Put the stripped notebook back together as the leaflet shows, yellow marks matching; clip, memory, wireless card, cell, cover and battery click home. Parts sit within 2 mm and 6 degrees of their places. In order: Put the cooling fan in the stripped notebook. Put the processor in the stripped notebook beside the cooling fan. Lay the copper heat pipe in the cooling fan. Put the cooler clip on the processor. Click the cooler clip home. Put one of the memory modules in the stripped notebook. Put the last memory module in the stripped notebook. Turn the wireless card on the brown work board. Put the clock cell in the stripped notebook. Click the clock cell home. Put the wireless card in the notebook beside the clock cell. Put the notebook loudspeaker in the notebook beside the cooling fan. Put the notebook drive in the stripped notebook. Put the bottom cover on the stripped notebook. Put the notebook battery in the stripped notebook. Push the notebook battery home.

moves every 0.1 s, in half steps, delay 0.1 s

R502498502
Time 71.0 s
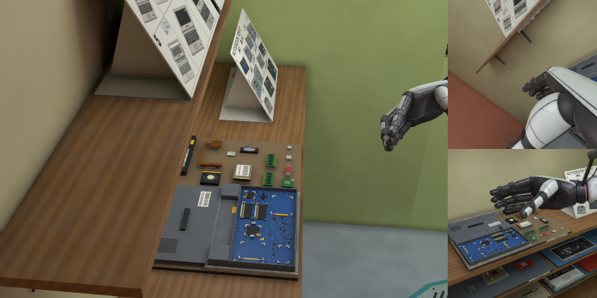C534 R611685535488520403401506514136t521485675i530648677m506649678r482650673l460647646e750646611

Ri499500500m500497500
Ri497500500m500473498r500485502l500497502
Ri494500500m501438479r501441491l502469509
Ri493500499m502424446r502417458l509424494
Rm503446439r503430425l510414454
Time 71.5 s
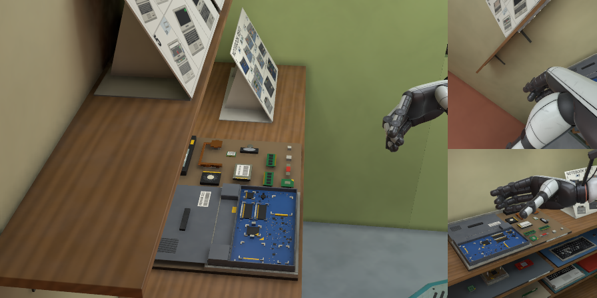C534 R611684535488520403401506514126t521485675i527648677m506616673r482626674l461638650e750646611

R500500502m502477458r502469435l506446436
Rm501495484l501487452
Rm500498491r501500491l499502479
Rm500500493r501500497l501500495
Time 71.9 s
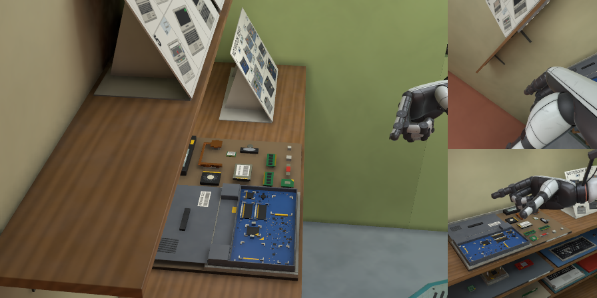C534 R611685535488520403401506514097t521484675i522643678m509562612r485557597l469554593e750646611

Rl501500497 B503501504
Rl501500497 B512505513
B525511525
B537516537
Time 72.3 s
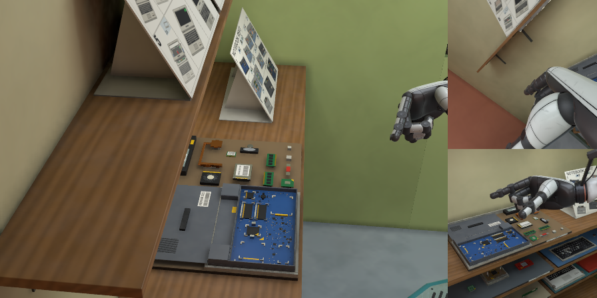C534 R611684534489520403401506513097t521484675i522643678m509562605r486557594l469555587e747646611

B545520546
B550524553
B554526557
B556526559
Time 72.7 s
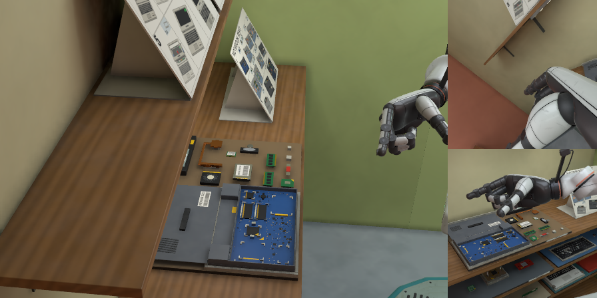C534 R599684519503520402400506499097t521484675i522643678m509562605r486557594l469555585e725646615

B554525557
B549523553
B543520546
B533515534
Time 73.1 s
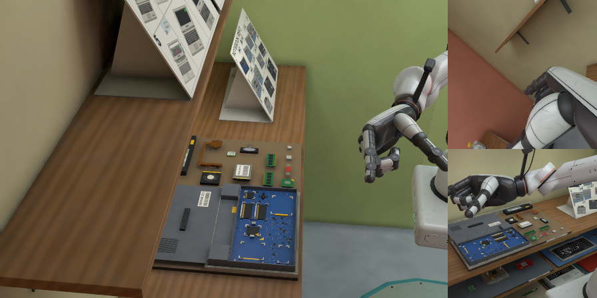C534 R588685499519520404402506481097t521484675i522643678m509562605r486557594l469555585e696646616

R505496503 B522510523
B509504510
hold
hold
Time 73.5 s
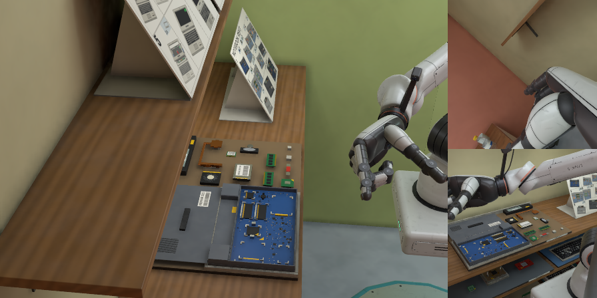C534 R584685490527520406404506474097t521484675i522643678m509562605r486557594l469555585e684646614

hold
hold
R500502502
R500512502e500514500
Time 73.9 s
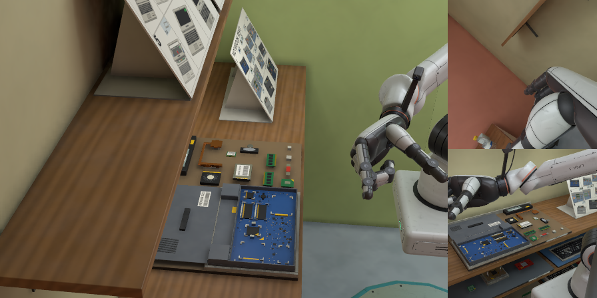C534 R585684490526520406404506474097t521484675i522643678m509562605r486557594l469555585e684646614

R500528502e500532500
R500542502e500542500
R500550502e498542498
R500552502e496540497
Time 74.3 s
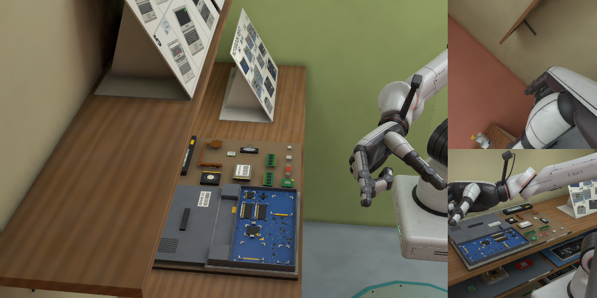C534 R585690490526520406404506474097t521484675i522643678m509562605r486557594l469555585e684651614

R500544502e500540500
R502540502e502542500
R502540502e502542500
R500538502e500540500
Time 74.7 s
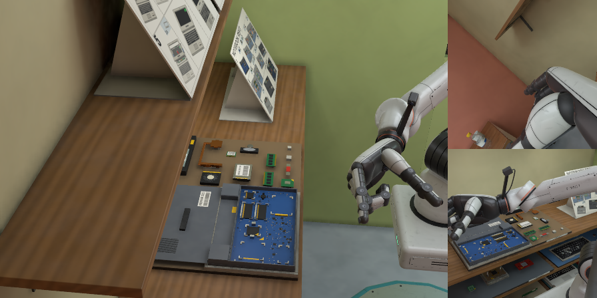C534 R585701490526520406404506474097t521484675i522643678m509562605r486557594l469555585e683660614

R500534502e502540500
R500524502e504540503
hold
hold
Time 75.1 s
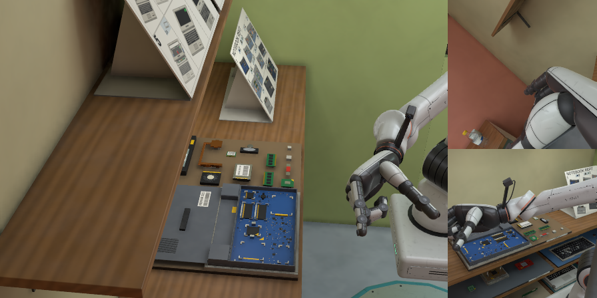C534 R585708490526520406404506474097t521484675i522643678m509562605r486557594l469555585e684669614

hold
hold
hold
R490504516502498500500t500504501i500498500
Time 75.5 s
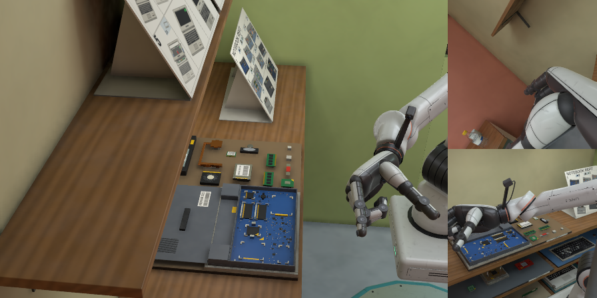C534 R585708490526520406404506474097t521484675i522643678m509562605r486557594l469555585e684670614

R477510534504496501500t500509501i500492500
R461516551509492504500t500514501i500492499
R448520565515486507500t500513500i500493498
R439524575521480508500t500512500i500492499
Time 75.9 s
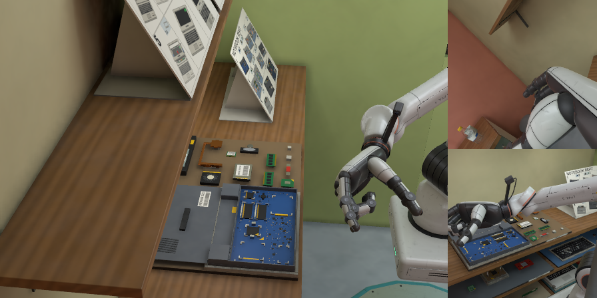C534 R579711499530526408405505470080t522496677i522633678m509562605r486557594l469555585e684668609

R433526584523476509500t499513500i499488500
R432528590524474511500t500513500i500486500
R432528590524474513500t500512500i500487500
R433528586524476513500t500511500i500487500
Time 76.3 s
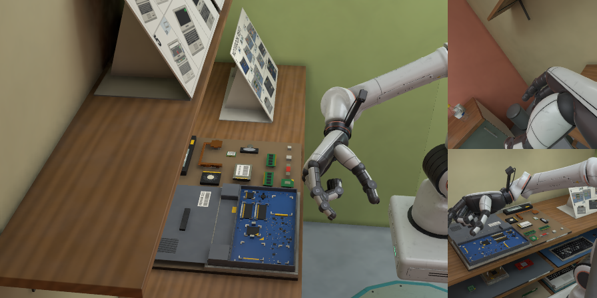C534 R566718517542543420410504456056t521512677i522618678m509562605r486557594l469555585e670663597

R433528586524476513500t500510500i500488500
R433528588521474515500t500510500i500488500
R435528587521474517500t500509500i500496500
R437528585521474517500t500509500i500496500
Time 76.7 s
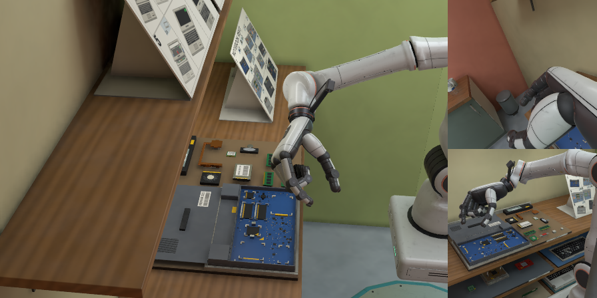C534 R552725537549559436419504441036t521525677i522603678m509562605r486557594l469555585e649662595

R437528587521474519500t500501500i500497500l501501500
R435528587518474520500t501511498i501485498m500500497r500501497l501501497
R437528587518476520500t500503500i499498500m500500501r499500500l500501500
R439530587518476520500t501511499i501492499m500500499r500500499l500500499
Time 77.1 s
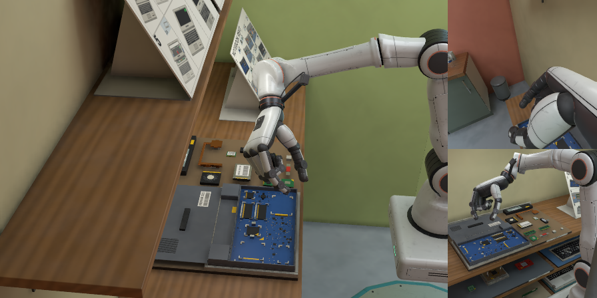C534 R539731556550574455431503428023t522534676i522595677m509562603r486557592l470556583e630665597

R439530585518476522500t500497501i499506501m500500502r500500502l500500501
R439530585516474524500
R439528587516474524500t499495501i499505501
R441528586514476523500
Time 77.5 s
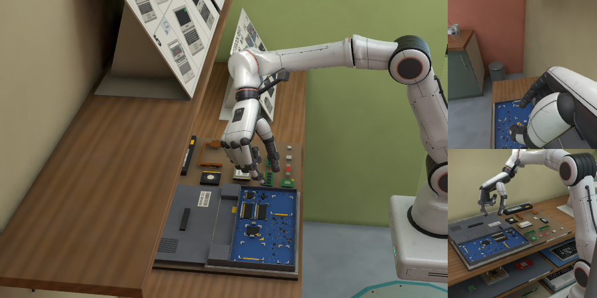C534 R527738574544585471443502418024t522535676i522598678m509561605r486557594l470556584e615671602

R444528584514476523500
R443530586511476525500
R443530586511476525500
R443532588511476527500
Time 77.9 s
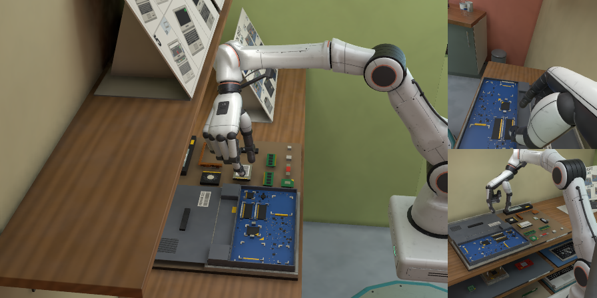C534 R512746596531594487460501408026t521533677i522600678m509561605r486557594l470556584e602679608

R445530587509476526500
R445530587507476526500
R446530585507478526500
R451532580505480524500
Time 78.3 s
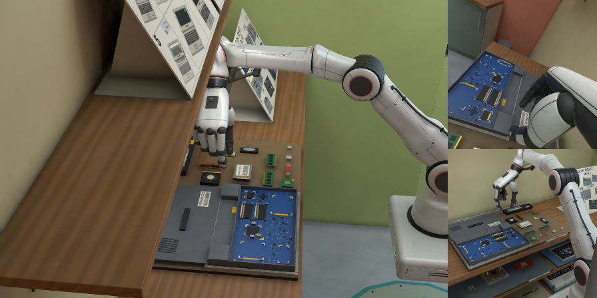C534 R500752613516599495475500403026t521533677i522600678m509561605r486557594l470556584e591691615

R459530567504482519500
R469530549503488515500
R482526529502494509500
R491514512
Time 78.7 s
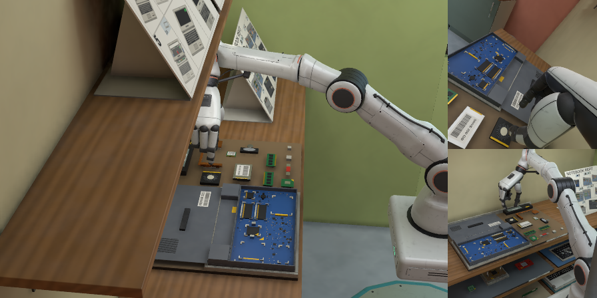C534 R489759628501600499488499401026t521533677i522600678m509561605r486557594l470556584e583704623

hold
hold
R502498498
R502504498
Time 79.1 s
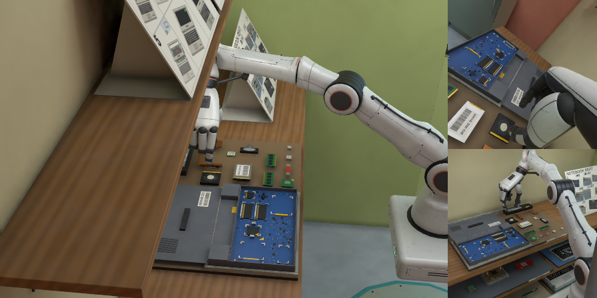C534 R489761629501600499488499401026t521533677i522600678m509561605r486557594l470556584e582706624

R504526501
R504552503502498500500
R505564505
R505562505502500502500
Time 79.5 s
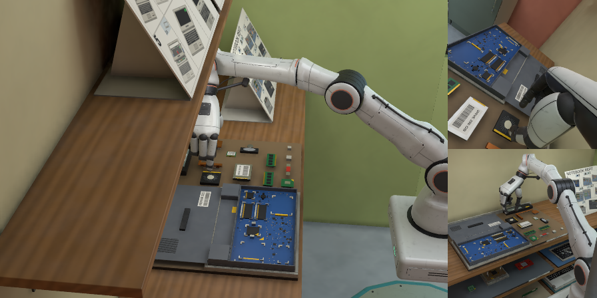C534 R489769630501600500489500401026t521533677i522600678m509561605r486557594l470556584e582705623

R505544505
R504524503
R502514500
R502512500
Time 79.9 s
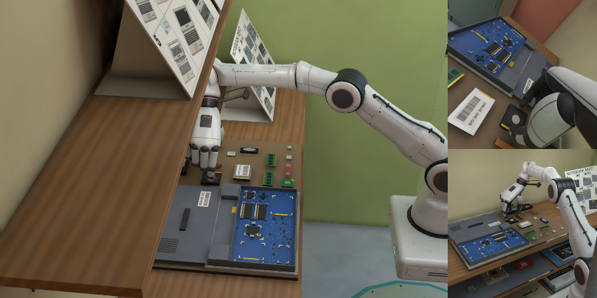C534 R489778631500600501489501401026t521533677i522600678m509561605r486557594l470556584e583705623

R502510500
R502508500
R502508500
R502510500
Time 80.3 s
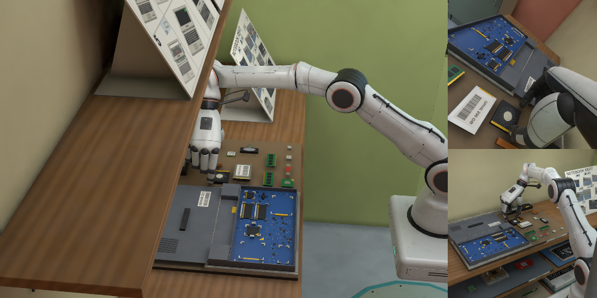C534 R489779631500600501488501401026t521533677i522600678m509561605r486557594l470556584e583705624

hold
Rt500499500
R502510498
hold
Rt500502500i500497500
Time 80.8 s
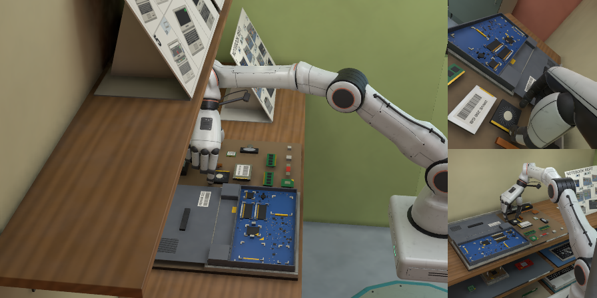C534 R489780631500600502488502401026t521534676i522600678m509561605r486557594l470556584e583704623

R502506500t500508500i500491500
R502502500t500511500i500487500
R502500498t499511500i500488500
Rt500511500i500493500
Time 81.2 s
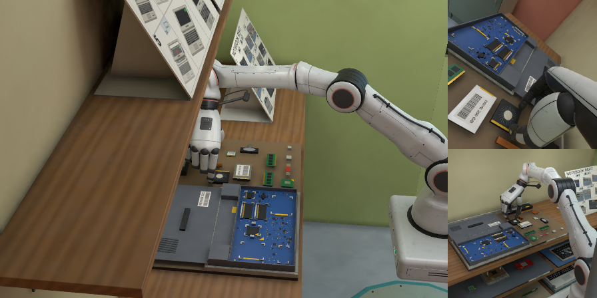C534 R489779631500600502488502401018t522537677i522592679m509561605r486557594l470556584e583705623

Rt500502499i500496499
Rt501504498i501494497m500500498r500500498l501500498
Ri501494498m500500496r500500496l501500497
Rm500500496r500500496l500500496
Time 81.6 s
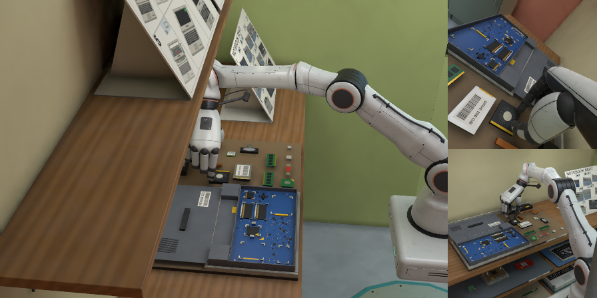C534 R489779631500600501489501401008t521544676i522585678m509562605r486557593l470556584e583705623

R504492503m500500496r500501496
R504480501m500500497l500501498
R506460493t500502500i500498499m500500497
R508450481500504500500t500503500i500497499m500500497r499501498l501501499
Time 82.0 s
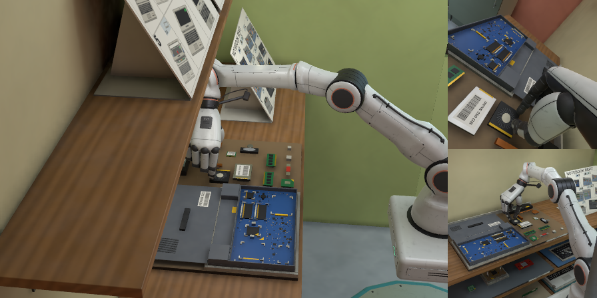C534 R489779631500600501489501401003t522547675i523580677m509562600r486558589l469556580e583704623

R513454466500520500500t499500502i499505502m500500506r500499506l501499505
R518468455500536500500t499498501i499505502r500499506
R518478453500542500500t500505499i500497499m500500503r500499502l500499502
R515486456498546502500t500501500i500502500m500500502r500500501l500500501
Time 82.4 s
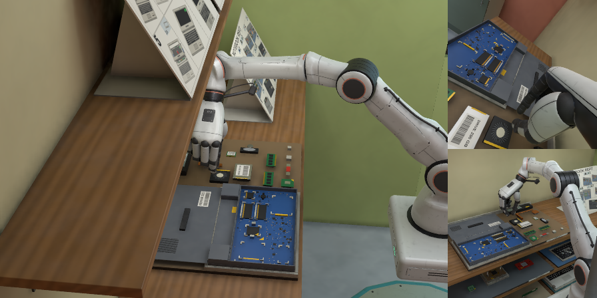C534 R492769624500600501475501403003t521547676i522583678m509562604r486557593l470556583e590693619

R513494468498538502500
R507498485500518502500
hold
hold
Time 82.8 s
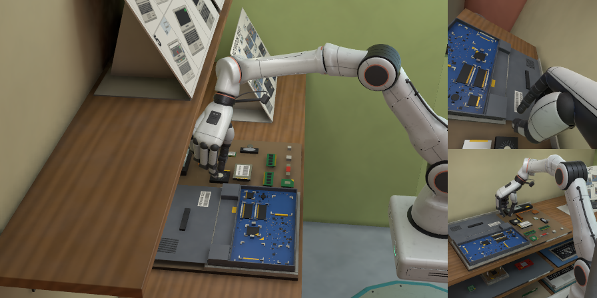C534 R494768618501600501451501413003t521549676i523584678m509562606r486557593l470556584e600682614

hold
R505498513500494500500t500494500i499506500
R506500530500488500500t500489500i499512500
R508502542500476500500t500488500i499513500
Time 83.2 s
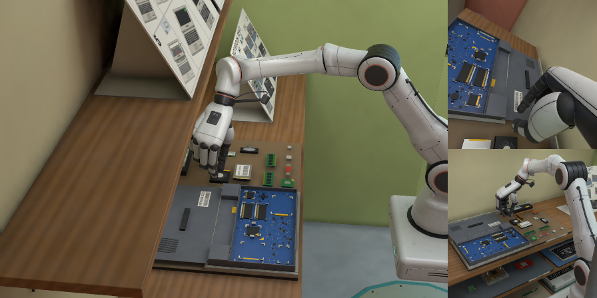C534 R494768618500600501452501412003t521548676i523584678m509562606r486557593l470556584e600683614

R509502543500466500500
R509504543498462498500
R508508540498464498500
R505514534500474498500
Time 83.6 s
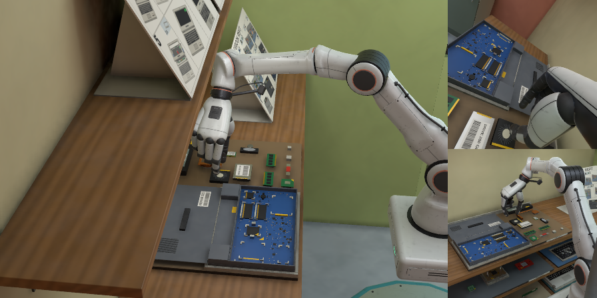C534 R495768628499600500474500403023t521536676i522598678m509562606r486557593l470556584e594690620

R505516524500482498500
R505510513
hold
hold
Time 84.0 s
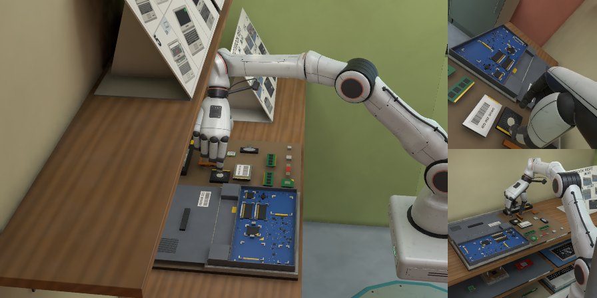C534 R496771633500600500488500401023t521536676i522598678m509562606r486557593l470556584e589697624

hold
hold
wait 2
R502496498
hold
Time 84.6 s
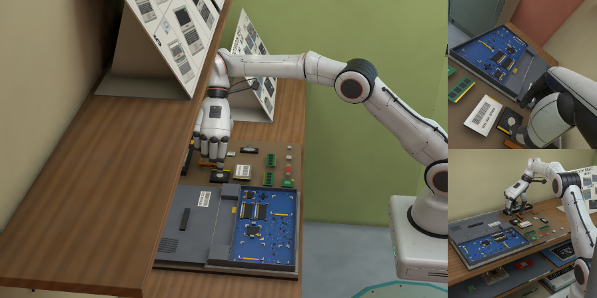C534 R496771633500600500488500401023t521536676i522598678m509562606r486557593l470556584e589697624

hold
hold
R504516501
R504530501
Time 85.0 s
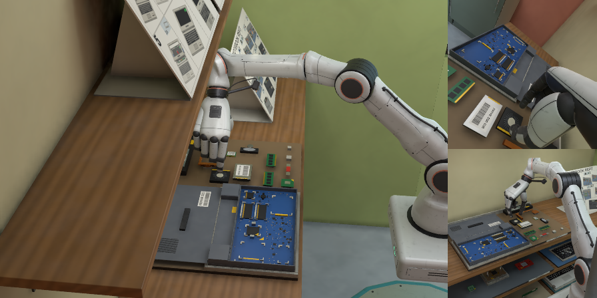C534 R496771633500600500488500401023t521536676i522598678m509562606r486557593l470556584e589697624

R504532501
R504522501502500500500
R504516499
R502512498
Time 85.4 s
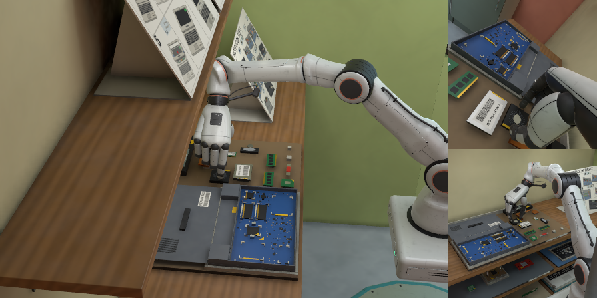C534 R497778633501600501488501401023t521536676i522598678m509562606r486557593l470556584e588698624

R500510498
R502508500
R502506500
R502506500
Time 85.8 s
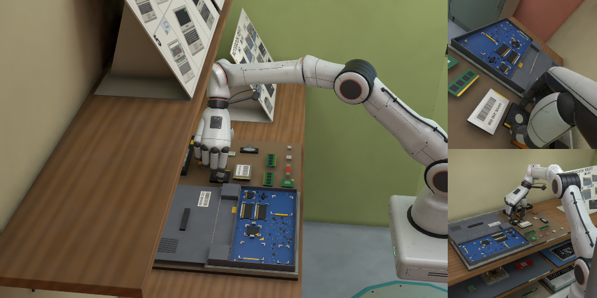C534 R497780633500600501488501401023t521536676i522598678m509562606r486557593l470556584e588698624

hold
Rt500499501i499500501
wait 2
R502504500t501503500i500497500
R502502500t500509500i500492500
Ri500491500
R502502502t501509498i501491498m500500498r500500499l500500499
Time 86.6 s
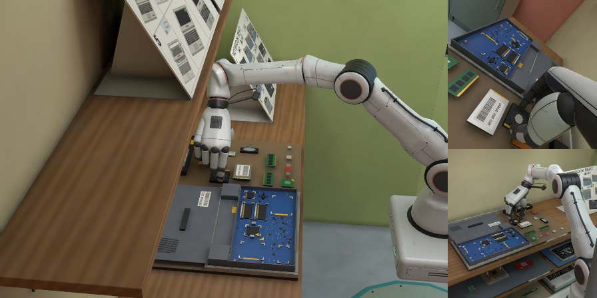C534 R497780633500600500488500401021t521537677i521596679m509562606r486557593l470556584e588698624

Rt501515496i502486496m500499495r500500496l500500496
Rt502520494i503481494l501501496
Rm500500495r500500496l501501496
R504502501m500500495r500500496l501501497
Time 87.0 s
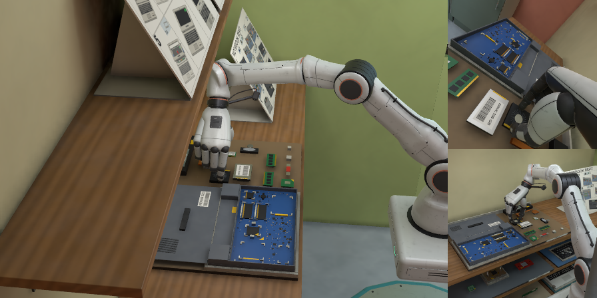C534 R497780633500600500488500401017t521540677i521594679m509561601r486557590l470556581e588698624

R504494501r500500496l501501497
R504482499m500500496r500501496l500501497
R504462493m500500496r499501496l500501497
R506448483500504500500
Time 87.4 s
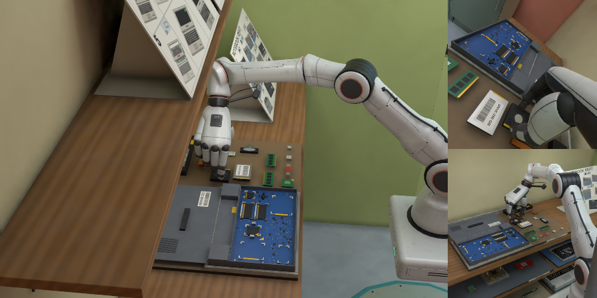C534 R497778633500600501488501401017t521540677i521594679m510561596r486557586l470558577e589697624

R509452467500520500500m500500496r499501496l500501497
R512464453500534500500
R514478452500542500500m500501497r500502498l500501498
R513488456500546502500
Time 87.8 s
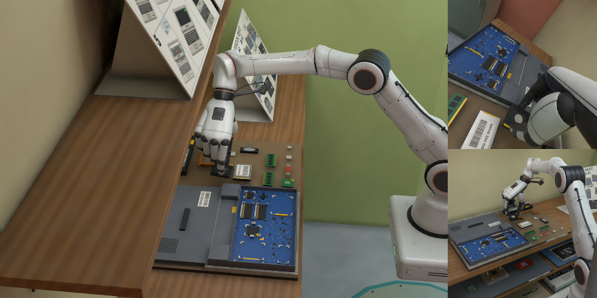C534 R499769625501600501471501404017t521540677i521594679m510561591r486559581l469559573e595688619

R513494458500548502500m500502499r500502499
R513496456500550502500
R514498452500552502500
R514498452499554504500
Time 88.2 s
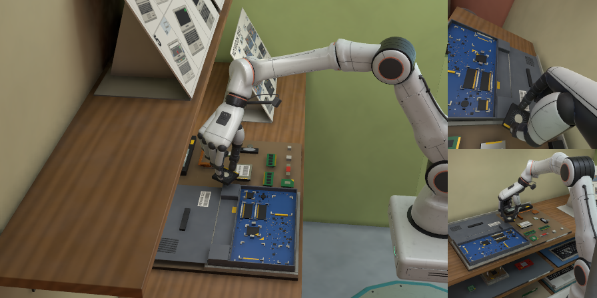C534 R501768616502600501438502421018t521540677i521594679m510563589r486560580l469559573e608676611

R514496450499554504500
R514496452500554502500
R512498451502552502500
R514500454502550502500
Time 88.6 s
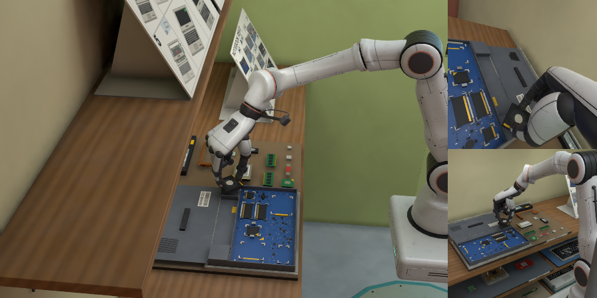C534 R503768605502600500412501453018t521540677i521594679m510563589r486560580l469559573e622668603

R512498460502544502500
R512496464502538502500
R509498467502534500500
R508498469500534500500
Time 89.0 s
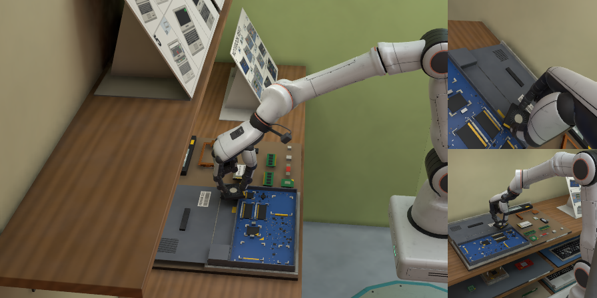C534 R506768597501600500401501483018t521540677i521594679m510563589r486560580l469559573e631665597

R508498471500532500500
R508498471502530500500
R508498471502530500500
R508498469500532500500
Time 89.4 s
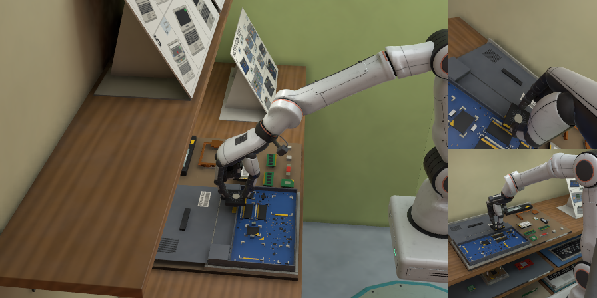C534 R507768590501600500400501508018t521540677i521594679m510563589r486560580l469559573e635664595

R510498469500534500500
R509500467500538500500
R510500461500546500500
R512500453502552498500
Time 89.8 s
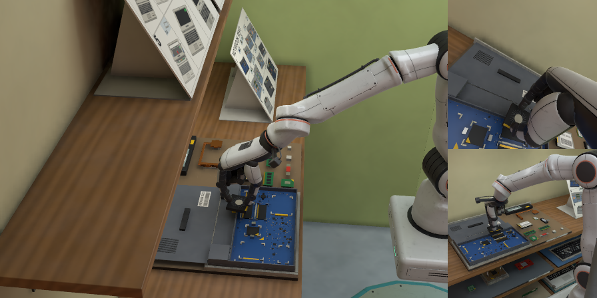C534 R509768583501600499406501534018t521540677i521594679m510563589r486560580l469559573e636664592

R512498451502554498500
R512500451500554498500
R514500454500552498500
R514502452500552498500
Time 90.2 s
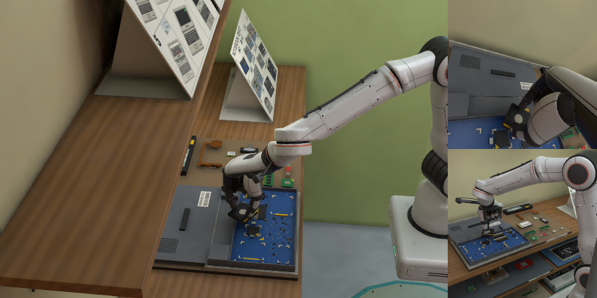C534 R511767573500600499428500569018t521540677i521594679m510563589r486560580l469559573e631665587

R514502452501554496500
R514502452499554496500
R514502454499550496500
R513502456499548496500
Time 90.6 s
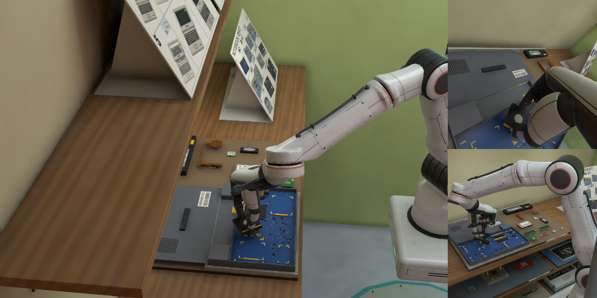C534 R513767564499600500456500590018t521540677i521594679m510563589r486560580l469559573e621669579

R513504458499548496500
R514506460498546498500
R514508462498542498500
R511512466499536496500
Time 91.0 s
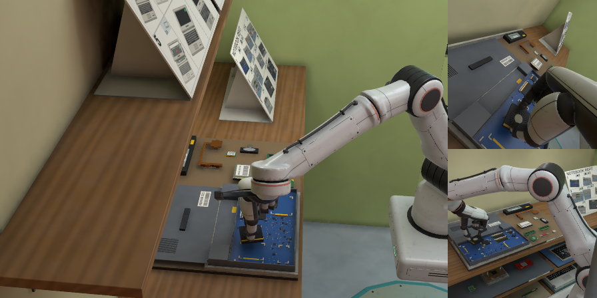C534 R515768555499600500491500600018t521540677i521594679m510563589r486560580l469559573e611676571

R510520471499524496500
R508520479498514498500
R506510491
R502502498
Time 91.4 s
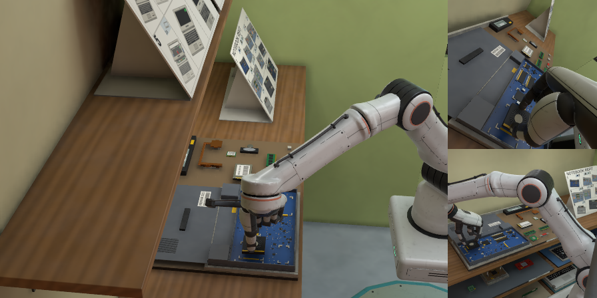C534 R517771548500600501511499599018t521540677i521594679m510563589r486560580l469559573e605682565

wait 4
R504498503
hold
hold
R500502502498500508500
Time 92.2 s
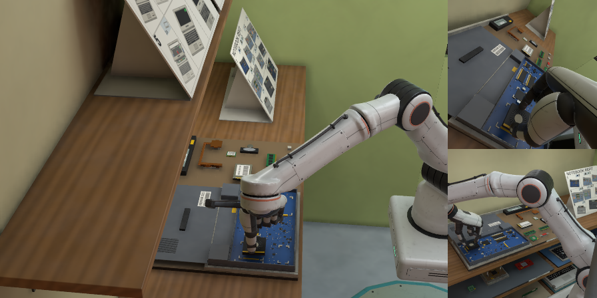C534 R517772548500600500511500599018t521540677i521594679m510563589r486560580l469559573e605682565

R498506502500500512500
R500508502500500510500
R500506502
R502506502
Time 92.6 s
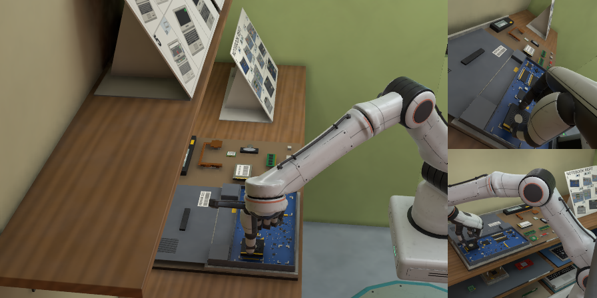C534 R516773548494600500511500599018t521540677i521594679m510563589r486560580l469559573e607681566

R502506500
R502508500
R502506502
hold
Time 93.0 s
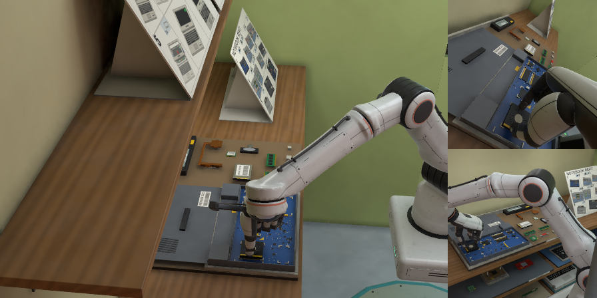C534 R516775548494600500511501599018t521540677i521594679m510563589r486560580l469559573e606681565

hold
Rt502519495
R504498501t501513496i502487496m499500503r500499502l501499502
Rt500502498i501497498m499500506r500498509l501498503
R502496502t500495499i500505499m500497511r500498507l501497510
R502486502t500493500i500506500m500499512
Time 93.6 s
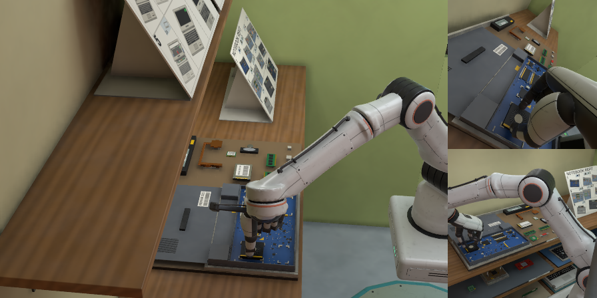C534 R516776548494600500511500599018t522539677i522594678m509563592r486559583l469558574e606681565

R505474507i499506501r500497505
R513468527t500497501i500502501m500500503r500498505l500500503
R522470552i500499500m500500502
R532478574500500498500r500501502l501499501
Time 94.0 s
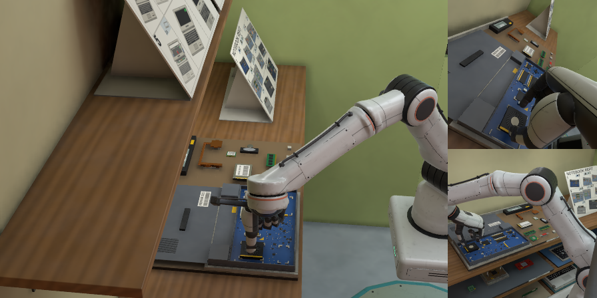C534 R517772550494600500511501599027t521533677i521601678m509562604r486556591l469556583e608679567

R539490590t500501500r500501502
R541498598500500498500
R544498603501500496500
R545498607
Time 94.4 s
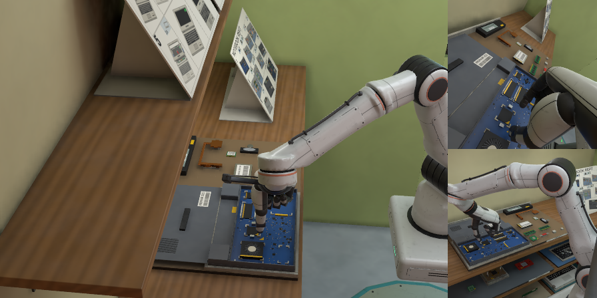C534 R524769568495600499511501599026t521533677i522600678m509561605r486557594l470555584e618671577

R545498609
R545498607503502496500
R547498610
R546498605503500496500
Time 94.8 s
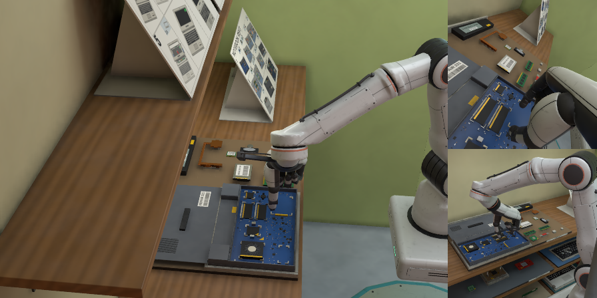C534 R534769591497600499511502599026t522533677i522600678m509561605r486557594l470555584e630665587

R544500603503500496500
R541500596503502496500
R535502585
R527506565
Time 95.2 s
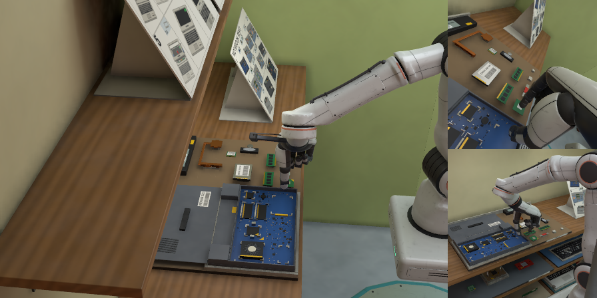C534 R543769613499600498511502599026t522533677i522600678m509561605r486557594l470555584e640663593

R518510541
R508508522
R503502507502500498500
hold
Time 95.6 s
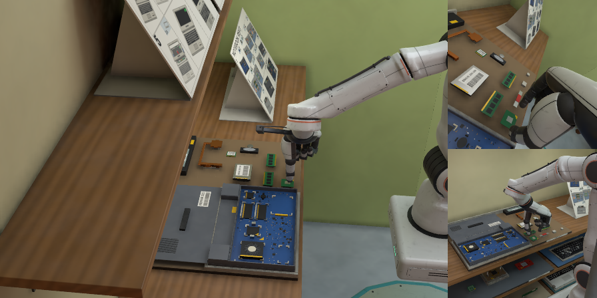C534 R548771623499600499511501599026t522533677i522600678m509561605r486557594l470555584e644662594

R500498500
hold
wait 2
R500500500
hold
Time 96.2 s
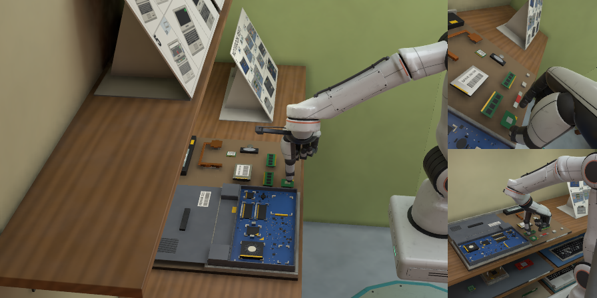C534 R548771623500600499511501599026t522533677i522600678m509561605r486557594l470555584e643662594

hold
hold
R500504502t500507500i500495500
R498508502t500511500i500489500
R496512501t500504499i500497499r500500499
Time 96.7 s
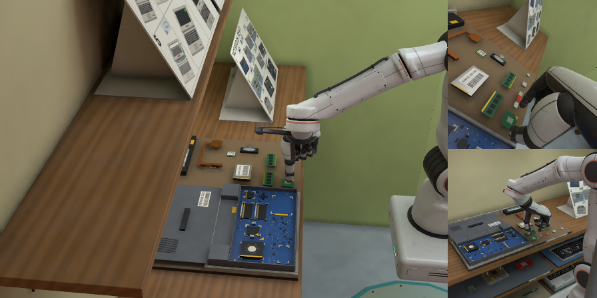C534 R547771623500600499511501599026t522534677i522600678m509561605r486557594l470555584e642663594

R496510499t500509498i500491498m500500497r500501497l500501498
R498510500t500503500i500496500m500500501r499500500l500500501
R498510500t500504500i500496500m499500500r499500500l501500500
R498516502t501508498i501492498m500501497r500500497l500500497
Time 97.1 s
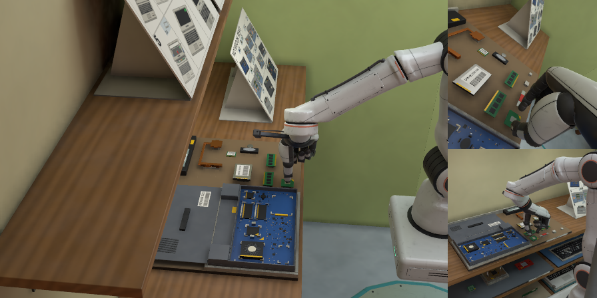C534 R546774623500600499511501599011t522544676i522590677m509562603r486557592l470556583e640663594

R498518502t500499500i499500500m500501501r500500501l500500501
R500516500t500504499i500496499m500500499r500501500l501500500
R500514500t499495502i499504502m500500503r500500503l501500502
R500510500t500501500i500499500m500500501r500500501
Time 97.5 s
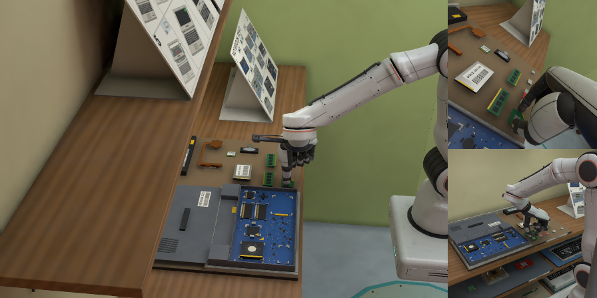C534 R546777623500600499511501599005t522548675i522586677m509562603r486557592l469555583e638663594

R502508502t499496501i499503501m500500502l500500501
hold
hold
Ri500503501
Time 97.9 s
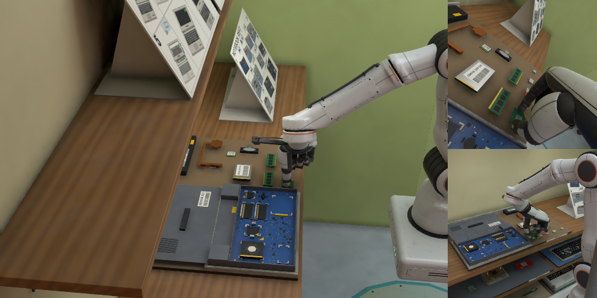C534 R546779623500600500511500599007t521546676i522586677m509562605r486557594l470556585e637663594

Rt500498500i499504501
Rt500502500i500501501
R502502500t500504500i500498501
Ri500497500
Rt500505500i500495500
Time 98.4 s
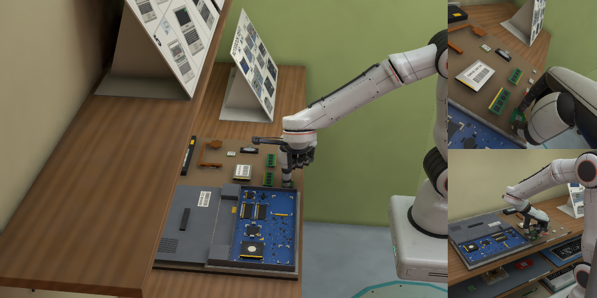C534 R545779623500600500511500599007t521546677i522586678m509562605r486557594l470556585e637663594

Rt500505500i501494500
Rt500504500
Ri501496499
Rt501509497i501490496m500500497r500501497l501500497
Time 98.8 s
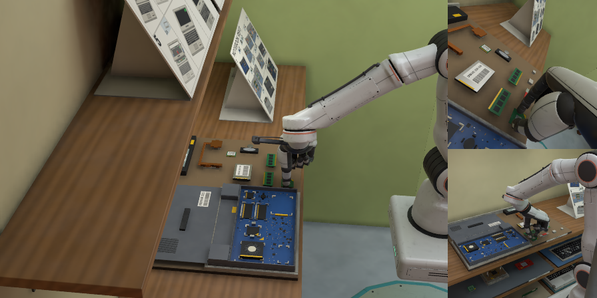C534 R546779623500600500511500599002t521549677i522583679m509562605r486557594l470556585e637663594

Rt502516495i503484494m500499495r500500496
Rt502518494i503482494r500500496l501501496
Rm500500495r500500496l501501496
Rm500500495r500500496
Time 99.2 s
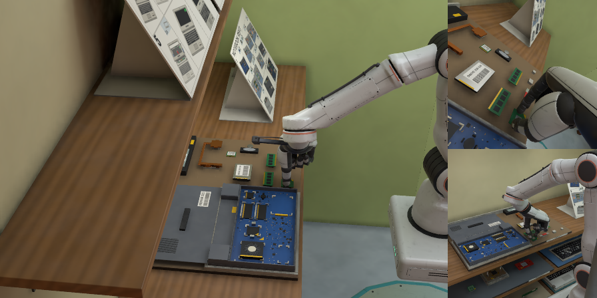C534 R546779623500600500511500599002t521549677i523583679m509561601r486557590l470556581e637663594

Rr500501496l501501497
Rm500500496r500501496l500501497
Rm500500496r500501496l500501497
Rm500500496r500501496l500501497
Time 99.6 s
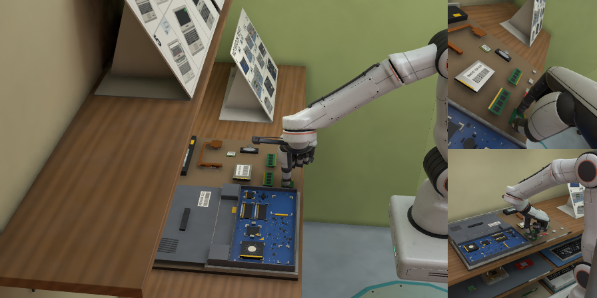C534 R546779623500600500511500599002t521549677i523583679m509562596r486558585l470557577e637663594

R502502500m500500496r499501496l500501497
R502494500
R500482498m500501497r499502498l500501498
R496468489500502500500
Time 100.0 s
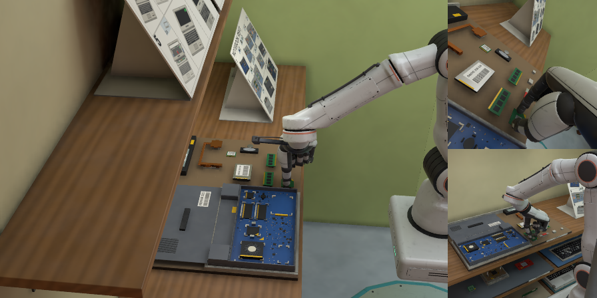C534 R546778623500600500511500599002t521549677i523583679m509562591r486559581l469559573e638663594

R491458476500506500500m500502498r500502499
R482464459500522500500
R476478448500538498500
R473492443498544498500
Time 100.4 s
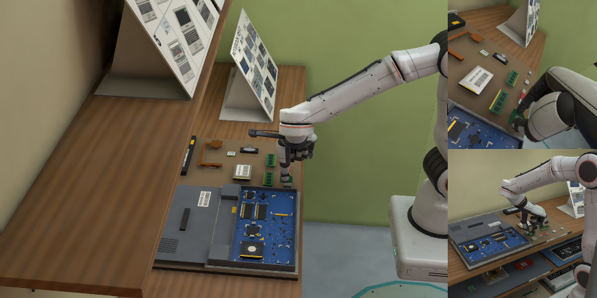C534 R544772619499600500515500599003t521549677i523583679m509564589r486560580l469560572e637663593

R473498443498548500500
R473500443498550500500
R471502441498554500500
R470502439496554499500
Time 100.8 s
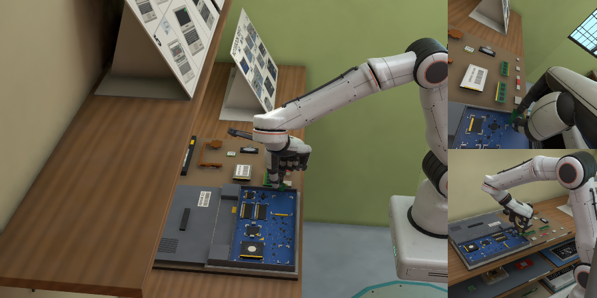C534 R537769606499600501552500586003t521549677i523583679m509564589r486561580l469559572e621668589

R472502439496554499500
R471502441496554499500
R471502441498554500500
R473500441498554500500
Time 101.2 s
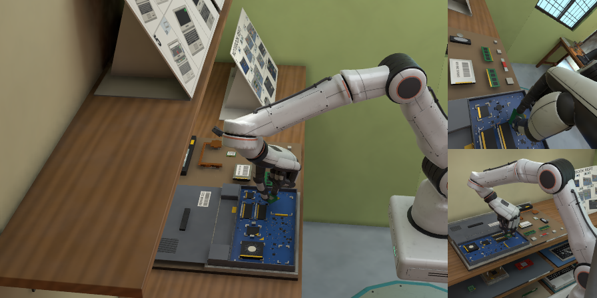C534 R530770592500600501582500558003t521549677i523583679m509564589r486561580l469559572e605677586

R473500441496552501500
R475500446496550501500
R476502448496548501500
R477504452496544501500
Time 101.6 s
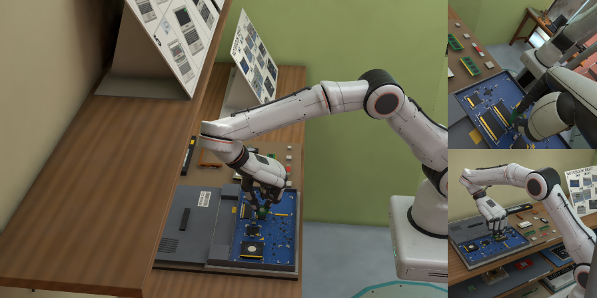C534 R524770579500600501598499521003t521549677i523583679m509564589r486561580l469559572e593686584

R478504457498540502500
R481510463498530502500
R487516473498518502500
R495512487498508502500
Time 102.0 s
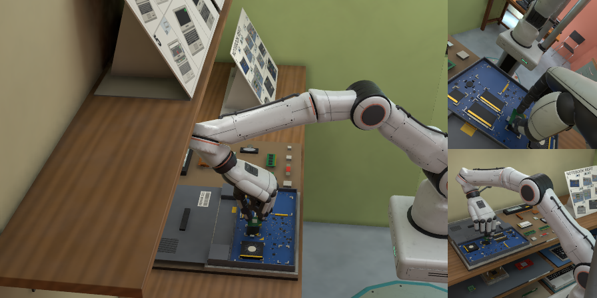C534 R519771569501600501600499493003t521549677i523583679m509564589r486561580l469559572e587693583

hold
hold
R502498502498500502500
hold
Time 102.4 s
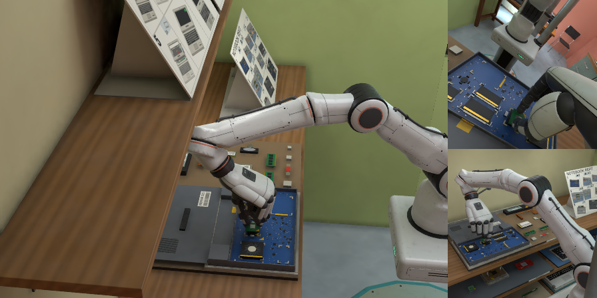C534 R518773567501600501599499489003t521549677i523583679m509564589r486561580l469559572e586694583

R502498502
hold
hold
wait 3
R504502503506504499500
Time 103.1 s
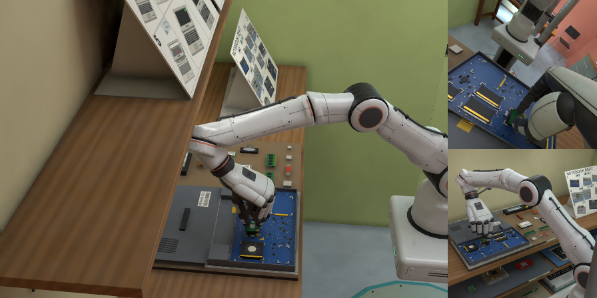C534 R518773567500600500599500489003t521549677i523583679m509564589r486561580l469559572e586694583

R504506501511508498500
R504508501
R504506503502502500500
R504506503500502500500
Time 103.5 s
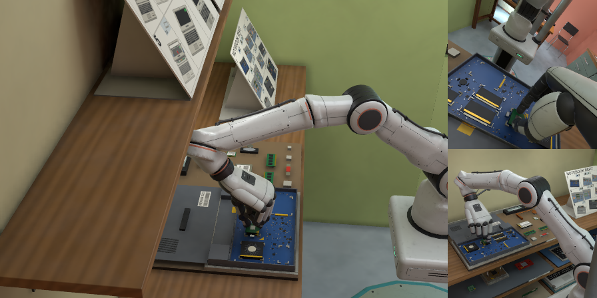C534 R519775568501600505599499485003t521549677i523583679m509564589r486561580l469559572e585695582

R502506502
R502508502
R502506500
R502502500
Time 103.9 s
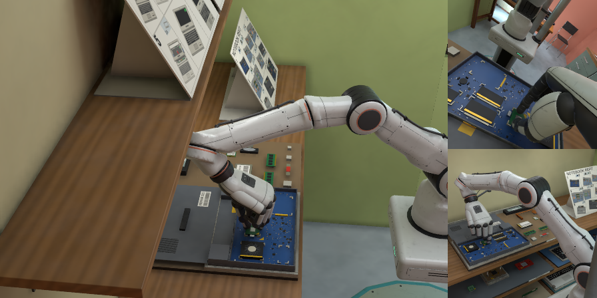C534 R519777568502600505599499484003t521549677i523583679m509564589r486561580l469559572e585696582

hold
hold
R502498502t502515495i502485494m500500502r500500501l500500501
Rt501507497i500493497m500498507r500499502l501499502
Rt501498499i499503499m499498512r500497509l501497506
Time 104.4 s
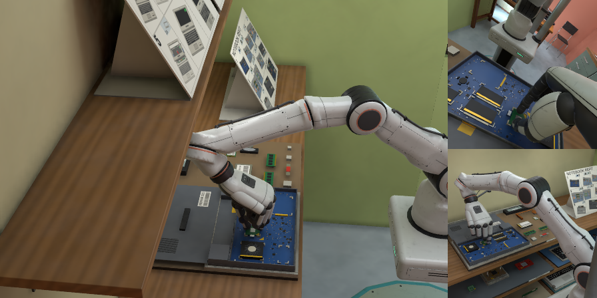C534 R519777568502600505599499484003t521549677i523583679m510564589r486561580l469559572e585696582

R502494502t501495500i499506500m499499513r500497512l501497510
R502486502t500494500i499507500l501498508
R503476505i499505500m500499504r500500506l501499505
R500468520500496500500t500498500i500501500m500500502l500500502
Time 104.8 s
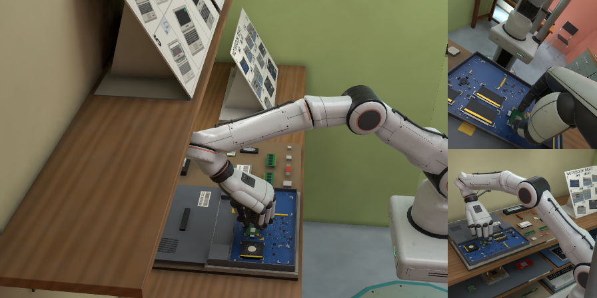C534 R518776568502600505599499485009t521545676i522588678m509562603r486557592l470556582e585696582

R494464540502492500500r500500501l500500502
R489474563506480499500
R485486581513468499500
R483496592516458499500t500501500
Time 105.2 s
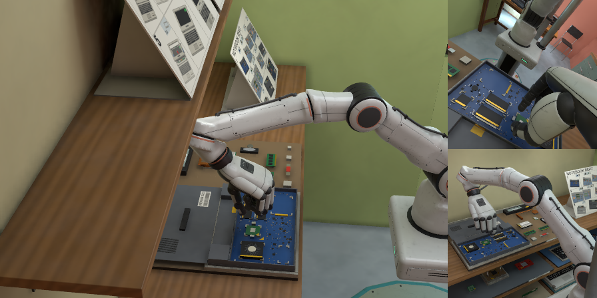C534 R517769576501600506600500492012t521543676i522590678m509562605r486557594l469556585e585695584

R483500603518454502500
R485500603518452502500
R482500605518452504500
R482498607519452506500
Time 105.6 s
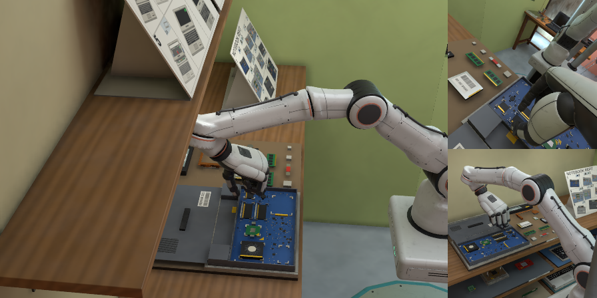C534 R513769597496599516597500525011t521544676i522590678m509562605r486557594l470556585e586693586

R484498607517452508500
R484498605516452510500
R484498607516450511500m499500500
R484498605514452513500
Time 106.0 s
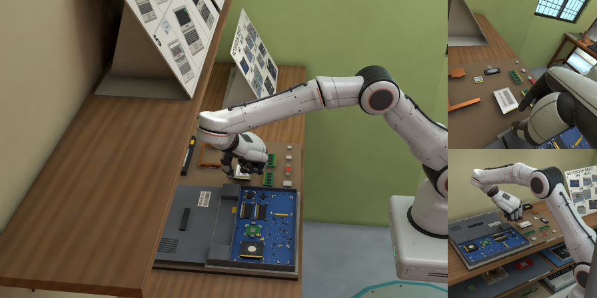C534 R508769621484596523581499558011t521544676i522590678m509562605r486557594l470556585e594684590

R484498607514452513500
R485498609512452513500
R486498605509452514500i501500500
R485496609509452516500
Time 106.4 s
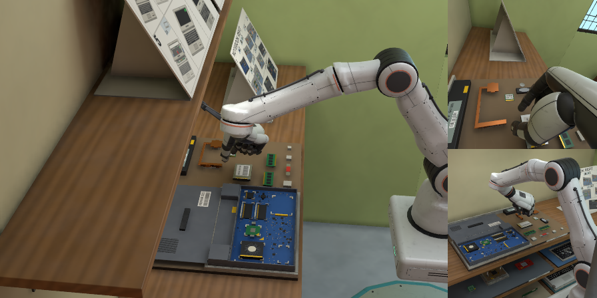C534 R503769644468592522556499583011t521544676i522589678m508562605r486557594l470556585e606675596

R486498605509454516500
R488500598507458516500
R490502586505464515500
R493502562502476511500m499500500
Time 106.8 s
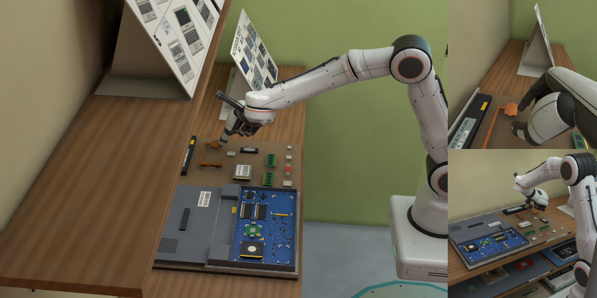C534 R499769664454588514527499596010t521544676i523589678m508562605r486557594l470556585e616671603

R497504542501486506500
R500502520
Rm499500500
hold
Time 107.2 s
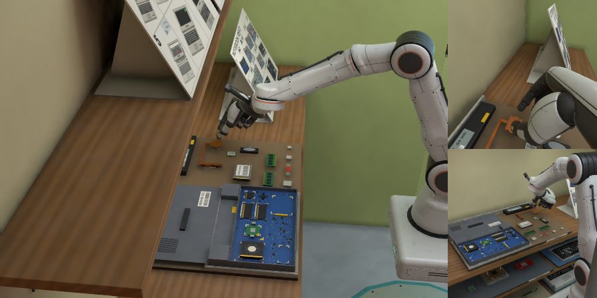C534 R497770676447585506511500599010t521544676i523589678m507562605r486557594l470556585e618670607

R500498498502500500500m499500500
Ri501500500m499500500
hold
Ri501501500m499500500
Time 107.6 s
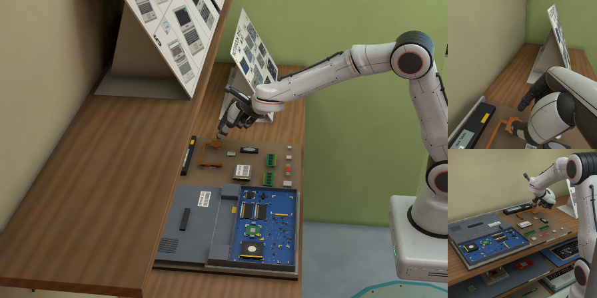C534 R497770676447585507511499599010t521544676i524589678m507562605r486557594l470556585e618670607

Ri501501500m499500500
R502498498i501501500m499500500
Ri501501500m499500500
R502498498m499499500
Rm499499500
Ri500501500
Ri501501500m499500500
R492506498i499503500
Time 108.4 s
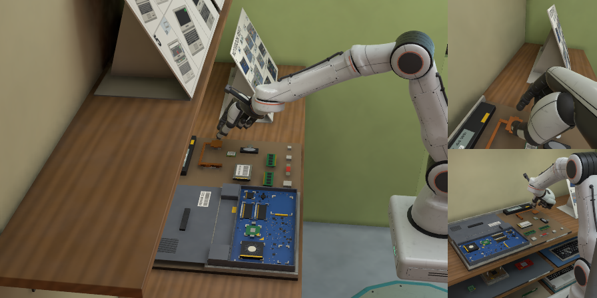C534 R497770676447585507511499599010t521544676i527589678m505562606r486557594l470556585e618670607

R476522499t501505499i500498499m499500498r500500499l501500499
R469530500t500501500i499502500m499500499r500499500l501500500
R480526500t500499500i500501500m499500500r500500501
R492518500i500502501r500500501
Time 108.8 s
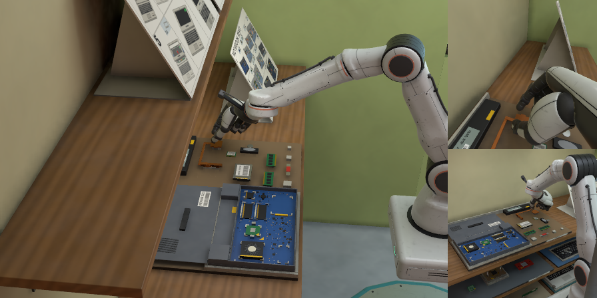C534 R492775676447585507511499599008t522546676i527588677m504562605r486557594l470556584e613673608

R498514500i501501501m498500500
R500510500
R500508500t500501500i501502500
R502504500t501508499i502496498m498500497r500500497l500500498
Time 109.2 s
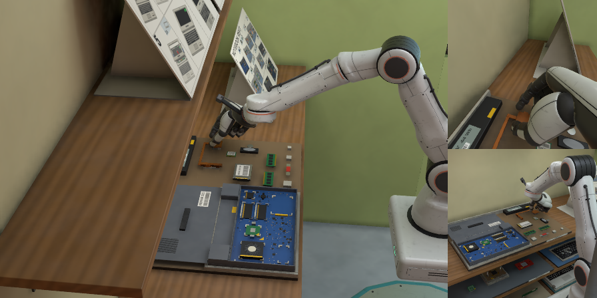C534 R491778676447585507511499599011t521544676i529589678m503562606r486557594l470556585e610674609

Rt501514496i502490496m498499495r500500496l500500496
Rt501516496i502487496m499499495r500500496l501500496
Rm499499495r500500496l501501496
Rt500505499i500496499m500499495r500500496l501501496
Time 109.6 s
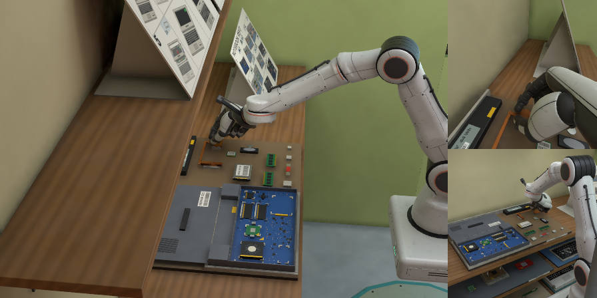C534 R491779676447584507511499599000t522558673i532578674m502561601r486557590l470556581e610675609

Rt500502499m500499495r500501496
Rt499489504i497515504m500501506r500499506l500499506
Rt499493504i497512504
hold
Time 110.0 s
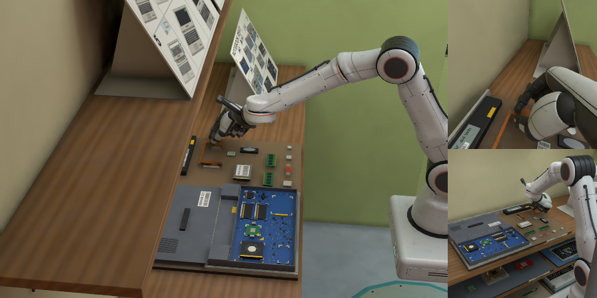C534 R491779676447584507511499599000t522555675i531585677m502561602r486557590l470556581e610675609

Rt500503501i499502500m499501502
Rt500505500
Rt500505500
Rt500504500i499501500
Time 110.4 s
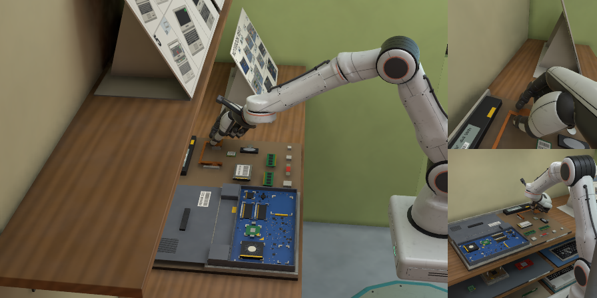C534 R491779676447584507511499599000t521556677i530590678m502562605r486557594l470556585e610675609

Rt500499500i499502500
hold
hold
Rt500503499i499503500
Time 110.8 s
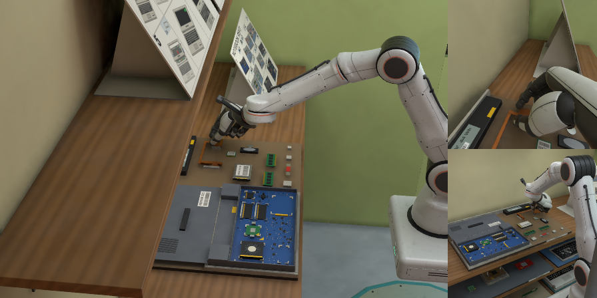C534 R491779676447584507511499599000t521556677i530592678m502562605r486557594l470556585e610675609

Rt501510497i501497499m499500497r499501497l500500497
Rt501513496i501493498m499499495r500500496l501500496
Rr500500496
Rt500506498i500495499m500499495r500500496l501501496
Ri500497499m500499495r500501496
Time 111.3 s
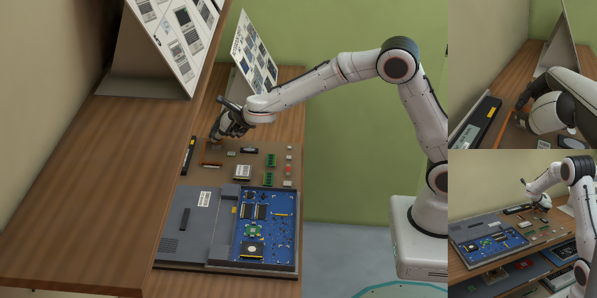C534 R491779676447585507511499599000t522566674i531587676m501561602r485557591l470556582e610675609

Rt501504499i500497499m500499495r500501496l501501497
Rt501504498i500496498m500500495r500501496l501501497
Rt499489504i497511503m499502508r500499508l500498507
Rt499488504i497509503
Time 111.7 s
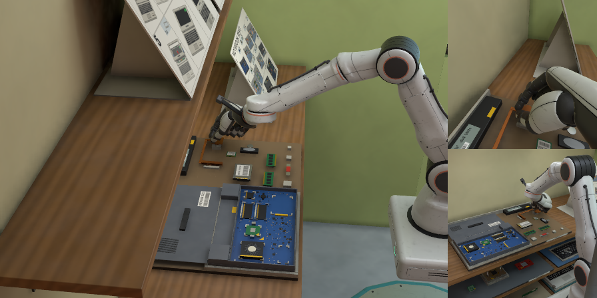C534 R491779676447585507511499599000t523569673i532585675m502560596r485558585l470558577e610675609

Ri496507502
Rm500501503r500500502
Ri498499499
hold
Ri499500500m499501502
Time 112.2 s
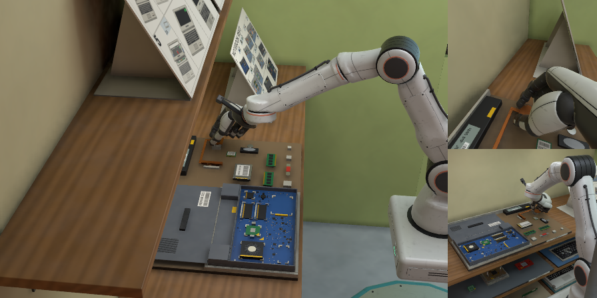C534 R491779676447584507511499599000t522558677i529596678m501561604r485557594l469555585e610675609

Ri499501500
Rt500502499i499503500m499501501r500500499l501500499
Rt501509497i500495498m499501498r500501497l501501497
Rt501515495i500488497m500499495r500500496l501501496
Rt501514495i501486497m500499495r500500496l501501496
Ri500491498m500499495r499500496l501501496
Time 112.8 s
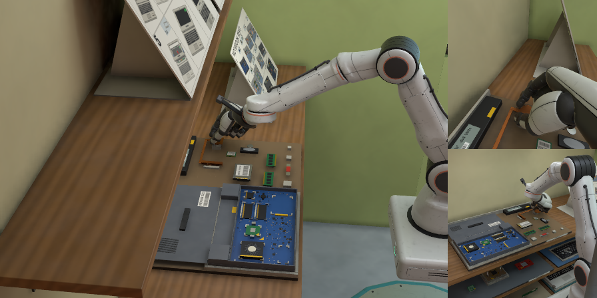C534 R491779676447585507511499599000t522566674i531593677m501561602r485557592l470556582e610675609

Rm500499495r499501496l501501496
Rt500497501i499503500m500500495r500501496l501501497
Rt499490504i498510502m500500495r500501496l501501497
Ri498509502m500501497r500501496l500501497
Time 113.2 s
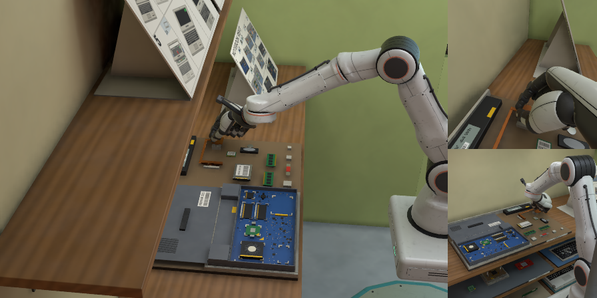C534 R491779676447585507511499599000t522571672i531587675m502560597r484557587l469557578e610675609

Rt500499500i498500500m500502499r500502498l500500498
Rt501510496i499490498m499502499r500502498
Rt502512495i499488497m499502498r500502498l501500499
Rt501508497i498493498r499501497l501501498
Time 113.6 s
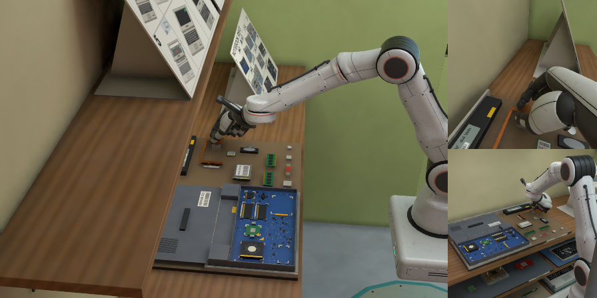C534 R491779676447585507511499599000t522567673i528591676m502562593r485559583l468558575e610675609

Rt500502500i498498500m500501497r500501496l500501497
Rt499494502i497506501m500500496l500501497
Rt500491503i498508502m500501498l500501499
Rt499490504i498504502m499499516r501496515l501496513
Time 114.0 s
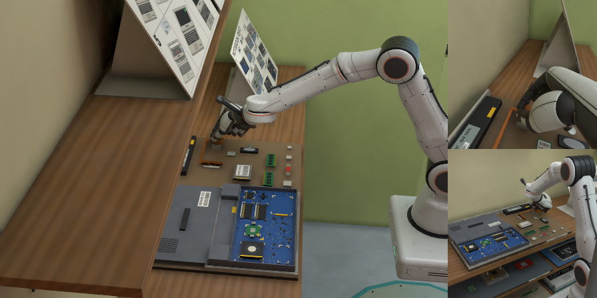C534 R491779676447584507511499599000t522570673i526589676m502563589r485561579l468559572e610675609

Ri498502502m499499517
hold
Ri498495499
Rr500501501l501500500
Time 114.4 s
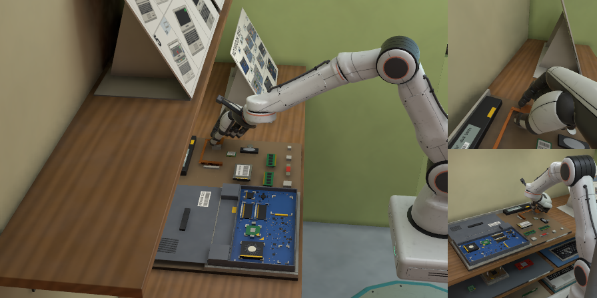C534 R491779676447585507511499599000t521560677i525602679m501559601r485557593l469555584e610675609

Ri499493499m501503505
Ri499495499r499500500
Rm501503504r499500500l501500500
Rt500501499i499496499
Rt501508497i500490498m500503500r500501497l501501498
Rt502514494i501483496m500501498r500500496l501501496
Rt501514495i501482496m500500496r500500496l502501496
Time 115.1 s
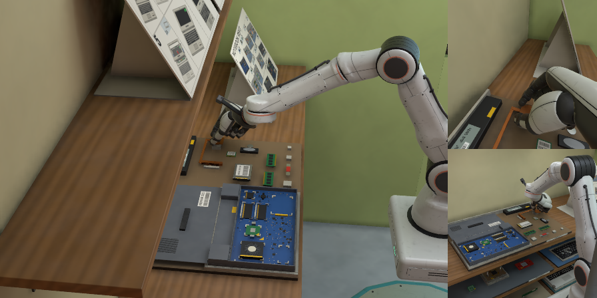C534 R491779676447585507511499599000t522562676i526602678m502559601r484557593l469555584e610675609

Rm501500496r500501496l502501496
Rt500503499m501500496r500501496l501501497
R502492498t500496501i499501500m500500495r500501496l500500497
R502484498t499490504i498508502m500500495r500501496l500500497
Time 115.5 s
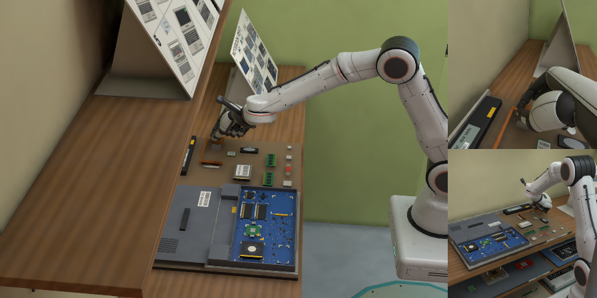C534 R491779676447585507511499599000t522573672i527590676m502559595r485558588l470557579e610675609

R503470495m500502498r500501496l500501497
R505454485t500496502i499503501m500504501r500501498
R510450463t501507497i500492498l501500500
R518460434t501513495i500486497m499502500r500501499l501500499
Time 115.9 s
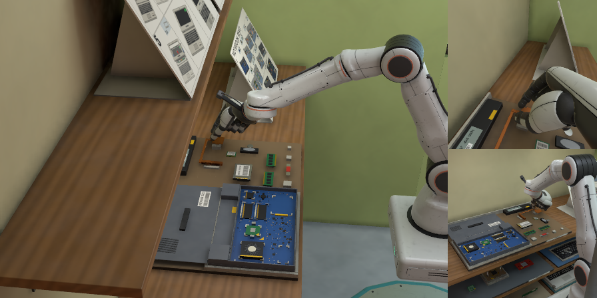C534 R491773674447584507511499599000t521564676i525597678m502561592r485559583l469558575e613673607

R522476413i500488497m499501498r499502497l501501498
R525488399t501506498
R527498391t500501499i499496499m500501497r500501497l500501497
R527502387t499494502i498504501m500501496r500501497l500501497
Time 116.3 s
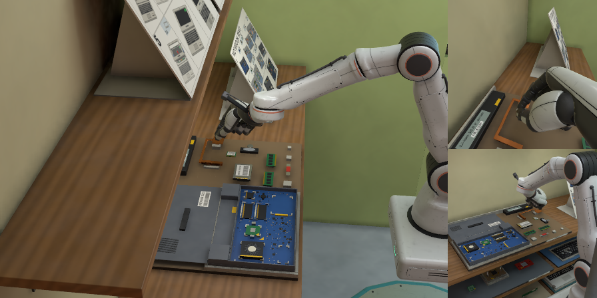C534 R495767660447584507511499599000t522573672i525590676m502563591r485560582l469559574e621668601

R527502389498500500500t499487504i498505502m500499516r501497513l501496512
R527502387i498504502
R529500390
R529502390i499495500m500503507
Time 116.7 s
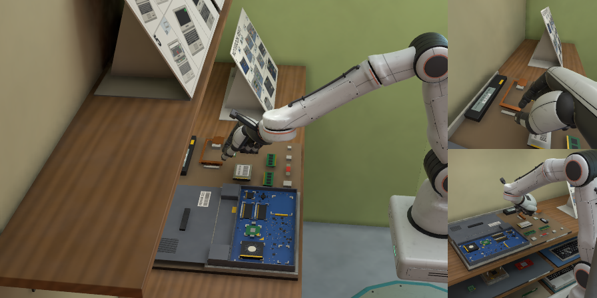C534 R500767636446584508512498599000t521564675i524597678m502560595r485558587l469556579e626666594

R527500387l501500500
R527502387i499493499
R527502387
R527502389t500500499i499495498
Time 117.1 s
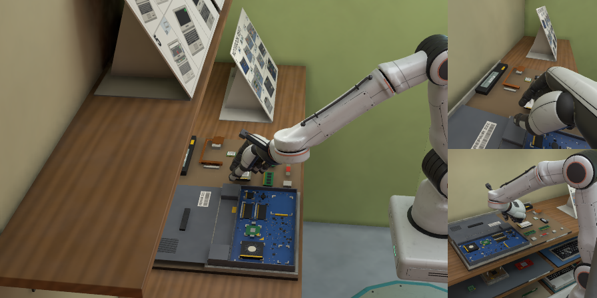C534 R507767608446584508512498599000t521560676i524603679m501558601r485557593l470555585e630665589

R527500389t501507497i500488497m500503501r500500497l501501497
R529500392t502513495i501482496m500502498r500500496l501501496
R526504395496498499500t502514495i501481496m500500496r500500496
R523512407m500500496r500500496l501501496
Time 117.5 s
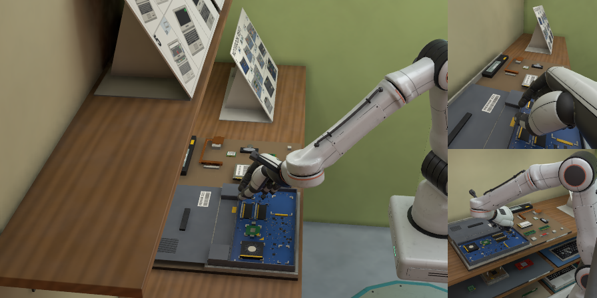C534 R513767584446584509512498599000t522566674i525597677m501559599r485558591l470556582e630666583

R517520428t500503499i500491498m500501497r500501496
R511526455t499499500i499497499m500501496r499501496l501501497
R506522479t499492503i498505502m500500495r499501496l500501497
R503510495t499490504i498508502m500501498r499501496l500501497
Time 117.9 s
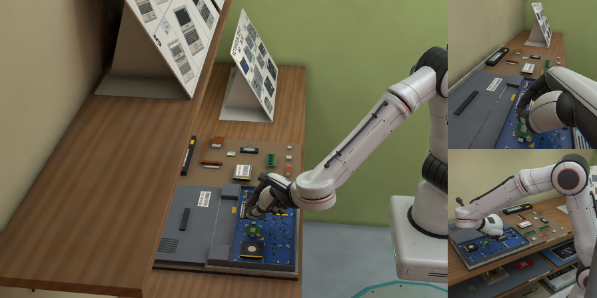C534 R516771568446584508512498599000t523571672i526588676m502559594r485558586l470557578e627668577

Rt500494502i499505501m500503501
Rt500505498i500494498m500504502r500501499
Rt501513495i501487497m500503500r500501499l500500499
Rt501511496m500502499r500502498l500500498
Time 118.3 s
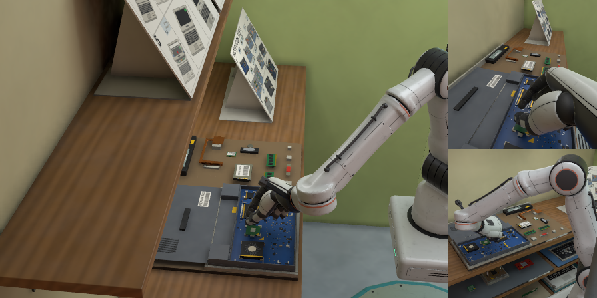C534 R516772567446584507512499599000t522565674i524594677m502561592r485559583l469558575e626668577

Rm500502499r500502497l500501498
Rt500499500i499497499m500501498r500501497l500501497
Rt499492503i498505501m500501496r500501497l500501497
Rt499490504i498507502m500501500r500500499l500500499
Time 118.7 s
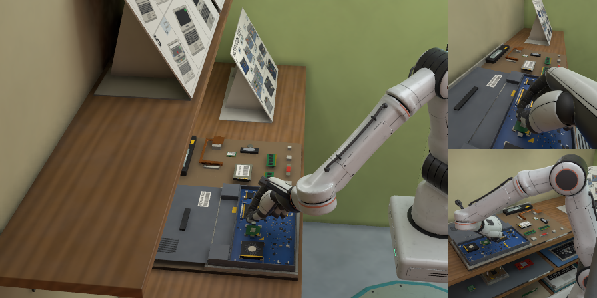C534 R516772567446584507511499599000t523571672i525589676m502563589r485561580l468559573e627668577

Rt500495502i499504501m499500504r501499503l501499503
Rt501505498i500494499m499500506r501498504l501498504
Rt501513495i501487497m499500503r501500502l501499502
Rt501511496m500501500r500501499l501501499
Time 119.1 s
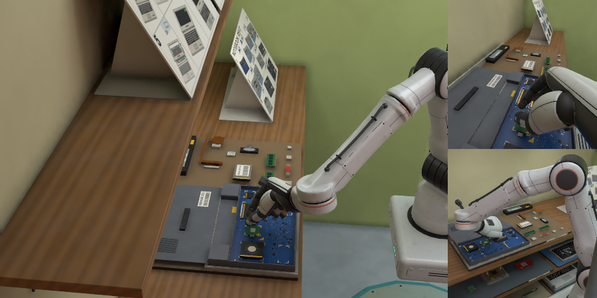C534 R516772567446584507511499599000t522565674i524595677m502563591r485560582l468558574e627668577

Rm500501499r500501498
Rt500499501i499495499m500501498r500501497l500501497
Rt499492503i498503501m500501497r500501497l499501497
Rt499490503i498505501m500501500r500501499l500500499
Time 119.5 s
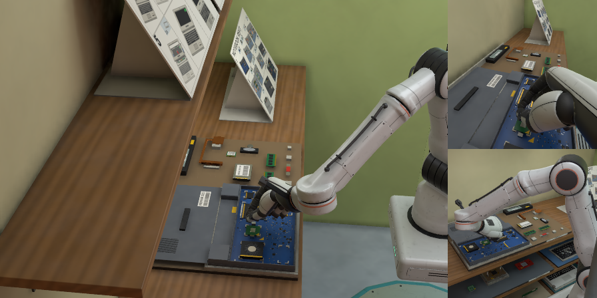C534 R516772567446584507511499599000t522572672i524590676m502563589r485561580l468559572e627668577

Rt499489504i498505502m499499518r501496515l501496513
Ri499500501
Ri499497500l501498511
Ri498492499
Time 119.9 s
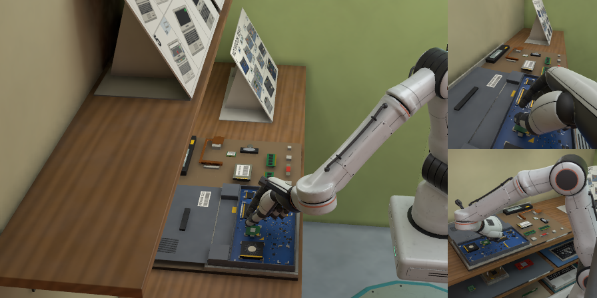C534 R516772567446584507511499599000t521560676i523602679m501559598r486557590l468555581e626668577

R502498500i498492499m501504506r500500501l501500501
Ri498492499
Ri499497499r499500501
Rt501506498i500490498m501504503r499500499l501500498
Rt502512495i501483496m501503500r500500496l501501496
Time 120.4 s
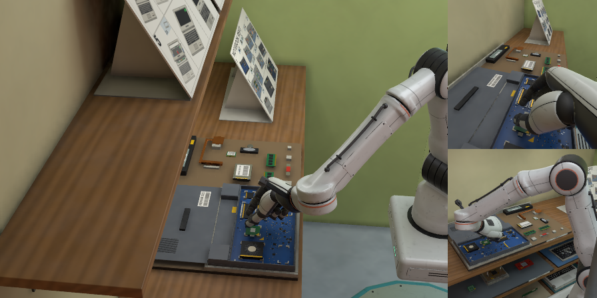C534 R516772567446584507511499599001t521559677i523605679m502558601r486557594l469556585e626668577

Rt502516494i501478496m501501497l502501496
Rm500500496r500500496l502501496
Rt500505498m500501496r500501496l501501497
Rt499499500i499495499m500501496r500501496l500500497
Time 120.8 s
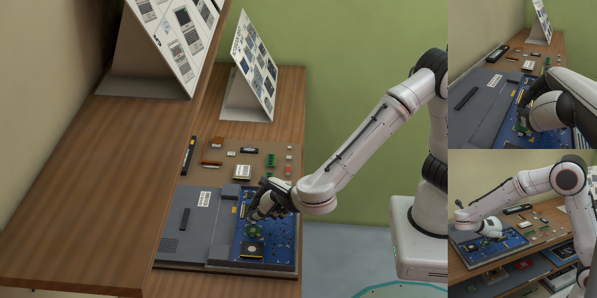C534 R516772567446584507511499599000t523573672i525590676m503558595r485557589l470557580e626668577

Rt499493503i499503501m500500495r500501496l500500497
Rt499491503i498506501m500502498r500501496l500501497
Rm500503501l501501497
Rt500503499i499496499m500504503r500502499l501500499
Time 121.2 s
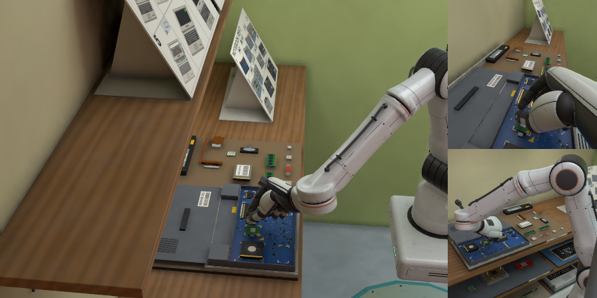C534 R516772567446584507511499599000t522567674i524593677m503559591r486558584l469557576e626668577

Rt501512496i501488497m500502502l501500500
Rt501513496i501486497m500502500r499502498l500501499
Rt501508497m500502499r499501497l500501498
R501504496t500503498i500492498m500502498l500501497
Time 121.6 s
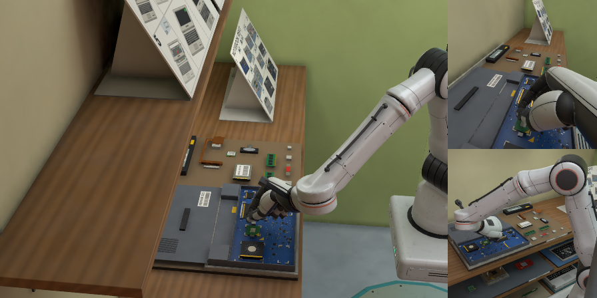C534 R516772567446584507511499599000t522573672i524591676m503562591r486560583l469558575e626668577

R500508488t500496501i499500500m500501497r500501497l500501497
R500510488t499490503i498506501m500502498
R501510496m500500503r500500501l501499501
R502510502500498500500t500498501i499500500m500499506r501499504l501498504
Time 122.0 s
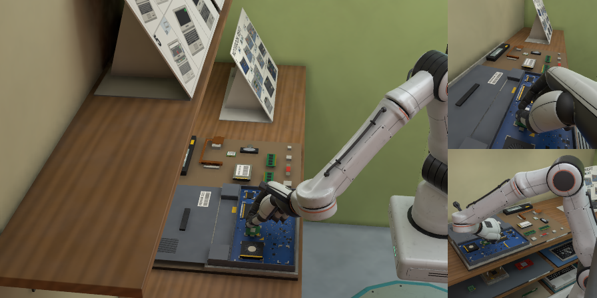C534 R516774565446584507512499599000t522567674i523593677m503564587r485561579l468560571e625669576

R502508502t501508497i501490498
R502506502500500500500t501513496i501486497m500501502r500500501l500500501
R502506500t501510496m500502499r500501498l500501498
Rt501505498m500502499r500501497
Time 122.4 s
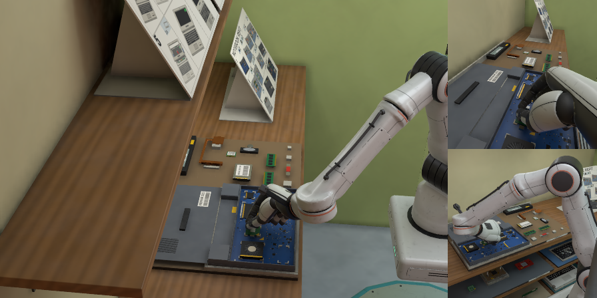C534 R516776565446584507511499599000t522573672i523591676m503562591r486560582l468558575e624669575

R502500502t500499500i500495499m500502498r500501497l500501497
Rt500492503i499504501m500501497r500501497l500501497
Rt499491503i498506501m500501501r500501499l501500500
Ri499505501m500500505r500499503l501499503
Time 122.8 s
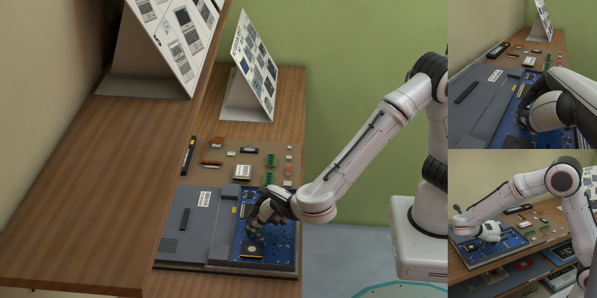C534 R516777565447584507511499599000t522569674i523592677m504564587r486561578l468560571e624669575

Rt500504499i500495499m500499507r500498505l501498505
Rt501512496i501487497m500500504r500499502l501499502
R501500504i501486497m500501500r500501499l501500500
Rt501507497m500502499r500501497l500501498
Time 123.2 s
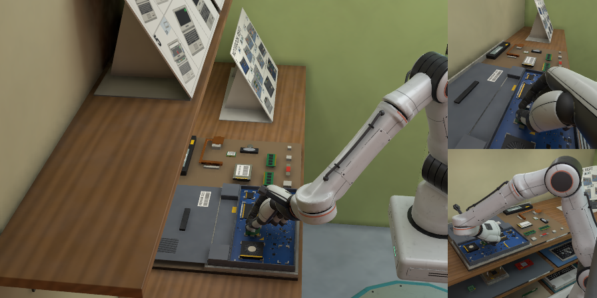C534 R516777565447584507511499599000t522573672i523592676m504562591r486560582l469558575e624669575

R502498502t501503498i501491498m500502499r500501497l500501498
Rt500495501i500499500m500501497r500501497l500501497
Rt499490504i499506502m500502499l500501498
Rt499491503m500500503r500500501l501500501
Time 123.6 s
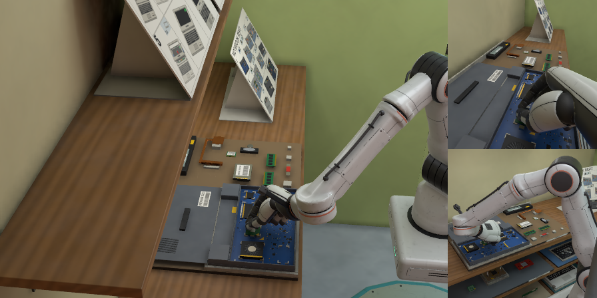C534 R516777565447584507511499599000t523571673i523590676m504563587r486561579l468559572e624669575

Rt500499501i499500500m500499506r500498504l501498504
Rt500494502i499499501m500498518r500496515l501496513
hold
Rm500501512
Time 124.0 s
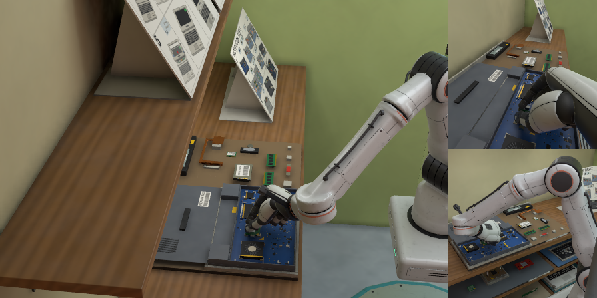C534 R516777565447584507511499599000t522565675i522596678m504561593r486558585l469557577e624669575

Ri499491499l501500502
Rt499498500
hold
Rm499504505
hold
Ri500490499
Rt499499500i500492498
Rt500506498i501486497m499504501r500500497l501501497
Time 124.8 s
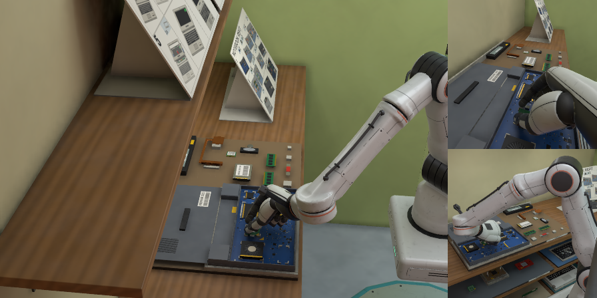C534 R516776565447584507511499599000t522561676i524601680m503558601r486557594l470555585e624669575

Rt500512495i501480495m500502499r500500496l501501496
Rt501513495i501480495m500501497r500500496
Rm500501497r500500496l501501496
Ri500491498m500501497r500500496
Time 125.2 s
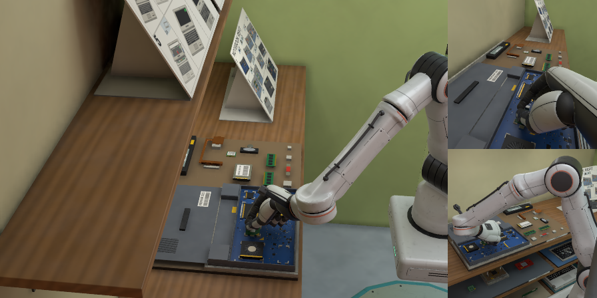C534 R516777565447584507511499599000t523571672i526589676m503558597r486557590l470556581e624669575

Rt500497501i499498500m500500495r500501496l501501497
Rt499490503i498506502m500500496r500501496l500500497
Rm499502499r500501496l500500497
Rt500495502i499503501m499504502r500502498l500500498
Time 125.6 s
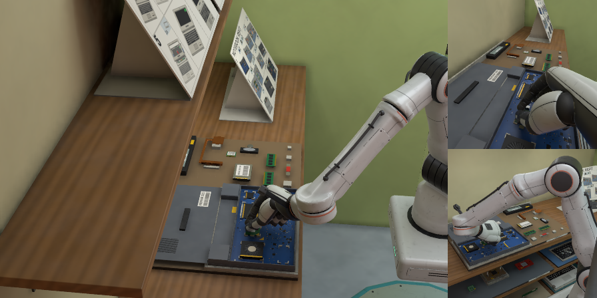C534 R516777565447584507511499599000t522567673i525588677m503558592r486558585l470558577e624669575

Rt500506498i500493498r500501499l500501500
Rt501513495i501486496m500503501r499501499l500501499
Ri501487496m500502499r499501497l500501498
Rt501506498m500502499r500501497
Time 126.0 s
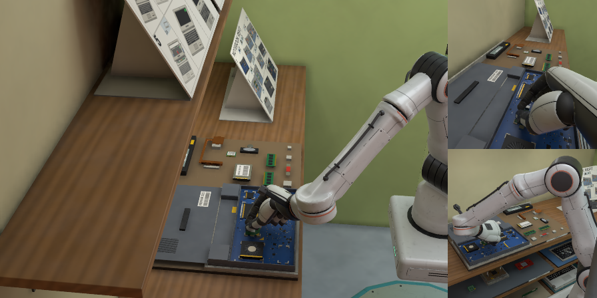C534 R516777565447584507511499599000t522570672i525588676m502561591r485560583l469558575e624669575

Rt500500501i499496499m500502498r500501496l500501497
Rt499492503i498504502m500501497l500501497
Rt499490503i498507502m500502500r500501499l500500499
Rt500492502i499505501m500500504r501499503l501499503
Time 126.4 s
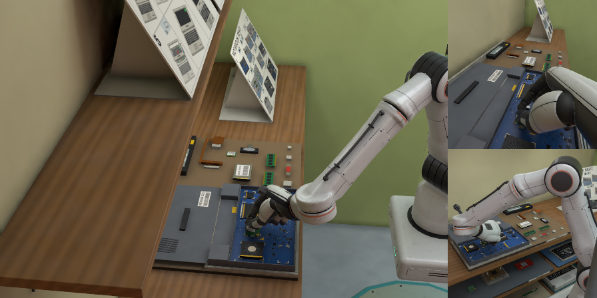C534 R516777565447584507511499599000t522567674i524590677m503563588r485561579l468560571e624669575

Rt500495502i499502501m499499518r501496515l501496513
Ri499499501
Ri498497500
Ri498493499
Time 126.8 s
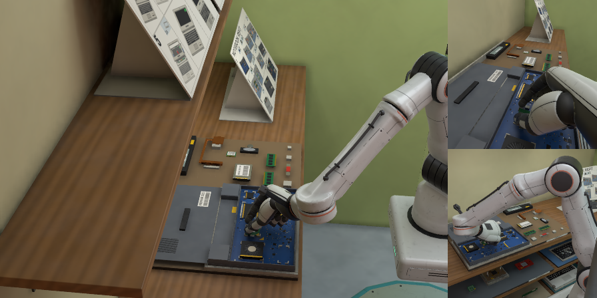C534 R516776565446584507511499599000t522561676i524602680m502558600r486557592l469556583e624669575

Rl501500501
Ri499492499
Ri499493499m499504505
Rr499500500
hold
Rt499497500i498498499
Rt500503499i499492498m500503503r500500499l500500499
Rt500509496i500486496m500502499r500500496l501500496
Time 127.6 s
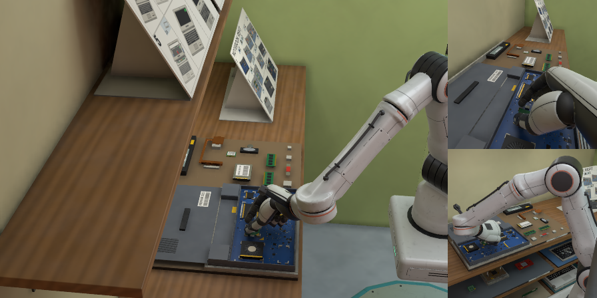C534 R516776565447584507511499599000t522560676i525602679m501559601r485557594l470556585e624669575

Rt501515495i501481496m500501497l501501496
Rt501511496m500500496r500500496l501501496
R502498502m500500496r500501496l501501496
Rt500501500i500495499m500500496r500501496
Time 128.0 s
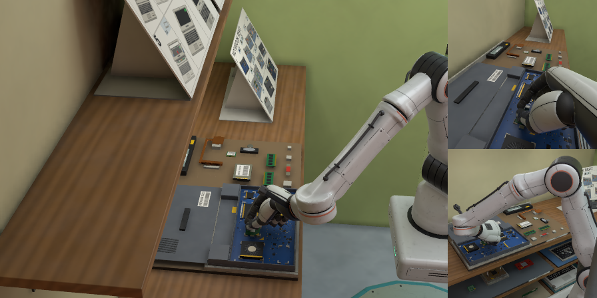C534 R516777565447584507511499599000t523572672i527590676m501559597r485557590l470557581e624669575

Rt499493502i498503501m500500495r499501496l501501497
Rt499489504i498508502m500501497r499501496l500501497
Rt499492502i498506501m500503500l500501497
Rt500503499i500496499m500504502r500502498l500500499
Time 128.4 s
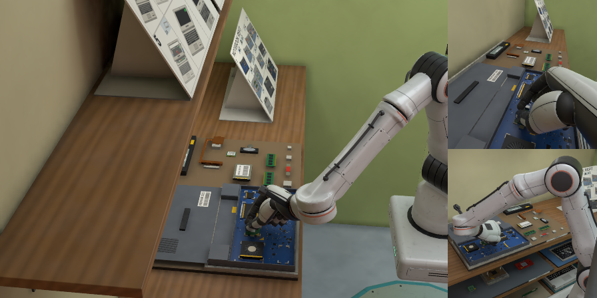C534 R516777565447584507511499599000t522566674i525592677m502559592r485558584l469558576e624669575

Rt501512495i501487496m500503501r500502498l501500499
Ri501488497m500502499r500502498l500500498
Rt501507498m500502498r500502497
Rt500499501i499499500m500501497r500501496l500501497
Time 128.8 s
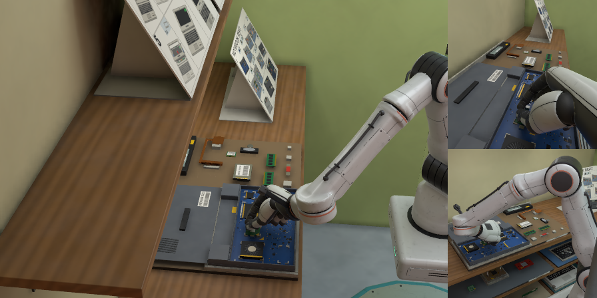C534 R516777565447584507511499599000t522571672i526589676m502562592r485559582l469558575e624669575

Rt499491503i498507502m500501496r500501497l500501497
Rt499490503i498508502m499501500r500500499l501500500
Rt500494502i499505501m499500505r500499503l502499503
Rt501505499i500494499m499499506r500498505l502498504
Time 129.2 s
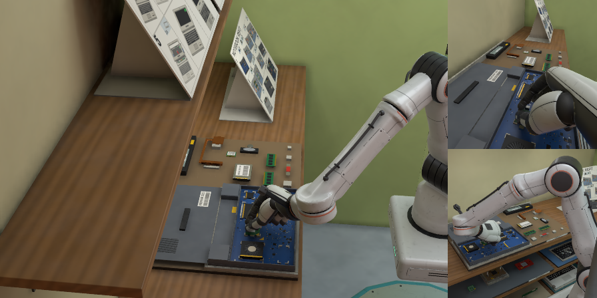C534 R516777565447584507511499599000t522567674i525592677m502563588r485561579l468559571e624669575

Rt501512495i501486496m500500503r500499502l501499502
Rt501511496m500501500r500501499l500501499
Rm500501499r501502497
Rt500500501i499496499m500501498r501501497l499501497
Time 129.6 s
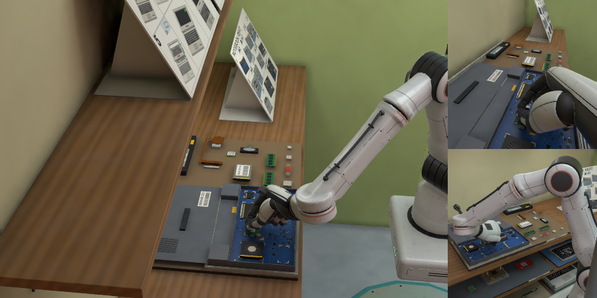C534 R516777565447584507511499599000t523572672i525590676m502563591r485560582l469558574e624669575

Rt499493503i498504502m500501496r500501497l499501497
Rt499490503i498507502m500501499r500501499l500501499
Rm500500503r500499502l501499503
Rt501502499i500496499m499499506r501498505l502498505
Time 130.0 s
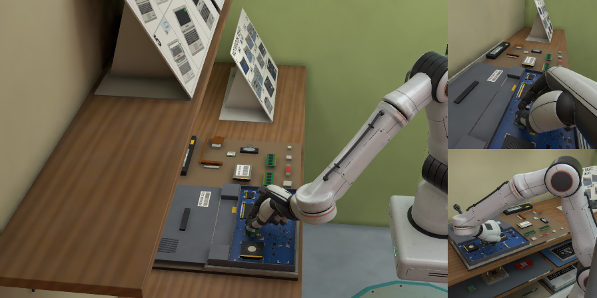C534 R516777565447584507511499599000t522566674i524593678m502564588r485561579l467560571e624669575

Rt501511496i501487497m499499504r500499503l501499503
Rt501513496i501486497m500500501r500501500l501500500
Rt501508497m500501499r500501498l500501498
Rm500502499r500501497l500501498
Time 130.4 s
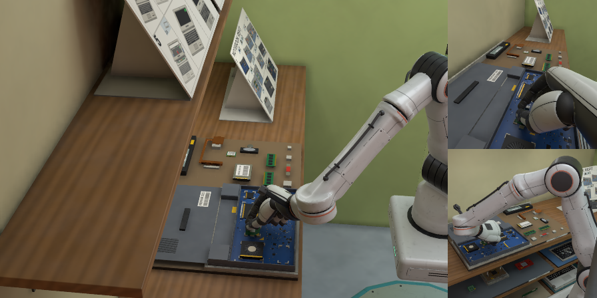C534 R516777565447584507511499599000t522571672i524592677m502562591r485560582l468558575e624669575

Rt500497501i499498500m500501497r500501497l500501497
Rt499490504i498506502m500501497r500501497l500501497
Rt499490503m500501502r501500500l501500500
Rt499494502m499500505r501499504l501499503
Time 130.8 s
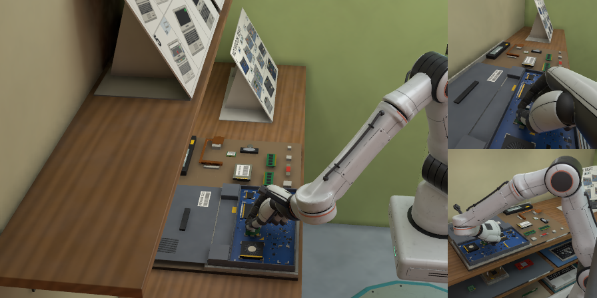C534 R516777565447584507511499599000t522569673i524591677m502563587r485561579l468560571e624669575

Rt500504499i500495499m499499507r500498505l501498505
Rt501512496i501488496m499500504r500499503l501499503
Rt502513495i501484495m500501501r500500499l501500500
Rt501508497i500488497m500502499r500501498l500501498
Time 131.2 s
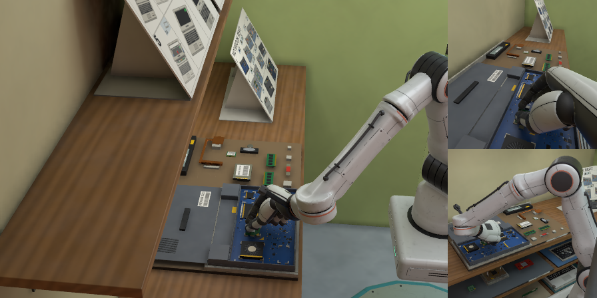C534 R516777565447584507511499599000t522569674i524594678m502562591r485559583l468558575e624669575

Ri500490498r500501498l500501498
Rt500497501i499498500m500501497r500501497l500501497
Rt499490504i498505502m500502498r500501497l500501497
Rt499491503m500501502r501500500l501500500
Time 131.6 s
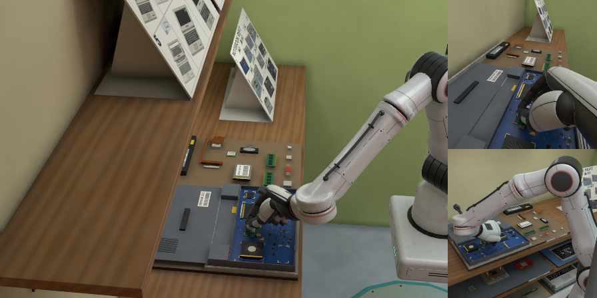C534 R516777565447584507511499599000t522571673i523590677m502563588r485561579l468559572e624669575

Rt500496501i499501500m499499506r501499504l501499504
Rt501507497i501491497m499499506l501498504
Rt501513495i501486496m499500503r500500501l500499502
Rm500501500r500501499l500501499
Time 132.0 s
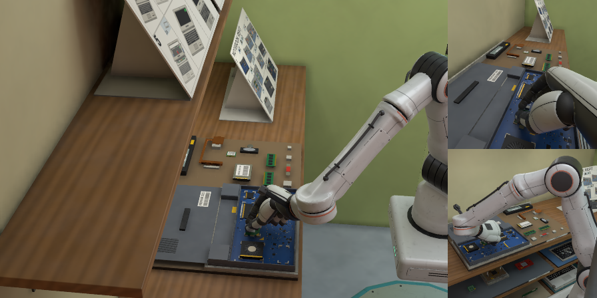C534 R516777565447584507511499599000t522567674i523594677m502562591r486560582l468558575e624669575

Rt500505498m500502499r500501498l500501498
Rt500501500i500493499m500502498r500501497l500501497
Rt500493502i499501501m500501497r500501497l500501497
Rt499490504i498505502m500501500r500501499l501501499
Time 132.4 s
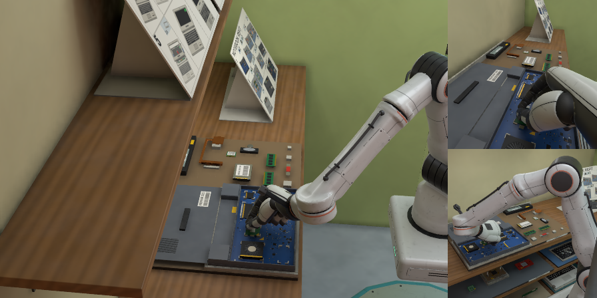C534 R516777565447584507511499599000t522573672i523590676m502563588r486561580l468559573e624669575

Rt499492503m500500504r500499503l501499503
Rt500501499i500497499m499499507r500498505l501498505
Rt501511496i501488497m499499505r500499503l501499503
Rt501512495i501486496m500501502r500501500l501500500
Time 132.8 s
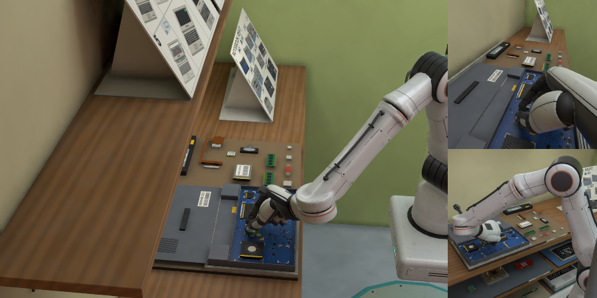C534 R516777565447584507511499599000t522567674i523595678m502562591r485559582l468558575e624669575

Rt501508497m500502500r500502498l501501498
Rm500502500r500501498l500501498
Rt500497501i500497500m500501498r500501497l500501497
Rt499490504i498505502m500502498r500501497l500501497
Rm500501502r501500500l501500500
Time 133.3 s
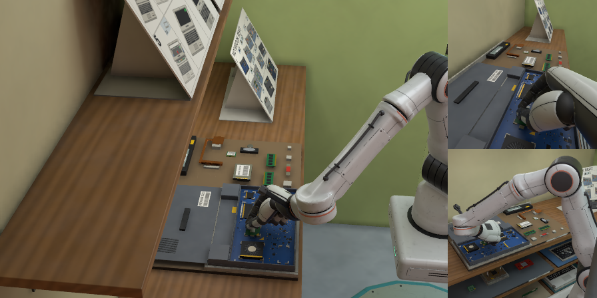C534 R516777565447584507511499599000t523573672i523590677m502563588r485561580l468559573e624669575

Rt500497501i499500500m499500506r501498504l501498504
Rt501508497i501491498
Rt501512495i501486496m499500503r500500501l500500501
Rm500501500r500501498l500501499
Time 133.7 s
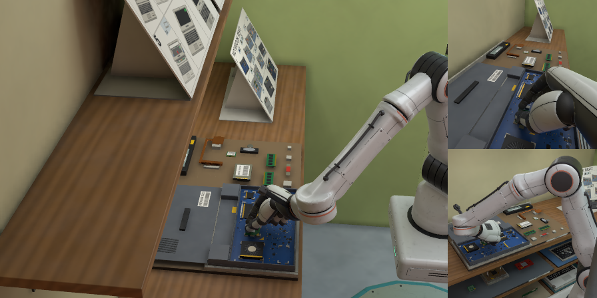C534 R516777565447584507511499599000t522566675i522595678m502562590r486560582l468558574e624669575

Ri501489497l500501498
Rt500499500i500495499m500502498r500501497l500501497
Rt499491503i499503501m500501497r500501497l500501497
Rt499490504i498505502m500501501r500501499l501500500
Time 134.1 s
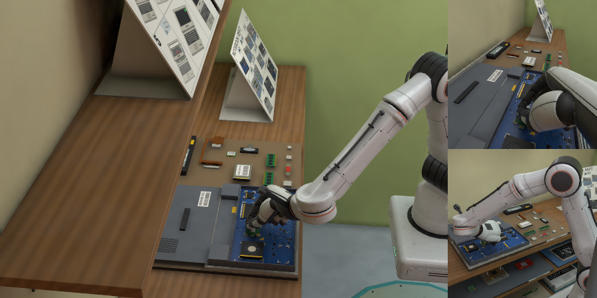C534 R516777565447584507511499599000t522573672i523591677m502563588r486561579l468559572e624669575

Ri499504502m500500505r500499503l501499503
Rt500504499i500495499m499499507r500498505l501498505
Rt501512495i501487496m499500504r500499503l501499502
Rt501512495i501486496m500501501r500501499l501500500
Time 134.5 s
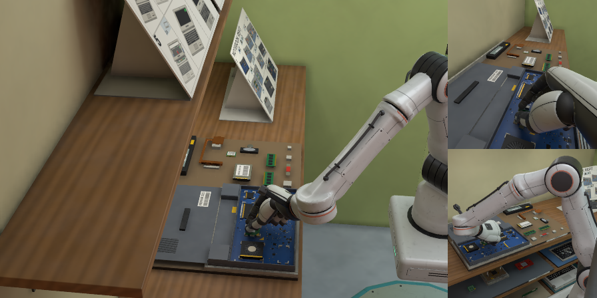C534 R516777565447584507511499599000t522567674i523594678m502562591r485559582l468558575e624669575

Rt501507497m500502500l501501498
Rt501503499i501492498m500502499r500501497l500501498
Rt500495502i499500501m500501497r500501497l500501497
Rt499490504i498505502m500502499r500501497l500501498
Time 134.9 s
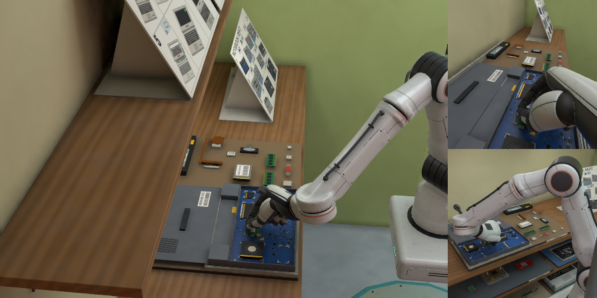C534 R516777565447584507511499599000t523573672i524590676m502563588r485561580l468559573e624669575

Rt499491503m500500503r500500501l501500501
Rt500498501i499500500m499499507r501498505l501498504
R502496502t500504498i500494498m499500504l501498504
R502488502t500498500i500494499m501500505r500498505l501498505
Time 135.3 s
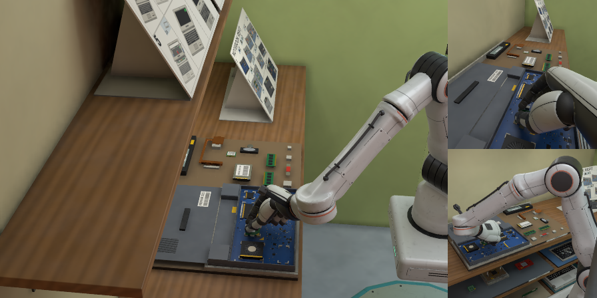C534 R516777565447584507511499599000t522565675i522595678m502562589r486560581l468559573e624669575

R501478504t499485502i499495500m502500508r500499506l501499505
R499470516t500477503m502500510
R497468534m502500509
R491474562m502501507r500500503l500500502
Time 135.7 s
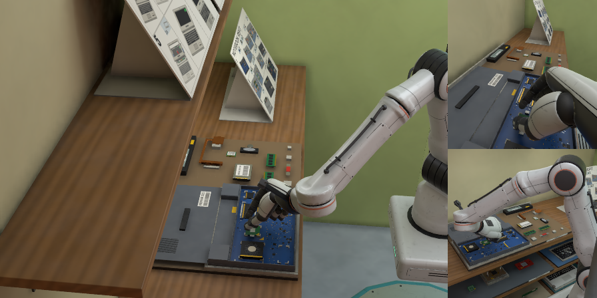C534 R516772567447584507511499599007t521550677i522597679m504559596r486558588l469556580e626668576

R487484583502500500500t500497500m501502506r500500503l500500502
R485492601m500501505r500500503l501500502
R485496609502502500500r500500503l501500502
R485498613l501500502
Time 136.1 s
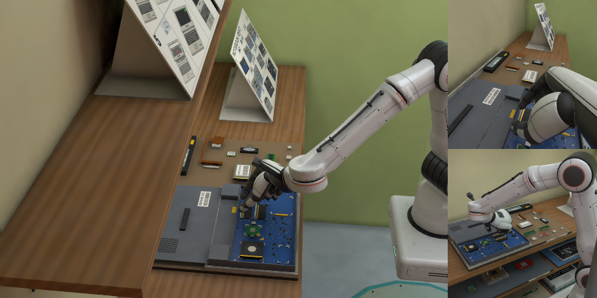C534 R513769586447584507511498599011t522544677i522596679m506558600r486558591l469556582e629666583

R483498613502502500500i500494500m499502503r500499502
R484498617504502501500l501499501
R484498615i500494499
R484498617504504501500i501494499m499503503
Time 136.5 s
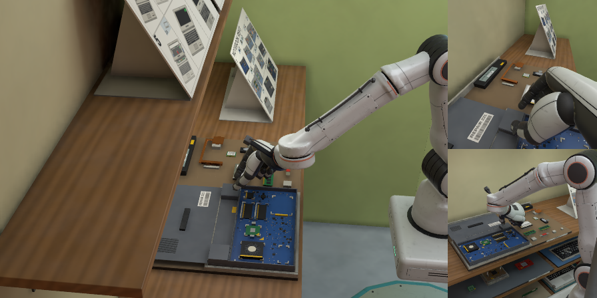C534 R509769611447585508511498599011t522544677i523596680m505557600r486557594l470556584e630665589

R484498615
R485498611504502501500
R484498615m499502503
R482498615504502501500
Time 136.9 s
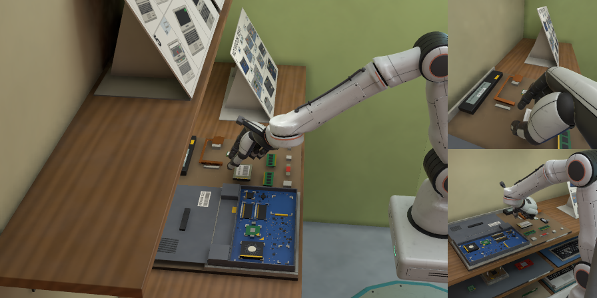C534 R505769636448585509512497599011t522544677i525594679m505559601r486557594l470555584e629665594

R483498613m499502503
R484496615504504503500m499502503
R485498611504504503500i500496499m498502503
R485498601506502501500
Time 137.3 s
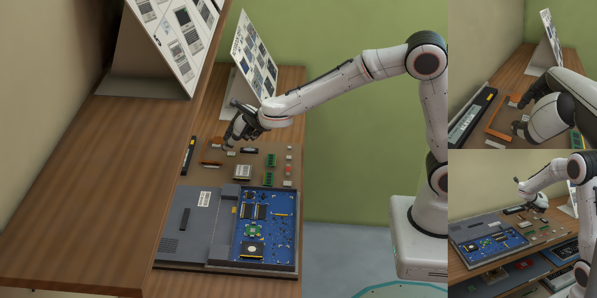C534 R501769660448585510513496599011t522544677i525594679m504559602r486557594l470555584e624667600

R488500589
R492504568i500497500
R495504546m498502502
R497502522
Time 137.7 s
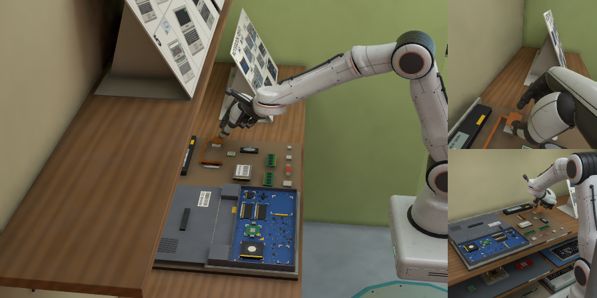C534 R499770678448585511513495599010t522544677i527593679m503559602r486557594l470555584e618670606

hold
R500498498i499497499m498502502
Ri500497499m498501502
Ri502498500m497501502
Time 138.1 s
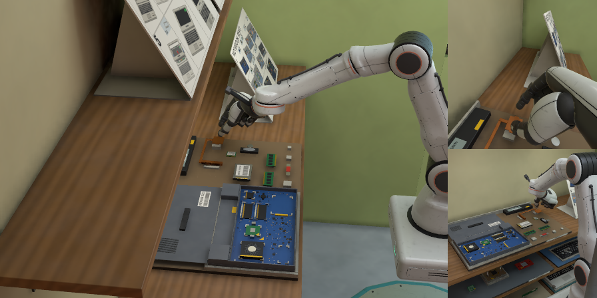C534 R498770680448584512513494599010t522544677i528592679m501559602r486557594l470555584e617671607

Rt499492502i501508502m497501506r500499502
Rt499474503i502525503m499506529r499498521l501497508
Rt500459502i506543501m501536561r497516556l501502540
Rt501451497i507544497m502575567r492569573l495538566
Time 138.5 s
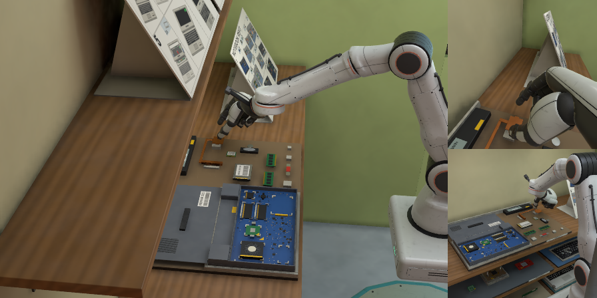C534 R498770680448584512513494599036t521527680i533611682m502558621r485554609l471553590e617671607

Rt501465495m496583544r496589552l488587552
Ri499514496m493554512r498571518l487581521
Ri496507498m498523500r503529499l495549494
Rm501508499r501510498l500517492
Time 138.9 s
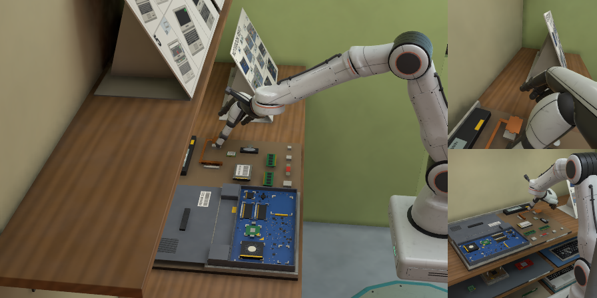C534 R498770680448584512513494599136t522485675i537647678m500644678r480644674l459636652e617671607

Ri497501500m502503500r501505499
Ri498500500m502501500
Ri498499500m502500500l500504498
Ri498500500m502500500
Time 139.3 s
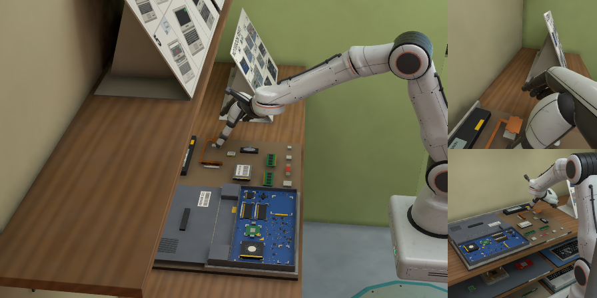C534 R498770680448584512513494599136t522485675i533648677m502649678r482650673l461643648e617671607

Ri497501499m501488500r500496501
Ri495503499m501451490r500465500l501487506
Ri493502499m503422459r502423476l505444506
Ri493504498m504432437r503418439l510414475
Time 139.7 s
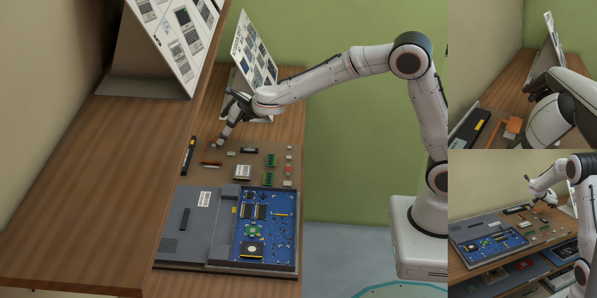C534 R498770680448584512513494599124t522485675i528645678m504614673r482626674l461637651e617671607

Rm502465447r502449425l508430438
Rm501491470r501485450l504469439
Ri499500500m501499488r501499481l500498467
Rm501500494r501501496l501500491
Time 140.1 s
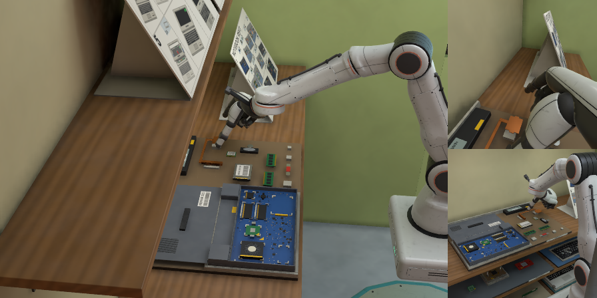C534 R498770680448584512513494599100t522484675i522649676m508562610r485557597l469554593e617671607

Rr501500498l501500497
Rl501500497
Rl501500497
Rt500505501i500499500l500501497
Rt499512502i499494502l500501498
Rt499516501i499489501
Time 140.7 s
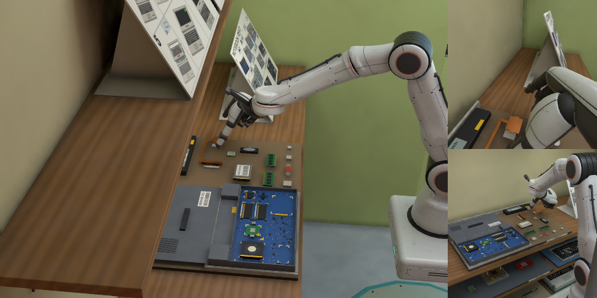C534 R498770680448584512513494599098t522486675i522648676m509562606r486557594l470555586e617671607

Rt500513500i500485501
Rt500510500i500488500
Rt500511500i500489500
Rt500514500i500488500
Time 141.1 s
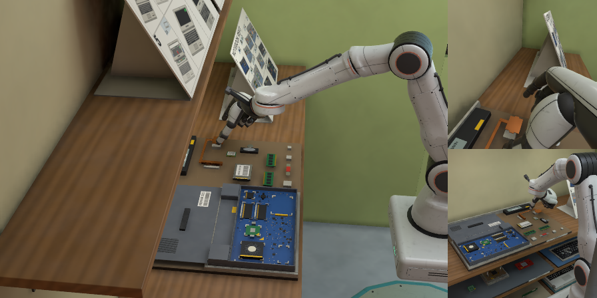C534 R498770680448584512513494599072t521503677i522632678m509562606r486557594l469555585e617671607

Rt500512500i500488500
Rt500510500i500488500
Rt500509500i500488500
Rt500509500i500488500
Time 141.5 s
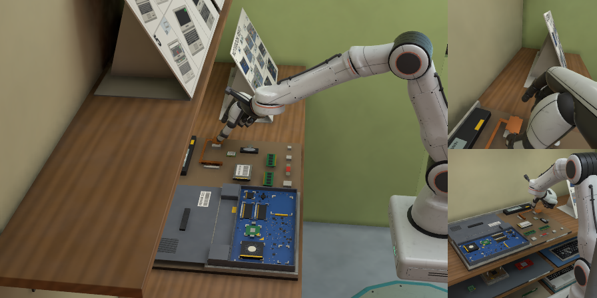C534 R498770680448584512513494599050t521518677i521617678m509562606r486557594l469555585e617671607

Rt500509500i500488500
Rt500509500i500488500
Rt500510500i500488500
Rt500510500i500488500
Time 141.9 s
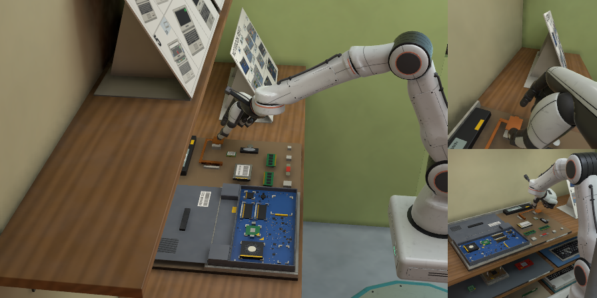C534 R498770680448584512513494599031t521529677i522601678m509562606r486557594l469555585e617671607

Rt500511500i500495500
Rt500504500i500495500
Rt500504500
Rt500502499i500496499r500500499
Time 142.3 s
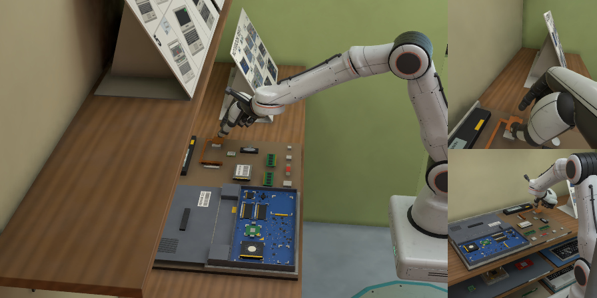C534 R498770680448584512513494599014t521541677i522592678m509562606r486557594l469555585e617671607

Rt500501500i500499500
Rt500502499i500497499
Rt501507498i501493498m500500497r500501498l501500498
Rt500500501i500501500m500500499r500500499l501500500
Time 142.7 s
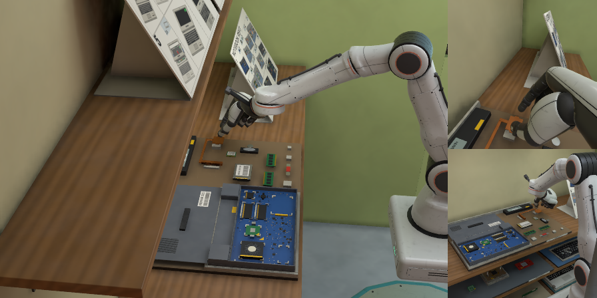C534 R498770680448584512513494599011t521543676i522588678m509562606r486557593l469555585e617671607

Rt500500501i500501500r500500501
Rt500503499i500497499m500500499r500500499l500500498
Rt499500500i499502501m499500501r500500501l500500501
Rt499499500l500500501
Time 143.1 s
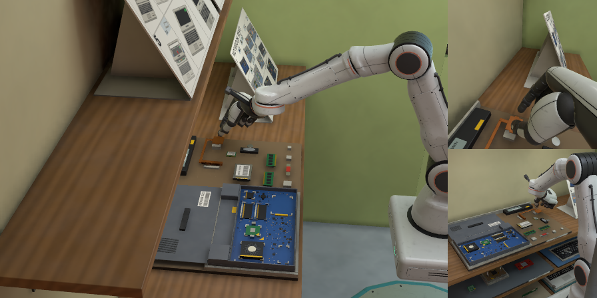C534 R498770680448584512513494599007t522546676i522586677m509562604r486557593l470556584e617671607

R502498498
hold
Rt500499500
R502498498
hold
Ri501500500
R498502500
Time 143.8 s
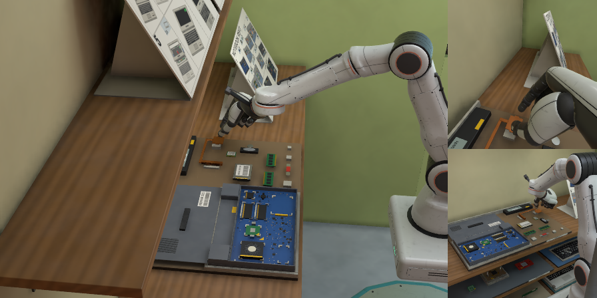C534 R498770679448584512513494599010t521544676i522589678m508562605r486557594l470555585e617671607

R481516502498502500500
R470528506
R474528505
R487520503
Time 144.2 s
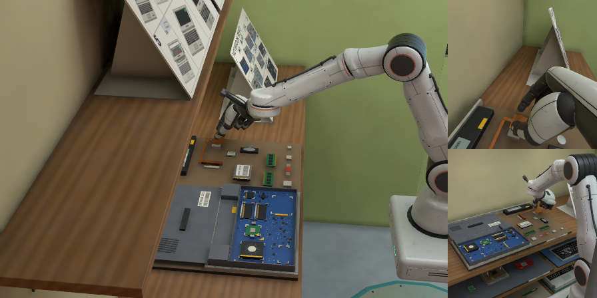C534 R494774680448585512514495599010t521544676i523588678m508562605r486557594l470555585e613673609

R496512501
R500510500
R500508500
R502506500
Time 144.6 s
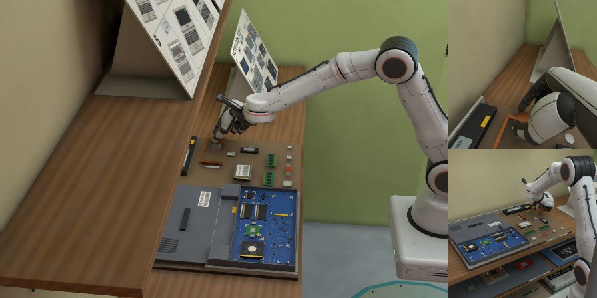C534 R492778680448585512514495599010t521544676i523588678m508562605r486557594l470555585e609675610

hold
hold
Ri500498500
Rt499504500i500495500
Ri500495500
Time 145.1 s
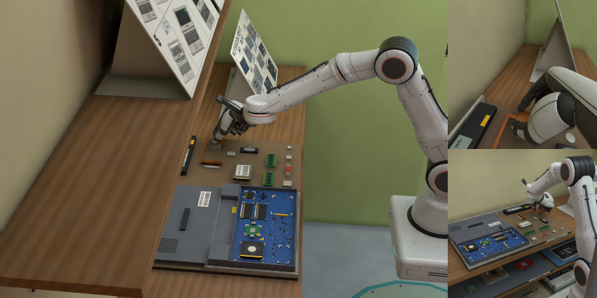C534 R492778680448584512514495599009t522544676i523588678m508562605r486557594l470555585e609675610

Ri500494500
Rt499504500i499499500
Rt499504500
Rt499504500
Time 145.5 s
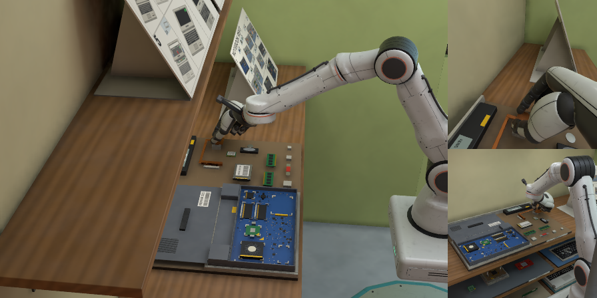C534 R492778680448584512514495599003t522547676i523582679m508562605r486557594l470555585e609675610

Rt499505500
R502500500t500504499i501494499r500500499l500500499
Rt500510496i502488496m501500496r500500496l501500496
Rt501516494i503481494
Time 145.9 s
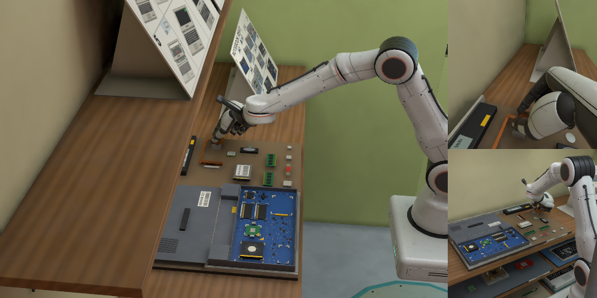C534 R492778680448584512514495599001t522550677i522583679m508562606r486557594l470555585e609675610

Rt501517494i503482493m500500495r500500496l501501496
Rm500500495r500500496l501501496
Rr500500496
Rm500500496r500501496l501501497
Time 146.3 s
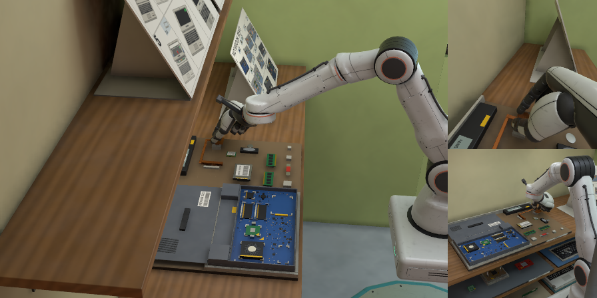C534 R492778681448584512514495599001t522549677i523582678m509562600r486557588l470556579e609675610

Rm500500496r500501496l500501497
hold
R502494498m500500496r499501496l500501497
R502484498m500500496l500501497
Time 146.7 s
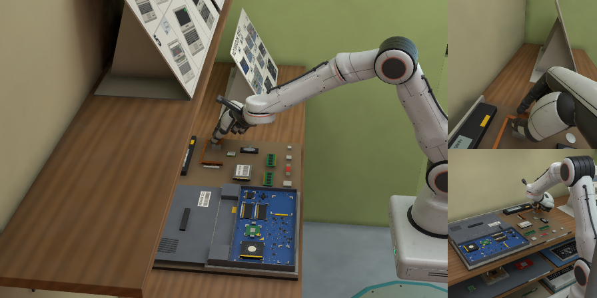C534 R492778681448584512514495599001t522549677i523582678m509562595r487557584l470558576e609675610

R503466495t501515495i502486495m500500496r499501497
R505452487t501510497i501491497m500501496r500502498l500501498
R510452463t501509498i501492498
R515460438r500502499
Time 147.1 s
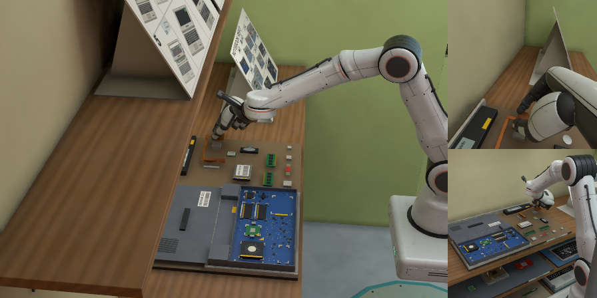C534 R492773679448584512514494599002t521549677i523581678m509563590r486559580l469559573e612673608

R519474416498500500500t502511497i502490497r499502500
R520488404t503513496i502488496
R524498397t503514495i502487495
R524500393498498500500t503516495i502485494
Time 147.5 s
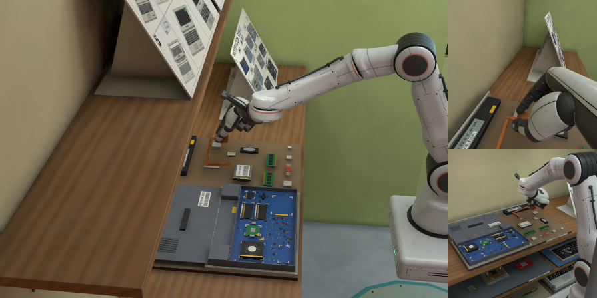C534 R496767663448584512515495599002t520549677i523581678m509564589r485561580l469559572e619669602

R524500393496498499500t503518494i502483493
R524502393496498499500i502483494
R524502393496498499500t503519494
R524500395496498499500
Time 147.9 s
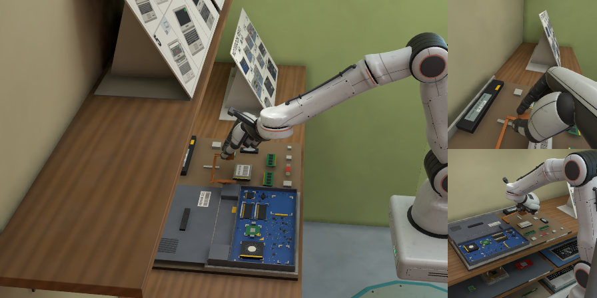C534 R501767639447584512514495599003t520548677i523581678m509564589r485561580l469559572e625667595

R525500391
R524502393496498499500
R524502395
R524500393496498499500
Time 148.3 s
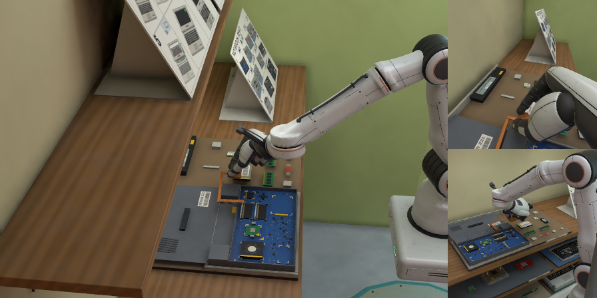C534 R506767616447584511514496599002t520549677i523581678m509564589r485561580l469559572e628666590

R525500391
R524500393496496499500
R524502397
R523500399496498499500
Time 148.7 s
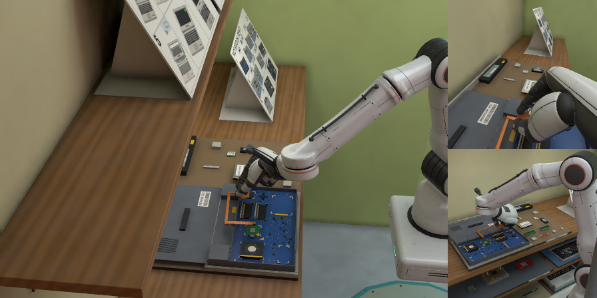C534 R511767593447584510513497599002t520549677i523581678m509564589r485561580l469559572e629666585

R521506408
R519512416496498499500
R515520440
R508524463
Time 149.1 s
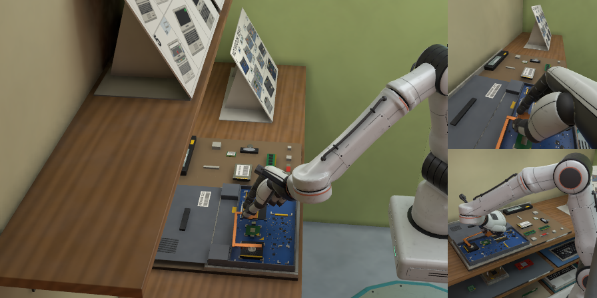C534 R515768572446584509512497599002t520549677i523581678m509564589r485561580l469559572e628667579

R503520484
hold
hold
R502498502
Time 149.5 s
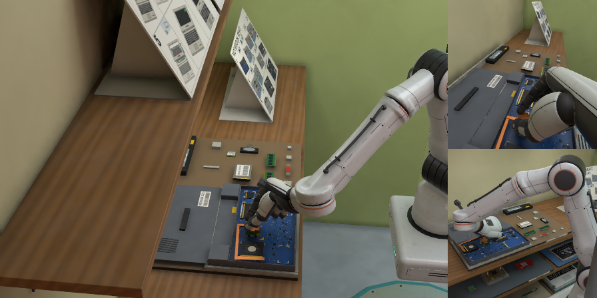C534 R516772567447584508512498599002t520549677i523581678m509564589r485561580l469559572e626668576

hold
R502498502498500500500
R504500503498502502500
R505506503498508510500
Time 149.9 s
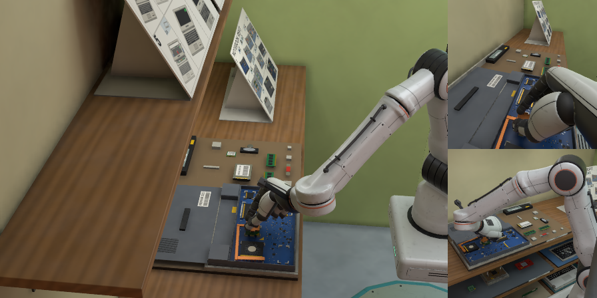C534 R516772567447584507512499599002t520549677i523581678m509564589r485561580l469559572e626668577

R508512502499512514500
R506512501500508508500
R504510503
R504508503
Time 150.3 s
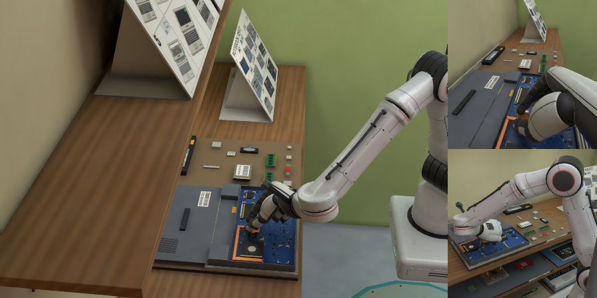C534 R517774567442581511518500598002t520549677i523581678m509564589r485561580l469559572e625669575

R504508503
R502508502
R502506502
hold
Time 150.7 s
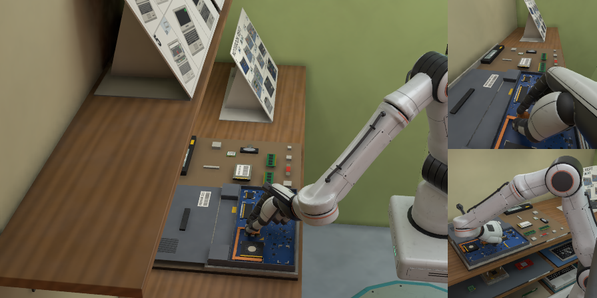C534 R517776568442581510518500598002t521550676i522582679m509564589r485561580l469559572e624669575

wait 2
Rt502513496i502487495m500500502r500499501l501499502
Rt501499499i500501498m500500506r500498506l501499504
R500498502t501487500i499514499m500498513r500497511l502496508
R502488502t501483500i499517500m500499508r500498506l501498506
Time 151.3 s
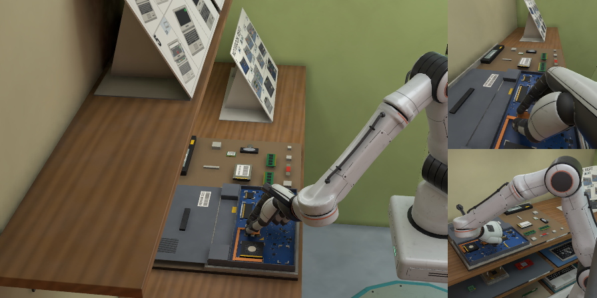C534 R517776568442581510518500598002t521550676i522583678m509563591r486560582l469558574e624669575

R503476507t500484501i499516501r500500503l500499504
R513468525t500493500i500507500m499500503r500500503l500500502
R523468548500500498500t500499500i500501500m499500503l500500502
R532474572499498494500m500500503r500500503l501500502
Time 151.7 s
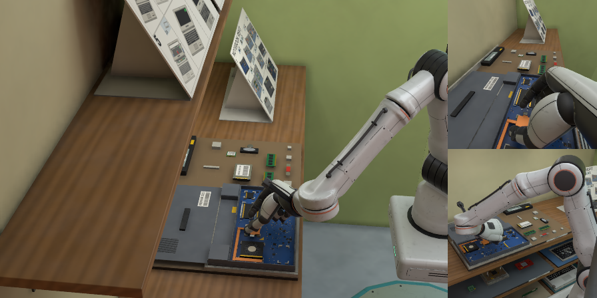C534 R518772570442581511518500598027t522532677i522600678m509562600r486558589l469556580e627668577

R537486585498498489500m500500503r500500502l501500503
R545494597497498487500m500500503r500499502
R546496602499498487500m500500503
R548496604499498487500l500500501
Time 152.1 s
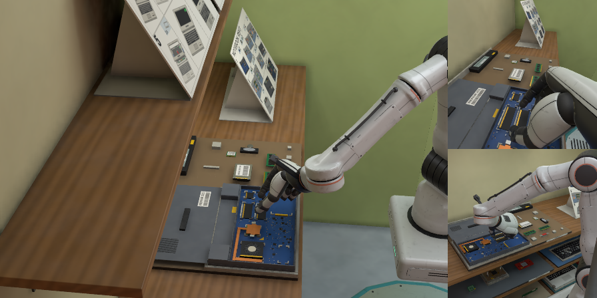C534 R526769587448585508516501599026t522533676i522600678m509562604r486558593l470556584e638663587

R547498606499498487500
R547498606499498487500
R547498606501498486500
R546496603501498486500
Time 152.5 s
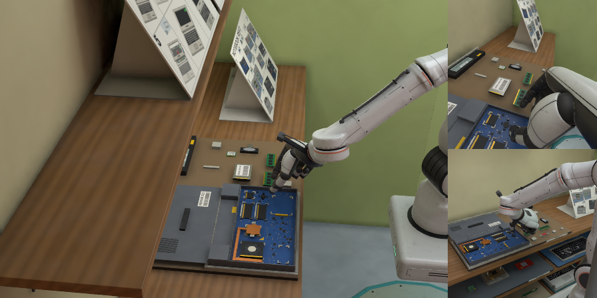C534 R537769610456590504513502599026t522533676i522600678m509562606r486557594l470556585e653662594

R546498602501498486500
R543498597500498488500
R536500583502500490500
R528506563502500492500
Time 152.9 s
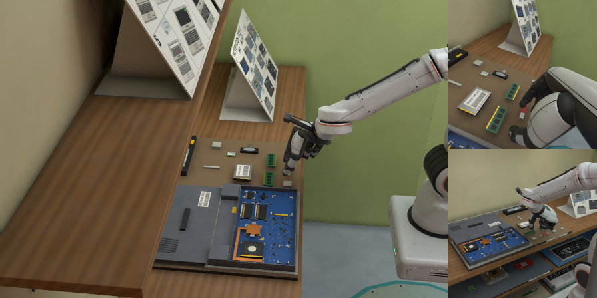C534 R547769631464593501510503599026t522533676i522600678m509562606r486557594l470556585e663662594

R518512541
R510508522
R503502507504502499500
hold
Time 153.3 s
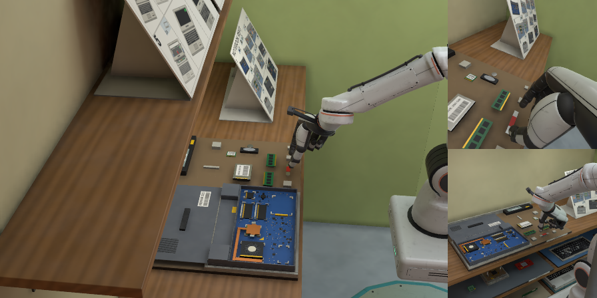C534 R552771640468595500509503600026t522533676i522600678m509562606r486557594l470556585e664663593

hold
hold
hold
hold
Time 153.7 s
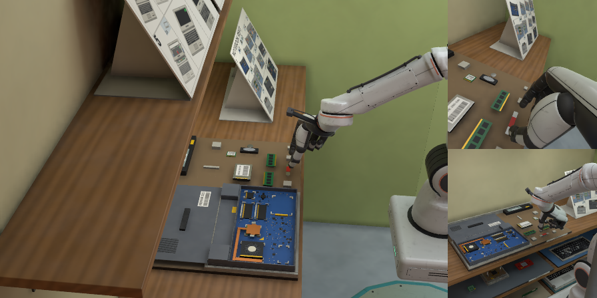C534 R552771640468595502510502599026t522533676i522600678m509562606r486557594l470556585e664662593

R500500502
hold
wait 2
R492514498500502500500
R486528499
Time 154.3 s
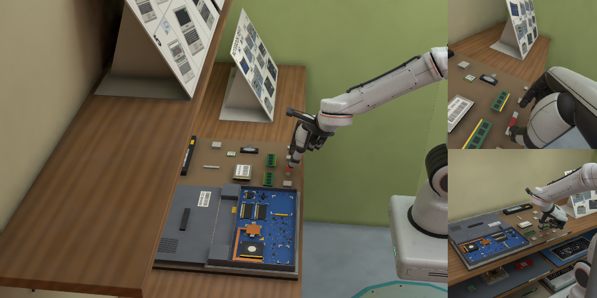C534 R551771641468595502510502599026t522533676i522600678m509562606r486557594l470556585e664662593

R486530499500502500500
R494522499
R498516498
R500514500
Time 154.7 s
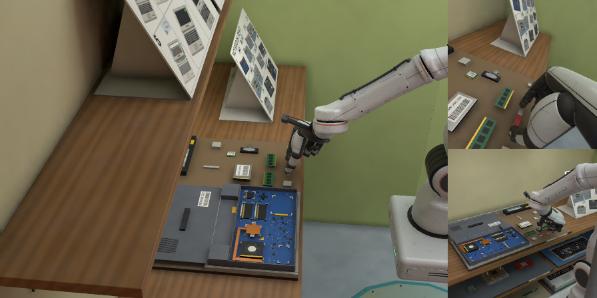C534 R549777640468595502512502599026t522533676i522600678m509562606r486557594l470556585e657662594

R500512500
R500510500
hold
Ri499500500
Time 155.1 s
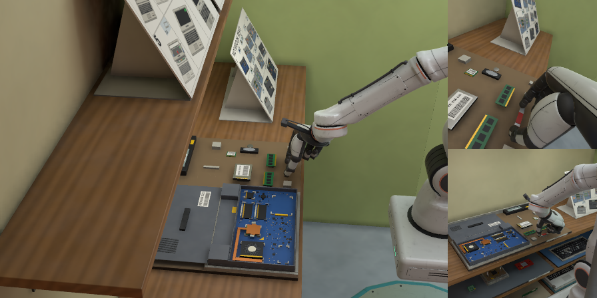C534 R549780640468595502512501599026t522533676i522600678m509562606r486557594l470556585e655662594

hold
Rt499500500
Rt500502500i500498500
Rt500508500i500492500
Rt500511500i500489500
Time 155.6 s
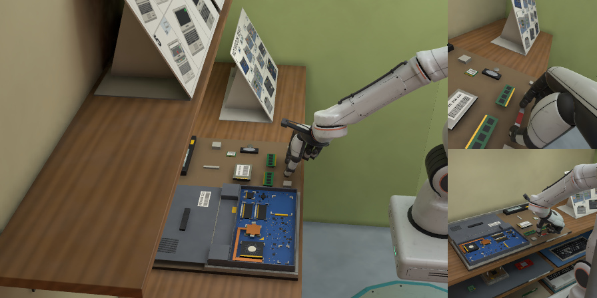C534 R549780640468595502511501599026t521533676i521600678m509562606r486557594l470556585e655662594

Rt500511500i501488500
Rt499502500i500495499
Rt500507498i501491497m500500497r500500497l501500497
Rt501513496i502488496m500499495r500500496
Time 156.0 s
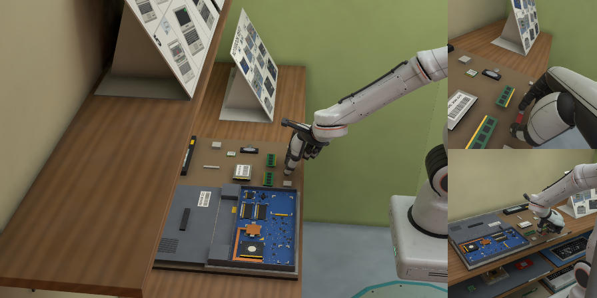C534 R549779640468595503512501599017t522539677i522593679m509562606r486557594l470556585e655662594

Rt501514496i502486496r500500496l501501496
Rm500500495r500500496l501501496
Rm500500495r500500496
Rr500501496l501501497
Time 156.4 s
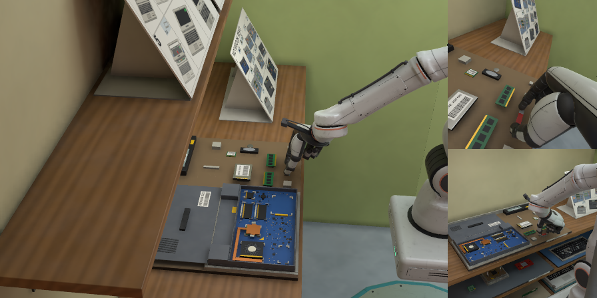C534 R549779640468595503512501599017t522539677i522593678m509561600r486557589l470557580e655662594

Rm500500496r500501496l500501497
Rm500500496r500501496l500501497
Rm500500496r500501496l500501497
R502504500m500501496r500501497l500501497
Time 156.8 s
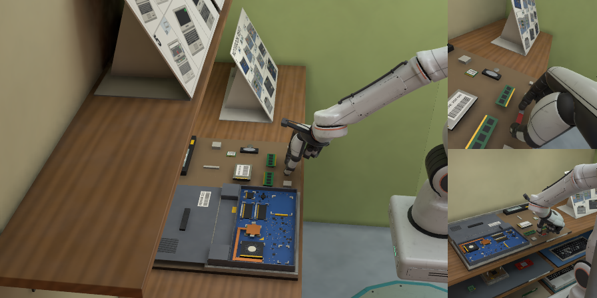C534 R549779640468595503512501599017t522539677i522593678m509561594r486558584l470558576e655662594

R502494500
R500482498m500502498r499502498l500501498
R497466487t500512497i501489497m500502498
R490456471t500507498i500493498r499502498
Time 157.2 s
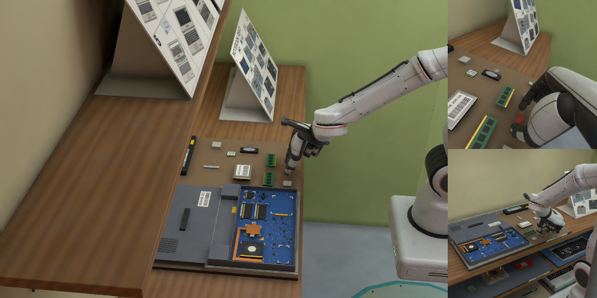C534 R549778640468595502512501599017t522539677i522593678m509563590r486559581l469559573e656662594

R476462446t500506498i500494498
R467478422t500508498i501492498
R461492404t501510498i502491498r500501500
R456496395t501511498i502489498
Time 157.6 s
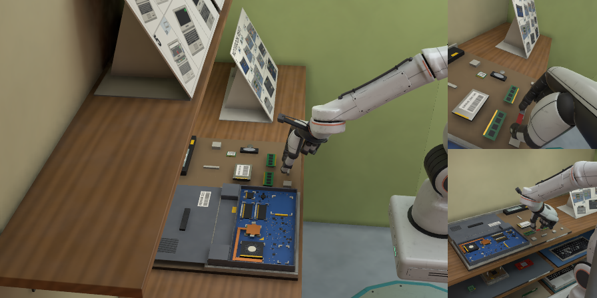C534 R544770629468595503512501599019t521539676i521593677m509564589r485560579l469560572e657662595

R457500393t501513497i502488497
R455502391t501514496i502486496
R457502391
R455500391
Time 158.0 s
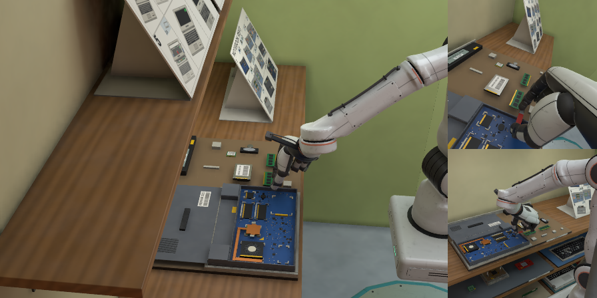C534 R535770606468595504512500599018t521539676i522593678m509564589r486561580l469560572e645662592

R455500391
R458500397
R461500404496498501500
R466502415
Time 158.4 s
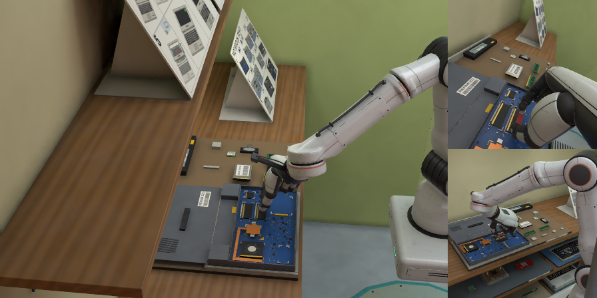C534 R526770586468595504512500599018t521539676i522593678m509564589r486561580l469560572e631665584

R475506435
R483508456
R492506480
hold
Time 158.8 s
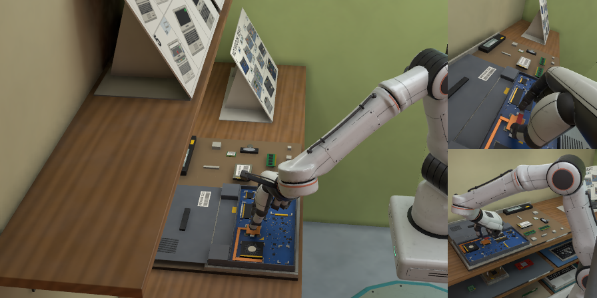C534 R519771569468595504512500599018t521539676i522593678m509564589r486561580l469560572e623669578

Rt501512497i501489497
R502498502498498500500t501507499i501494499
Rt501506499i501495499
Rm500500501l500500501
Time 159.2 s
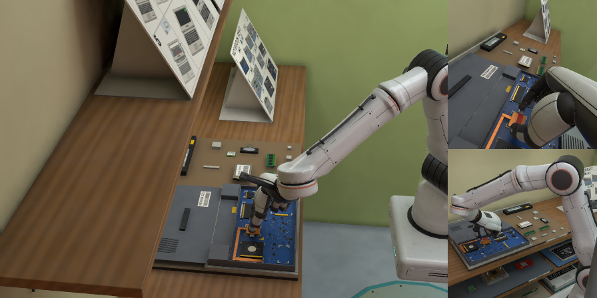C534 R518772567468595502511501599018t521539676i522593678m509564589r486561580l469560572e623669577

hold
Rl501499501
R504498503
hold
hold
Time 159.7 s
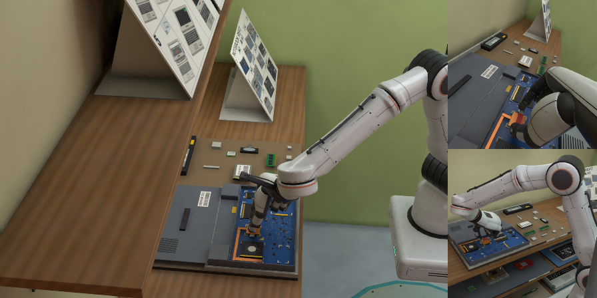C534 R519772567468595502511502599018t521539676i522593678m509564590r486561580l469559573e623669578

R502498502
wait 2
R501502504501502504500
R501508504503502507500
R502510502
R500508502500500502500
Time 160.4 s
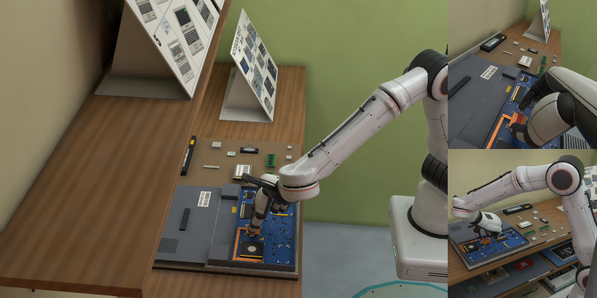C534 R518773568466594503512501599018t522539676i522593678m509564590r486561580l469559573e623669577

R500506502
R502504502
R504502503
R504502503
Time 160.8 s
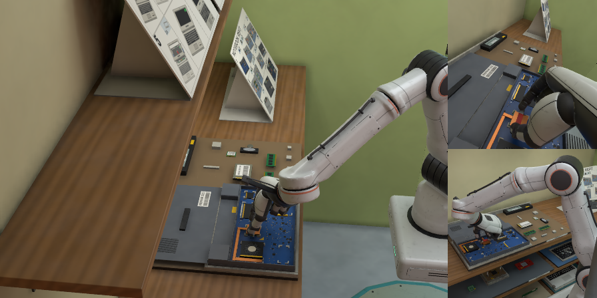C534 R518774568465594503512501599018t522539676i522593678m509564590r486561580l469559573e622669577

R502502502
hold
hold
hold
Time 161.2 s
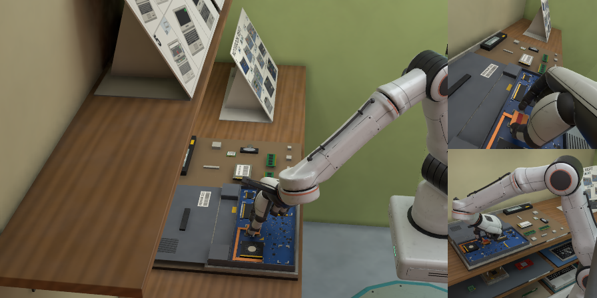C534 R518775568465594503512501599018t522539676i522593678m509564590r486561580l469559573e622669577

Rt500504499i500496499m500499502r500499501l500500501
Rt500500499i500500499m500500503r500497504l501497503
Rt500495500i500505500m499499508r500497511l501497508
Rt500493500i500507500m499498512r500498507l501498510
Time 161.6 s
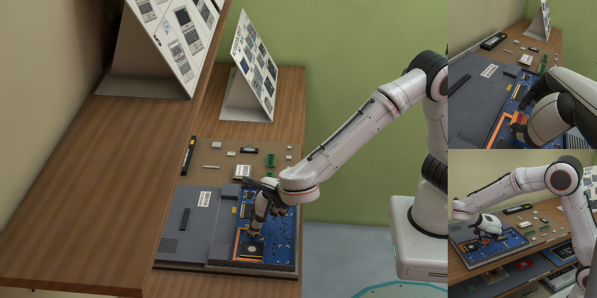C534 R518775568465594503512501599018t522539676i522593678m509563591r486560582l469558574e622669577

Ri499508501r500499504l501499507
Ri499503500m500500507r500500503
Rl500500502
Rr500500503l500500501
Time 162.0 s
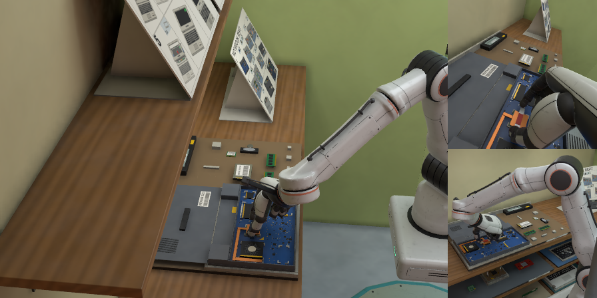C534 R518775568465594503512501599028t521532676i521602678m509561604r486557591l470555584e622669577

R502496502i500499500m500500501r500500503
R502494502
R502490502r500500501
R502490500
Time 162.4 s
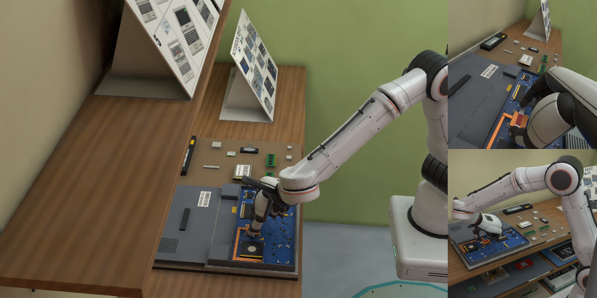C534 R518774568465594503512501599028t521532676i522601678m509562605r486557594l469555585e622669577

R502492500
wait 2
R502498502
hold
Rt500504500i500496500
hold
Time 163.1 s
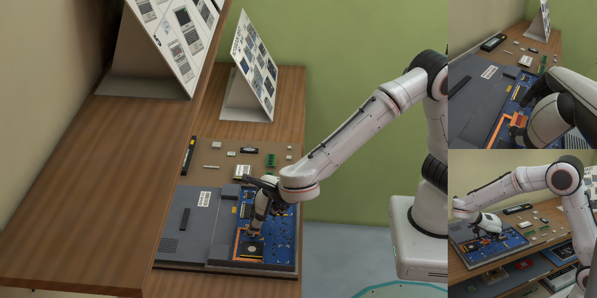C534 R518773568465594503512501599028t521532676i522601678m509562605r486557594l469555585e623669577

Ri500496500
Rt500503500i500496500
Ri500496500
Rt500503500i500495500
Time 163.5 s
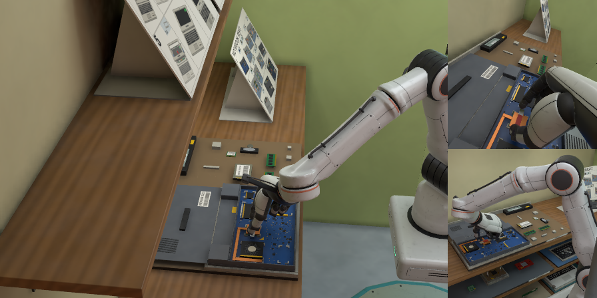C534 R518773568465594503512501599023t522536676i522598678m509562605r486557594l469555585e623669577

Rt500503500i500495500
Rt500503500i500495500
Rt500503500i500495500
Rt500503500i500495500
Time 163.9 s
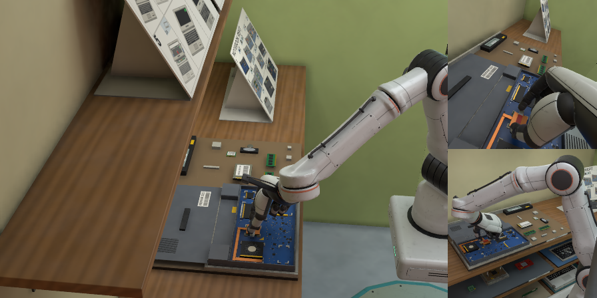C534 R518773568465594503512501599016t522539676i522591678m509562605r486557594l469555585e623669577

Rt500503500i500495500
Rt499503500i500495500
Rt499503500i500495500
Rt499504500i500494500
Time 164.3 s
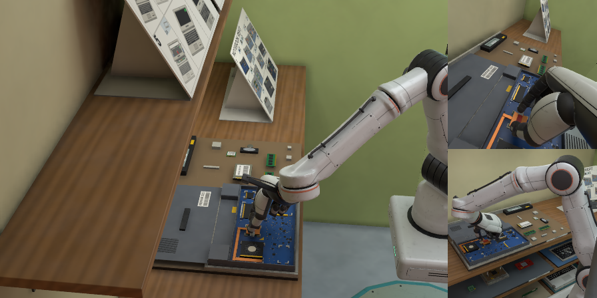C534 R518773568465594503512501599009t522543676i522585678m509562605r486557594l469555585e623669577

Rt500504500i501494500
Rt500504500i501494500
Rt500504500i501494500
Rt500504501i500495500
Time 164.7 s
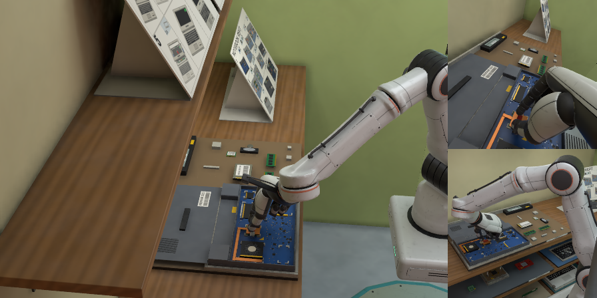C534 R518773568465594503512501599001t521548676i523578679m509562605r486557594l469555585e623669577

Rt500504500
Rt500505500
Rt500506500
Rt500505500
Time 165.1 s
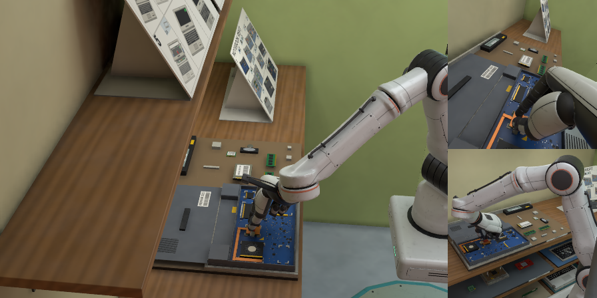C534 R518773568465594503512501599000t521553677i523574679m509562605r486557594l469555585e623669577

R504498501t500505500
Rt500503499i500496499
Rt500503499i501496499m500500497r500500497l501501498
hold
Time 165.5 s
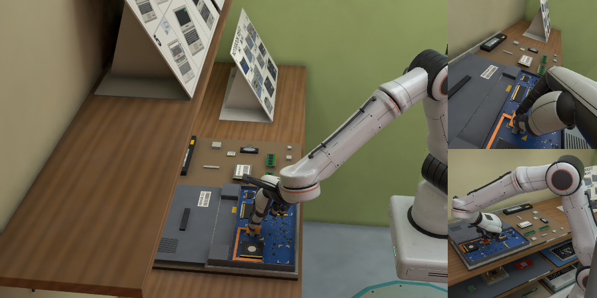C534 R518773567465594503512501599000t521556677i523575679m509562605r486557594l469555585e623669577

Rl501501498
Rt500504499m500500499r500500499l500500499
Ri500497499m500500499r500500499l500500499
R504498501m500500499
Rm500500499
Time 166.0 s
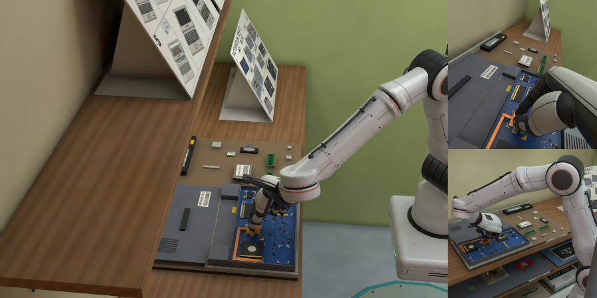C534 R518773567465594503512501599000t521556677i524574679m509562602r486557591l470556582e623669577

Ri501496499m500500499r500501498l501500499
R502500502m500500498l501500498
R502504502i501496499m500500498r500501498
R502508502t500503499i500497499l500500499
R500510502i500498499m500500501r499500500
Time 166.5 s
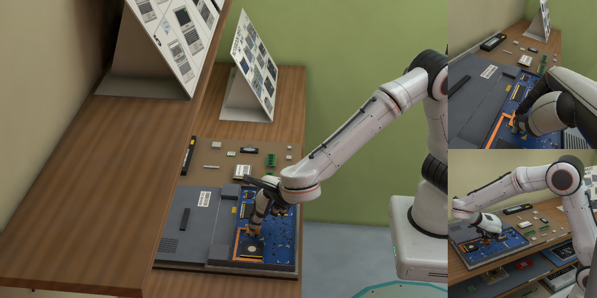C534 R519774567465594503512501599000t521556677i524574679m509562600r486558588l470556580e623669577

R500514502t500502499r500500501l500500501
R498522502t501504498i501498499m500500502r500500502
R498526502t501506498i501497499r500500502l501500502
R498526502t501510498i501493498m500500499r499500500l501500500
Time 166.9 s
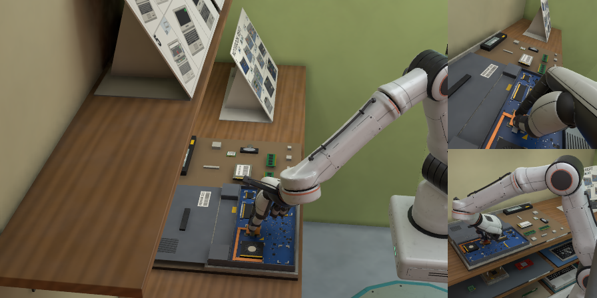C534 R518775567465593503512501599000t521555677i524572678m509562600r486558589l470556580e622669577

R500518502t501513497i501490497m500500496r500501496l500501497
R500506502t501510498i501494498
R502496500t501508497i501495498
R504488501t502517494i503482493m500501496r500501497l501501497
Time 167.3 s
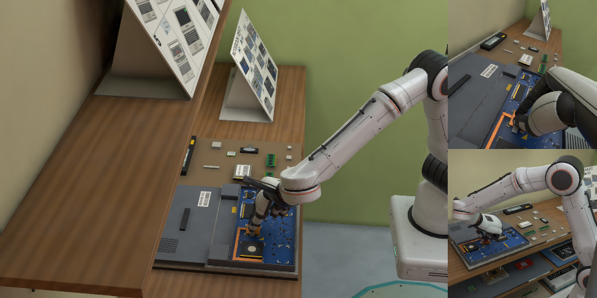C534 R518775567465594503512501599000t521556677i524573678m509562598r486559587l469557579e623669577

R504480503t501514495i502484494m500500496r499501496l501501497
R502472502t501515495i502486495m500500496l501501497
R502478502t502516495i503485495m500501496r499501496l500501497
R502488502r500501497l500501497
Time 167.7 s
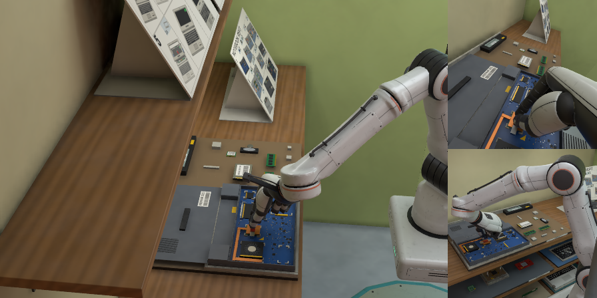C534 R519772567465594503512501599000t521557677i524573678m509562594r486559583l470558576e624669578

Rt502514495i503486494m500501497r500502497
Rt501509497i501492497m500501500r500501500l501500500
Rt501508497m500500499r500501499l501500500
Rt500503499i499496499m500501497r500501498l500501498
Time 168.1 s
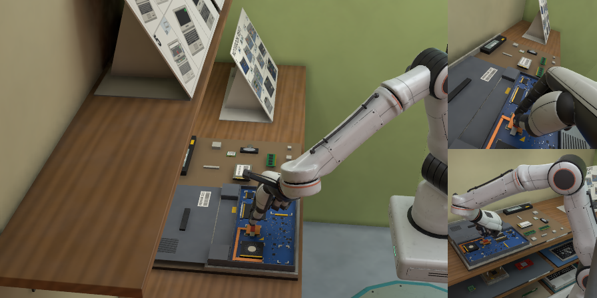C534 R519770567465594503512501599000t521558676i525573678m509564590r486561580l469559573e624668578

R504496509t500500499i500499499m500500499r500501499l500500499
R509494526t500488500i498513501m500499506r500497503l500499502
R517492548500500502500t500477500i498527501m500497511r500498508l502495508
R524494570501500504500t500474500i497532501m500499509r500497513l501496512
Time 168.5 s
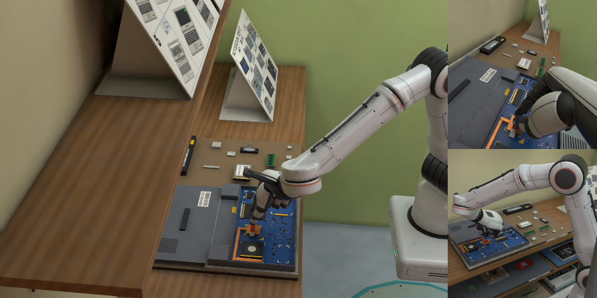C534 R519769569465594503512501599000t521554676i524575679m509563590r486561580l469559572e626668579

R529496588501500506500t500482500i499520499m500500505
R533498599500500508500m500500503r500499507
R537498606502502509500t500498500i500501499m500500503
R539498608502502509500m500500503l501500501
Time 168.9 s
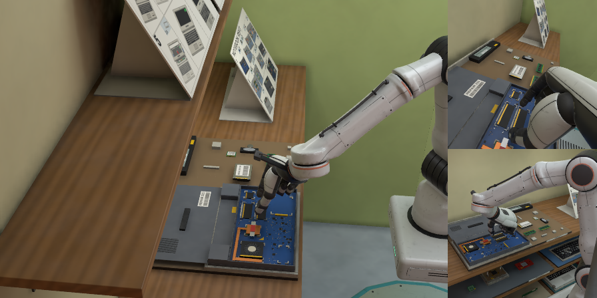C534 R525769587461592503511502599033t521529676i522604679m509562600r486557593l469555584e636664587

R535500607502502509500t500501500m500500503
R536500610504502509500m500500503
R534500601505502507500i500499499m500500503
R530500590503502507500
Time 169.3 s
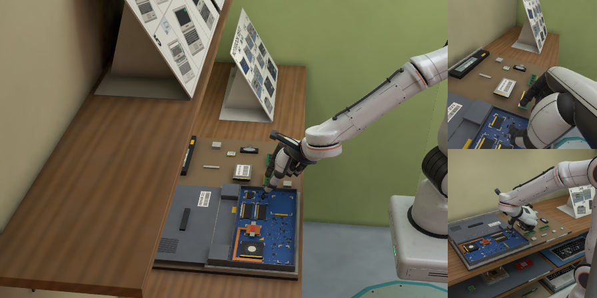C534 R532769611455589503511502599033t521529676i522605679m509562604r486557594l470555585e650662594

R525504575503502505500
R518508553504502503500
R510508531
R503504513
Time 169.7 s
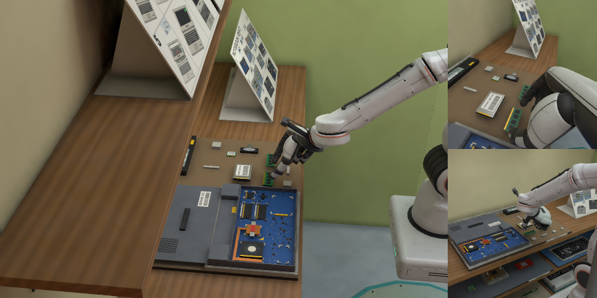C534 R537770626452588503511502599032t521529676i522604678m509562605r486557594l470555585e658662595

hold
hold
hold
hold
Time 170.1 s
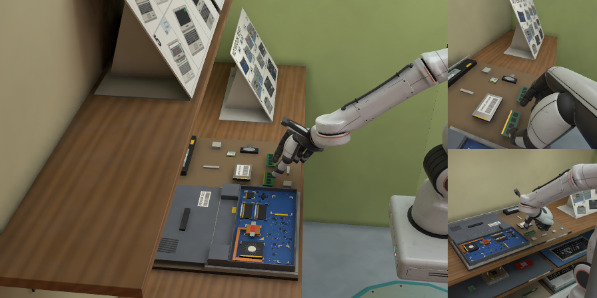C534 R538771628452588504512501599032t521529676i522604678m509562605r486557594l470555585e657662595

hold
R500500500
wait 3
R487514501
R477530501502500502500
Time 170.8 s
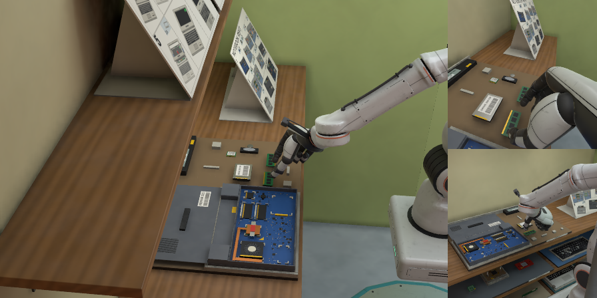C534 R538771628452588505512501599032t521529676i522604678m509562605r486557594l470555585e657662595

R480532500
R490522500
R496516501
R498514502
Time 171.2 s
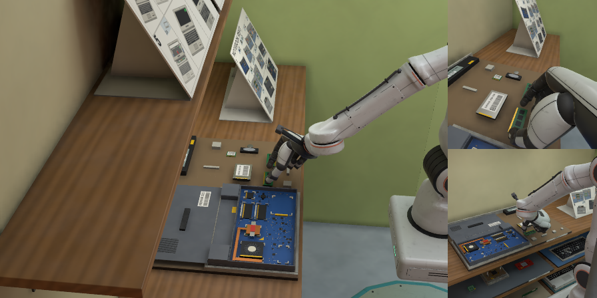C534 R534776628451587505512500599032t521529676i522604678m509562605r486557594l470555585e649662594

R500512500
R502510500
hold
Rt500501500
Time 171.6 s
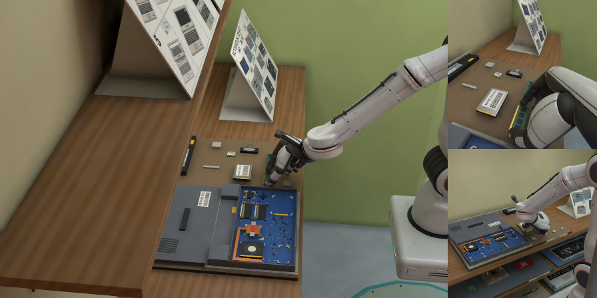C534 R533780628451587505512500599032t521529676i522604678m509562605r486557594l470555585e646662594

Rt500505500i500496500m500500498r500500498l500501499
Rt501509499i501492499m500499495r500500496l501500496
Rt501513498i501488498r500500496l501501496
Rt501514498i501487498m500500495r500500496l501501496
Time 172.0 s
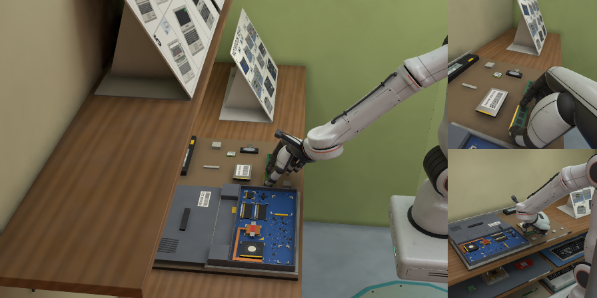C534 R533779628451587505512500599025t522534676i522600677m509561602r486557591l470556582e647662594

Ri501488498m500500495r500500496l501501496
Rt501512498r500500496
Rm500500496r500501496l500501497
Rm500500496r499501496l500501497
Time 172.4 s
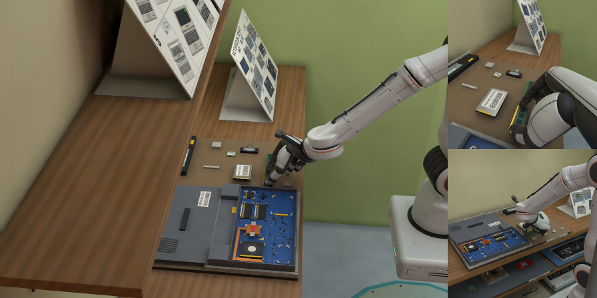C534 R533779628451587505512500599024t522535677i522599678m509561597r486557587l471557578e647662594

Rt500512497m500500496r499501496l500501497
Rm500501496r499501496l500501497
R500500500
R500494500m500502498r500502498l500501498
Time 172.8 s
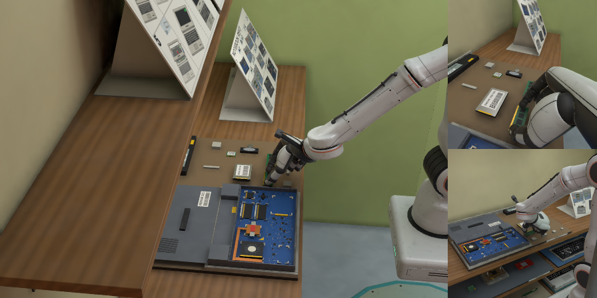C534 R533779628451587505512500599024t522535676i522599678m509562591r486558582l469558574e647662594

R500484500
R499470494
R497460483m500501499r499502499
R492462460
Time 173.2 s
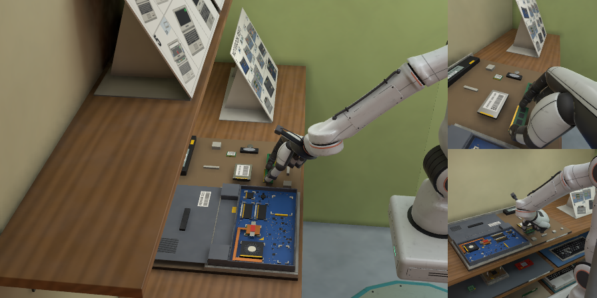C534 R533775627451587505512500599025t522535676i522599678m509564590r486560580l469559572e649662594

R489472436
R486484418
R484496409
R483502407498498500500
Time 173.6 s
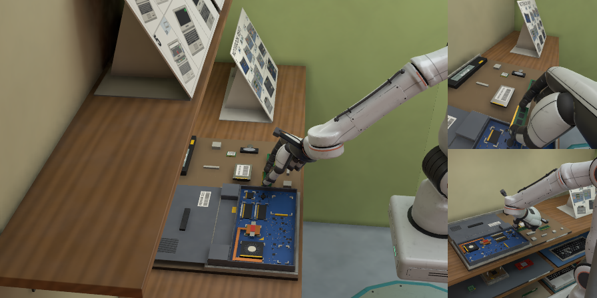C534 R531770613451587506512500599025t522535676i522599678m509564589r485561580l469559572e649662594

R485502407
R485504415
R487508426
R491516447
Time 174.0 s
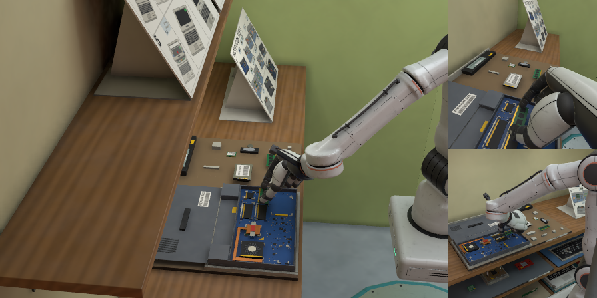C534 R527770594451587506512500599025t522535676i522599678m509564589r485561580l469559572e642663590

R494518468
R499512487
hold
R502498500
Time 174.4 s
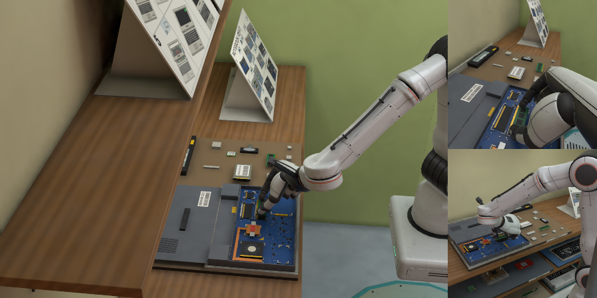C534 R526773587451587506512500599025t522535676i522599678m509564589r485561580l469559572e637664587

hold
hold
hold
R500504502498500498500
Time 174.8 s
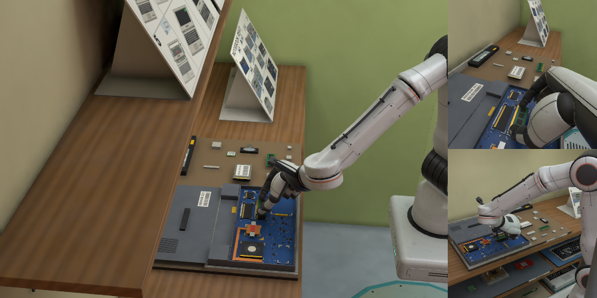C534 R526773587451587505511500599025t522535676i522599678m509564589r485561580l469559572e637664587

R500510502497502495500
R500512502
R502508502
R502508502
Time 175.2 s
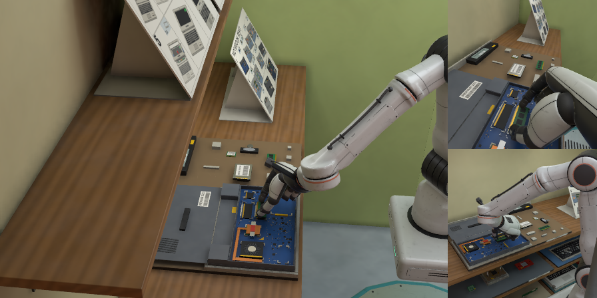C534 R526775587453588504512502599025t522535676i522599678m509564589r485561580l469559572e636664586

R502508502
R502508502
R500506502
R498512502
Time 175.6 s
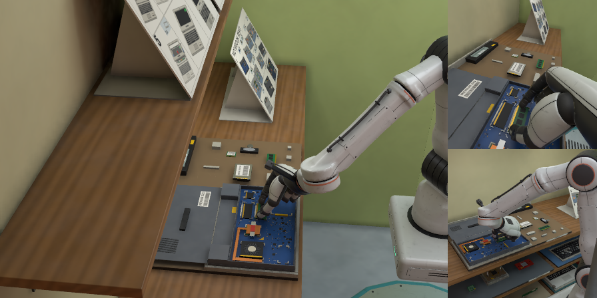C534 R526777587453588505512501599025t522535676i522599678m509564589r485561580l469559572e635664586

R498520502
R496526501
R494530501
R494530501
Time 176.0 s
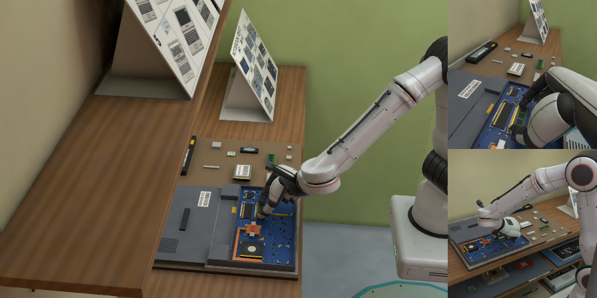C534 R526777587452588505513501599025t522535676i522599677m509564589r485561580l469559572e634664585

R494528501
R496518501
R500506502
R502498500
R502492500
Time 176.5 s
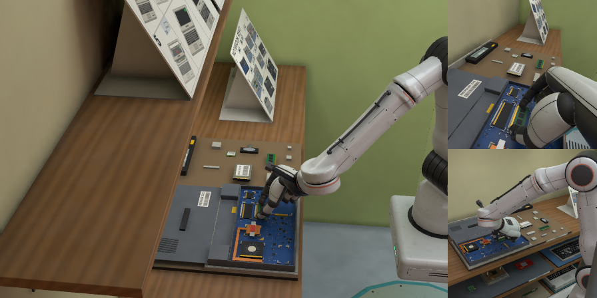C534 R526777587453588505512500599025t522535676i523599677m509564589r485561580l469559572e634665586

R502490500
hold
hold
R504494501t501510498i501490498m500499501r500500501l500500501
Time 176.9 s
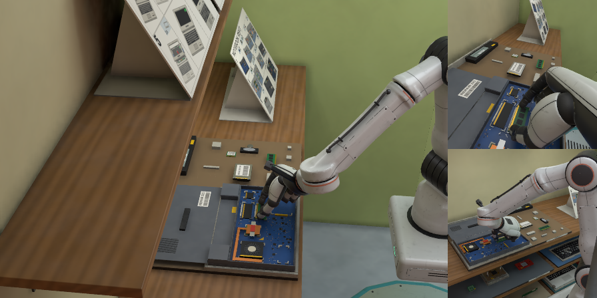C534 R526777587453588505512501599025t521535676i522599678m509564589r485561580l469559572e634664586

R504498501t501503499i500496499m500498507r500498505l502497503
Rt501496500i500503500m500499508r501495508l502496507
R504496501t500493500i499505500m500498512r500498506l501497510
R504488503t500492501i499506501m500499510r500499504l500499508
R503478507t500496501i500503501r500500503
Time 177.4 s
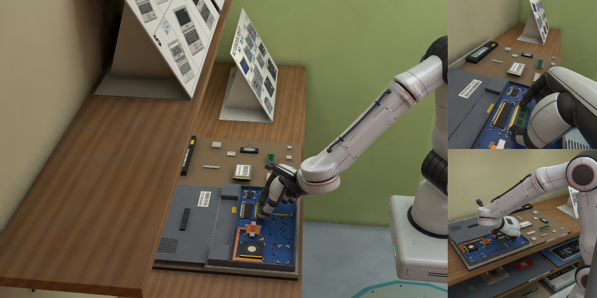C534 R526777587453588505512501599028t521532676i522602678m509562598r486557587l470555579e635664586

R505468526500500498500i500501500r500500503l501500502
R506464548499500494500r500500503
R509472573499500487500r500500503
R510486590498498481500r500500503
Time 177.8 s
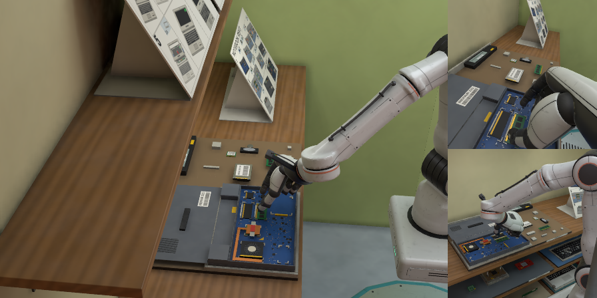C534 R527771592455589504512501599034t521528677i521605678m509561605r486558591l470555584e640663589

R511494604499498477500
R512496611499500475500r500500501
R511496615499500473500
R511498613501500474500
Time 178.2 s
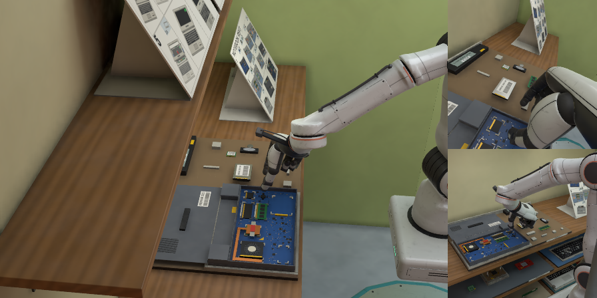C534 R530769614470595501511502599034t521528677i521605678m509561605r486557594l470555585e642663593

R511498613501500476500
R512500609501500476500
R511502602501500476500
R510504590500500480500
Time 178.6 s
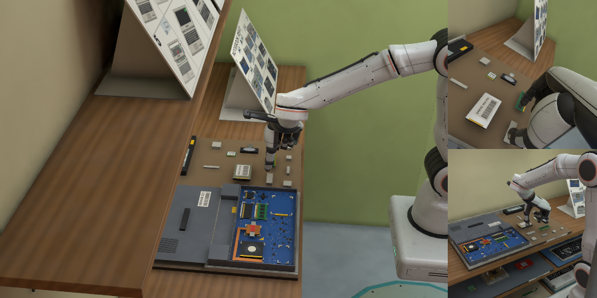C534 R533769638489599499510502599034t521528677i521605678m509561605r486557594l470555585e637663596

R507508565502500488500
R506510542504502493500
R504508521
hold
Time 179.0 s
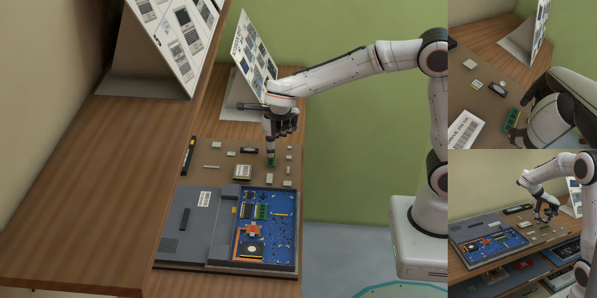C534 R535771653500600498510502599034t521528677i521605678m509561605r486557594l470555585e630665599

hold
hold
R502498500
hold
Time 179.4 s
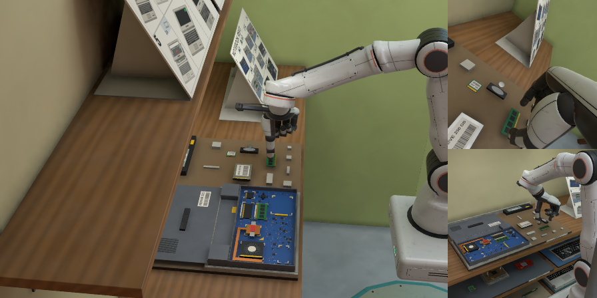C534 R535771654501600499511501599034t521528677i521605678m509561605r486557594l470555585e630665600

hold
R502498500
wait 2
R502514498t500501500i500498500
R503528496
R503530496i500499500
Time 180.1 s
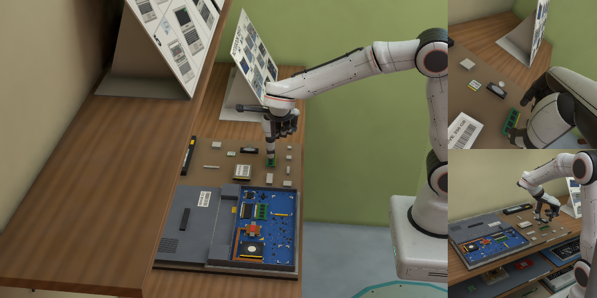C534 R536773653501600499511501599033t521529677i521604678m509561605r486557594l470555585e629665600

R502522498
R502516500500502502500
R500514500
R500512500
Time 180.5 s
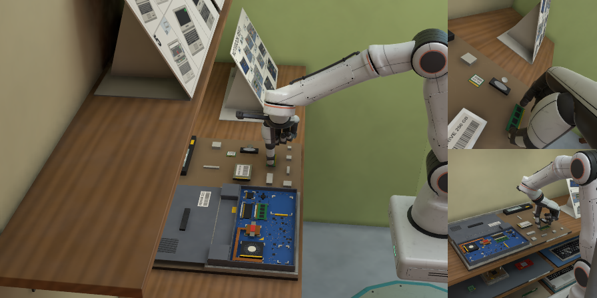C534 R536778653500600499512501599032t521529677i522604678m509561605r486557594l470555585e627666600

R502508500
R502504500
hold
hold
Rt500503500i500498500
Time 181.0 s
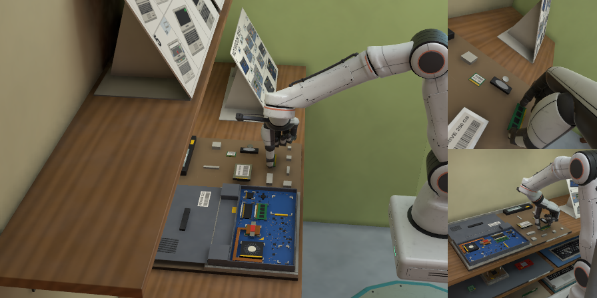C534 R536779653500600499512501599032t521529677i522604678m509561605r486557594l470555585e626666600

Rt500509500i500492500
Rt500513500i500488500
Rt500513500i500488500
Rt500505499i500495499
Rt501510497i502490497m500500497r500500497l500501498
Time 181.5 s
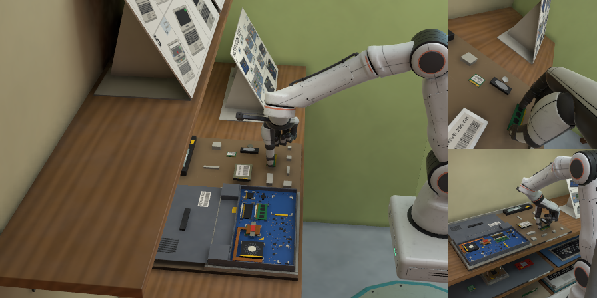C534 R535779653500600499512501599023t521535678i521599679m509561605r486557594l470555585e627666600

Rt501516496i502485496m500500495r500500496l501500496
Rt501517496i502483496r500500496l501501496
Rm500500495r500500496l501501496
Rm500500496r500500496l501501496
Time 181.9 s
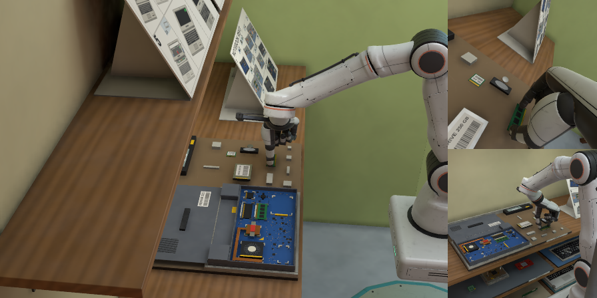C534 R536779653500600499512501599024t521535677i521599678m509561600r486557589l470556581e627666600

Rm500500496r500501496
Rm500500496r500501496l500501497
Rm500500496r500501496l500501497
Rm500500496r499501496l500501497
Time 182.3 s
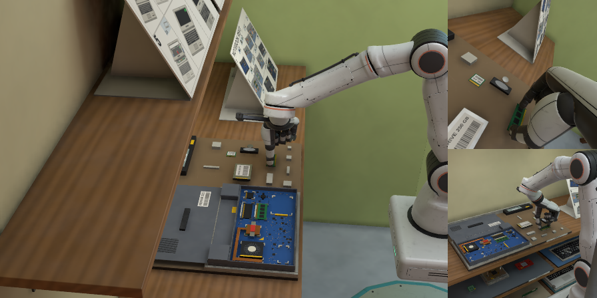C534 R536779653500600499512501599024t521535677i521599678m509562594r486558584l470557576e627666600

R502502498m500501496r499501497l500501497
R502494498
R503484496m500502498r500502498l500501498
R498468489500496500500
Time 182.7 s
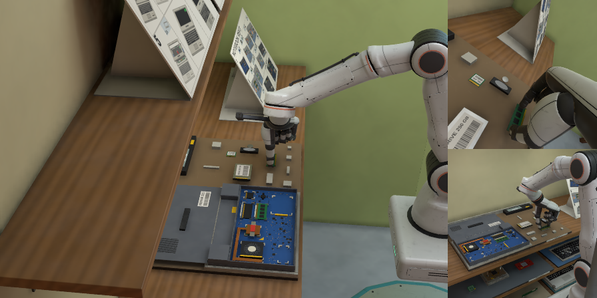C534 R536779653500600499512501599024t521535677i521599678m509562590r486559581l469559573e627666600

R494456478500490500500
R492464470500476500500
R491478463500462500500
R491488463500456500500
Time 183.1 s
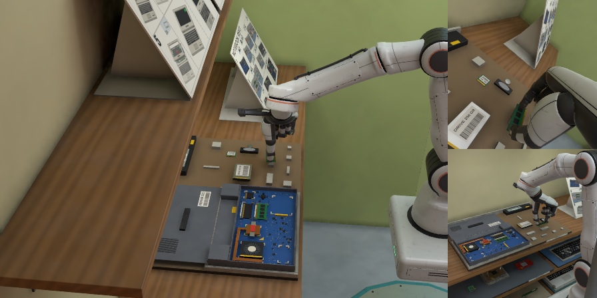C534 R534771648500600499498501600025t521535677i521599678m509564589r486560580l469559572e632665598

R492492468500456500500
R494496470500454502500
R492496468500452502500
R493498466500450502500
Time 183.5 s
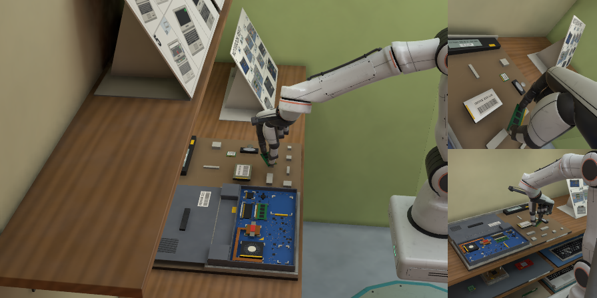C534 R532770641501600500464500593025t521535677i521599678m509564589r486560580l469559572e640663597

R490498467498448502500
R491498465498446502500
R491498465498446502500
R493498466498448502500
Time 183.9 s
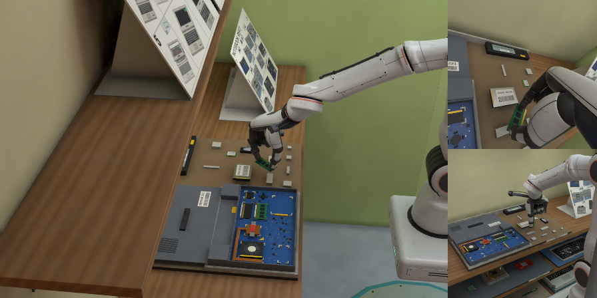C534 R529770633502600500431501572025t521535677i521599678m509564589r486560580l469559572e647662596

R492500468498448502500
R492498470500452502500
R491498474498456502500
R493498474498460502500
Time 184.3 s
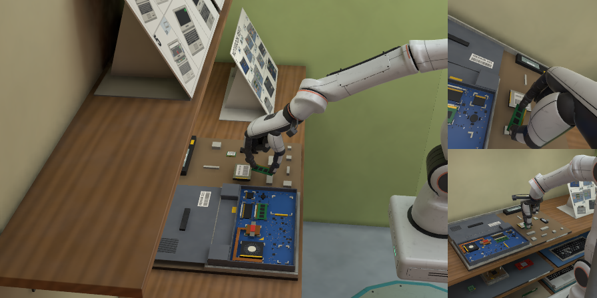C534 R528770626502600501409501541025t521535677i521599678m509564589r486560580l469559572e650662595

R493498476498460502500
R493498474498460502500
R491500474498460502500
R491500474498458502500
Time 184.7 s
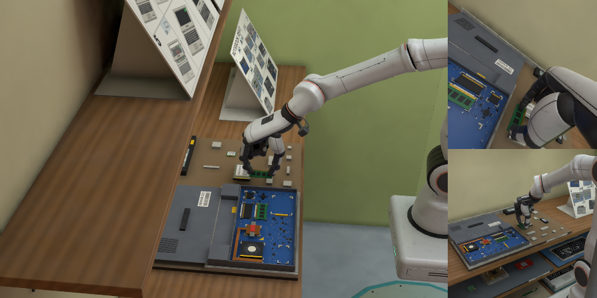C534 R526770620502600501401502512025t521535677i521599678m509564589r486560580l469559572e650662595

R492498472496456501500
R492498468496452501500
R491498465498448502500
R489500465498446500500
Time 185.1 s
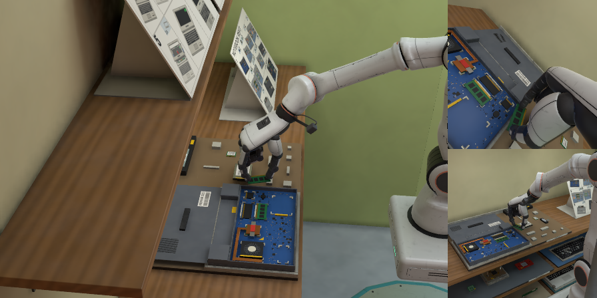C534 R524770614501600501402501482025t521535677i521599678m509564589r486560580l469559572e645662597

R489500465496448499500
R489500465496446499500
R491498465496446499500
R491500465496448499500
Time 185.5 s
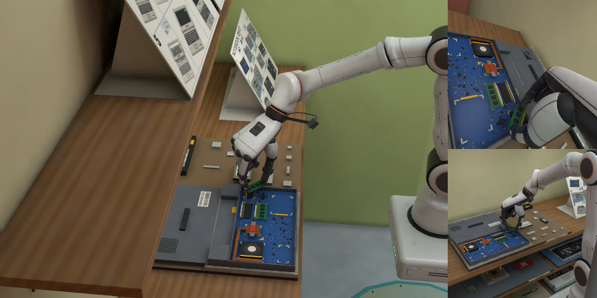C534 R521770605501600502420502440025t521535677i521599678m509564589r486560580l469559572e636664600

R490500467496450499500
R492500468498452500500
R492500470498454500500
R492502470496454497500
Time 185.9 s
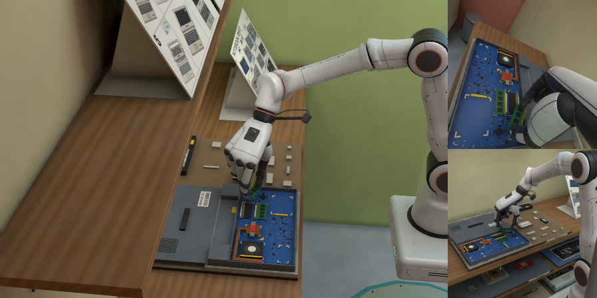C534 R519770598500600502447501415025t521535677i521599678m509564589r486560580l469559572e626666602

R492504470498454498500
R494504472498458498500
R494506472498462498500
R493512474498472498500
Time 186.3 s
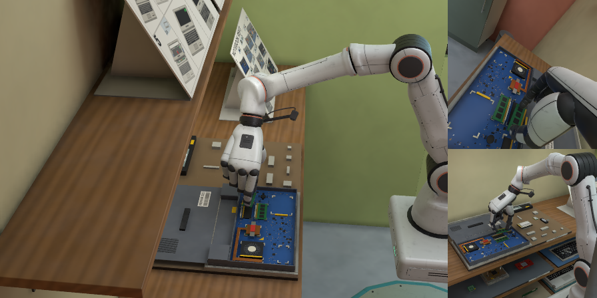C534 R517770592500600501475501403025t521535677i521599678m509564589r486560580l469559572e616671603

R496514479498484500500
R500508490
hold
hold
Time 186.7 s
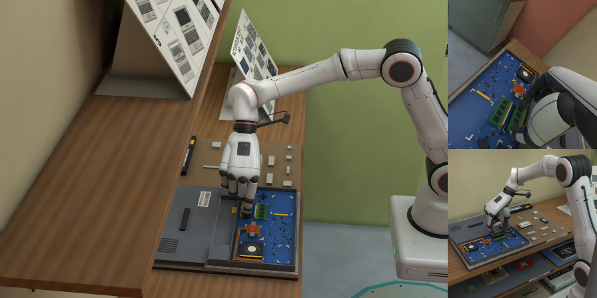C534 R516773588500600501489501401025t521535677i521599678m509564589r486560580l469559572e610674603

R498504502499500485500
R494510499497500473500
R494514499498502479500
R498510500
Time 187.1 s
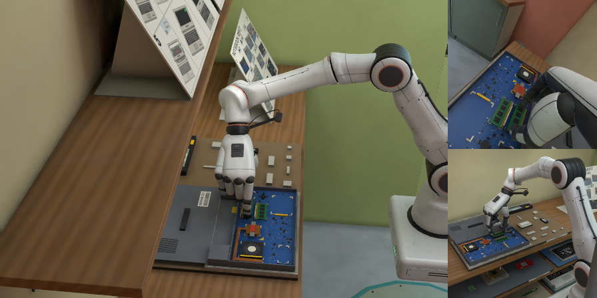C534 R515774588512599499489501401025t521535677i521599678m509564589r486560580l469559572e604677603

R502506500
R502508500
R502508500
R502508500
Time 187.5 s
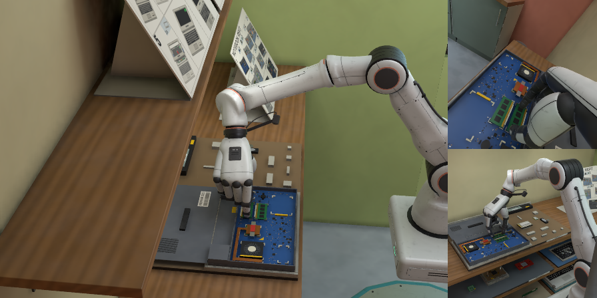C534 R515776588513599499488501401025t521535677i521599678m509564589r486560580l469559572e602679604

R504516501
R504524501
R504530501
R505534503
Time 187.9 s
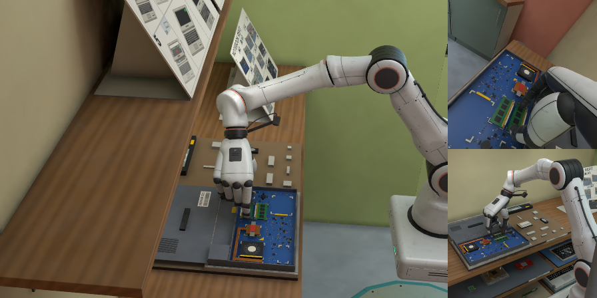C534 R515777587512599499488500401025t521535677i521598678m509564589r486560580l469559572e602679604

R505536503
R505534503
R504522503
R504510503
R504500503
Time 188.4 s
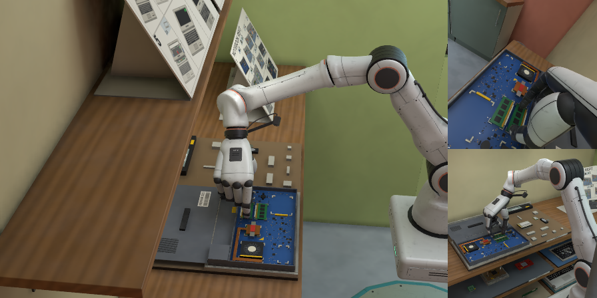C534 R515777587512599499488500401025t521535677i521598678m509564589r486560580l469559572e602679604

R502492502
R502490502
hold
hold
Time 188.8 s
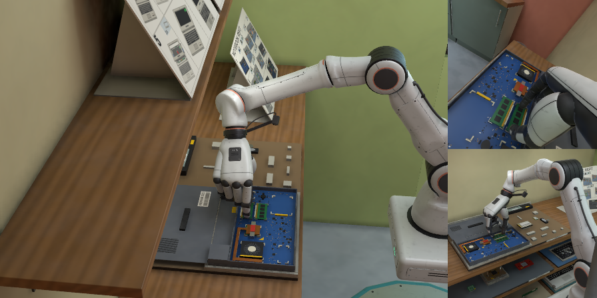C534 R515777588513599499489500401024t521535677i521599678m509564589r486560580l469559572e602679604

R502494500t501515497i502485497m500500501r499501501l500500501
R502496500t500506498i501493498m500499507r500498503l501498505
R502498500t500496499i500502499m499498512r500498507l501497510
R502496500t500493500i500506500m499501511r500497512l501498506
R502486500t500492500i500506500m500501506
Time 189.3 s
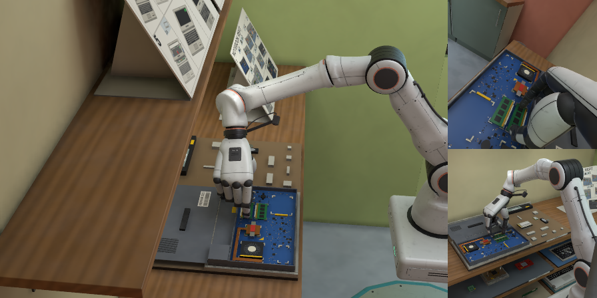C534 R515777588513599499488500401025t521534676i521600677m509562598r486558585l469556579e602679604

R502476502t500495500m500500503r500499506l500500502
R500462508m500500502
R501454516m500500502l500500502
R499466526m500500502l501500502
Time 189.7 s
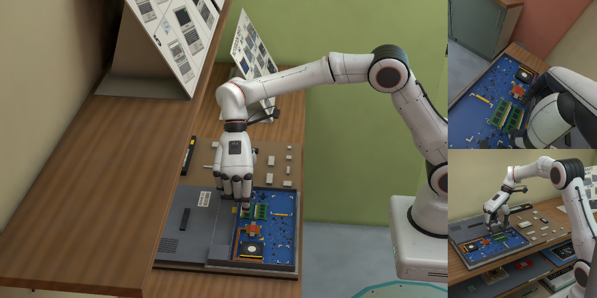C534 R515770589513599499488501401035t521528676i521605678m509563603r486557593l469556582e603678604

R497486534i500499500m500499502
R499498524l501500502
Rl500499501
Rl500499501
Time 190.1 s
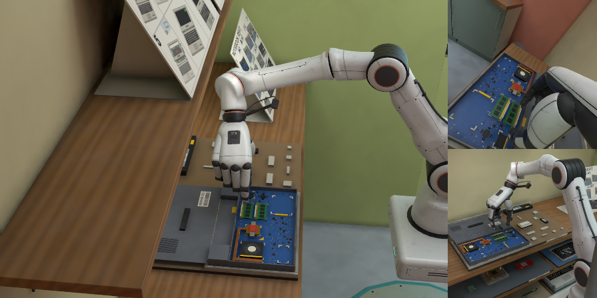C534 R514767594513599499488501401034t521528676i521605678m509562605r486557594l470556584e603678606

hold
R502500500
Rt500496501i500506501
Rt500483503i500517503
Rt501473502i500532501
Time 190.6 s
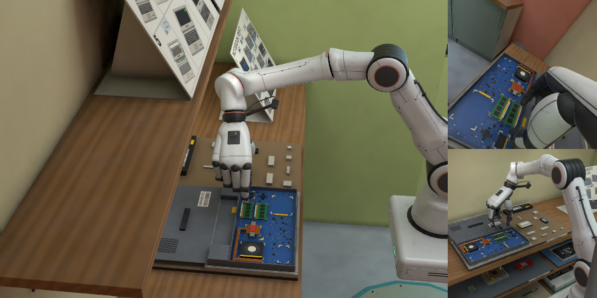C534 R514767594513599499488501401036t521527677i521606678m509562605r486557594l469555585e603678606

Rt500464498i500531498
Rt500473496i500524496
Ri500512497
hold
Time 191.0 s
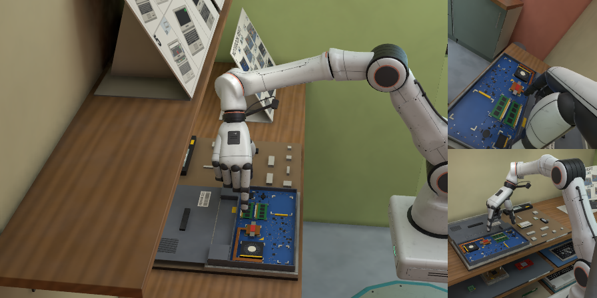C534 R514768594513599499488501401092t521489677i521643678m509562605r486557594l469555585e603679606

hold
R500498508t500507502i500498501
R499498516t500513502i500492502
R499500526500504500500t500516501i500489502
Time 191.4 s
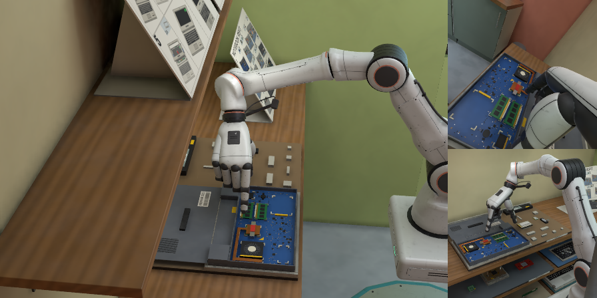C534 R514767594513599499488501401098t521486676i521648676m509562605r486557594l469555585e603679606

R498500530500510500500i500488501
R497498536500516502500t500508499i500489500
R497498536502522502500t500510500i500490500
R498500538502524502500t500513500i500490500
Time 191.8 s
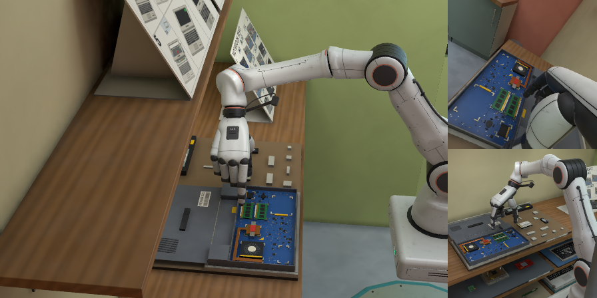C534 R513768600513599499483501401075t522502677i521634679m509562605r486557594l469555585e603679608

R498500538502524502500t500512500i500490500
R496498540501526504500t500510500i500490500
R496498540501528504500t500508495i500490498
R497498542501530504500t500509489i500489491
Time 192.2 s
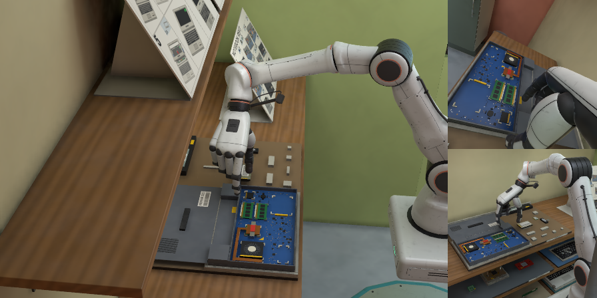C534 R512768609511599497463501407052t522517677i521619678m509562605r486557594l469555585e607677611

R497498542501530504500t500508486i501488483
R497498544502528502500i502489481
R495498544502530502500t501505489i502491488
R497500542504530503500t502508492i501497495
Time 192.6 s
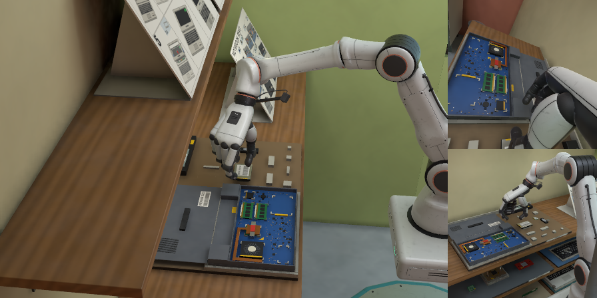C534 R511768618509600495443501418033t522528663i523602661m509562605r486557594l469555585e611675612

R497500542503530505500t501505494i500497499
R497498544503530505500i500498500
R495498544504528503500t500500499
R495498542504528503500t500501500
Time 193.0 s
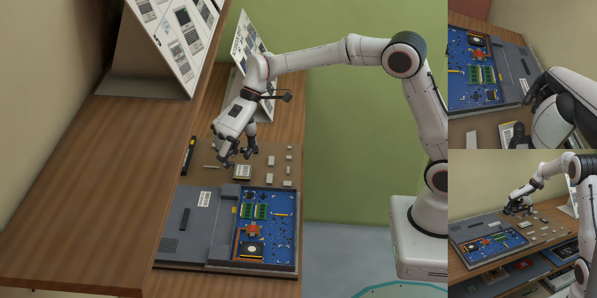C534 R510768628506600495426501433024t523534655i524597656m509562605r486557594l469555585e615673613

R496500540504530503500t500502500
R497498542504530503500t501502500
R497498544504530503500
R495498542504530503500
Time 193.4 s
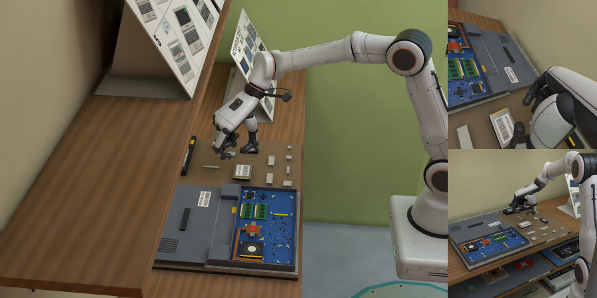C534 R508768637504600495413501451022t523536655i524597657m509562605r486557594l469555585e618671614

R496498540504530503500
R495498542504528501500
R495498542506528501500
R496498538505528503500
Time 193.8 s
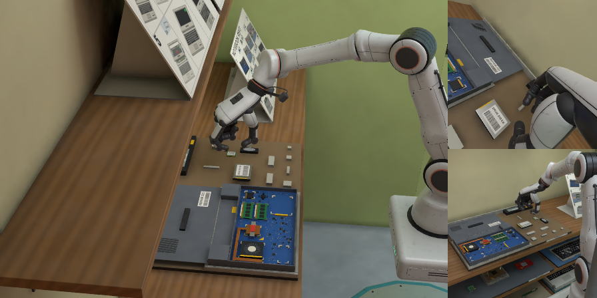C534 R507769647502600496404501472022t524536654i524597657m509562605r486557594l469555585e620671614

R497498536504526503500
R497500536504526501500
R497502536504526501500
R497502534504524501500
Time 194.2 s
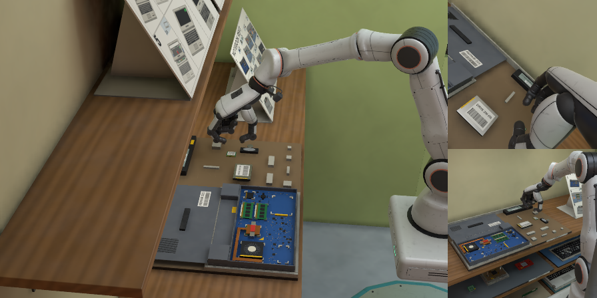C534 R505769655501600497400501492022t524536654i524597657m509562605r486557594l469555585e621670614

R498502530504520501500
R498506528504518501500
R499508524504514501500
R498512518502508500500
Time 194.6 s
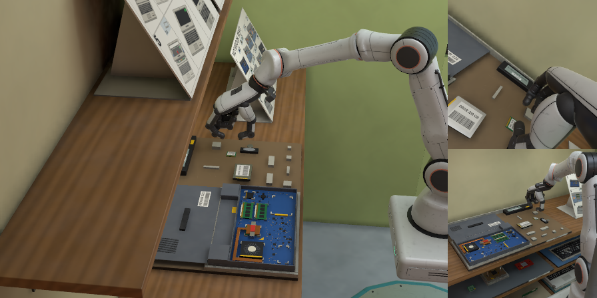C534 R504770663501600499400501509022t524536654i524597657m509562605r486557594l469555585e621671614

R500510510
R501506504
R502500500502500500500
hold
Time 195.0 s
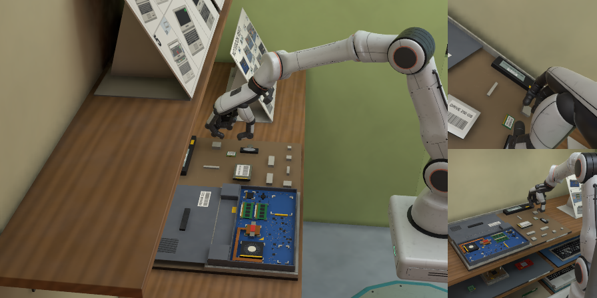C534 R504772665501600499401501513022t524536654i524597657m509562605r486557594l469555585e619671615

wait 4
R502498498
hold
hold
R502516498
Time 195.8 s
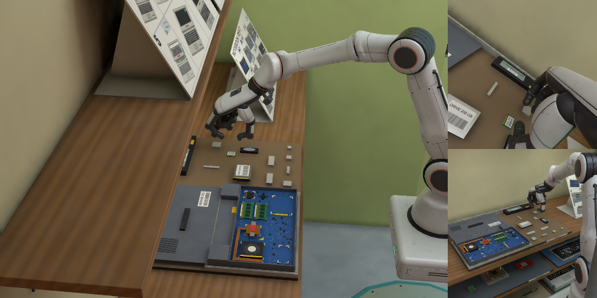C534 R504772665501600500401501513022t524536654i524597657m509562605r486557594l469555585e620671615

R505538497
R505548497
R504544499
R504534499
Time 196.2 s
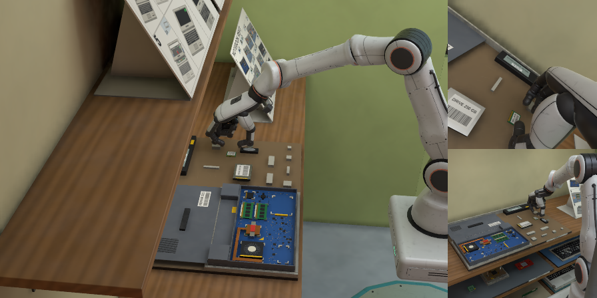C534 R504780665501600500401501512022t524536654i524597657m509562605r486557594l469555585e618672616

R504524499
R502516500
R502514500
R502510498
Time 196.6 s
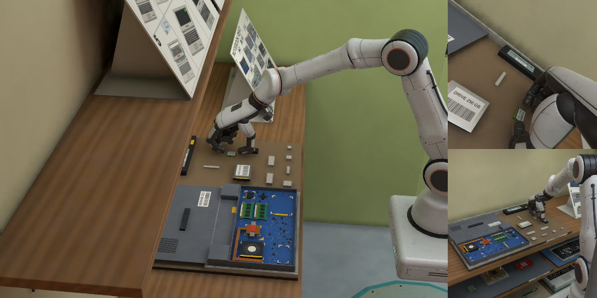C534 R505786665501600500401501513022t524536654i524597657m509562605r486557594l469555585e616673617

R502506498
R502504498
hold
hold
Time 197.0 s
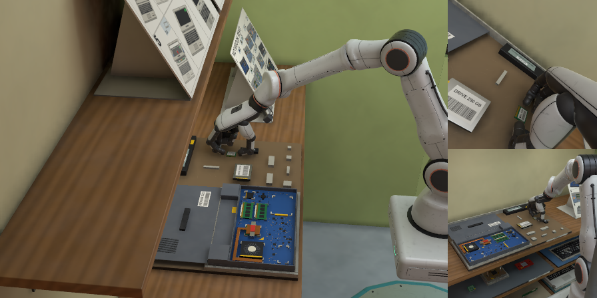C534 R505787665500600500401500513022t524536654i524596656m509562605r486557594l469555585e615674618

R502502498t500502500i500498500
R502504498t500505500i500495500
hold
hold
Rt500502500i500495500
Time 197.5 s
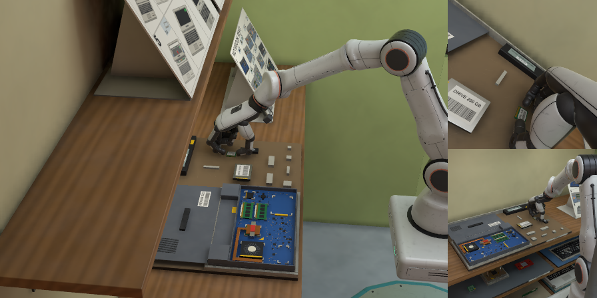C534 R504787665500600500401500513016t524540655i524593656m509562605r486557594l469555585e615674618

hold
Rt500502500
Rt500502500i500496500
Rt500503500i500496501
R504500499t500503500i500496501
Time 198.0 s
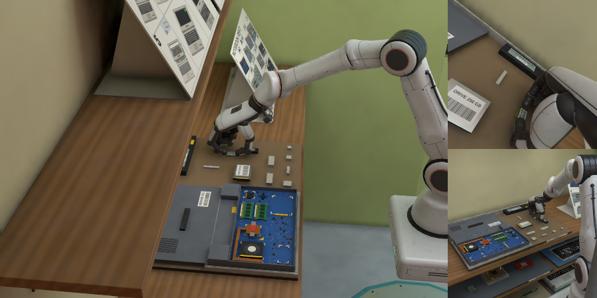C534 R504788665500600500401500513011t524543655i525590656m509562605r486557594l469555585e615674618

R504492499t500503500i500495500
R506480499t500500499i500498499
R511460498500502500500t501502498i501497497m500500496r500501496l501501497
R519446496500506500500r500500496l501501496
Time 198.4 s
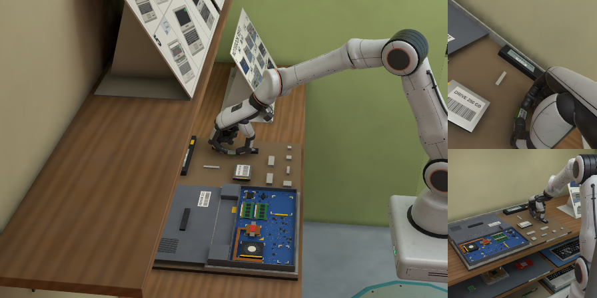C534 R505785665501600500401501513010t524543655i525588657m509562605r486557594l469555584e616673617

R536452493500520500500t501505498i501496498m500500495r500500496
R546464493500534500500t500505499m500500495r500500496l501501496
R544480493500538500500i500496499r500500496
R539490492500538498500m500500496r500501496l500501497
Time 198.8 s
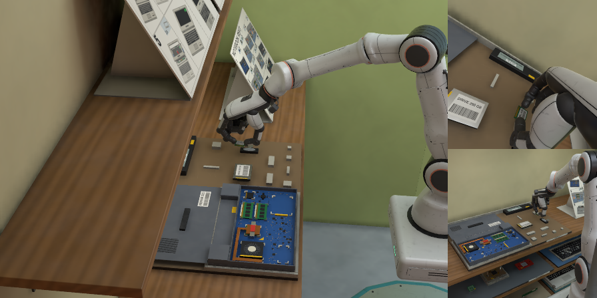C534 R513776664499600500405500531010t525543655i525588656m509562598r486557588l470557579e625668611

R536496493500536498500m500500496r500501496l500501497
R534498495500534498500
R534500493500534498500m500501497r499501497l500501497
R534500493501536496500
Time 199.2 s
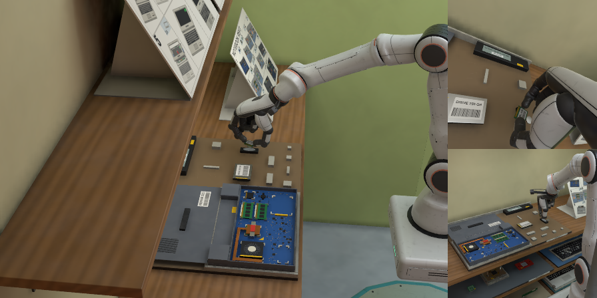C534 R520775662499600499417500556010t525544655i525589657m509562594r486558583l470558576e633665606

R538498494501540496500m500501498r499502498
R540498494500544498500
R544500493500548498500
R549500492502552498500
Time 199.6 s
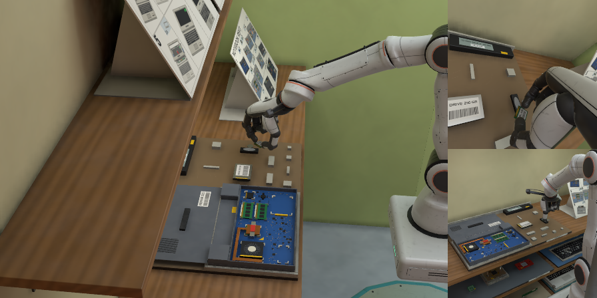C534 R529775661499600499438501579011t525544655i525589657m509563591r485559581l469559574e637664602

R551500492502552498500
R549500492501552496500
R546502493499550496500
R544504493499548496500
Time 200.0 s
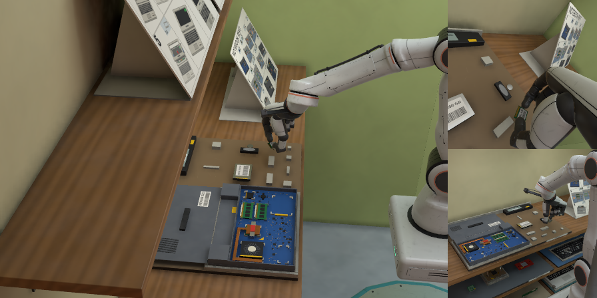C534 R539775659499600500473500596011t525544655i525589657m509563591r485559581l469559574e641663599

R544508493501544496500
R542512492501542496500
R536520495498532498500
R526528495498520498500
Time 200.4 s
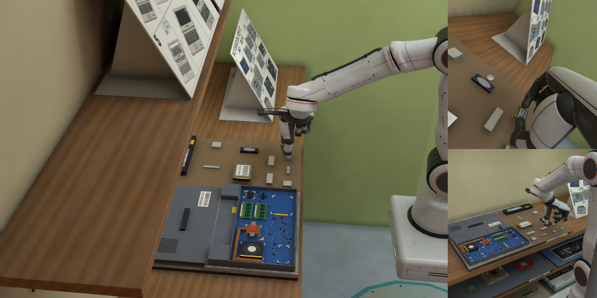C534 R548776658499600500505500600011t525544655i525589657m509563591r485559581l469559574e640663598

R515522497
R506508499
R502500500
hold
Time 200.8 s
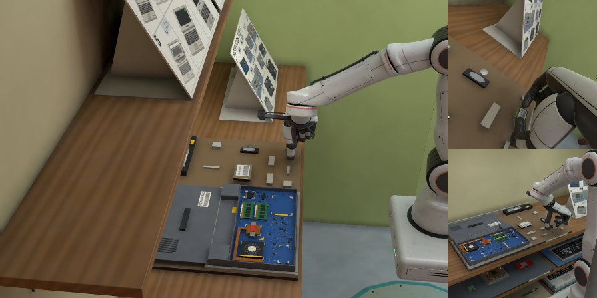C534 R551780658500600500511500599011t525544655i525589657m509563591r485559581l469559574e638663599

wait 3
R500500500
hold
hold
R500504500
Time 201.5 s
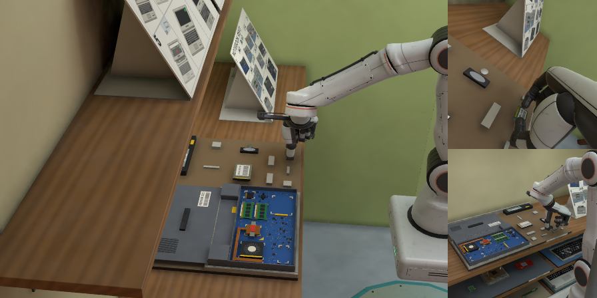C534 R551780658500600500511500599011t525544655i525589657m509563591r485559581l469559574e638663599

R500510498
R502512498
R502510500
R502508500
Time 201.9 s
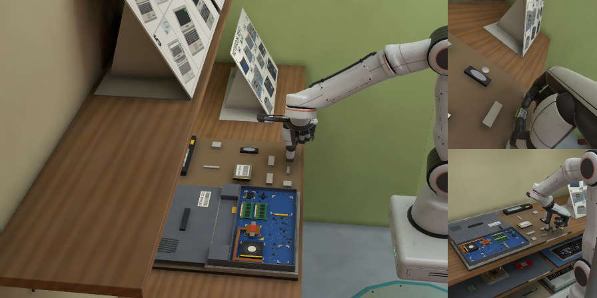C534 R551782657500600500511500599011t525544655i525589657m509563591r485559581l469559574e637664599

R500508500
R500506500
R502506500
hold
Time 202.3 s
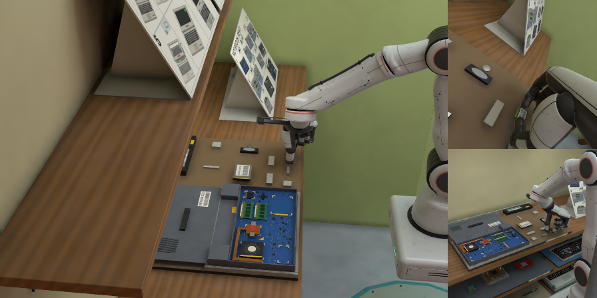C534 R551784657500600500511500599011t525544655i525589657m509563591r485559581l469559574e636664599

hold
Rt500503499i501497499
Rt500501500i500499500
Rt500499500i500501500
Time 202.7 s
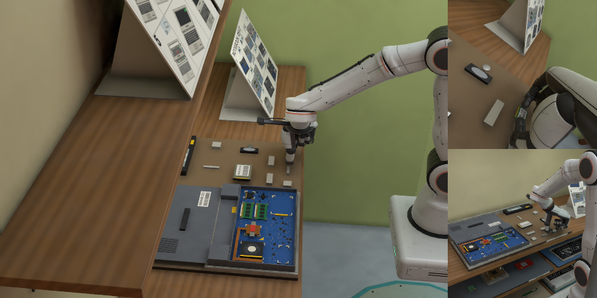C534 R551785657500600500511500599011t525544655i525589657m509563591r485559581l469559574e636664600

R500498500t500498500i500502500
Rt500497500i500503500
Rt500497500i500504500m500499505r500498503l500499502
R502488498m500499508r500498506l500500505
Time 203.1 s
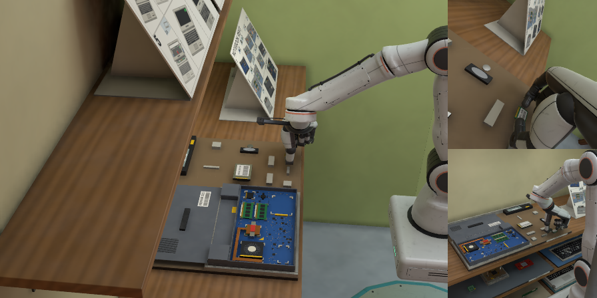C534 R551784657500600500511500599014t525542655i525590657m509563591r485559581l469559574e636664600

R500476500m500499510r500499505l501498507
R491460506500496500500m500500508r500500503l500500504
R481454512500490500500m500500505r500500503l500500502
R474462517500476500500m500500503r500500503l500500502
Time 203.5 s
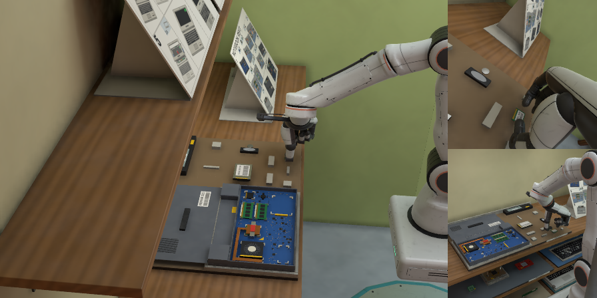C534 R550780658500600500509500600016t525540655i525593657m509562602r486558587l469557580e638663599

R471476521500464500500r500500503
R474486519500458500500r500500503
R476490517500456500500r500500503l501499501
R478494516502456502500r500500503l501499501
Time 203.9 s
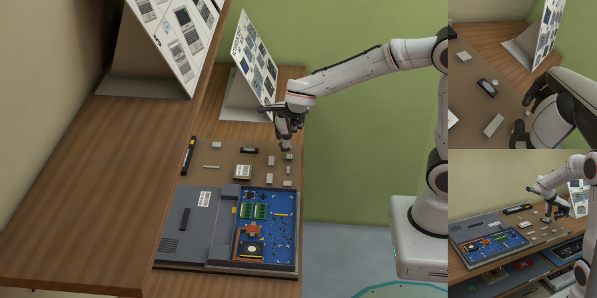C534 R544774662501600500486501599016t525540655i525593657m509562605r486557591l469557582e640663599

R476498516502454502500l501499501
R476500516500452502500l501499501
R474498517500452502500l501499501
R476496517501456504500
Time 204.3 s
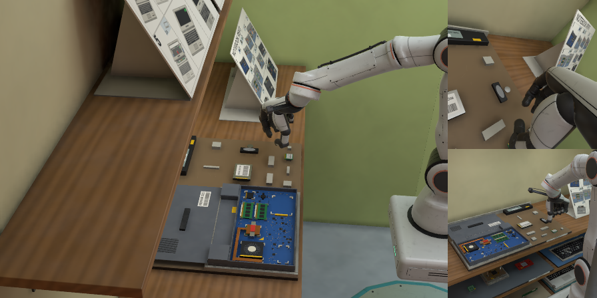C534 R538774665502600500452501588016t525540655i525593657m509562605r486557594l470556584e642663600

R478498516501458504500
R481500514499462504500
R481498512500466502500
R483498513500466502500
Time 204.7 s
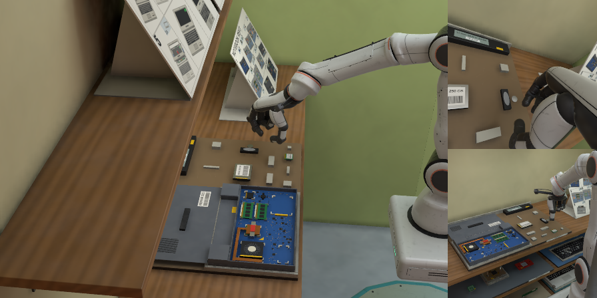C534 R533774668501600500427501568016t525540655i525593657m509562605r486557594l470555584e640663602

R483500513500466502500
R483500515500466502500
R483500513500468502500
R481500512500466502500
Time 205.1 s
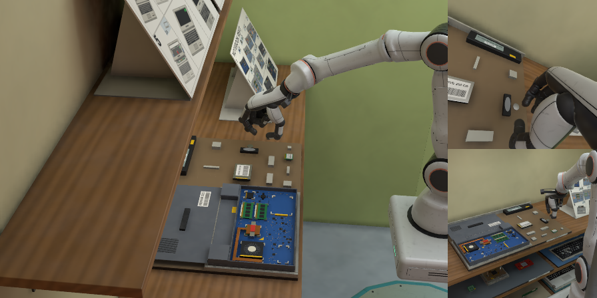C534 R529773671502600501412501547016t525540655i525593657m509562605r486557594l470555584e636664606

R479500514499462504500
R477500514497460504500
R479502514498460502500
R479506514498468502500
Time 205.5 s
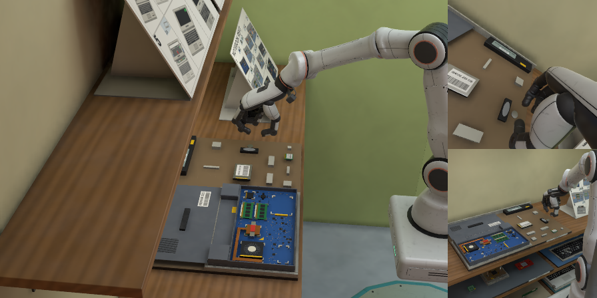C534 R524774674501600501402501521016t525540655i525593657m509562605r486557594l470555584e631667613

R481510512498480502500
R488506508500490502500
hold
hold
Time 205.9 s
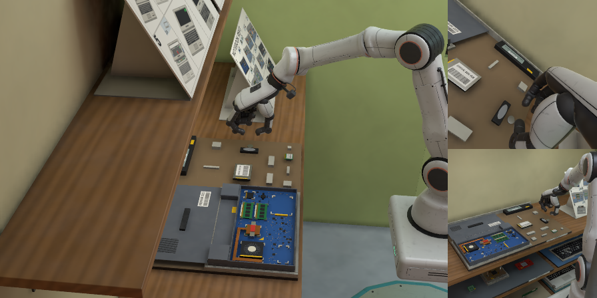C534 R520775677501600500400501503016t525540655i525593657m509562605r486557594l470555584e625670619

R502500498
Rt500502500i500498500
R502522498t500502499i500498499r500500499
R504550499498500500500t500501500i500499500r500499500
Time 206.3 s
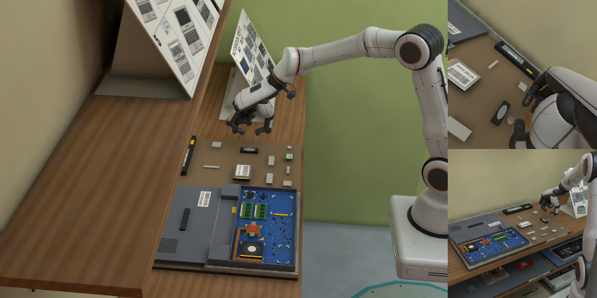C534 R520775677500600500400500503016t525540655i525593657m509562605r486557594l470555584e625670619

R505552497r500499500
R502532498r500500501
R502518498r500501500
R502514498
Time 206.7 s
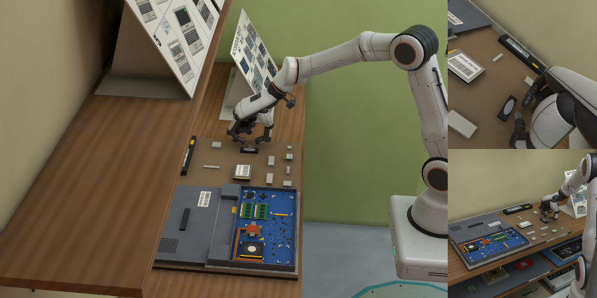C534 R520784677500600499400500503014t525541655i525592657m509562605r486556594l470555584e622672621

R502510498
R500508498
R500504498
Ri499500500
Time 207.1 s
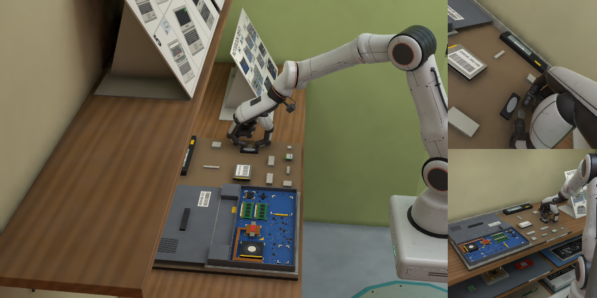C534 R520787677500600499400500503014t525541655i525592656m509562605r486557594l470555584e622672622

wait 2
R502502498t500504500i500496501
R502504498t500505500
Ri501495501
R504506499t500503500i501495500
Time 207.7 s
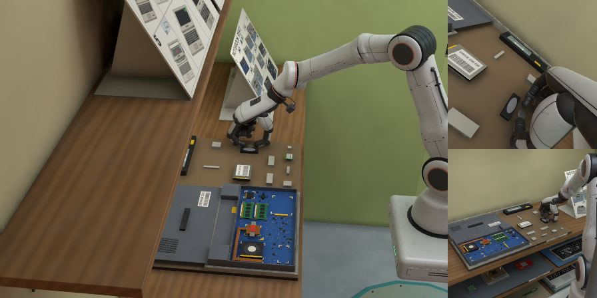C534 R520787677500600499400500503012t524543655i525591656m509562605r486557594l470555584e621672622

Rt500502500i501495500
Rt500502500i500495500
Rt500503499i500495500
Rt500503499i500495500
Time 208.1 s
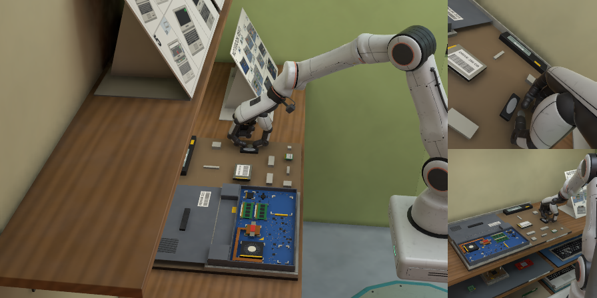C534 R520787677500600499400500503005t524547655i525586656m509562605r486557594l470555584e621672622

Rt500504500
R504502499t500499500i500499500
R504494499t500500499i500498499r500500499
R505482497t501502498i501496498m500500496r500500496l500501497
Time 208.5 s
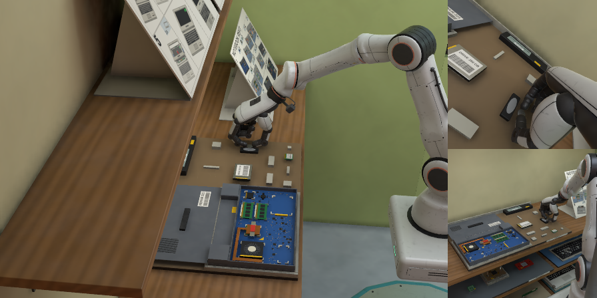C534 R520787677500600499400500503002t524549655i525584657m509562605r486557594l470555584e621672622

R504460493l501500496
R504448480t500503499i500497499m500500495r500500496l501501496
R506450452m500500495r500500496l501501496
R509460426500502500500t500502499r500500496l500501497
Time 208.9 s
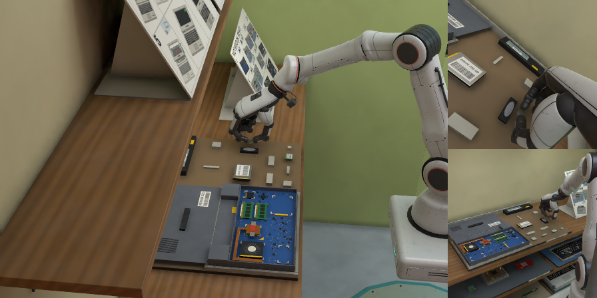C534 R520781675500600499400500503003t525549654i526583656m509562601r486557590l470556581e624670619

R511476406t500503499m500501496r500501497
R511492398500504498500r500501497l500501498
R510498392t500504499m500501497l500501498
R513498388498502500500i501496499m500500497r499501497l500501498
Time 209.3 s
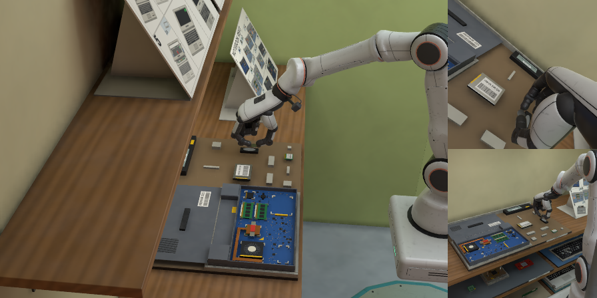C534 R522775656500600500400500506003t524549654i525583656m509563595r486558586l470557577e633665608

R513498388498504500500l500501498
R513498386498504500500m500500498r500502498
R511498390498504500500t501504498r500502498
R511500396
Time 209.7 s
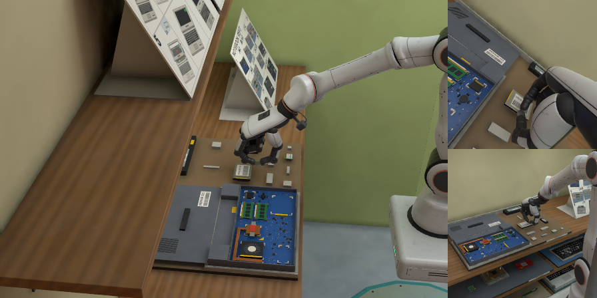C534 R524775632500600500400500509003t524549655i526583657m509563592r486559583l469559575e643663599

R510502402498502500500
R510504412498502500500
R507510436498502500500
R504516460
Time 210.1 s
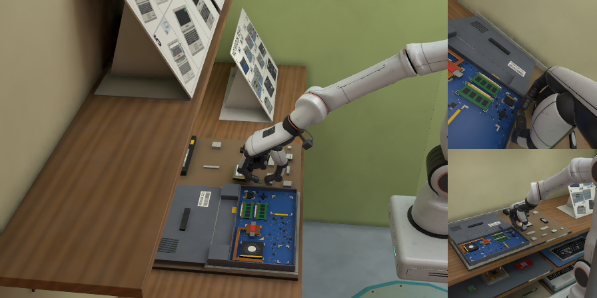C534 R526776611500600501401500511003t524549655i526583657m509563592r486560582l469559574e649662595

R504512482
R501504494
hold
hold
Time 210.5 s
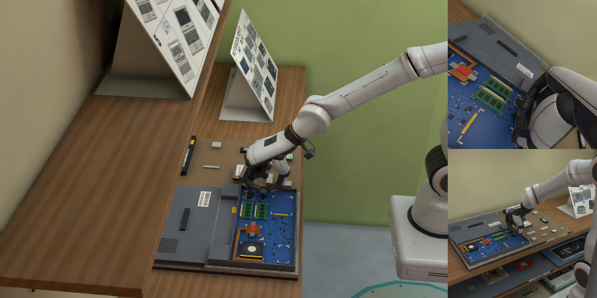C534 R527778605500600500401500511003t524549655i526583657m509563592r486560582l469559574e649662595

R502504500
R504510499
R504514499
R502512500
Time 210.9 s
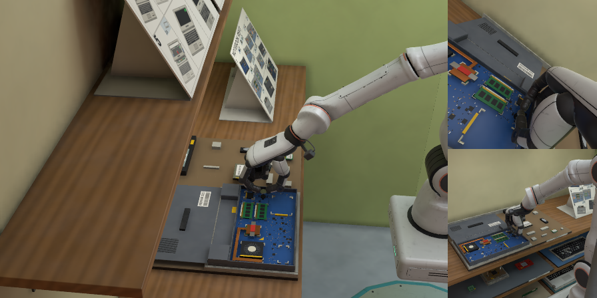C534 R527779605500600500401500511003t524549655i526583657m509563592r486560582l469559574e649662595

R500510500
R500508500
R502506500
R502504500
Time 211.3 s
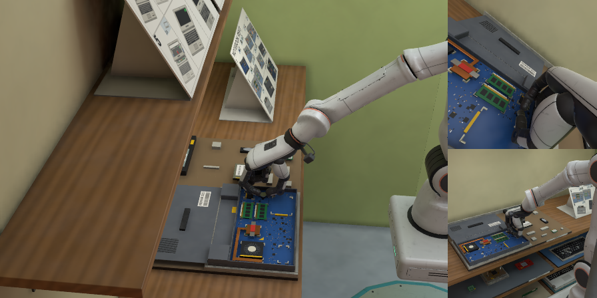C534 R527781605500600500401500511003t524549655i526583657m509563592r486560582l469559574e647662595

R502502500
hold
hold
R502500500t500502499i500498499
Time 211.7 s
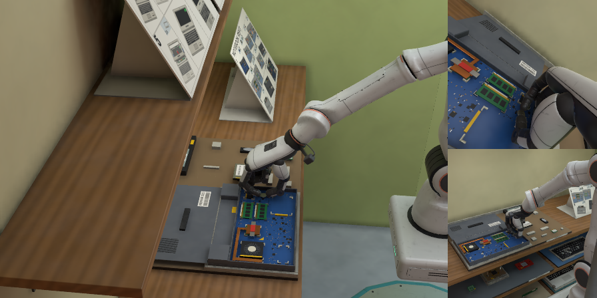C534 R527782605500600500401500511003t524549655i526583657m509563592r486560582l469559574e647662595

Rt500499500i500499500
R502498500i500501500
Rt500498500i500502500
Rt500497500i500503500
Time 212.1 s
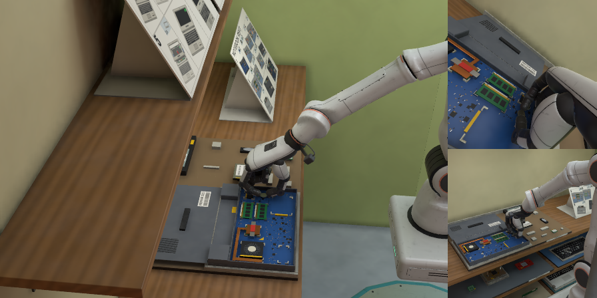C534 R527782605500600500401500511004t524548655i526583657m509563592r486560582l469559574e647662595

Rt500497500i499505500m500499504r500499502l500499502
R500496500m500499505
R500492500r500499503
R502488500m500500505r500500504l501500502
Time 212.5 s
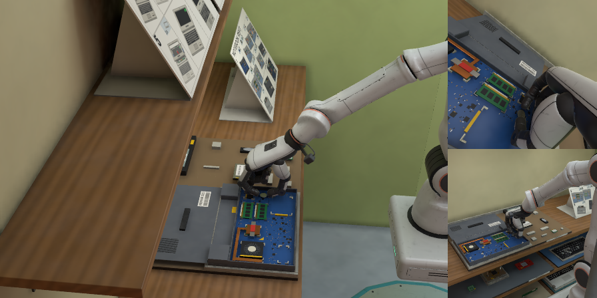C534 R527782605500600500401500511009t524545655i525588657m509562596r486559584l469558576e647662595

R502488500m500500506r500500505l500501504
Ri500499500m499500507r500501505l500501504
R500496502t500501500m499500503r500500503l500500502
Rm500500503r500500503l500500502
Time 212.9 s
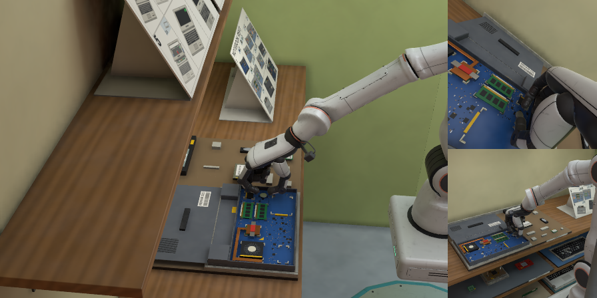C534 R527780605500600500401500511009t524545655i525589657m509562603r486559589l469558580e649662595

Rl500499502
Rt500502500i500496499r500498504l501497504
Rt500504500i501494499
Rt500504500
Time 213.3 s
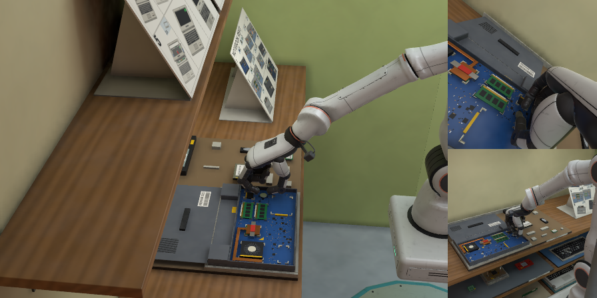C534 R527780605500600500401500511006t524546655i525586657m509561605r486558593l469556584e648662595

R500500502t500504500i500495500
R500502502t500503500i500495500
R500506502t500503500i500495500
R502508500t500503500i501495500
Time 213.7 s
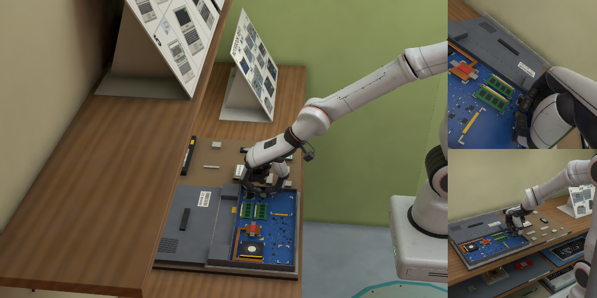C534 R527780605500600500401500511000t524551655i526581657m509561605r486557594l469555584e648662595

R502510500t500504500i501495500
R502512500t500504500
R502520500t500504500i500497500
R504526501t500504500
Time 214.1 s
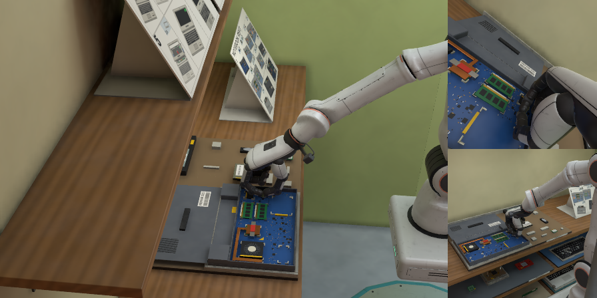C534 R527782605500600500401500511000t524555655i527575656m509561605r486557594l469555584e647662595

R504526501
hold
R506512501
R506498501
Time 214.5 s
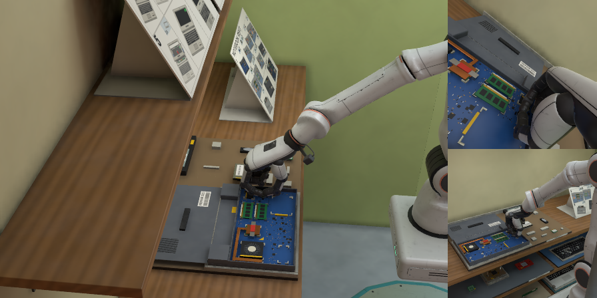C534 R526782605499600500401499511000t524556654i527574655m509561605r486557594l469555584e646662595

R504490501t501499501i500501501
R504482501t501503498i501497499m500500499r500500498l501500499
R502476500t501507496i501493496m500500496r500500496l501501496
R500476500t501509495i501491495m500500495r500500496l501501496
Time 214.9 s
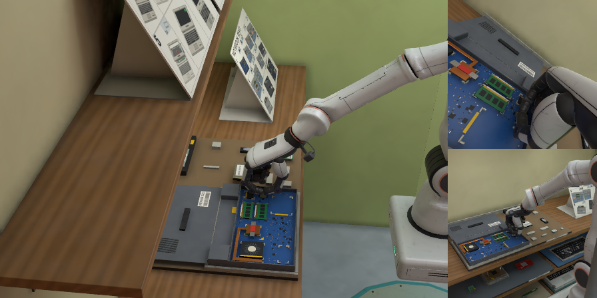C534 R527780605500600500401500511000t524556655i527575657m509562605r486557594l470555584e648662595

R500484500m500500495r500500496l501501496
Rm500500495r500500496l501501496
R502498502m500500496r500500496
Rt501506497i501494497m500500496r500501496l500501497
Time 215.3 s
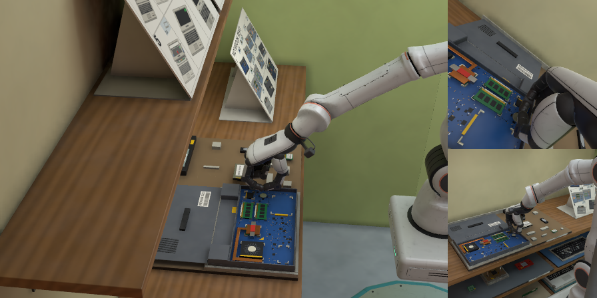C534 R527777605500600500401500511000t524557654i527573656m510562597r486557588l470557578e650662595

Rt500501500i500499500m500500496r500501496l500501497
R500498500t501500500i501500500m500500496r499501496l500501497
R500488500m499501498r499502498l500501499
R502476502i500500499m499501501r499501501l500500501
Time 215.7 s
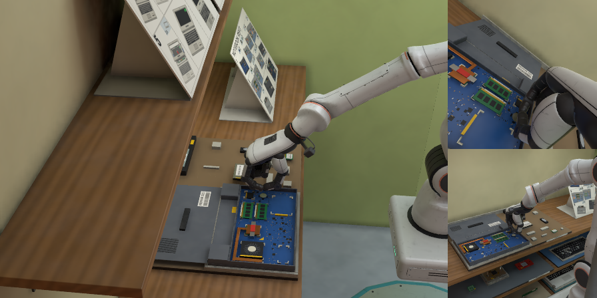C534 R527777605500600500401500511000t524556655i527574657m510562592r486558583l470558574e650662595

R505458507t500501499m500500503r500501502l500499502
R509452514m500500503r500500502l500499502
R513464525m500500502l501499502
R514486531m500500502r500500501
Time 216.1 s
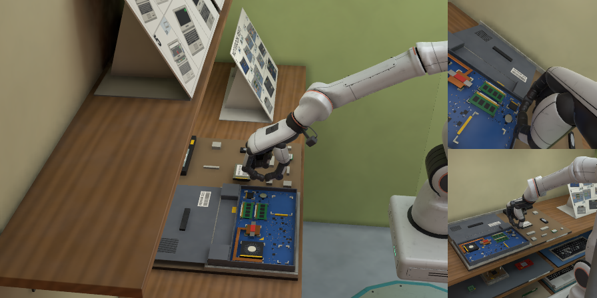C534 R528768607500600500401500511000t524556654i527575656m509562595r486559585l469557577e654662594

R510498520i500498500
hold
hold
hold
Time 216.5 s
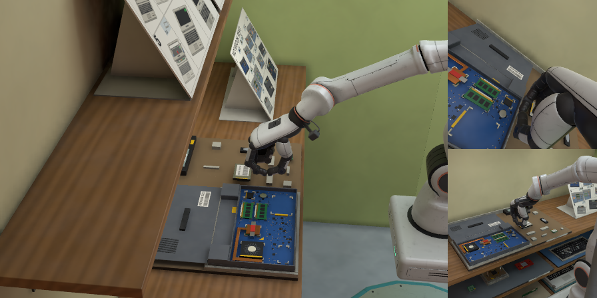C534 R530768611500600500401500511000t524556654i527575657m509562596r486559586l470557578e656662594

Rt501500501i500502502
Rt500489512i497517515m500500502r500500501
Rt497465522i494545523m500500503r500499502l500500502
Rt497444521i495563516m500500503r500498504
Rt498443508i499554502m500500507r500497505l500499502
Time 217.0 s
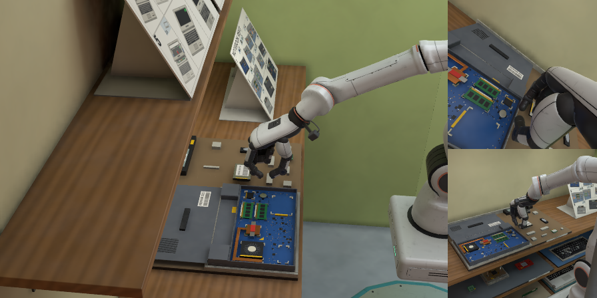C534 R530768611500600500401500511015t524543667i523595674m509562598r486559587l470557578e656662594

Rt500466499r500498504l500500502
Rt500485497r500500503l500500502
Rt500493498r500501502l501500502
Rt500496499i500499500r500501502l501500502
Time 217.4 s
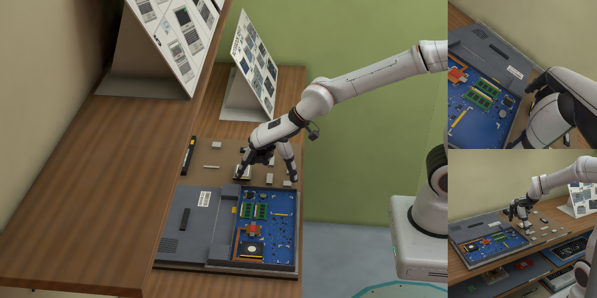C534 R530768611500600500401500511096t522488676i522649676m509562605r486556592l469556581e656662594

Ri500499500l501500502
R505498507500502500500t500510502i500495502l500499502
R509500516t500517502i500490502
R511500525500508500500i499485502
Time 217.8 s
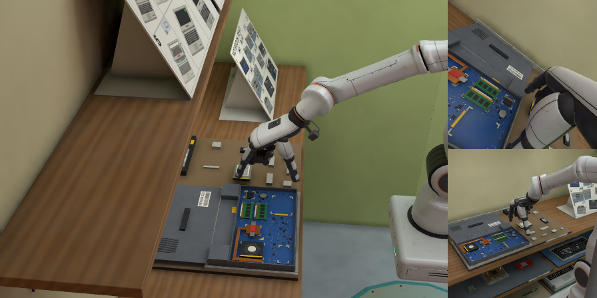C534 R530768611500600500401500512097t522486676i522647676m509562605r486557594l470556583e656662594

R514500531500516500500t499510499i499486500
R516500532500524500500t500509499i500489499
R518500532500530500500t500511500i500490500
R516500532500532500500t500513500i500488500
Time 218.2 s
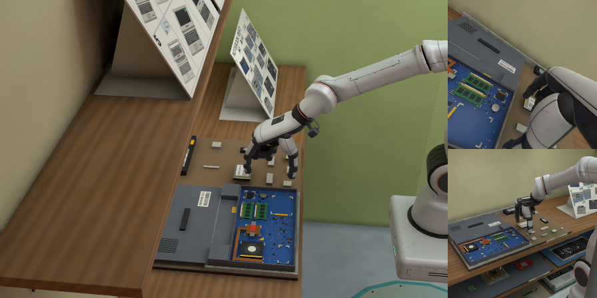C534 R533768617500600499403500523069t521505676i521629678m509562605r486557594l469555584e658662593

R514500531502532498500t500512500i500487500
R514500531502534498500t500510500i500488500
R515500534502536498500t500509500i500488500
R517500534502538498500t500509500i500488500
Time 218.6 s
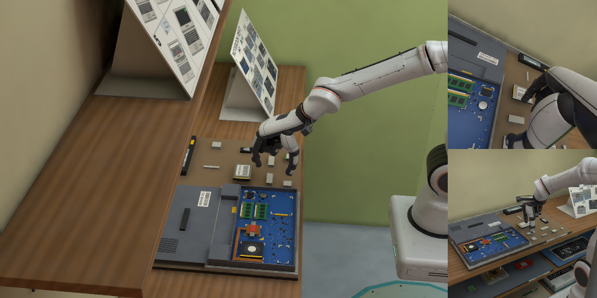C534 R536768624500600499411501546047t522519677i521613678m509562605r486557594l469555584e660662593

R517500534502538498500t500509500i500488500
R517500536502538500500t500509500i500488500
R517500536502540498500t500510500i500488500
R517502534502538498500t500511500i501488500
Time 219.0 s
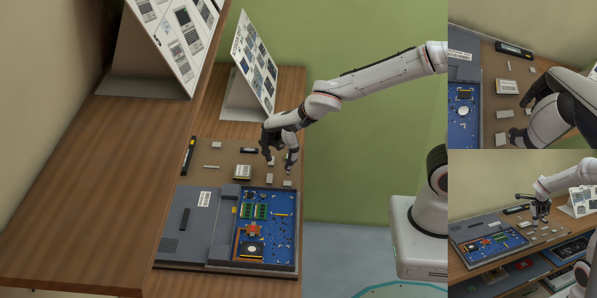C534 R539768631499600499428501569029t521530677i521598678m509562605r486557594l469555584e660662593

R517502534502538498500t500511500i500495500
R517500536500538498500t500511500i500494500
R517500536500540498500t500501499i500496499
R517502534502538498500t500504498i501490498m500500498r500500497l501501498
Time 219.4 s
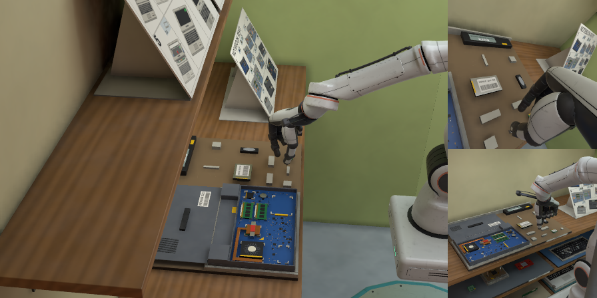C534 R543769639499600498451501587010t522544677i522588678m509562605r486557594l469555584e657662594

R516502532502536498500t500503500i500499500m499500500r499500500l501500501
R514500531502534498500t500504500i500498500r500500499l501500500
R514502531500534498500t501508498i501495498m500500497r500501497l500500498
R514502530500532498500t500501501i500502501m500500501r500500501l500500501
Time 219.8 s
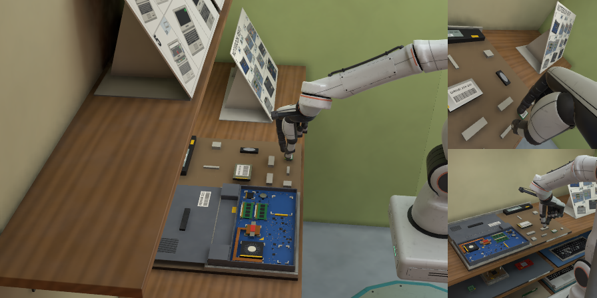C534 R546769645499600499473501596004t522547676i523582677m509562604r486557593l470556584e652662595

R514502530500532498500t500501500i500499500m500500501r500500501l500500501
R514502530500530498500t499496502i499505502r500500503
R513504527500528498500t499499500m500500501r500500501
R512504523502522498500
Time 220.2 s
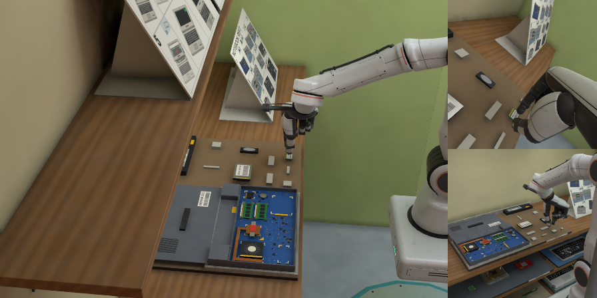C534 R550769653499600499500501600001t522550676i523582678m509562605r486557593l470555584e646662596

R510506520502512498500
R509506516500506498500i500501500
R505504507500502500500
R502500500
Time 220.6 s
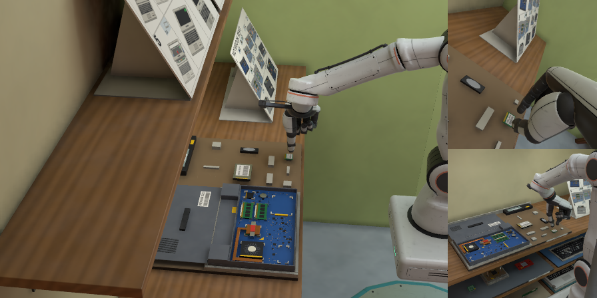C534 R552771657500600499512501599003t521549676i522584678m509562606r486557594l470556584e643663597

hold
hold
R494514501
R489528502
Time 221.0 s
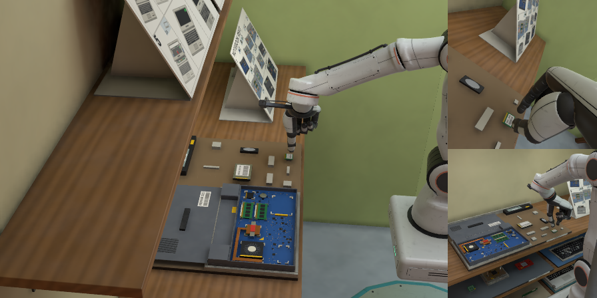C534 R552771657500600499512501599003t521549676i523584678m509562606r486557594l470556584e643662597

R492530500
R496520499
R500516500502500500500
R500514500
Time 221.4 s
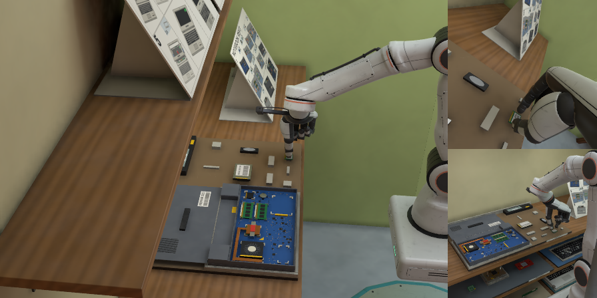C534 R550777657500600499512501599003t521549676i523584678m509562606r486557594l470556584e639663599

R500512500
R502508500
hold
hold
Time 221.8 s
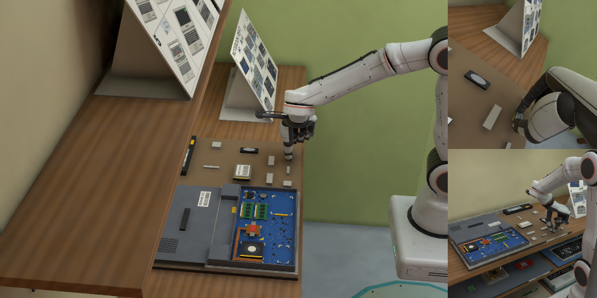C534 R550779658500600500512500599003t521549676i523584678m509562606r486557594l470556584e637663599

Rt500501501
Rt500504500
Rt500499500i499500500
Rt501505498i501494498m500500498r500500499l501500499
Rm500500496r500501496l501500497
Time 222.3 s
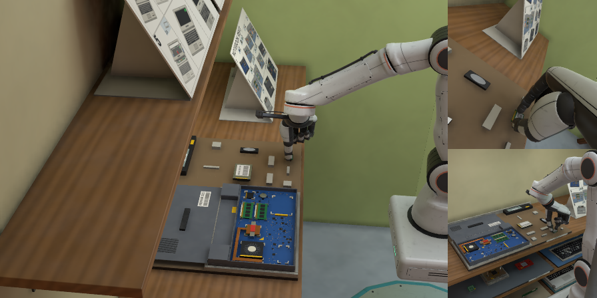C534 R550779658500600500512500599002t521550677i522584678m509562606r486557594l470556584e638663599

Rt501506498i501493498m500499495r500500496
Rt500505499m500500495r500500496l500501497
Rt500506499i500494499m500500496r500501496l500501497
Ri501494498m500500496r500501496l500501497
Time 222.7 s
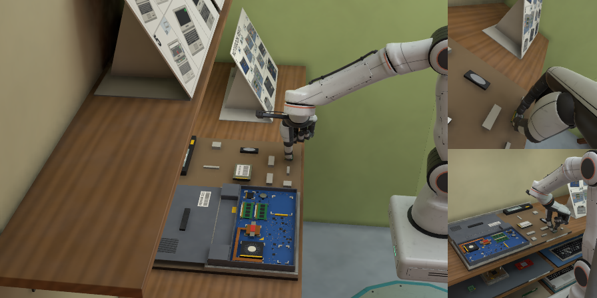C534 R550779658500600500512500599000t522552675i523580677m509562601r486557590l470556581e638663599

Rt501508498i501493498m500500496r500501497l500501497
Ri501492497m500500496r499501497l500501497
R500492500t501509497i501491497m500501497r499501497
R500482498t501510496i502490496m500501497r500501497l501501498
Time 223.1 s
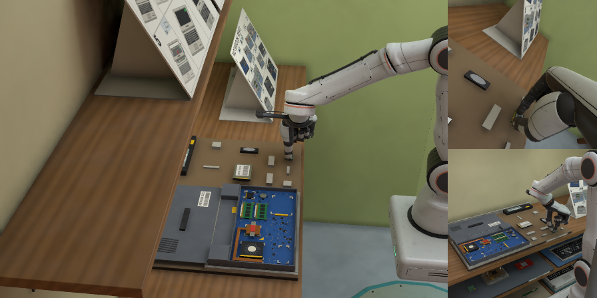C534 R550779658500600500512500599000t521552676i523580677m509562596r486558585l469557577e638663599

R494466489t501512496i502489496r500501498
R486456477i502488496m500500497r500502498l501501498
R471462455t502514496i502487496r500501498
R459478432t502515495i502487495m500500497r500501497l500500498
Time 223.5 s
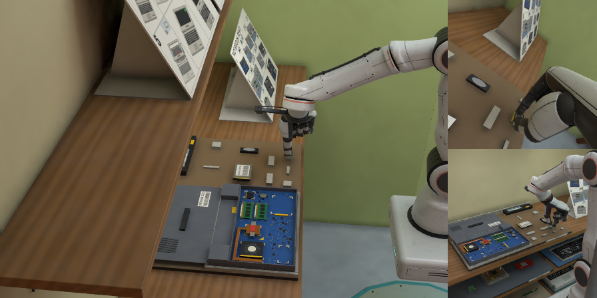C534 R549774656500600500512500599000t521552676i523579677m509563593r486559583l470558575e640663598

R448490416
R443496409
R441500408
R441500408
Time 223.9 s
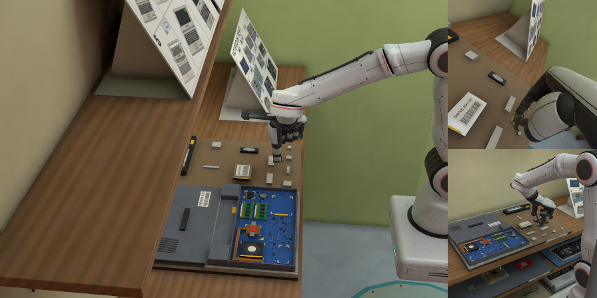C534 R538769638500600501512499599000t521552676i523580677m509564590r486560580l469559573e633664596

R443502409
R443502409
R448504416
R456506428496498501500
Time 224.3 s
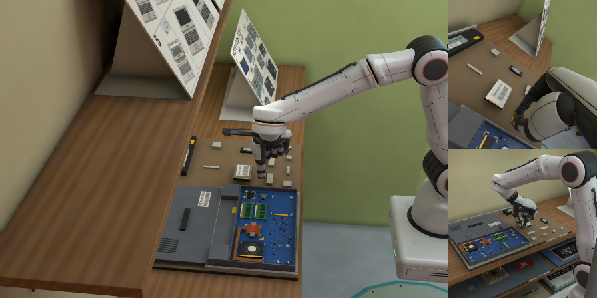C534 R525770618500600502512498599000t521552676i523580677m509564590r486560580l469559573e622668592

R468512446
R482516470
R493512486
hold
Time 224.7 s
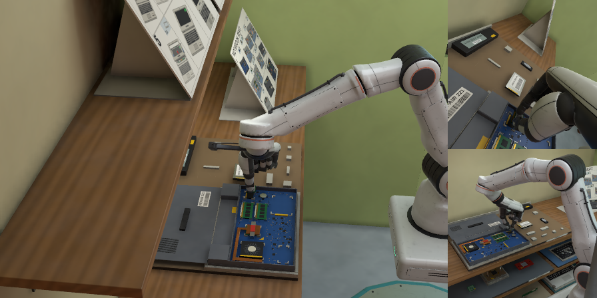C534 R518772607501600501511499599000t521552676i523580677m509564590r486560580l469559573e614671588

hold
R502498502
R502500502500502502500
R505504503499506514500
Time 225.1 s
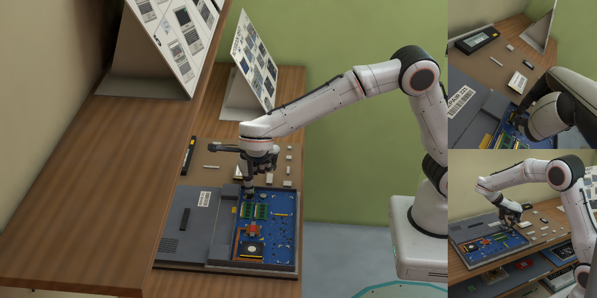C534 R517773606500600500511500599000t521552676i523580677m509564590r486560580l469559573e614671588

R509508506497510524500
R507506506498506518500
R504506503501502506500
R502506500
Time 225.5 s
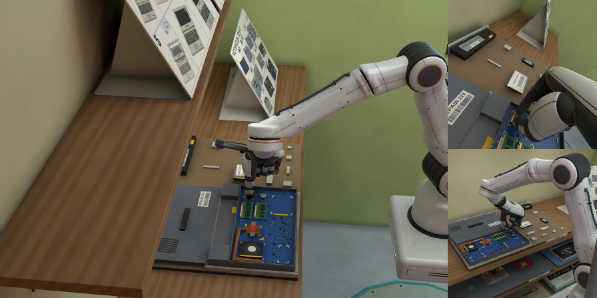C534 R517774606488599499516502599000t521552676i523580677m509564590r486560580l469559573e618669588

R502508500
R502506500
R502506500
hold
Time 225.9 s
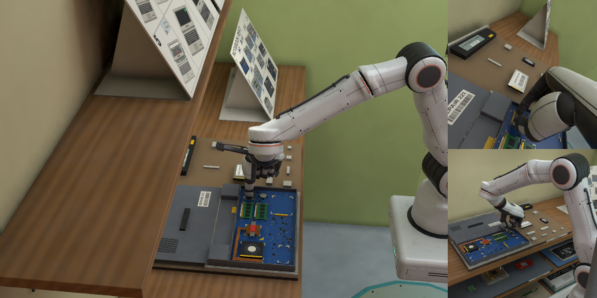C534 R517776606488599500516502599000t521555675i524578677m509563590r486560580l469559573e618670588

hold
R502506502
R500510502
R500516500
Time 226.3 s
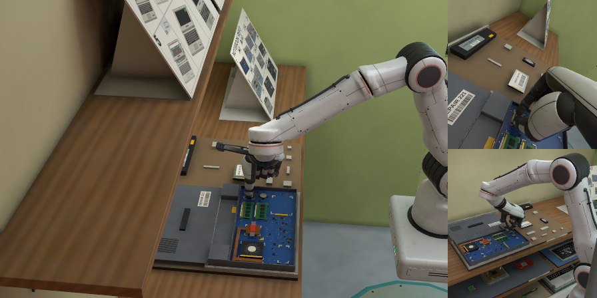C534 R517776606488599500516502599000t521555675i524578676m509563590r486560580l469559573e618670588

R500522500
R500526500
R500530500
R500532500
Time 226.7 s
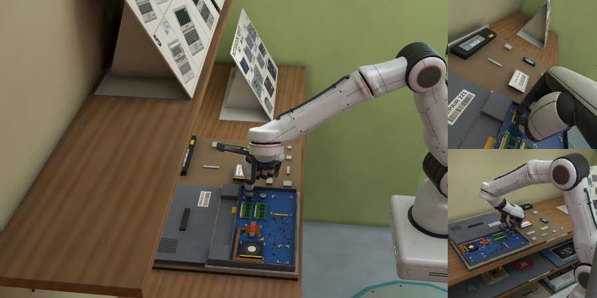C534 R517777606487599500516502599000t521555675i523578676m509563590r486560580l469559573e617670588

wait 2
R500530500
R500518500
R502508500
R502498500
R502490500
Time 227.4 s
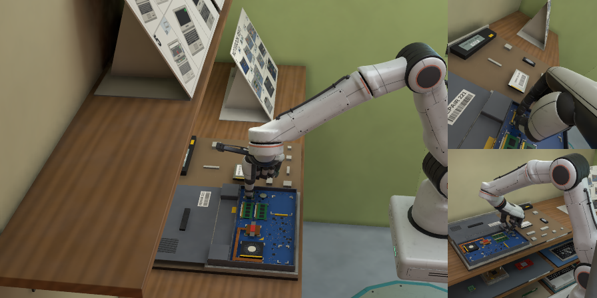C534 R517777606488599500516502599000t521555675i523578676m509563590r486560580l469559573e617670588

hold
hold
Rt501507498m500501499r499501499l500501500
Rt501508498i501491497
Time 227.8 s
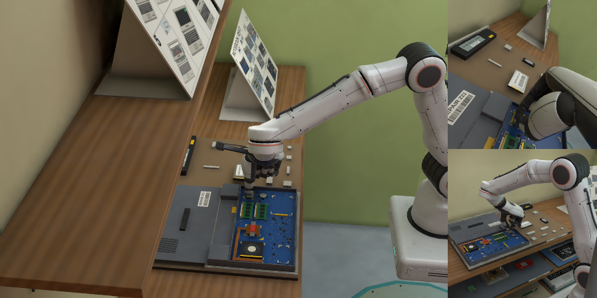C534 R517776606488599500516502599000t522559674i524575676m509563590r486560580l469559573e618670588

Rt499496503i499503503m499498516r500497514l501496512
Rt499497503
R504498503t500499502i500500502
Rt500504500i500496500
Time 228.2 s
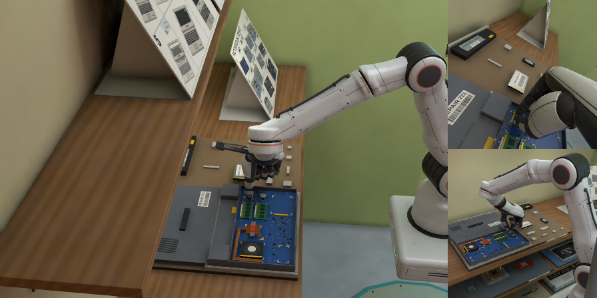C534 R517776606488599500516502599000t521556676i523578678m509561602r486557591l470555582e618670588

Rt501506498i501493498m501500500r500499500l500501500
Rt501512496i502487495m501500496r500500496l501501497
Rt501510497i502490496m500500495l502501496
Rt500503499i500496499m500500495r500500496
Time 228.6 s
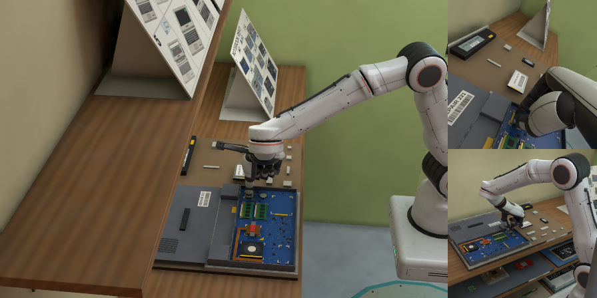C534 R517776607488599500516502599000t521558676i523574678m509562603r486557591l470556583e618669588

R502498500i500497499m500500495r500500496l500501496
R502498498i501497499m500500496r500500496
Rm500501497r500501497
Rr500502498
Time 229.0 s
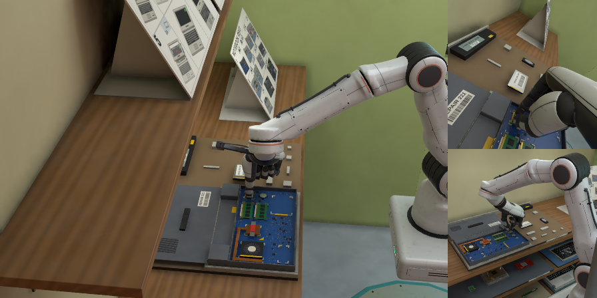C534 R517775606488599500516502599000t521558676i523575678m509562597r486557586l470557578e618669588

Rt500503499
Rr499501500
R502496502t500501499i500498499m500500501
R502486502t500493500i499507500m500499503r500499503l500499502
R502476509500502500500t500480501i498520501m500499507r500501504
R505472527502508502500t500475501i498523501m500500503r500501505l500500502
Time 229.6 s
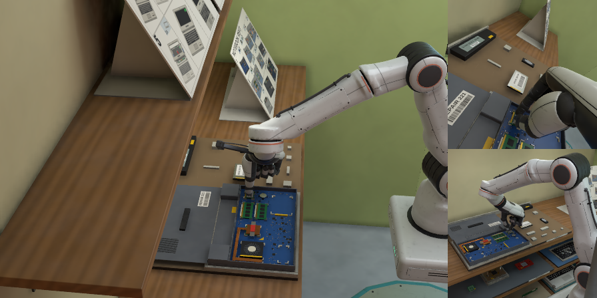C534 R517774606488599500516502599000t521556676i524576678m509562597r486558586l469557578e618669588

R505476544501518504500t500481500i498520500m500500503r500500503l500500502
R504482552501530506500m500500503r500500503l501500502
R503490554503540507500m500500503r500499502l501500502
R503498554505544507500i500501500m500500503r500499502l501500502
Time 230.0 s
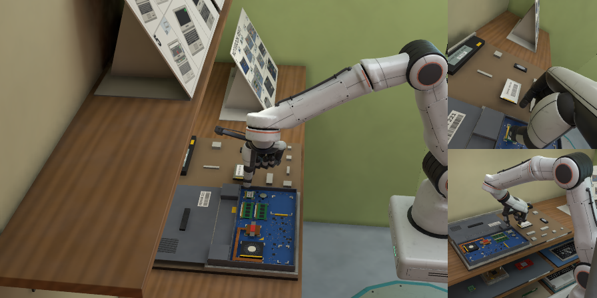C534 R517769614485599502529502596028t521532676i521601678m509562603r486559591l469556581e619669590

R503500554507546508500l500500502
R505500556507548508500r500499501
R503500556507550508500t500501500l500499501
R502500560507550506500
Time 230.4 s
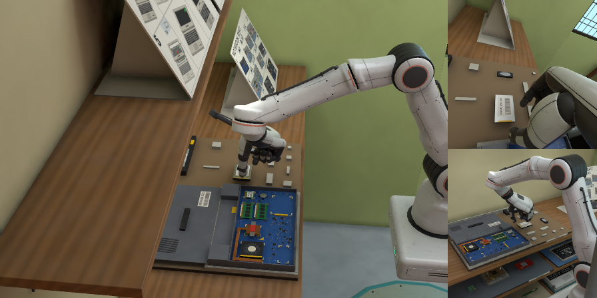C534 R518769627482598512560501580030t521531676i521603678m509562605r486558593l469556584e611672593

R502500560509550506500
R502502558509550506500
R502500558509550504500
R500500557510550502500
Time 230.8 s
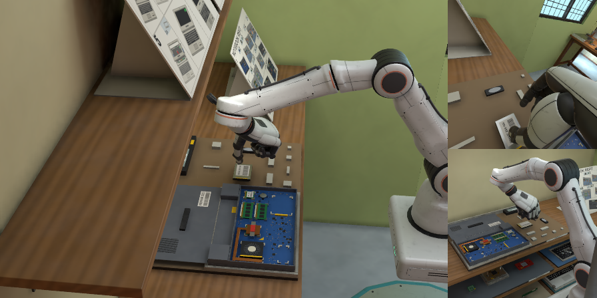C534 R518769640484596524586501552029t521532676i521603678m509562605r486557594l469555584e601679597

R498500557510550502500
R499502555510546502500
R499504553510542502500
R500504549510540500500
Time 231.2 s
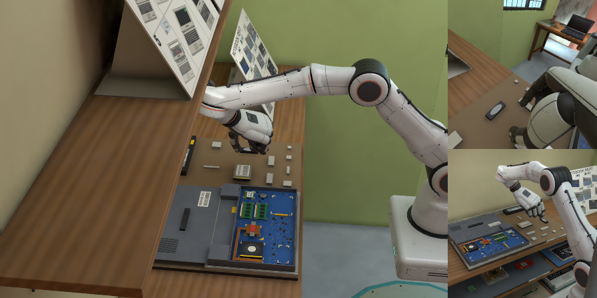C534 R518769652494593535599500517029t521532676i521603678m509562605r486557594l469555584e590689604

R499506545508536500500
R500512539506524499500
R502514529504512501500
R501506513502504500500
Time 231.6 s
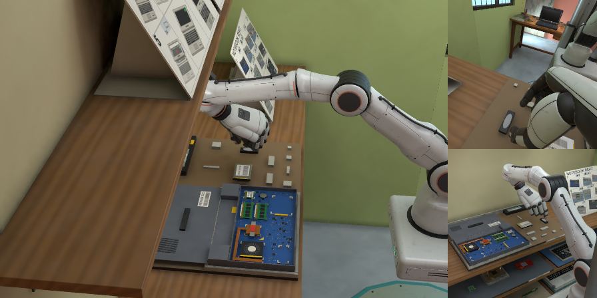C534 R519771663504591541600499491029t521532676i521603678m509562605r486557594l469555584e582700611

hold
hold
R502498500
hold
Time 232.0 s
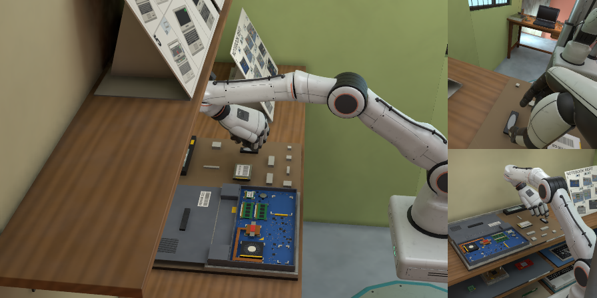C534 R519772664505591542599500489029t521532676i521603678m509562605r486557594l469555584e581702612

R503504505
R503518513500500502500
R506528522
R505526517
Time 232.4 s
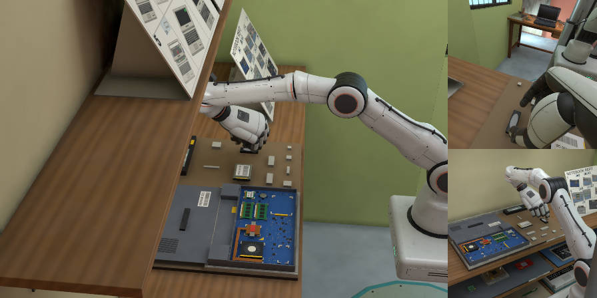C534 R519774666505591541599500489029t521532676i521603678m509562605r486557594l469555584e581702612

R504520509
R504514503
R502512502
R502510500
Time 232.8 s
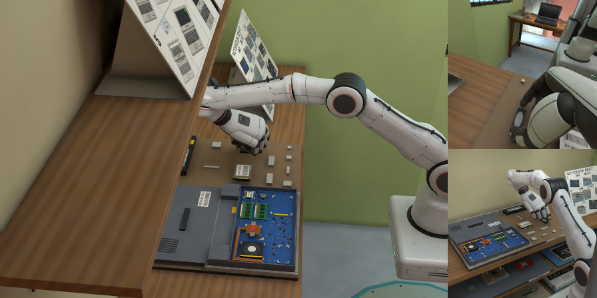C534 R519779668505591541599500489029t521532676i521603678m509562605r486557594l469555584e581703614

R502508500
hold
Ri500499500
hold
Ri499498500
Rt500503501i499499500
Rt500508501
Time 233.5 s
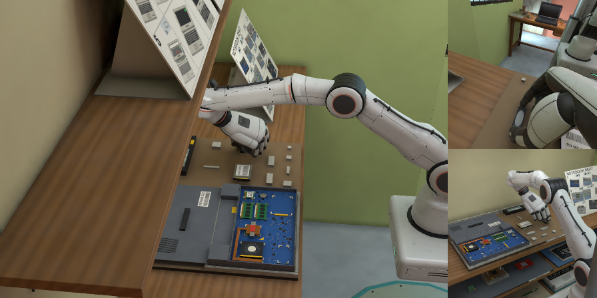C534 R519780668504591541599500489029t521532676i521602678m509562605r486557594l469555584e581703614

Rt500511500
Rt500514499
Rt500506498i501492499m500500499
Rt500505498i501490498m500500497r500500497l501501498
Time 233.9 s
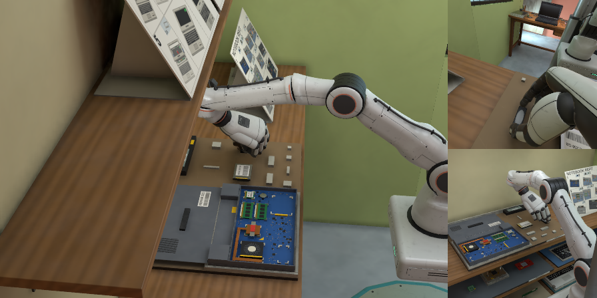C534 R519780668504591542599501489021t522541677i521604679m509562605r486557594l469555584e581703614

Ri501490498m500500496r500500496l501501497
Rt500504499m500500495r500500496l501501496
Rt500506498i501494499m500500496r500500496l501501496
Rt500507498i501493499m500500496r500501496
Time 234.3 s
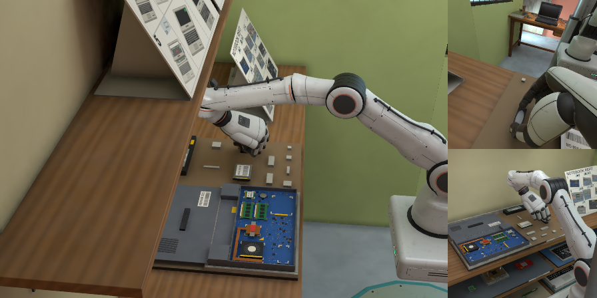C534 R519780668504591542599500489019t522539676i522597677m509562600r486557590l470556580e581703614

Rt500508498i501492499m500500496r500501496l500501497
hold
R502500500t500510498i501490498m500501497r499501497l500501498
R502492500
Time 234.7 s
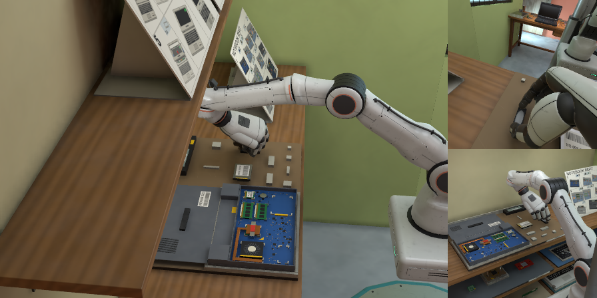C534 R519780668505591541599500489019t522539676i522597678m509562596r486558585l469558577e581703614

R502480498t500512497i501489497m500501497r500501497l500501498
R504462493m500501496r500501497l500501497
R506452479500498500500t500506499i500494499r500501497
R510452453500488500500t500505499i500495499m500501497r500502498
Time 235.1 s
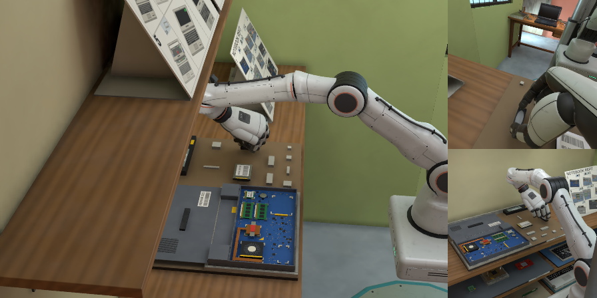C534 R519775667504591541599500489019t522539676i522597677m509563591r486559582l469559574e582702613

R515464430500478500500t500507498i500493498r500502498
R518480412500472500500t500509498i501491498l500500499
R520492402500466500500t501511498i502490498r499501499
R522496394500462498500t501513497i502488497
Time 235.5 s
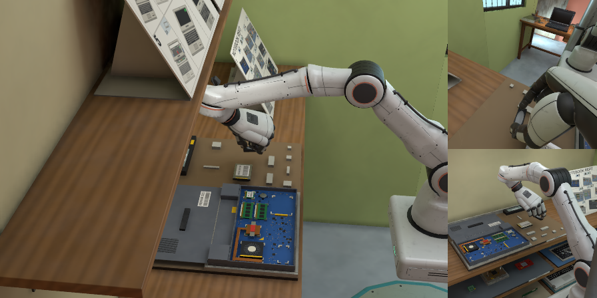C534 R522769651496591541600501507020t521539676i521596677m509564589r486561580l469559573e590690605

R524496397500462498500t501515496i502486497
R522498396498462500500
R522498392498460500500
R522498396498462500500
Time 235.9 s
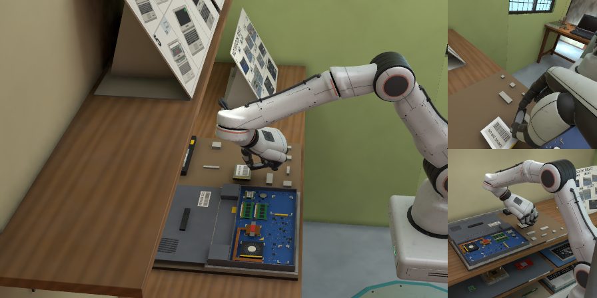C534 R525768628484591539593501537019t522540676i522597678m509564589r485561580l468559572e602678593

R522498396498462500500
R522498396498460498500
R524498397498460498500
R521498398498460500500
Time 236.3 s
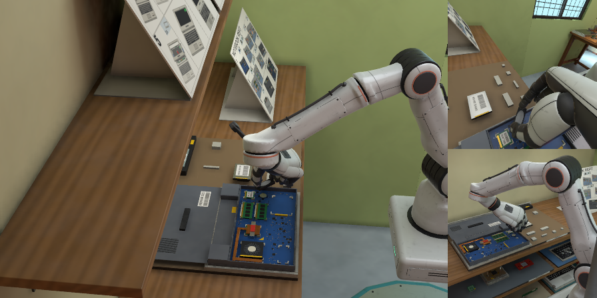C534 R529768605473591533578500563019t522540676i522597678m509564589r485561580l468559572e614672585

R521496400498462500500
R521498400498462500500
R521498400498460500500
R521498400498460500500
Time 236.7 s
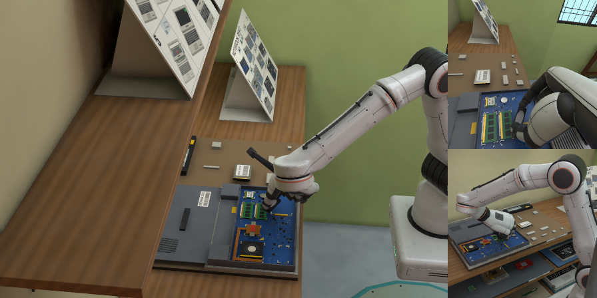C534 R533768582465591524556499583019t522540676i522597678m509564589r485561580l468559572e623669579

R519498400496460499500
R518498402496460499500
R518498406498462500500
R515502417498466500500
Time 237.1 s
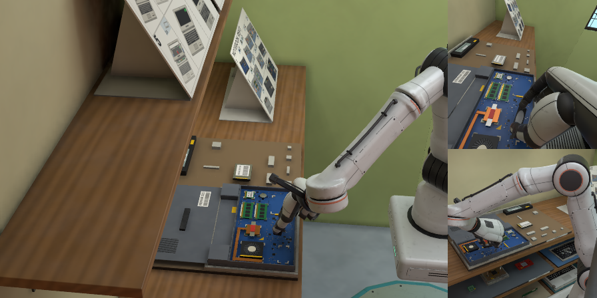C534 R536768561460591514532500595019t522540676i522597678m509564589r485561580l468559572e630667576

R512510431498472500500
R509518455498484500500
R505520475498492500500
Rt501513496
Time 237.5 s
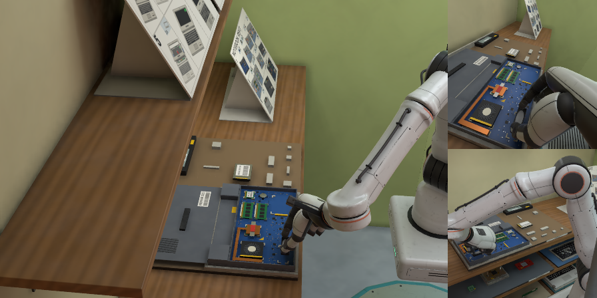C534 R538771545459591506512499599019t522540676i522597678m509564589r485561580l468559572e631667573

R500500500t501512497i501488497m500500499
Rt501510498i501490498
R500498502498500500500t500505499i500495499r500500499
R500500502
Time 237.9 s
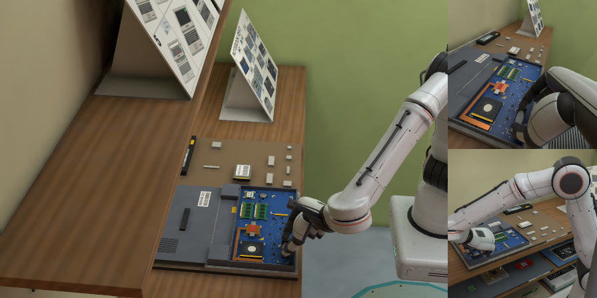C534 R538772544459591505511500599019t522540676i522597678m509564589r485561580l468559572e631668572

R495506503498500500500
R493510503
R497510504
R502510502
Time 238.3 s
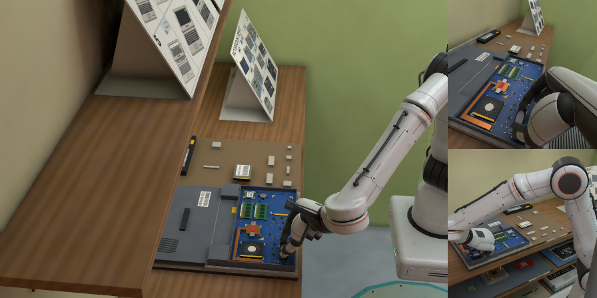C534 R537774544459591504511501599020t521540676i522597678m509564588r486561579l468559572e630668572

R502508502
R502506502
R502506502
R502506502
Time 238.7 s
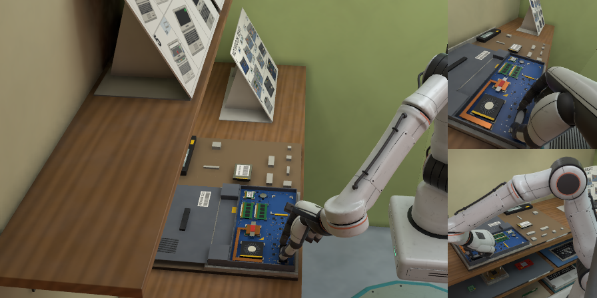C534 R537776544459591504511501599020t522540676i522597678m509564588r486561579l468559572e630668571

hold
Rt501507498i501493498
R500504500t501509498i501491498
Rt501511498i501490498
Rm500500501r500500501
R500500502t500503499i500496499m500499505r500499502l501498503
Rt500491500i500506500m499498512r500497509l501498504
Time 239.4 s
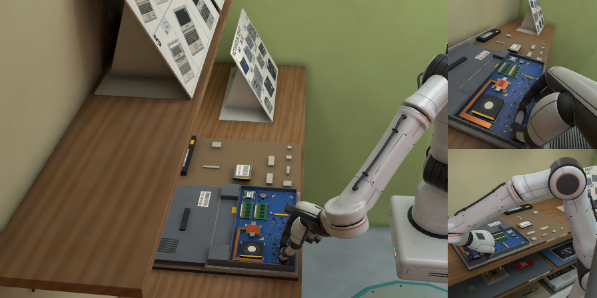C534 R537776544459591504511500599020t522540676i522597678m509564589r486561579l468559572e629668571

R502500502t500485500i500511500m499501511r500498507l501498507
R502496502t499484501i499513501m500499510r500498511l501499506
R502484502i499509501r500499507
R498474510t500497500i500502500m500499504r500499504l500500502
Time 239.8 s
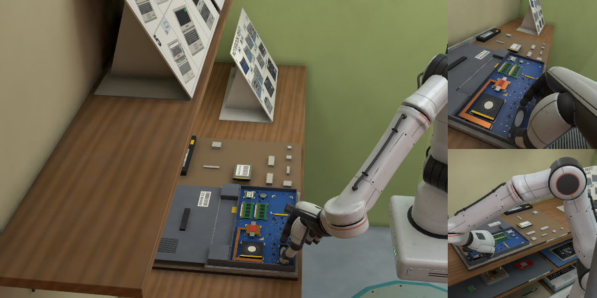C534 R537776544459591504511501599037t521527676i522607678m509563601r486558589l469556579e630668571

R495470532r500500502l500500502
R490474557i500499500l500500502
R483482580500500502500l501500502
R480492596501500504500l501500502
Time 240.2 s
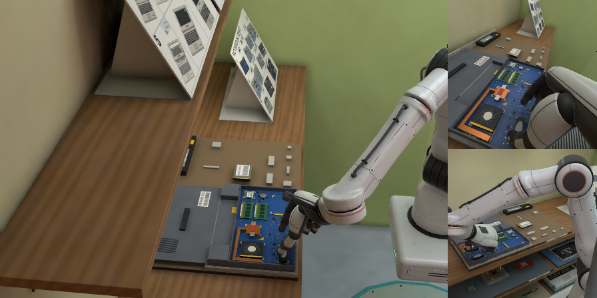C534 R536771549459591504511501599040t521524677i522609678m509562605r486557593l469556582e633666576

R480496606
R479498610501502504500l501499501
R479500612501502506500
R479500610503500507500
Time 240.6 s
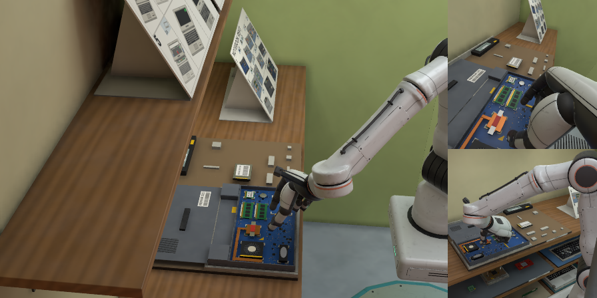C534 R531770573457590503511502599040t522524676i521609678m509562605r486557594l470556584e638664585

R479498612
R479498612503502505500
R479498612503502507500
R479498612
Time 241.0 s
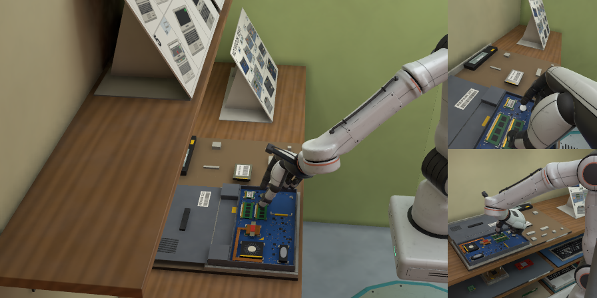C534 R526770596454589503510502599040t522524676i521609678m509562605r486557594l470555584e642663590

R479498610503502505500
R479500610505502505500
R482500598505502505500
R484502587503502505500
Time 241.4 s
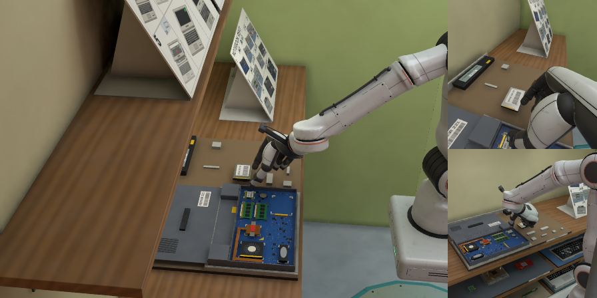C534 R521770620452588503510502599040t522524676i521609678m509562605r486557594l470555584e642663593

R489502565
R491502545
R496500520504502503500
hold
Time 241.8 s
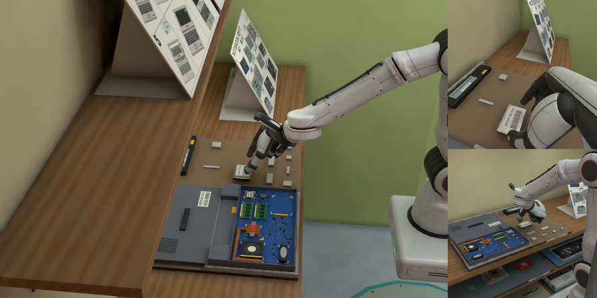C534 R518771635450587503510502599040t522524676i521609678m509562605r486557594l470555584e640663595

hold
hold
hold
hold
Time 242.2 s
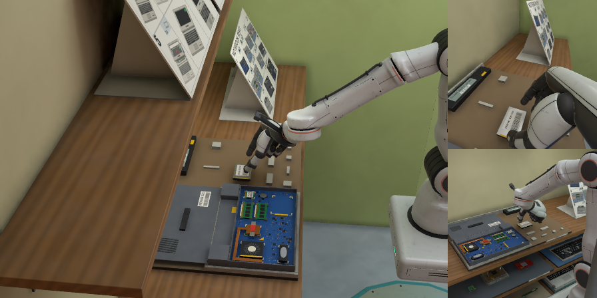C534 R518771635450586505511501599040t522524676i521609678m509562605r486557594l470555584e639663595

R500498500
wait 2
R489514502
R477528503
R479530504
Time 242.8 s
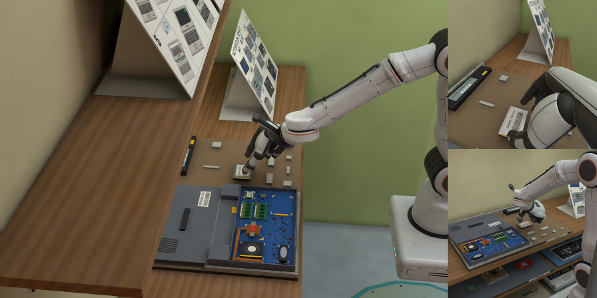C534 R516773636450586505511501599040t522524676i521609678m509562605r486557594l470555584e638663595

R489522502
R498516500
R500512500
R500510500
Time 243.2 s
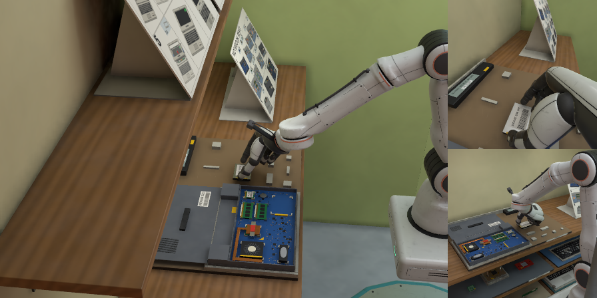C534 R514778636450586505511501599040t522524676i521609678m509562605r486557594l470555584e632665595

R500508500
R502506500
R502506500
hold
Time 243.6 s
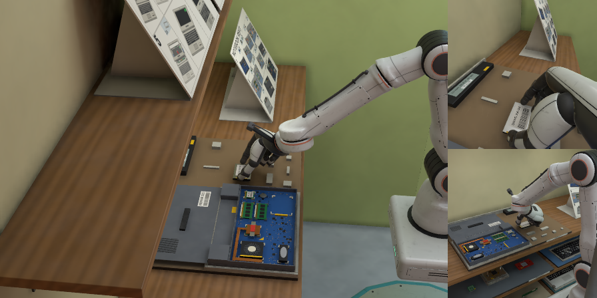C534 R514778636449586505511500599040t522524676i521609678m509562605r486557594l470555584e631665595

hold
Rt500506500i500494500
R502504500t500512500i500489500
Rt500513500i500488500
Rt499502500i500495500
Rt499508498i500491498m500500498r500500498l500500499
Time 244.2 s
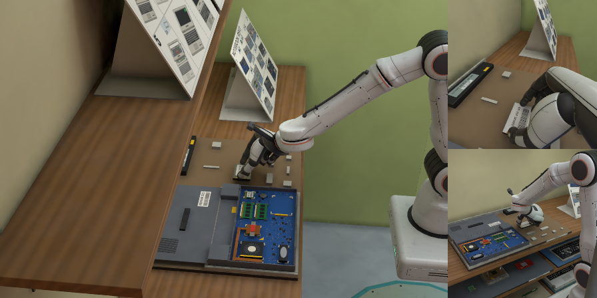C534 R514778636449586505511500599032t522530677i522604679m509562605r486557594l470555584e631665595

Rt500517496i501483496m500499495r500500496l500500496
Rt501523495i503477495r500500496l501500496
Rm500500495r500500496l501501496
Ri502477495m500500496r500500496l501501496
Rm500500496r500500496
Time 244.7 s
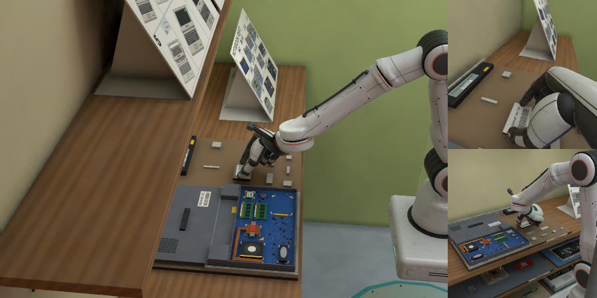C534 R514778636449586505511500599031t523530677i523604678m509562600r486557590l470556580e631665595

Rm500500496r500501496l500501497
Rm500500496r500501496l500501497
Rm500500496r500501496l500501497
Rm500500496r500501496l500501497
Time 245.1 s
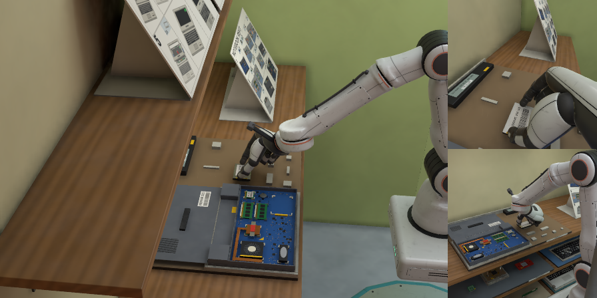C534 R514778636449586505511500599031t523530677i522604678m509562595r486557585l470557576e631665595

R502500500
R502492498m500502498r499502498l500501498
R506476493
R511458486
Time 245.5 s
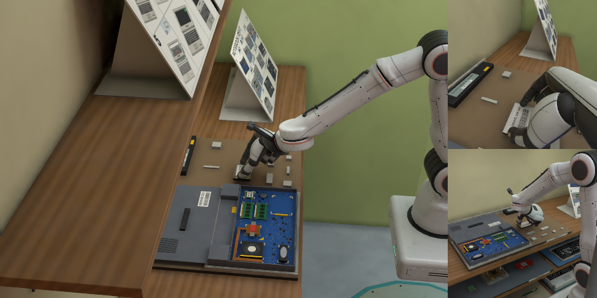C534 R514778636450586505511501599032t522530677i521604678m509562590r486559581l469558573e631665595

R523456466m500501499r500502499l500501500
R540466443
R552480425
R557492414
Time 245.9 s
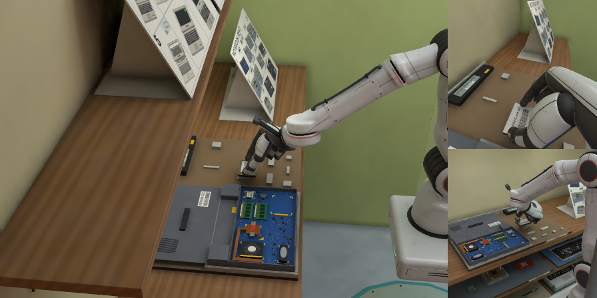C534 R519770628449586505511501599033t522530677i521603678m509564589r486561580l469560572e640663594

R560500408
R560502408
R557504414
R551508423
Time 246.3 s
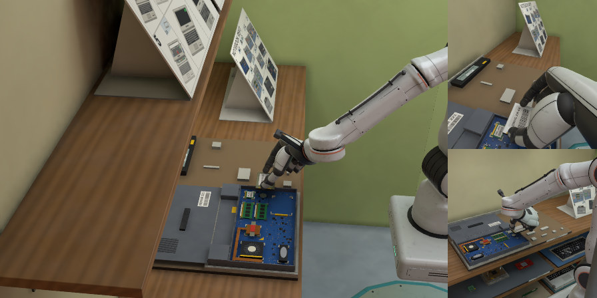C534 R531768609449586506512500599033t522530677i521603678m509564589r486561580l469560572e650662594

R541514439
R527520461
R515520479
hold
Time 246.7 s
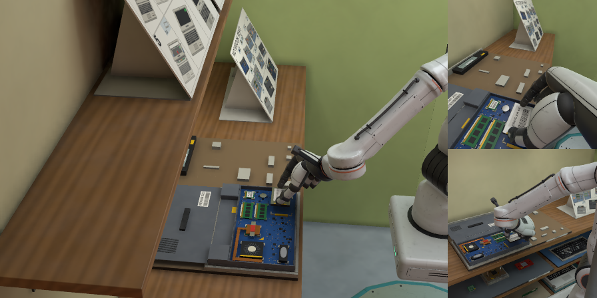C534 R540771595449586506511500599033t522530677i521603678m509564589r486561580l469560572e652662594

R502502500
hold
hold
R500506500499498504500
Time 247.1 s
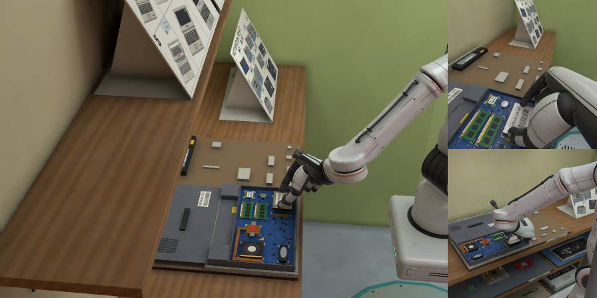C534 R541773594449586505511500599033t522530677i521603678m509564589r486561580l469560572e652662594

R502512500500498508500
R504512501
R502508502
R500508502
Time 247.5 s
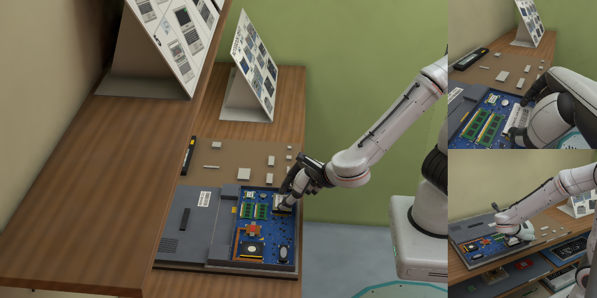C534 R541775594446584505510500599033t522530677i521603678m509564589r486561580l469560572e651662594

R500508500
R502508500
R502506502
hold
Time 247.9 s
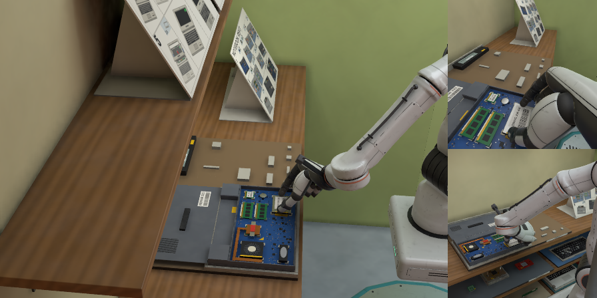C534 R541776594446584505510500599033t522530677i521603678m509564589r486561580l469560572e650662593

hold
Rt500520496i502480496m500499501r499500501l501499501
R502500502t500507498i501493498m500498507r500497504l502497504
R502500502498500502500t499493500i500507500m500499508r500499507l501498506
R500498502t499487500i500513500m500498512r500498508l501498507
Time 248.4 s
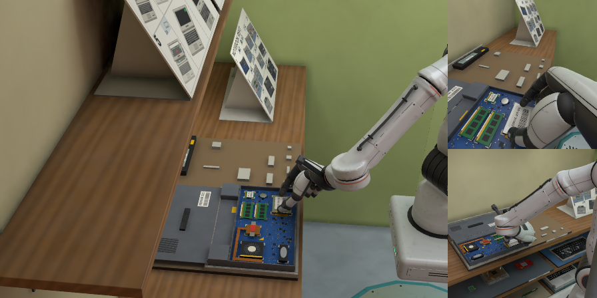C534 R541777594446584505510500599032t522529677i522603678m509562593r486559582l470558575e650662593

R500488500t499486500i499515500m500499510r500499505
R496478499t500491500r500500503l500499502
R480470496t500498500i500502500m500501503r500500503l500500502
R459468491i500498500r500500503l500500502
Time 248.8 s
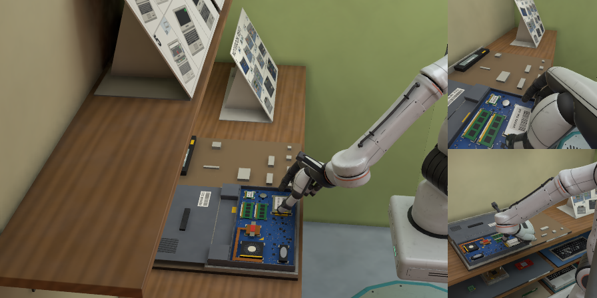C534 R540774594446584505510501599052t521516677i521618678m509561604r486558589l470556580e652662594

R436478485r500500503l500500502
R419488479r500499502l501500502
R405496476r500499502l501500502
R399498475
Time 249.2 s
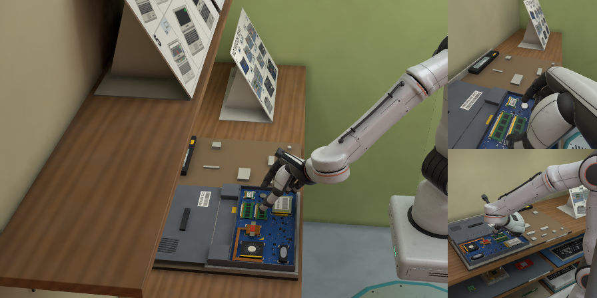C534 R524769590446584505510501599051t521517677i521616678m509562605r486558593l470556583e643663590

R397498475l500499501
R397498475
R399498475502498502500
R401498475
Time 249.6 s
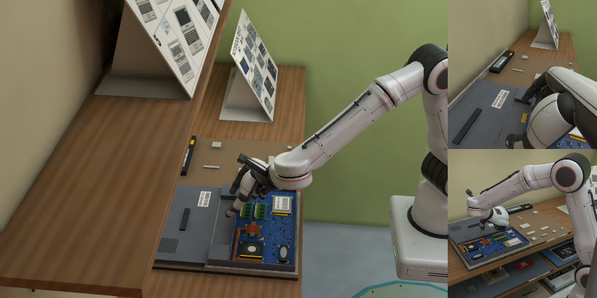C534 R502770585447585505511501599051t521517677i521616678m509562605r486557594l469555585e624668582

R411498477
R419496479499500504500
R438496485
R457496489
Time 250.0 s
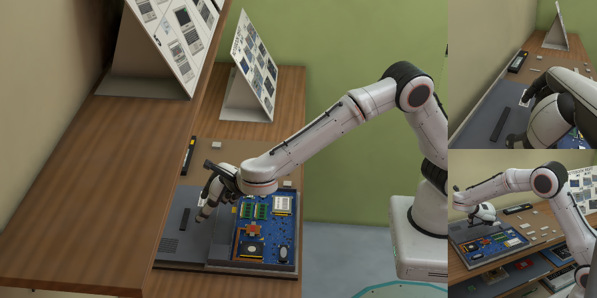C534 R484770580447585506511500599051t521517677i521616678m509562605r486557594l469555585e608676577

R480498496
hold
hold
hold
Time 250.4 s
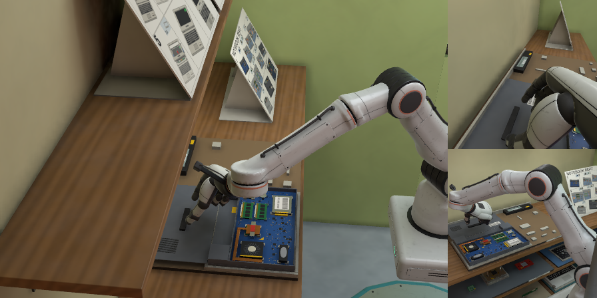C534 R478770579446584506511500599051t521517677i521616678m509562605r486557594l469555585e603680575

hold
hold
R504496503
hold
hold
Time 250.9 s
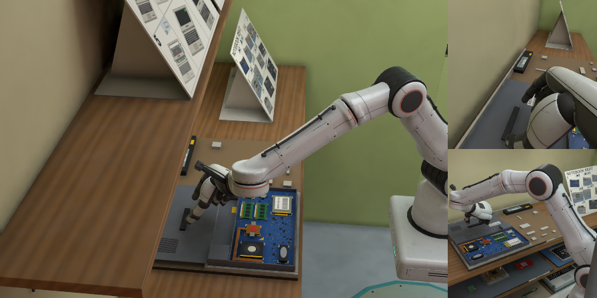C534 R478770579446584505510500599051t521517677i521616678m509562605r486557594l469555585e604679575

hold
R485512503
R470526506500500498500
R472530506
R487520505
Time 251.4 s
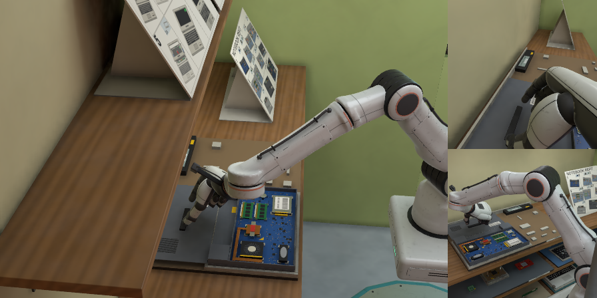C534 R475773579447584506510500599051t521517677i521616678m509562605r486557594l469555585e600682575

R498512502
R500512500
R500512500
R500510502
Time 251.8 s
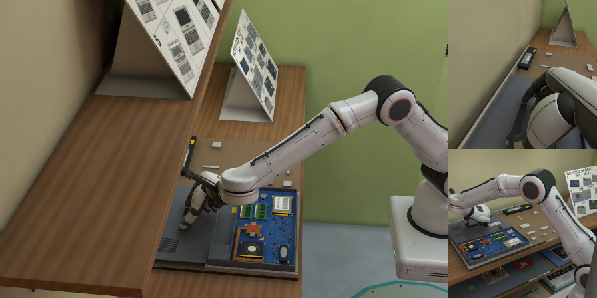C534 R473777579447584506511500599051t521517677i521616678m509562605r486557594l469555585e598684574

R502504502
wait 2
Ri500497500
Ri500491500
Ri500488500
Ri500488500
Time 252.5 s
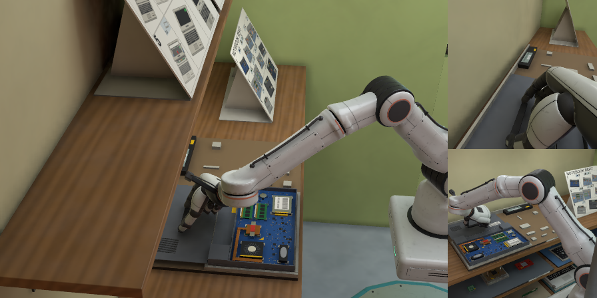C534 R472778580446584506510500599051t521517677i521615678m509562605r486557594l469555585e597685574

Rt500501500i500493500
Rt500515499i501488499m500500498r500500498l501501498
Rt502530496i503476495m500499495r500500496l501501496
Rt502540493i504465491r500500496
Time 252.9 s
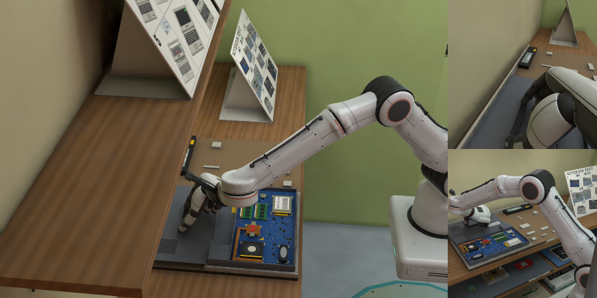C534 R472778580446584506510500599051t522514677i521610678m509562605r486557594l469555584e597685574

Rt502536493i504466492m500500495r500500496l501501496
Rt501535493m500500495r500500496l501501497
Ri503466491r500500496l501501497
Rm500500496r500501496l500501497
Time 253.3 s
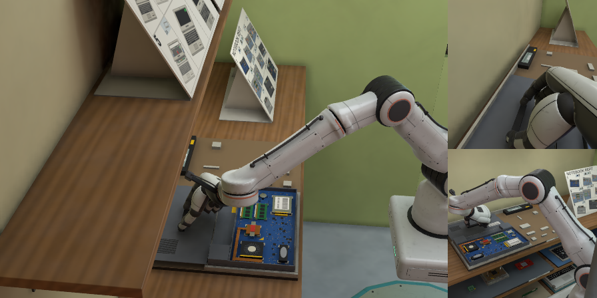C534 R472778580446584506510500599041t523522677i523606678m509562598r486557588l470557579e597685574

R502504500m500500496r500501496l500501497
hold
Rm500501496r499501496l500501497
hold
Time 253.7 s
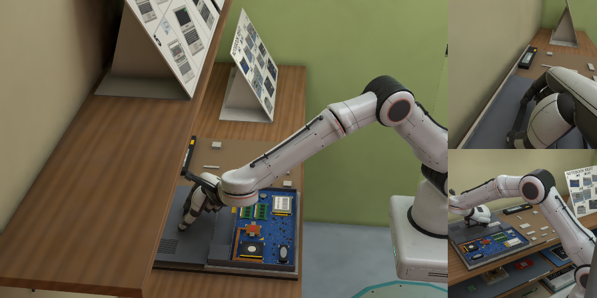C534 R472778580446584506510500599041t522522677i522606678m509562593r486558583l470558575e597685574

R504502501
R504494501m500502498r500502498l500501499
R504486501
R502476500
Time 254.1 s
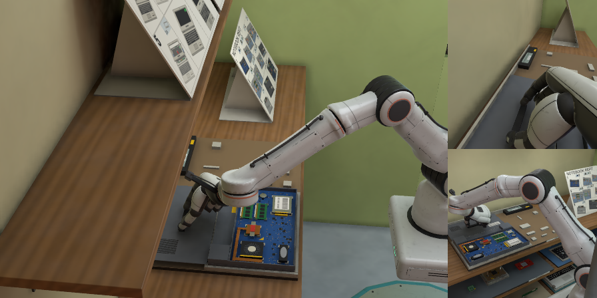C534 R472777580446584506510500599042t522522677i521606678m509563590r486559580l469559573e598685574

R502472500
R502472502
R504474503
R514474501
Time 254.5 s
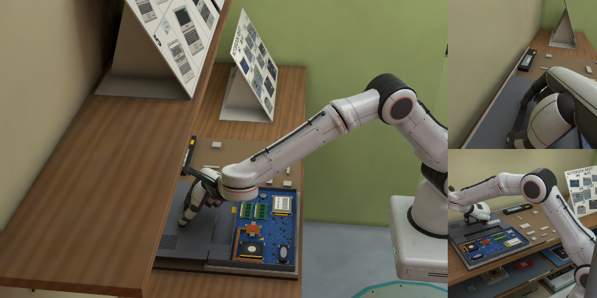C534 R473773579447584506510500599042t522522677i521606678m509564589r486560580l469560572e599683575

R529476498
R552482496
R575488495
R589494492
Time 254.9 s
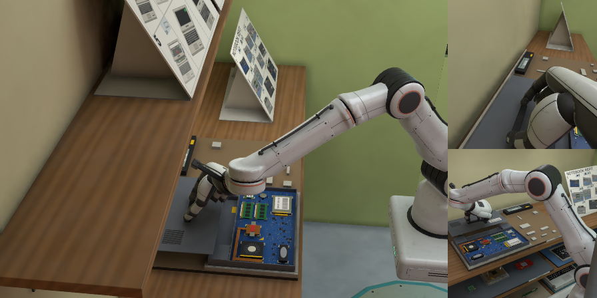C534 R478768579446584505510500599042t522522677i521606678m509564589r486560580l469560572e604679576

R592496490
R591500492500502498500
R593500493
R593500493
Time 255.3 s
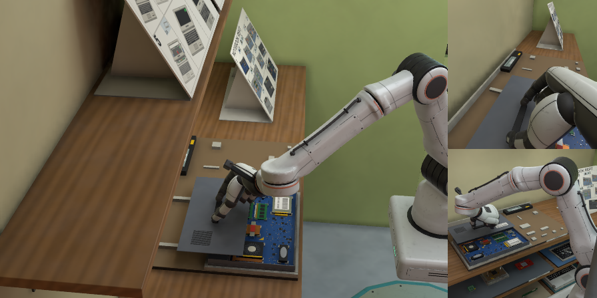C534 R498768577446584506510500599042t522522677i521606678m509564589r486560580l469560572e618671578

R593498493
R591500492
R585502493
R569506494
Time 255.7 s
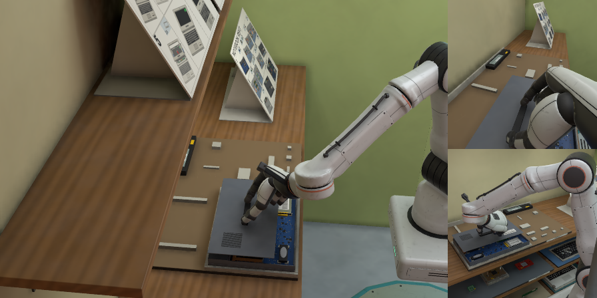C534 R517768575445584506510500599042t522522677i521606678m509564589r486560580l469560572e631666582

R546508495
R523506499
hold
hold
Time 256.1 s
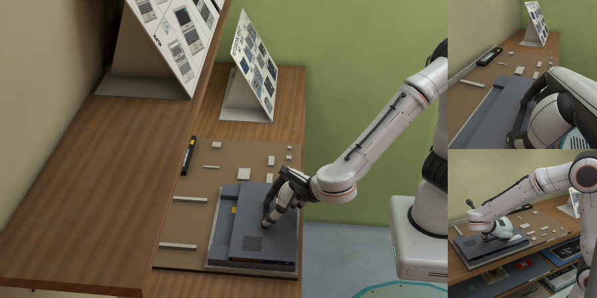C534 R528769573446584506511500599042t522522677i521606678m509564589r486560580l469560572e638664584

hold
R502498502
hold
R503502505500500502500
R502508511498498508500
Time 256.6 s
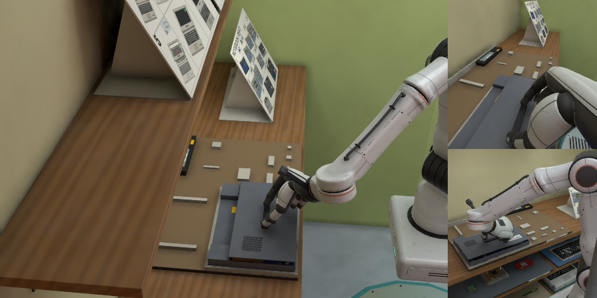C534 R528769573446584506511500599042t522522677i521606678m509564589r486560580l469560572e637664584

R502512511498496508500
R503510507
R504508503500500502500
R502508500
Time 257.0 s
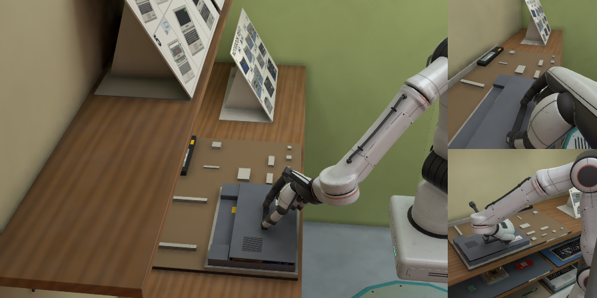C534 R528772575443582505509501600042t522522677i521606678m509564589r486560579l469560572e638664585

R502508500
R500510502
R498514502
R496522501
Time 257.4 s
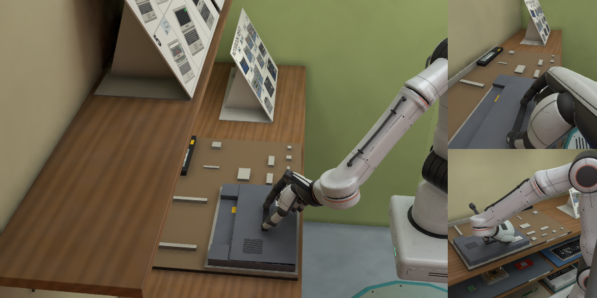C534 R528773575442582505509500600042t521522677i521606678m509564589r486560579l469560572e637664584

R496528501
R493534503
R491536502
R491536502
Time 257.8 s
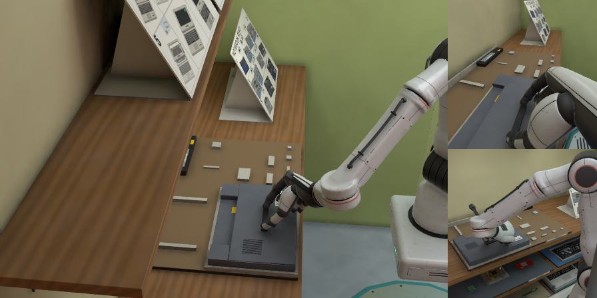C534 R528773575442581506510499600043t523521677i522606678m509564589r486560579l469560572e636664583

R493530503
R496518501
R500508502
R502500502
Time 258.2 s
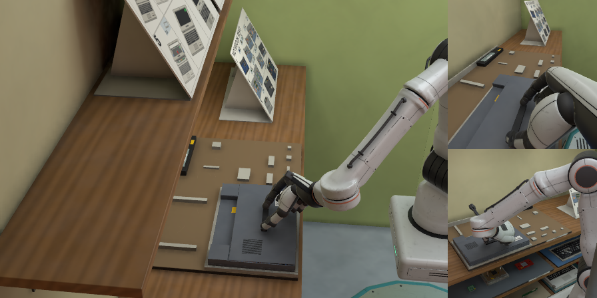C534 R528773575442581506509499600043t523521677i522606678m509564589r486560580l469560572e637664583

R502496502
hold
R504498503
hold
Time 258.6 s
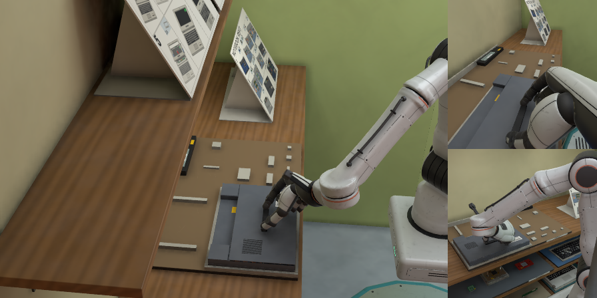C534 R528773574443582505509500600043t522521677i521605678m509564589r486560579l469560572e637664584

hold
R504496503
R504494503
hold
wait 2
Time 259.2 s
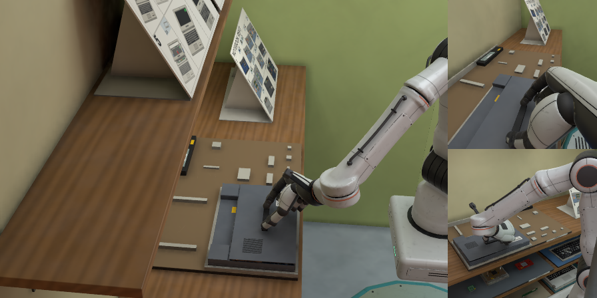C534 R528772575443582505509501600043t522521677i521605678m509564589r486560579l469560572e638664584

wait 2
R502494502
R500490502
R500488502
R500490500
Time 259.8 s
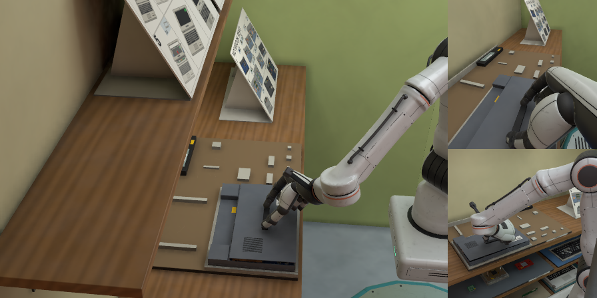C534 R528771575443582505509501600043t522521677i521605678m509564589r486560579l469560572e639664585

R500494500
hold
hold
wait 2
R500502500502500502500
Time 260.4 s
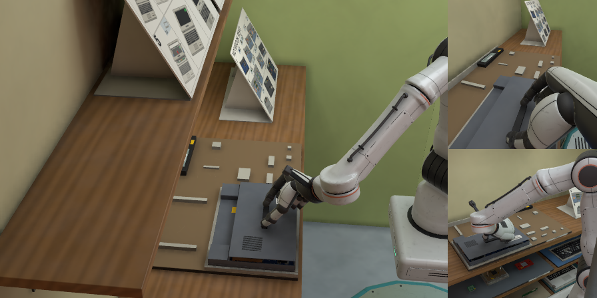C534 R528770575443582505509501600043t522521677i521605678m509564589r486560579l469560572e639664585

R500506500504500503500
R502508500
R502506500
R502506502
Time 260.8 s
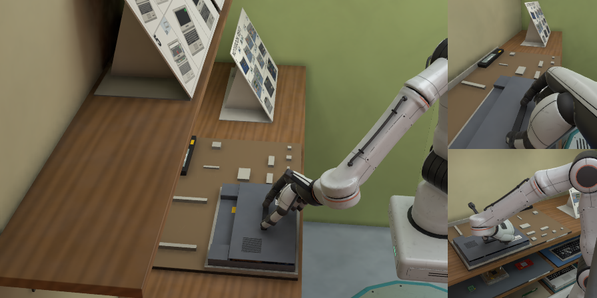C534 R528771574442581506509499600043t522521677i521605678m509564589r486560579l469560572e638664584

R502506502
R502506502
R500506502
R498510502
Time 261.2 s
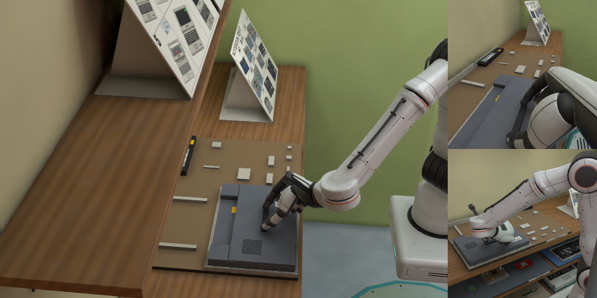C534 R528773574442581506509499600043t522521677i521605678m509564589r486560579l469560572e637664583

R498516502
R495522503
R493528503
R491530502
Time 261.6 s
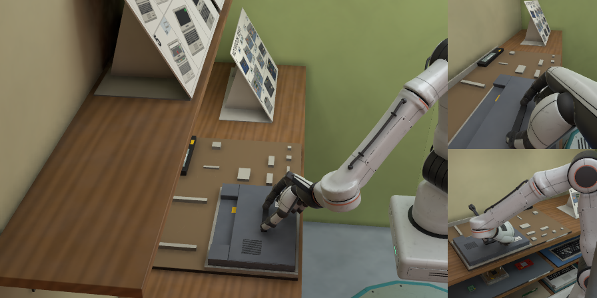C534 R528773574441581506509499600043t522521677i521605678m509564589r486560579l469560572e636664583

R489534504
hold
hold
hold
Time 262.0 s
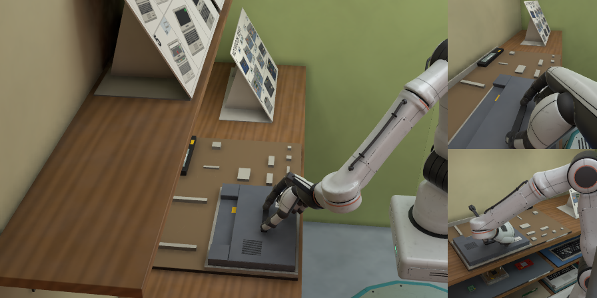C534 R528773574441580506509499600043t523521677i522605678m509564589r486560579l469560572e636664583

R491520502
R496508501
R500498502
R502490502
R502490502
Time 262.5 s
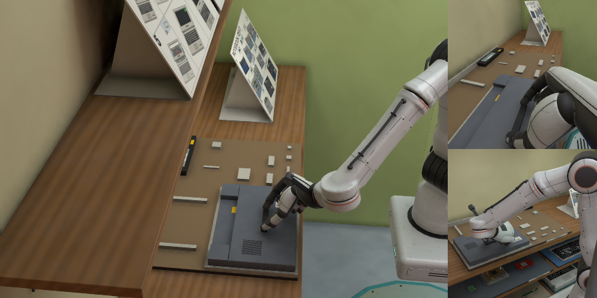C534 R528773574442581506509499600043t523521677i521605678m509564589r486560579l469560572e637664583

hold
R504490503
hold
Rt502535493i505468492r499501500
R504494501t502527495i504477495m500499504r500500502l501499502
R504496501t501509499i502496500m500497510r500498509l502497507
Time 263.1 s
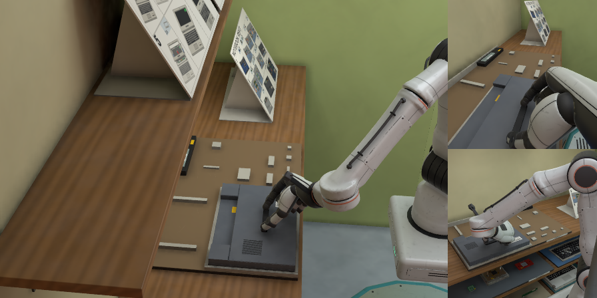C534 R528773574442581506510499600043t521521677i521606678m509564589r486560580l469560572e637664583

Rt500497500i501509500m500500511r500498508l501498507
R501496504t500495500i500511500m500498511r500498510l500498504
R495490513t500494500i500512500m500500508r500499507l500499502
R486484526500496498500i500504500r500499504l500500502
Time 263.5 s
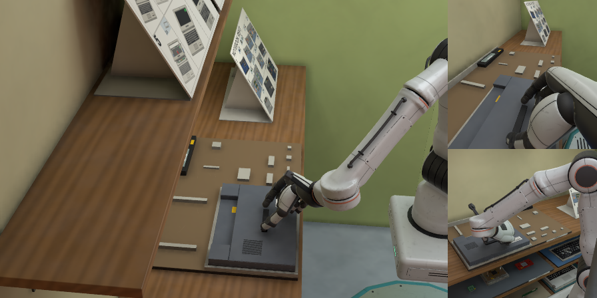C534 R528772575442581506509499600049t521518677i521615678m509562603r486557591l469557579e637664584

R472484547501484494500t500499500r500500502l500500502
R460488565500472490500l500500502
R449494579501464486500l500500502
R443494588501458484500l501500502
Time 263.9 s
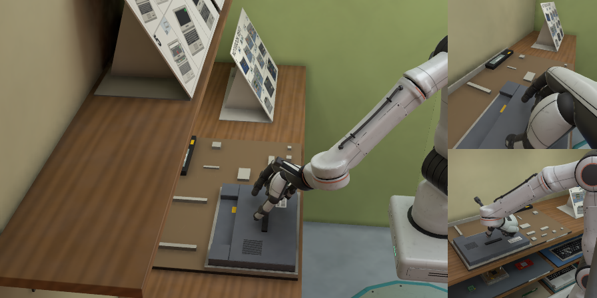C534 R520770585447584498494499600052t521516677i522617678m509562606r486557594l469557582e640663588

R441496590504454482500
R441494590505454485500l501499501
R444496582509458488500
R450494575509462488500l500499501
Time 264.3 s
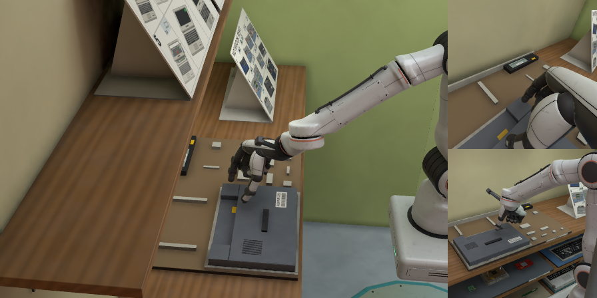C534 R509770601461590484464501593052t521516677i522617678m509562606r486557594l470556584e640663593

R453496570508466489500
R456496564510468492500
R460496557509470494500
R462496555509472494500
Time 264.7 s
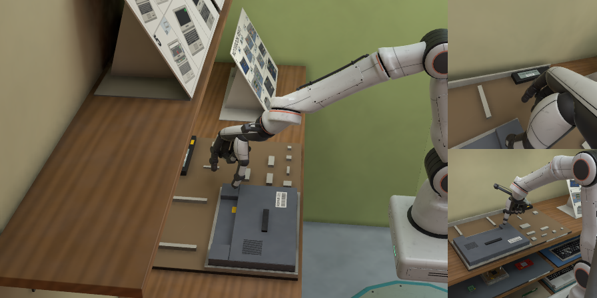C534 R498770617476595480438501578052t521516677i522617678m509562606r486557594l469555584e632664596

R460496557509470494500
R460498557509470494500
R460498557509470494500
R457498560511468494500
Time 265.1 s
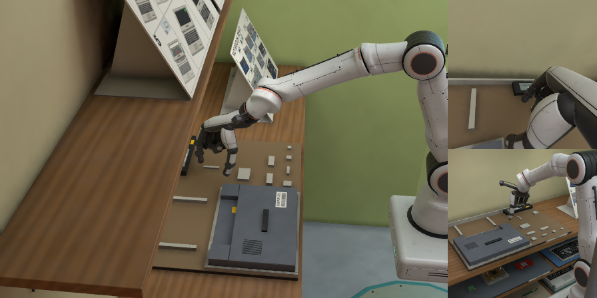C534 R490769629487597482422501562052t521516677i522617678m509562606r486557594l469555584e623668601

R456498562511466496500
R454500566513464497500
R448500571515460495500
R447498571515460495500
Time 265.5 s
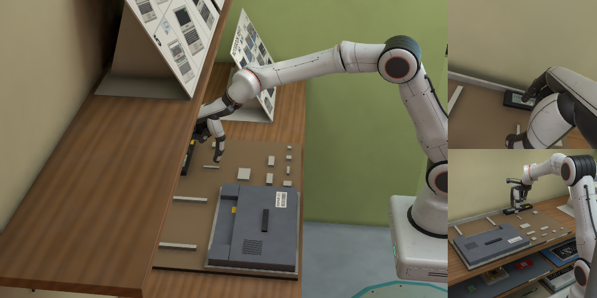C534 R480769644496599489408501539052t521516677i522617678m509562606r486557594l469555584e611674609

R449498569515462497500
R457500559512468500500
R469500543508480502500
R482500527504490503500
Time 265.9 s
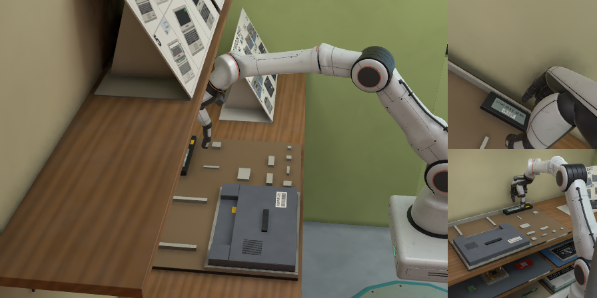C534 R470769658501600498401501513052t521516677i522617678m509562606r486557594l469555584e597686618

R494498509502496502500
R500498502
Ri499501500
hold
R502498492i499502500
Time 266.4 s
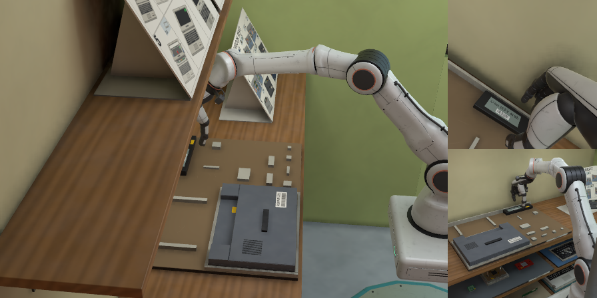C534 R468770661500600499400500510051t521516677i522615678m509562606r486557594l469555584e595689620

R505500477
R509500455
R514502433
R515504417
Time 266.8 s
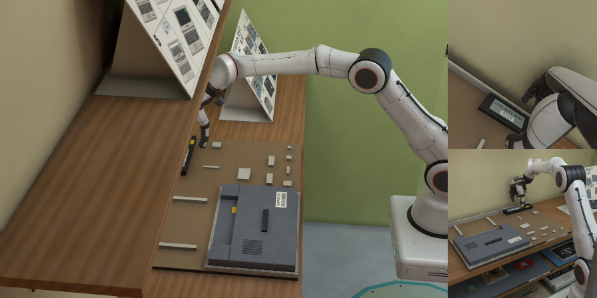C534 R469770658500600499401500510052t521516677i521617678m509562606r486557594l469555584e596687618

R516508413i500499500
R517520420
R514536433
R510544453
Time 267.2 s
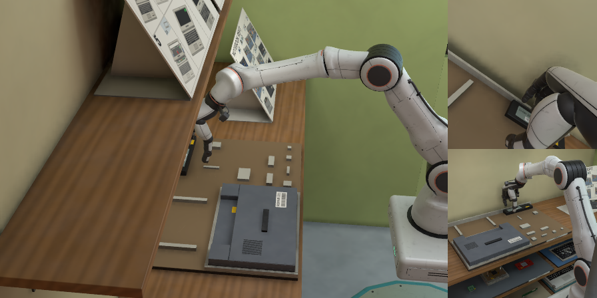C534 R472772638500600500401500510052t521516677i521616678m509562606r486557594l469555584e601681610

R507540477
R505526497
R505512507
R506502511
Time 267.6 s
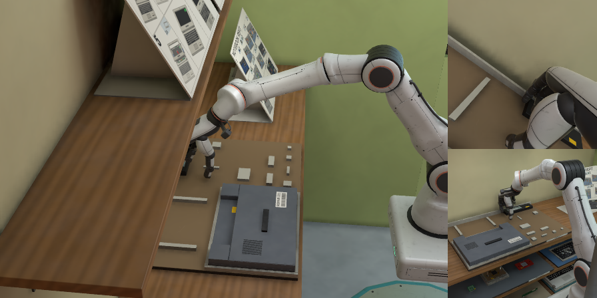C534 R473781632500600500401500510052t521516677i521616678m509562606r486557594l469555584e601681608

R510498512
R514498511
R516498510
R516498510
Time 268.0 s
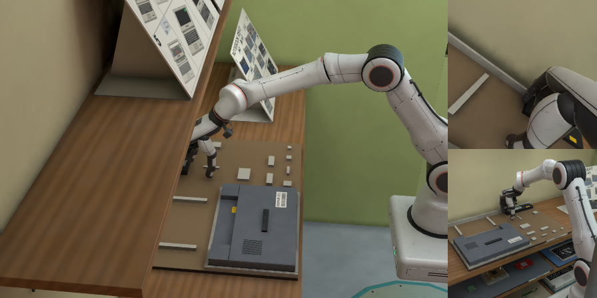C534 R475781634500600500400500510052t521516677i521616678m509562606r486557594l469555584e601680609

R516498510
R516498510
R516498510
R516498510i500499500
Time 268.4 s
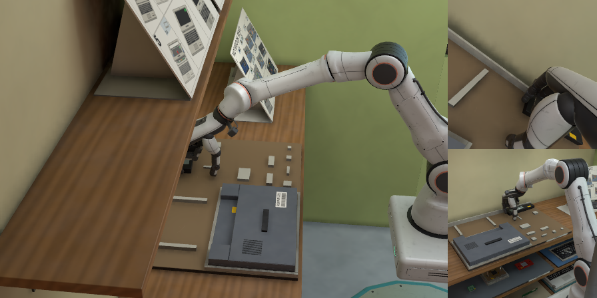C534 R478781636500600500400500510052t521516677i521617678m509562606r486557594l469555584e604679610

R516498511
R513496507
R506494499
R503490495
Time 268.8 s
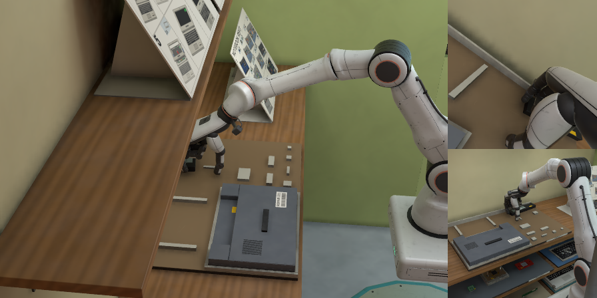C534 R481781638500600500400500510052t521516677i522616678m509562606r486557594l469555584e606677610

R501484494
R502478498
R502476500
R502476502
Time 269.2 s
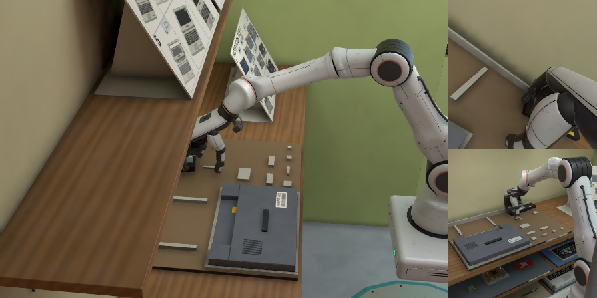C534 R481778637500600499401500510051t521516677i521616678m509562606r486557594l469555584e607677609

R499472504
R494470517500498500500
R486468540500496500500
R479478561498494500500
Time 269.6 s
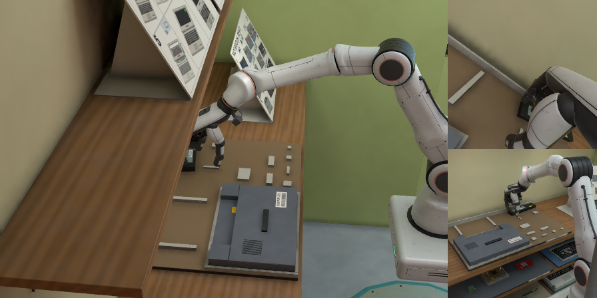C534 R481773638500600500401500510051t521516677i521616678m509562606r486557594l469555584e607676610

R474486576500490500500
R473496580500488500500
R474498574500488502500
R476498567500490502500
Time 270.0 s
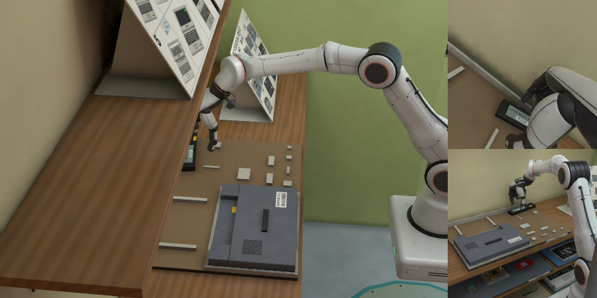C534 R475769652501600500400501504051t521516677i521616678m509562606r486557594l469555584e600683618

R482498549502494502500
R490498531
R498498512
R502496502500500502500
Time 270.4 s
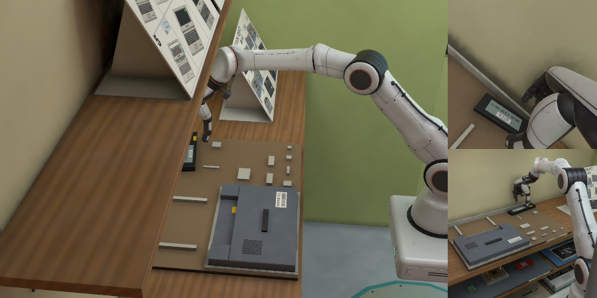C534 R470770665501600500400501497051t521516677i521616678m509562606r486557594l469555584e594691624

hold
hold
R500502498t500505500i500495500
R500504498t500511500i500490500
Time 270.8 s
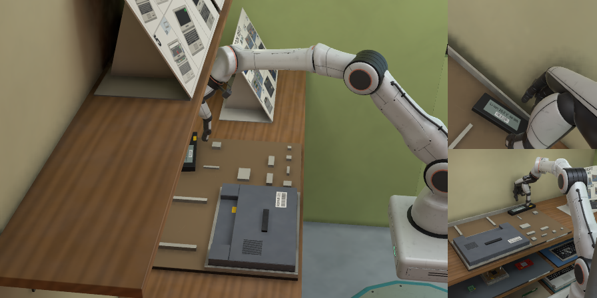C534 R470770666500600499400500497051t521516677i521616678m509562606r486557594l469555584e594691625

R500504498t500512500i500488500
R502502498t500511500i500487500
R503504496500502500500t500510500i500489500
R502504498t500509500i500494500
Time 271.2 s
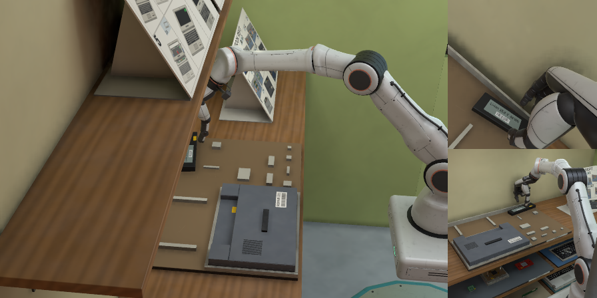C534 R470771665500600499400500497033t521529677i521603678m509562606r486557594l469555584e594692625

R500504498t500504500i500496500
R500504498t500500499i500497499
R502504498502502500500t500504499i500493499m500500498r500500498l501500499
R502504498t500502500i500499500m500500499r499500500l501500500
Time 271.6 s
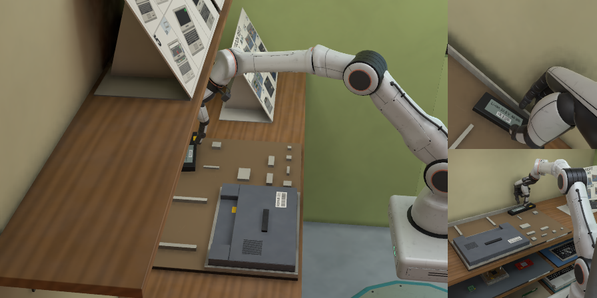C534 R470772665500600499400500498022t521536677i522596678m509562606r486557594l469555584e594692624

R500502498r499500500
R500504498m500500501r500500501
R502510498
R502516498
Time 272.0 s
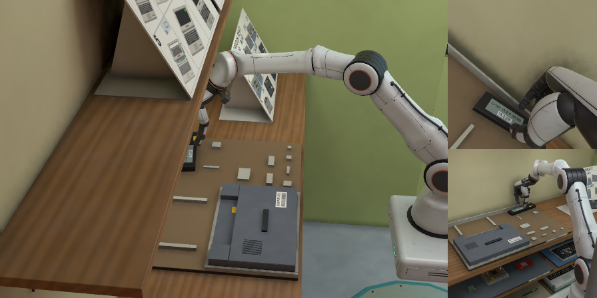C534 R470773665500600500400500499019t521538677i522595678m509562605r485557594l470555584e594691624

R502516498
R502514498
R500510498
R500510500
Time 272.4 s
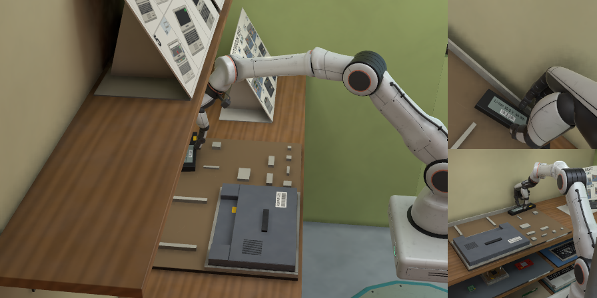C534 R470777665500600500400500499020t521537677i522595678m509562605r486557594l470555584e594692624

hold
Ri499501500
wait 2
Rt500506500i500495500
R502504498t500512500i501489500
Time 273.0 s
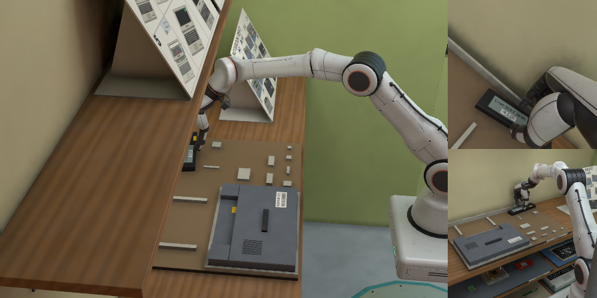C534 R470778665500600500400500499020t521537677i521595678m509562605r486557594l470555584e593692624

Rt500513500i501488500
Rt500508499i500492499
Rt501519495i502482495m500500498r500500498l500500498
R504510501t503529490i505471489m500499495r500500496l501500496
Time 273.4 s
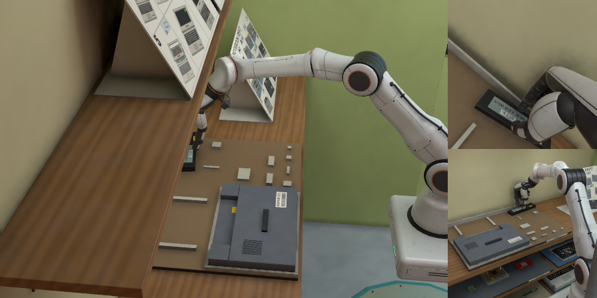C534 R470777665500600500400500499010t521544678i522589679m509562605r486557594l470555584e593692624

Rt504540485i507462484r500500496
Rm500500495r500500496l501501496
Rt504539485m500500495r500500496l501501496
Rr500500496
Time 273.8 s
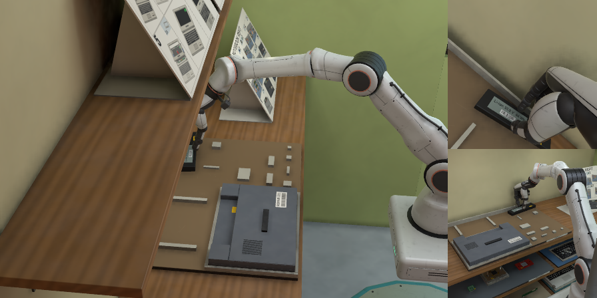C534 R470777665500600500400500499010t521544678i522588679m509562599r486557589l470556579e594692624

Rm500500496r500501496l500501497
Rm500500496r500501496l500501497
hold
Rm500500496r499501496l500501497
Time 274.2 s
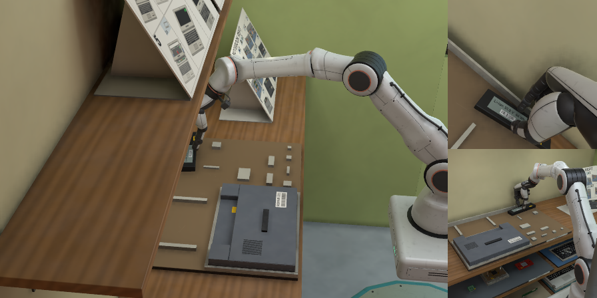C534 R470777665499600500400499499010t521544677i522588679m509562594r486557584l470557575e594692624

hold
Rm500501497r499502498l500501498
R504504499
R504494499m500502498r500502499l500501499
R504482499
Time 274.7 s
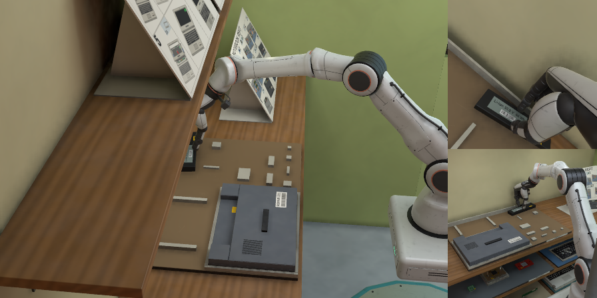C534 R470777665499600500400499499010t521544677i522588679m510562590r486559581l469559573e594692624

R504472499500500498500r500502499
R504458493
R507446477
R515446456
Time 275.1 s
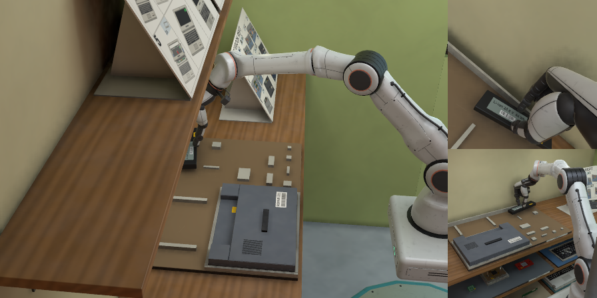C534 R470773664501600500400501499011t521544677i523588679m510564589r486561580l469560572e594691624

R524462433500502500500
R527480420500504500500
R528490416
R528496412500502498500
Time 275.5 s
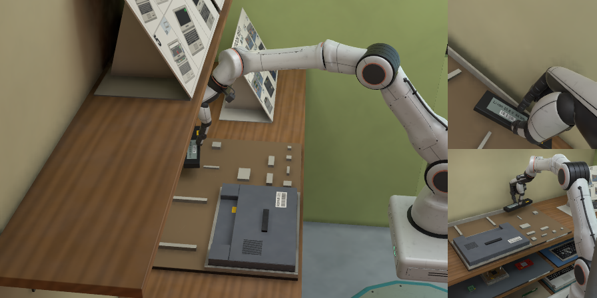C534 R474765652500600500400500501011t521544677i523588679m510564589r486561580l469560572e601682616

R528496412500504498500
R528496412
R528496414498502500500
R528498414498502500500
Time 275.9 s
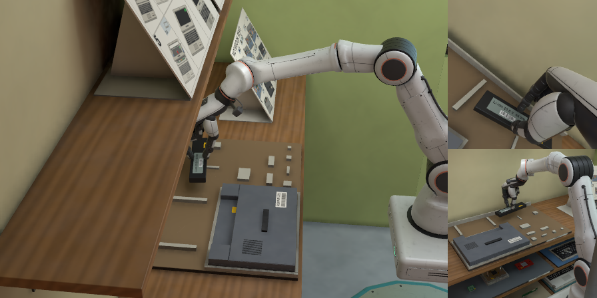C534 R480765633500600501400500503011t521544677i523588679m510564589r486561580l469560572e609675607

R530496414498504498500
R530496414500504498500
R528496416500502500500
R528498414498502500500
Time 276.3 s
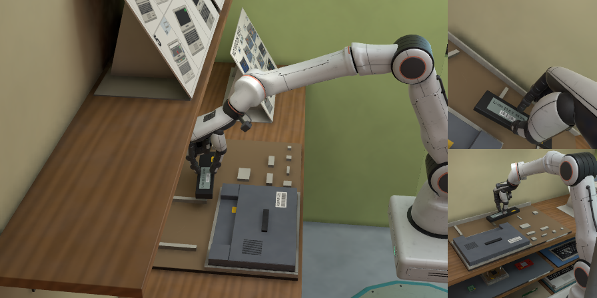C534 R486765614500600501400500506011t521544677i523588679m510564589r486561580l469560572e617670600

R528496414
R528496416500504498500
R530498416
R530500416498502500500
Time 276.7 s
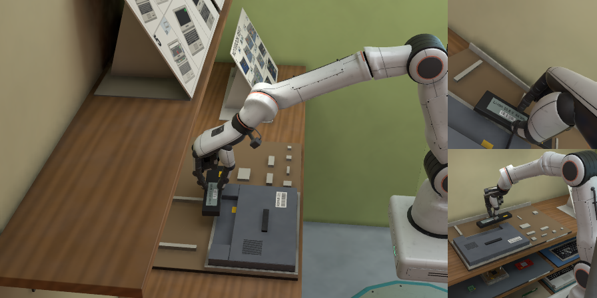C534 R491765595500600501400500509011t521544677i523588679m510564589r486561580l469560572e623667595

R527502418498502500500
R522508435
R516516454498502498500
R509514477
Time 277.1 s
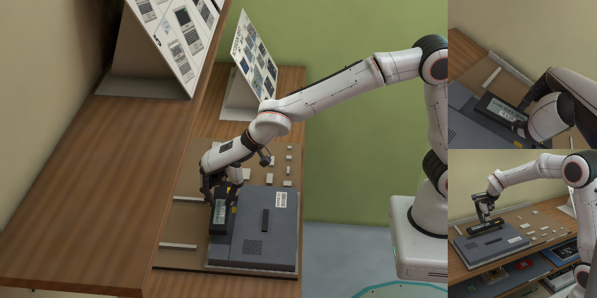C534 R496766579500600501401500510011t521544677i523588679m510564589r486561580l469560572e627666591

R506506491
hold
hold
hold
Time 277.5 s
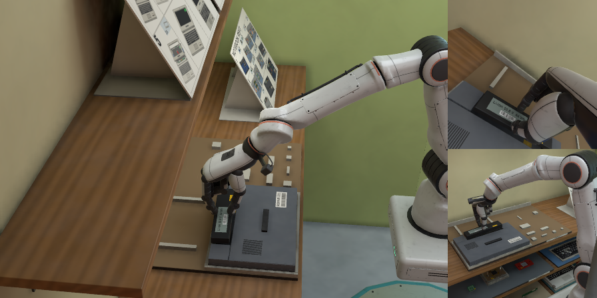C534 R498769574501600500401501511011t521544677i523588679m510564589r486561580l469560572e626666590

R500502502495502503500
R500508500492506507500
R500510500
R502508500497502504500
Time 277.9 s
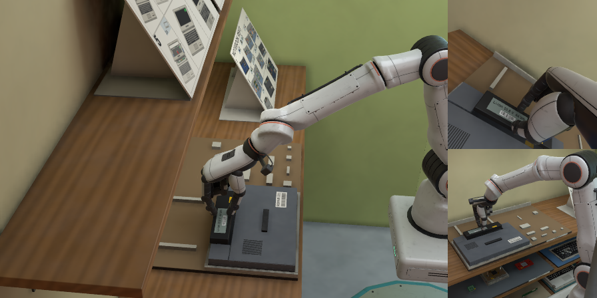C534 R497770574499600497401499513011t520544677i523588679m510564589r486561580l469560572e626666590

R502512502500500502500
R502512502
R502514502
R502518502
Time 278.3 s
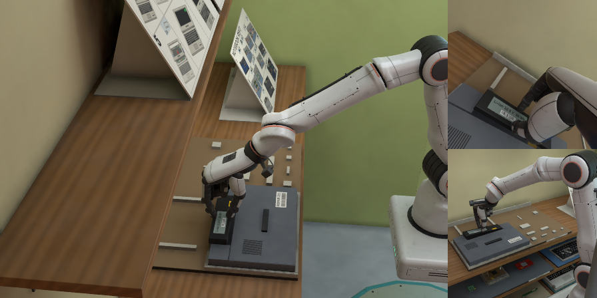C534 R497771574497600496401498514011t520544677i523588679m510564589r486561580l469560572e626666590

R502520502
R502524502
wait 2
R504518503
R504512503
R502506502
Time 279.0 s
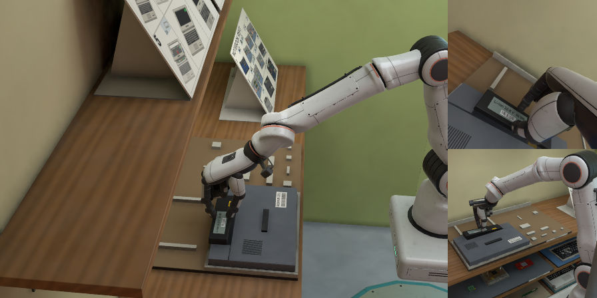C534 R497771574498600496401498514011t520544677i523588679m510564589r486561580l469560572e626666590

R502502502
R502496502
R502490502
R505490505
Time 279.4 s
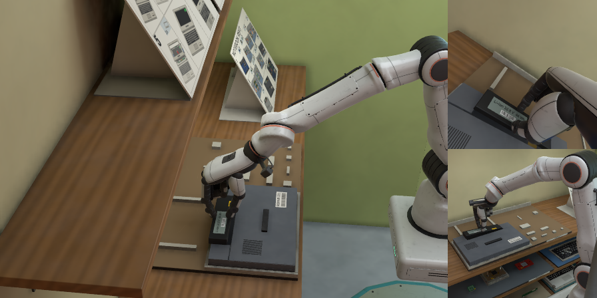C534 R497771574498600496401498514011t520544677i523588679m510564589r486561580l469560572e626666590

R506492509
R505500507
R504502503
R504504503
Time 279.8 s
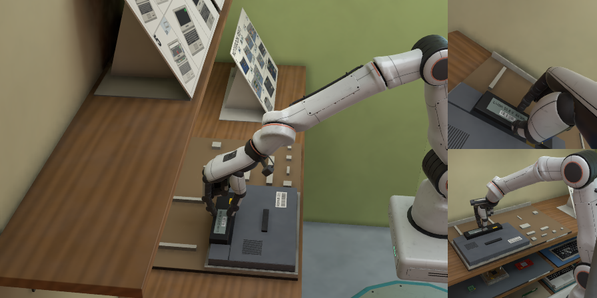C534 R497771575497600496401498514011t521544677i523588679m510564589r486561580l469560572e627666591

R502504502
R502504502500502500500
R504506503
R504506503
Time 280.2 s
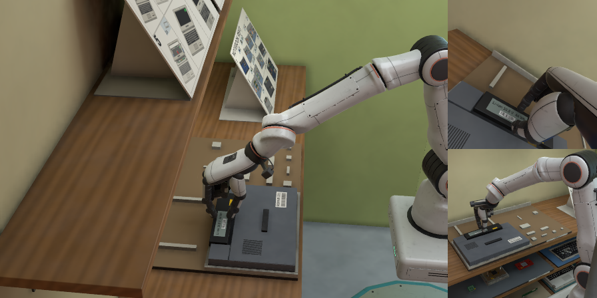C534 R497773575497600496401498514011t521544677i523588679m510564589r486561580l469560572e626666591

R502506502
R502506502
R502508502
hold
hold
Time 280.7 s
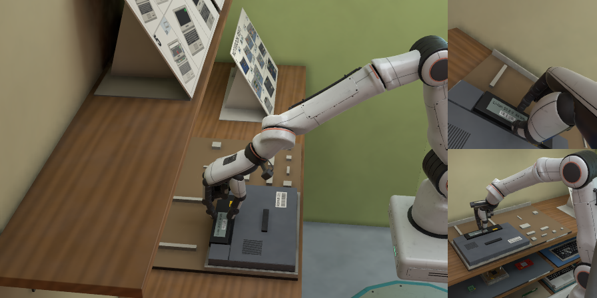C534 R497773575497600496401498514011t520544677i523588679m510564589r486561580l469560572e626666591

R504506503t504534487i505466486m500499502r500500501l501499501
R504502503t502514495i501485494m499498507r500497504l501498505
Rt500492499i498507498m499498512r500499507l501497509
Rt499484500i497515499m499501510r500498507l501498507
R502498500t501482500i498518500m500500508r500499505l500499504
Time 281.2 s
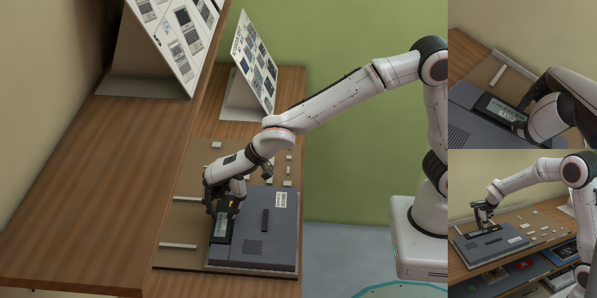C534 R497774575498600496401498515011t521544676i523589678m509562596r486559584l469557577e626666591

R502492502500500498500t501483500i499511500m500499505r500500503l500500502
R498484508503496484500t501495500i500503500m500499504r500500503l500500502
R495482513504492470500t500501500i500499500r500500503l501500502
R492490509501494465500t500504500r500500503l501500502
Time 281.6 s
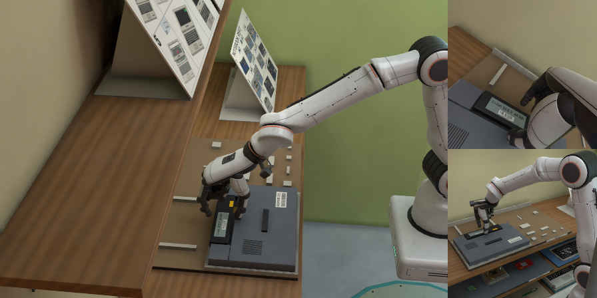C534 R497772576503600498401503514037t522525676i521605678m509561605r486559590l469556582e624667591

R489498504499496467500r500499502l501500502
R489506502496498469500r500499502l500499502
R491510502495500473500i500499500
R498512502497500485500
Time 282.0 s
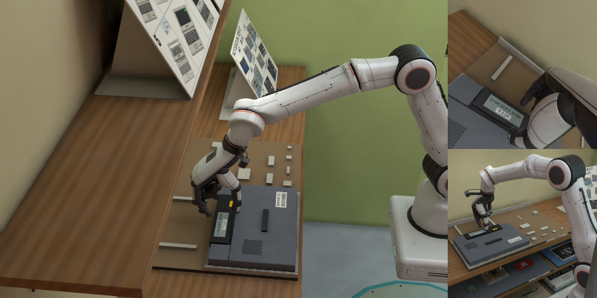C534 R496772577527596497404527510033t522529676i522605678m509562605r486558593l470556584e611673590

R504510501
R510504500500500500500
R515502499
R519500498
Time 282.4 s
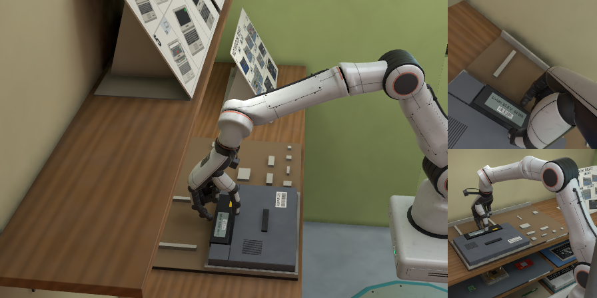C534 R497774577534594496407534510033t522529676i522605678m509562605r486557593l469555585e607675590

R519498498
R519498498
R519500498
R519500498i500495500
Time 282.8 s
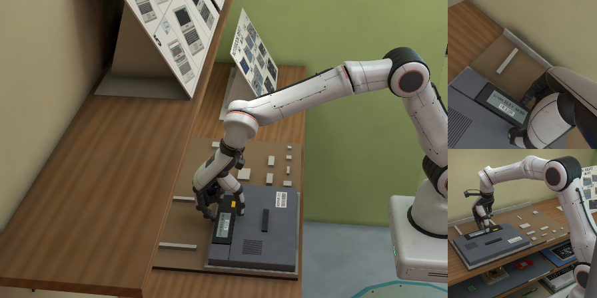C534 R500774576534594496406534510035t522529676i521608678m509562605r486557593l469555585e610673590

R520502500i500492499
R520504500i501489499
R520504500i501485499
Ri501482499
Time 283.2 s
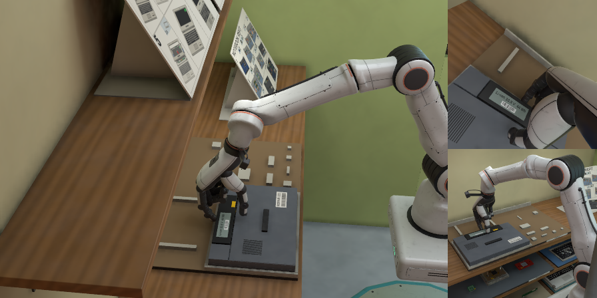C534 R502774576532595496406533510038t522529676i520615678m509562605r486557593l469555585e612672590

R514506501i501479498
Ri502477498
R510506500i502475497
R502506502i503473497
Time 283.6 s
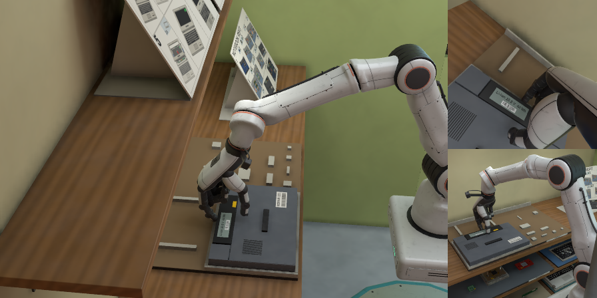C534 R503774576532595496406532510038t522529676i520615678m509562605r486557593l469555585e613672590

R493506503i503472496
R489504504i503473496
R487500503i503476496
R491490502
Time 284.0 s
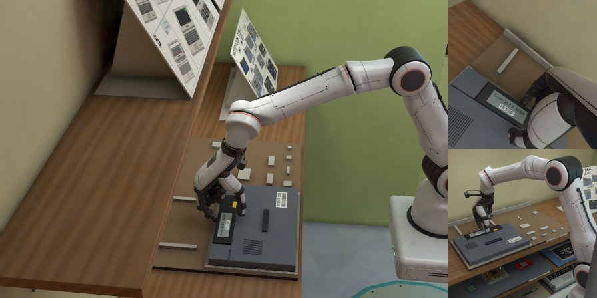C534 R500774576533594496406533510033t522529676i521604678m509562605r486557593l469555585e610673590

R498480500500500502500
R506474499501500513500i501487497
R515472499503500525500i501491498
R520472500504500531500i500498499
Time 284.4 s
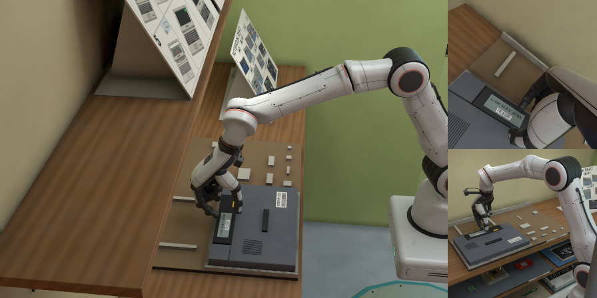C534 R498772576530595497405531510026t522529676i523591676m509562605r486557593l469555585e611673590

R522476501503500533500i498514502
R525484499504502531500i498516503
R523490497503500527500i498513502
R515494499501500515500i499506501
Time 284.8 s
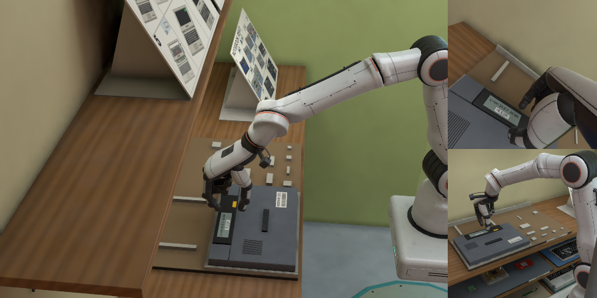C534 R501768576509600499401510511028t522529676i522594676m509562606r486557593l469555585e628666591

R506498501499500504500
hold
hold
R502488502
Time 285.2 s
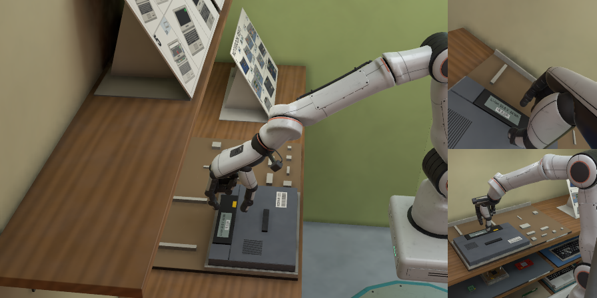C534 R503767576500600500401500511033t522529676i521604678m509562606r486557593l469555585e632665591

R502480502
R502472500
R504466501
R507448504
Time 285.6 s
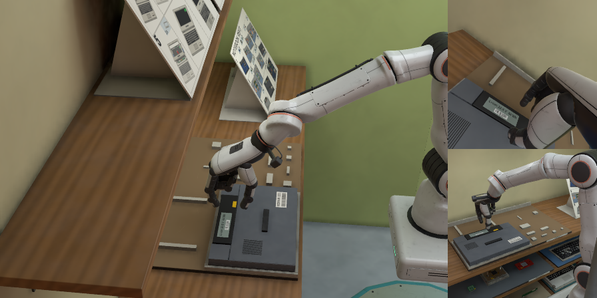C534 R503764576500600500401500511033t522529676i521604678m509562606r486557593l469555585e633664591

R515432505501500504500
R535428509501500515500
R554436515503500527500
R561462519504500531500
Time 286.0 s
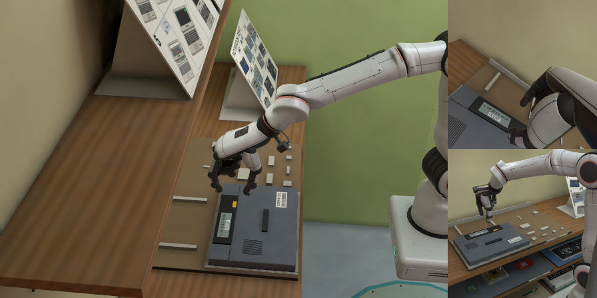C534 R506751577495600500401495511033t522529676i521604678m509562606r486557593l469555585e642663593

R562488517504500531500
R558502514503500527500
R549502510502500521500
R533504507501500513500
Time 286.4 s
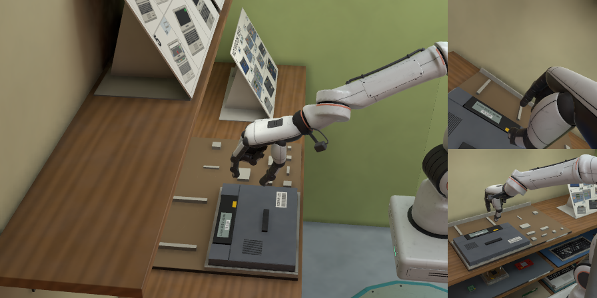C534 R517745581471596503405471510033t522529676i521604678m509562606r486557593l469555585e666663597

hold
R502502502
hold
hold
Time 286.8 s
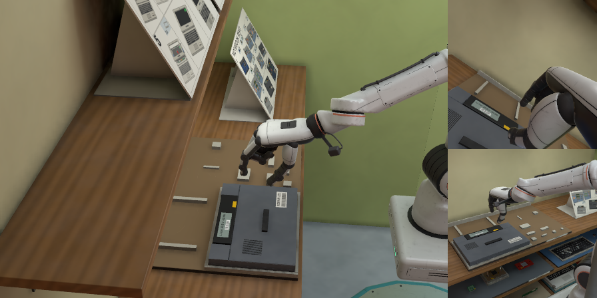C534 R521746582465594503407465510033t522529676i521604678m509562606r486557593l469555585e672664598

hold
hold
hold
hold
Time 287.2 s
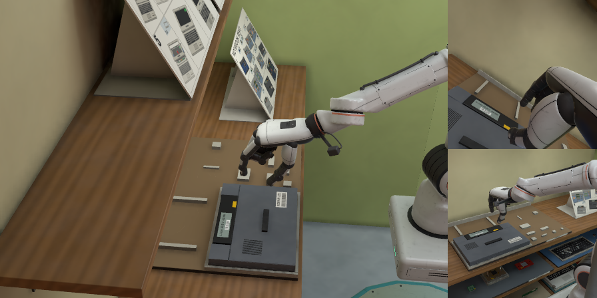C534 R521746582466594504407466510033t522529676i521604678m509562606r486557593l469555585e671664598

hold
hold
hold
hold
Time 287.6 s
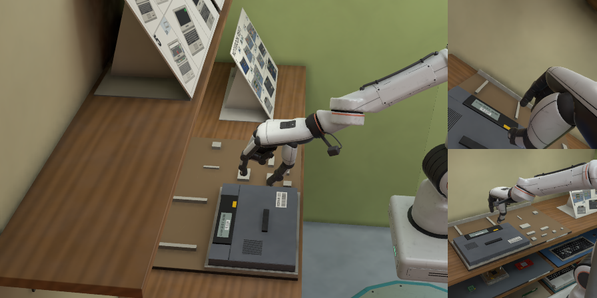C534 R521746582466594504407466510033t522529676i521604678m509562606r486557593l469555585e671664598

hold
hold
hold
hold
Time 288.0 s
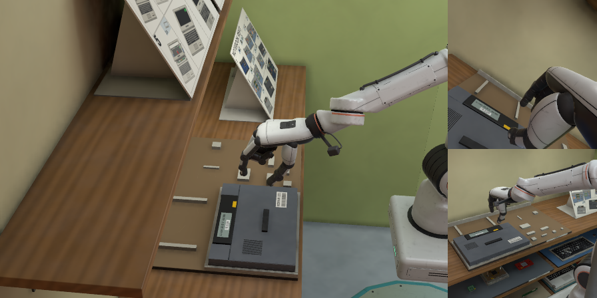C534 R521746582466594504407466510033t522529676i521604678m509562606r486557593l469555585e671664598

done
